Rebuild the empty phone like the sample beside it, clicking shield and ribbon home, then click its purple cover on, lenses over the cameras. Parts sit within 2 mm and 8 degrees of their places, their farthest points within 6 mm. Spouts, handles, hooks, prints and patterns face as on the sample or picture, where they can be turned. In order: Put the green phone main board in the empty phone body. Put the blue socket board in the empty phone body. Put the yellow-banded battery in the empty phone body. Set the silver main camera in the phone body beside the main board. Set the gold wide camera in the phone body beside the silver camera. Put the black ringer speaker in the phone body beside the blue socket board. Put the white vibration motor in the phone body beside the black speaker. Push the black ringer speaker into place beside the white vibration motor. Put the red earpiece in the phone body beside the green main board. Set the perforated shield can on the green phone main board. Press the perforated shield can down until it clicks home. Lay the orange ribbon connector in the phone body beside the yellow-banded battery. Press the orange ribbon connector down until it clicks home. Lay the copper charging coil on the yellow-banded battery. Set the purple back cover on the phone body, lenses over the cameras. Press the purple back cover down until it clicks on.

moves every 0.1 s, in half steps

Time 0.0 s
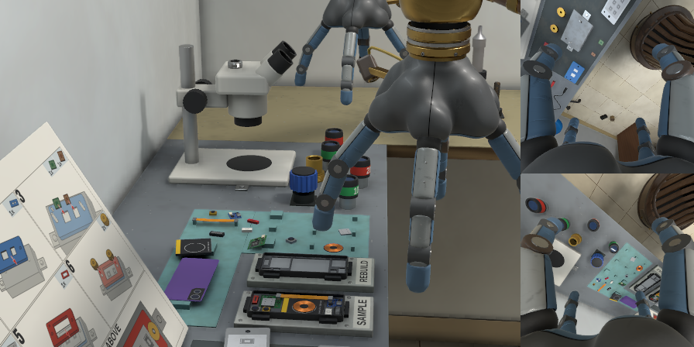C521 R543612656500600500474500403195t500390679i609500679m500609679r391500679e632553708 L540596453500600500526500597196t500610679i610500679m500390679r390500679e548532556

R501498497 L501500497
Ri503500499r497500499
Ri513500494r487500494
Ri523500489r477500489 L503500496
Ri526500486r474500486
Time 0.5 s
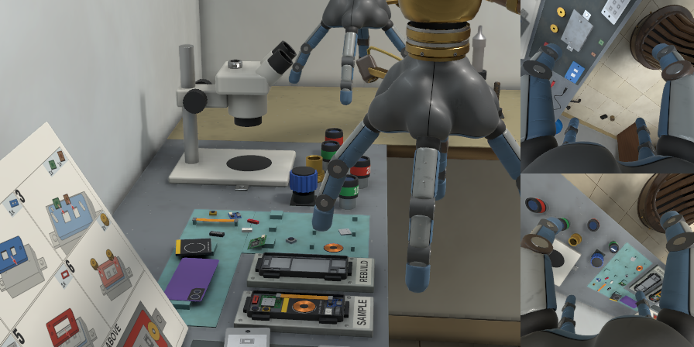C521 R543612656500600500474500403195t500390679i626500672m500609679r374500672e632553708 L540596453500600500526500597196t500610679i610500679m500390679r390500679e548532556

Ri522500486r478500486
Ri515500488r485500488
Ri509500492r491500492
hold
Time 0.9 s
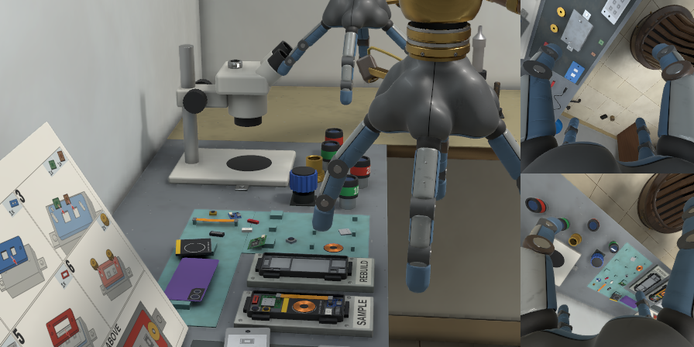C521 R543612656500600500474500403195t500390679i644500659m500609679r356500659e632553708 L540596453500600500526500597196t500610679i610500679m500390679r390500679e548532556

Rt500501500
R499502494t500506500m500494500
R496508488t500511500m500489500
R486514478500498500500t500512500m500489500
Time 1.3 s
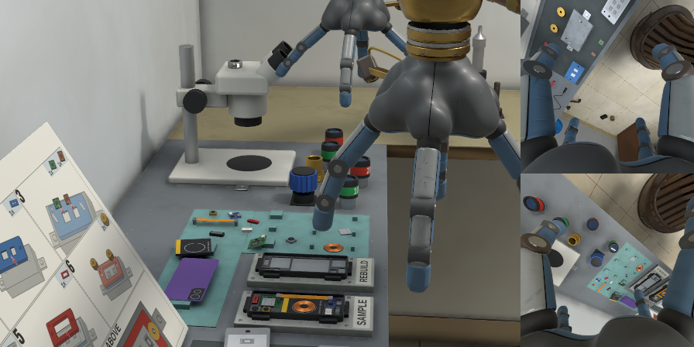C521 R542613655500600500474500403183t500399679i645500658m500601679r355500658e631554708 L540596453500600500526500597196t500610679i610500679m500390679r390500679e548532556

R472516463t500509500m500489500
R456516446500496500500t500506500m500489500
R445518434501494502500t500505500m500489500e420506472
R438522424501494502500t500505500m500489500e412504465
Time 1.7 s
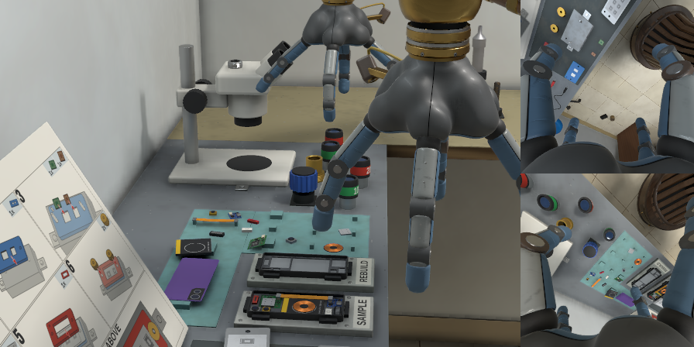C521 R531618643500600500478500403161t500408679i645500658m500588679r355500658e618555704 L540596453500600500526500597196t500610679i610500679m500390679r390500679e548532556

R436524420501494502500t500507500m500489500e405512457
R435528419501494502500t500507500m500489500e408516453
R436536420t500508500m500489500e410522448
R439546426499496503500t500508500m500489500e419526448
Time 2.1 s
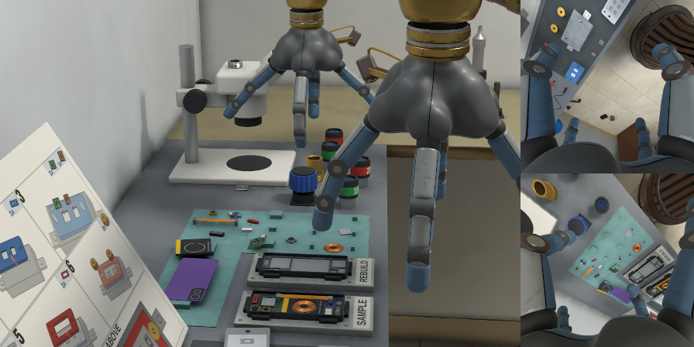C521 R516626625501600500481501402139t500417679i645500658m500575679r355500658e598558694 L540596453500600500526500597196t500610679i610500679m500390679r390500679e548532556

R444558432499494503500t500508500m500489500
R457568448t500508500m500488500
R476576467499498503500t500508500m500488500
R490568485t500508500m500488500e486542487
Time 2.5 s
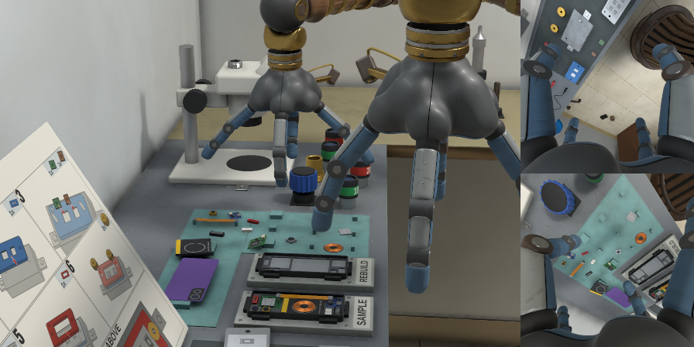C521 R508641616501600500484500401115t500427679i645500658m500561679r355500658e586567685 L540596453500600500526500597196t500610679i610500679m500390679r390500679e548532556

R500550496t500510500m500487500e495524494
R502526499t500511500m500487500e499514498
R502508499t500512500m500487496
R502500499500500500500t500512499m500487490
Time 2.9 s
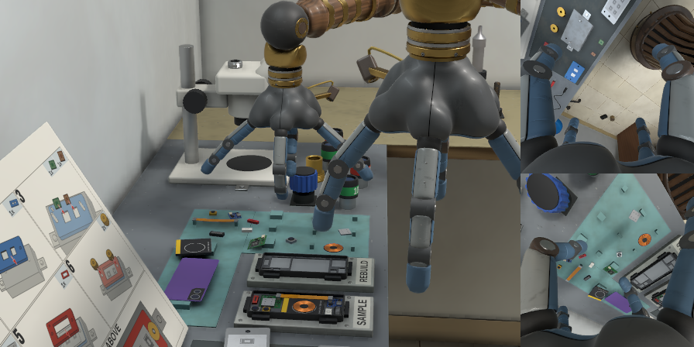C521 R507647616500600500484500401086t500440679i645500658m500546677r355500658e586570685 L540596453500600500526500597196t500610679i610500679m500390679r390500679e548532556

R502498499t500513500m500488488
Rt500513499m500489488
Rt500512495m500495494
Rt500512489m500496496
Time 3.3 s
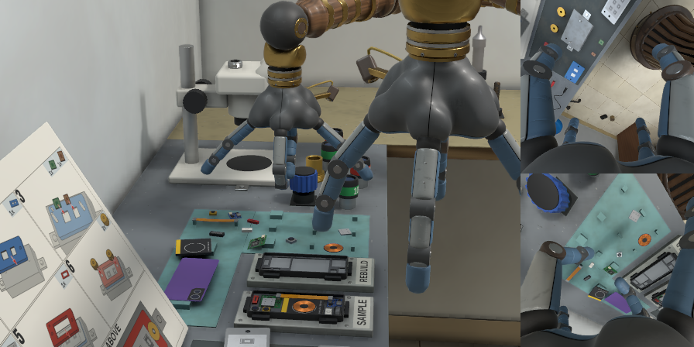C521 R507647616500600500484500401058t500457676i645500658m500534665r355500658e586570684 L540596453500600500526500597196t500610679i610500679m500390679r390500679e548532556

R504496498t500511486
Rt500509493m500499499
Rt500503501i498500502m500494497r502500502
Rt500499500i501500500m500499499r499500500
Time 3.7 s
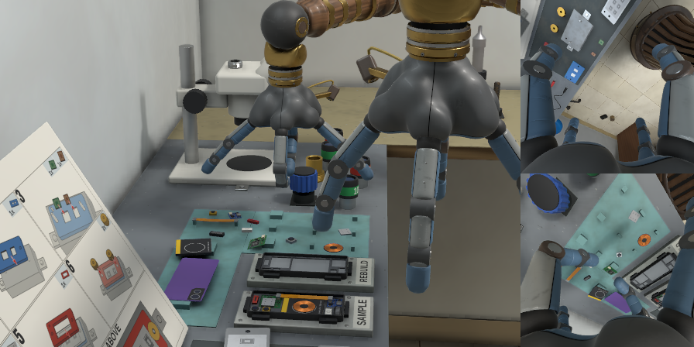C521 R508646616500600500484500401045t500466668i645500658m500530662r355500658e586570685 L540596453500600500526500597196t500610679i610500679m500390679r390500679e548532556

Rt500501496
Rt500503495m500502501
R499504494t500501500i499500501m500498499r501500501
R494510488t500502500i496500504m500494497r504500504
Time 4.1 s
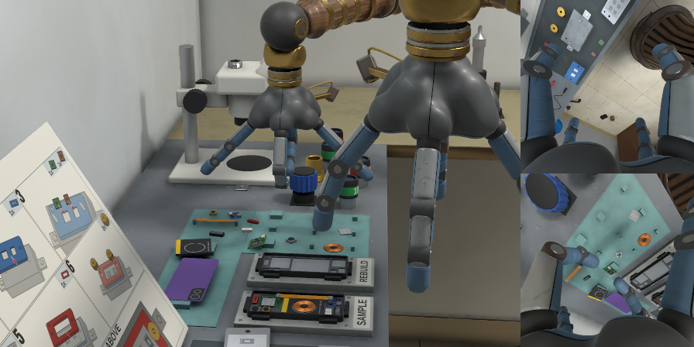C521 R507647615500600500484500401044t500467665i646500658m500530662r354500658e585570684 L540596453500600500526500597196t500610679i610500679m500390679r390500679e548532556

R481514476501498497500t500499500i499500500m500500501r501500500
R471516466501496497500t500502497i499500500m500499499r501500500
R463526454501496497500t500500499i503500497m500504502r497500497
R459538451499496498500i503500497r497500497
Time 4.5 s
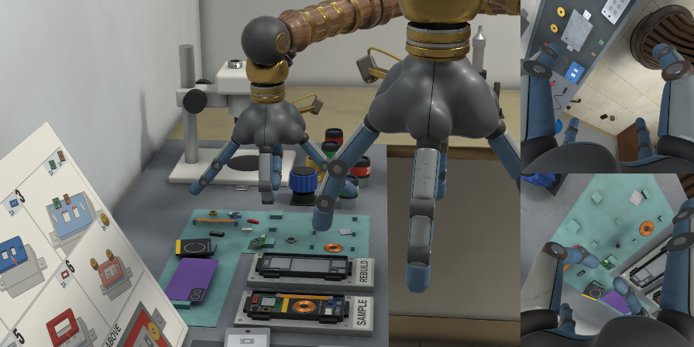C521 R500653607503600500487500401042t500468663i641500662m500530662r359500662e578573677 L540596453500600500526500597196t500610679i610500679m500390679r390500679e548532556

R466548461i503500497r497500497e463526454
R481554476500498500500i503500497r497500497e476524467
R494544488i503500497r497500497
R501528497i507500494r493500494
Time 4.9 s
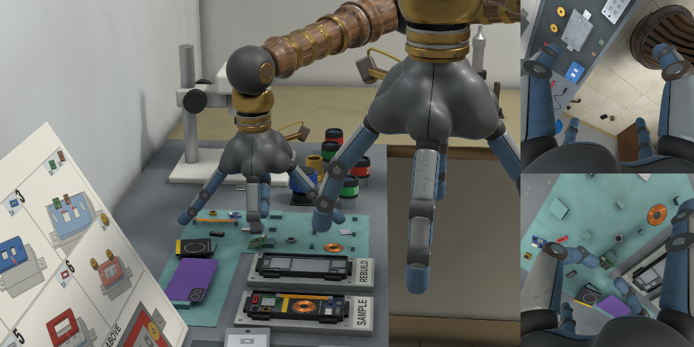C521 R496663602504600500488500401044t500468663i639500663m500531663r361500663e572579670 L540596453500600500526500597196t500610679i610500679m500390679r390500679e548532556

R502512499
hold
Ri503500497r497500497
hold
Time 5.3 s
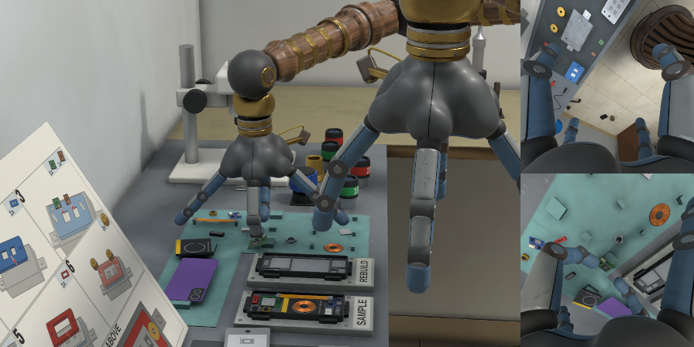C521 R496664603504600500488500401044t500468663i646500658m500531663r354500658e573580670 L540596453500600500526500597196t500610679i610500679m500390679r390500679e548532556

R502500499
R506510499
R509522500
R506526499
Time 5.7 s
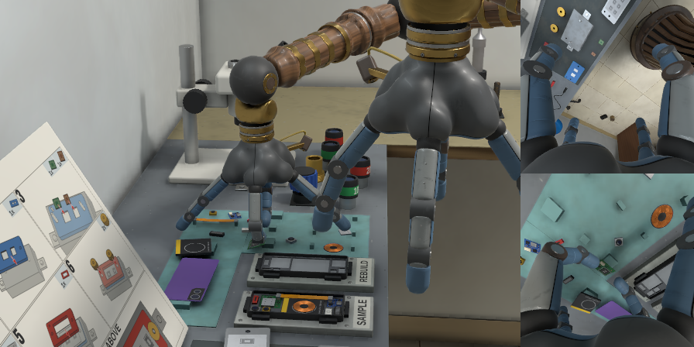C521 R497668603503600500488500401044t500468663i646500657m500531663r354500657e573582670 L540596453500600500526500597196t500610679i610500679m500390679r390500679e548532556

R506522499
R504516498
R502508499
R502502499
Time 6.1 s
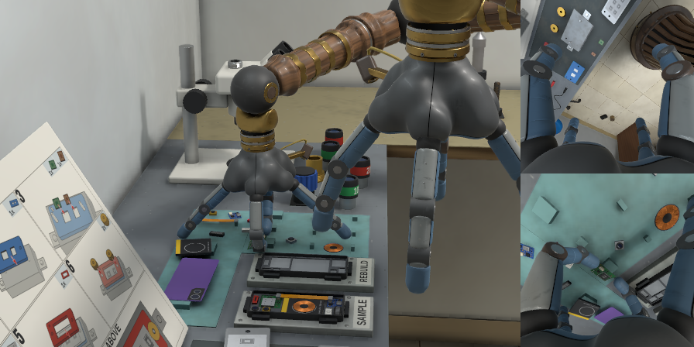C521 R497671603504600500488500401044t500468663i646500657m500531663r354500657e573584669 L540596453500600500526500597196t500610679i610500679m500390679r390500679e548532556

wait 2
Rt500504500m500497500
Rt500506500m500495500
Rt500506500
Rt500505500m500495500
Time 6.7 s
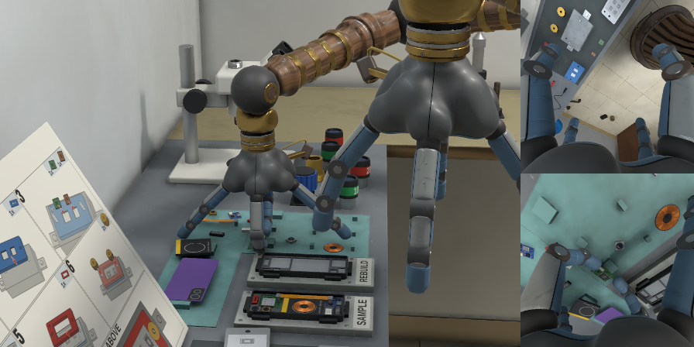C521 R497671603503600500488500401035t500473663i646500657m500528663r354500657e573584669 L540596453500600500526500597196t500610679i610500679m500390679r390500679e548532556

Rt500501499m500499499
Rt500501498i495500504m500497498r505500504
Ri493500506r507500506
Rt500503499i492500506m500496499r508500506
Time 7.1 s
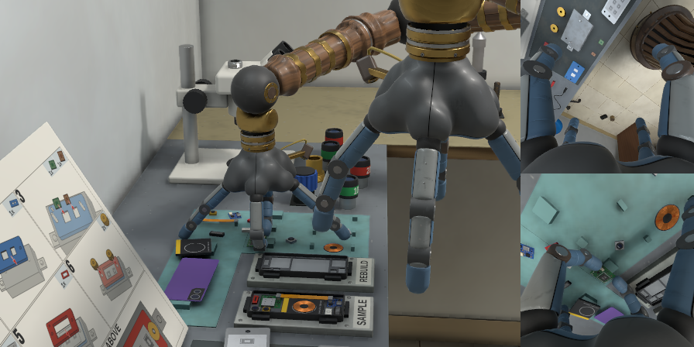C521 R497671603503600500488500401033t500474662i642500660m500526662r358500660e573584669 L540596453500600500526500597196t500610679i610500679m500390679r390500679e548532556

Ri493500506m500497499r507500506
Ri493500505r507500505
Ri494500504r506500504
hold
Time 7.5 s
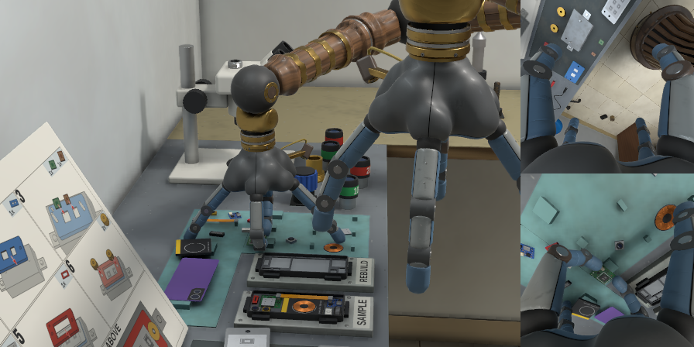C521 R497671603503600500488500401033t500474663i634500667m500527663r366500667e573584669 L540596453500600500526500597196t500610679i610500679m500390679r390500679e548532556

hold
R502498499
R499498498
R496498500
R491498500
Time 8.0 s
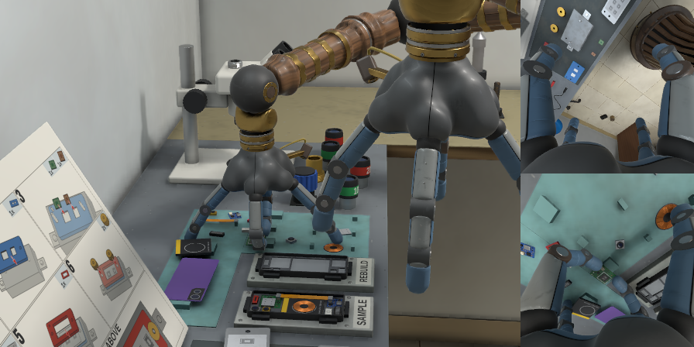C521 R496671603503600500488500401032t500475663i632500668m500526663r368500668e573584669 L540596453500600500526500597196t500610679i610500679m500390679r390500679e548532556

R491498500
R493500499
R496500500
R497500499
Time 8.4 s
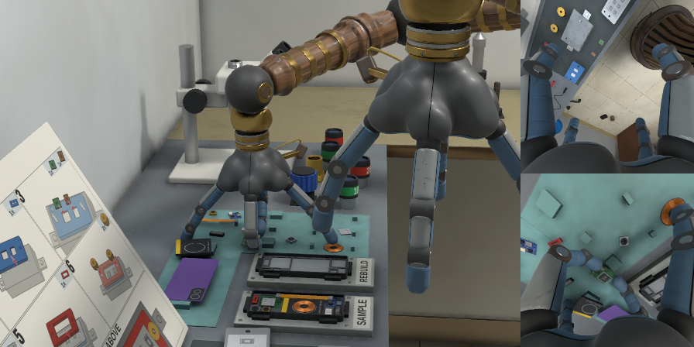C521 R494671603503600500488500401032t500475663i632500668m500526663r369500668e572584668 L540596453500600500526500597196t500610679i610500679m500390679r390500679e548532556

R498502501
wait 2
R502500499
Rr499500500
Rt500501500m500499500r499500500
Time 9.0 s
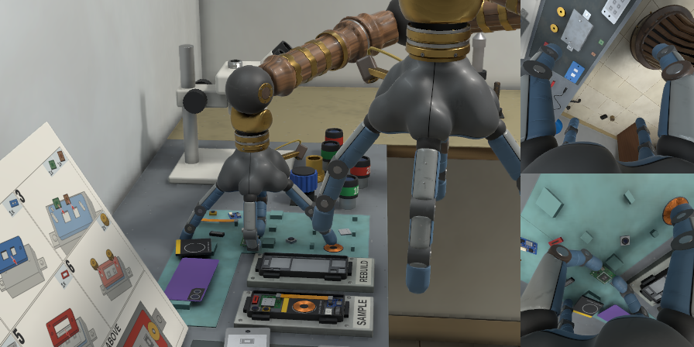C521 R494671603503600500488500401032t500475663i632500668m500526663r369500669e572584668 L540596453500600500526500597196t500610679i610500679m500390679r390500679e548532556

Rt500499500m500501500r501500500
Rt500498500m500502500r499500499
Rt500497500m500503500r500500499
Rt500497500m500503500
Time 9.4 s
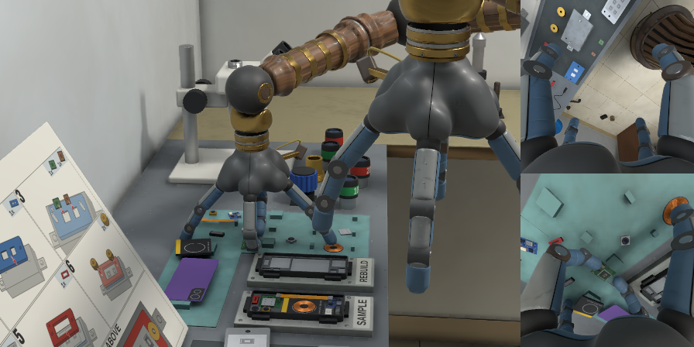C521 R494671603503600500488500401037t500472663i632500668m500529663r369500668e572584668 L540596453500600500526500597196t500610679i610500679m500390679r390500679e548532556

Rt500497500m500503500
hold
Rr501500501
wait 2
R502496499r500500501
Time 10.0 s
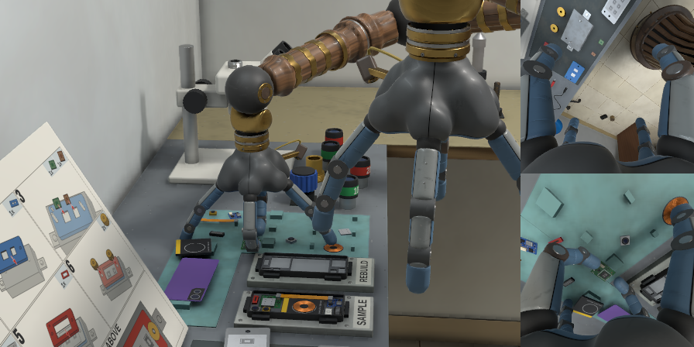C521 R494671603503600500488500401041t500470663i632500668m500531663r369500668e572584668 L540596453500600500526500597196t500610679i610500679m500390679r390500679e548532556

R502494499
hold
hold
Rr499500499
Rr498500499
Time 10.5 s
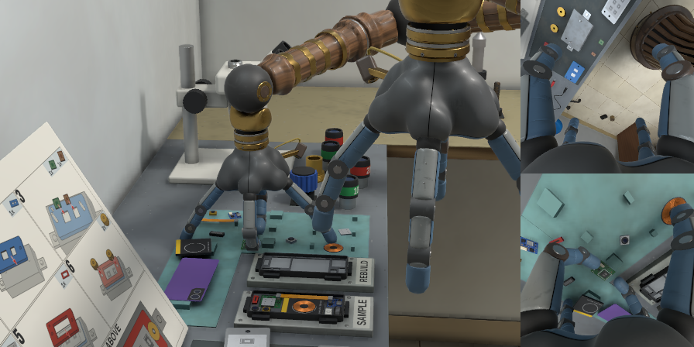C521 R494670603503600500488500401041t500470663i632500668m500531663r369500669e572584668 L540596453500600500526500597196t500610679i610500679m500390679r390500679e548532556

R500498500500504500500
R493502499500516500500r500500499e493500490
R487508500501526502500t500499500i505500497r497500497
R487510500501524502500i507500495
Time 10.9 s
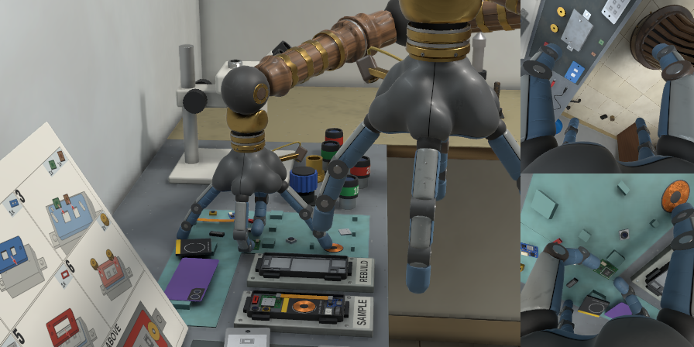C521 R492672603502600500475500403042t500470663i634500667m500531663r367502667e572584667 L540596453500600500526500597196t500610679i610500679m500390679r390500679e548532556

R492510502500516500500i506500496r494498496
R496508502
R500508504501504497500r494496496
Rr493495495
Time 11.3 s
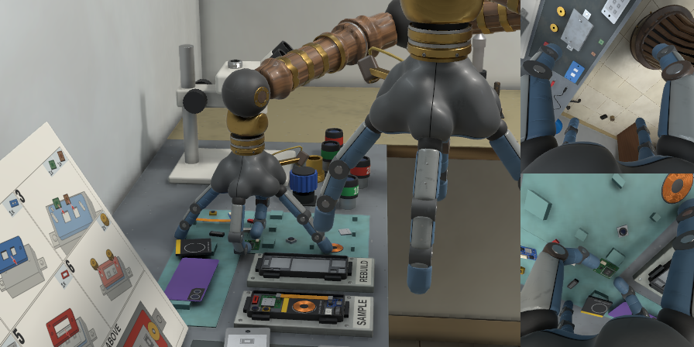C521 R491672602500600500471500404042t500469663i639500663m500531663r367503667e571585667 L540596453500600500526500597196t500610679i610500679m500390679r390500679e548532556

Rr492495494
Rr493495495
Rr495497497
R504500498t500503500i507500494m499497500r492500494
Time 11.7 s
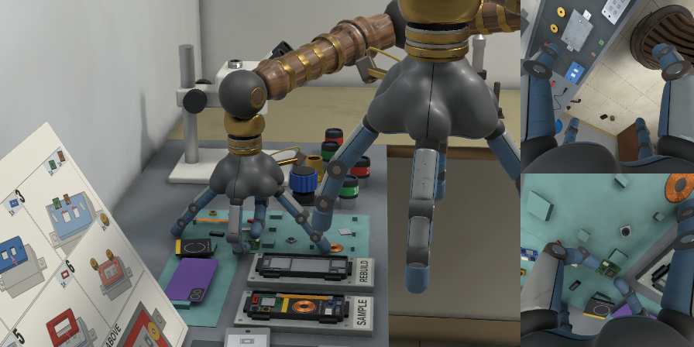C521 R490673603502600500470500405042t500470663i639500663m501531663r357497660e571585666 L540596453500600500526500597196t500610679i610500679m500390679r390500679e548532556

Rt500505500m499495500r496502497
hold
Rt500505500m500495500r501502500
Rt500500499m501500500
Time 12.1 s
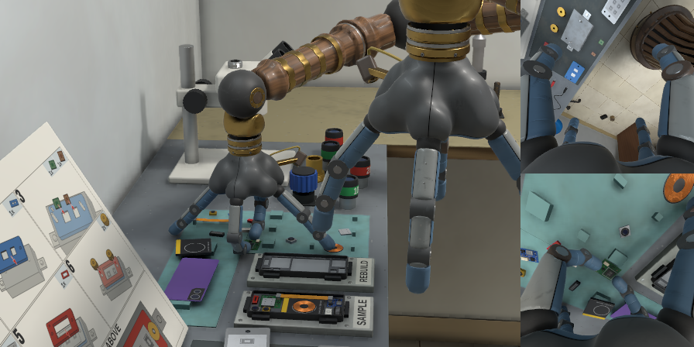C521 R491673603502600500470500405034t500474663i645500658m500527663r355500659e571585666 L540596453500600500526500597196t500610679i610500679m500390679r390500679e548532556

Rt500501499i497500503m500498499r502501502
Ri494500505r501500501
Rt500502499i493500506m500497499r501500501
Ri494500505
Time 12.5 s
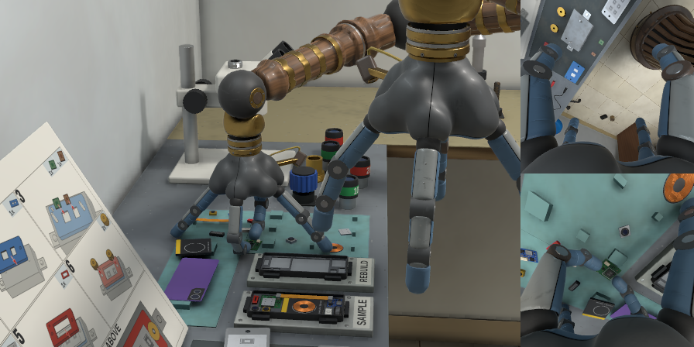C521 R491673603502600500470500405033t500474662i640500663m500527662r358500661e571585666 L540596453500600500526500597196t500610679i610500679m500390679r390500679e548532556

Ri494500504r502500502
hold
Ri497500502r502500502
hold
R502498499
R502492499
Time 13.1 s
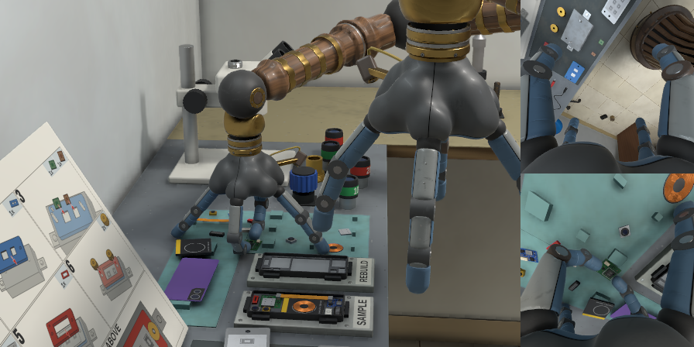C521 R491673603502600500470500405033t500474662i635500666m499527663r359500662e571585666 L540596453500600500526500597196t500610679i610500679m500390679r390500679e548532556

R504482498
R507468492
R509458482500498500500e495478498
R517458464500492500500e489476492
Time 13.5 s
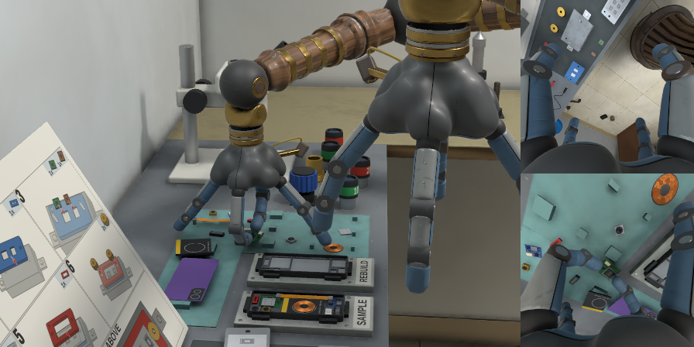C521 R492667601502600500470500404033t500474662i635500666m500527663r362500664e571582667 L540596453500600500526500597196t500610679i610500679m500390679r390500679e548532556

R529464442500488500500
R537476424500486500500
R541488418500484500500
R538502426499486498500e479504468
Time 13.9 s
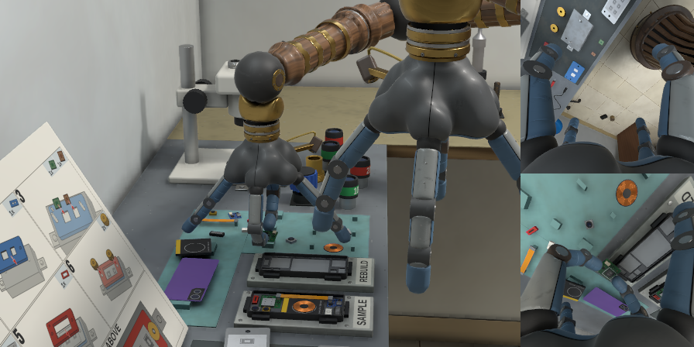C521 R499662586502600500481500402033t500474662i635500666m500527663r362500664e568580663 L540596453500600500526500597196t500610679i610500679m500390679r390500679e548532556

R530510440499488498500
R517516464
R510520484500498500500
hold
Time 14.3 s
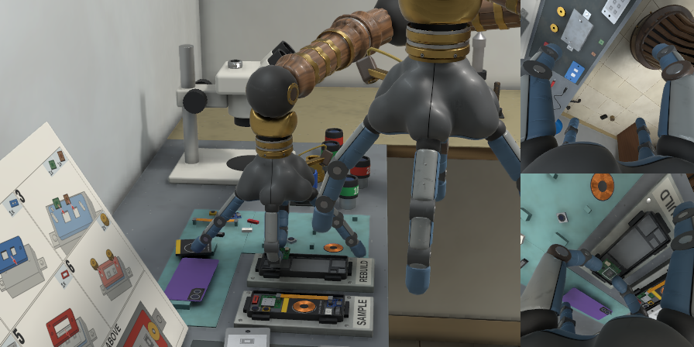C521 R503665577502600500486501401033t500474662i635500666m500527663r362500664e565582659 L540596453500600500526500597196t500610679i610500679m500390679r390500679e548532556

R503502501
hold
hold
R502502499
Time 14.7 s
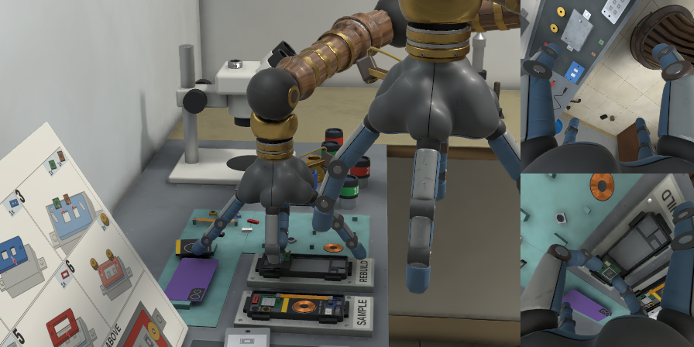C521 R503666578502600500486501401033t500474662i635500666m500527663r362500664e565582659 L540596453500600500526500597196t500610679i610500679m500390679r390500679e548532556

R502506499
R503506501
R503504501
hold
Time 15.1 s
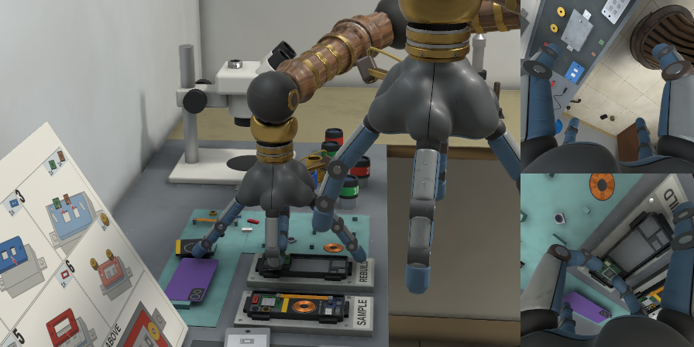C521 R503667578502600500486500401033t500474662i635500666m500527663r362500664e566583659 L540596453500600500526500597196t500610679i610500679m500390679r390500679e548532556

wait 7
Rt500501500m501499499r499500500
Rt500499500m500499500
Rm500501500
hold
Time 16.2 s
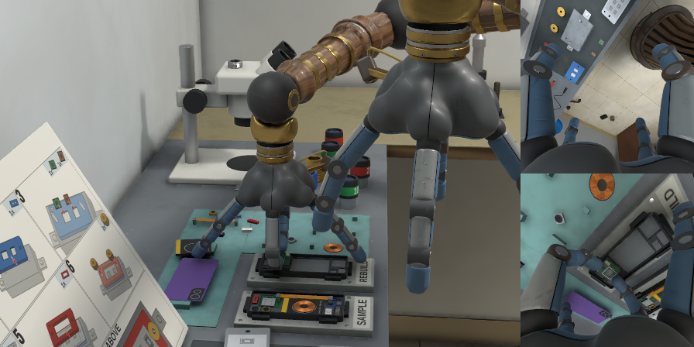C521 R503667578502600500486500401033t500474662i635500666m500526663r362500664e566583659 L540596453500600500526500597196t500610679i610500679m500390679r390500679e548532556

Rt500499500i503500498r498500498
Ri507500495r496500496
Ri508500493r494500495
R500496504500502500500t500505500i508500493m500495500r494500495
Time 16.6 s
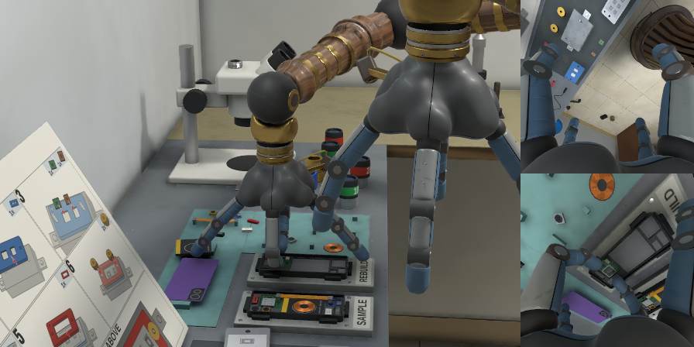C521 R503667578502600500486500401035t500473662i640500662m500527663r358500661e566583659 L540596453500600500526500597196t500610679i610500679m500390679r390500679e548532556

R497490508500506500500i506500495
R495486521500512500500
R490486537500522500500t500499500i501500499m500499500
R482488557500534500500t500502499i497500502m500496498r502500502e515494524
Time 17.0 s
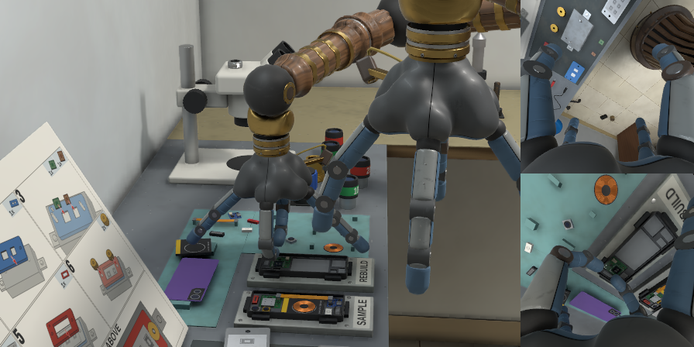C521 R502665583502600500476501403026t500477662i646500657m500523663r355500658e567582662 L540596453500600500526500597196t500610679i610500679m500390679r390500679e548532556

R476492575501544502500t500502500i499500500m500498500r499500500e520496530
R472494589501550502500t500501500i501500500m500498499r501500500e524500533
R470496594501554502500t500503499i497500503m500495498r503500502e526502532
R468498595501556502500t500500501i501500500m500499500r500500499e524504528
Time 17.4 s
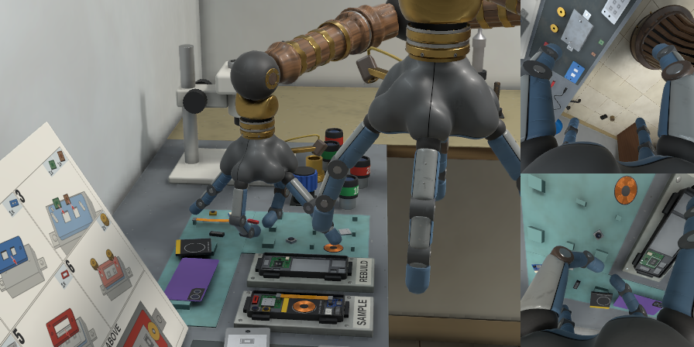C521 R495664601502600499442500419022t500479662i645500658m500520662r358500661e573581669 L540596453500600500526500597196t500610679i610500679m500390679r390500679e548532556

R467498596501556502500t500502499i498500502m500497499r498500498e522502525
R467500596501556502500t500500501i502500498m500502502r493500494
R467500596503556501500
R470504590503552501500r495500496
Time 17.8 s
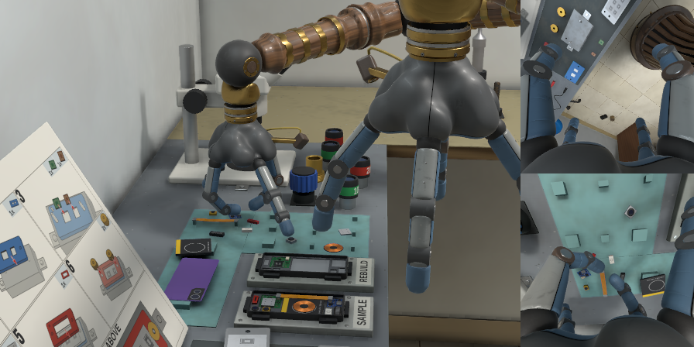C521 R487664623501600499413501451020t500480662i645500659m500519662r357500661e577582674 L540596453500600500526500597196t500610679i610500679m500390679r390500679e548532556

R475506578504546503500r496500497e505502504
R482510557504534503500
R490512532501520502500
R496510513501508502500
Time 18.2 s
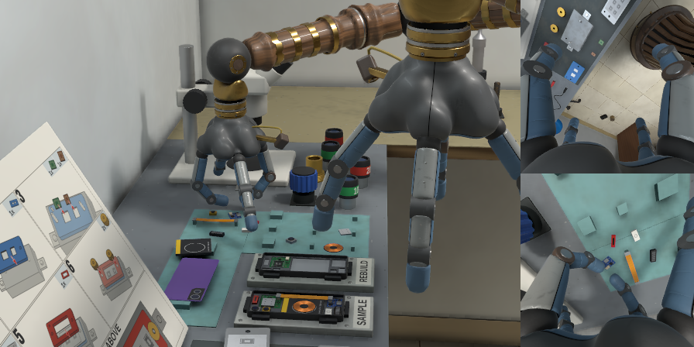C521 R483667637501600499403500477020t500480663i646500658m500520663r355500658e579584676 L540596453500600500526500597196t500610679i610500679m500390679r390500679e548532556

R500502504
hold
hold
hold
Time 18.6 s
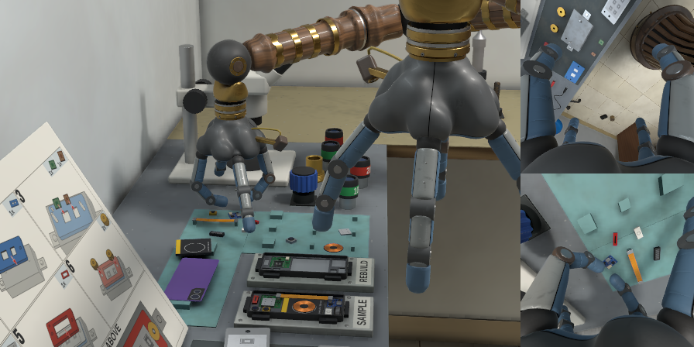C521 R482668637500600500403500477020t500480663i646500658m500520663r355500658e579584676 L540596453500600500526500597196t500610679i610500679m500390679r390500679e548532556

R503508494500502500500
R504518491
R504520491
R503518494
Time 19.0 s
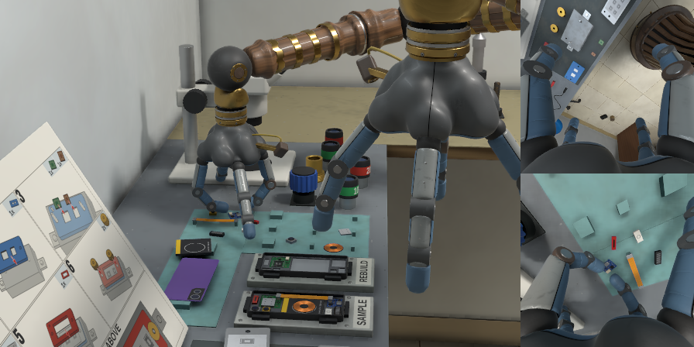C521 R483671636500600500402500478020t500480663i646500658m500520663r355500658e579586675 L540596453500600500526500597196t500610679i610500679m500390679r390500679e548532556

R503512496
R502506499
R502502499
hold
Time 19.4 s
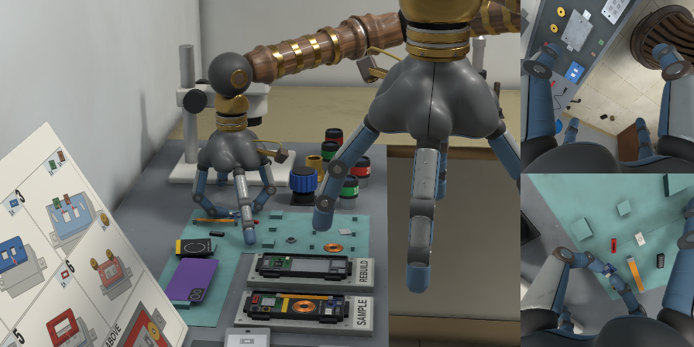C521 R483673636500600500402500478020t500480663i646500658m500520663r355500658e579587675 L540596453500600500526500597196t500610679i610500679m500390679r390500679e548532556

hold
Rt500505500m500495500
hold
hold
Rt500500499i499500501m500498498r501500500
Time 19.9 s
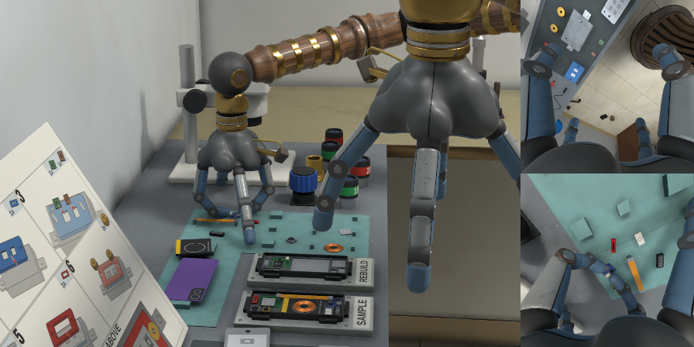C521 R483673636500600500402500478016t500483664i646500658m500518664r355500658e579587675 L540596453500600500526500597196t500610679i610500679m500390679r390500679e548532556

Rt500501498i495500505r502500502
Ri493500506r503500503
Rt500501499i493500506r502500501
Ri497500503r502500501
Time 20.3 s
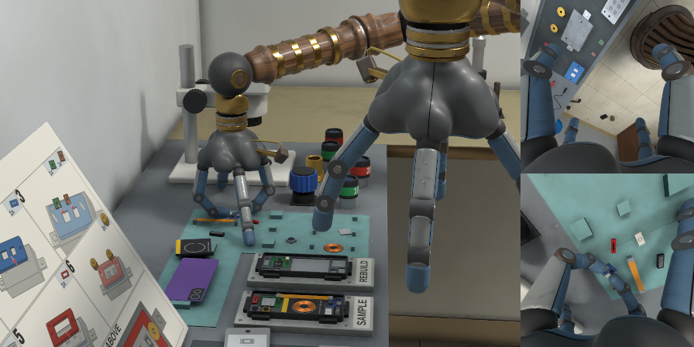C521 R483673636500600500402500478016t500483662i640500663m500519663r359500662e579587675 L540596453500600500526500597196t500610679i610500679m500390679r390500679e548532556

Ri497500502r502500501
Ri498500501r505500504
Ri500500499
R502496499
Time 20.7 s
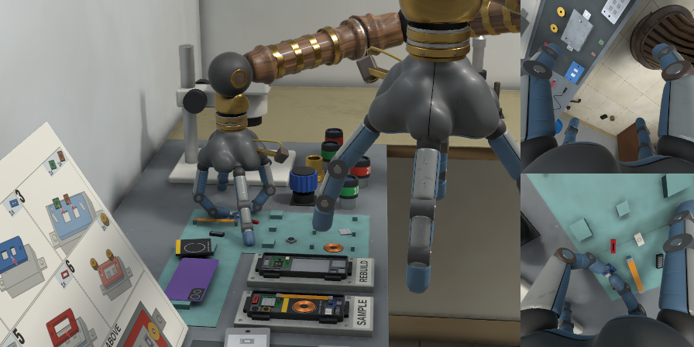C521 R483673636500600499402500478016t500483662i637500665m500519663r363500665e579587675 L540596453500600500526500597196t500610679i610500679m500390679r390500679e548532556

R502488499r503500502
R507478492i503500498
R513470482500504500500e496484502
R525470469500506500500e497484504
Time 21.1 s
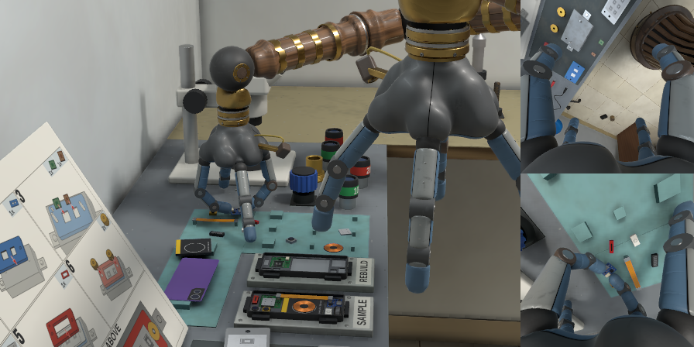C521 R484669634500600500402500479016t500483662i637500666m500518662r366500667e580585676 L540596453500600500526500597196t500610679i610500679m500390679r390500679e548532556

R535474455500508500500
R545480439500510500500
R553484428500510500500
R559488422499512498500e499504498
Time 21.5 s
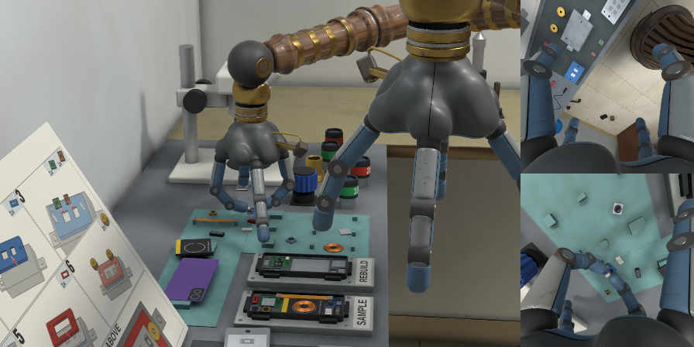C521 R493665622499600500401499486016t500483662i639500664m500518662r366500667e582585678 L540596453500600500526500597196t500610679i610500679m500390679r390500679e548532556

R561490419498514496500e495502494
R562492416499514498500e493508490
R562496416497512499500e492512488
R562498416497512499500
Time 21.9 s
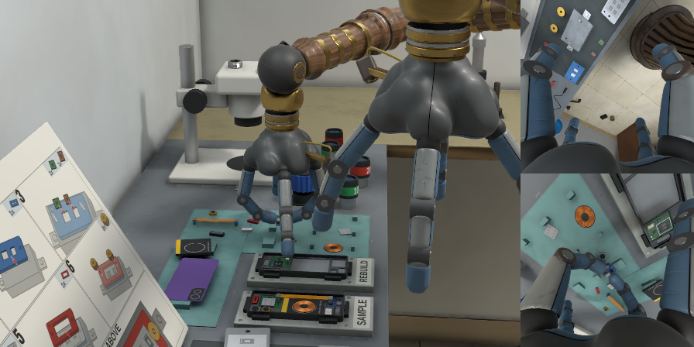C521 R507663604499600500400499497016t500483662i639500664m500518662r366500667e581585678 L540596453500600500526500597196t500610679i610500679m500390679r390500679e548532556

R561498419497514499500
R561498419499514498500
R560500420499512498500
R554504427499510498500e482518473
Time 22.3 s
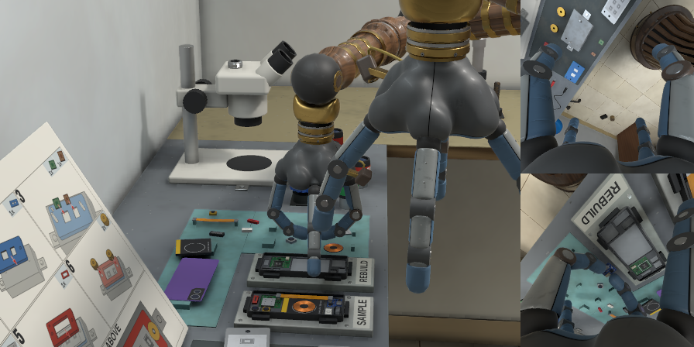C521 R520663586499600499400499508016t500483662i639500664m500518662r366500667e578590673 L540596453500600500526500597196t500610679i610500679m500390679r390500679e548532556

R546508440499510498500e484512477
R532510458497508499500
R519512476
R510510488
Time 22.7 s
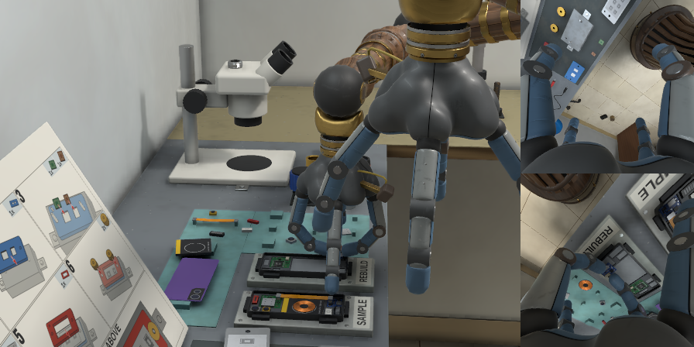C521 R527666576499600498401499513016t500483662i639500664m500518662r366500667e576592670 L540596453500600500526500597196t500610679i610500679m500390679r390500679e548532556

hold
R502500499
hold
hold
R504502500497500499500
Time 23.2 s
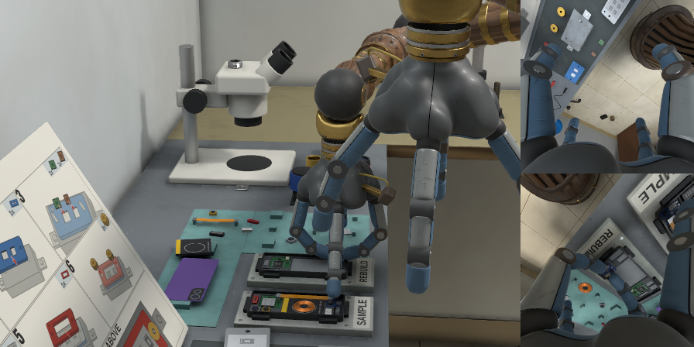C521 R528666576500600498401500513016t500483662i639500664m500518662r366500667e576593669 L540596453500600500526500597196t500610679i610500679m500390679r390500679e548532556

R504504500
R503502501498500501500
R502502499
hold
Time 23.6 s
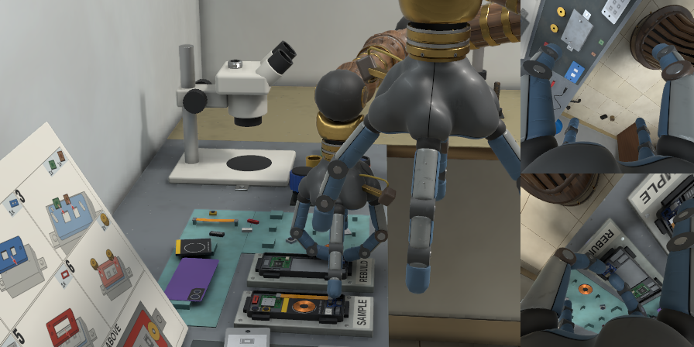C521 R528667576500600496401500513016t500483662i639500664m500518662r366500667e577594670 L540596453500600500526500597196t500610679i610500679m500390679r390500679e548532556

hold
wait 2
Rt500499500m500499500
Rm500501500
hold
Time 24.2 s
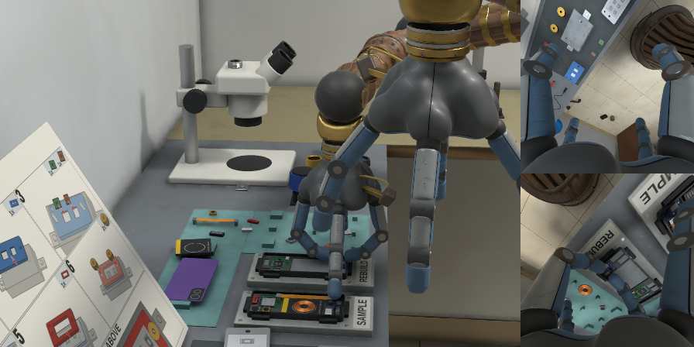C521 R528667576500600496401500513017t500482662i639500664m500518662r366500667e577594670 L540596453500600500526500597196t500610679i610500679m500390679r390500679e548532556

Rt500499500i502500498r497500498
Ri504500496r493500494
Ri505500495r491500493
R500494500t500494500i505500496m500506500r492500493
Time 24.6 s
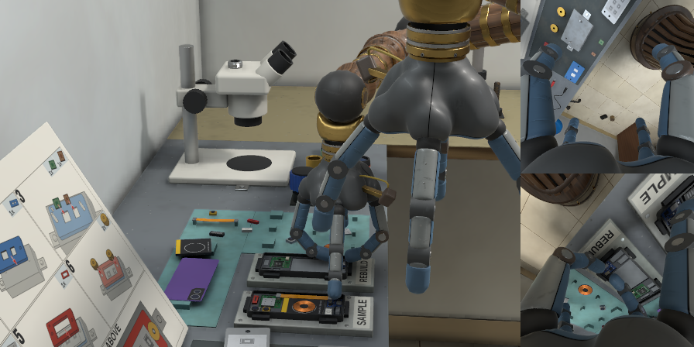C521 R528667576500600496401500513019t500481662i639500664m500519663r359500661e577594670 L540596453500600500526500597196t500610679i610500679m500390679r390500679e548532556

R494486501t500489500i507500494m500511500r494500495
R480484506500496500500t500485502i507500494m500516503
R462484513500494500500t500485508m500518510
R441486521500492500500t500488510m500513510r499500499e486482491
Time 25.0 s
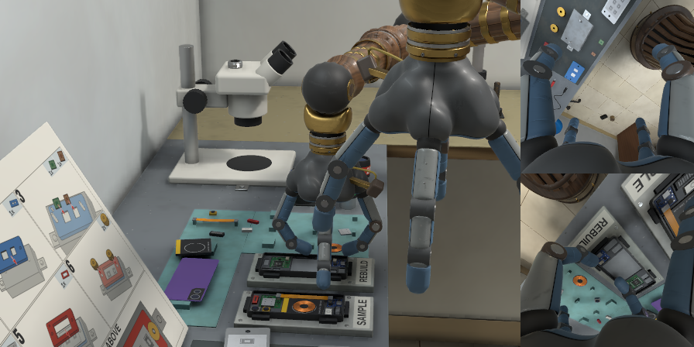C521 R522664578500600496400500510053t500464667i645500659m500537669r355500658e576592670 L540596453500600500526500597196t500610679i610500679m500390679r390500679e548532556

R422488527500488500500t500492508e478474484
R410488531501488502500t500497503e476476479
R405488534501488502500e475482474
R401492535501486502500e472484467
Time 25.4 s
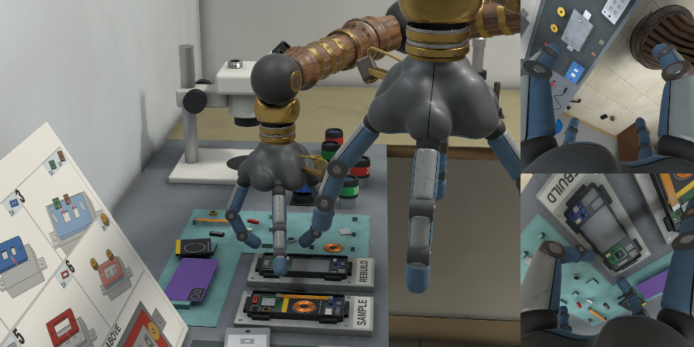C521 R501662585501600496400501500063t500459673i646500658m500541673r354500657e571587666 L540596453500600500526500597196t500610679i610500679m500390679r390500679e548532556

R400494534501486502500e469484462
R400494534502486504500e465486455
R401494535502486504500e465486450
R408496532502486504500e465488446
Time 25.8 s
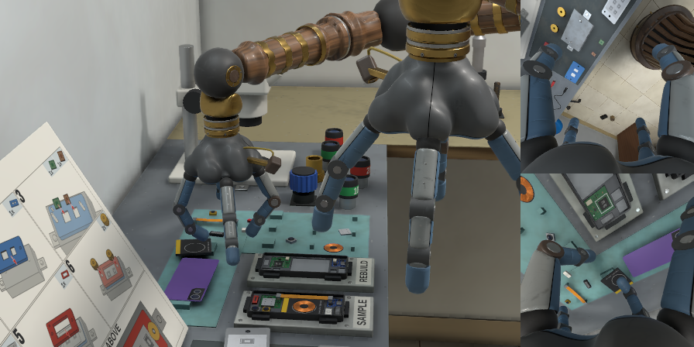C521 R479661593502600497401501488063t500459673i646500658m500541673r354500657e564583656 L540596453500600500526500597196t500610679i610500679m500390679r390500679e548532556

R418498529502488504500e469494444
R437500521502492504500e474496450
R462504513502494504500
R481506507
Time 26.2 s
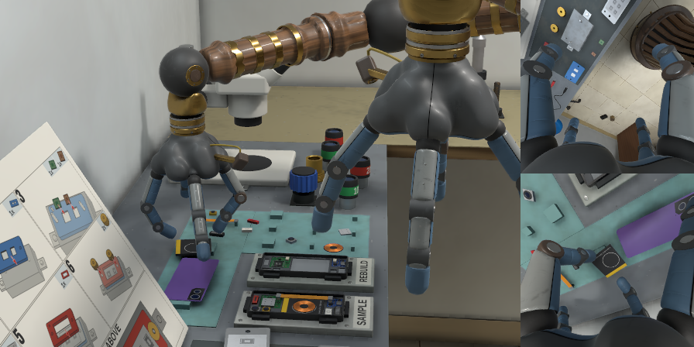C521 R466662597502600497402501482063t500459673i646500658m500541673r354500657e559582647 L540596453500600500526500597196t500610679i610500679m500390679r390500679e548532556

hold
hold
hold
hold
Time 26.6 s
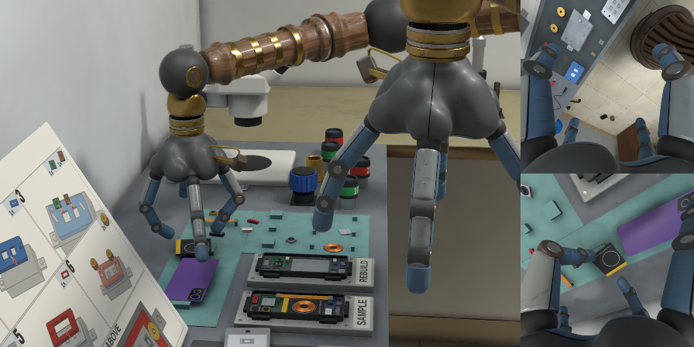C521 R466662598501600498402500482063t500459673i646500658m500541673r354500657e559582646 L540596453500600500526500597196t500610679i610500679m500390679r390500679e548532556

R503508496
R501516493500502500500
R501518493
R503516496
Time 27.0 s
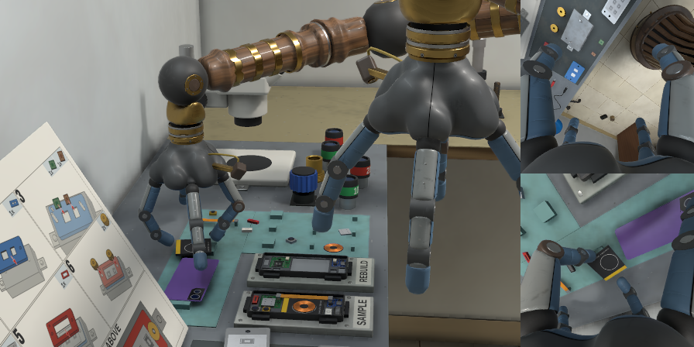C521 R465666596501600497401500483063t500459673i646500658m500541673r354500657e558584645 L540596453500600500526500597196t500610679i610500679m500390679r390500679e548532556

R504512498
R504506498
R504502498
hold
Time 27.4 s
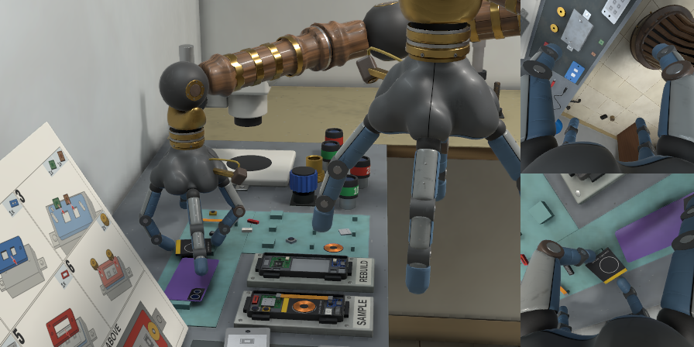C521 R466668596501600498401500483063t500459673i646500658m500541673r354500657e558585645 L540596453500600500526500597196t500610679i610500679m500390679r390500679e548532556

R503498501
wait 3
R502504499t500505494m500495493
R502508499t500505493
R504508498t500505493m500495493
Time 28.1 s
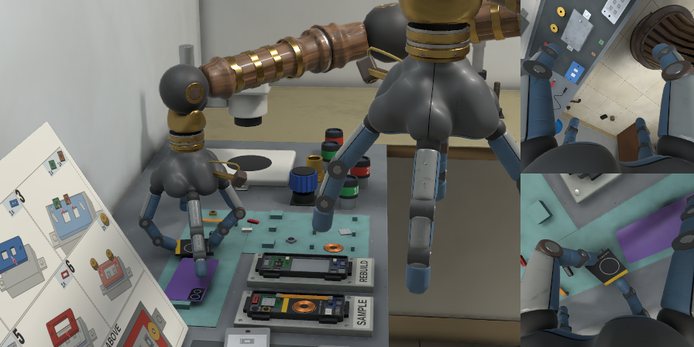C521 R466669596501600497401500483054t500463667i646500658m500537667r354500657e558586644 L540596453500600500526500597196t500610679i610500679m500390679r390500679e548532556

Rm500496495
R503500501t500502501m500498499r500500501
Rt500499505i497500502m500496500r503500503
Ri495500504r506500505
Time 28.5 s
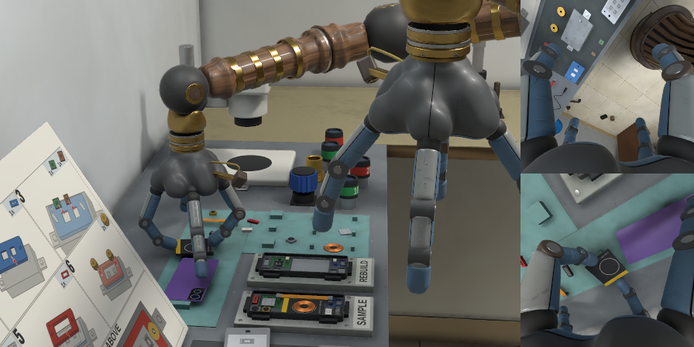C521 R466669596501600498401500483053t500464667i644500660m500537666r355500659e558586644 L540596453500600500526500597196t500610679i610500679m500390679r390500679e548532556

Rt500500501i495500505m500494497r508500506
Ri492500506r508500506
R504498500
R508488498i497500502r505500504
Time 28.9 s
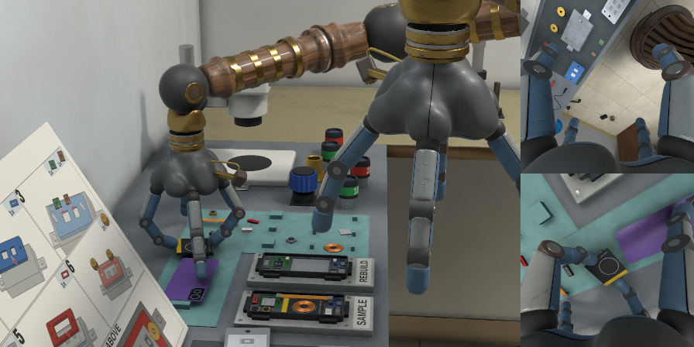C521 R466668596501600498401501483053t500463668i632500669m500535665r364500665e558586644 L539596453500600500526500597196t500610679i610500679m500390679r390500679e548532556

R519480493501504502500r505500504
R535476484501506502500e509490522
R552480478500508500500t500503498m500498499e512494528
R565484473499510498500e516502530
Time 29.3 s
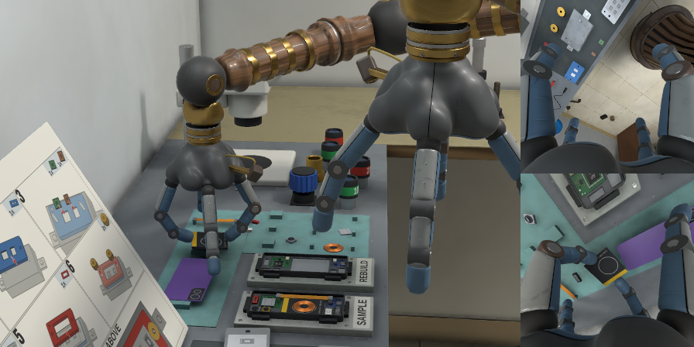C521 R474664592500600498401500488053t500463668i632500669m500535665r368500668e561584650 L540596453500600500526500597196t500610679i610500679m500390679r390500679e548532556

R578490464497512499500e520508535
R587492459499514498500e522508534
R593494458499516498500e523514531
R597496457499516498500e520516526
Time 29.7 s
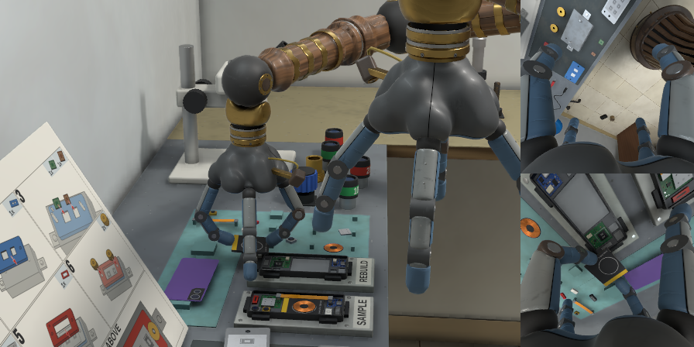C521 R494663584499600498400499500053t500463668i632500669m500535665r368500669e566585659 L540596453500600500526500597196t500610679i610500679m500390679r390500679e548532556

R595498457499516498500e516516519
R589500458499516498500e514518513
R576502465498514496500e511520508
R564506471500510496500e505516502
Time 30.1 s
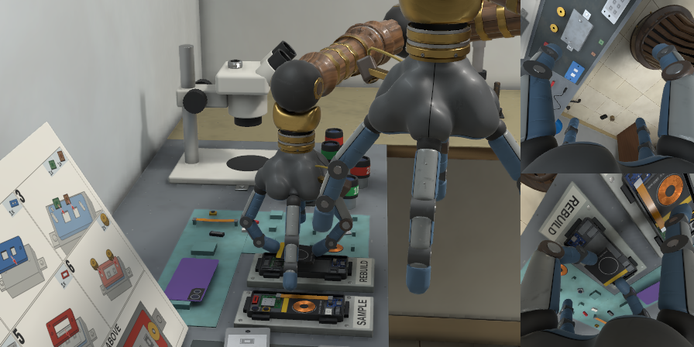C521 R512663575499600497401499511053t500463668i632500669m500535665r368500669e570589664 L540596453500600500526500597196t500610679i610500679m500390679r390500679e548532556

R542508481501506497500
R521510489
R512506496
R504502500
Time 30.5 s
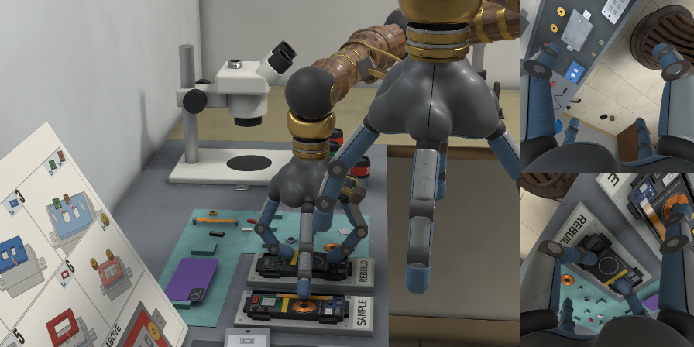C521 R516665573499600498401500513053t500463668i632500669m500535665r368500669e571591664 L540596453500600500526500597196t500610679i610500679m500390679r390500679e548532556

hold
hold
R499500498500494500500
R499502498500490500500
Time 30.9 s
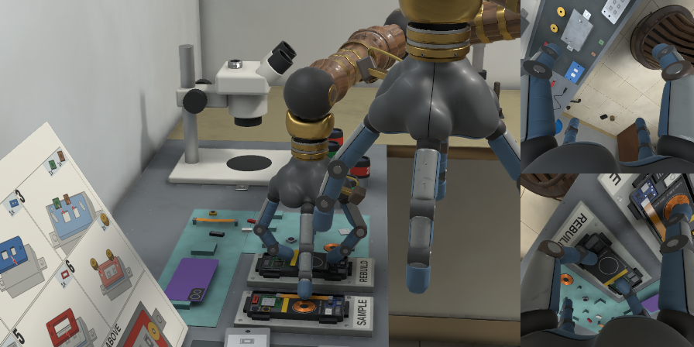C521 R516665573500600498400500510053t500463668i632500669m500535665r368500669e571591664 L540596453500600500526500597196t500610679i610500679m500390679r390500679e548532556

R499502498500492500500
R500502500
R502500499
hold
hold
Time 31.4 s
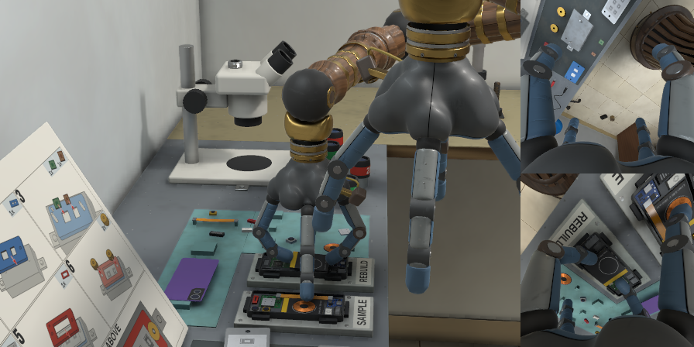C521 R516666573500600498400500507053t500463668i632500669m500535665r368500669e571591663 L540596453500600500526500597196t500610679i610500679m500390679r390500679e548532556

hold
Rt500502499i503500498m500499499
Rt500499500i501500500m500499500
Rm500501501
Rt500498503m500502503
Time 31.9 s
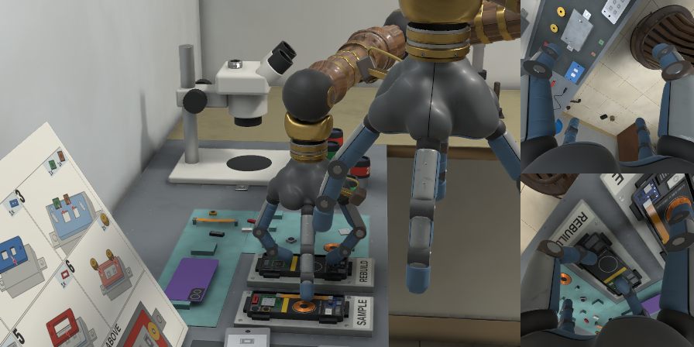C521 R516666573500600498400500507054t500462668i633500668m500535665r368500669e571591663 L540596453500600500526500597196t500610679i610500679m500390679r390500679e548532556

Rt500497504i505500496m500504506r495500496
Rt500498503i509500493r491500493
Ri510500492r489500492
Rt500500499i508500493r491500493
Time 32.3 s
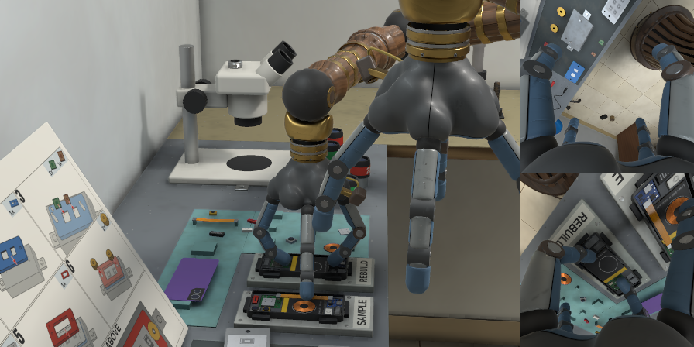C521 R516666573500600498400500507060t500460672i641500662m500539671r358500661e571591663 L540596453500600500526500597196t500610679i610500679m500390679r390500679e548532556

Ri505500495r494500495
Rt500501499i503500497
Ri502500498r496500496
Ri502500499
hold
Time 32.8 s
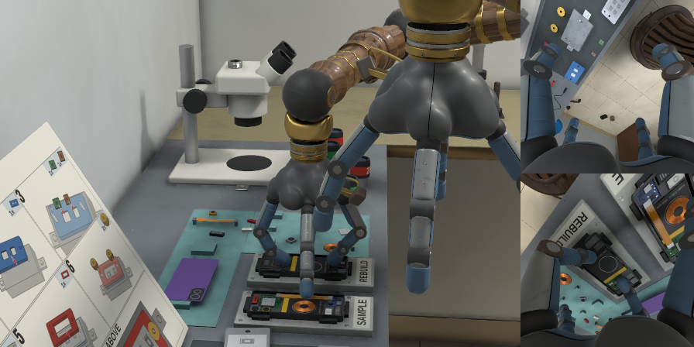C521 R516666573500600498400500507059t500461670i646500658m500539671r357500661e571591663 L540596453500600500526500597196t500610679i610500679m500390679r390500679e548532556

R502496504500502500500t500504496m500495493r497500497
R500492509500506500500t500511492m500489492
R498490519501514502500t500511493m500489493
R497492533503524501500m500490497
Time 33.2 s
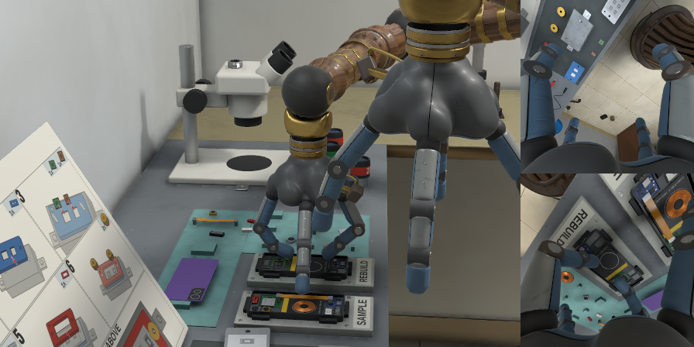C521 R515665576499600498401500513041t500470664i646500657m500531664r358500661e572591665 L540596453500600500526500597196t500610679i610500679m500390679r390500679e548532556

R494494550502536499500t500503499m500490499e516496521
R492498563502546499500t500502500m500489500
R489500575504552498500t500503500m500495500
R488500581504558498500t500503500m500495500
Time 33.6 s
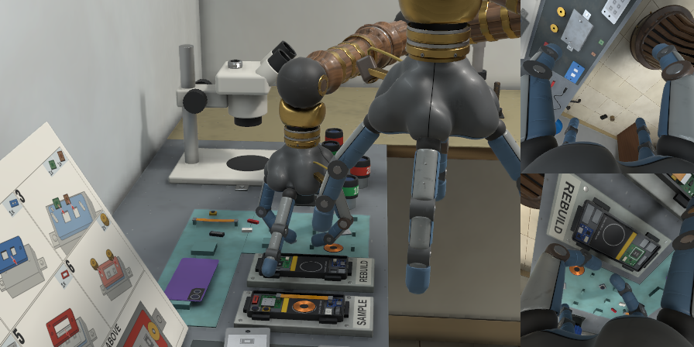C521 R513664589500600500411500545026t500474663i646500657m500520663r358500661e577591672 L540596453500600500526500597196t500610679i610500679m500390679r390500679e548532556

R488502576504556498500t500505500e528506528
R492506567504550498500t500505500e524502524
R494508550504538498500t500505500
R496510531502522499500t500500499m500499499
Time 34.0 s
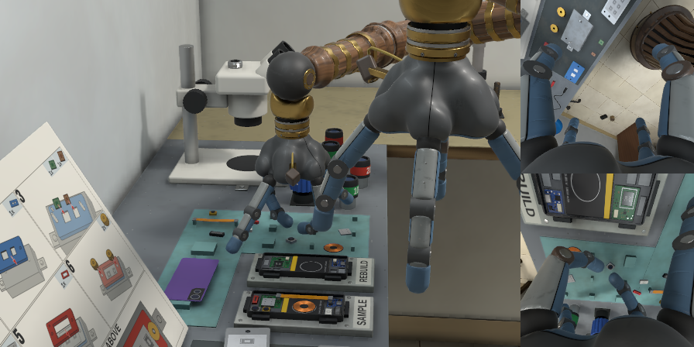C521 R511666604502600501434500575018t500480663i646500657m500517663r358500661e583592677 L540596453500600500526500597196t500610679i610500679m500390679r390500679e548532556

R498508514502510499500t500502498i499500501m500496497r497500497
R502502504503504501500t500502500i499500500m500500499
Rt500503501m500501501
R501498497i501500499r497500497
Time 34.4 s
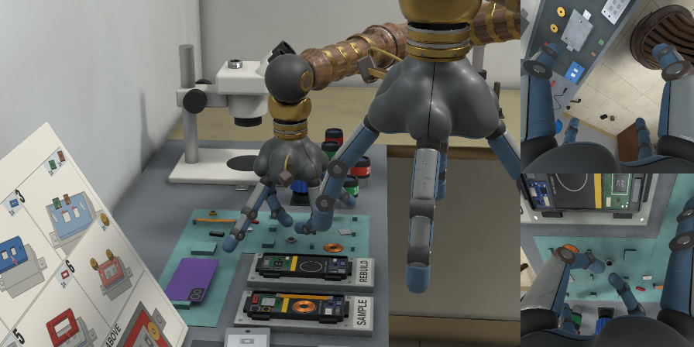C521 R510667607502600502438500579015t500482662i643500661m500516662r360500663e584593678 L540596453500600500526500597196t500610679i610500679m500390679r390500679e548532556

Ri505500496m500501501r497500497
Ri505500496r497500497
R502500499t500499500m500501500r497500497
R498508496500510500500r497500497
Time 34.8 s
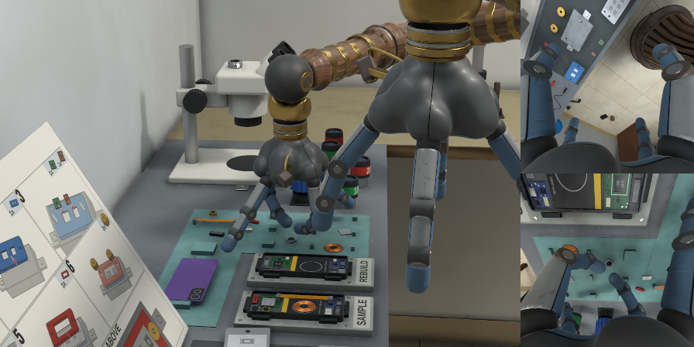C521 R510667607502600502438500578015t500483663i646500658m500517663r362500664e584593678 L540596453500600500526500597196t500610679i610500679m500390679r390500679e548532556

R495516496500518500500r496500496
R497518495500516500500
R500516496500510500500r494500495
R501512497
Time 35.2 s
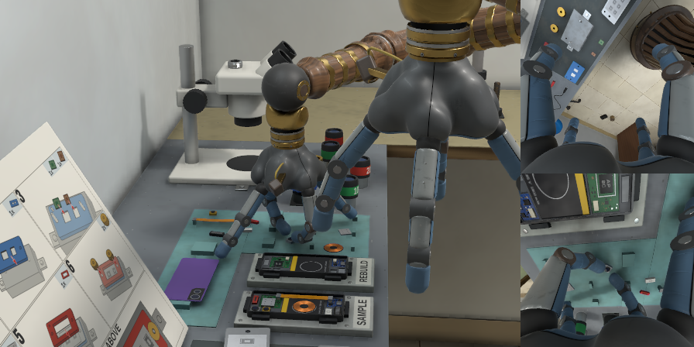C521 R509671606503600502447500585017t500482663i645500659m500518663r363500665e583597676 L540596453500600500526500597196t500610679i610500679m500390679r390500679e548532556

R502506499
R502502499r495500496
Rr495500496
Rr495500496
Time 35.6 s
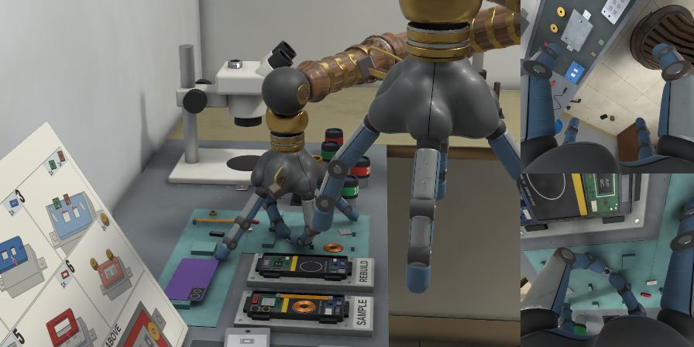C521 R509672606503600502447500585017t500482663i645500659m500518663r359500662e584597676 L540596453500600500526500597196t500610679i610500679m500390679r390500679e548532556

Rr495500496
Rt500503500m500497500
Rt500505500m500495500
Rt500505500m500495500
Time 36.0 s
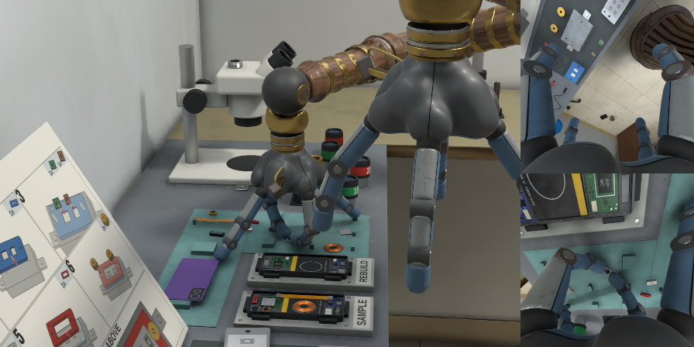C521 R509672606502600502447500585012t500484663i645500659m500516663r356500659e584597676 L540596453500600500526500597196t500610679i610500679m500390679r390500679e548532556

Rt500505500m500494500
Rt500505500m500494500
Rt500502498i500500499m500497497r499500499
Ri498500502m500497496r502500501
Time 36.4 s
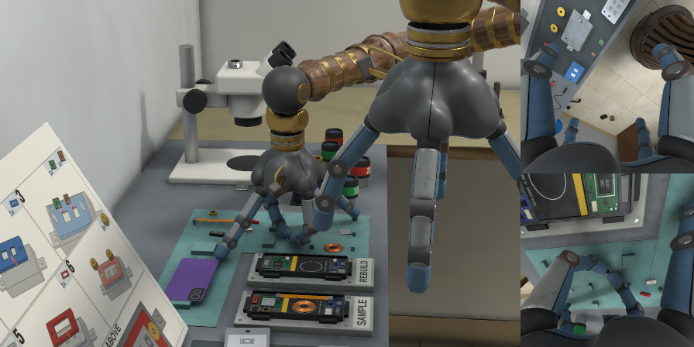C521 R509672606502600502447500585007t500487665i644500659m500513665r356500659e584597676 L540596453500600500526500597196t500610679i610500679m500390679r390500679e548532556

Ri497500502r503500502
Ri498500501r502500502
hold
hold
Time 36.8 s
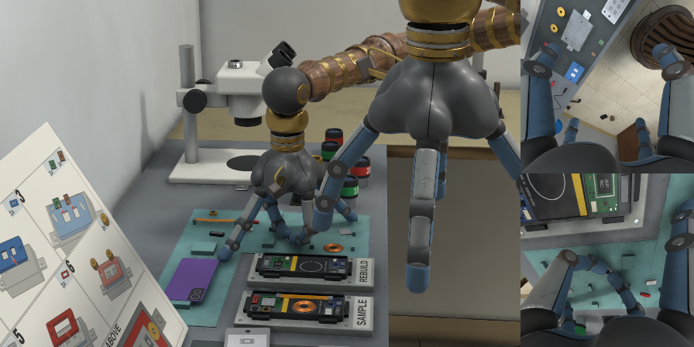C521 R509672606502600502447500585008t500486663i639500664m500514663r362500665e584597676 L540596453500600500526500597196t500610679i610500679m500390679r390500679e548532556

Ri501500500m500497498r499500499
hold
hold
R502492499
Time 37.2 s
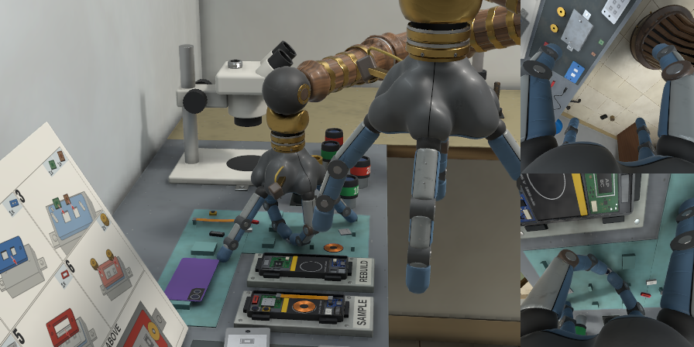C521 R509672606502600502447500585008t500486663i640500663m500514663r364500666e584597676 L540596453500600500526500597196t500610679i610500679m500390679r390500679e548532556

R501482497500502500500i496500503
R499472489500506500500e488484495
R494466480500510500500
R490468463500520500500i497500502
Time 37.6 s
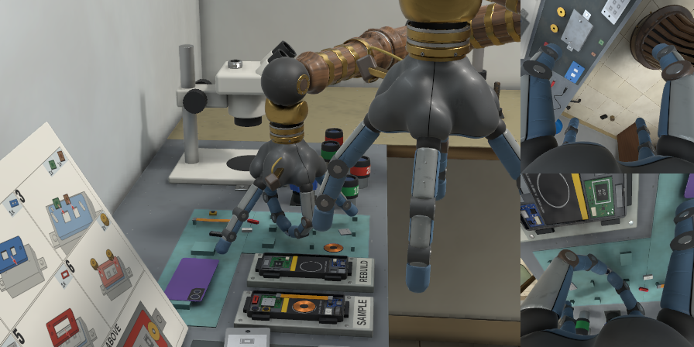C521 R508667604502600501451500587008t500486663i637500665m500514663r364500666e582594675 L540596453500600500526500597196t500610679i610500679m500390679r390500679e548532556

R484474443500530500500
R477480426500540500500e455502447
R472488415500546500500e449502436
R472494411500548500500e450506429
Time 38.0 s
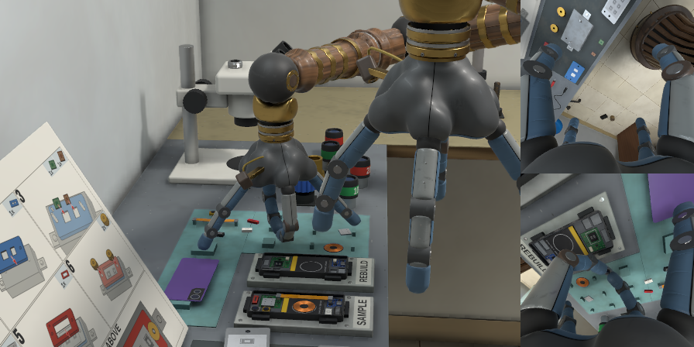C521 R503663589503600501479500598008t500486663i635500667m500514663r364500666e573595664 L540596453500600500526500597196t500610679i610500679m500390679r390500679e548532556

R474498415501546502500e456510428
R478504428501540502500e466512439
R485512445499532503500e475512452
R492514468499518503500
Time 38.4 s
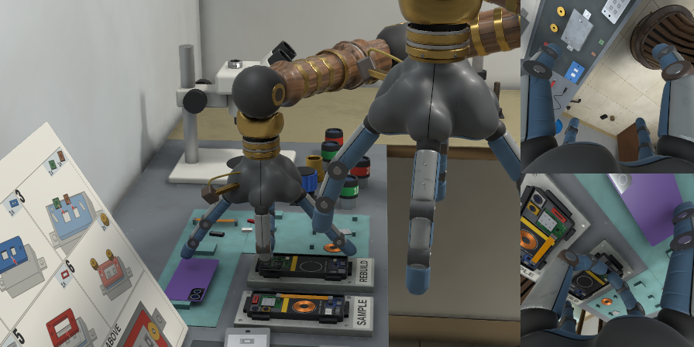C521 R498664573503600500510499599008t500486663i635500667m500514663r364500666e565597651 L540596453500600500526500597196t500610679i610500679m500390679r390500679e548532556

R498514488499508503500
R501510497
hold
hold
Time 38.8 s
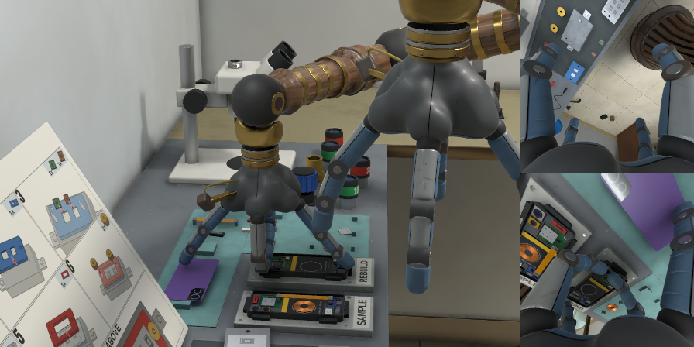C521 R497666571502600500514500599008t500486663i635500667m500514663r364500666e564598649 L540596453500600500526500597196t500610679i610500679m500390679r390500679e548532556

R502502499500498500500
R501504497
R502502499500498500500
R503500501
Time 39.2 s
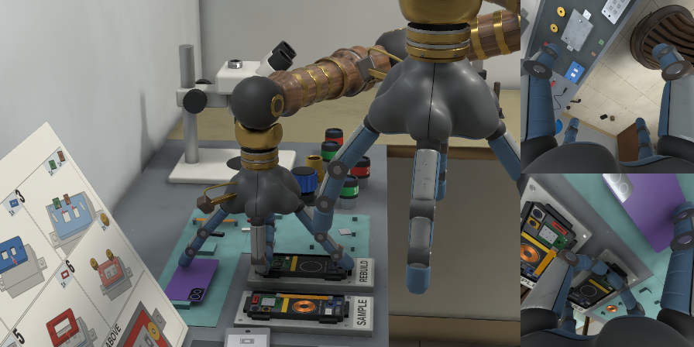C521 R497667571503600500512500599008t500486663i635500667m500514663r364500666e564598649 L540596453500600500526500597196t500610679i610500679m500390679r390500679e548532556

R503500501
hold
hold
R502498499m500498499r497500498
Rt500501500m500499500r499500499
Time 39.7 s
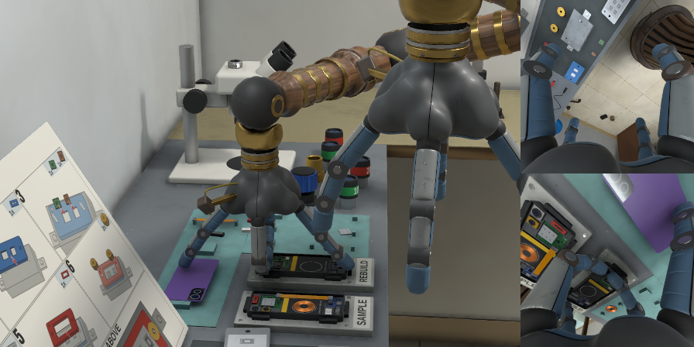C521 R497667571503600500512500599008t500486663i635500667m500514663r363500666e564598649 L540596453500600500526500597196t500610679i610500679m500390679r390500679e548532556

Rt500499500m500501500r501500500
Rt500498500r501500501
Rm500502500r502500502
Ri505500496m500502500r495500497
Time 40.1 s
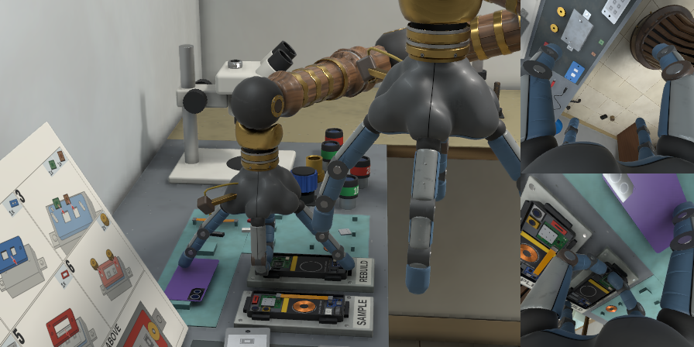C521 R497667571503600500512500599011t500485663i635500667m500515663r364500666e564598649 L540596453500600500526500597196t500610679i610500679m500390679r390500679e548532556

Ri508500494r493500494
Ri509500493
Ri507500495
Rr495500496
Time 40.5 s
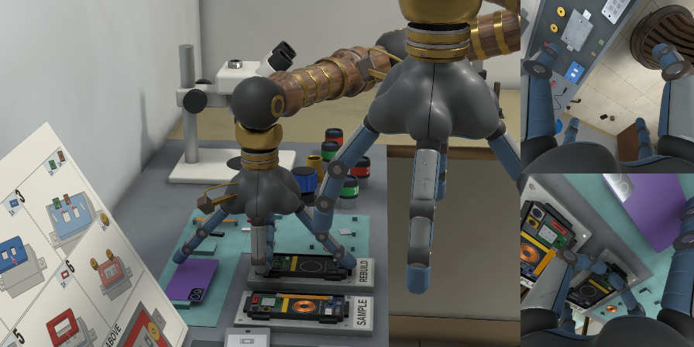C521 R497667571503600500512500599012t500485663i645500659m500516663r360500663e564598649 L540596453500600500526500597196t500610679i610500679m500390679r390500679e548532556

Ri502500498
Rt500497500m500502500r495500496
R500494504500496500500i503500497r495500496
R497488513500490500500t500498500r497500497
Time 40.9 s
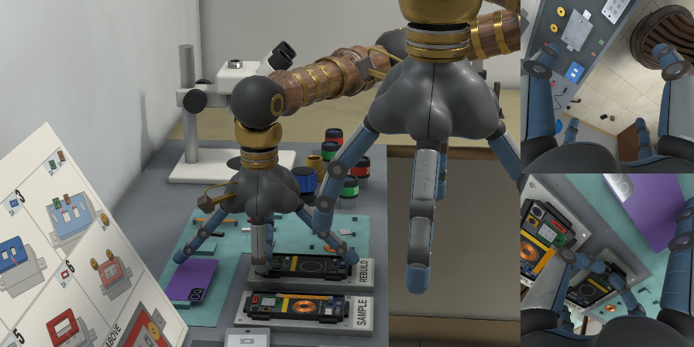C521 R497667571503600500510500600016t500482663i643500660m500517663r355500659e564598649 L540596453500600500526500597196t500610679i610500679m500390679r390500679e548532556

R492486529500478500500
R486490543500466500500r498500498
R480492558500454500500e508480525
R477494568498446501500r496500496e508474529
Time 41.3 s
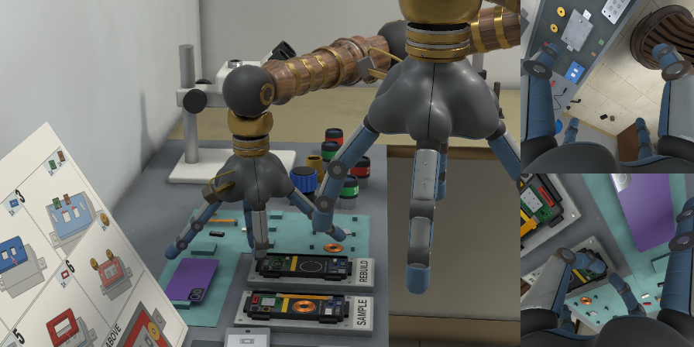C521 R493665582502600501480500598016t500482663i643500660m500518663r356500660e566595654 L540596453500600500526500597196t500610679i610500679m500390679r390500679e548532556

R474494576498442501500
R472496580501438502500
R472496580501436502500r496500496
R473496579500436500500r497500497e513480525
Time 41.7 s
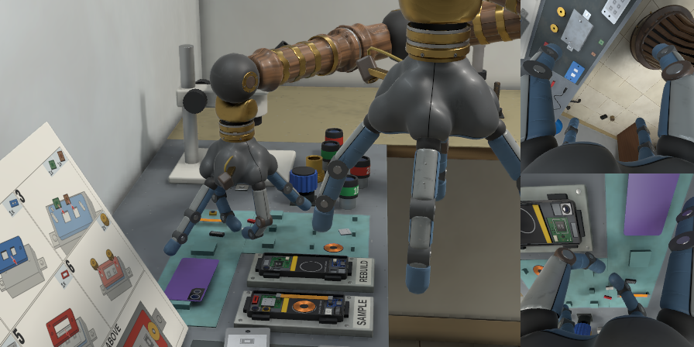C521 R486664600502600501437500578016t500482663i643500660m500518663r357500660e569591661 L540596453500600500526500597196t500610679i610500679m500390679r390500679e548532556

R473498579500438500500e508478520
R472498580501438502500e509484518
R473498579499436503500e508488516
R472498580499436503500r497500497e504486512
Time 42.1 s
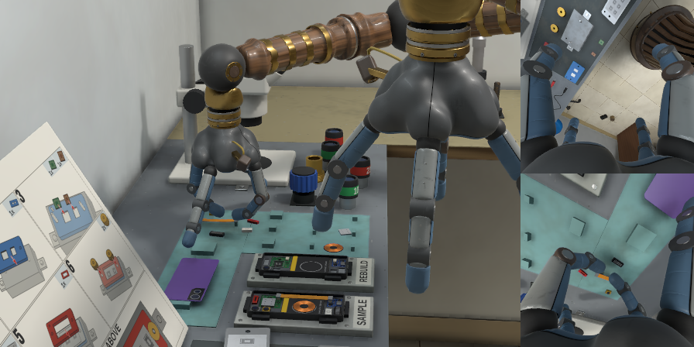C521 R480664618500600500408500538016t500482663i643500660m500518663r358500661e572586666 L540596453500600500526500597196t500610679i610500679m500390679r390500679e548532556

R472500580501438502500
R472502577500438500500
R477502568500444500500r497500497
R481504559501452502500
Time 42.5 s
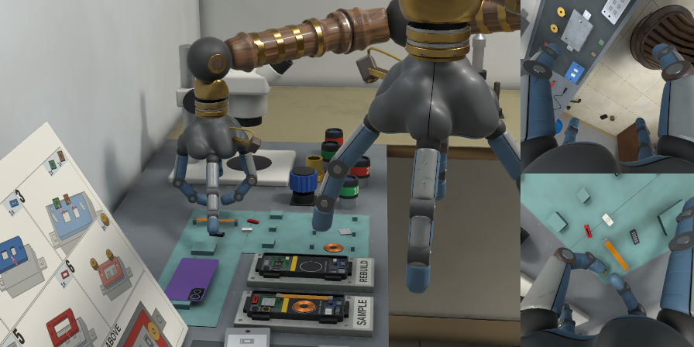C521 R474665634501600499400501494016t500482663i643500660m500518663r359500662e572585668 L540596453500600500526500597196t500610679i610500679m500390679r390500679e548532556

R487508540501466502500r497500497e495494494
R494508523503480501500r497500497e493498490
R497504508503492501500r497500497e492502488
R500500500r497500497
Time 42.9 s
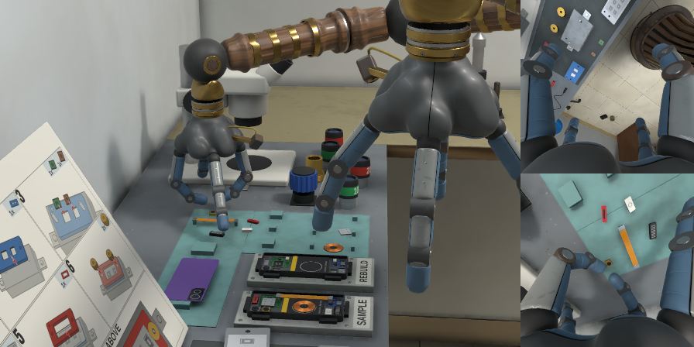C521 R472667639500600500402500481016t500482663i643500660m500518663r362500664e572584668 L540596453500600500526500597196t500610679i610500679m500390679r390500679e548532556

Rr497500497
hold
Rr495500496
R502506495r494500495
R503516492
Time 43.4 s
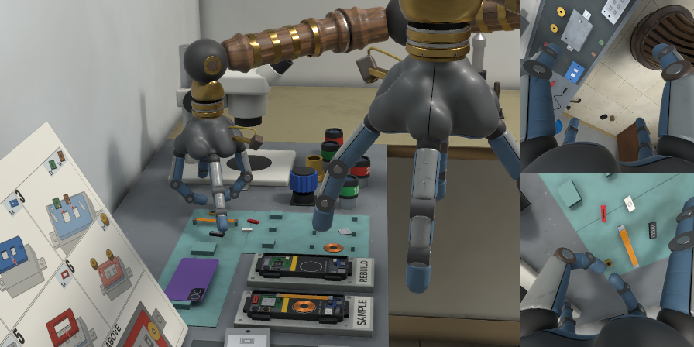C521 R472668639500600500402500481016t500482663i643500660m500518663r361500664e572584667 L540596453500600500526500597196t500610679i610500679m500390679r390500679e548532556

R505520493r495500496
R504516495r495500496
R503510496r495500496
R502506499r497500497
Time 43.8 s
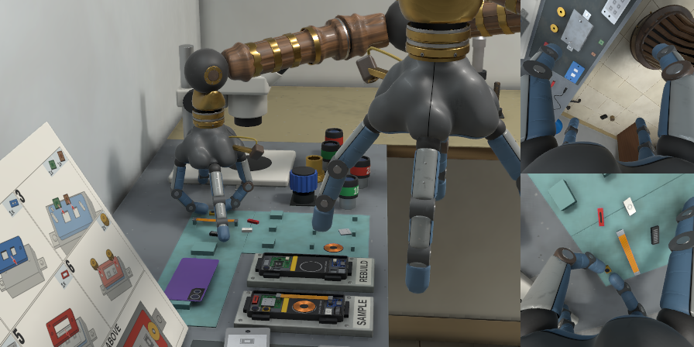C521 R472672638500600500402500481016t500482663i643500660m500518663r356500660e572587667 L540596453500600500526500597196t500610679i610500679m500390679r390500679e548532556

R502502499
Rr498500498
hold
hold
Rt500505500i503500498m500495500
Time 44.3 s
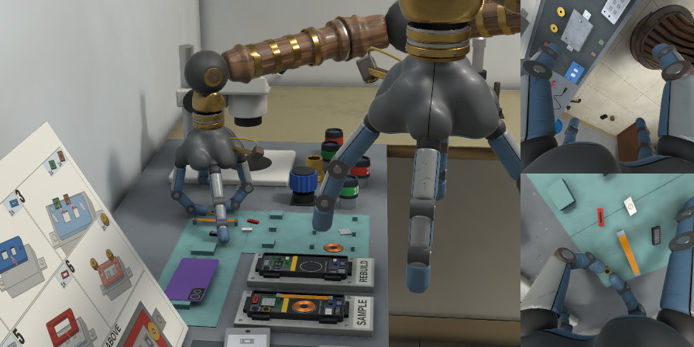C521 R472672638500600500402500481016t500482663i644500660m500518663r354500658e572587667 L540596453500600500526500597196t500610679i610500679m500390679r390500679e548532556

hold
Rt500505500m500494500
Rt500505500m500494500
Rt500501499m500498498r501500501
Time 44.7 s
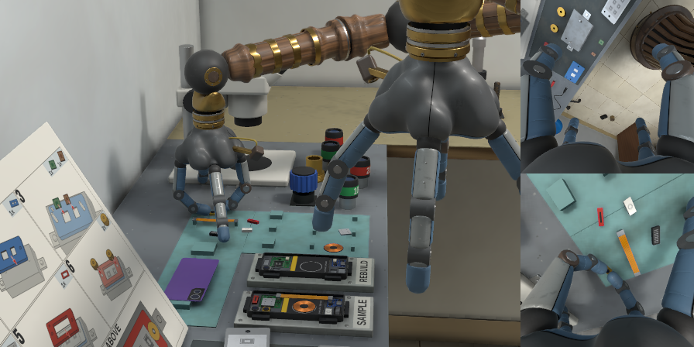C521 R472672638500600500402500481007t500487664i646500658m500513665r354500658e572587667 L540596453500600500526500597196t500610679i610500679m500390679r390500679e548532556

Rt500502498i495500504m500497497r505500504
Rt500502497i494500505m500497496r507500506
Rt500502498i493500505r507500506
Ri495500504m500497498r506500505
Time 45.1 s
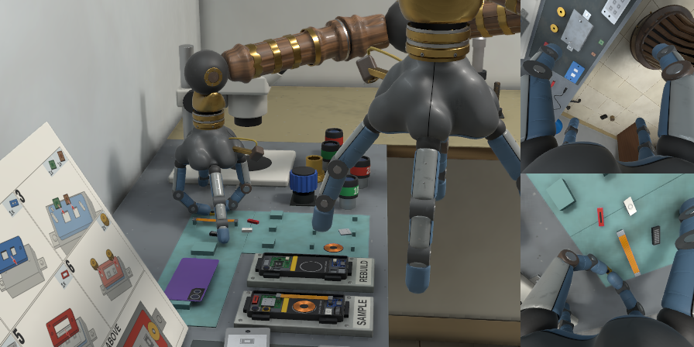C521 R472672638500600500402500481008t500486663i639500663m500514663r361500663e572587667 L540596453500600500526500597196t500610679i610500679m500390679r390500679e548532556

Ri495500504r505500503
hold
Ri497500503r502500501
hold
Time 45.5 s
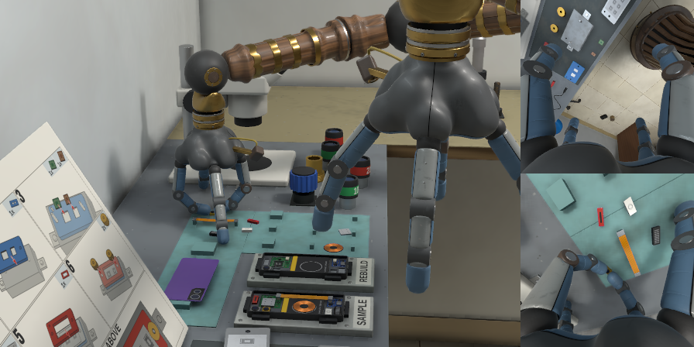C521 R472672638500600500402500481008t500486663i636500666m500514663r365500666e572587667 L540596453500600500526500597196t500610679i610500679m500390679r390500679e548532556

R502494499
R503488496500498500500
R506480490500494500500i501500499r501500501
R511474478500490500500
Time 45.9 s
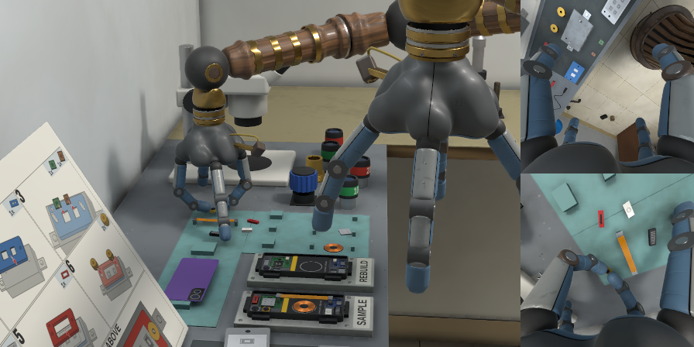C521 R473669637500600500402500478008t500486663i635500666m500514663r366500666e572586667 L540596453500600500526500597196t500610679i610500679m500390679r390500679e548532556

R517474464500482500500
R524480447500474500500i499500501e497490499
R530484432500466500500e496492497
R536486421500458500500e495496494
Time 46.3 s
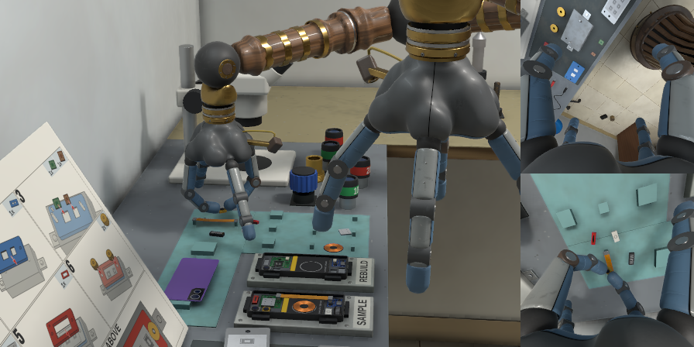C521 R478665624499600501410500457008t500486663i635500667m500514663r366500667e573584669 L540596453500600500526500597196t500610679i610500679m500390679r390500679e548532556

R538490413499454498500i501500499e491502487
R540492407499454498500e486500482
R542494406499454498500e485500481
R543494408499452498500i499500500e484502477
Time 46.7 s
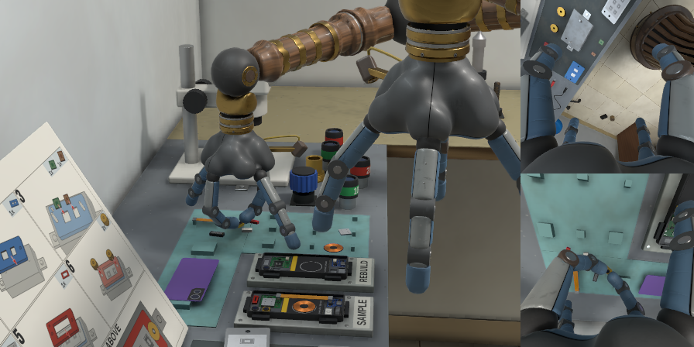C521 R487664604500600500431500427008t500486663i636500666m500514663r366500667e571583667 L540596453500600500526500597196t500610679i610500679m500390679r390500679e548532556

R542496406499452498500e481504472
R542498406499452498500e476498467
R541500409500452500500
R540500412500454500500
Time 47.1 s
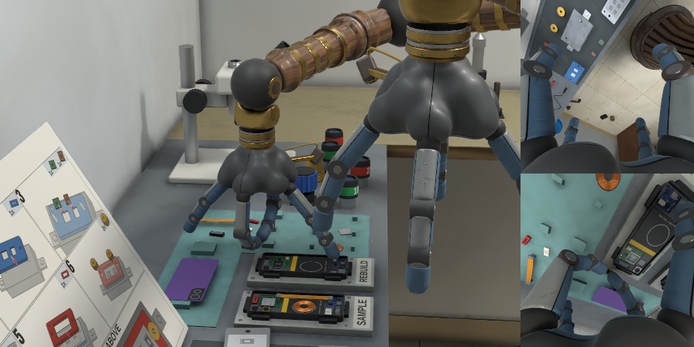C521 R496664584499600501463501407008t500486663i634500666m500514663r366500667e567582661 L540596453500600500526500597196t500610679i610500679m500390679r390500679e548532556

R536502421499460498500
R529504435499466498500
R523506454497476499500
R516508474498486501500
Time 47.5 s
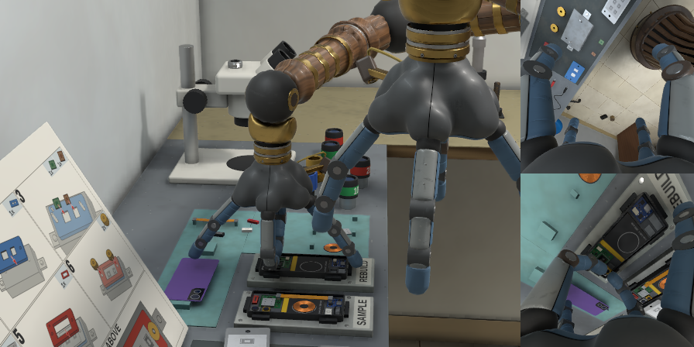C521 R501665571500600500485500401008t500486663i634500666m500514663r366500667e563584655 L540596453500600500526500597196t500610679i610500679m500390679r390500679e548532556

R507508487500494500500
hold
R502500499
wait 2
R503500501
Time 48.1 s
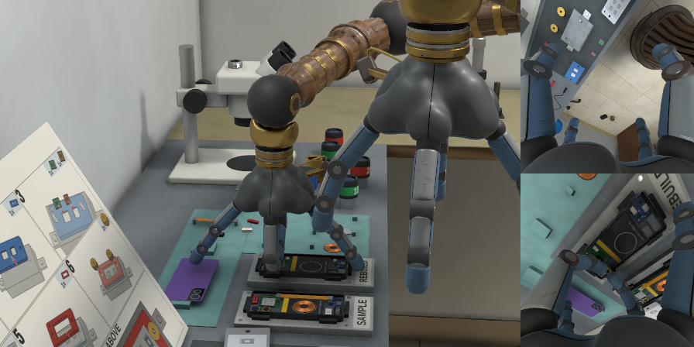C521 R502666570500600500487500401008t500486663i634500666m500514663r366500667e563585654 L540596453500600500526500597196t500610679i610500679m500390679r390500679e548532556

R503502501e499498498
R503502501e499498498
R502500499e499500498
R502500499
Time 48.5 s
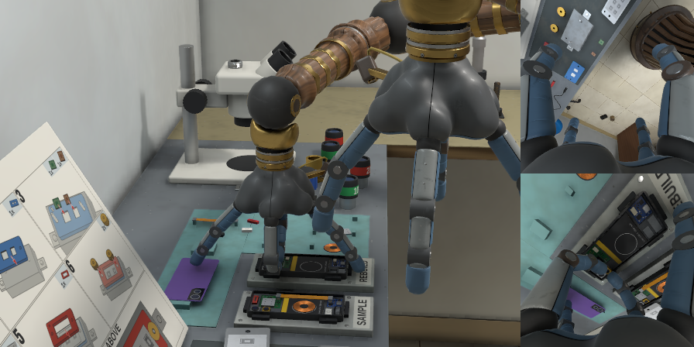C521 R502667570500600500487500401008t500486663i634500666m500514663r366500667e563584654 L540596453500600500526500597196t500610679i610500679m500390679r390500679e548532556

hold
hold
Rt500501499m500499499
Rt500499500m500499500
Rm500501500
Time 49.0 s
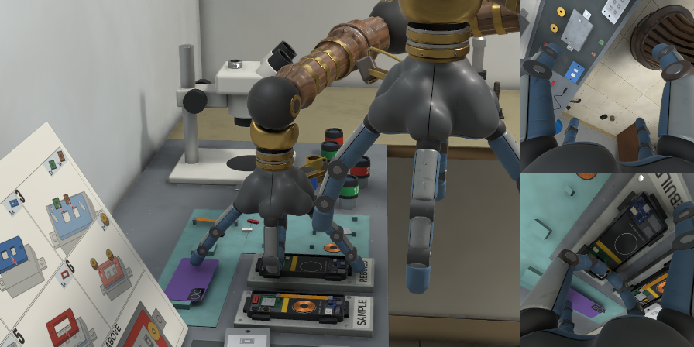C521 R502667570500600500487500401008t500486663i634500666m500514663r366500667e563584654 L540596453500600500526500597196t500610679i610500679m500390679r390500679e548532556

Rt500498500m500502500
Ri503500498r497500498
Ri507500495r492500494
Ri509500493r491500493
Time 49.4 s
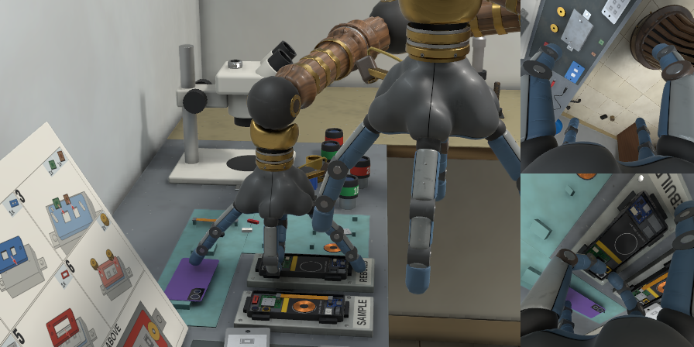C521 R502667570500600500487500401011t500484663i637500665m500515663r363500665e563584654 L540596453500600500526500597196t500610679i610500679m500390679r390500679e548532556

Ri508500494r492500493
Ri505500496r495500495
Ri503500498r497500497
Rr498500498
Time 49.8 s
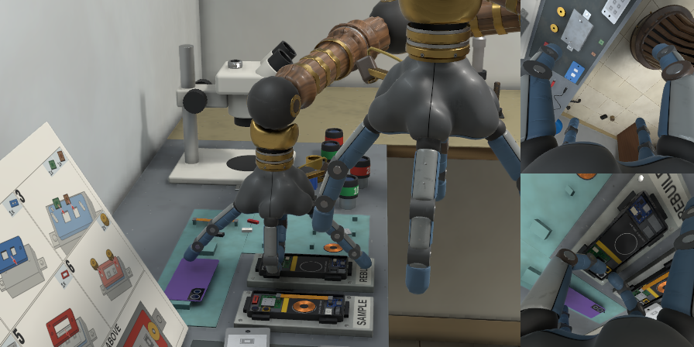C521 R502667570500600500487500401012t500484663i645500658m500516663r356500658e563584654 L540596453500600500526500597196t500610679i610500679m500390679r390500679e548532556

R501496502500498500500t500495500m500505500
R497490508500494500500t500491500m500509500
R490486519500484500500i501500499r499500500
R480488535500472500500m500505500
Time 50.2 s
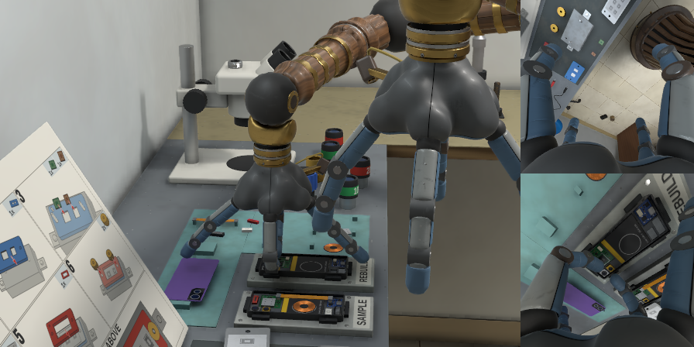C521 R501666572500600500493500400026t500477663i644500659m500522663r354500657e563583655 L540596453500600500526500597196t500610679i610500679m500390679r390500679e548532556

R469490552499462503500i502500498
R458492567499450503500e512488523
R455496578501442502500e511484521
R452498581501438502500e508488516
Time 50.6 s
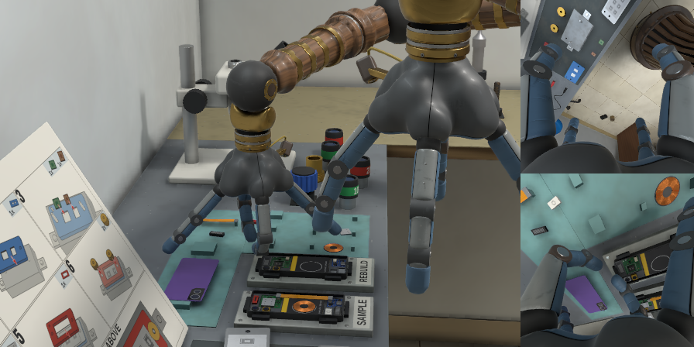C521 R492664586499600500530500404029t500475663i644500659m500524663r354500657e565580660 L540596453500600500526500597196t500610679i610500679m500390679r390500679e548532556

R448496583499438503500e507492514
R448498583499438503500e505496509
R452500577499440503500e502500504
R457502569499446503500e499504498
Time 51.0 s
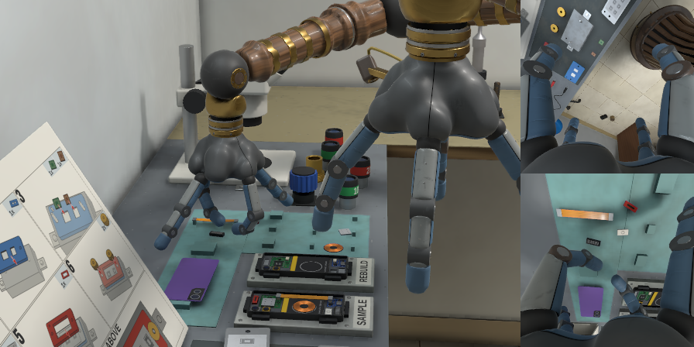C521 R480664605499600498570499429029t500475663i644500659m500524663r354500658e567578663 L540596453500600500526500597196t500610679i610500679m500390679r390500679e548532556

R469506552501458502500e496506493
R481510532501474502500
R492510515501488502500
hold
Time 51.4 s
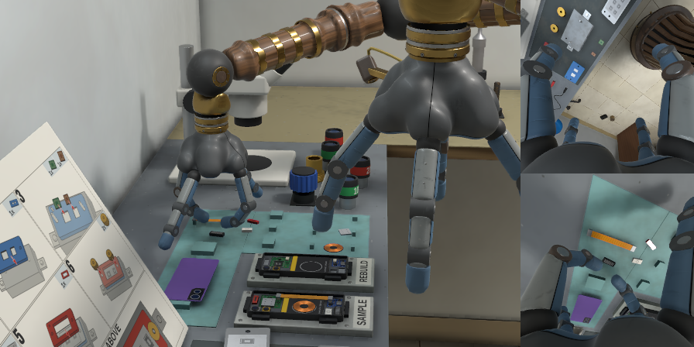C521 R474667613499600497585499447029t500475663i644500659m500524663r354500658e567579662 L540596453500600500526500597196t500610679i610500679m500390679r390500679e548532556

hold
R504498498501500502500
hold
hold
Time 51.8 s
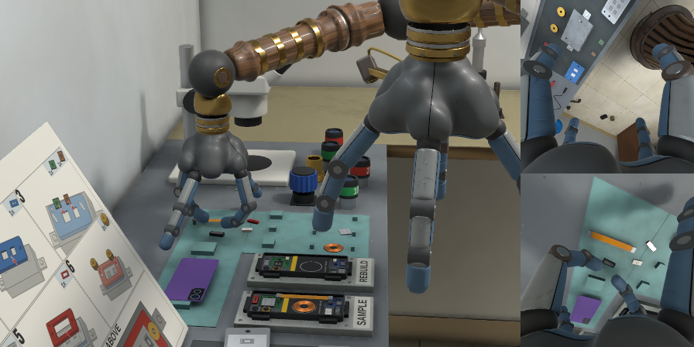C521 R475667613499600498585500447029t500475663i644500659m500524663r354500658e567579663 L540596453500600500526500597196t500610679i610500679m500390679r390500679e548532556

R503508501
R504516503
R504520503
R504516503
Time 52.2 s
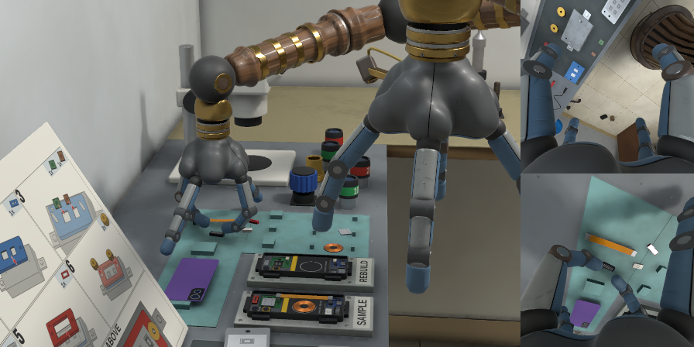C521 R475670614499600498585500447029t500475663i644500659m500524663r354500658e568581663 L540596453500600500526500597196t500610679i610500679m500390679r390500679e548532556

R504512500
R504506498
hold
hold
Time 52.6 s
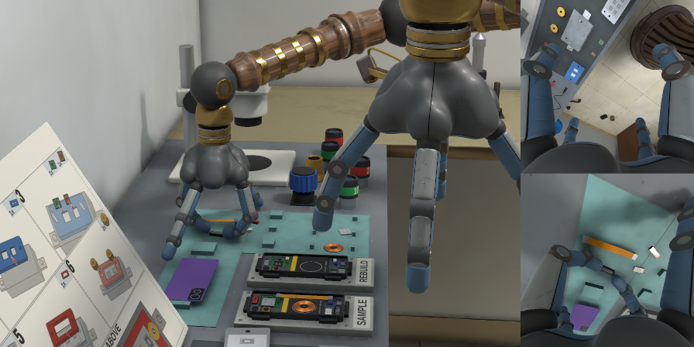C521 R475672614499600498585500447029t500475663i644500660m500524663r354500658e568583663 L540596453500600500526500597196t500610679i610500679m500390679r390500679e548532556

R502498499t500503500i502500498m500497500
Rt500505500m500495500
Rt500505500m500495500
Rt500505500m500495500
Rt500502499i501500499m500497498r502500501
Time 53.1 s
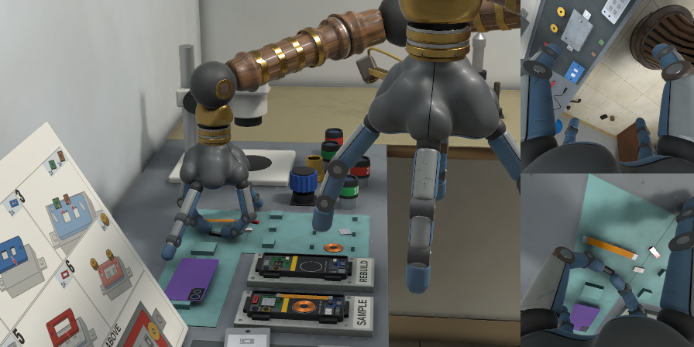C521 R475672614499600498585500447021t500480664i643500660m500520664r354500658e568583663 L540596453500600500526500597196t500610679i610500679m500390679r390500679e548532556

Ri499500500r504500503
Ri498500501r504500504
Ri499500501r507500505
Ri501500499r507500506
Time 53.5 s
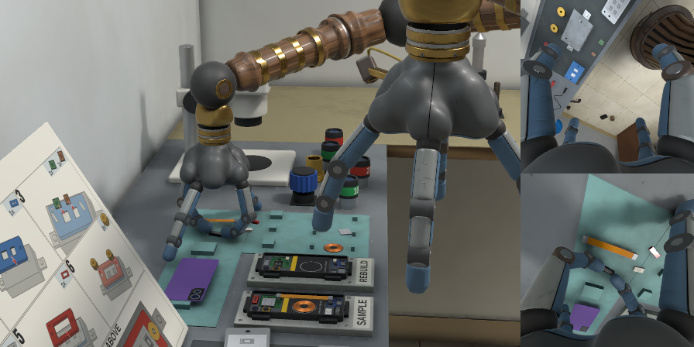C521 R475672614499600498585500447021t500480664i637500665m500521664r359500662e568583663 L540596453500600500526500597196t500610679i610500679m500390679r390500679e548532556

hold
Rr504500503
Ri498500501r502500501
Rt500502498i496500503
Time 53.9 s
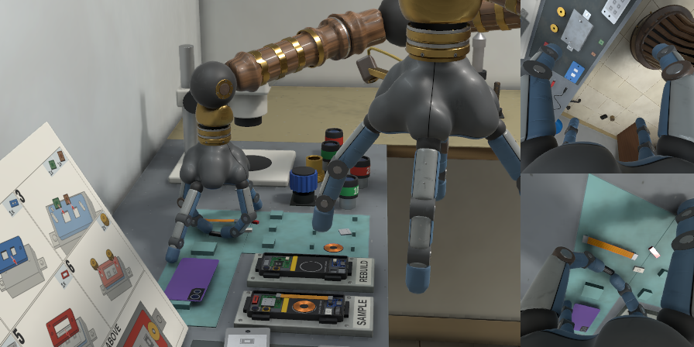C521 R475672614499600498585500447021t500480664i638500664m500521663r366500667e568583663 L540596453500600500526500597196t500610679i610500679m500390679r390500679e548532556

Ri496500503r501500500
R504490498
R506482495500502500500
R516476487500508500500
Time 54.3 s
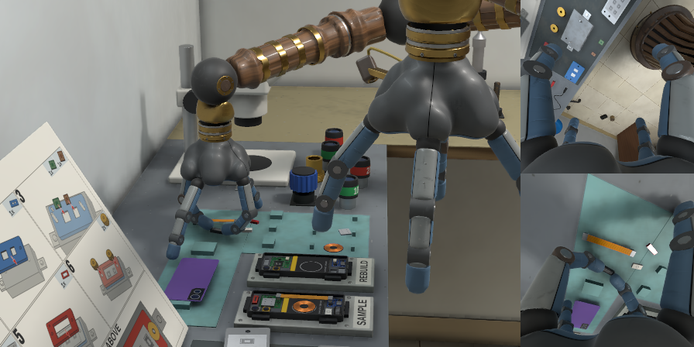C521 R476670613499600498584500445021t500480663i635500666m500521663r367500667e568582663 L540596453500600500526500597196t500610679i610500679m500390679r390500679e548532556

R528474476500516500500e501486506
R544476464500526500500e506486512
R558480452500534500500e510492515
R571486441499542498500
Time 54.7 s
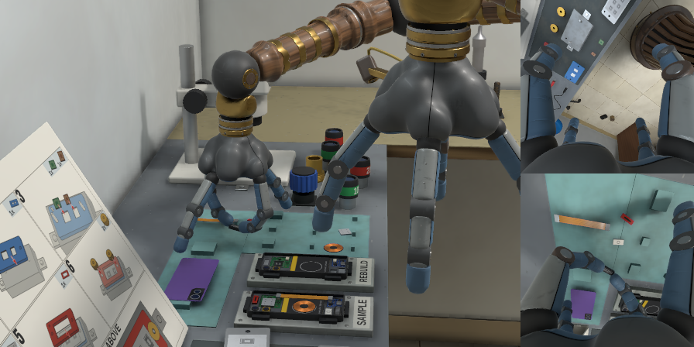C521 R486665604497600498570501428021t500480663i635500666m500521663r367500667e571579667 L540596453500600500526500597196t500610679i610500679m500390679r390500679e548532556

R578490433499546498500
R582492428499548498500e504508503
R584494427499550498500e498506496
R584496427499550498500
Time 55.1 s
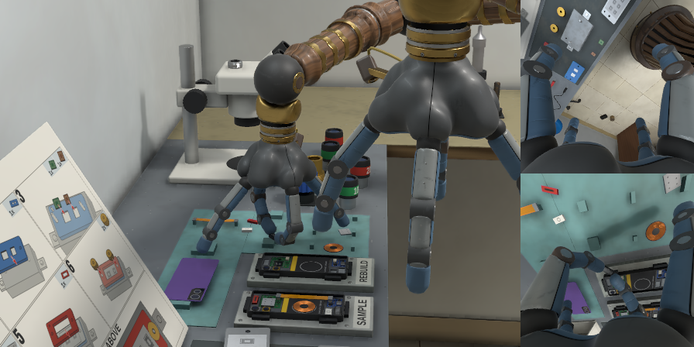C521 R504664589496600499538501407021t500480663i635500666m500521663r367500667e573579669 L540596453500600500526500597196t500610679i610500679m500390679r390500679e548532556

R584498427499550498500
R582500428498550496500
R580502432500546496500e485518476
R571504441501540497500
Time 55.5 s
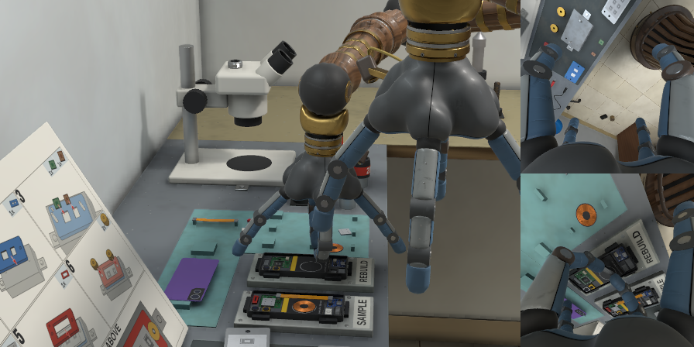C521 R522664574497600500502501400021t500480663i635500666m500521663r367500667e571583667 L540596453500600500526500597196t500610679i610500679m500390679r390500679e548532556

R555506454499532498500
R537510467499522498500
R520510483499512498500
R510506493
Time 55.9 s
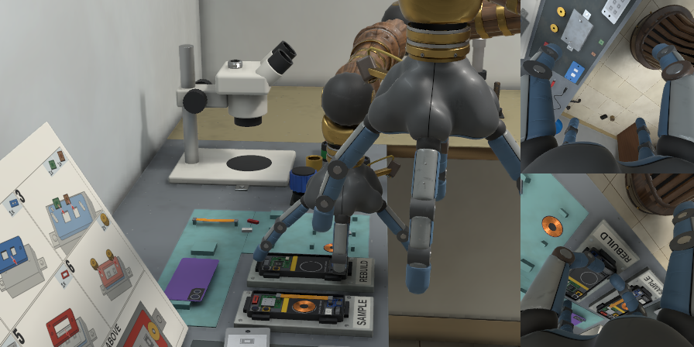C521 R528666568497600501486500401021t500480663i635500666m500521663r367500667e570587664 L540596453500600500526500597196t500610679i610500679m500390679r390500679e548532556

hold
hold
hold
R502502499
R503506501
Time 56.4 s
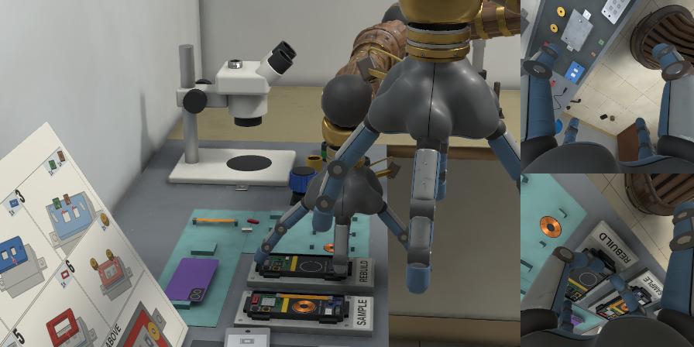C521 R529667568498600500487500401021t500480663i635500666m500521663r367500667e570588664 L540596453500600500526500597196t500610679i610500679m500390679r390500679e548532556

hold
R502502499
hold
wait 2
Rt500501500m501498499
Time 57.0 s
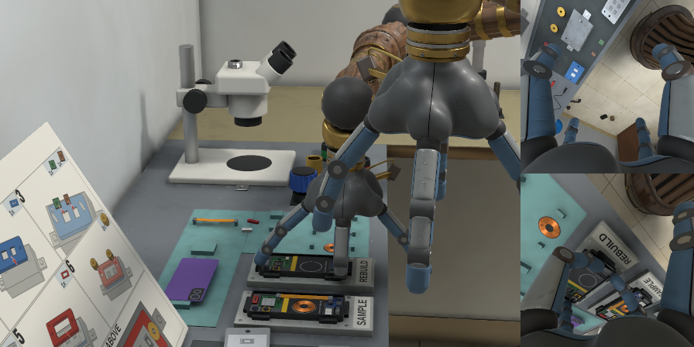C521 R529667568498600500487500401021t500480663i635500666m500521663r367500667e570588664 L540596453500600500526500597196t500610679i610500679m500390679r390500679e548532556

Rt500499500m500499500
Rm500501500
Rt500499500m500502500
Rt500499500
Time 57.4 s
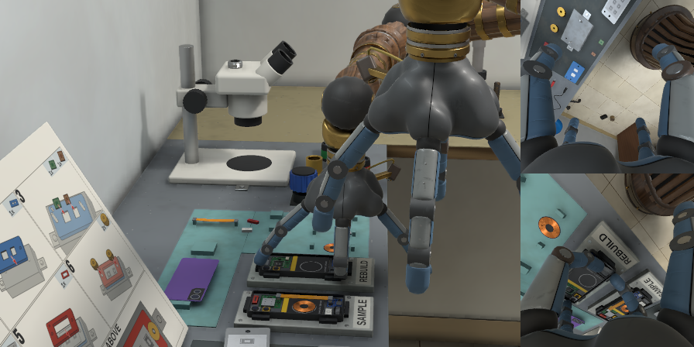C521 R529667568498600500487500401023t500479663i635500666m500521663r367500667e570588664 L540596453500600500526500597196t500610679i610500679m500390679r390500679e548532556

hold
hold
R501496497
R498494492
R493492483501500497500i504500497r495500497
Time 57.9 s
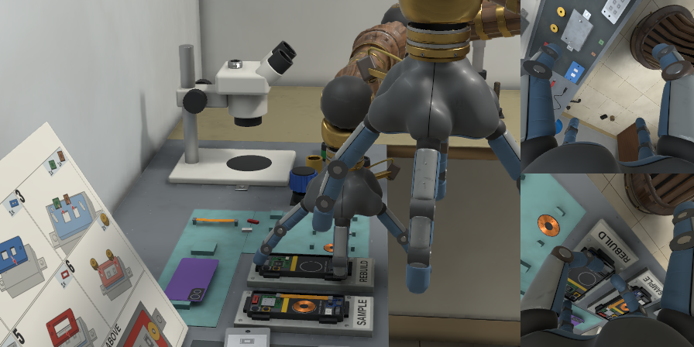C521 R528667567498600500487500401025t500478663i635500666m500522664r366500667e570588663 L540596453500600500526500597196t500610679i610500679m500390679r390500679e548532556

R491494478i507500494r492500494
R492498480499500498500i508500493m500499500r491500493
R497500486499500498500i507500494r493500494e491498487
R499500494i505500496r495500496
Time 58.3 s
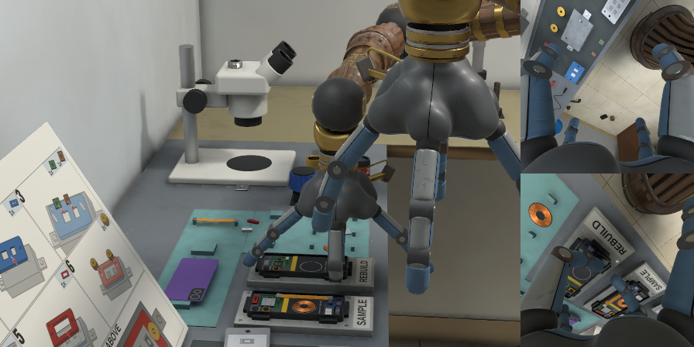C521 R526666563500600500487500401024t500478663i644500659m500522664r357500660e567588659 L540596453500600500526500597196t500610679i610500679m500390679r390500679e548532556

hold
Rr498500499
hold
R502498499
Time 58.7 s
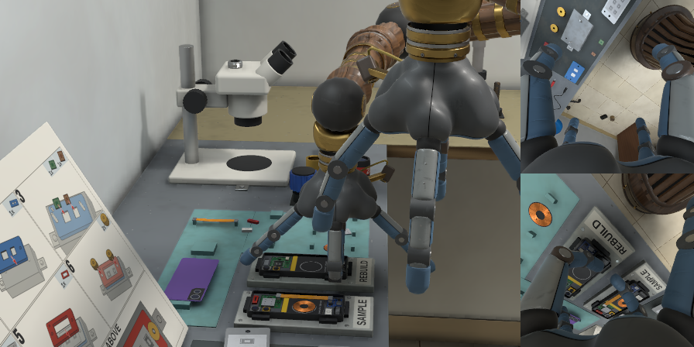C521 R526666563500600500487500401024t500478663i646500658m500521663r354500657e567588659 L540596453500600500526500597196t500610679i610500679m500390679r390500679e548532556

hold
R502500499
R503504501
R503506501
R502504499
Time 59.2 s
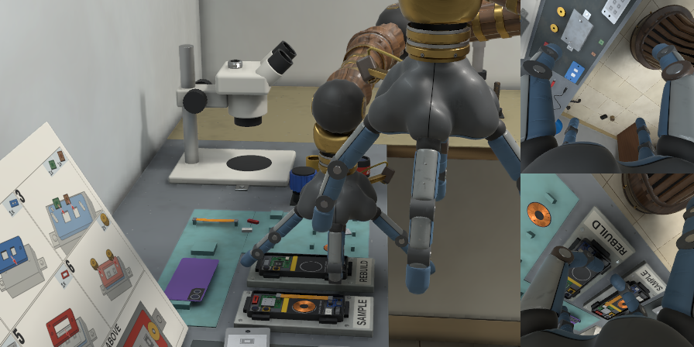C521 R526667563500600500487500401024t500478663i646500658m500521663r354500658e567588659 L540596453500600500526500597196t500610679i610500679m500390679r390500679e548532556

R502502499
hold
Rm500500499
hold
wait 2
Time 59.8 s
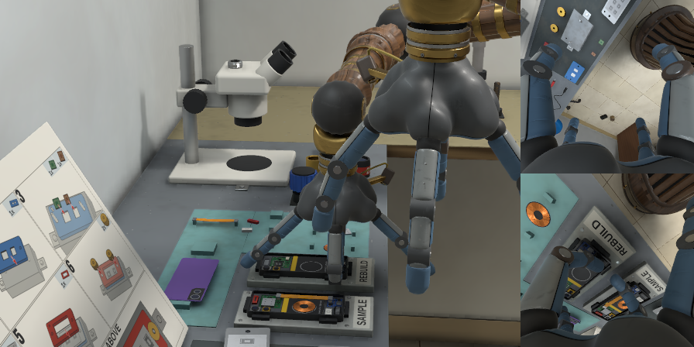C521 R526667563500600500487500401023t500479663i646500658m500521663r354500658e567588658 L540596453500600500526500597196t500610679i610500679m500390679r390500679e548532556

R504500498
R505500497
R506500499
R506500499
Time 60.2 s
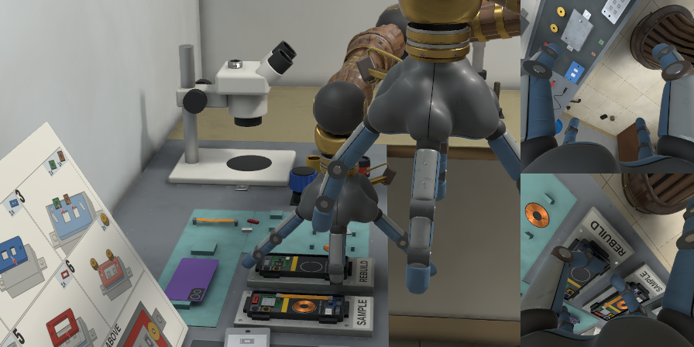C521 R527668563500600500487500401023t500479662i646500658m500521663r354500658e567588658 L540596453500600500526500597196t500610679i610500679m500390679r390500679e548532556

hold
R504502498
R504502498
hold
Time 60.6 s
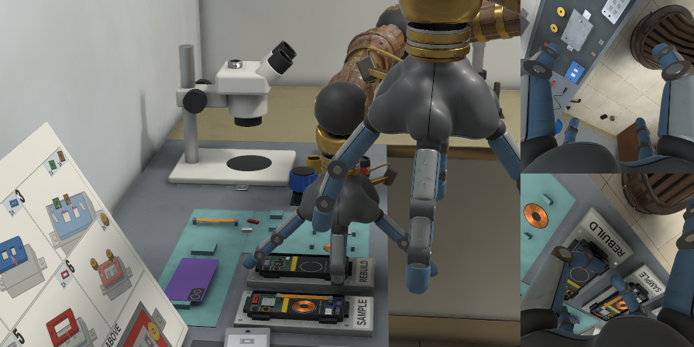C521 R527668563500600500487500401023t500479662i646500658m500521663r354500658e567589658 L540596453500600500526500597196t500610679i610500679m500390679r390500679e548532556

R503498501
R503494501t500499502
R502488499
R502484499
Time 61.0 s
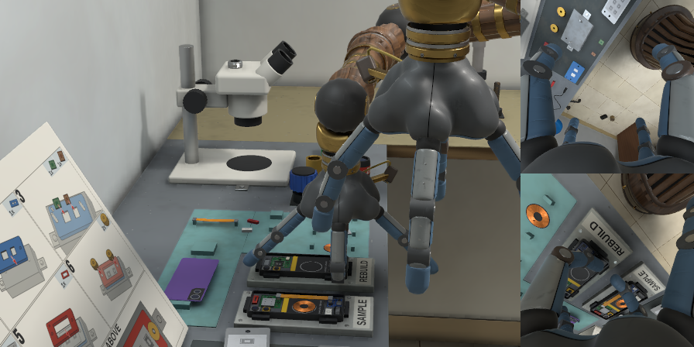C521 R527666563500600500487500401024t500478664i646500658m500521663r354500658e567588659 L540596453500600500526500597196t500610679i610500679m500390679r390500679e548532556

R502488499t500500499
hold
hold
hold
R498496505500504500500t500503500m500498500
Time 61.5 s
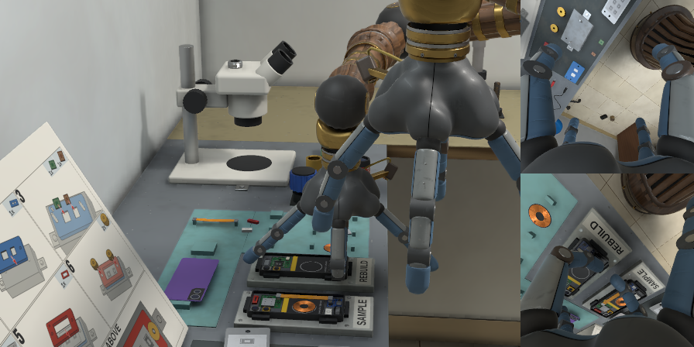C521 R527665563500600500487500401023t500478663i646500658m500521663r354500658e567588659 L540596453500600500526500597196t500610679i610500679m500390679r390500679e548532556

R493492513500510500500t500501499m500498499
R486492525500518500500t500503498i495500504m500495497r503500502
R476494537502528499500t500501500i501500500m500499500r500500499
R466496551502538499500t500502500i499500501m500497499r501500500e513496520
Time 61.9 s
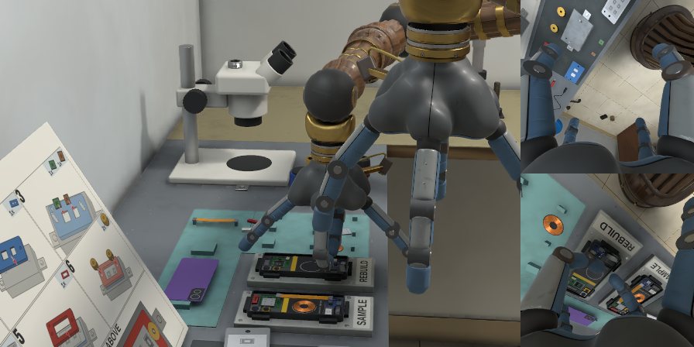C521 R523664569501600501470501405018t500481662i644500659m500518661r356500659e568588661 L540596453500600500526500597196t500610679i610500679m500390679r390500679e548532556

R458496562503546501500t500504498i494500505m500495497r507500505e518498527
R454498571503552501500t500500501i501500499m500500501r498500499e521504527
R452500577502558499500t500501499i499500500m500498499r500500501e519504524
R450500578502558499500t500498502i505500496m500503503r495500496e518504522
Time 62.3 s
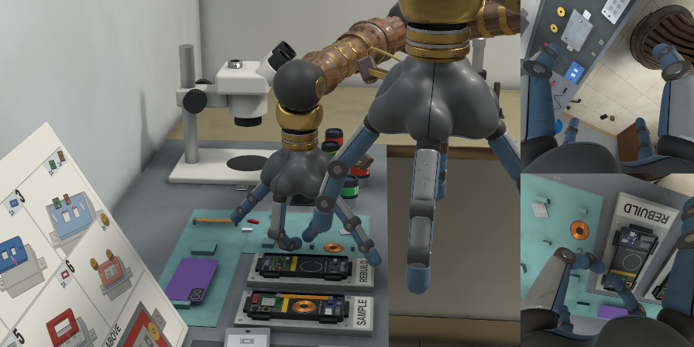C521 R512664586502600501433502426014t500483661i643500660m500516661r355500659e573588667 L540596453500600500526500597196t500610679i610500679m500390679r390500679e548532556

R448500579502558499500t500499501e512502514
R447500577502558499500
R447500577503558501500r497500497
R449502576503558501500r496500496
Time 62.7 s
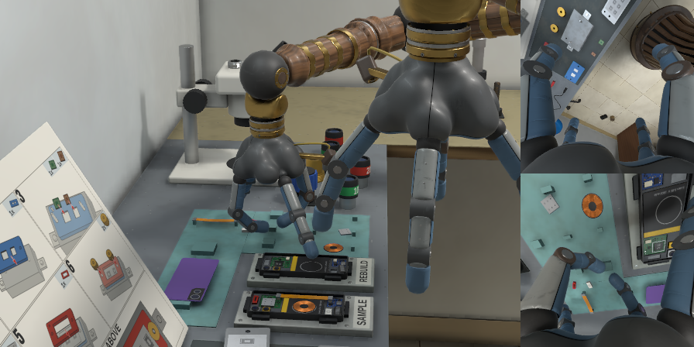C521 R500664603504600501407504463017t500482663i646500657m500518663r357500660e576588671 L540596453500600500526500597196t500610679i610500679m500390679r390500679e548532556

R451504575502556499500e500502500
R456506568502548499500e496498497
R463504555503540501500
R477506534503528501500
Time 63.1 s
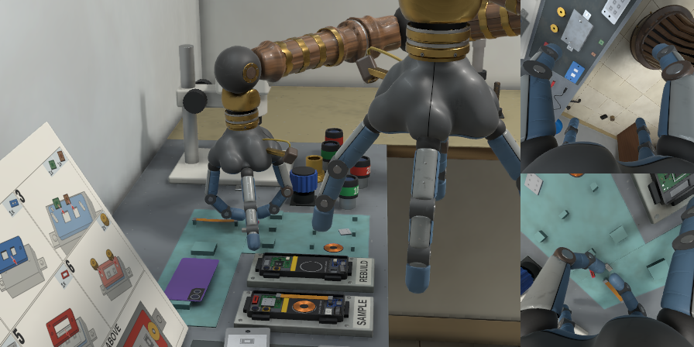C521 R490666618506600500400506497017t500482663i646500658m500518663r357500660e576589671 L540596453500600500526500597196t500610679i610500679m500390679r390500679e548532556

R490508519501514502500
R497506506501506502500
hold
hold
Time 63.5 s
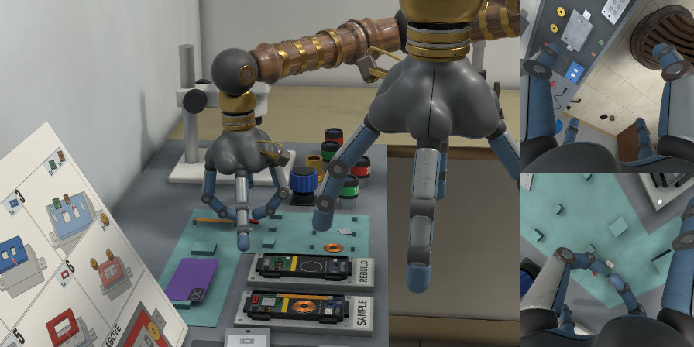C521 R489667619505600500400505502017t500482663i646500658m500518663r357500660e576590671 L540596453500600500526500597196t500610679i610500679m500390679r390500679e548532556

hold
R502506495
R500516491500498500500
R500520491
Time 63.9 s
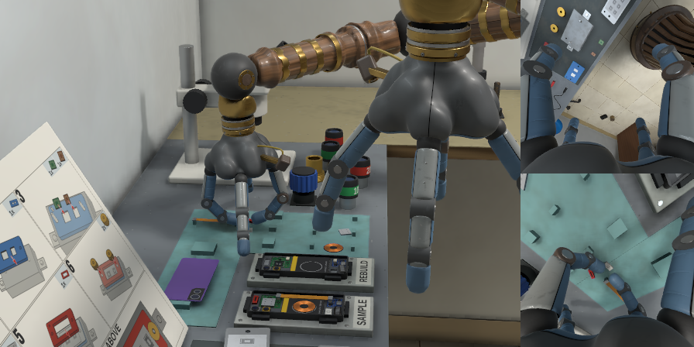C521 R489670618505600500400505501017t500482663i646500658m500518663r357500660e576591670 L540596453500600500526500597196t500610679i610500679m500390679r390500679e548532556

R502518495
R503512496
R504506498
hold
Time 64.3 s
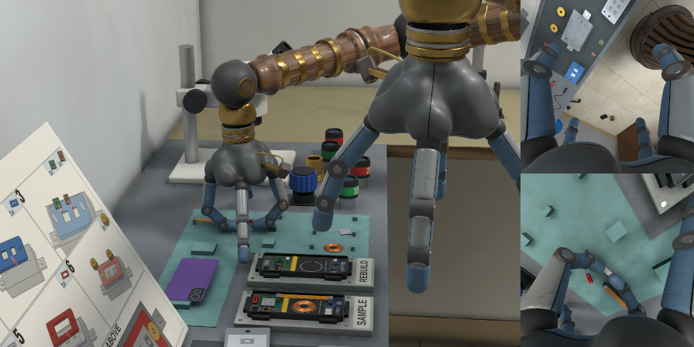C521 R489672618505600500400505501017t500482663i646500658m500518663r357500660e576593669 L540596453500600500526500597196t500610679i610500679m500390679r390500679e548532556

hold
hold
Rt500505500m500495500r497500497
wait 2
Rt500501498i498500501m500498498r498500498
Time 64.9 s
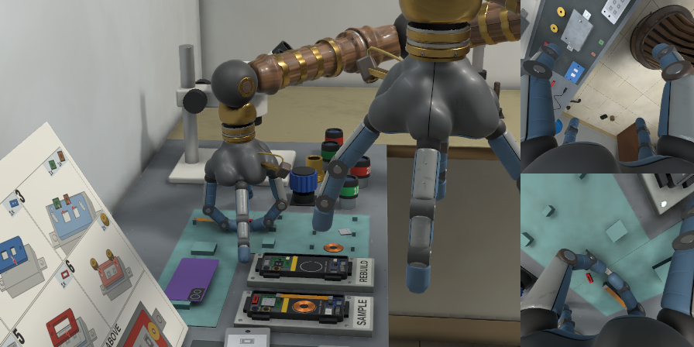C521 R489672618505600500400505501012t500484664i646500658m500516664r358500661e576593669 L540596453500600500526500597196t500610679i610500679m500390679r390500679e548532556

Ri496500503r500500499
Ri496500504r501500501
Ri493500505
Ri493500506r499500499
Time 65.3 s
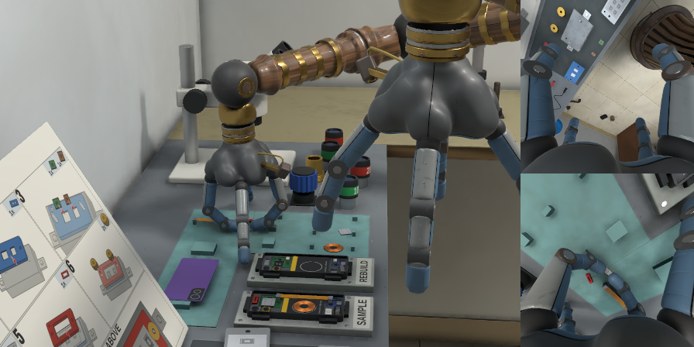C521 R489672618505600500400505501013t500484663i641500662m500516662r361500663e576593669 L540596453500600500526500597196t500610679i610500679m500390679r390500679e548532556

hold
Ri496500503r501500500
Ri498500501r502500502
R502494499r504500503
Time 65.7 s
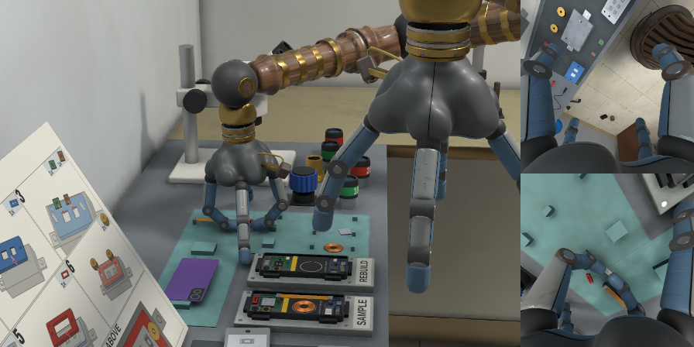C521 R489672618505600500400505501013t500484663i634500667m500516662r361500663e576593669 L540596453500600500526500597196t500610679i610500679m500390679r390500679e548532556

R504486498500502500500i499500500r505500503
R507478492500508500500r502500501
R514474479500518500500r502500501e497490499
R524476467501528502500
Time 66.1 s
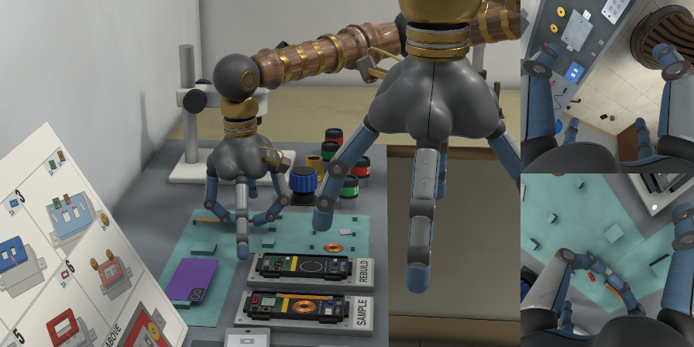C521 R490668616505600500400505508013t500484663i633500667m500516663r365500666e576591670 L540596453500600500526500597196t500610679i610500679m500390679r390500679e548532556

R532482457501538502500
R539486448500548500500
R544488441500556500500e503516496
R547490438501560502500e502518495
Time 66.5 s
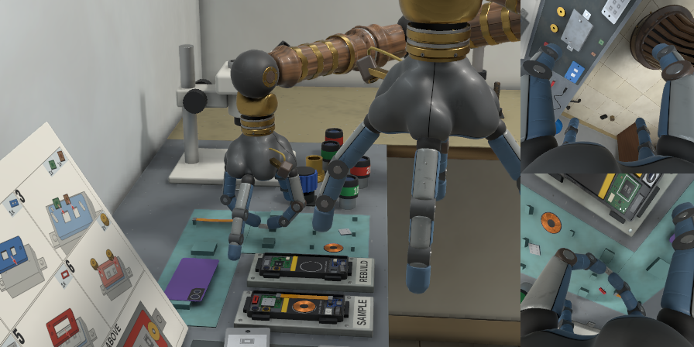C521 R498665605504600499410504543013t500484663i633500667m500516663r366500667e578594671 L540596453500600500526500597196t500610679i610500679m500390679r390500679e548532556

R547492435501562502500e502526490
R549494434500562500500e500528487
R549496434500562500500e495526482
R548496432500562500500
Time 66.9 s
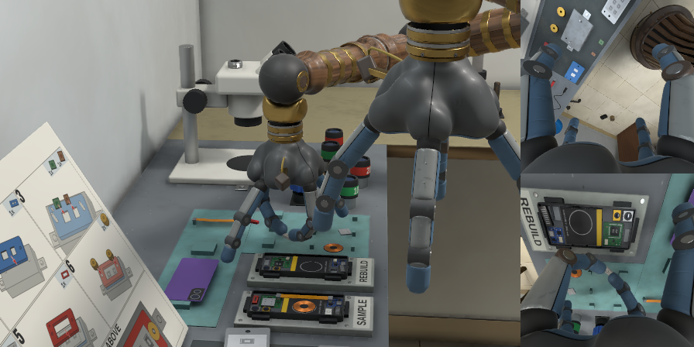C521 R509664591501600498440502580013t500484663i633500667m500516663r366500667e578599669 L540596453500600500526500597196t500610679i610500679m500390679r390500679e548532556

R547498435501562502500
R547500435503562501500
R548500437502562499500e489530465
R544502441502556499500e490526467
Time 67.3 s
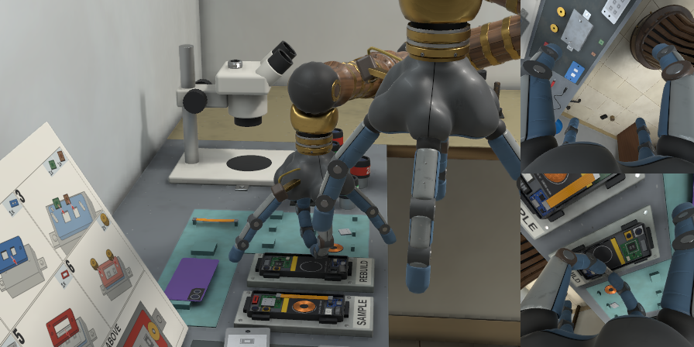C521 R519664576500600499484500599013t500484663i633500667m500516663r366500667e576607662 L540596453500600500526500597196t500610679i610500679m500390679r390500679e548532556

R535504450502546499500e492526471
R528508463500532500500e494522476
R516510478500520500500
R510508488499510498500
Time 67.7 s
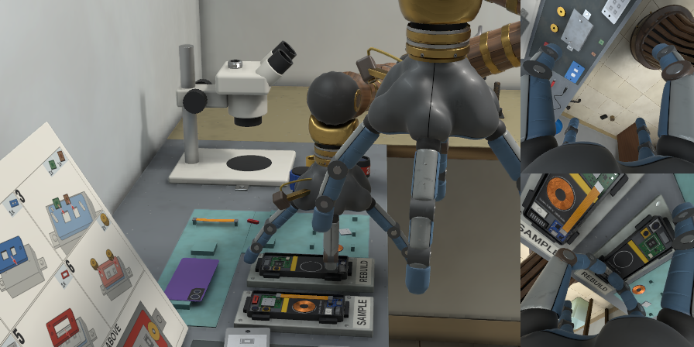C521 R525666568500600500511500599013t500484663i633500667m500516663r366500667e575611657 L540596453500600500526500597196t500610679i610500679m500390679r390500679e548532556

hold
hold
R503498501
hold
hold
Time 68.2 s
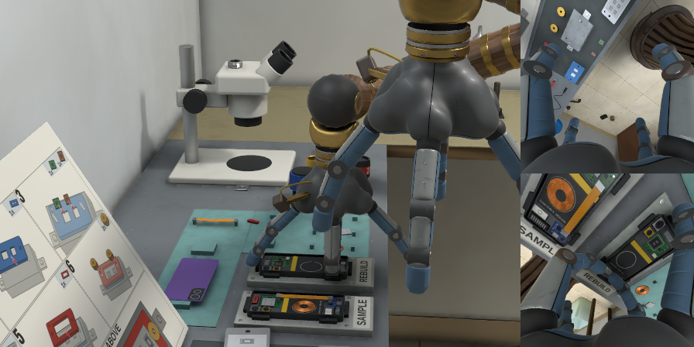C521 R525666568501600500513500599013t500484663i633500667m500516663r366500667e575612657 L540596453500600500526500597196t500610679i610500679m500390679r390500679e548532556

R502502499
R502504499
R503504501
R503502501
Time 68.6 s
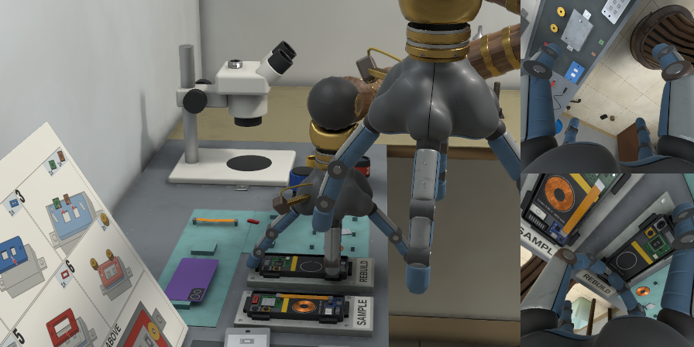C521 R525667568501600500513500599013t500484663i633500667m500516663r366500667e576612657 L540596453500600500526500597196t500610679i610500679m500390679r390500679e548532556

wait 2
Rm500499499
Rt500501500m500499500
Rt500499500m500501500
hold
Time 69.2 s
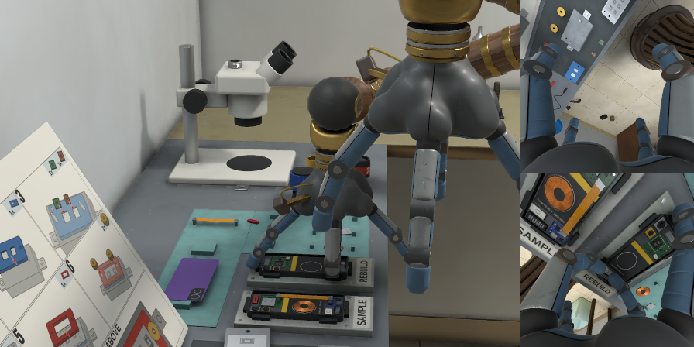C521 R525667568501600500512500599013t500484663i633500667m500516663r366500667e576613657 L540596453500600500526500597196t500610679i610500679m500390679r390500679e548532556

hold
Ri506500496m500501500r495500496
R502496499i509500494r492500494
R504492498i509500493r491500493
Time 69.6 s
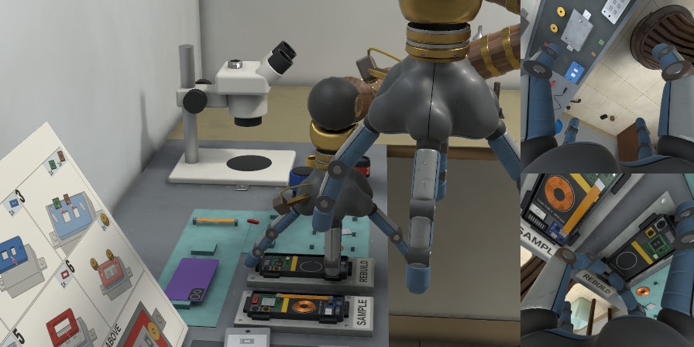C521 R525667568501600500513500599015t500483663i638500664m500517663r362500664e576612657 L540596453500600500526500597196t500610679i610500679m500390679r390500679e548532556

R508490494i507500495r493500494
R515492485r495500496
R519496484i503500498
R514502488i501500499
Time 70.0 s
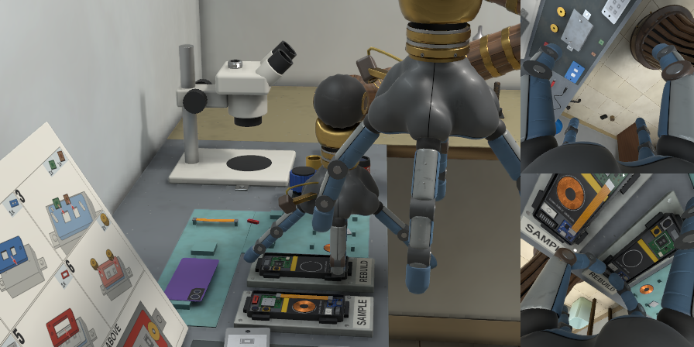C521 R528666565500600500512500599015t500483663i645500658m500517663r354500658e575613656 L540596453500600500526500597196t500610679i610500679m500390679r390500679e548532556

R508504494
hold
Ri503500497
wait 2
R502502499
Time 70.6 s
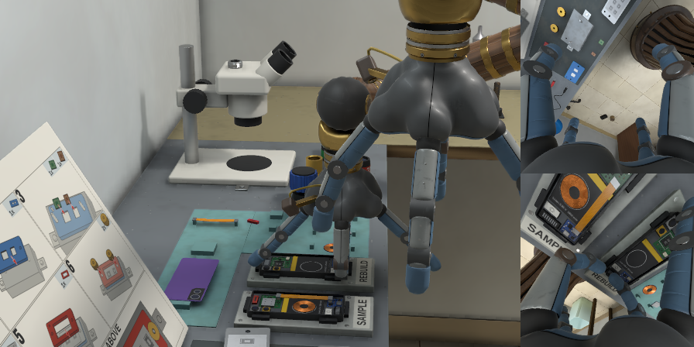C521 R529666564501600500512500599015t500483663i643500660m500517663r354500658e575613655 L540596453500600500526500597196t500610679i610500679m500390679r390500679e548532556

R502504499
R502506499
hold
R503502501
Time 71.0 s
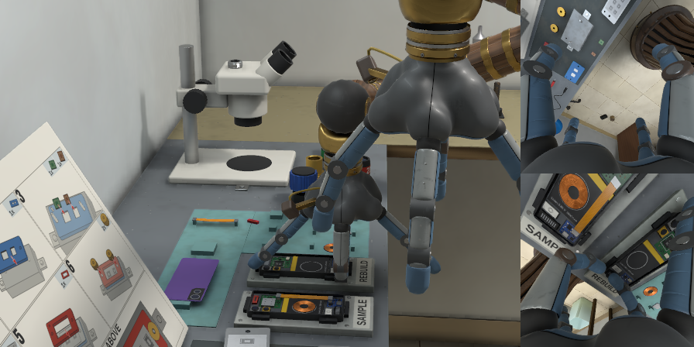C521 R529668564501600500512500599014t500483663i643500660m500516662r354500658e576614655 L540596453500600500526500597196t500610679i610500679m500390679r390500679e548532556

Rm500501501
hold
R502500499m500502502
hold
R501500497
Rm500503503
R498502496
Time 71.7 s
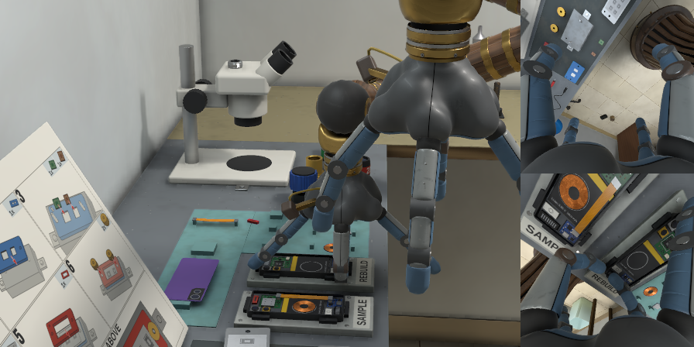C521 R528668564501600500512500599014t500483663i643500660m500516662r354500658e575614655 L540596453500600500526500597196t500610679i610500679m500390679r390500679e548532556

R498502496
R498502496m500503503
R500502496m500504503
hold
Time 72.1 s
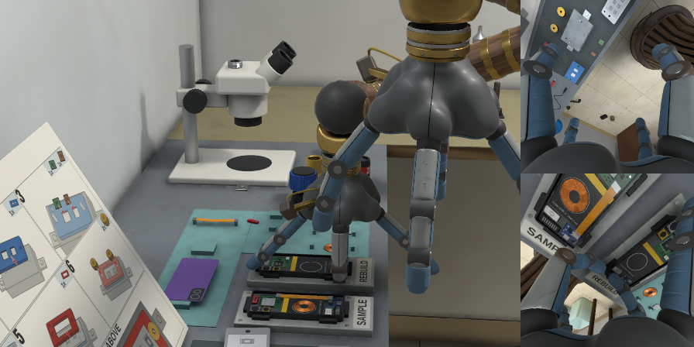C521 R528668563501600500513500599015t500483663i643500660m499517662r354500658e575614654 L540596453500600500526500597196t500610679i610500679m500390679r390500679e548532556

Rm501503503
R502500499
R502498499
R502490499m501503503
R502486499
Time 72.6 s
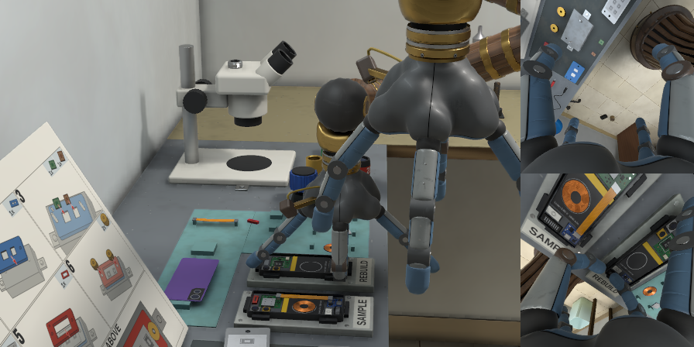C521 R528666563501600500513500599017t500483663i643500660m500520665r354500658e575614654 L540596453500600500526500597196t500610679i610500679m500390679r390500679e548532556

R502488499m500499500e496490502
Rm500498498
R502498499
hold
hold
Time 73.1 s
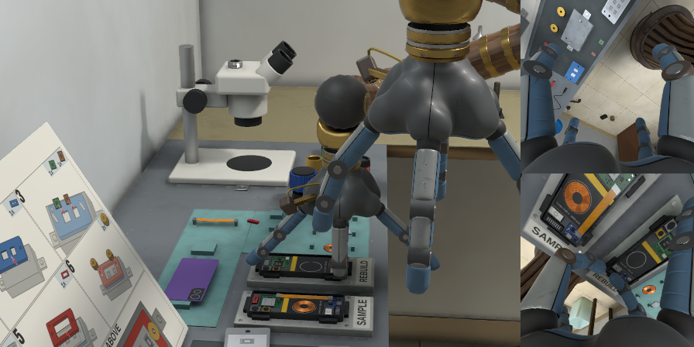C521 R528665563501600500512500599016t500483663i643500660m500518663r354500658e574612654 L540596453500600500526500597196t500610679i610500679m500390679r390500679e548532556

hold
R502486499t500496500m500503499
R503470501
R499450503m500503500
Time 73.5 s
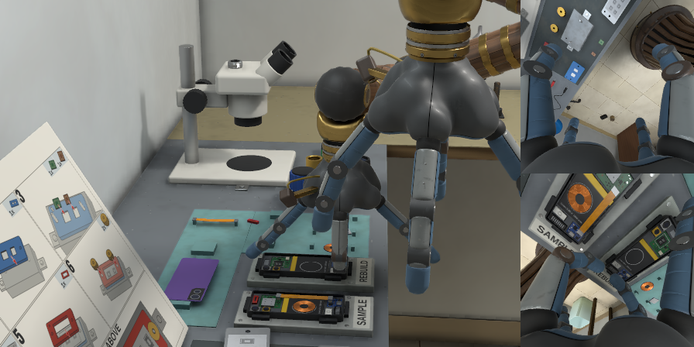C521 R528661563500600500512500599021t500479663i643500660m500520662r354500658e574611655 L540596453500600500526500597196t500610679i610500679m500390679r390500679e548532556

R497434508501496502500e485466506
R490422523500486500500e484448517
R479418542500474500500
R466428565500462500500
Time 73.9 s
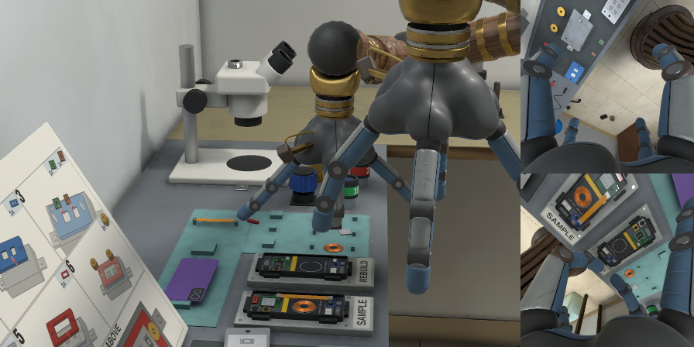C521 R524644570500600500497500600023t500479663i643500660m500521663r354500658e571601658 L540596453500600500526500597196t500610679i610500679m500390679r390500679e548532556

R458446580500452500500e511432551
R454464589500448500500e515398564
R451476593502446499500e521402561
R450486596500444500500e523442544
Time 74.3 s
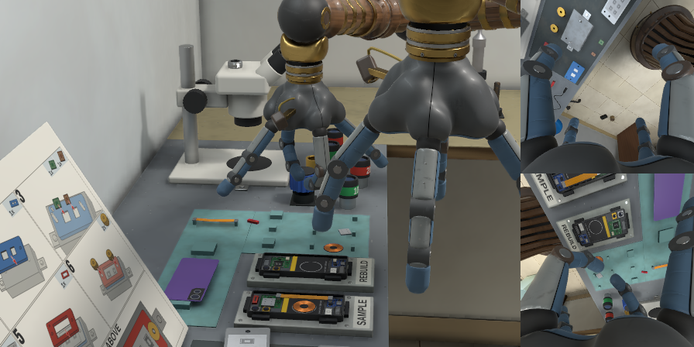C521 R513637590500600500457500590023t500479663i643500660m500521663r354500658e575583671 L540596453500600500526500597196t500610679i610500679m500390679r390500679e548532556

R449494594500442500500e525474535
R449504594500442500500e524488528
R451514593501444502500e521494523
R453526592501446502500e518502518
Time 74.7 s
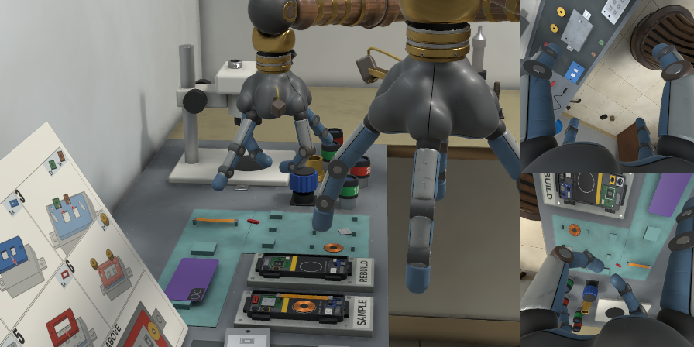C521 R501639612500600499423501563023t500479663i643500660m500521663r354500658e580579678 L540596453500600500526500597196t500610679i610500679m500390679r390500679e548532556

R455538587501448502500e512510510
R460558575501454502500e509520504
R467576558501462502500e506528499
R480584535504476503500
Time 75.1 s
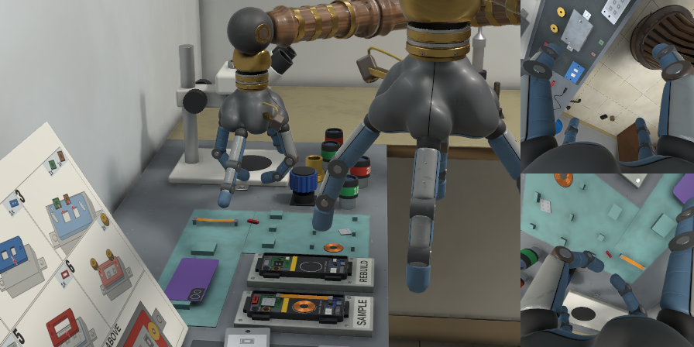C521 R493654627501600499406501535023t500479663i643500660m500521663r354500658e583582680 L540596453500600500526500597196t500610679i610500679m500390679r390500679e548532556

R492584515504488503500e503556487
R499568503e502554486
R503546496
R503520496
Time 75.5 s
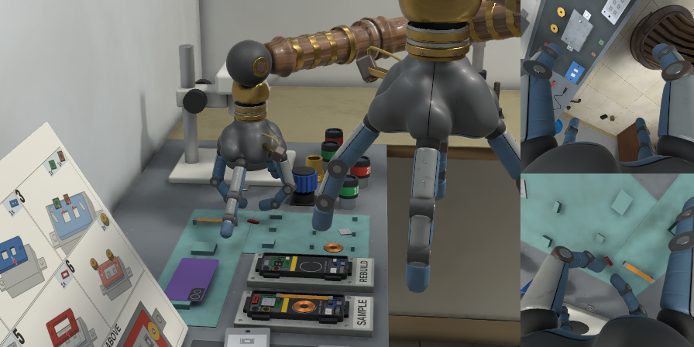C521 R492667629500600500405500532023t500479663i643500660m500521663r354500658e584591678 L540596453500600500526500597196t500610679i610500679m500390679r390500679e548532556

R503506496
hold
R503498496500500500500
R501498497
R502506495
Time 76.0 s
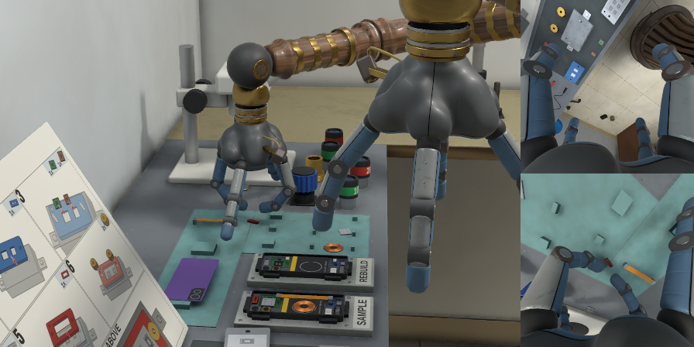C521 R492667629500600500405500532023t500479663i643500660m500521663r354500658e584592678 L540596453500600500526500597196t500610679i610500679m500390679r390500679e548532556

R500516491
R500518491
R501516493500502500500
R502512495
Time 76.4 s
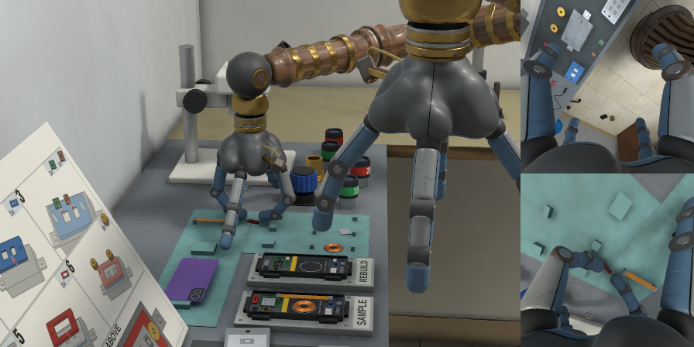C521 R492671627500600500406500533023t500479663i643500660m500521663r354500658e584594677 L540596453500600500526500597196t500610679i610500679m500390679r390500679e548532556

R501506497
R502502499
hold
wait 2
Rt500505500i503500497m500495500
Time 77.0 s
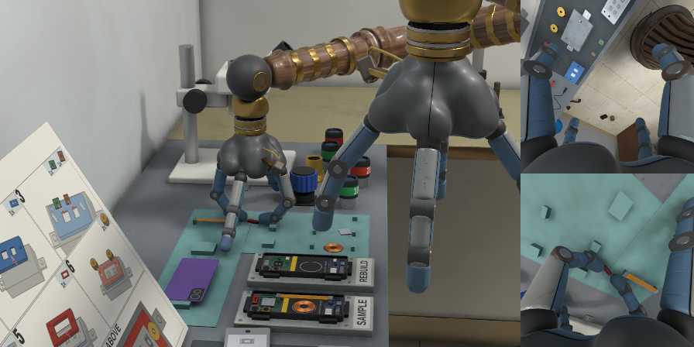C521 R492672627500600500406500533023t500479663i643500660m500521663r354500658e584595677 L540596453500600500526500597196t500610679i610500679m500390679r390500679e548532556

hold
Rt500505500m500495500
Rt500500499i503500497m500499499
Rt500501498i501500499m500497497r504500504
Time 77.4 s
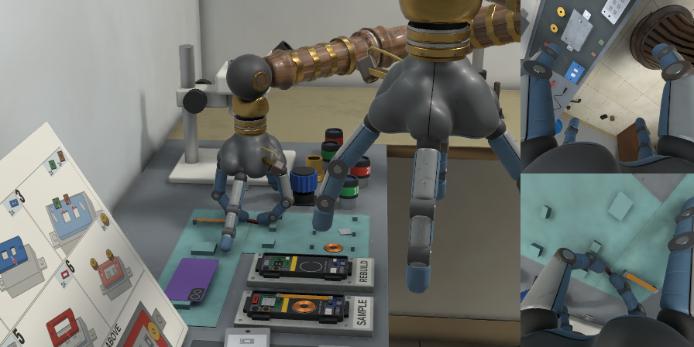C521 R492672627500600500406500533016t500482663i643500661m500518664r354500658e584595677 L540596453500600500526500597196t500610679i610500679m500390679r390500679e548532556

Ri499500501r507500506
Rt500503499i499500501m500497498
Ri499500501m500497499r503500503
Rr503500502
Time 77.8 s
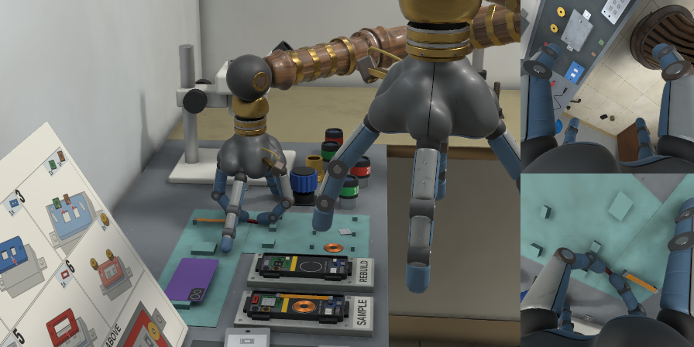C521 R492672627500600500406500533016t500482663i641500662m500518663r360500663e584595677 L540596453500600500526500597196t500610679i610500679m500390679r390500679e548532556

Ri499500501r503500502
hold
Rr503500502
hold
R501494497
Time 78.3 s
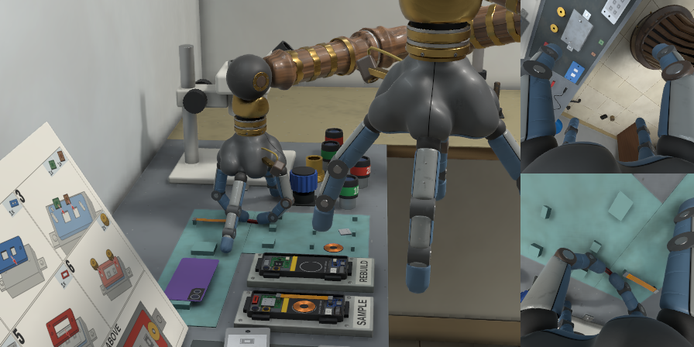C521 R492672627500600500406500533016t500483663i640500663m500518663r365500666e584595677 L540596453500600500526500597196t500610679i610500679m500390679r390500679e548532556

R501486497
R497478490
R491474478e482484487
R484474461500502500500e468484474
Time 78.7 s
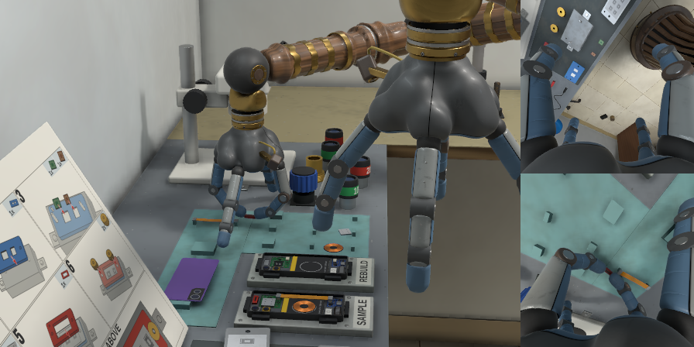C521 R490668624500600500406500533016t500483663i640500663m500518663r365500666e582593676 L540596453500600500526500597196t500610679i610500679m500390679r390500679e548532556

R476478445500508500500e460486462
R474482428500520500500
R475486416503536501500
R484490413503550501500
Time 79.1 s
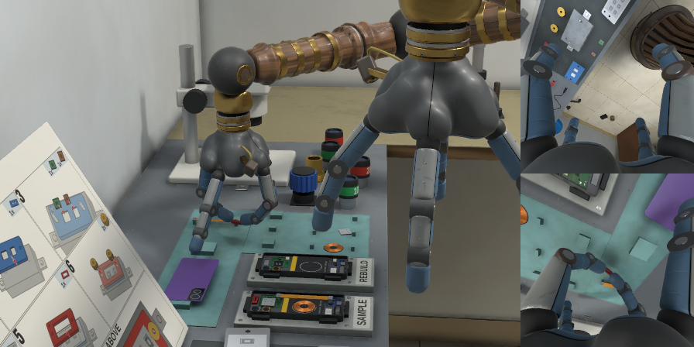C521 R484664608501600501415500552016t500483663i640500663m500518663r365500666e573591666 L540596453500600500526500597196t500610679i610500679m500390679r390500679e548532556

R499492420500556500500e468510451
R512496431500560500500e479512464
R520496438501560502500e488516472
R527498443500560500500e492522475
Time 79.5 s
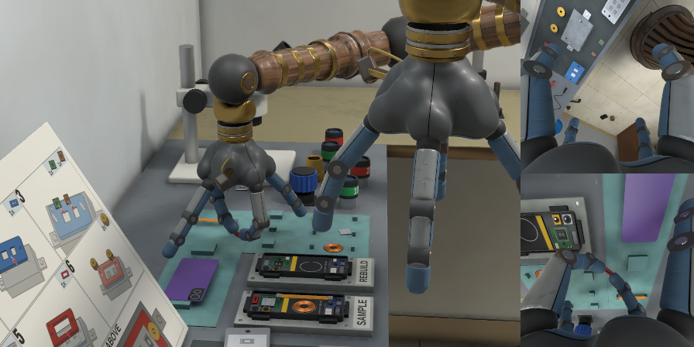C521 R487664593501600501447500585016t500483663i640500663m500518663r365500666e568594658 L540596453500600500526500597196t500610679i610500679m500390679r390500679e548532556

R531498448500560500500e494520480
R533502451500560500500e498522483
R535500455499558498500e498522483
R532502461499552498500
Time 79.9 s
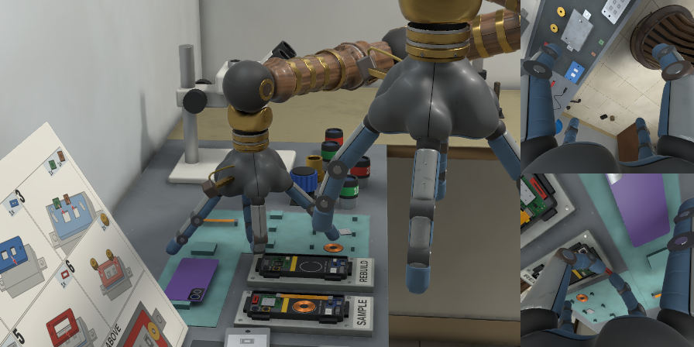C521 R494664582502600500490500600016t500483663i640500663m500518663r365500666e568599655 L540596453500600500526500597196t500610679i610500679m500390679r390500679e548532556

R527504470500544500500
R521506480499532498500
R514510488499520498500
R507508492500510500500
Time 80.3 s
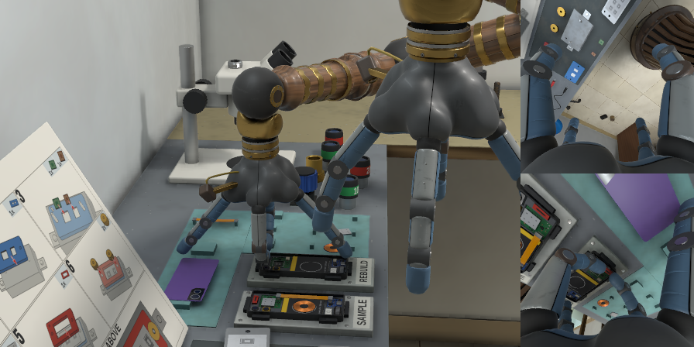C521 R498666578502600500512500599016t500483663i640500663m500518663r365500666e569603653 L540596453500600500526500597196t500610679i610500679m500390679r390500679e548532556

hold
hold
hold
R501500502499502498500
R501504502500504496500
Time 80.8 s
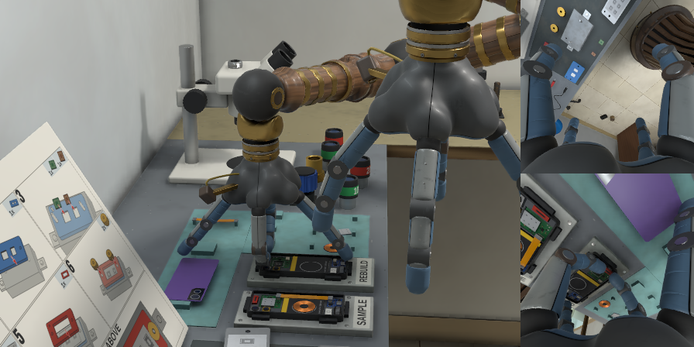C521 R498666578503600500514500599016t500483663i640500663m500518663r365500666e569604653 L540596453500600500526500597196t500610679i610500679m500390679r390500679e548532556

R503504501
R503502501500502500500
hold
hold
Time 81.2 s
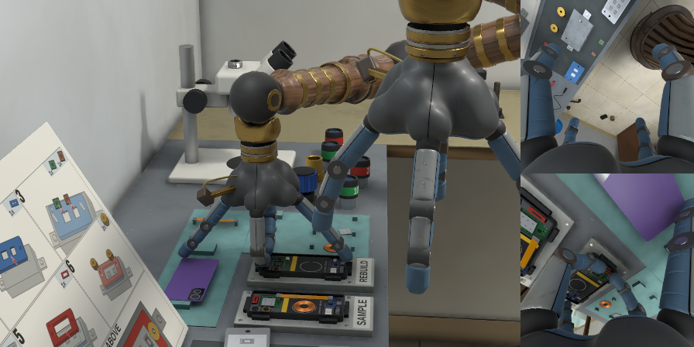C521 R498667578504600499515500599016t500483663i640500663m500518663r365500666e569604652 L540596453500600500526500597196t500610679i610500679m500390679r390500679e548532556

Rt500502499m500497499
Rt500501500m500499500
Rt500499500m500501500
Rt500498500m500502500
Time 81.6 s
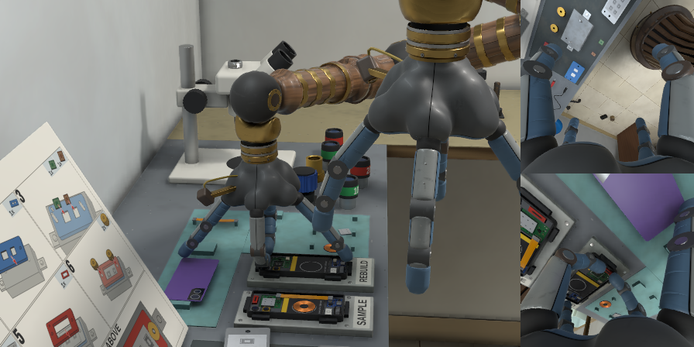C521 R498667578504600500515500599016t500483663i640500663m500518664r365500666e569604652 L540596453500600500526500597196t500610679i610500679m500390679r390500679e548532556

Rm500503500
Rt500498500m500502500
hold
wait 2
R506494503t500498500m500502500
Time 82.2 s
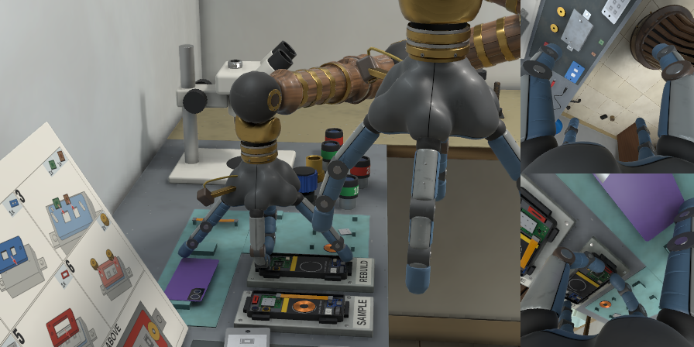C521 R498667578504600499515500599020t500480663i640500663m500520663r365500666e569604652 L540596453500600500526500597196t500610679i610500679m500390679r390500679e548532556

R514490511500498500500
R525490523501496502500i503500498r495500496e516498527
R539492536501494502500i504500496r492500494e528502542
R554494551499492503500i505500496r491500493e542508555
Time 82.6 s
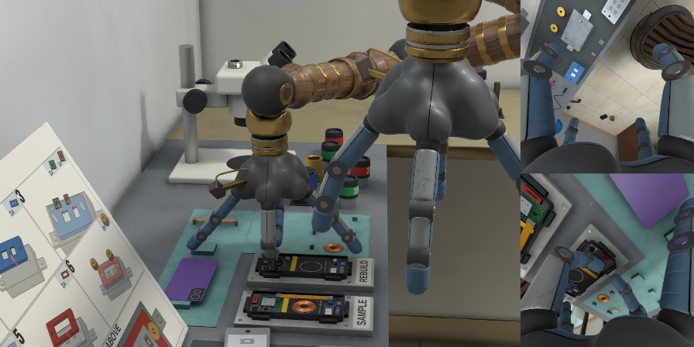C521 R503666583503600500513500599024t500478663i641500662m500522663r361500663e573604659 L540596453500600500526500597196t500610679i610500679m500390679r390500679e548532556

R565496561499490503500i505500496e556514565
R573498568501490502500m500499500r496500497e564514568
R577500570501490502500e569510568
R575500571501490502500i502500498e575508567
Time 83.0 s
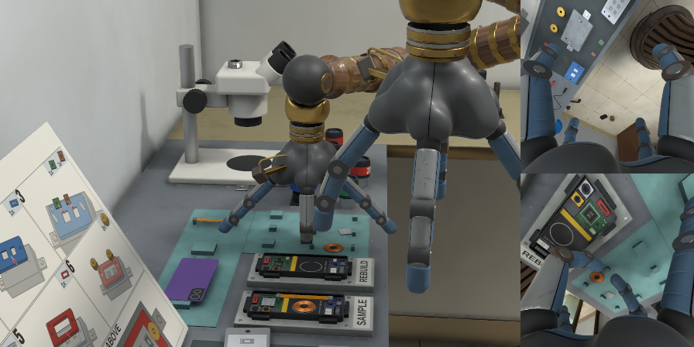C521 R518665598499600500505500600023t500478663i645500659m500521663r354500658e588607675 L540596453500600500526500597196t500610679i610500679m500390679r390500679e548532556

R574502570500490500500e579508561
R568504562500490500500e574508552
R556506552500490500500e564506541
R539508536502494499500e545506526
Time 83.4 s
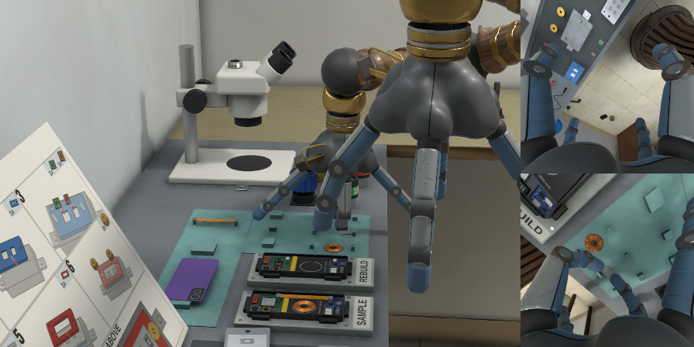C521 R532666612497600499497500600023t500478663i646500658m500521663r354500658e605609687 L540596453500600500526500597196t500610679i610500679m500390679r390500679e548532556

R524508519502498499500e524502512
R510506506
hold
hold
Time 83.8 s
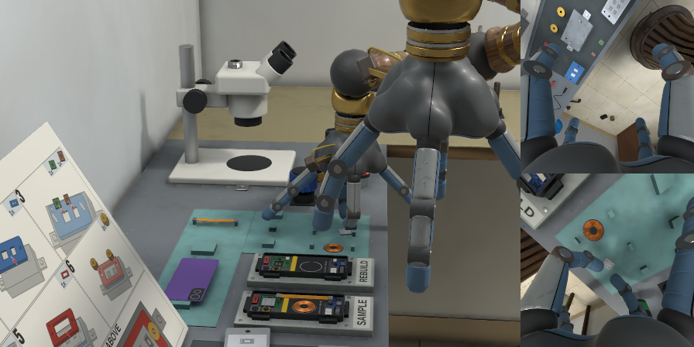C521 R535668615497600500496500600023t500478663i646500658m500521663r354500658e609610689 L540596453500600500526500597196t500610679i610500679m500390679r390500679e548532556

hold
R501508497499498498500
R498518496500498496500
R496520497
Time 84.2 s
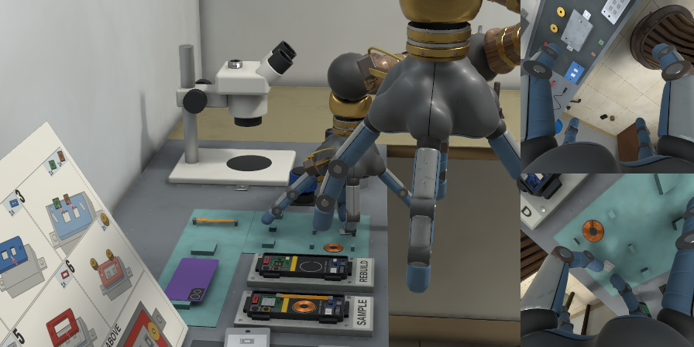C521 R535670615499600500495500600023t500478663i646500658m500521663r354500658e608610688 L540596453500600500526500597196t500610679i610500679m500390679r390500679e548532556

R499518498
R501512497
R501506497500500500500
hold
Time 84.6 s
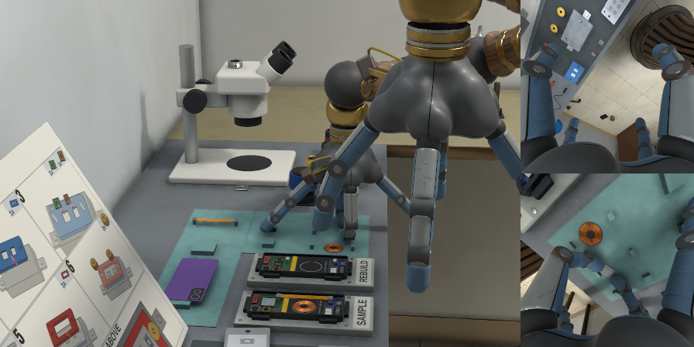C521 R534673615500600500495500600023t500478663i646500658m500521663r354500658e608612688 L540596453500600500526500597196t500610679i610500679m500390679r390500679e548532556

hold
Rt500501500
Rm499501500
Rt500503500m499497500
Rt500505500m500495500
Rt500505500
Rt500501500m500499500
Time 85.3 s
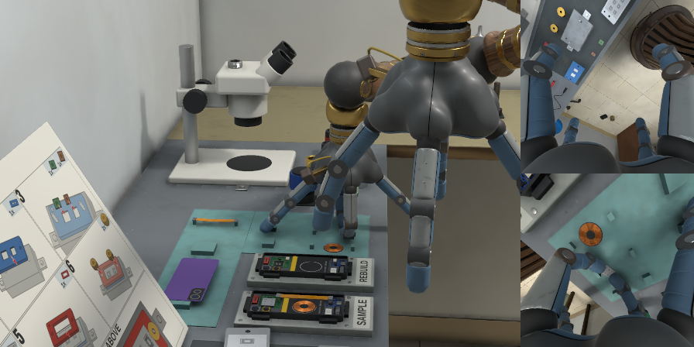C521 R534673615500600500495500600016t500483663i646500658m500518663r354500658e608612687 L540596453500600500526500597196t500610679i610500679m500390679r390500679e548532556

Rt500502499i497500503m500497498r502500501
Ri494500505r504500503
Ri494500505m500496498r505500504
Rr507500505
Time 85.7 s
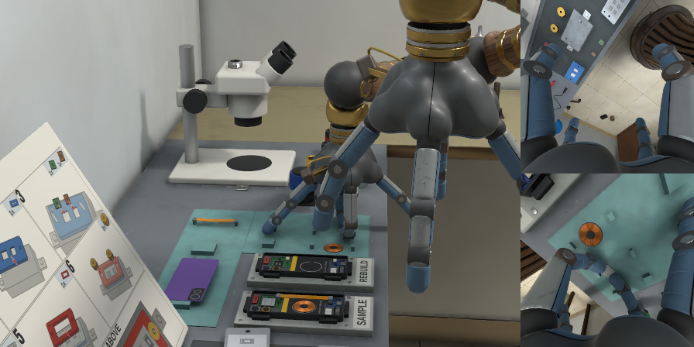C521 R534673615500600500495500600016t500483663i641500662m500518663r358500661e608612687 L540596453500600500526500597196t500610679i610500679m500390679r390500679e548532556

Ri495500504r506500505
Ri495500504r506500504
hold
hold
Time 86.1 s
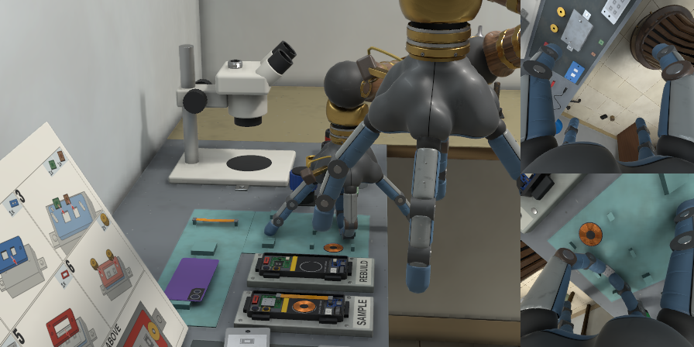C521 R534673615500600500495500600016t500483663i638500665m500518663r365500666e608612688 L540596453500600500526500597196t500610679i610500679m500390679r390500679e548532556

R501494497
R497488495
R486482487502502499500
R476480479502504499500
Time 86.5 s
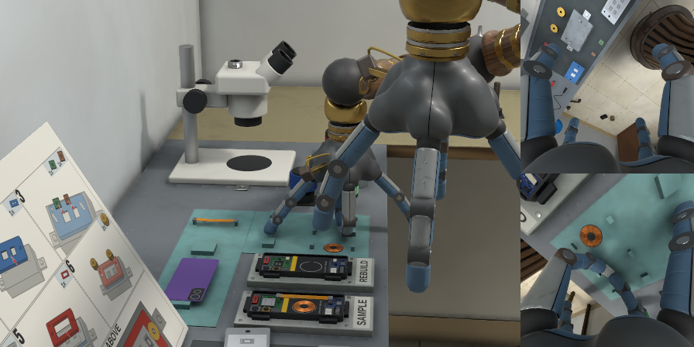C521 R533671613500600500496500600016t500483664i635500666m500518663r366500666e606611687 L540596453500600500526500597196t500610679i610500679m500390679r390500679e548532556

R464482469500506500500e452486477
R453484461500506500500
R443486451500508500500
R439488439501508502500
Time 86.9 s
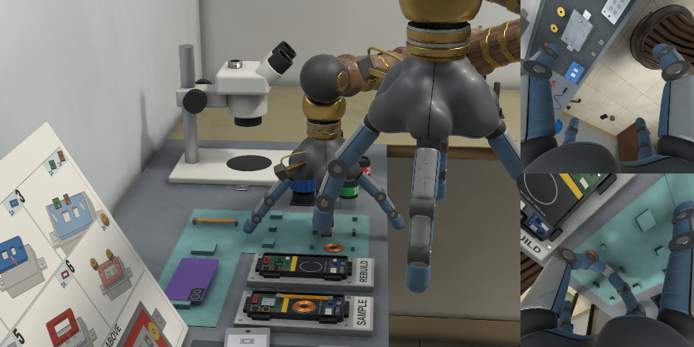C521 R522668605501600500501500600016t500483664i635500666m500518663r366500666e594608679 L540596453500600500526500597196t500610679i610500679m500390679r390500679e548532556

R439488430499508503500e428490440
R442490422499510503500e429486438
R449492418499510503500e436492434
R457494421499508503500e443494433
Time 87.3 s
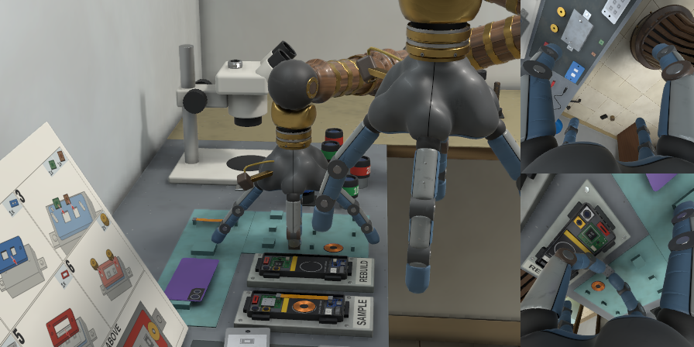C521 R509666589501600500508500600016t500483664i635500666m500518663r366500666e579606665 L540596453500600500526500597196t500610679i610500679m500390679r390500679e548532556

R467496432501508502500e454494443
R477498447501506502500e467498454
R486502464499504503500e482502469
R494506480e492504484
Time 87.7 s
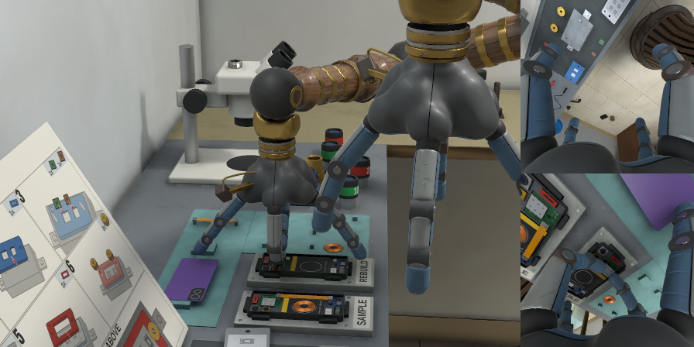C521 R503666577501600501513499599016t500483664i635500666m500518663r366500666e571605655 L540596453500600500526500597196t500610679i610500679m500390679r390500679e548532556

R500504491
hold
hold
hold
R501500502
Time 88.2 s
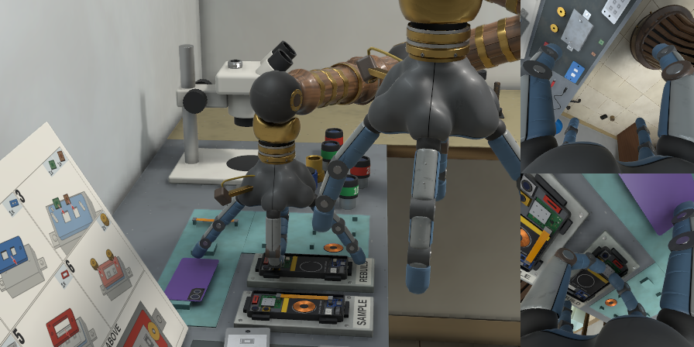C521 R503666576500600500513500599016t500483664i635500666m500518663r366500666e570606654 L540596453500600500526500597196t500610679i610500679m500390679r390500679e548532556

R501502502500498500500
R503504501
hold
R502500499
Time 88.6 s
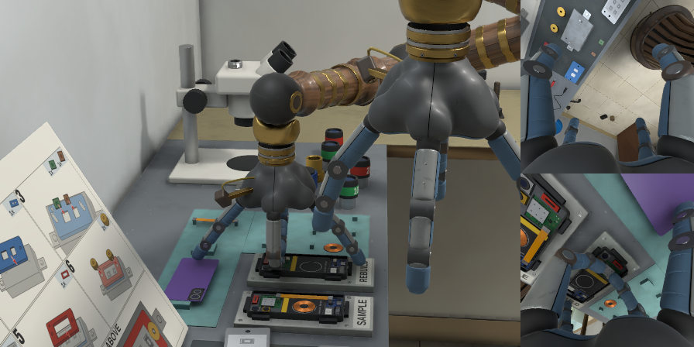C521 R503667576500600500512500599016t500483664i635500666m500518663r366500666e571606654 L540596453500600500526500597196t500610679i610500679m500390679r390500679e548532556

hold
Rt500503498m500497499r500500501
hold
Rt500502498m500498499
Rt500500499m500499499r501500500
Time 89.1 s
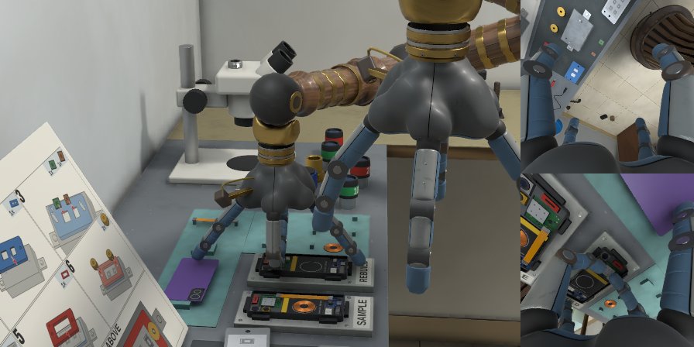C521 R503667576500600500512500599015t500483663i635500666m500518664r365500667e571606654 L540596453500600500526500597196t500610679i610500679m500390679r390500679e548532556

Rt500499500m500500499r500500499
Rt500498500m500501499r500500499
Rt500497501m500503500
Rt500498500i503500497m500502500r496500497
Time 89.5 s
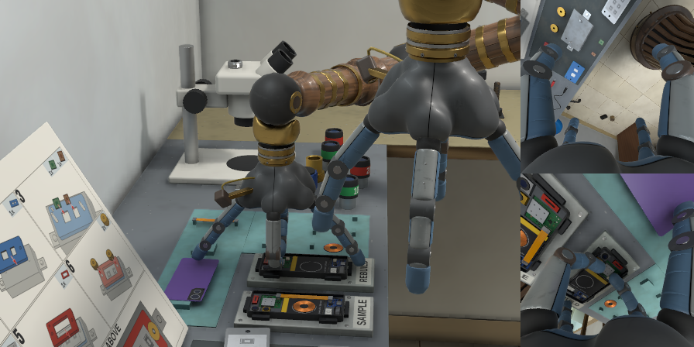C521 R503667576500600500512500599018t500481663i635500666m500519663r366500666e571606654 L540596453500600500526500597196t500610679i610500679m500390679r390500679e548532556

Ri507500495r492500495
R503496501i509500493r491500493
R503494501i507500494r493500495
R502492499i504500496r496500496
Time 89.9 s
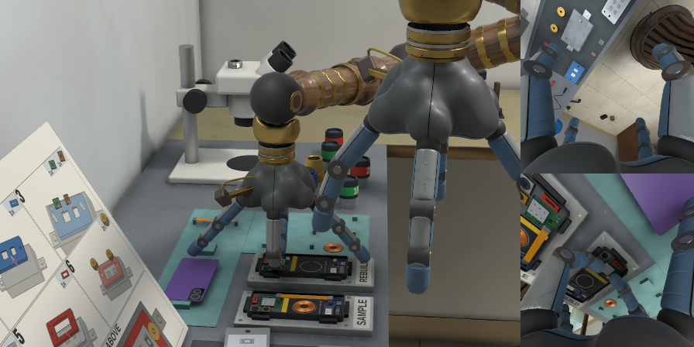C521 R503667576500600500512500599020t500480663i644500659m500520663r357500660e571606655 L540596453500600500526500597196t500610679i610500679m500390679r390500679e548532556

R502490499
Ri505500496
Ri505500496r495500496
Rr495500496
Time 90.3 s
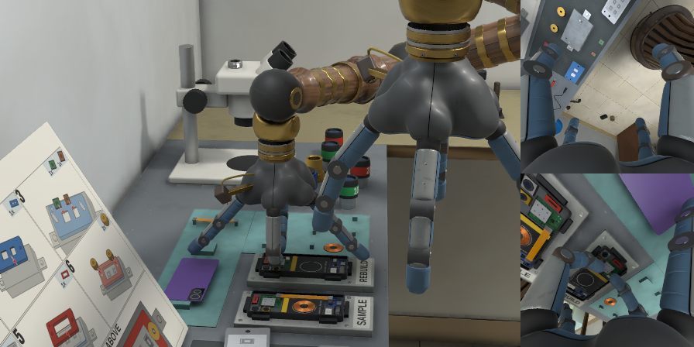C521 R503666576500600500512500599020t500480663i643500660m500520663r359500662e570605655 L540596453500600500526500597196t500610679i610500679m500390679r390500679e548532556

Ri503500497
R503498501
R502496508504498500500r499500499
R503496514511498499500
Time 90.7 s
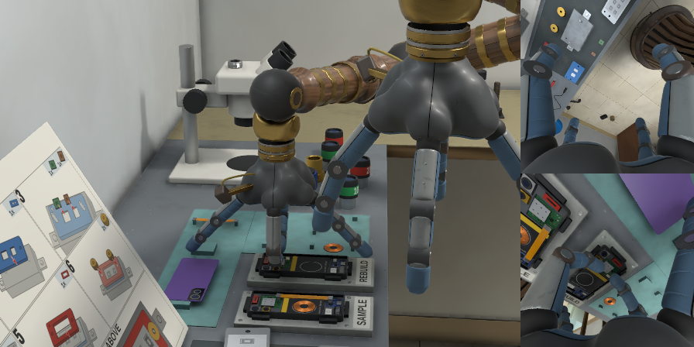C521 R503666577500600501511499599020t500480663i646500658m500520663r354500658e570605655 L540596453500600500526500597196t500610679i610500679m500390679r390500679e548532556

R505500518513500500500
R505506518513500500500
R504508512508500498500
R502508504
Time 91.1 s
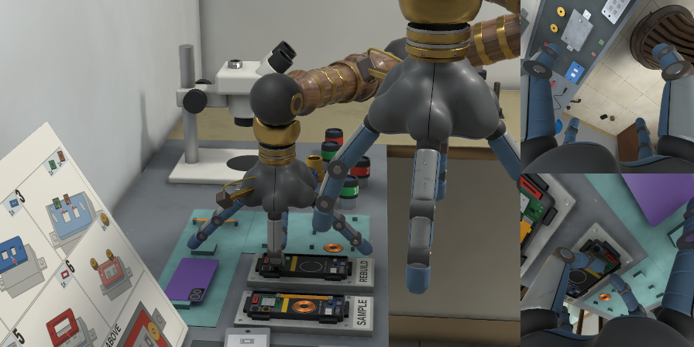C521 R503667581501600510511490599020t500480663i646500657m500520663r354500658e569603654 L540596453500600500526500597196t500610679i610500679m500390679r390500679e548532556

R502510499
R502512499e498500496
R503516501
R503516501
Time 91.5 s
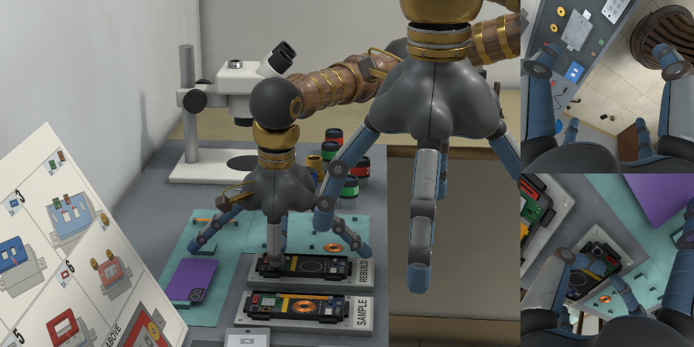C521 R503668580501600510511490599018t500483659i646500657m500520663r354500658e569603654 L540596453500600500526500597196t500610679i610500679m500390679r390500679e548532556

R503516501t500496504m500499499
R504514503502500499500t500496506
R504514503t500495507
Rt500494507m500498500
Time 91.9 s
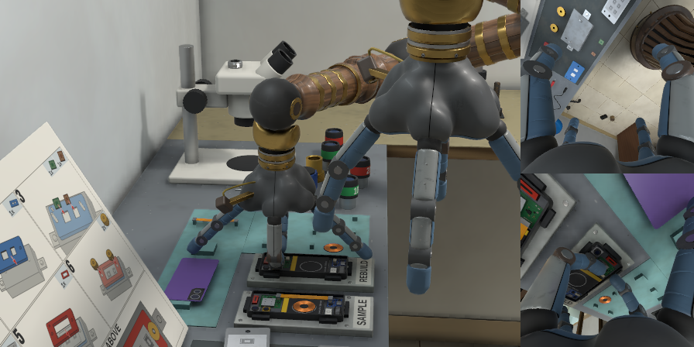C521 R503668580501600510511490599018t500484659i646500657m500521663r354500658e569604654 L540596453500600500526500597196t500610679i610500679m500390679r390500679e548532556

R504516503t500493508
R504522503t500493509
R504526503t500492509m500497500
R504528503t500491510
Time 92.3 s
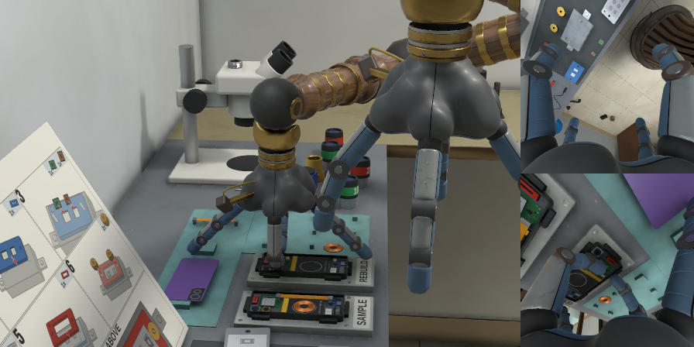C521 R503668580501600509511491599018t500483660i646500657m500521663r354500658e569604654 L540596453500600500526500597196t500610679i610500679m500390679r390500679e548532556

Rt500496504i499500501m500497498r501500500
Rt500499502i495500505m500494497r504500503
Rt500499501i493500506r508500506
Ri492500506m500495498
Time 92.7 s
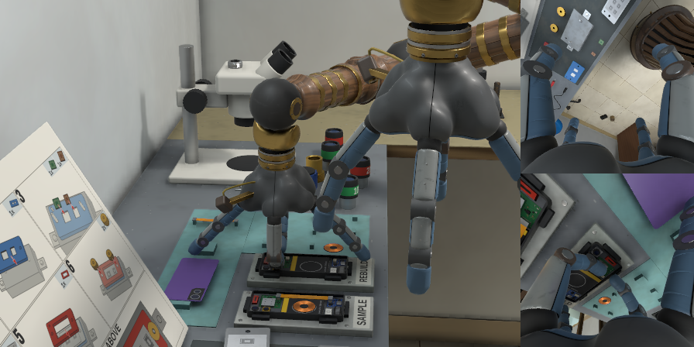C521 R503669581501600508512492599014t500485658i642500661m499519661r358500660e570604654 L540596453500600500526500597196t500610679i610500679m500390679r390500679e548532556

Rt500497503i494500505r506500505
Ri493500505r506500504
R504520498i493500505r506500504
R504504498i497500502r506500504
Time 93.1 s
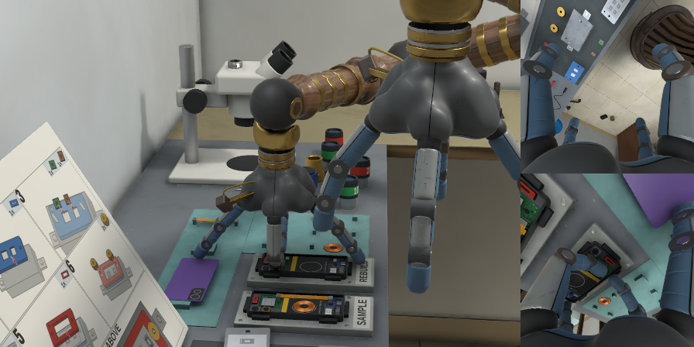C521 R503669581501600508512492599013t500486657i634500667m500518660r366500666e570605654 L540596453500600500526500597196t500610679i610500679m500390679r390500679e548532556

R504486498i497500502r504500503
R503474496t500495505i514500489m500502502r487500490e487480493
R503470496m501503503e488478495
R505480497
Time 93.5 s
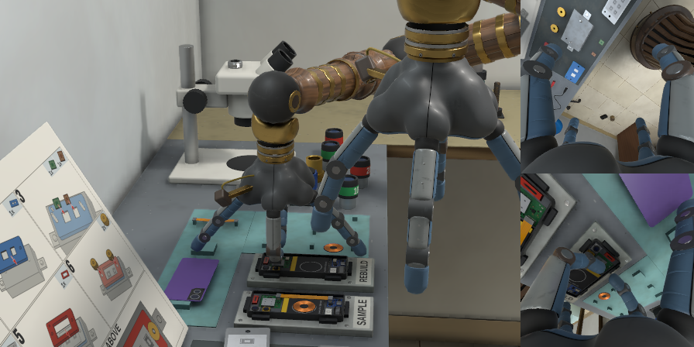C521 R503665581501600510511490599018t500481662i642500661m500519662r359500661e568602654 L539596453500600500526500597196t500610679i610500679m500390679r390500679e548532556

R504492500i504500496m500501501
hold
hold
hold
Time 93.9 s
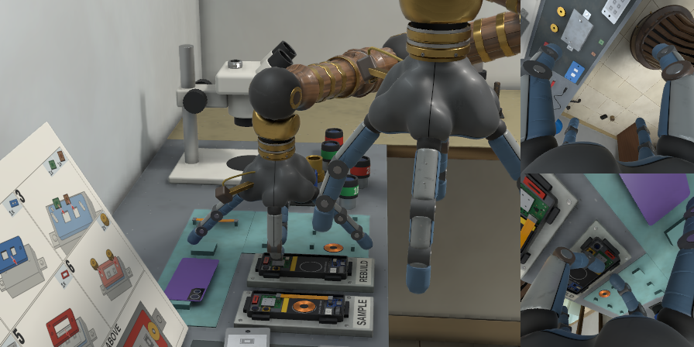C521 R503664581501599510511490599020t500480663i645500658m500520663r355500657e568601654 L540596453500600500526500597196t500610679i610500679m500390679r390500679e548532556

hold
hold
R503500501
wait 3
R498500505t500501499m500499499
R495500516t500503498i498500502m500496497r502500502
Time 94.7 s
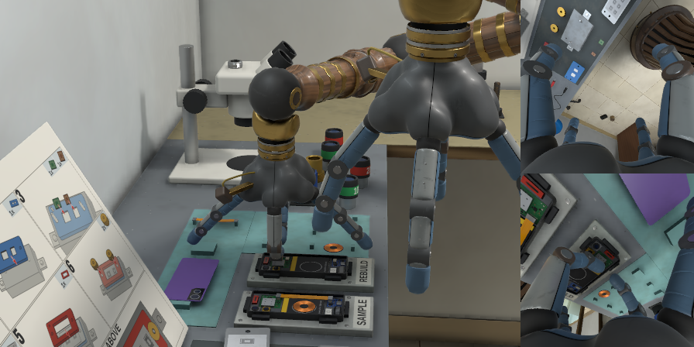C521 R503664581501599510511490599020t500481663i646500657m500520663r355500657e568601654 L540596453500600500526500597196t500610679i610500679m500390679r390500679e548532556

R491500530498502501500t500502500i501500500m500497500r499500500
R485498541496502502500t500501500i500500501m500498499r500500501
R478498557496500500500t500502499i496500504m500496498r504500504
R472500571496500500500t500500501i499500500m500499500r501500500e516490530
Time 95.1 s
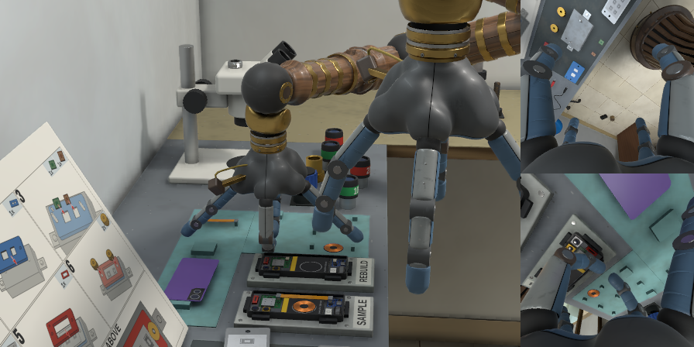C521 R499665590501600508512492599014t500483662i645500658m500516661r355500658e571602659 L540596453500600500526500597196t500610679i610500679m500390679r390500679e548532556

R468500582495502503500t500502499i499500501m500497499r501500500e520492535
R466498587495502503500t500500501i503500497m500501502r497500497e522494534
R466500590494500501500t500501499i503500497m500499499r496500496e519492528
R465500585494500501500t500500501i504500496m500501502r497500497e514492522
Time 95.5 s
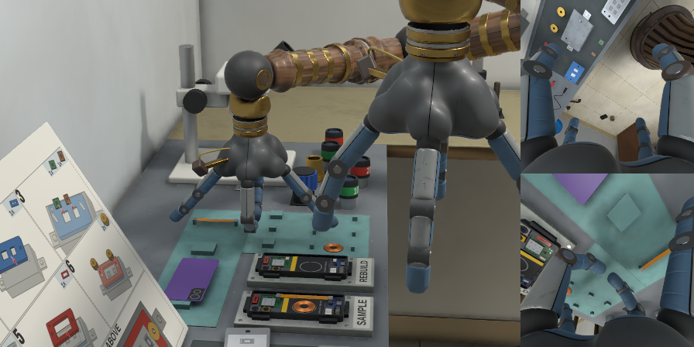C521 R491665609501600504513496599012t500484662i643500661m500515662r359500662e576599667 L540596453500600500526500597196t500610679i610500679m500390679r390500679e548532556

R469500575496502502500i505500496m500501501r497500497e510494515
R476500562496502502500i503500497r497500497e507498510
R484500542i504500496r493500494e502498504
R492502524i501500499e500498500
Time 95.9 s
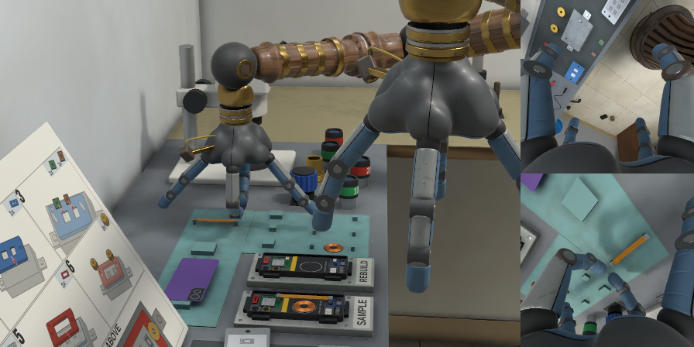C521 R485666623501600500513500599012t500484663i645500658m500516663r361500663e579599670 L540596453500600500526500597196t500610679i610500679m500390679r390500679e548532556

R498500510501500502500
hold
hold
hold
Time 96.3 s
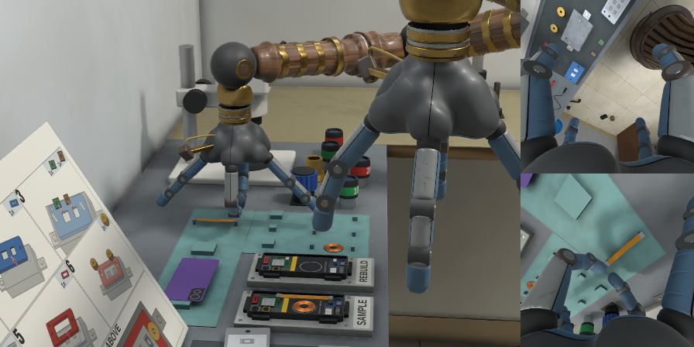C521 R485666625500600500513500599012t500484663i646500658m500516663r354500658e579598670 L540596453500600500526500597196t500610679i610500679m500390679r390500679e548532556

hold
R501498497
hold
R501498497
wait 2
R499506498
R496516497
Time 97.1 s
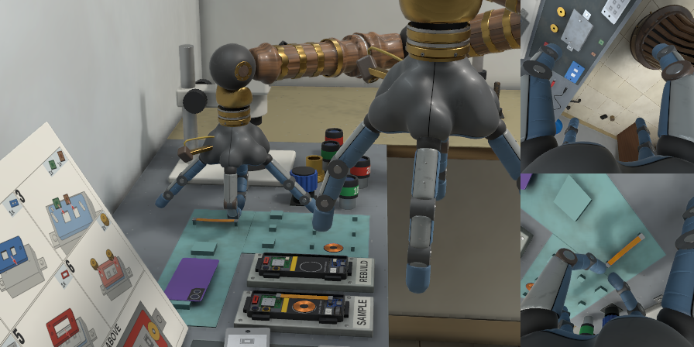C521 R484667625500600500513500599012t500484663i646500658m500516663r354500658e579599670 L540596453500600500526500597196t500610679i610500679m500390679r390500679e548532556

R496520497
R497516499
R501512497
R503506496
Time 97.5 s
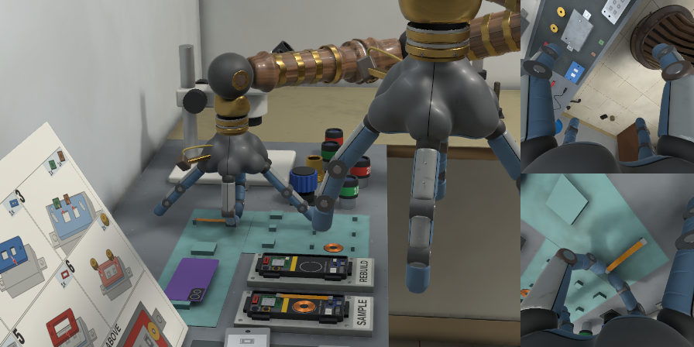C521 R484671624500600500513500599012t500484663i646500658m500516663r354500658e578601669 L540596453500600500526500597196t500610679i610500679m500390679r390500679e548532556

R504502498
hold
R502498499
hold
Rt500503500m500497500
Rt500505500m500495500
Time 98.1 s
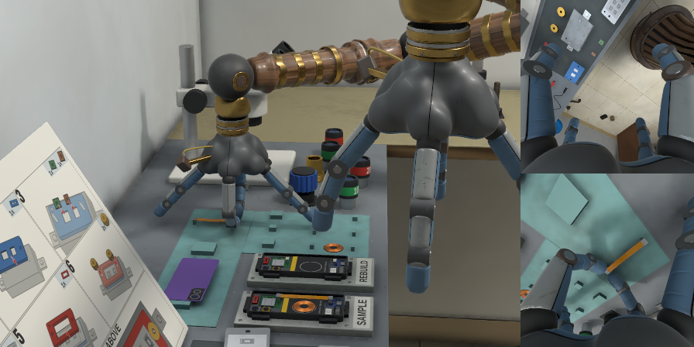C521 R484671624500600500513500599010t500485663i646500658m500515663r354500658e579601668 L540596453500600500526500597196t500610679i610500679m500390679r390500679e548532556

Rt500505500
Rt500505500m500495500
Rt500501499m500498499
Rt500501498i496500504m500497497r503500502
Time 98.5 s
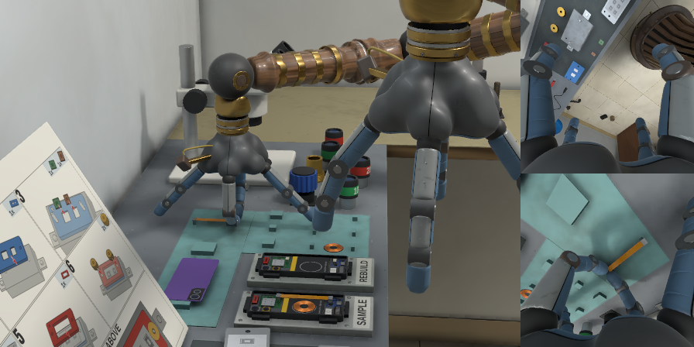C521 R484671624500600500513500599005t500488664i646500658m500512664r354500658e579601669 L540596453500600500526500597196t500610679i610500679m500390679r390500679e548532556

Ri494500505r504500504
Ri494500505r505500504
hold
Ri495500503m500498499r501500501
Ri495500503r504500503
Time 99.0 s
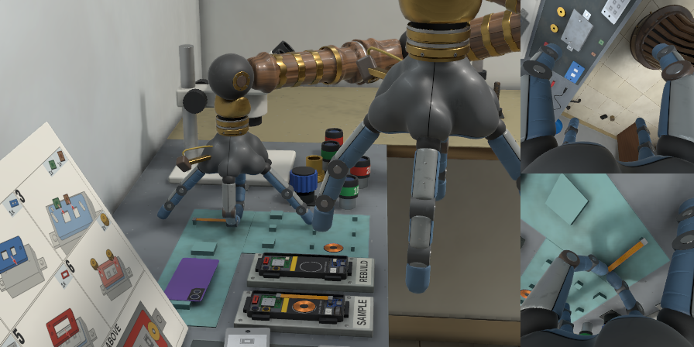C521 R484671624500600500513500599004t500488663i639500663m500512663r360500662e579601669 L540596453500600500526500597196t500610679i610500679m500390679r390500679e548532556

hold
Ri498500502r502500501
Rr502500501
R502490499r502500501
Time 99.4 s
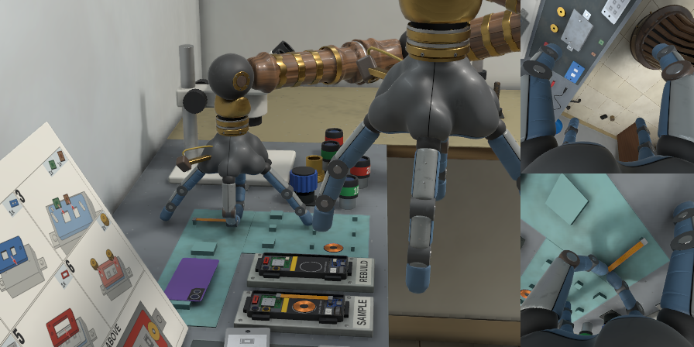C521 R484671624500600500513500599004t500488663i635500666m500512663r364500665e579601669 L540596453500600500526500597196t500610679i610500679m500390679r390500679e548532556

R502478499
R503464496
R504454495e493476504
R509442491e492470506
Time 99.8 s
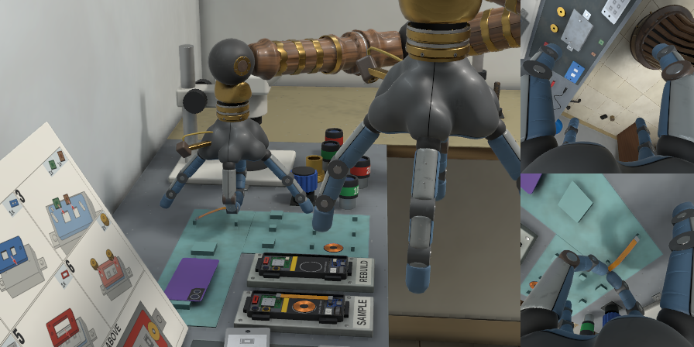C521 R484662624500600500513500599004t500488663i634500667m500512663r366500666e578598670 L540596453500600500526500597196t500610679i610500679m500390679r390500679e548532556

R516434483e494472505
R530432466e496478505
R543436453e500486504
R556450439e501496502
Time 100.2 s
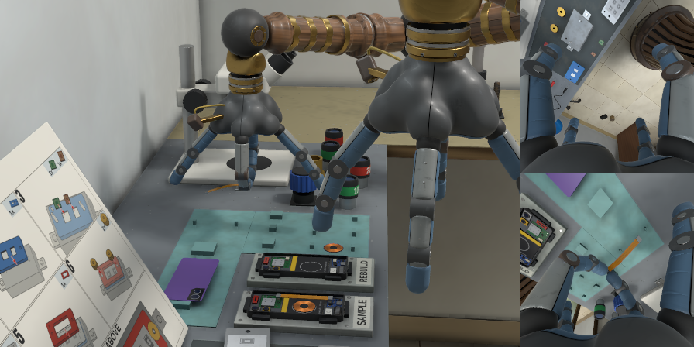C521 R491648616499600500513500599004t500488663i634500667m500512663r366500666e578593672 L540596453500600500526500597196t500610679i610500679m500390679r390500679e548532556

R563464431e499500498
R565476426e496486500
R569486424e491474500
R569494424e494492497
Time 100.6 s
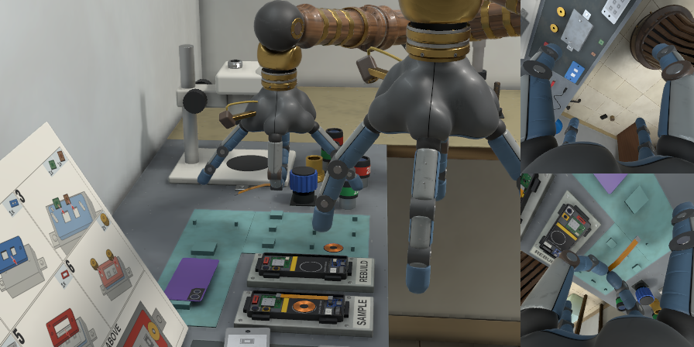C521 R506644600499600501514499599004t500488663i634500667m500512663r366500666e578589673 L540596453500600500526500597196t500610679i610500679m500390679r390500679e548532556

R570502423e491510487
R569514424e491522482
R565524426e491528478
R560540433e495538478
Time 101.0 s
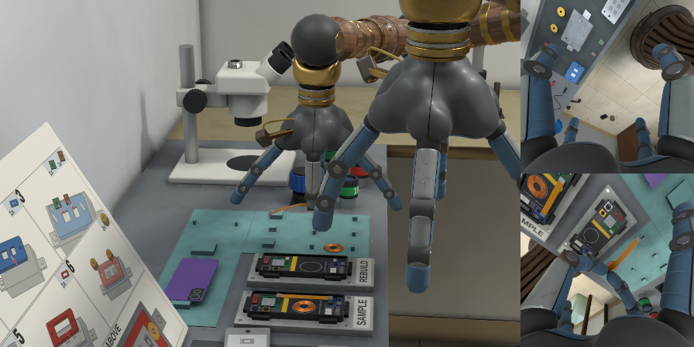C521 R520648584499600501513499599004t500488663i634500667m500512663r366500666e577593670 L540596453500600500526500597196t500610679i610500679m500390679r390500679e548532556

R550554445e498540479
R533562465e503540485
R516558483e507534492
R508546494
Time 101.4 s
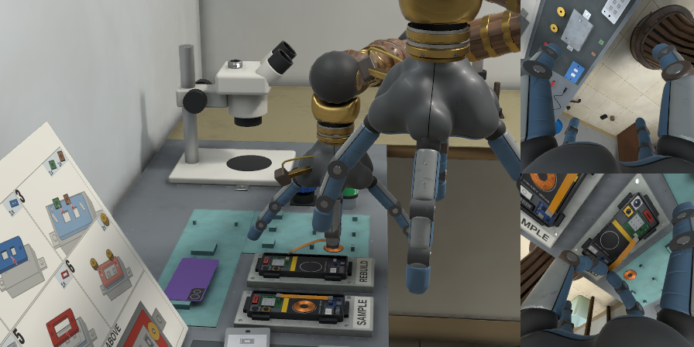C521 R526661577500600501513499599004t500488663i634500667m500512663r366500666e577601667 L540596453500600500526500597196t500610679i610500679m500390679r390500679e548532556

R504530498
R503514501
hold
R502498499
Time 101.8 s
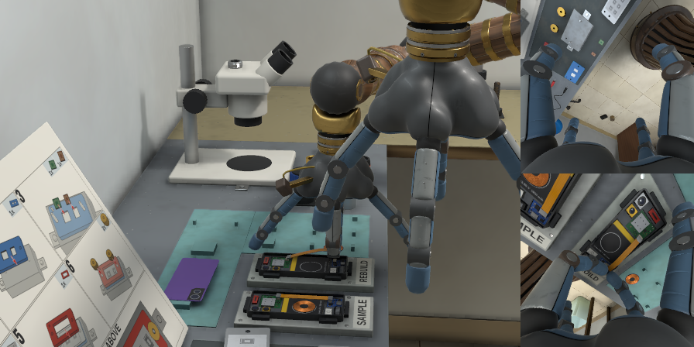C521 R527664577500600500513500599004t500488663i634500667m500512663r366500666e578604667 L540596453500600500526500597196t500610679i610500679m500390679r390500679e548532556

hold
R500500500
R500508500
R500514500
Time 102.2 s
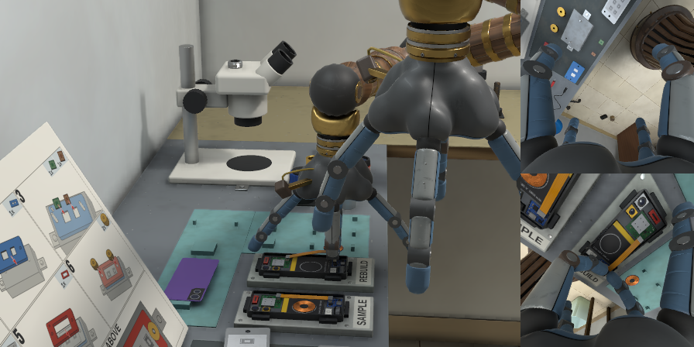C521 R526665577500600500513500599004t500488663i634500667m500512663r366500666e578604667 L540596453500600500526500597196t500610679i610500679m500390679r390500679e548532556

R502514499
R502510499
hold
R502500499
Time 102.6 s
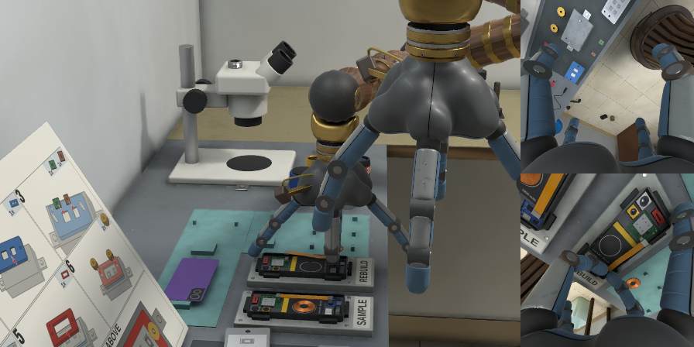C521 R526667578500600500513500599004t500488663i634500667m500512663r366500666e579605666 L540596453500600500526500597196t500610679i610500679m500390679r390500679e548532556

hold
hold
hold
R504498498
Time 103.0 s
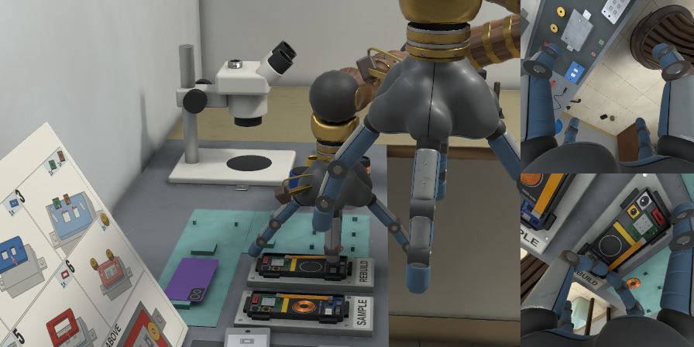C521 R526667578500600500513500599004t500488663i634500667m500512663r366500666e579606666 L540596453500600500526500597196t500610679i610500679m500390679r390500679e548532556

hold
hold
hold
Rt500501500m500499499
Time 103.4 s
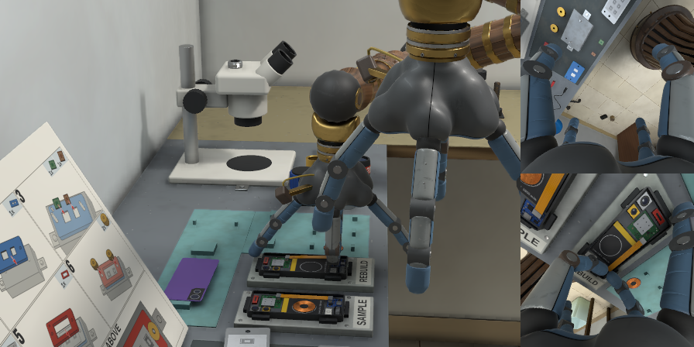C521 R526667577500600500513500599004t500488663i634500667m500512663r366500666e579606666 L540596453500600500526500597196t500610679i610500679m500390679r390500679e548532556

Rt500500501m500499500
Rt500499500m500501500
Rt500498499m500502500
Rt500497499i501500499m500503500r499500499
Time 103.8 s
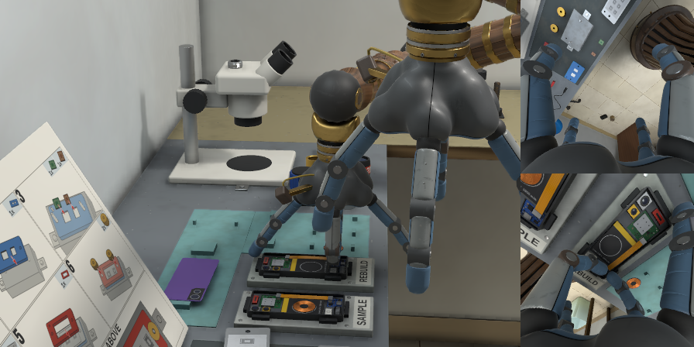C521 R526667577500600500513500599006t500487662i634500667m500513663r366500666e579606666 L540596453500600500526500597196t500610679i610500679m500390679r390500679e548532556

Rt500498500i506500495m500503500r494500496
Ri509500493r491500494
Ri509500493r491500493
R502498499i506500495
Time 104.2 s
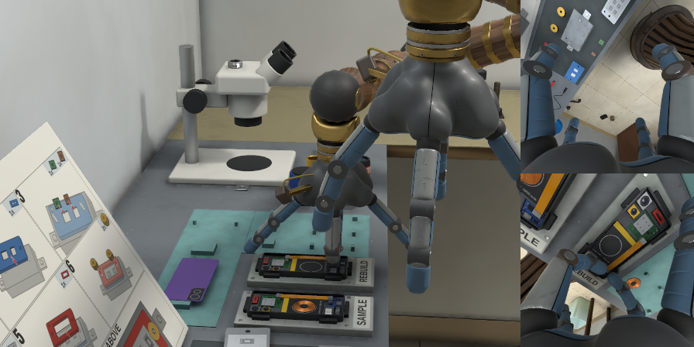C521 R526667577500600500513500599010t500485663i643500660m500515663r357500660e579606666 L540596453500600500526500597196t500610679i610500679m500390679r390500679e548532556

R502496499i504500497r497500497
R502492499r498500498
R502490499
hold
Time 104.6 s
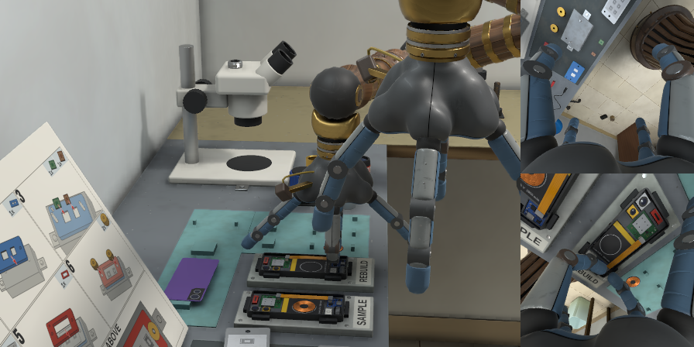C521 R526666577500600500513500599010t500485663i646500658m500515663r355500658e579605666 L540596453500600500526500597196t500610679i610500679m500390679r390500679e548532556

R502496499
hold
hold
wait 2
R496496505
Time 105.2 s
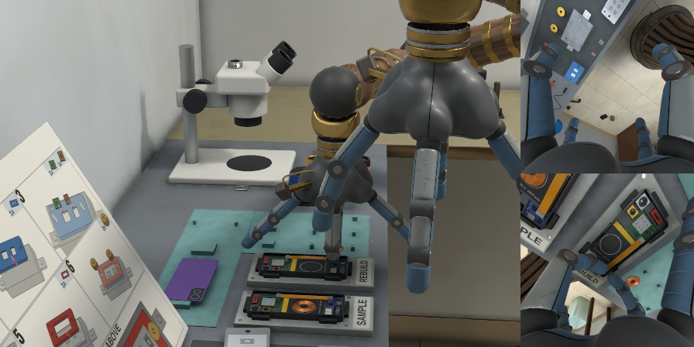C521 R526666577500600500513500599010t500485663i646500658m500515663r354500658e579605666 L540596453500600500526500597196t500610679i610500679m500390679r390500679e548532556

R486494507
R472496515e494486501
R463500519e494486501
R466504517e497494499
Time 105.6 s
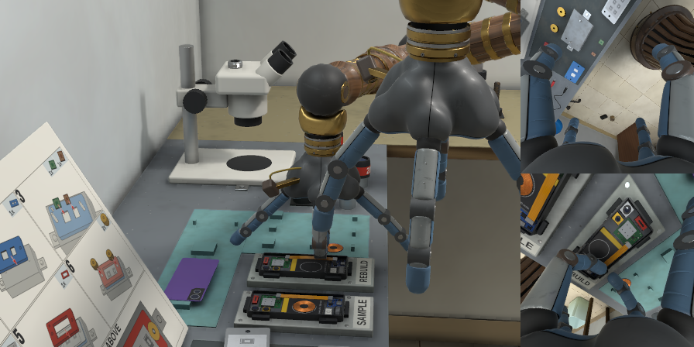C521 R520665581500600500513500599010t500485663i646500658m500515663r354500658e578603667 L540596453500600500526500597196t500610679i610500679m500390679r390500679e548532556

R479506511e499500498
R491508505
R498508501
R502512499
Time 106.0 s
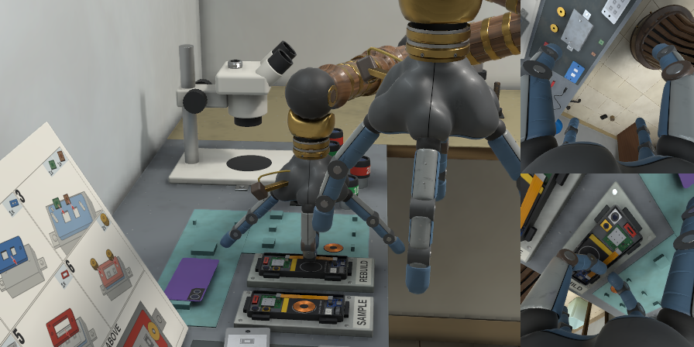C521 R517667582500600500513500599010t500485663i646500658m500515663r354500658e578603666 L540596453500600500526500597196t500610679i610500679m500390679r390500679e548532556

R502518499
R503522501
R503524501t500497504
R502522504t500496505
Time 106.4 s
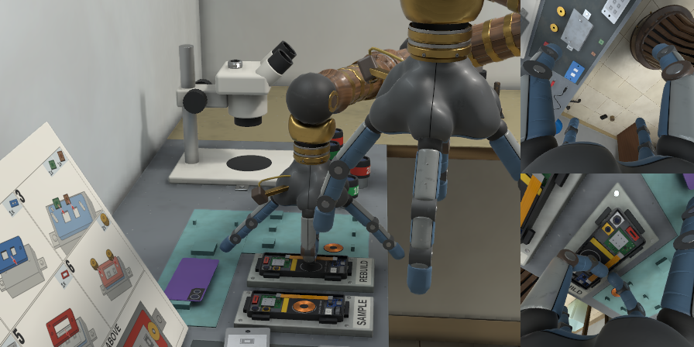C521 R517669581500600500513500599007t500489657i646500658m500515663r354500658e578605666 L540596453500600500526500597196t500610679i610500679m500390679r390500679e548532556

Rt500494507
R504518507t500493509
R504518507502500499500t500492510
R503514505t500491511
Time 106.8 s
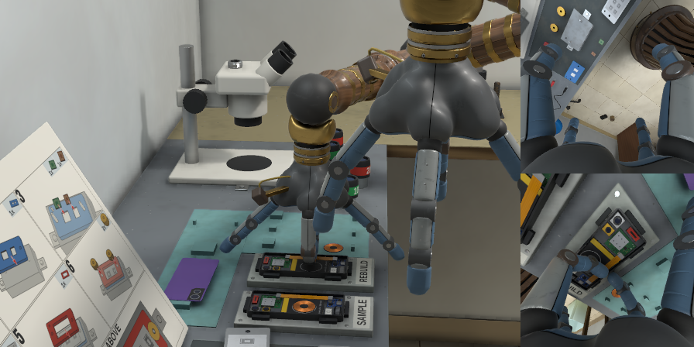C521 R517669581499600499513501599007t500489657i646500658m500515663r354500658e578605666 L540596453500600500526500597196t500610679i610500679m500390679r390500679e548532556

R503500505t500490512
R503484505t500490512e494486501
R504476503t500490511e492482502
R504474498e493486499
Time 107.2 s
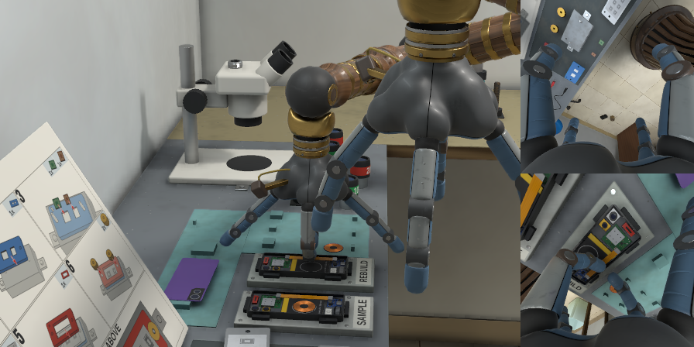C521 R517666583500600500513500599015t500480668i646500658m500515663r354500658e578603667 L539596453500600500526500597196t500610679i610500679m500390679r390500679e548532556

R503482496t500499501
Rt500505494
Rt500507493
hold
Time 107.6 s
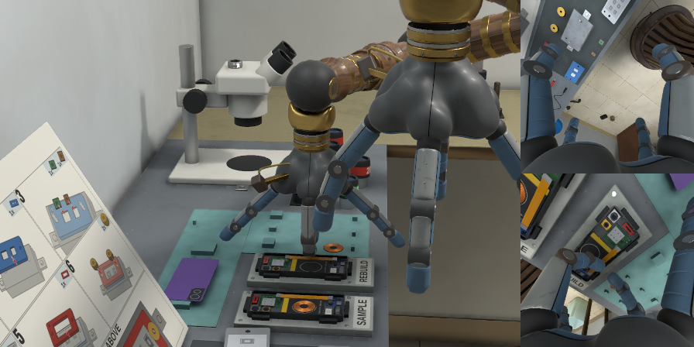C521 R517664582500600500513500599013t500482665i646500658m500515663r354500658e577602667 L540596453500600500526500597196t500610679i610500679m500390679r390500679e548532556

hold
Rt500501499
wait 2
R503500501
hold
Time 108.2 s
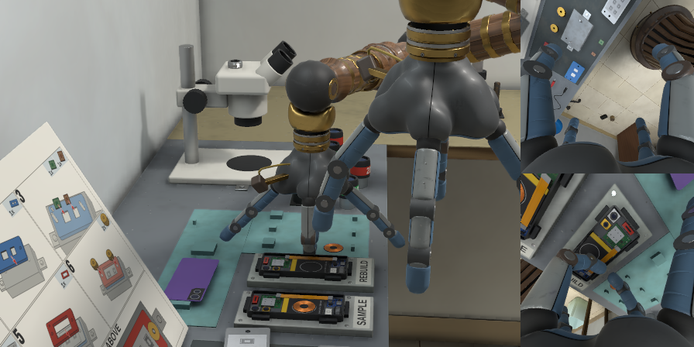C521 R517664582500600500513500599011t500485663i646500658m500515663r354500658e577602667 L540596453500600500526500597196t500610679i610500679m500390679r390500679e548532556

hold
hold
R505498502500504500500t500495499m500506500
R507500505500510500500t500489499m500511500
R511500512500518500500t500489500m500511500
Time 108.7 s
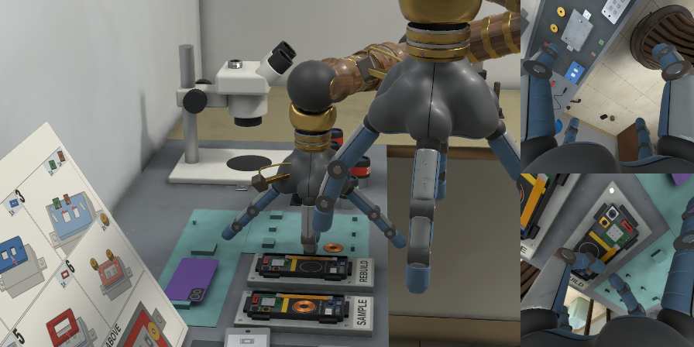C521 R518664583500600500517500599020t500480662i646500658m500520662r354500658e578602667 L540596453500600500526500597196t500610679i610500679m500390679r390500679e548532556

R515500517500526500500
R515500515500524500500
R511500512500520500500
R510500511500518500500
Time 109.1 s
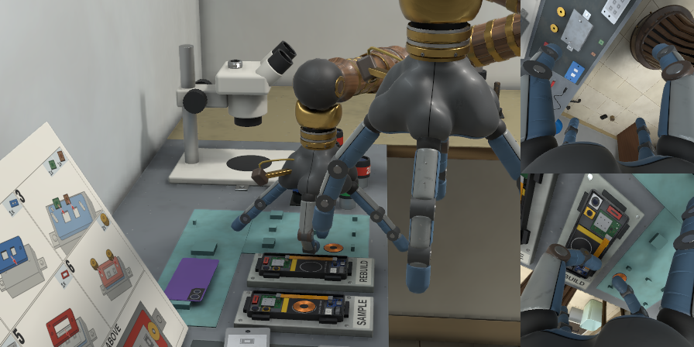C521 R520665587500600500534500594034t500473663i646500658m500527663r354500658e582605670 L540596453500600500526500597196t500610679i610500679m500390679r390500679e548532556

R509500509500516500500e512526498
R509500509501516502500e523568479
R512500510501518502500e536608457
R514502513502520499500e542618442
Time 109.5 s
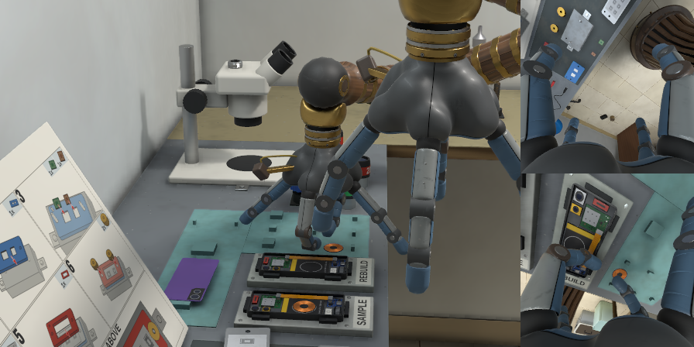C521 R522665589499600499546501589034t500473663i646500658m500527663r354500658e588620666 L540596453500600500526500597196t500610679i610500679m500390679r390500679e548532556

R513504516502520499500e538600442
R508504512502514499500e524558463
R505502504
R502500499503502501500
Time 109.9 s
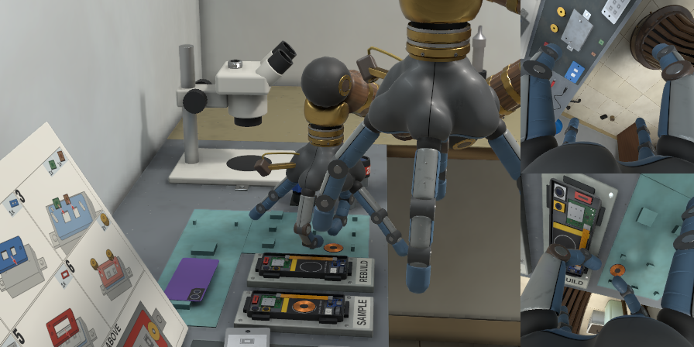C521 R524665592500600499555501583034t500473663i646500658m500527663r354500658e594634658 L540596453500600500526500597196t500610679i610500679m500390679r390500679e548532556

hold
hold
R502498499500494500500
R503498501500488500500
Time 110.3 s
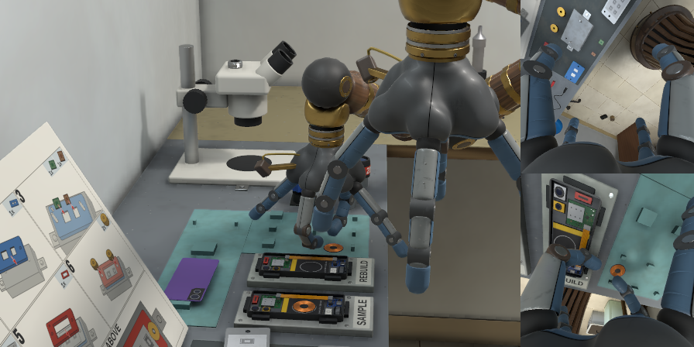C521 R524666591500600500554500584034t500473663i646500658m500527663r354500658e594634658 L540596453500600500526500597196t500610679i610500679m500390679r390500679e548532556

R503500501500478500500e493476522
R504500503500468500500e487452540
R503498505500458500500e484432551
R505498504498448501500e483418554
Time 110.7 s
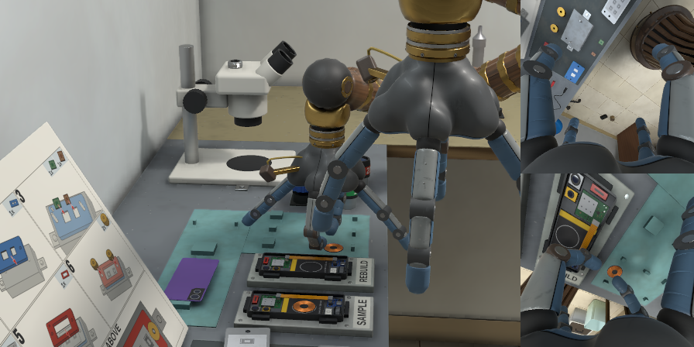C521 R524666592500600500533500594034t500473663i646500658m500527663r354500658e591624666 L540596453500600500526500597196t500610679i610500679m500390679r390500679e548532556

R505498504498442501500e483422545
R505498506499438498500
R504498507499438498500e496468518
R503498505500438500500e497472515
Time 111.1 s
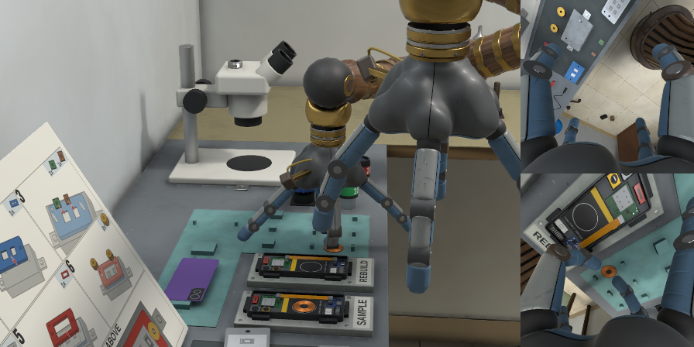C521 R525666594500600500486500599034t500473663i646500658m500527663r354500658e589612673 L540596453500600500526500597196t500610679i610500679m500390679r390500679e548532556

R505498504500438500500
R505498504499440498500e497476513
R504498507500440500500
R505500504498438501500
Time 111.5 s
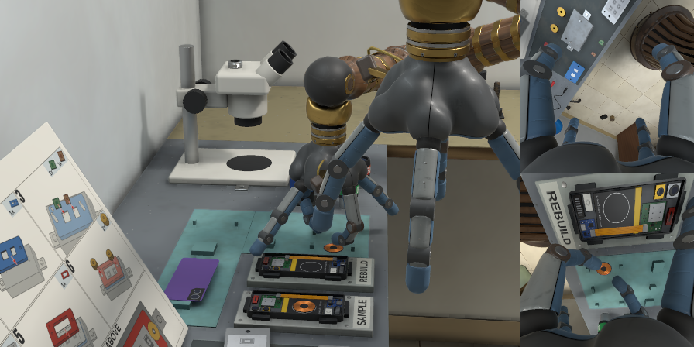C521 R525666595500600500442500582034t500473663i646500658m500527663r354500658e589606676 L540596453500600500526500597196t500610679i610500679m500390679r390500679e548532556

R505500504500438500500e497474511
R503498505500438500500
R503498505500438500500
R505500504500438500500e497478508
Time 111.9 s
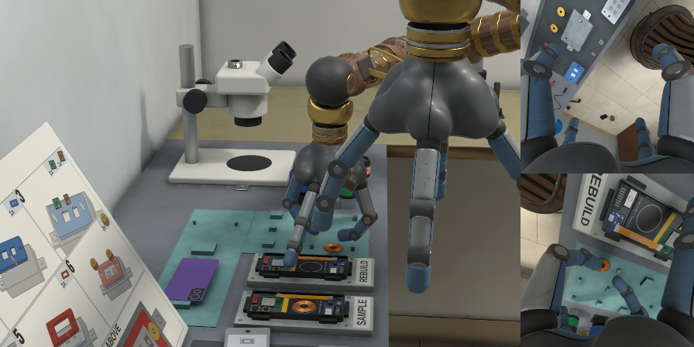C521 R526666596500600500411500545034t500473663i646500658m500527663r354500658e589601679 L540596453500600500526500597196t500610679i610500679m500390679r390500679e548532556

R505500504500438500500
R505498504500440500500
R505500504500440500500e497476506
R505500504500438500500
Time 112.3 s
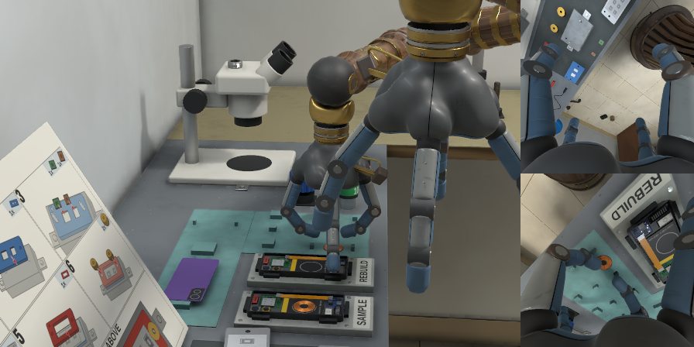C521 R526667598500600500400500498034t500473663i646500658m500527663r354500658e589595681 L540596453500600500526500597196t500610679i610500679m500390679r390500679e548532556

R505498504500438500500
R505500504500440500500
R504500503500446500500e495478503
R504500503500454500500
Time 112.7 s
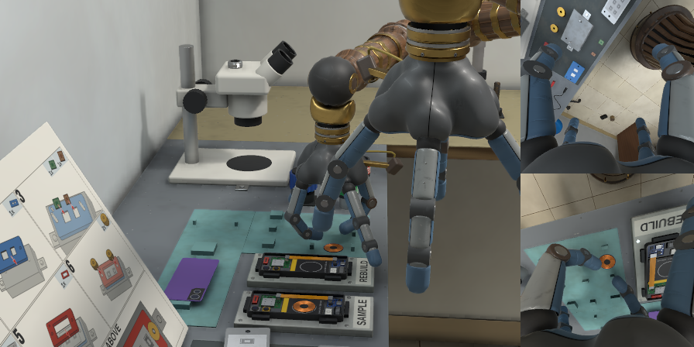C521 R527667599500600500411500454034t500473663i646500658m500527663r354500658e589591683 L540596453500600500526500597196t500610679i610500679m500390679r390500679e548532556

R504502503500468500500
R503504501500480500500
hold
hold
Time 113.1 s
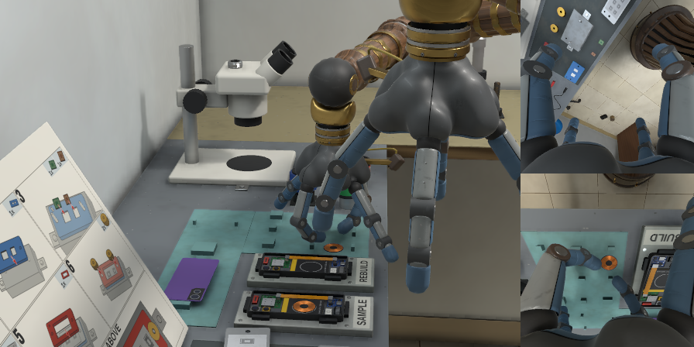C521 R527668599500600500421500439034t500473663i646500658m500527663r354500658e589590683 L540596453500600500526500597196t500610679i610500679m500390679r390500679e548532556

hold
R504508495
R508518494
R506520495
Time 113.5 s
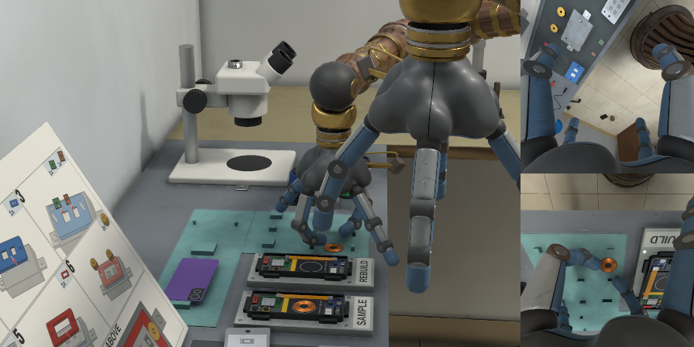C521 R528670599500600500421500439034t500473663i646500658m500527663r354500658e589591683 L540596453500600500526500597196t500610679i610500679m500390679r390500679e548532556

R504518495
R503512496
R502506499
R502502499
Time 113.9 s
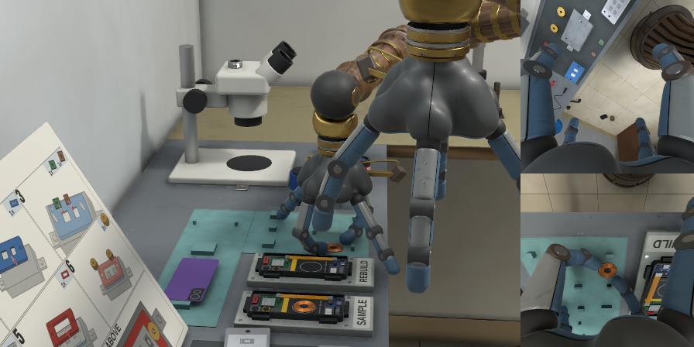C521 R528673599500600500421500439034t500473663i646500658m500527663r354500658e589593683 L540596453500600500526500597196t500610679i610500679m500390679r390500679e548532556

hold
hold
Rt500505500m500495500
hold
Rt500505500
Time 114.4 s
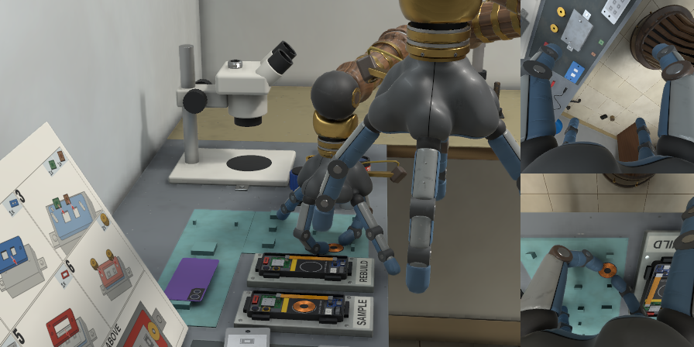C521 R528673599500600500421500439028t500476663i646500658m500524663r354500658e589593683 L540596453500600500526500597196t500610679i610500679m500390679r390500679e548532556

Rt500501499i499500501m500498499r501500501
Ri497500503m500498498r505500505
Ri495500504r506500505
Ri495500504r507500506
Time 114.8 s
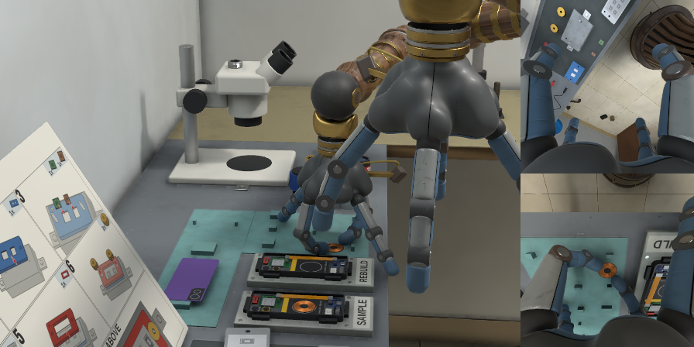C521 R528673598500600500421500439029t500476663i642500661m500524663r359500662e589593683 L540596453500600500526500597196t500610679i610500679m500390679r390500679e548532556

Rr504500503
Ri495500504r505500503
Ri495500504r504500503
Ri495500504r505500503
R501496497500498500500
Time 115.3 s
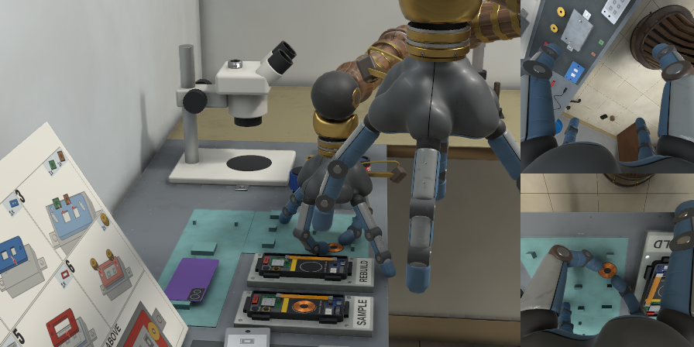C521 R528673599500600500421500439029t500476663i636500666m500524663r362500664e589593683 L540596453500600500526500597196t500610679i610500679m500390679r390500679e548532556

R501488497
R500480491500500500500
R494472480
R487472466e467484476
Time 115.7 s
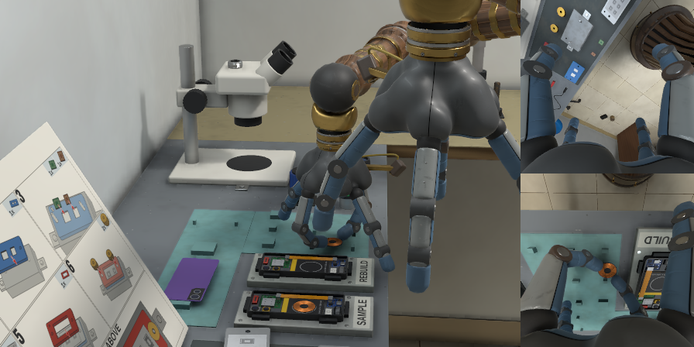C521 R527668596500600500421500439029t500476663i635500667m500524663r366500666e587591681 L540596453500600500526500597196t500610679i610500679m500390679r390500679e548532556

R479476450
R472482433
R468488422
R469492424e445496436
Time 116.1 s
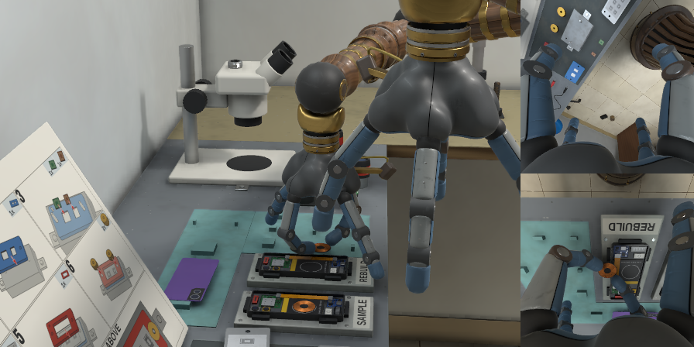C521 R520665581500600500421500439029t500476663i635500667m500524663r366500666e576590671 L540596453500600500526500597196t500610679i610500679m500390679r390500679e548532556

R475496434
R482500453
R492508471
R495508487
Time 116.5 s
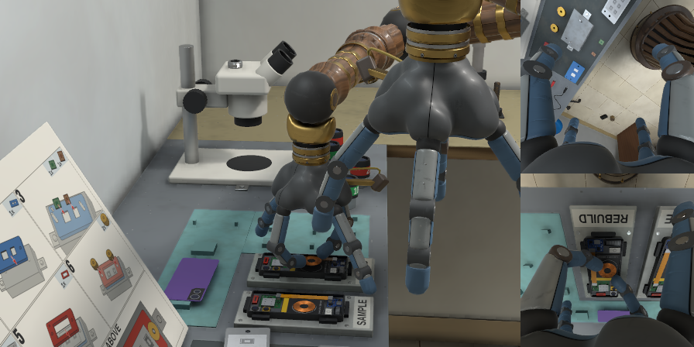C521 R516666572500600500421501439029t500476663i635500667m500524663r366500666e569590661 L540596453500600500526500597196t500610679i610500679m500390679r390500679e548532556

hold
hold
hold
hold
R503500501
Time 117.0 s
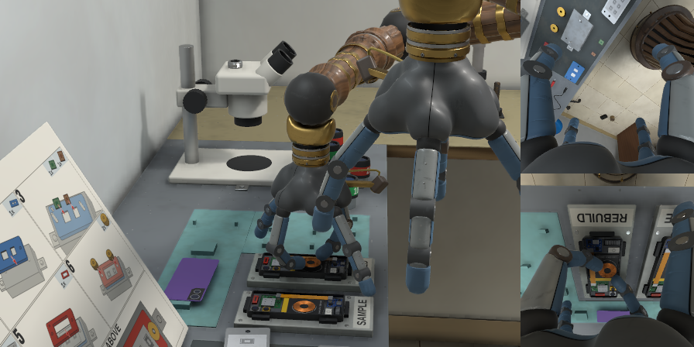C521 R516666571500600500421500439029t500476663i635500667m500524663r366500666e569590661 L540596453500600500526500597196t500610679i610500679m500390679r390500679e548532556

R503504501
hold
R502502499
hold
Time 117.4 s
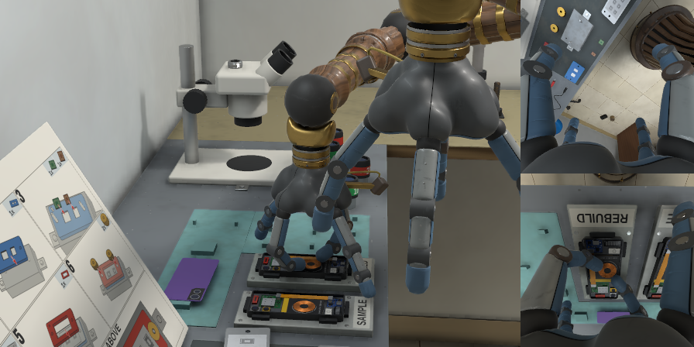C521 R516667572500600500421500439029t500476663i635500667m500524663r366500666e569591661 L540596453500600500526500597196t500610679i610500679m500390679r390500679e548532556

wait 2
Rm500499499
Rt500500501m500499500
Rt500499500m500501500
Rt500498500m500502500
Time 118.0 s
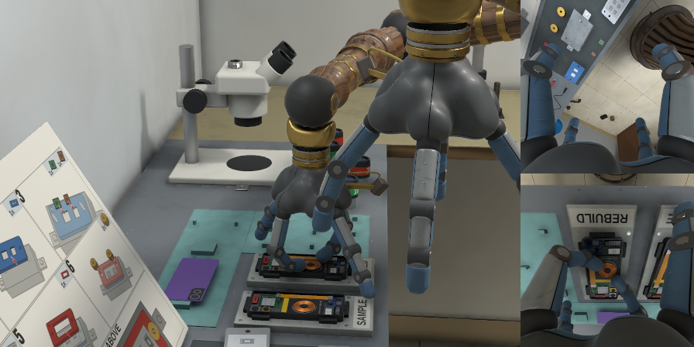C521 R516667572500600500421500439029t500476663i635500667m500524663r366500666e569591661 L540596453500600500526500597196t500610679i610500679m500390679r390500679e548532556

Ri501500499r499500500
Ri506500496r494500496
Ri508500493r492500494
Ri508500493r492500494
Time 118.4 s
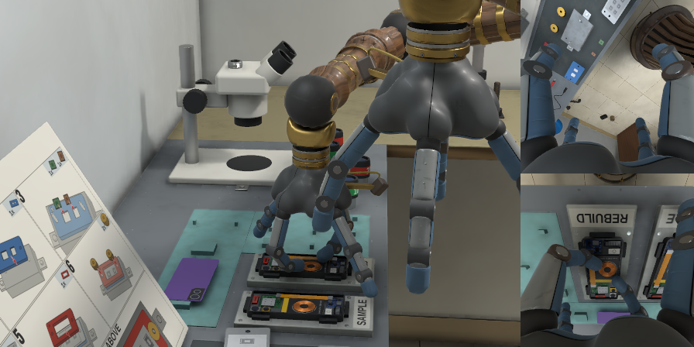C521 R516667572500600500421500439032t500474663i640500662m500526663r360500662e569591661 L540596453500600500526500597196t500610679i610500679m500390679r390500679e548532556

Ri506500495r494500495
Rr496500497
Ri502500498
R503492501t500494500i501500499m500506500r499500499
R503480501t500490503m500511505
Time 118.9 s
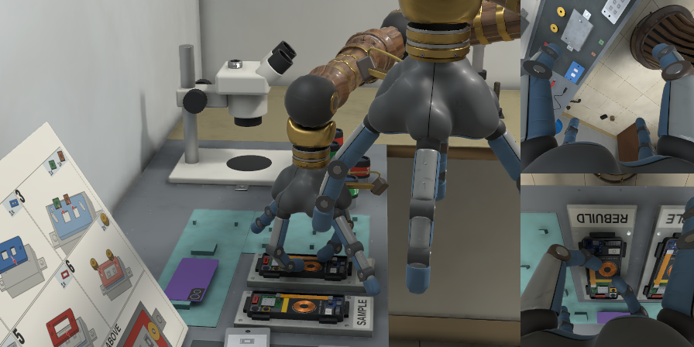C521 R516667572500600500421500439034t500473663i645500658m500527663r354500658e569591661 L540596453500600500526500597196t500610679i610500679m500390679r390500679e548532556

R502464499t500486510m500516512
R502452499t500485514m500514513r497500497e494474501
R502440499t500484511m500518511e491464500
R502426499t500481507m500518506e491460500
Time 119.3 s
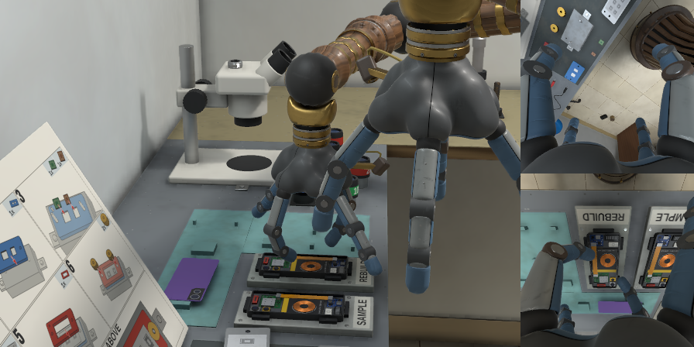C521 R516657572500600500421500439071t500455676i646500657m500545676r357500660e568585662 L540596453500600500526500597196t500610679i610500679m500390679r390500679e548532556

R499414498t500479503m500520503e490458498
R497410499500498500500t500480501m500520501e488454495
R496408497500496500500t500482500m500519500e491456496
R493408499500496500500t500487500m500515500e488450490
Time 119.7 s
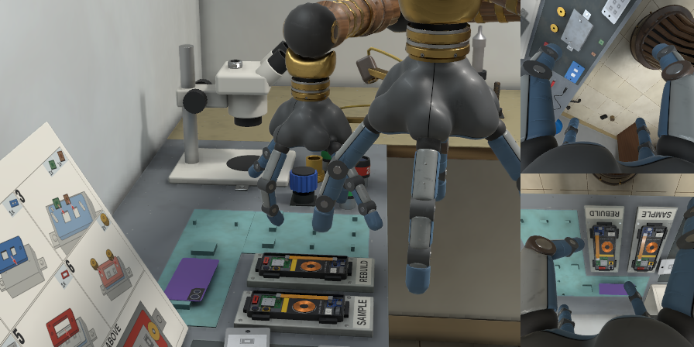C521 R515637571499600500422499438120t500430679i646500657m500569679r357500660e567575662 L540596453500600500526500597196t500610679i610500679m500390679r390500679e548532556

R488408499502494499500t500492500
R483410498501492497500
R475412495499488498500
R467416497500486500500e485446476
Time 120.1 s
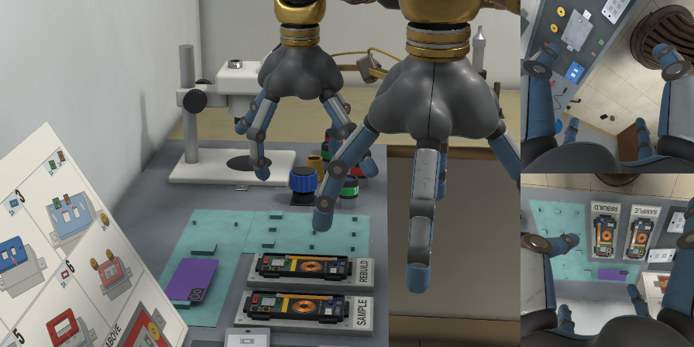C521 R511617571500600500426500433136t500422679i646500657m500578679r357500660e564564659 L540596453500600500526500597196t500610679i610500679m500390679r390500679e548532556

R457422495501480502500e489416474
R447428494501476502500e487422466
R434442494500472500500e481458456
R422460493500466500500
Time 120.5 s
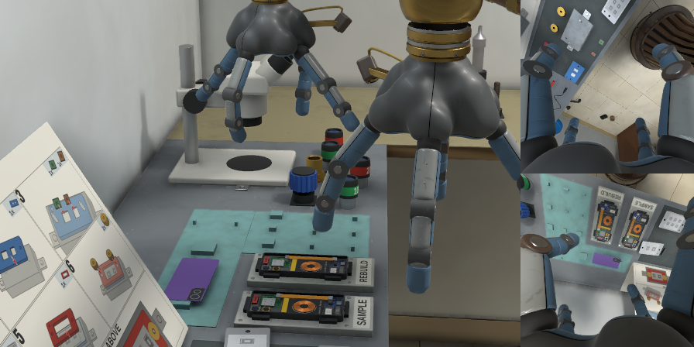C521 R499601570501600500440500420136t500422679i646500657m500578679r357500660e561549652 L540596453500600500526500597196t500610679i610500679m500390679r390500679e548532556

R416486494501464502500
R415510492501462502500
R420534494502466504500e476518445
R432554495500470504500e476524449
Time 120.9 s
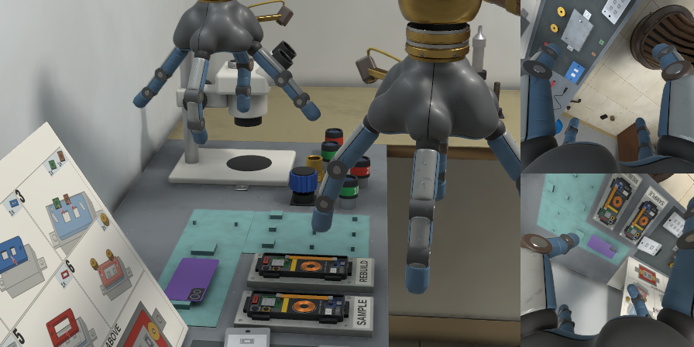C521 R480603568502600500465501407136t500422679i646500657m500578679r357500660e555550639 L539596453500600500526500597196t500610679i610500679m500390679r390500679e548532556

R444568495500476504500e481538458
R458582497500482504500e486548469
R468588499500486504500e491546478
R478592500502488504500e492550480
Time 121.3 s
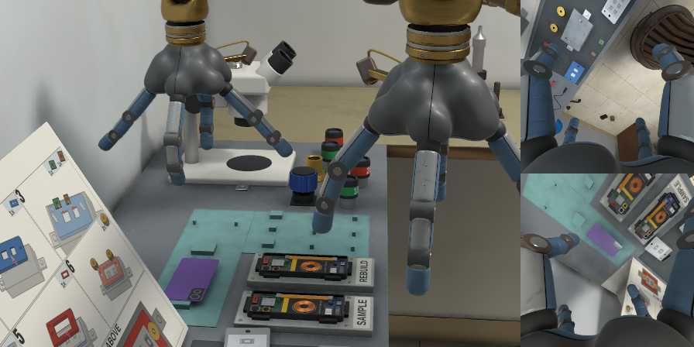C521 R469619567501600500480500402136t500422679i646500657m500578679r357500660e551558631 L540596453500600500526500597196t500610679i610500679m500390679r390500679e548532556

R485592501501492502500e495550482
R493598499501496502500e497564486
R496594500
R498594501499498503500
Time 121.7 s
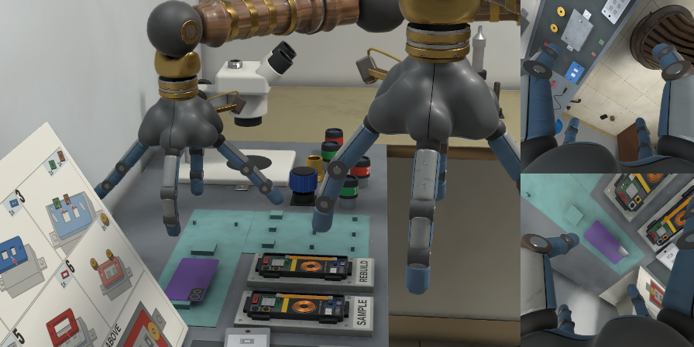C521 R466640567501600500484500401136t500422679i646500657m500578679r357500660e551570628 L540596453500600500526500597196t500610679i610500679m500390679r390500679e548531556

R500586500
R503578501
R503562501
R503546501e498520488
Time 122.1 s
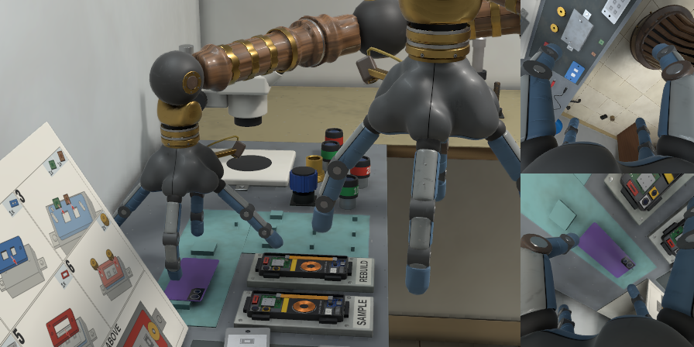C521 R466657567500600500485500401136t500422679i646500657m500578679r357500660e552580627 L540596453500600500526500597196t500610679i610500679m500390679r390500679e548531556

R504526500
R503510501
hold
hold
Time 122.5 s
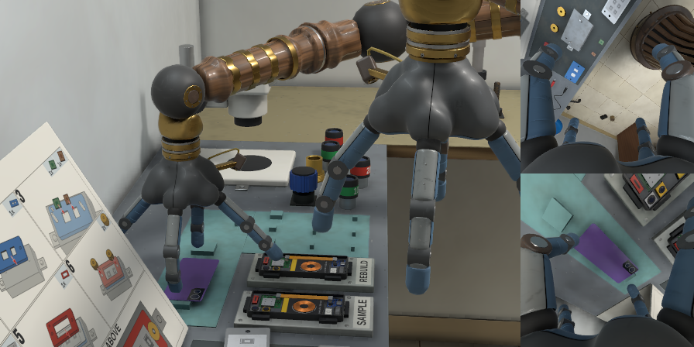C521 R466661567500600500485500401136t500422679i646500657m500578679r357500660e552581627 L540596453500600500526500597196t500610679i610500679m500390679r390500679e548532556

hold
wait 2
R505496502
hold
hold
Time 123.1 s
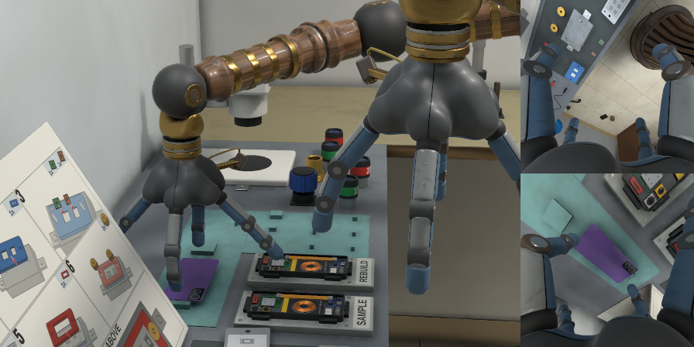C521 R466661567500600500485500401136t500422679i646500657m500578679r357500660e552581628 L540596453500600500526500597196t500610679i610500679m500390679r390500679e548532556

hold
R504508500
R507518501500502500500
R508520503 L503498501
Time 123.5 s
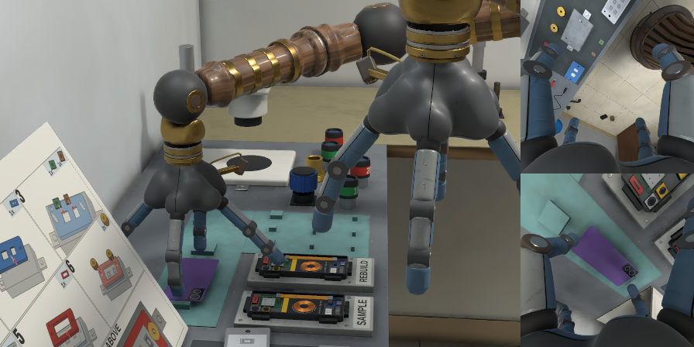C521 R467664568500600500484500401136t500422679i646500657m500578679r357500660e552583628 L540596453500600500526500597196t500610679i610500679m500390679r390500679e548532556

R505516502
R503512501
R503508501
hold
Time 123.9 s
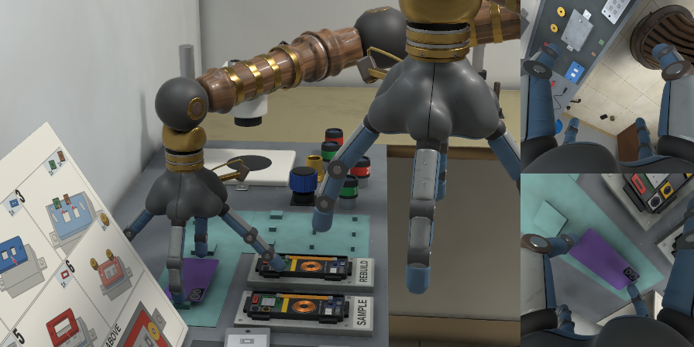C521 R467666568500600500484500401136t500422679i646500657m500578679r357500660e552584628 L540596453500600500526500597196t500610679i610500679m500390679r390500679e548532556

R503500501502500499500
hold
hold
Rt500502500m500498500r497500497
Rt500508500m500492500
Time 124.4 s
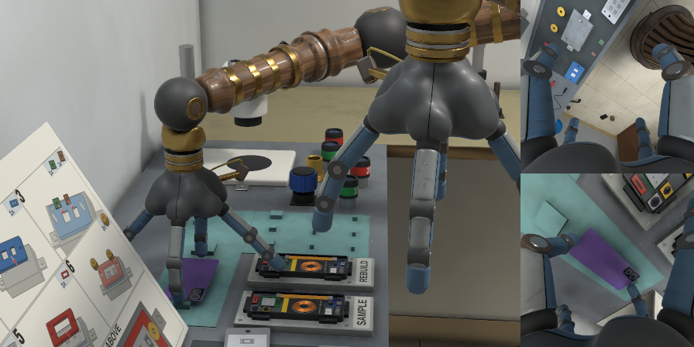C521 R467666568500600500484500401136t500422679i646500657m500578679r357500660e552584627 L540596453500600500526500597196t500610679i610500679m500390679r390500679e548532556

Rt500511500m500488500
Rt500510500r497500497
Rt500502500i499500501m500495500r498500498
Rt500505499i493500506m500491499r501500501
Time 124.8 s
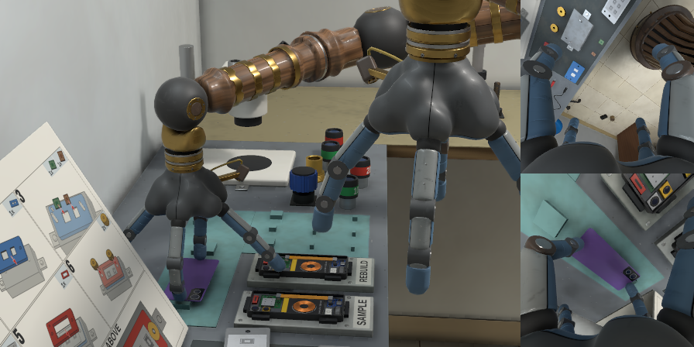C521 R467666567500600500484500401120t500432679i646500657m500572679r358500661e552584627 L540596453500600500526500597196t500610679i610500679m500390679r390500679e548532556

Rr505500504
Ri492500506m500490499r506500505
Ri492500506r506500505
Ri492500506r506500504
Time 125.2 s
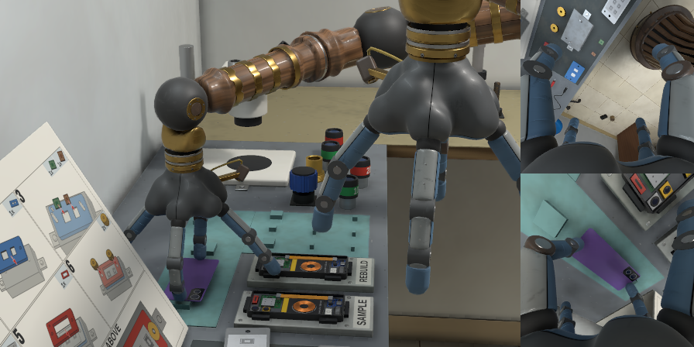C521 R467666568500600500484500401120t500432679i637500665m500572679r363500666e552584627 L540596453500600500526500597196t500610679i610500679m500390679r390500679e548532556

Ri492500505r504500503
Ri492500505r503500502
Ri492500505r504500503
Ri492500505r502500501
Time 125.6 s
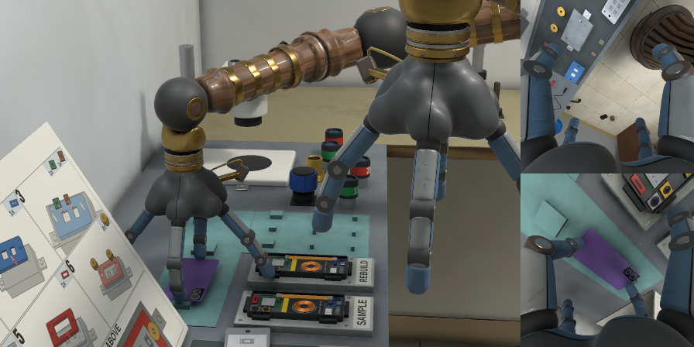C521 R467666568500600500484500401120t500432679i628500671m500572679r368500669e552584627 L540596453500600500526500597196t500610679i610500679m500390679r390500679e548532556

R505494502
R508486503500504500500
R514480502500512500500i498500501r502500501
R524478503500520500500t500506499r504500502
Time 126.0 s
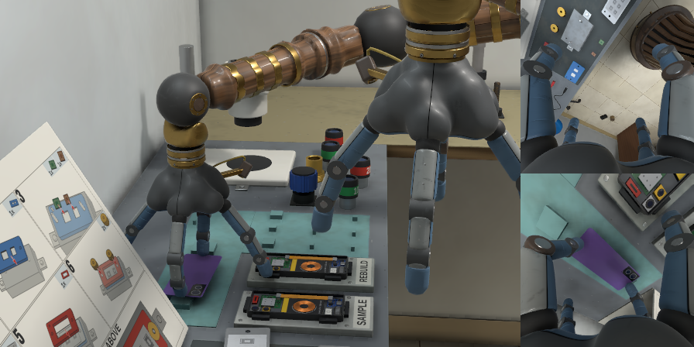C521 R468664568500600500480500402120t500431679i622500674m500571679r370500670e553584629 L539596453500600500526500597196t500610679i610500679m500390679r390500679e548532556

R536480504500530500500
R544484507500538500500r505500503e511500535
R551490507500546500500r505500502e513500538
R556492509501552497500
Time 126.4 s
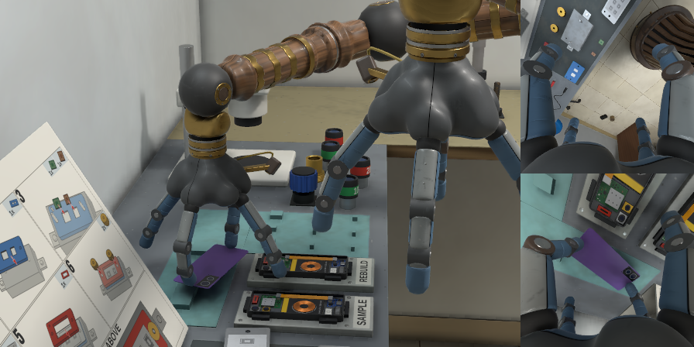C521 R477661569499600500453500412120t500431679i621500675m500571679r376500673e556583639 L540596453500600500526500597196t500610679i610500679m500390679r390500679e548531556

R561492509501556497500
R565492507499558498500r501500501
R565494507499558498500e522518538
R565496509499558498500e521514536
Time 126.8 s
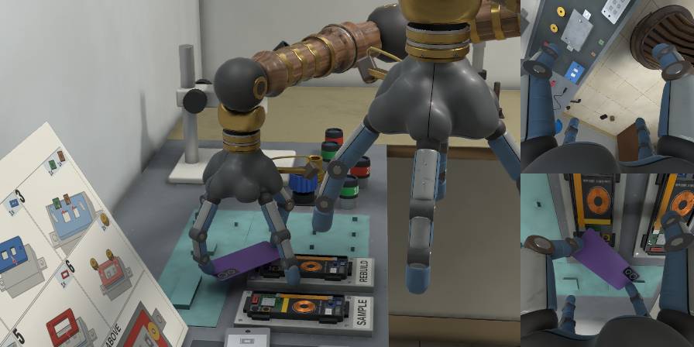C521 R490660571499600500419500441120t500431679i621500675m500571679r378500674e561587648 L540596453500600500526500597196t500610679i610500679m500390679r390500679e548531556

R565498509499558498500e523518535
R563498508499558498500e523522531
R561500509501556497500e524524528
R558500508501552497500e521522523
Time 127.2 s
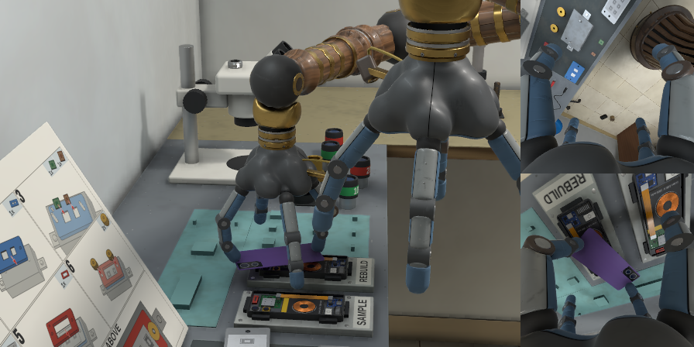C521 R504659573499600500402499482120t500431679i621500675m500571679r379500675e566591657 L540596453500600500526500597196t500610679i610500679m500390679r390500679e548532556

R550502506499546498500e519520519
R540504504499536498500
R528506501499524498500
R516506501501514497500
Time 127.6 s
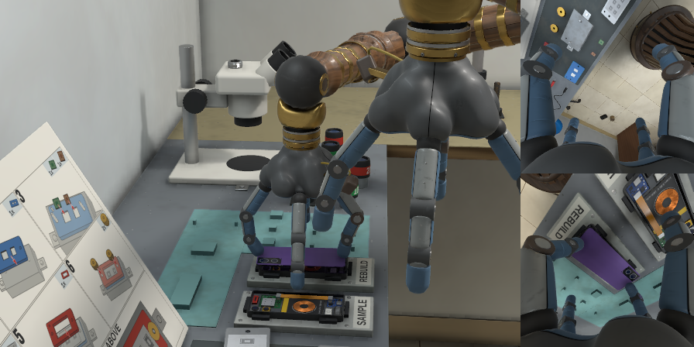C521 R513660574499600500401499511120t500431679i621500675m500571679r379500675e570595661 L540596453500600500526500597196t500610679i610500679m500390679r390500679e548531556

R509504500
hold
hold
hold
R500500500
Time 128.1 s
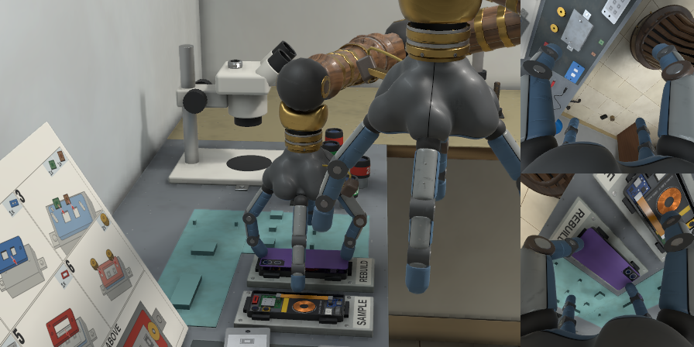C521 R514661574501600500401501513120t500431679i621500675m500571679r379500675e570596661 L540596453500600500526500597196t500610679i610500679m500390679r390500679e548532556

R500504500
R500504500
R502502499
R502500499
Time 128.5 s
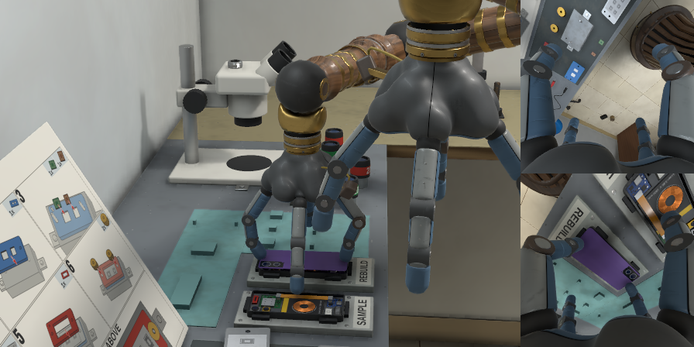C521 R513662574501600500401501513120t500431679i621500675m500571679r379500675e570596661 L540596453500600500526500597196t500610679i610500679m500390679r390500679e548532556

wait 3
Rt500504500m500493500
Rt500501500m500498500
Rt500499500m500501500
Rt500499500m500502500
Rt500498500m500503500
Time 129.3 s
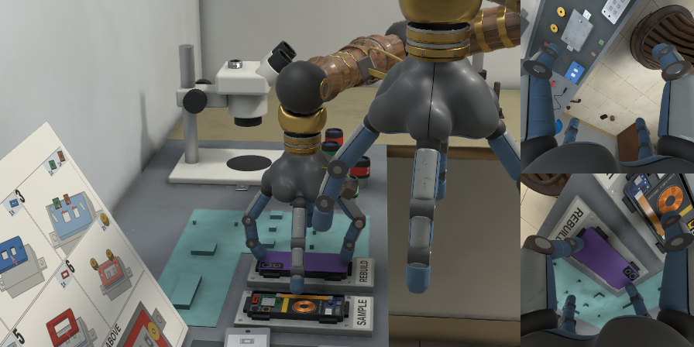C521 R513662574501600500401501513121t500431679i621500675m500571679r379500675e570596660 L540596453500600500526500597196t500610679i610500679m500390679r390500679e548532556

Rt500492500i510500494m500507500r490500494
Rt500492500i516500490m500505500r484500490
Ri516500489r484500489
Ri515500489r485500489
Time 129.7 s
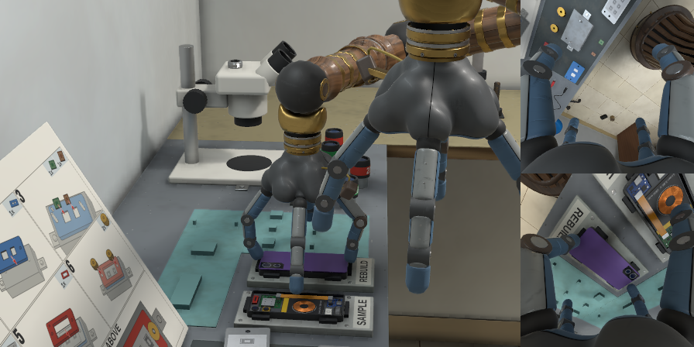C521 R513662574501600500401501513134t500423679i634500667m500577679r366500667e570596660 L540596453500600500526500597196t500610679i610500679m500390679r390500679e548532556

Ri510500492r490500492
Ri507500494r493500494
Ri504500497r496500497
hold
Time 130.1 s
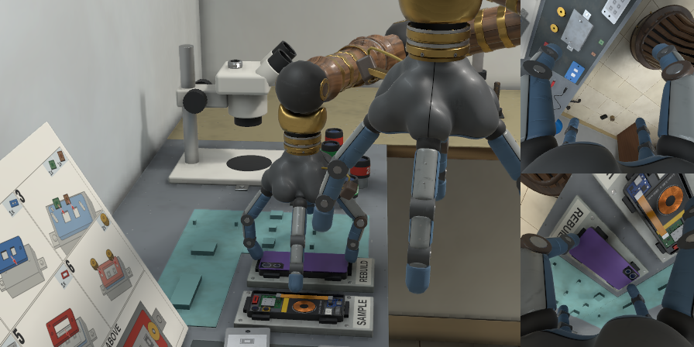C521 R513662574501600500401501513135t500423679i645500658m500577679r355500658e570596660 L540596453500600500526500597196t500610679i610500679m500390679r390500679e548532556

R502496499
R502494499
R502492499
R502492499
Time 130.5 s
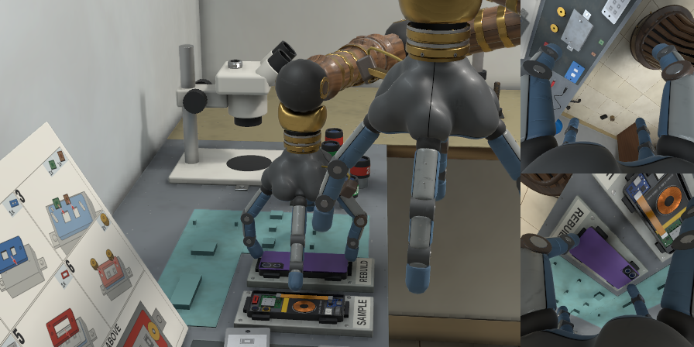C521 R513661574501600500401501513135t500423679i646500658m500577679r354500658e570596660 L540596453500600500526500597196t500610679i610500679m500390679r390500679e548532556

R502494499
hold
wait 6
Rt500505500m500495500
R502500499t500511500m500489500
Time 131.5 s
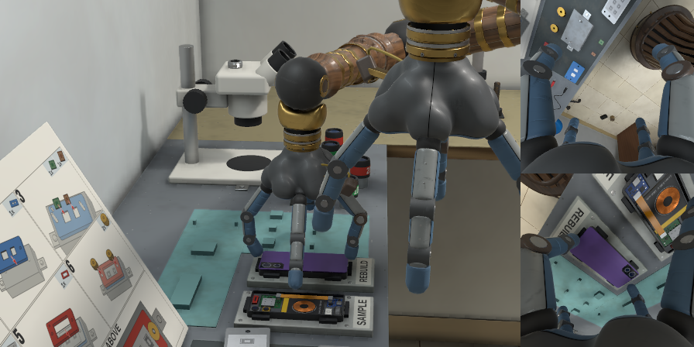C521 R513661574501600500401501513134t500423679i646500658m500576679r354500658e570595660 L540596453500600500526500597196t500610679i610500679m500390679r390500679e548532556

Rt500512500m500488500
Rt500501500m500498500
Rt500504499i499500501m500493499r501500501
Rt500502500i500500499m500498500r500500499
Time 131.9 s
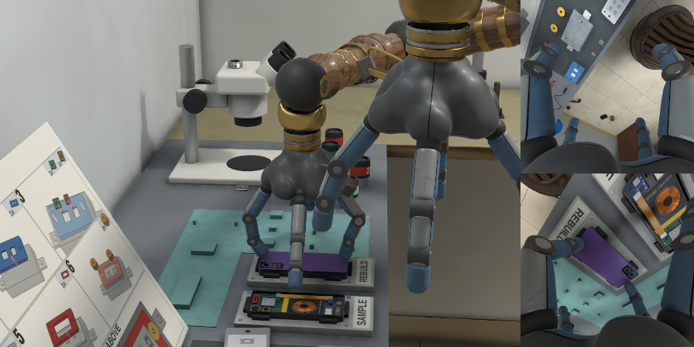C521 R513661574501600500401501513117t500431679i646500658m500567679r354500658e570596660 L540596453500600500526500597196t500610679i610500679m500390679r390500679e548532556

Rt500502500i500500499m500497500r501500500
Rt500506499i498500501m500492499r502500501
Rt500501500i503500497m500498500r497500497
Rt500505499i503500497m500493499r496500497
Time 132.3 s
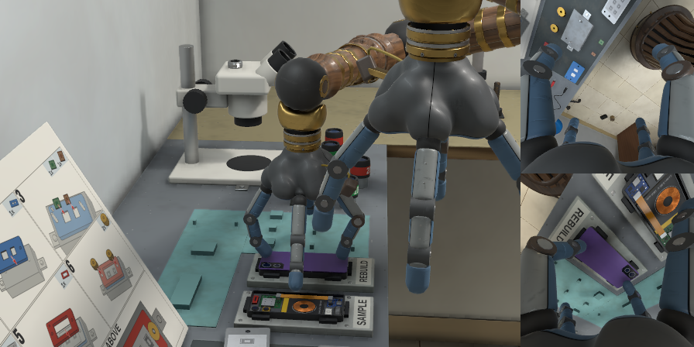C521 R513661574501600500401501513104t500437678i640500663m500561678r361500663e570596660 L540596453500600500526500597196t500610679i610500679m500390679r390500679e548532556

Rt500499501i505500496m500503501
R504500498i505500496r495500496
Rr497500497
Ri504500496
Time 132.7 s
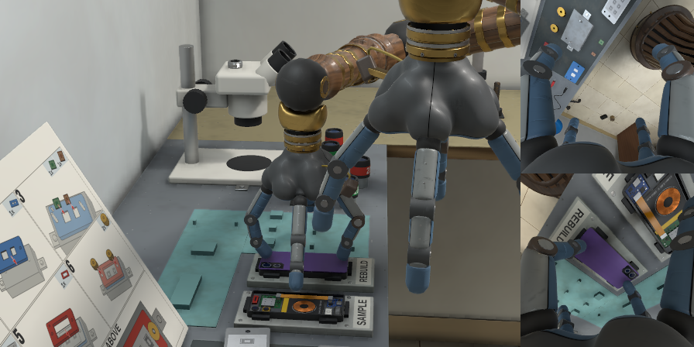C521 R513661574501600500401501513107t500436679i644500659m500563679r355500659e570596660 L540596453500600500526500597196t500610679i610500679m500390679r390500679e548532556

R502500499i502500498r498500498
Rr496500496
hold
hold
R503504501
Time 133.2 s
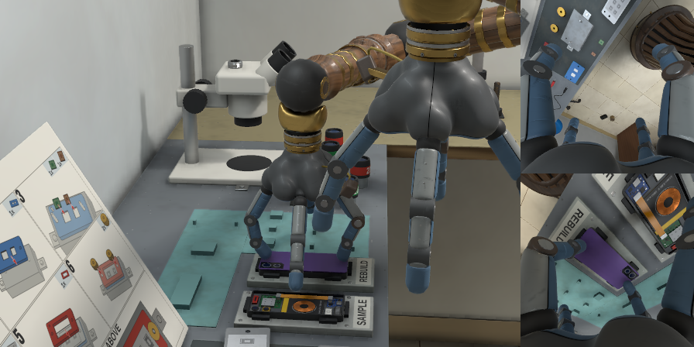C521 R513661574501600500401501513107t500436679i646500658m500563679r357500660e570596660 L540596453500600500526500597196t500610679i610500679m500390679r390500679e548532556

R503508501
R502506499
R502504499
hold
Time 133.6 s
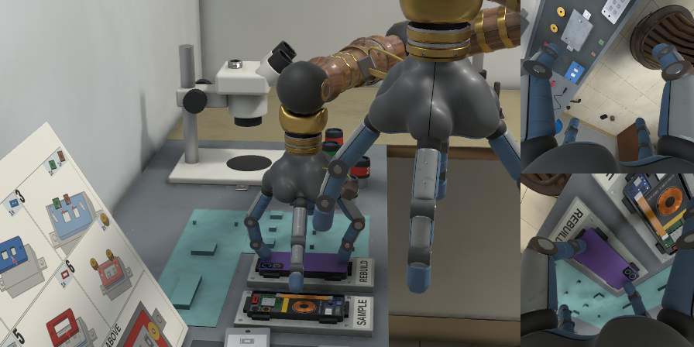C521 R514662574500600500401500513107t500436679i646500658m500563679r357500660e571596660 L540596453500600500526500597196t500610679i610500679m500390679r390500679e548532556

R502504499500502500500
R501504497t500501500m501501500
R501504497500502500500
R501508497
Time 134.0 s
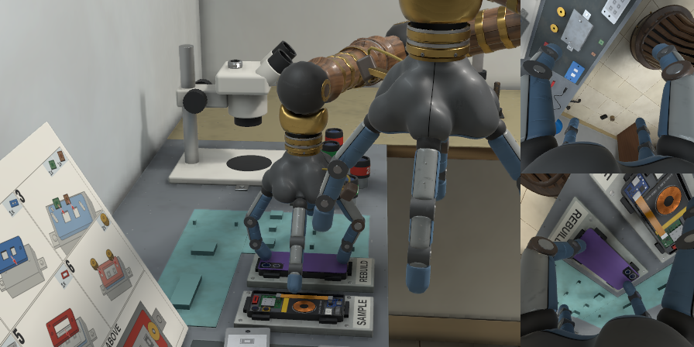C521 R513662574500600500401500514107t500436679i646500658m500563678r357500660e571597660 L540596453500600500526500597196t500610679i610500679m500390679r390500679e548532556

R502514499
R504520498
R504524498
R502524499t500501500
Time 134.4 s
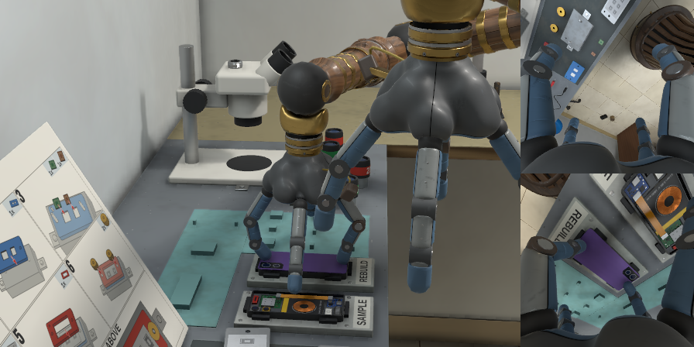C521 R513663574500600500401500514108t500436678i646500658m500564677r357500660e571597660 L540596453500600500526500597196t500610679i610500679m500390679r390500679e548532556

Rm501501502
hold
R504524498m501500502r497500498
Rt500504500i498500502m501495501r499500499
R504528498t500508500i493500506m500490500r504500503e501508497
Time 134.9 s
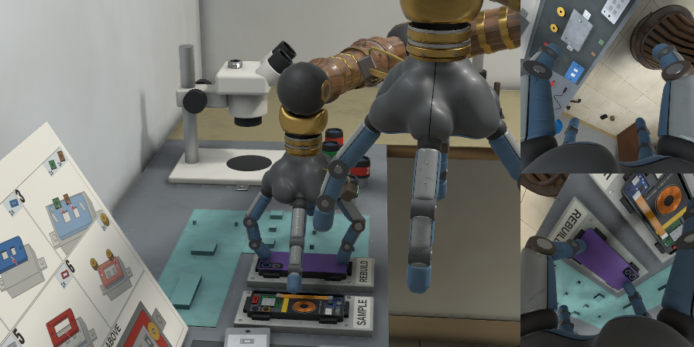C521 R513663574500600500401500514108t500436678i646500658m500563677r355500659e571597660 L540596453500600500526500597196t500610679i610500679m500390679r390500679e548532556

R504532498r508500506
Ri492500506r508500506
Ri492500506r508500506
Ri492500506r508500506
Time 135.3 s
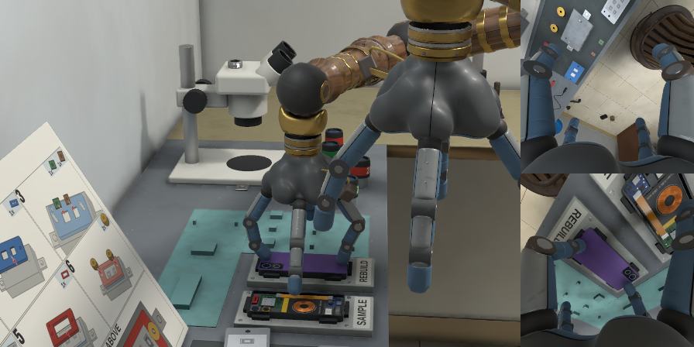C521 R513663574500600500401500514108t500435678i637500665m499563677r364500665e570597660 L540596453500600500526500597196t500610679i610500679m500390679r390500679e548532556

Ri492500505r508500505
Rt500508499i492500505r508500505
Ri492500505m501491500r508500505
R504526498i492500505r508500505
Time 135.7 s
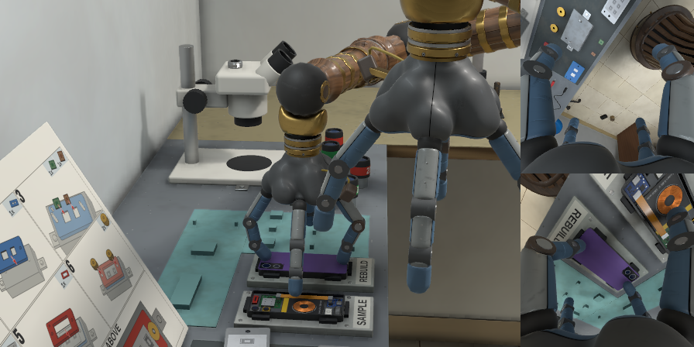C521 R513663574500600500401500514108t500435678i627500671m499563677r373500672e570597660 L540596453500600500526500597196t500610679i610500679m500390679r390500679e548532556

R504512498i492500504m501490500r509500505
R503496496t500509500i495500502m501489500r506500503
R503482496i497500501
R504474498t500495501i526500482m500507502r473500482
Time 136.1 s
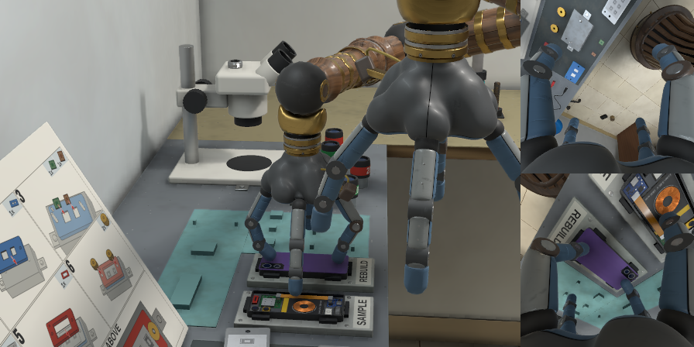C521 R513662573500600500401500514090t500444678i619500675m500553677r381500676e570596660 L539596453500600500526500597196t500610679i610500679m500390679r390500679e548532556

R504480500t500493501m500510502
Ri520500487r479500485
Ri508500493r492500493
Rm500502500
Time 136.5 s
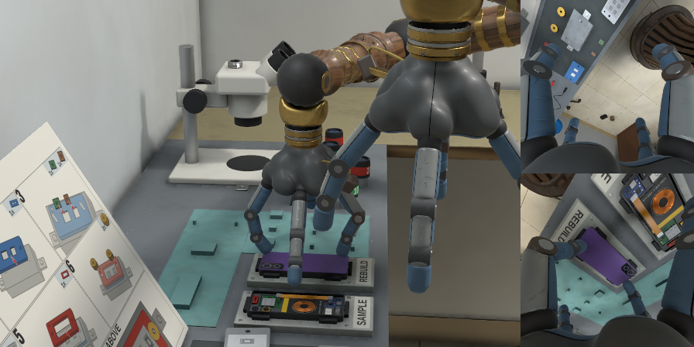C521 R513659573500600500401500514106t500437679i644500659m500562679r356500659e570595660 L540596453500600500526500597196t500610679i610500679m500390679r390500679e548531556

R502494499t500497500m500504500
R502484499t500491500m500509500
R502474499t500486500m500514500
R502470499t500483500m500517500
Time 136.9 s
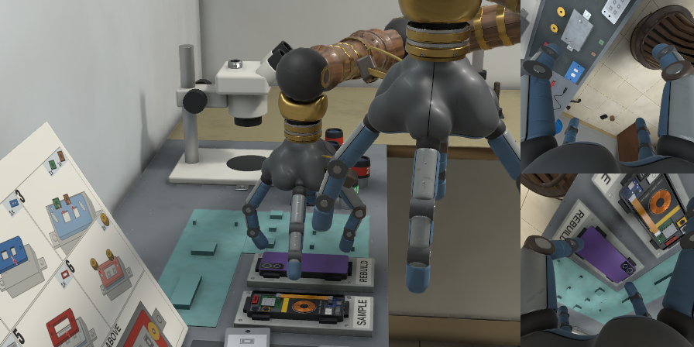C521 R513656573500600500401500514122t500429679i645500657m500570679r354500658e570594660 L540596453500600500526500597196t500610679i610500679m500390679r390500679e548532556

R503474501t500486500m500514500
Rt500492500
R502496499
hold
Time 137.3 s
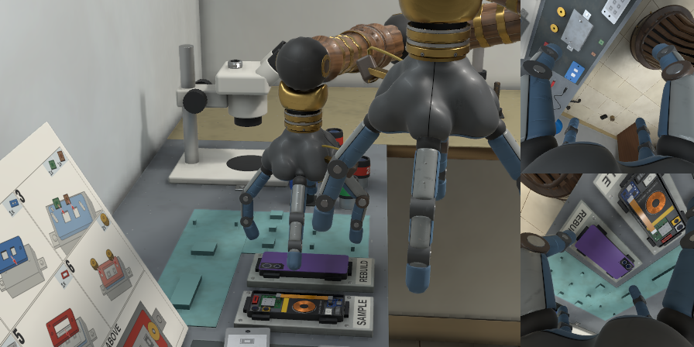C521 R513653573500600500401500514149t500416679i646500657m500584679r354500658e569593660 L540596453500600500526500597196t500610679i610500679m500390679r390500679e548532556

Rm500501500
R502498499 L504496498
R502490499e499488498 L504488498e501494502
R502474499e499472498 L502476499e501480502
R503460501e499462498 L503462501e499468503
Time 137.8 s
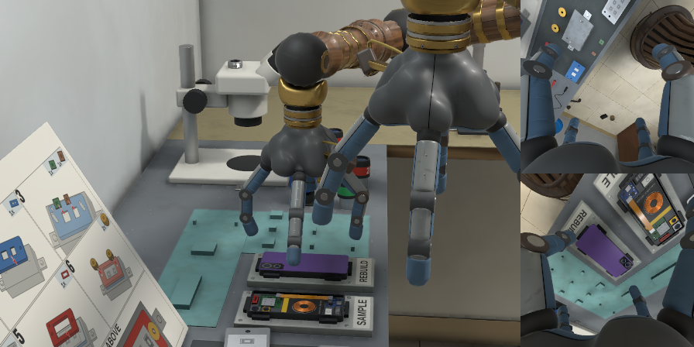C521 R513650573500600500401500514149t500416679i646500657m500584679r354500658e569589661 L540593453500600500526500597196t500610679i610500679m500390679r390500679e548529556

R504450500e499458498 L504452500e501460502
R502450499e499458498 L504448498e501460502
R502454499e498458496 L502452499e500464500
R502458499e499460498 L502460499e499466503
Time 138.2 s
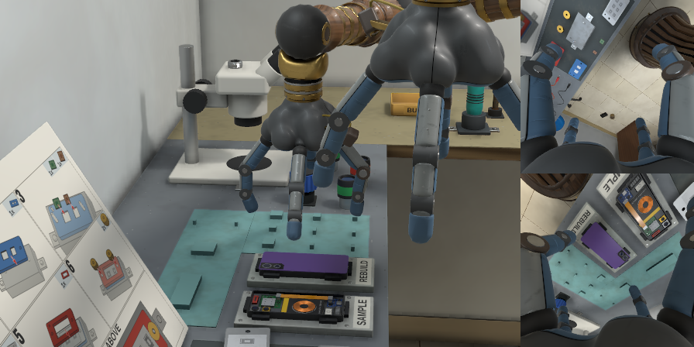C521 R513639573500600500401500514149t500416679i646500657m500584679r354500658e569580661 L540582453500600500526500597196t500610679i610500679m500390679r390500679e548519556

R502458499e499462498 L502460499e499464503
R502458499e499462498 L502458499e501462502
R502462499e499462498 L504462500e499466503
R502460499e499462498 L504462500e499466503
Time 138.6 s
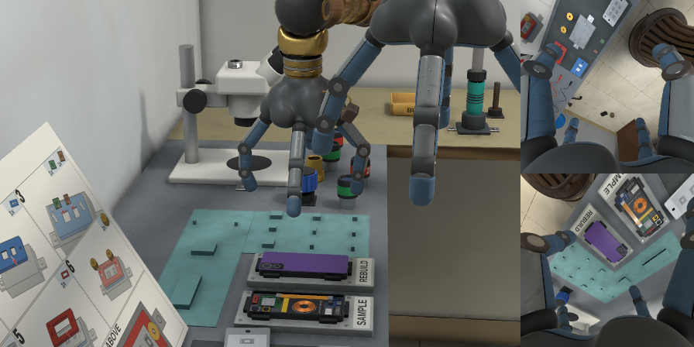C521 R513631573500600500401500514149t500416679i646500657m500584679r354500658e569571661 L540573453500600500526500597196t500610679i610500679m500390679r390500679e548510556

R502460499e499462498 L502462499e498466501
R503470501e501466497 L502468499e498470501
R503484501e502480499 L504484498e499482503
Le499498503
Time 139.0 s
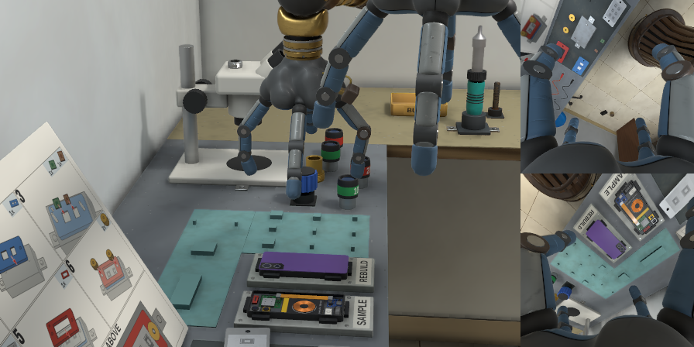C521 R513624574500600500401500514149t500416679i646500657m500584679r354500658e569563661 L540567453500600500526500597196t500610679i610500679m500390679r390500679e548503556

hold
L500496500
hold
hold
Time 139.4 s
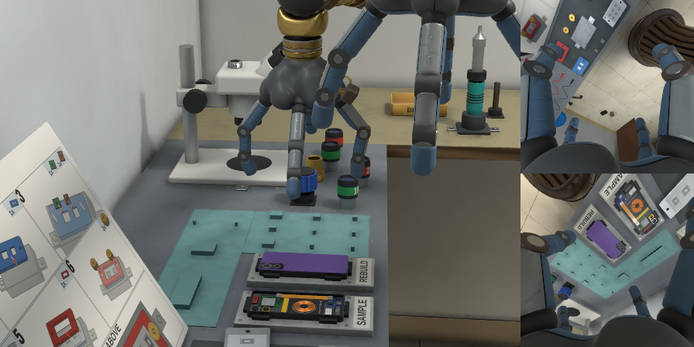C521 R513624574500600500401500514149t500416679i646500657m500584679r354500658e569563661 L539567453500600500526500597196t500610679i610500679m500390679r390500679e548503556

hold
hold
hold
hold
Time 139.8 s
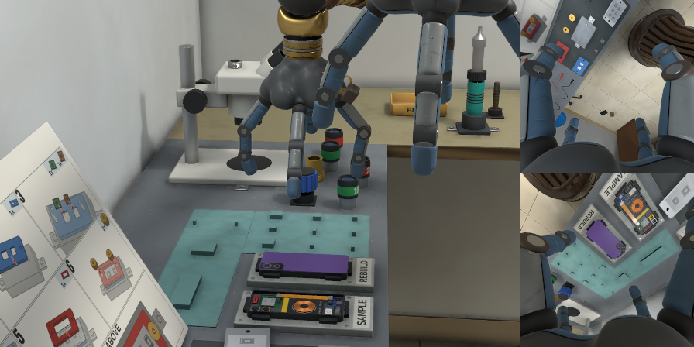C521 R513624574500600500401500514149t500416679i646500657m500584679r354500658e569563661 L540567453500600500526500597196t500610679i610500679m500390679r390500679e548503556

hold
hold
hold
hold
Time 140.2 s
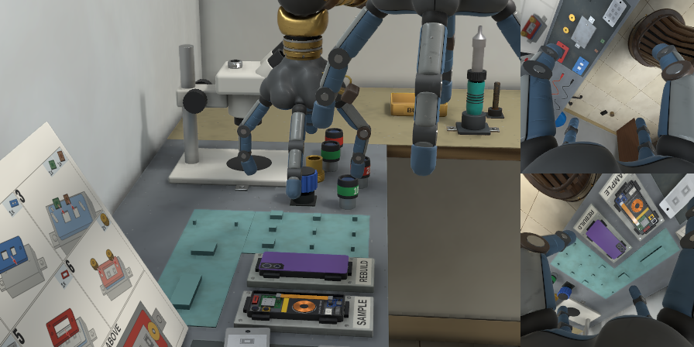C521 R513624574500600500401500514149t500416679i646500657m500584679r354500658e569563661 L540567453500600500526500597196t500610679i610500679m500390679r390500679e548503556

done
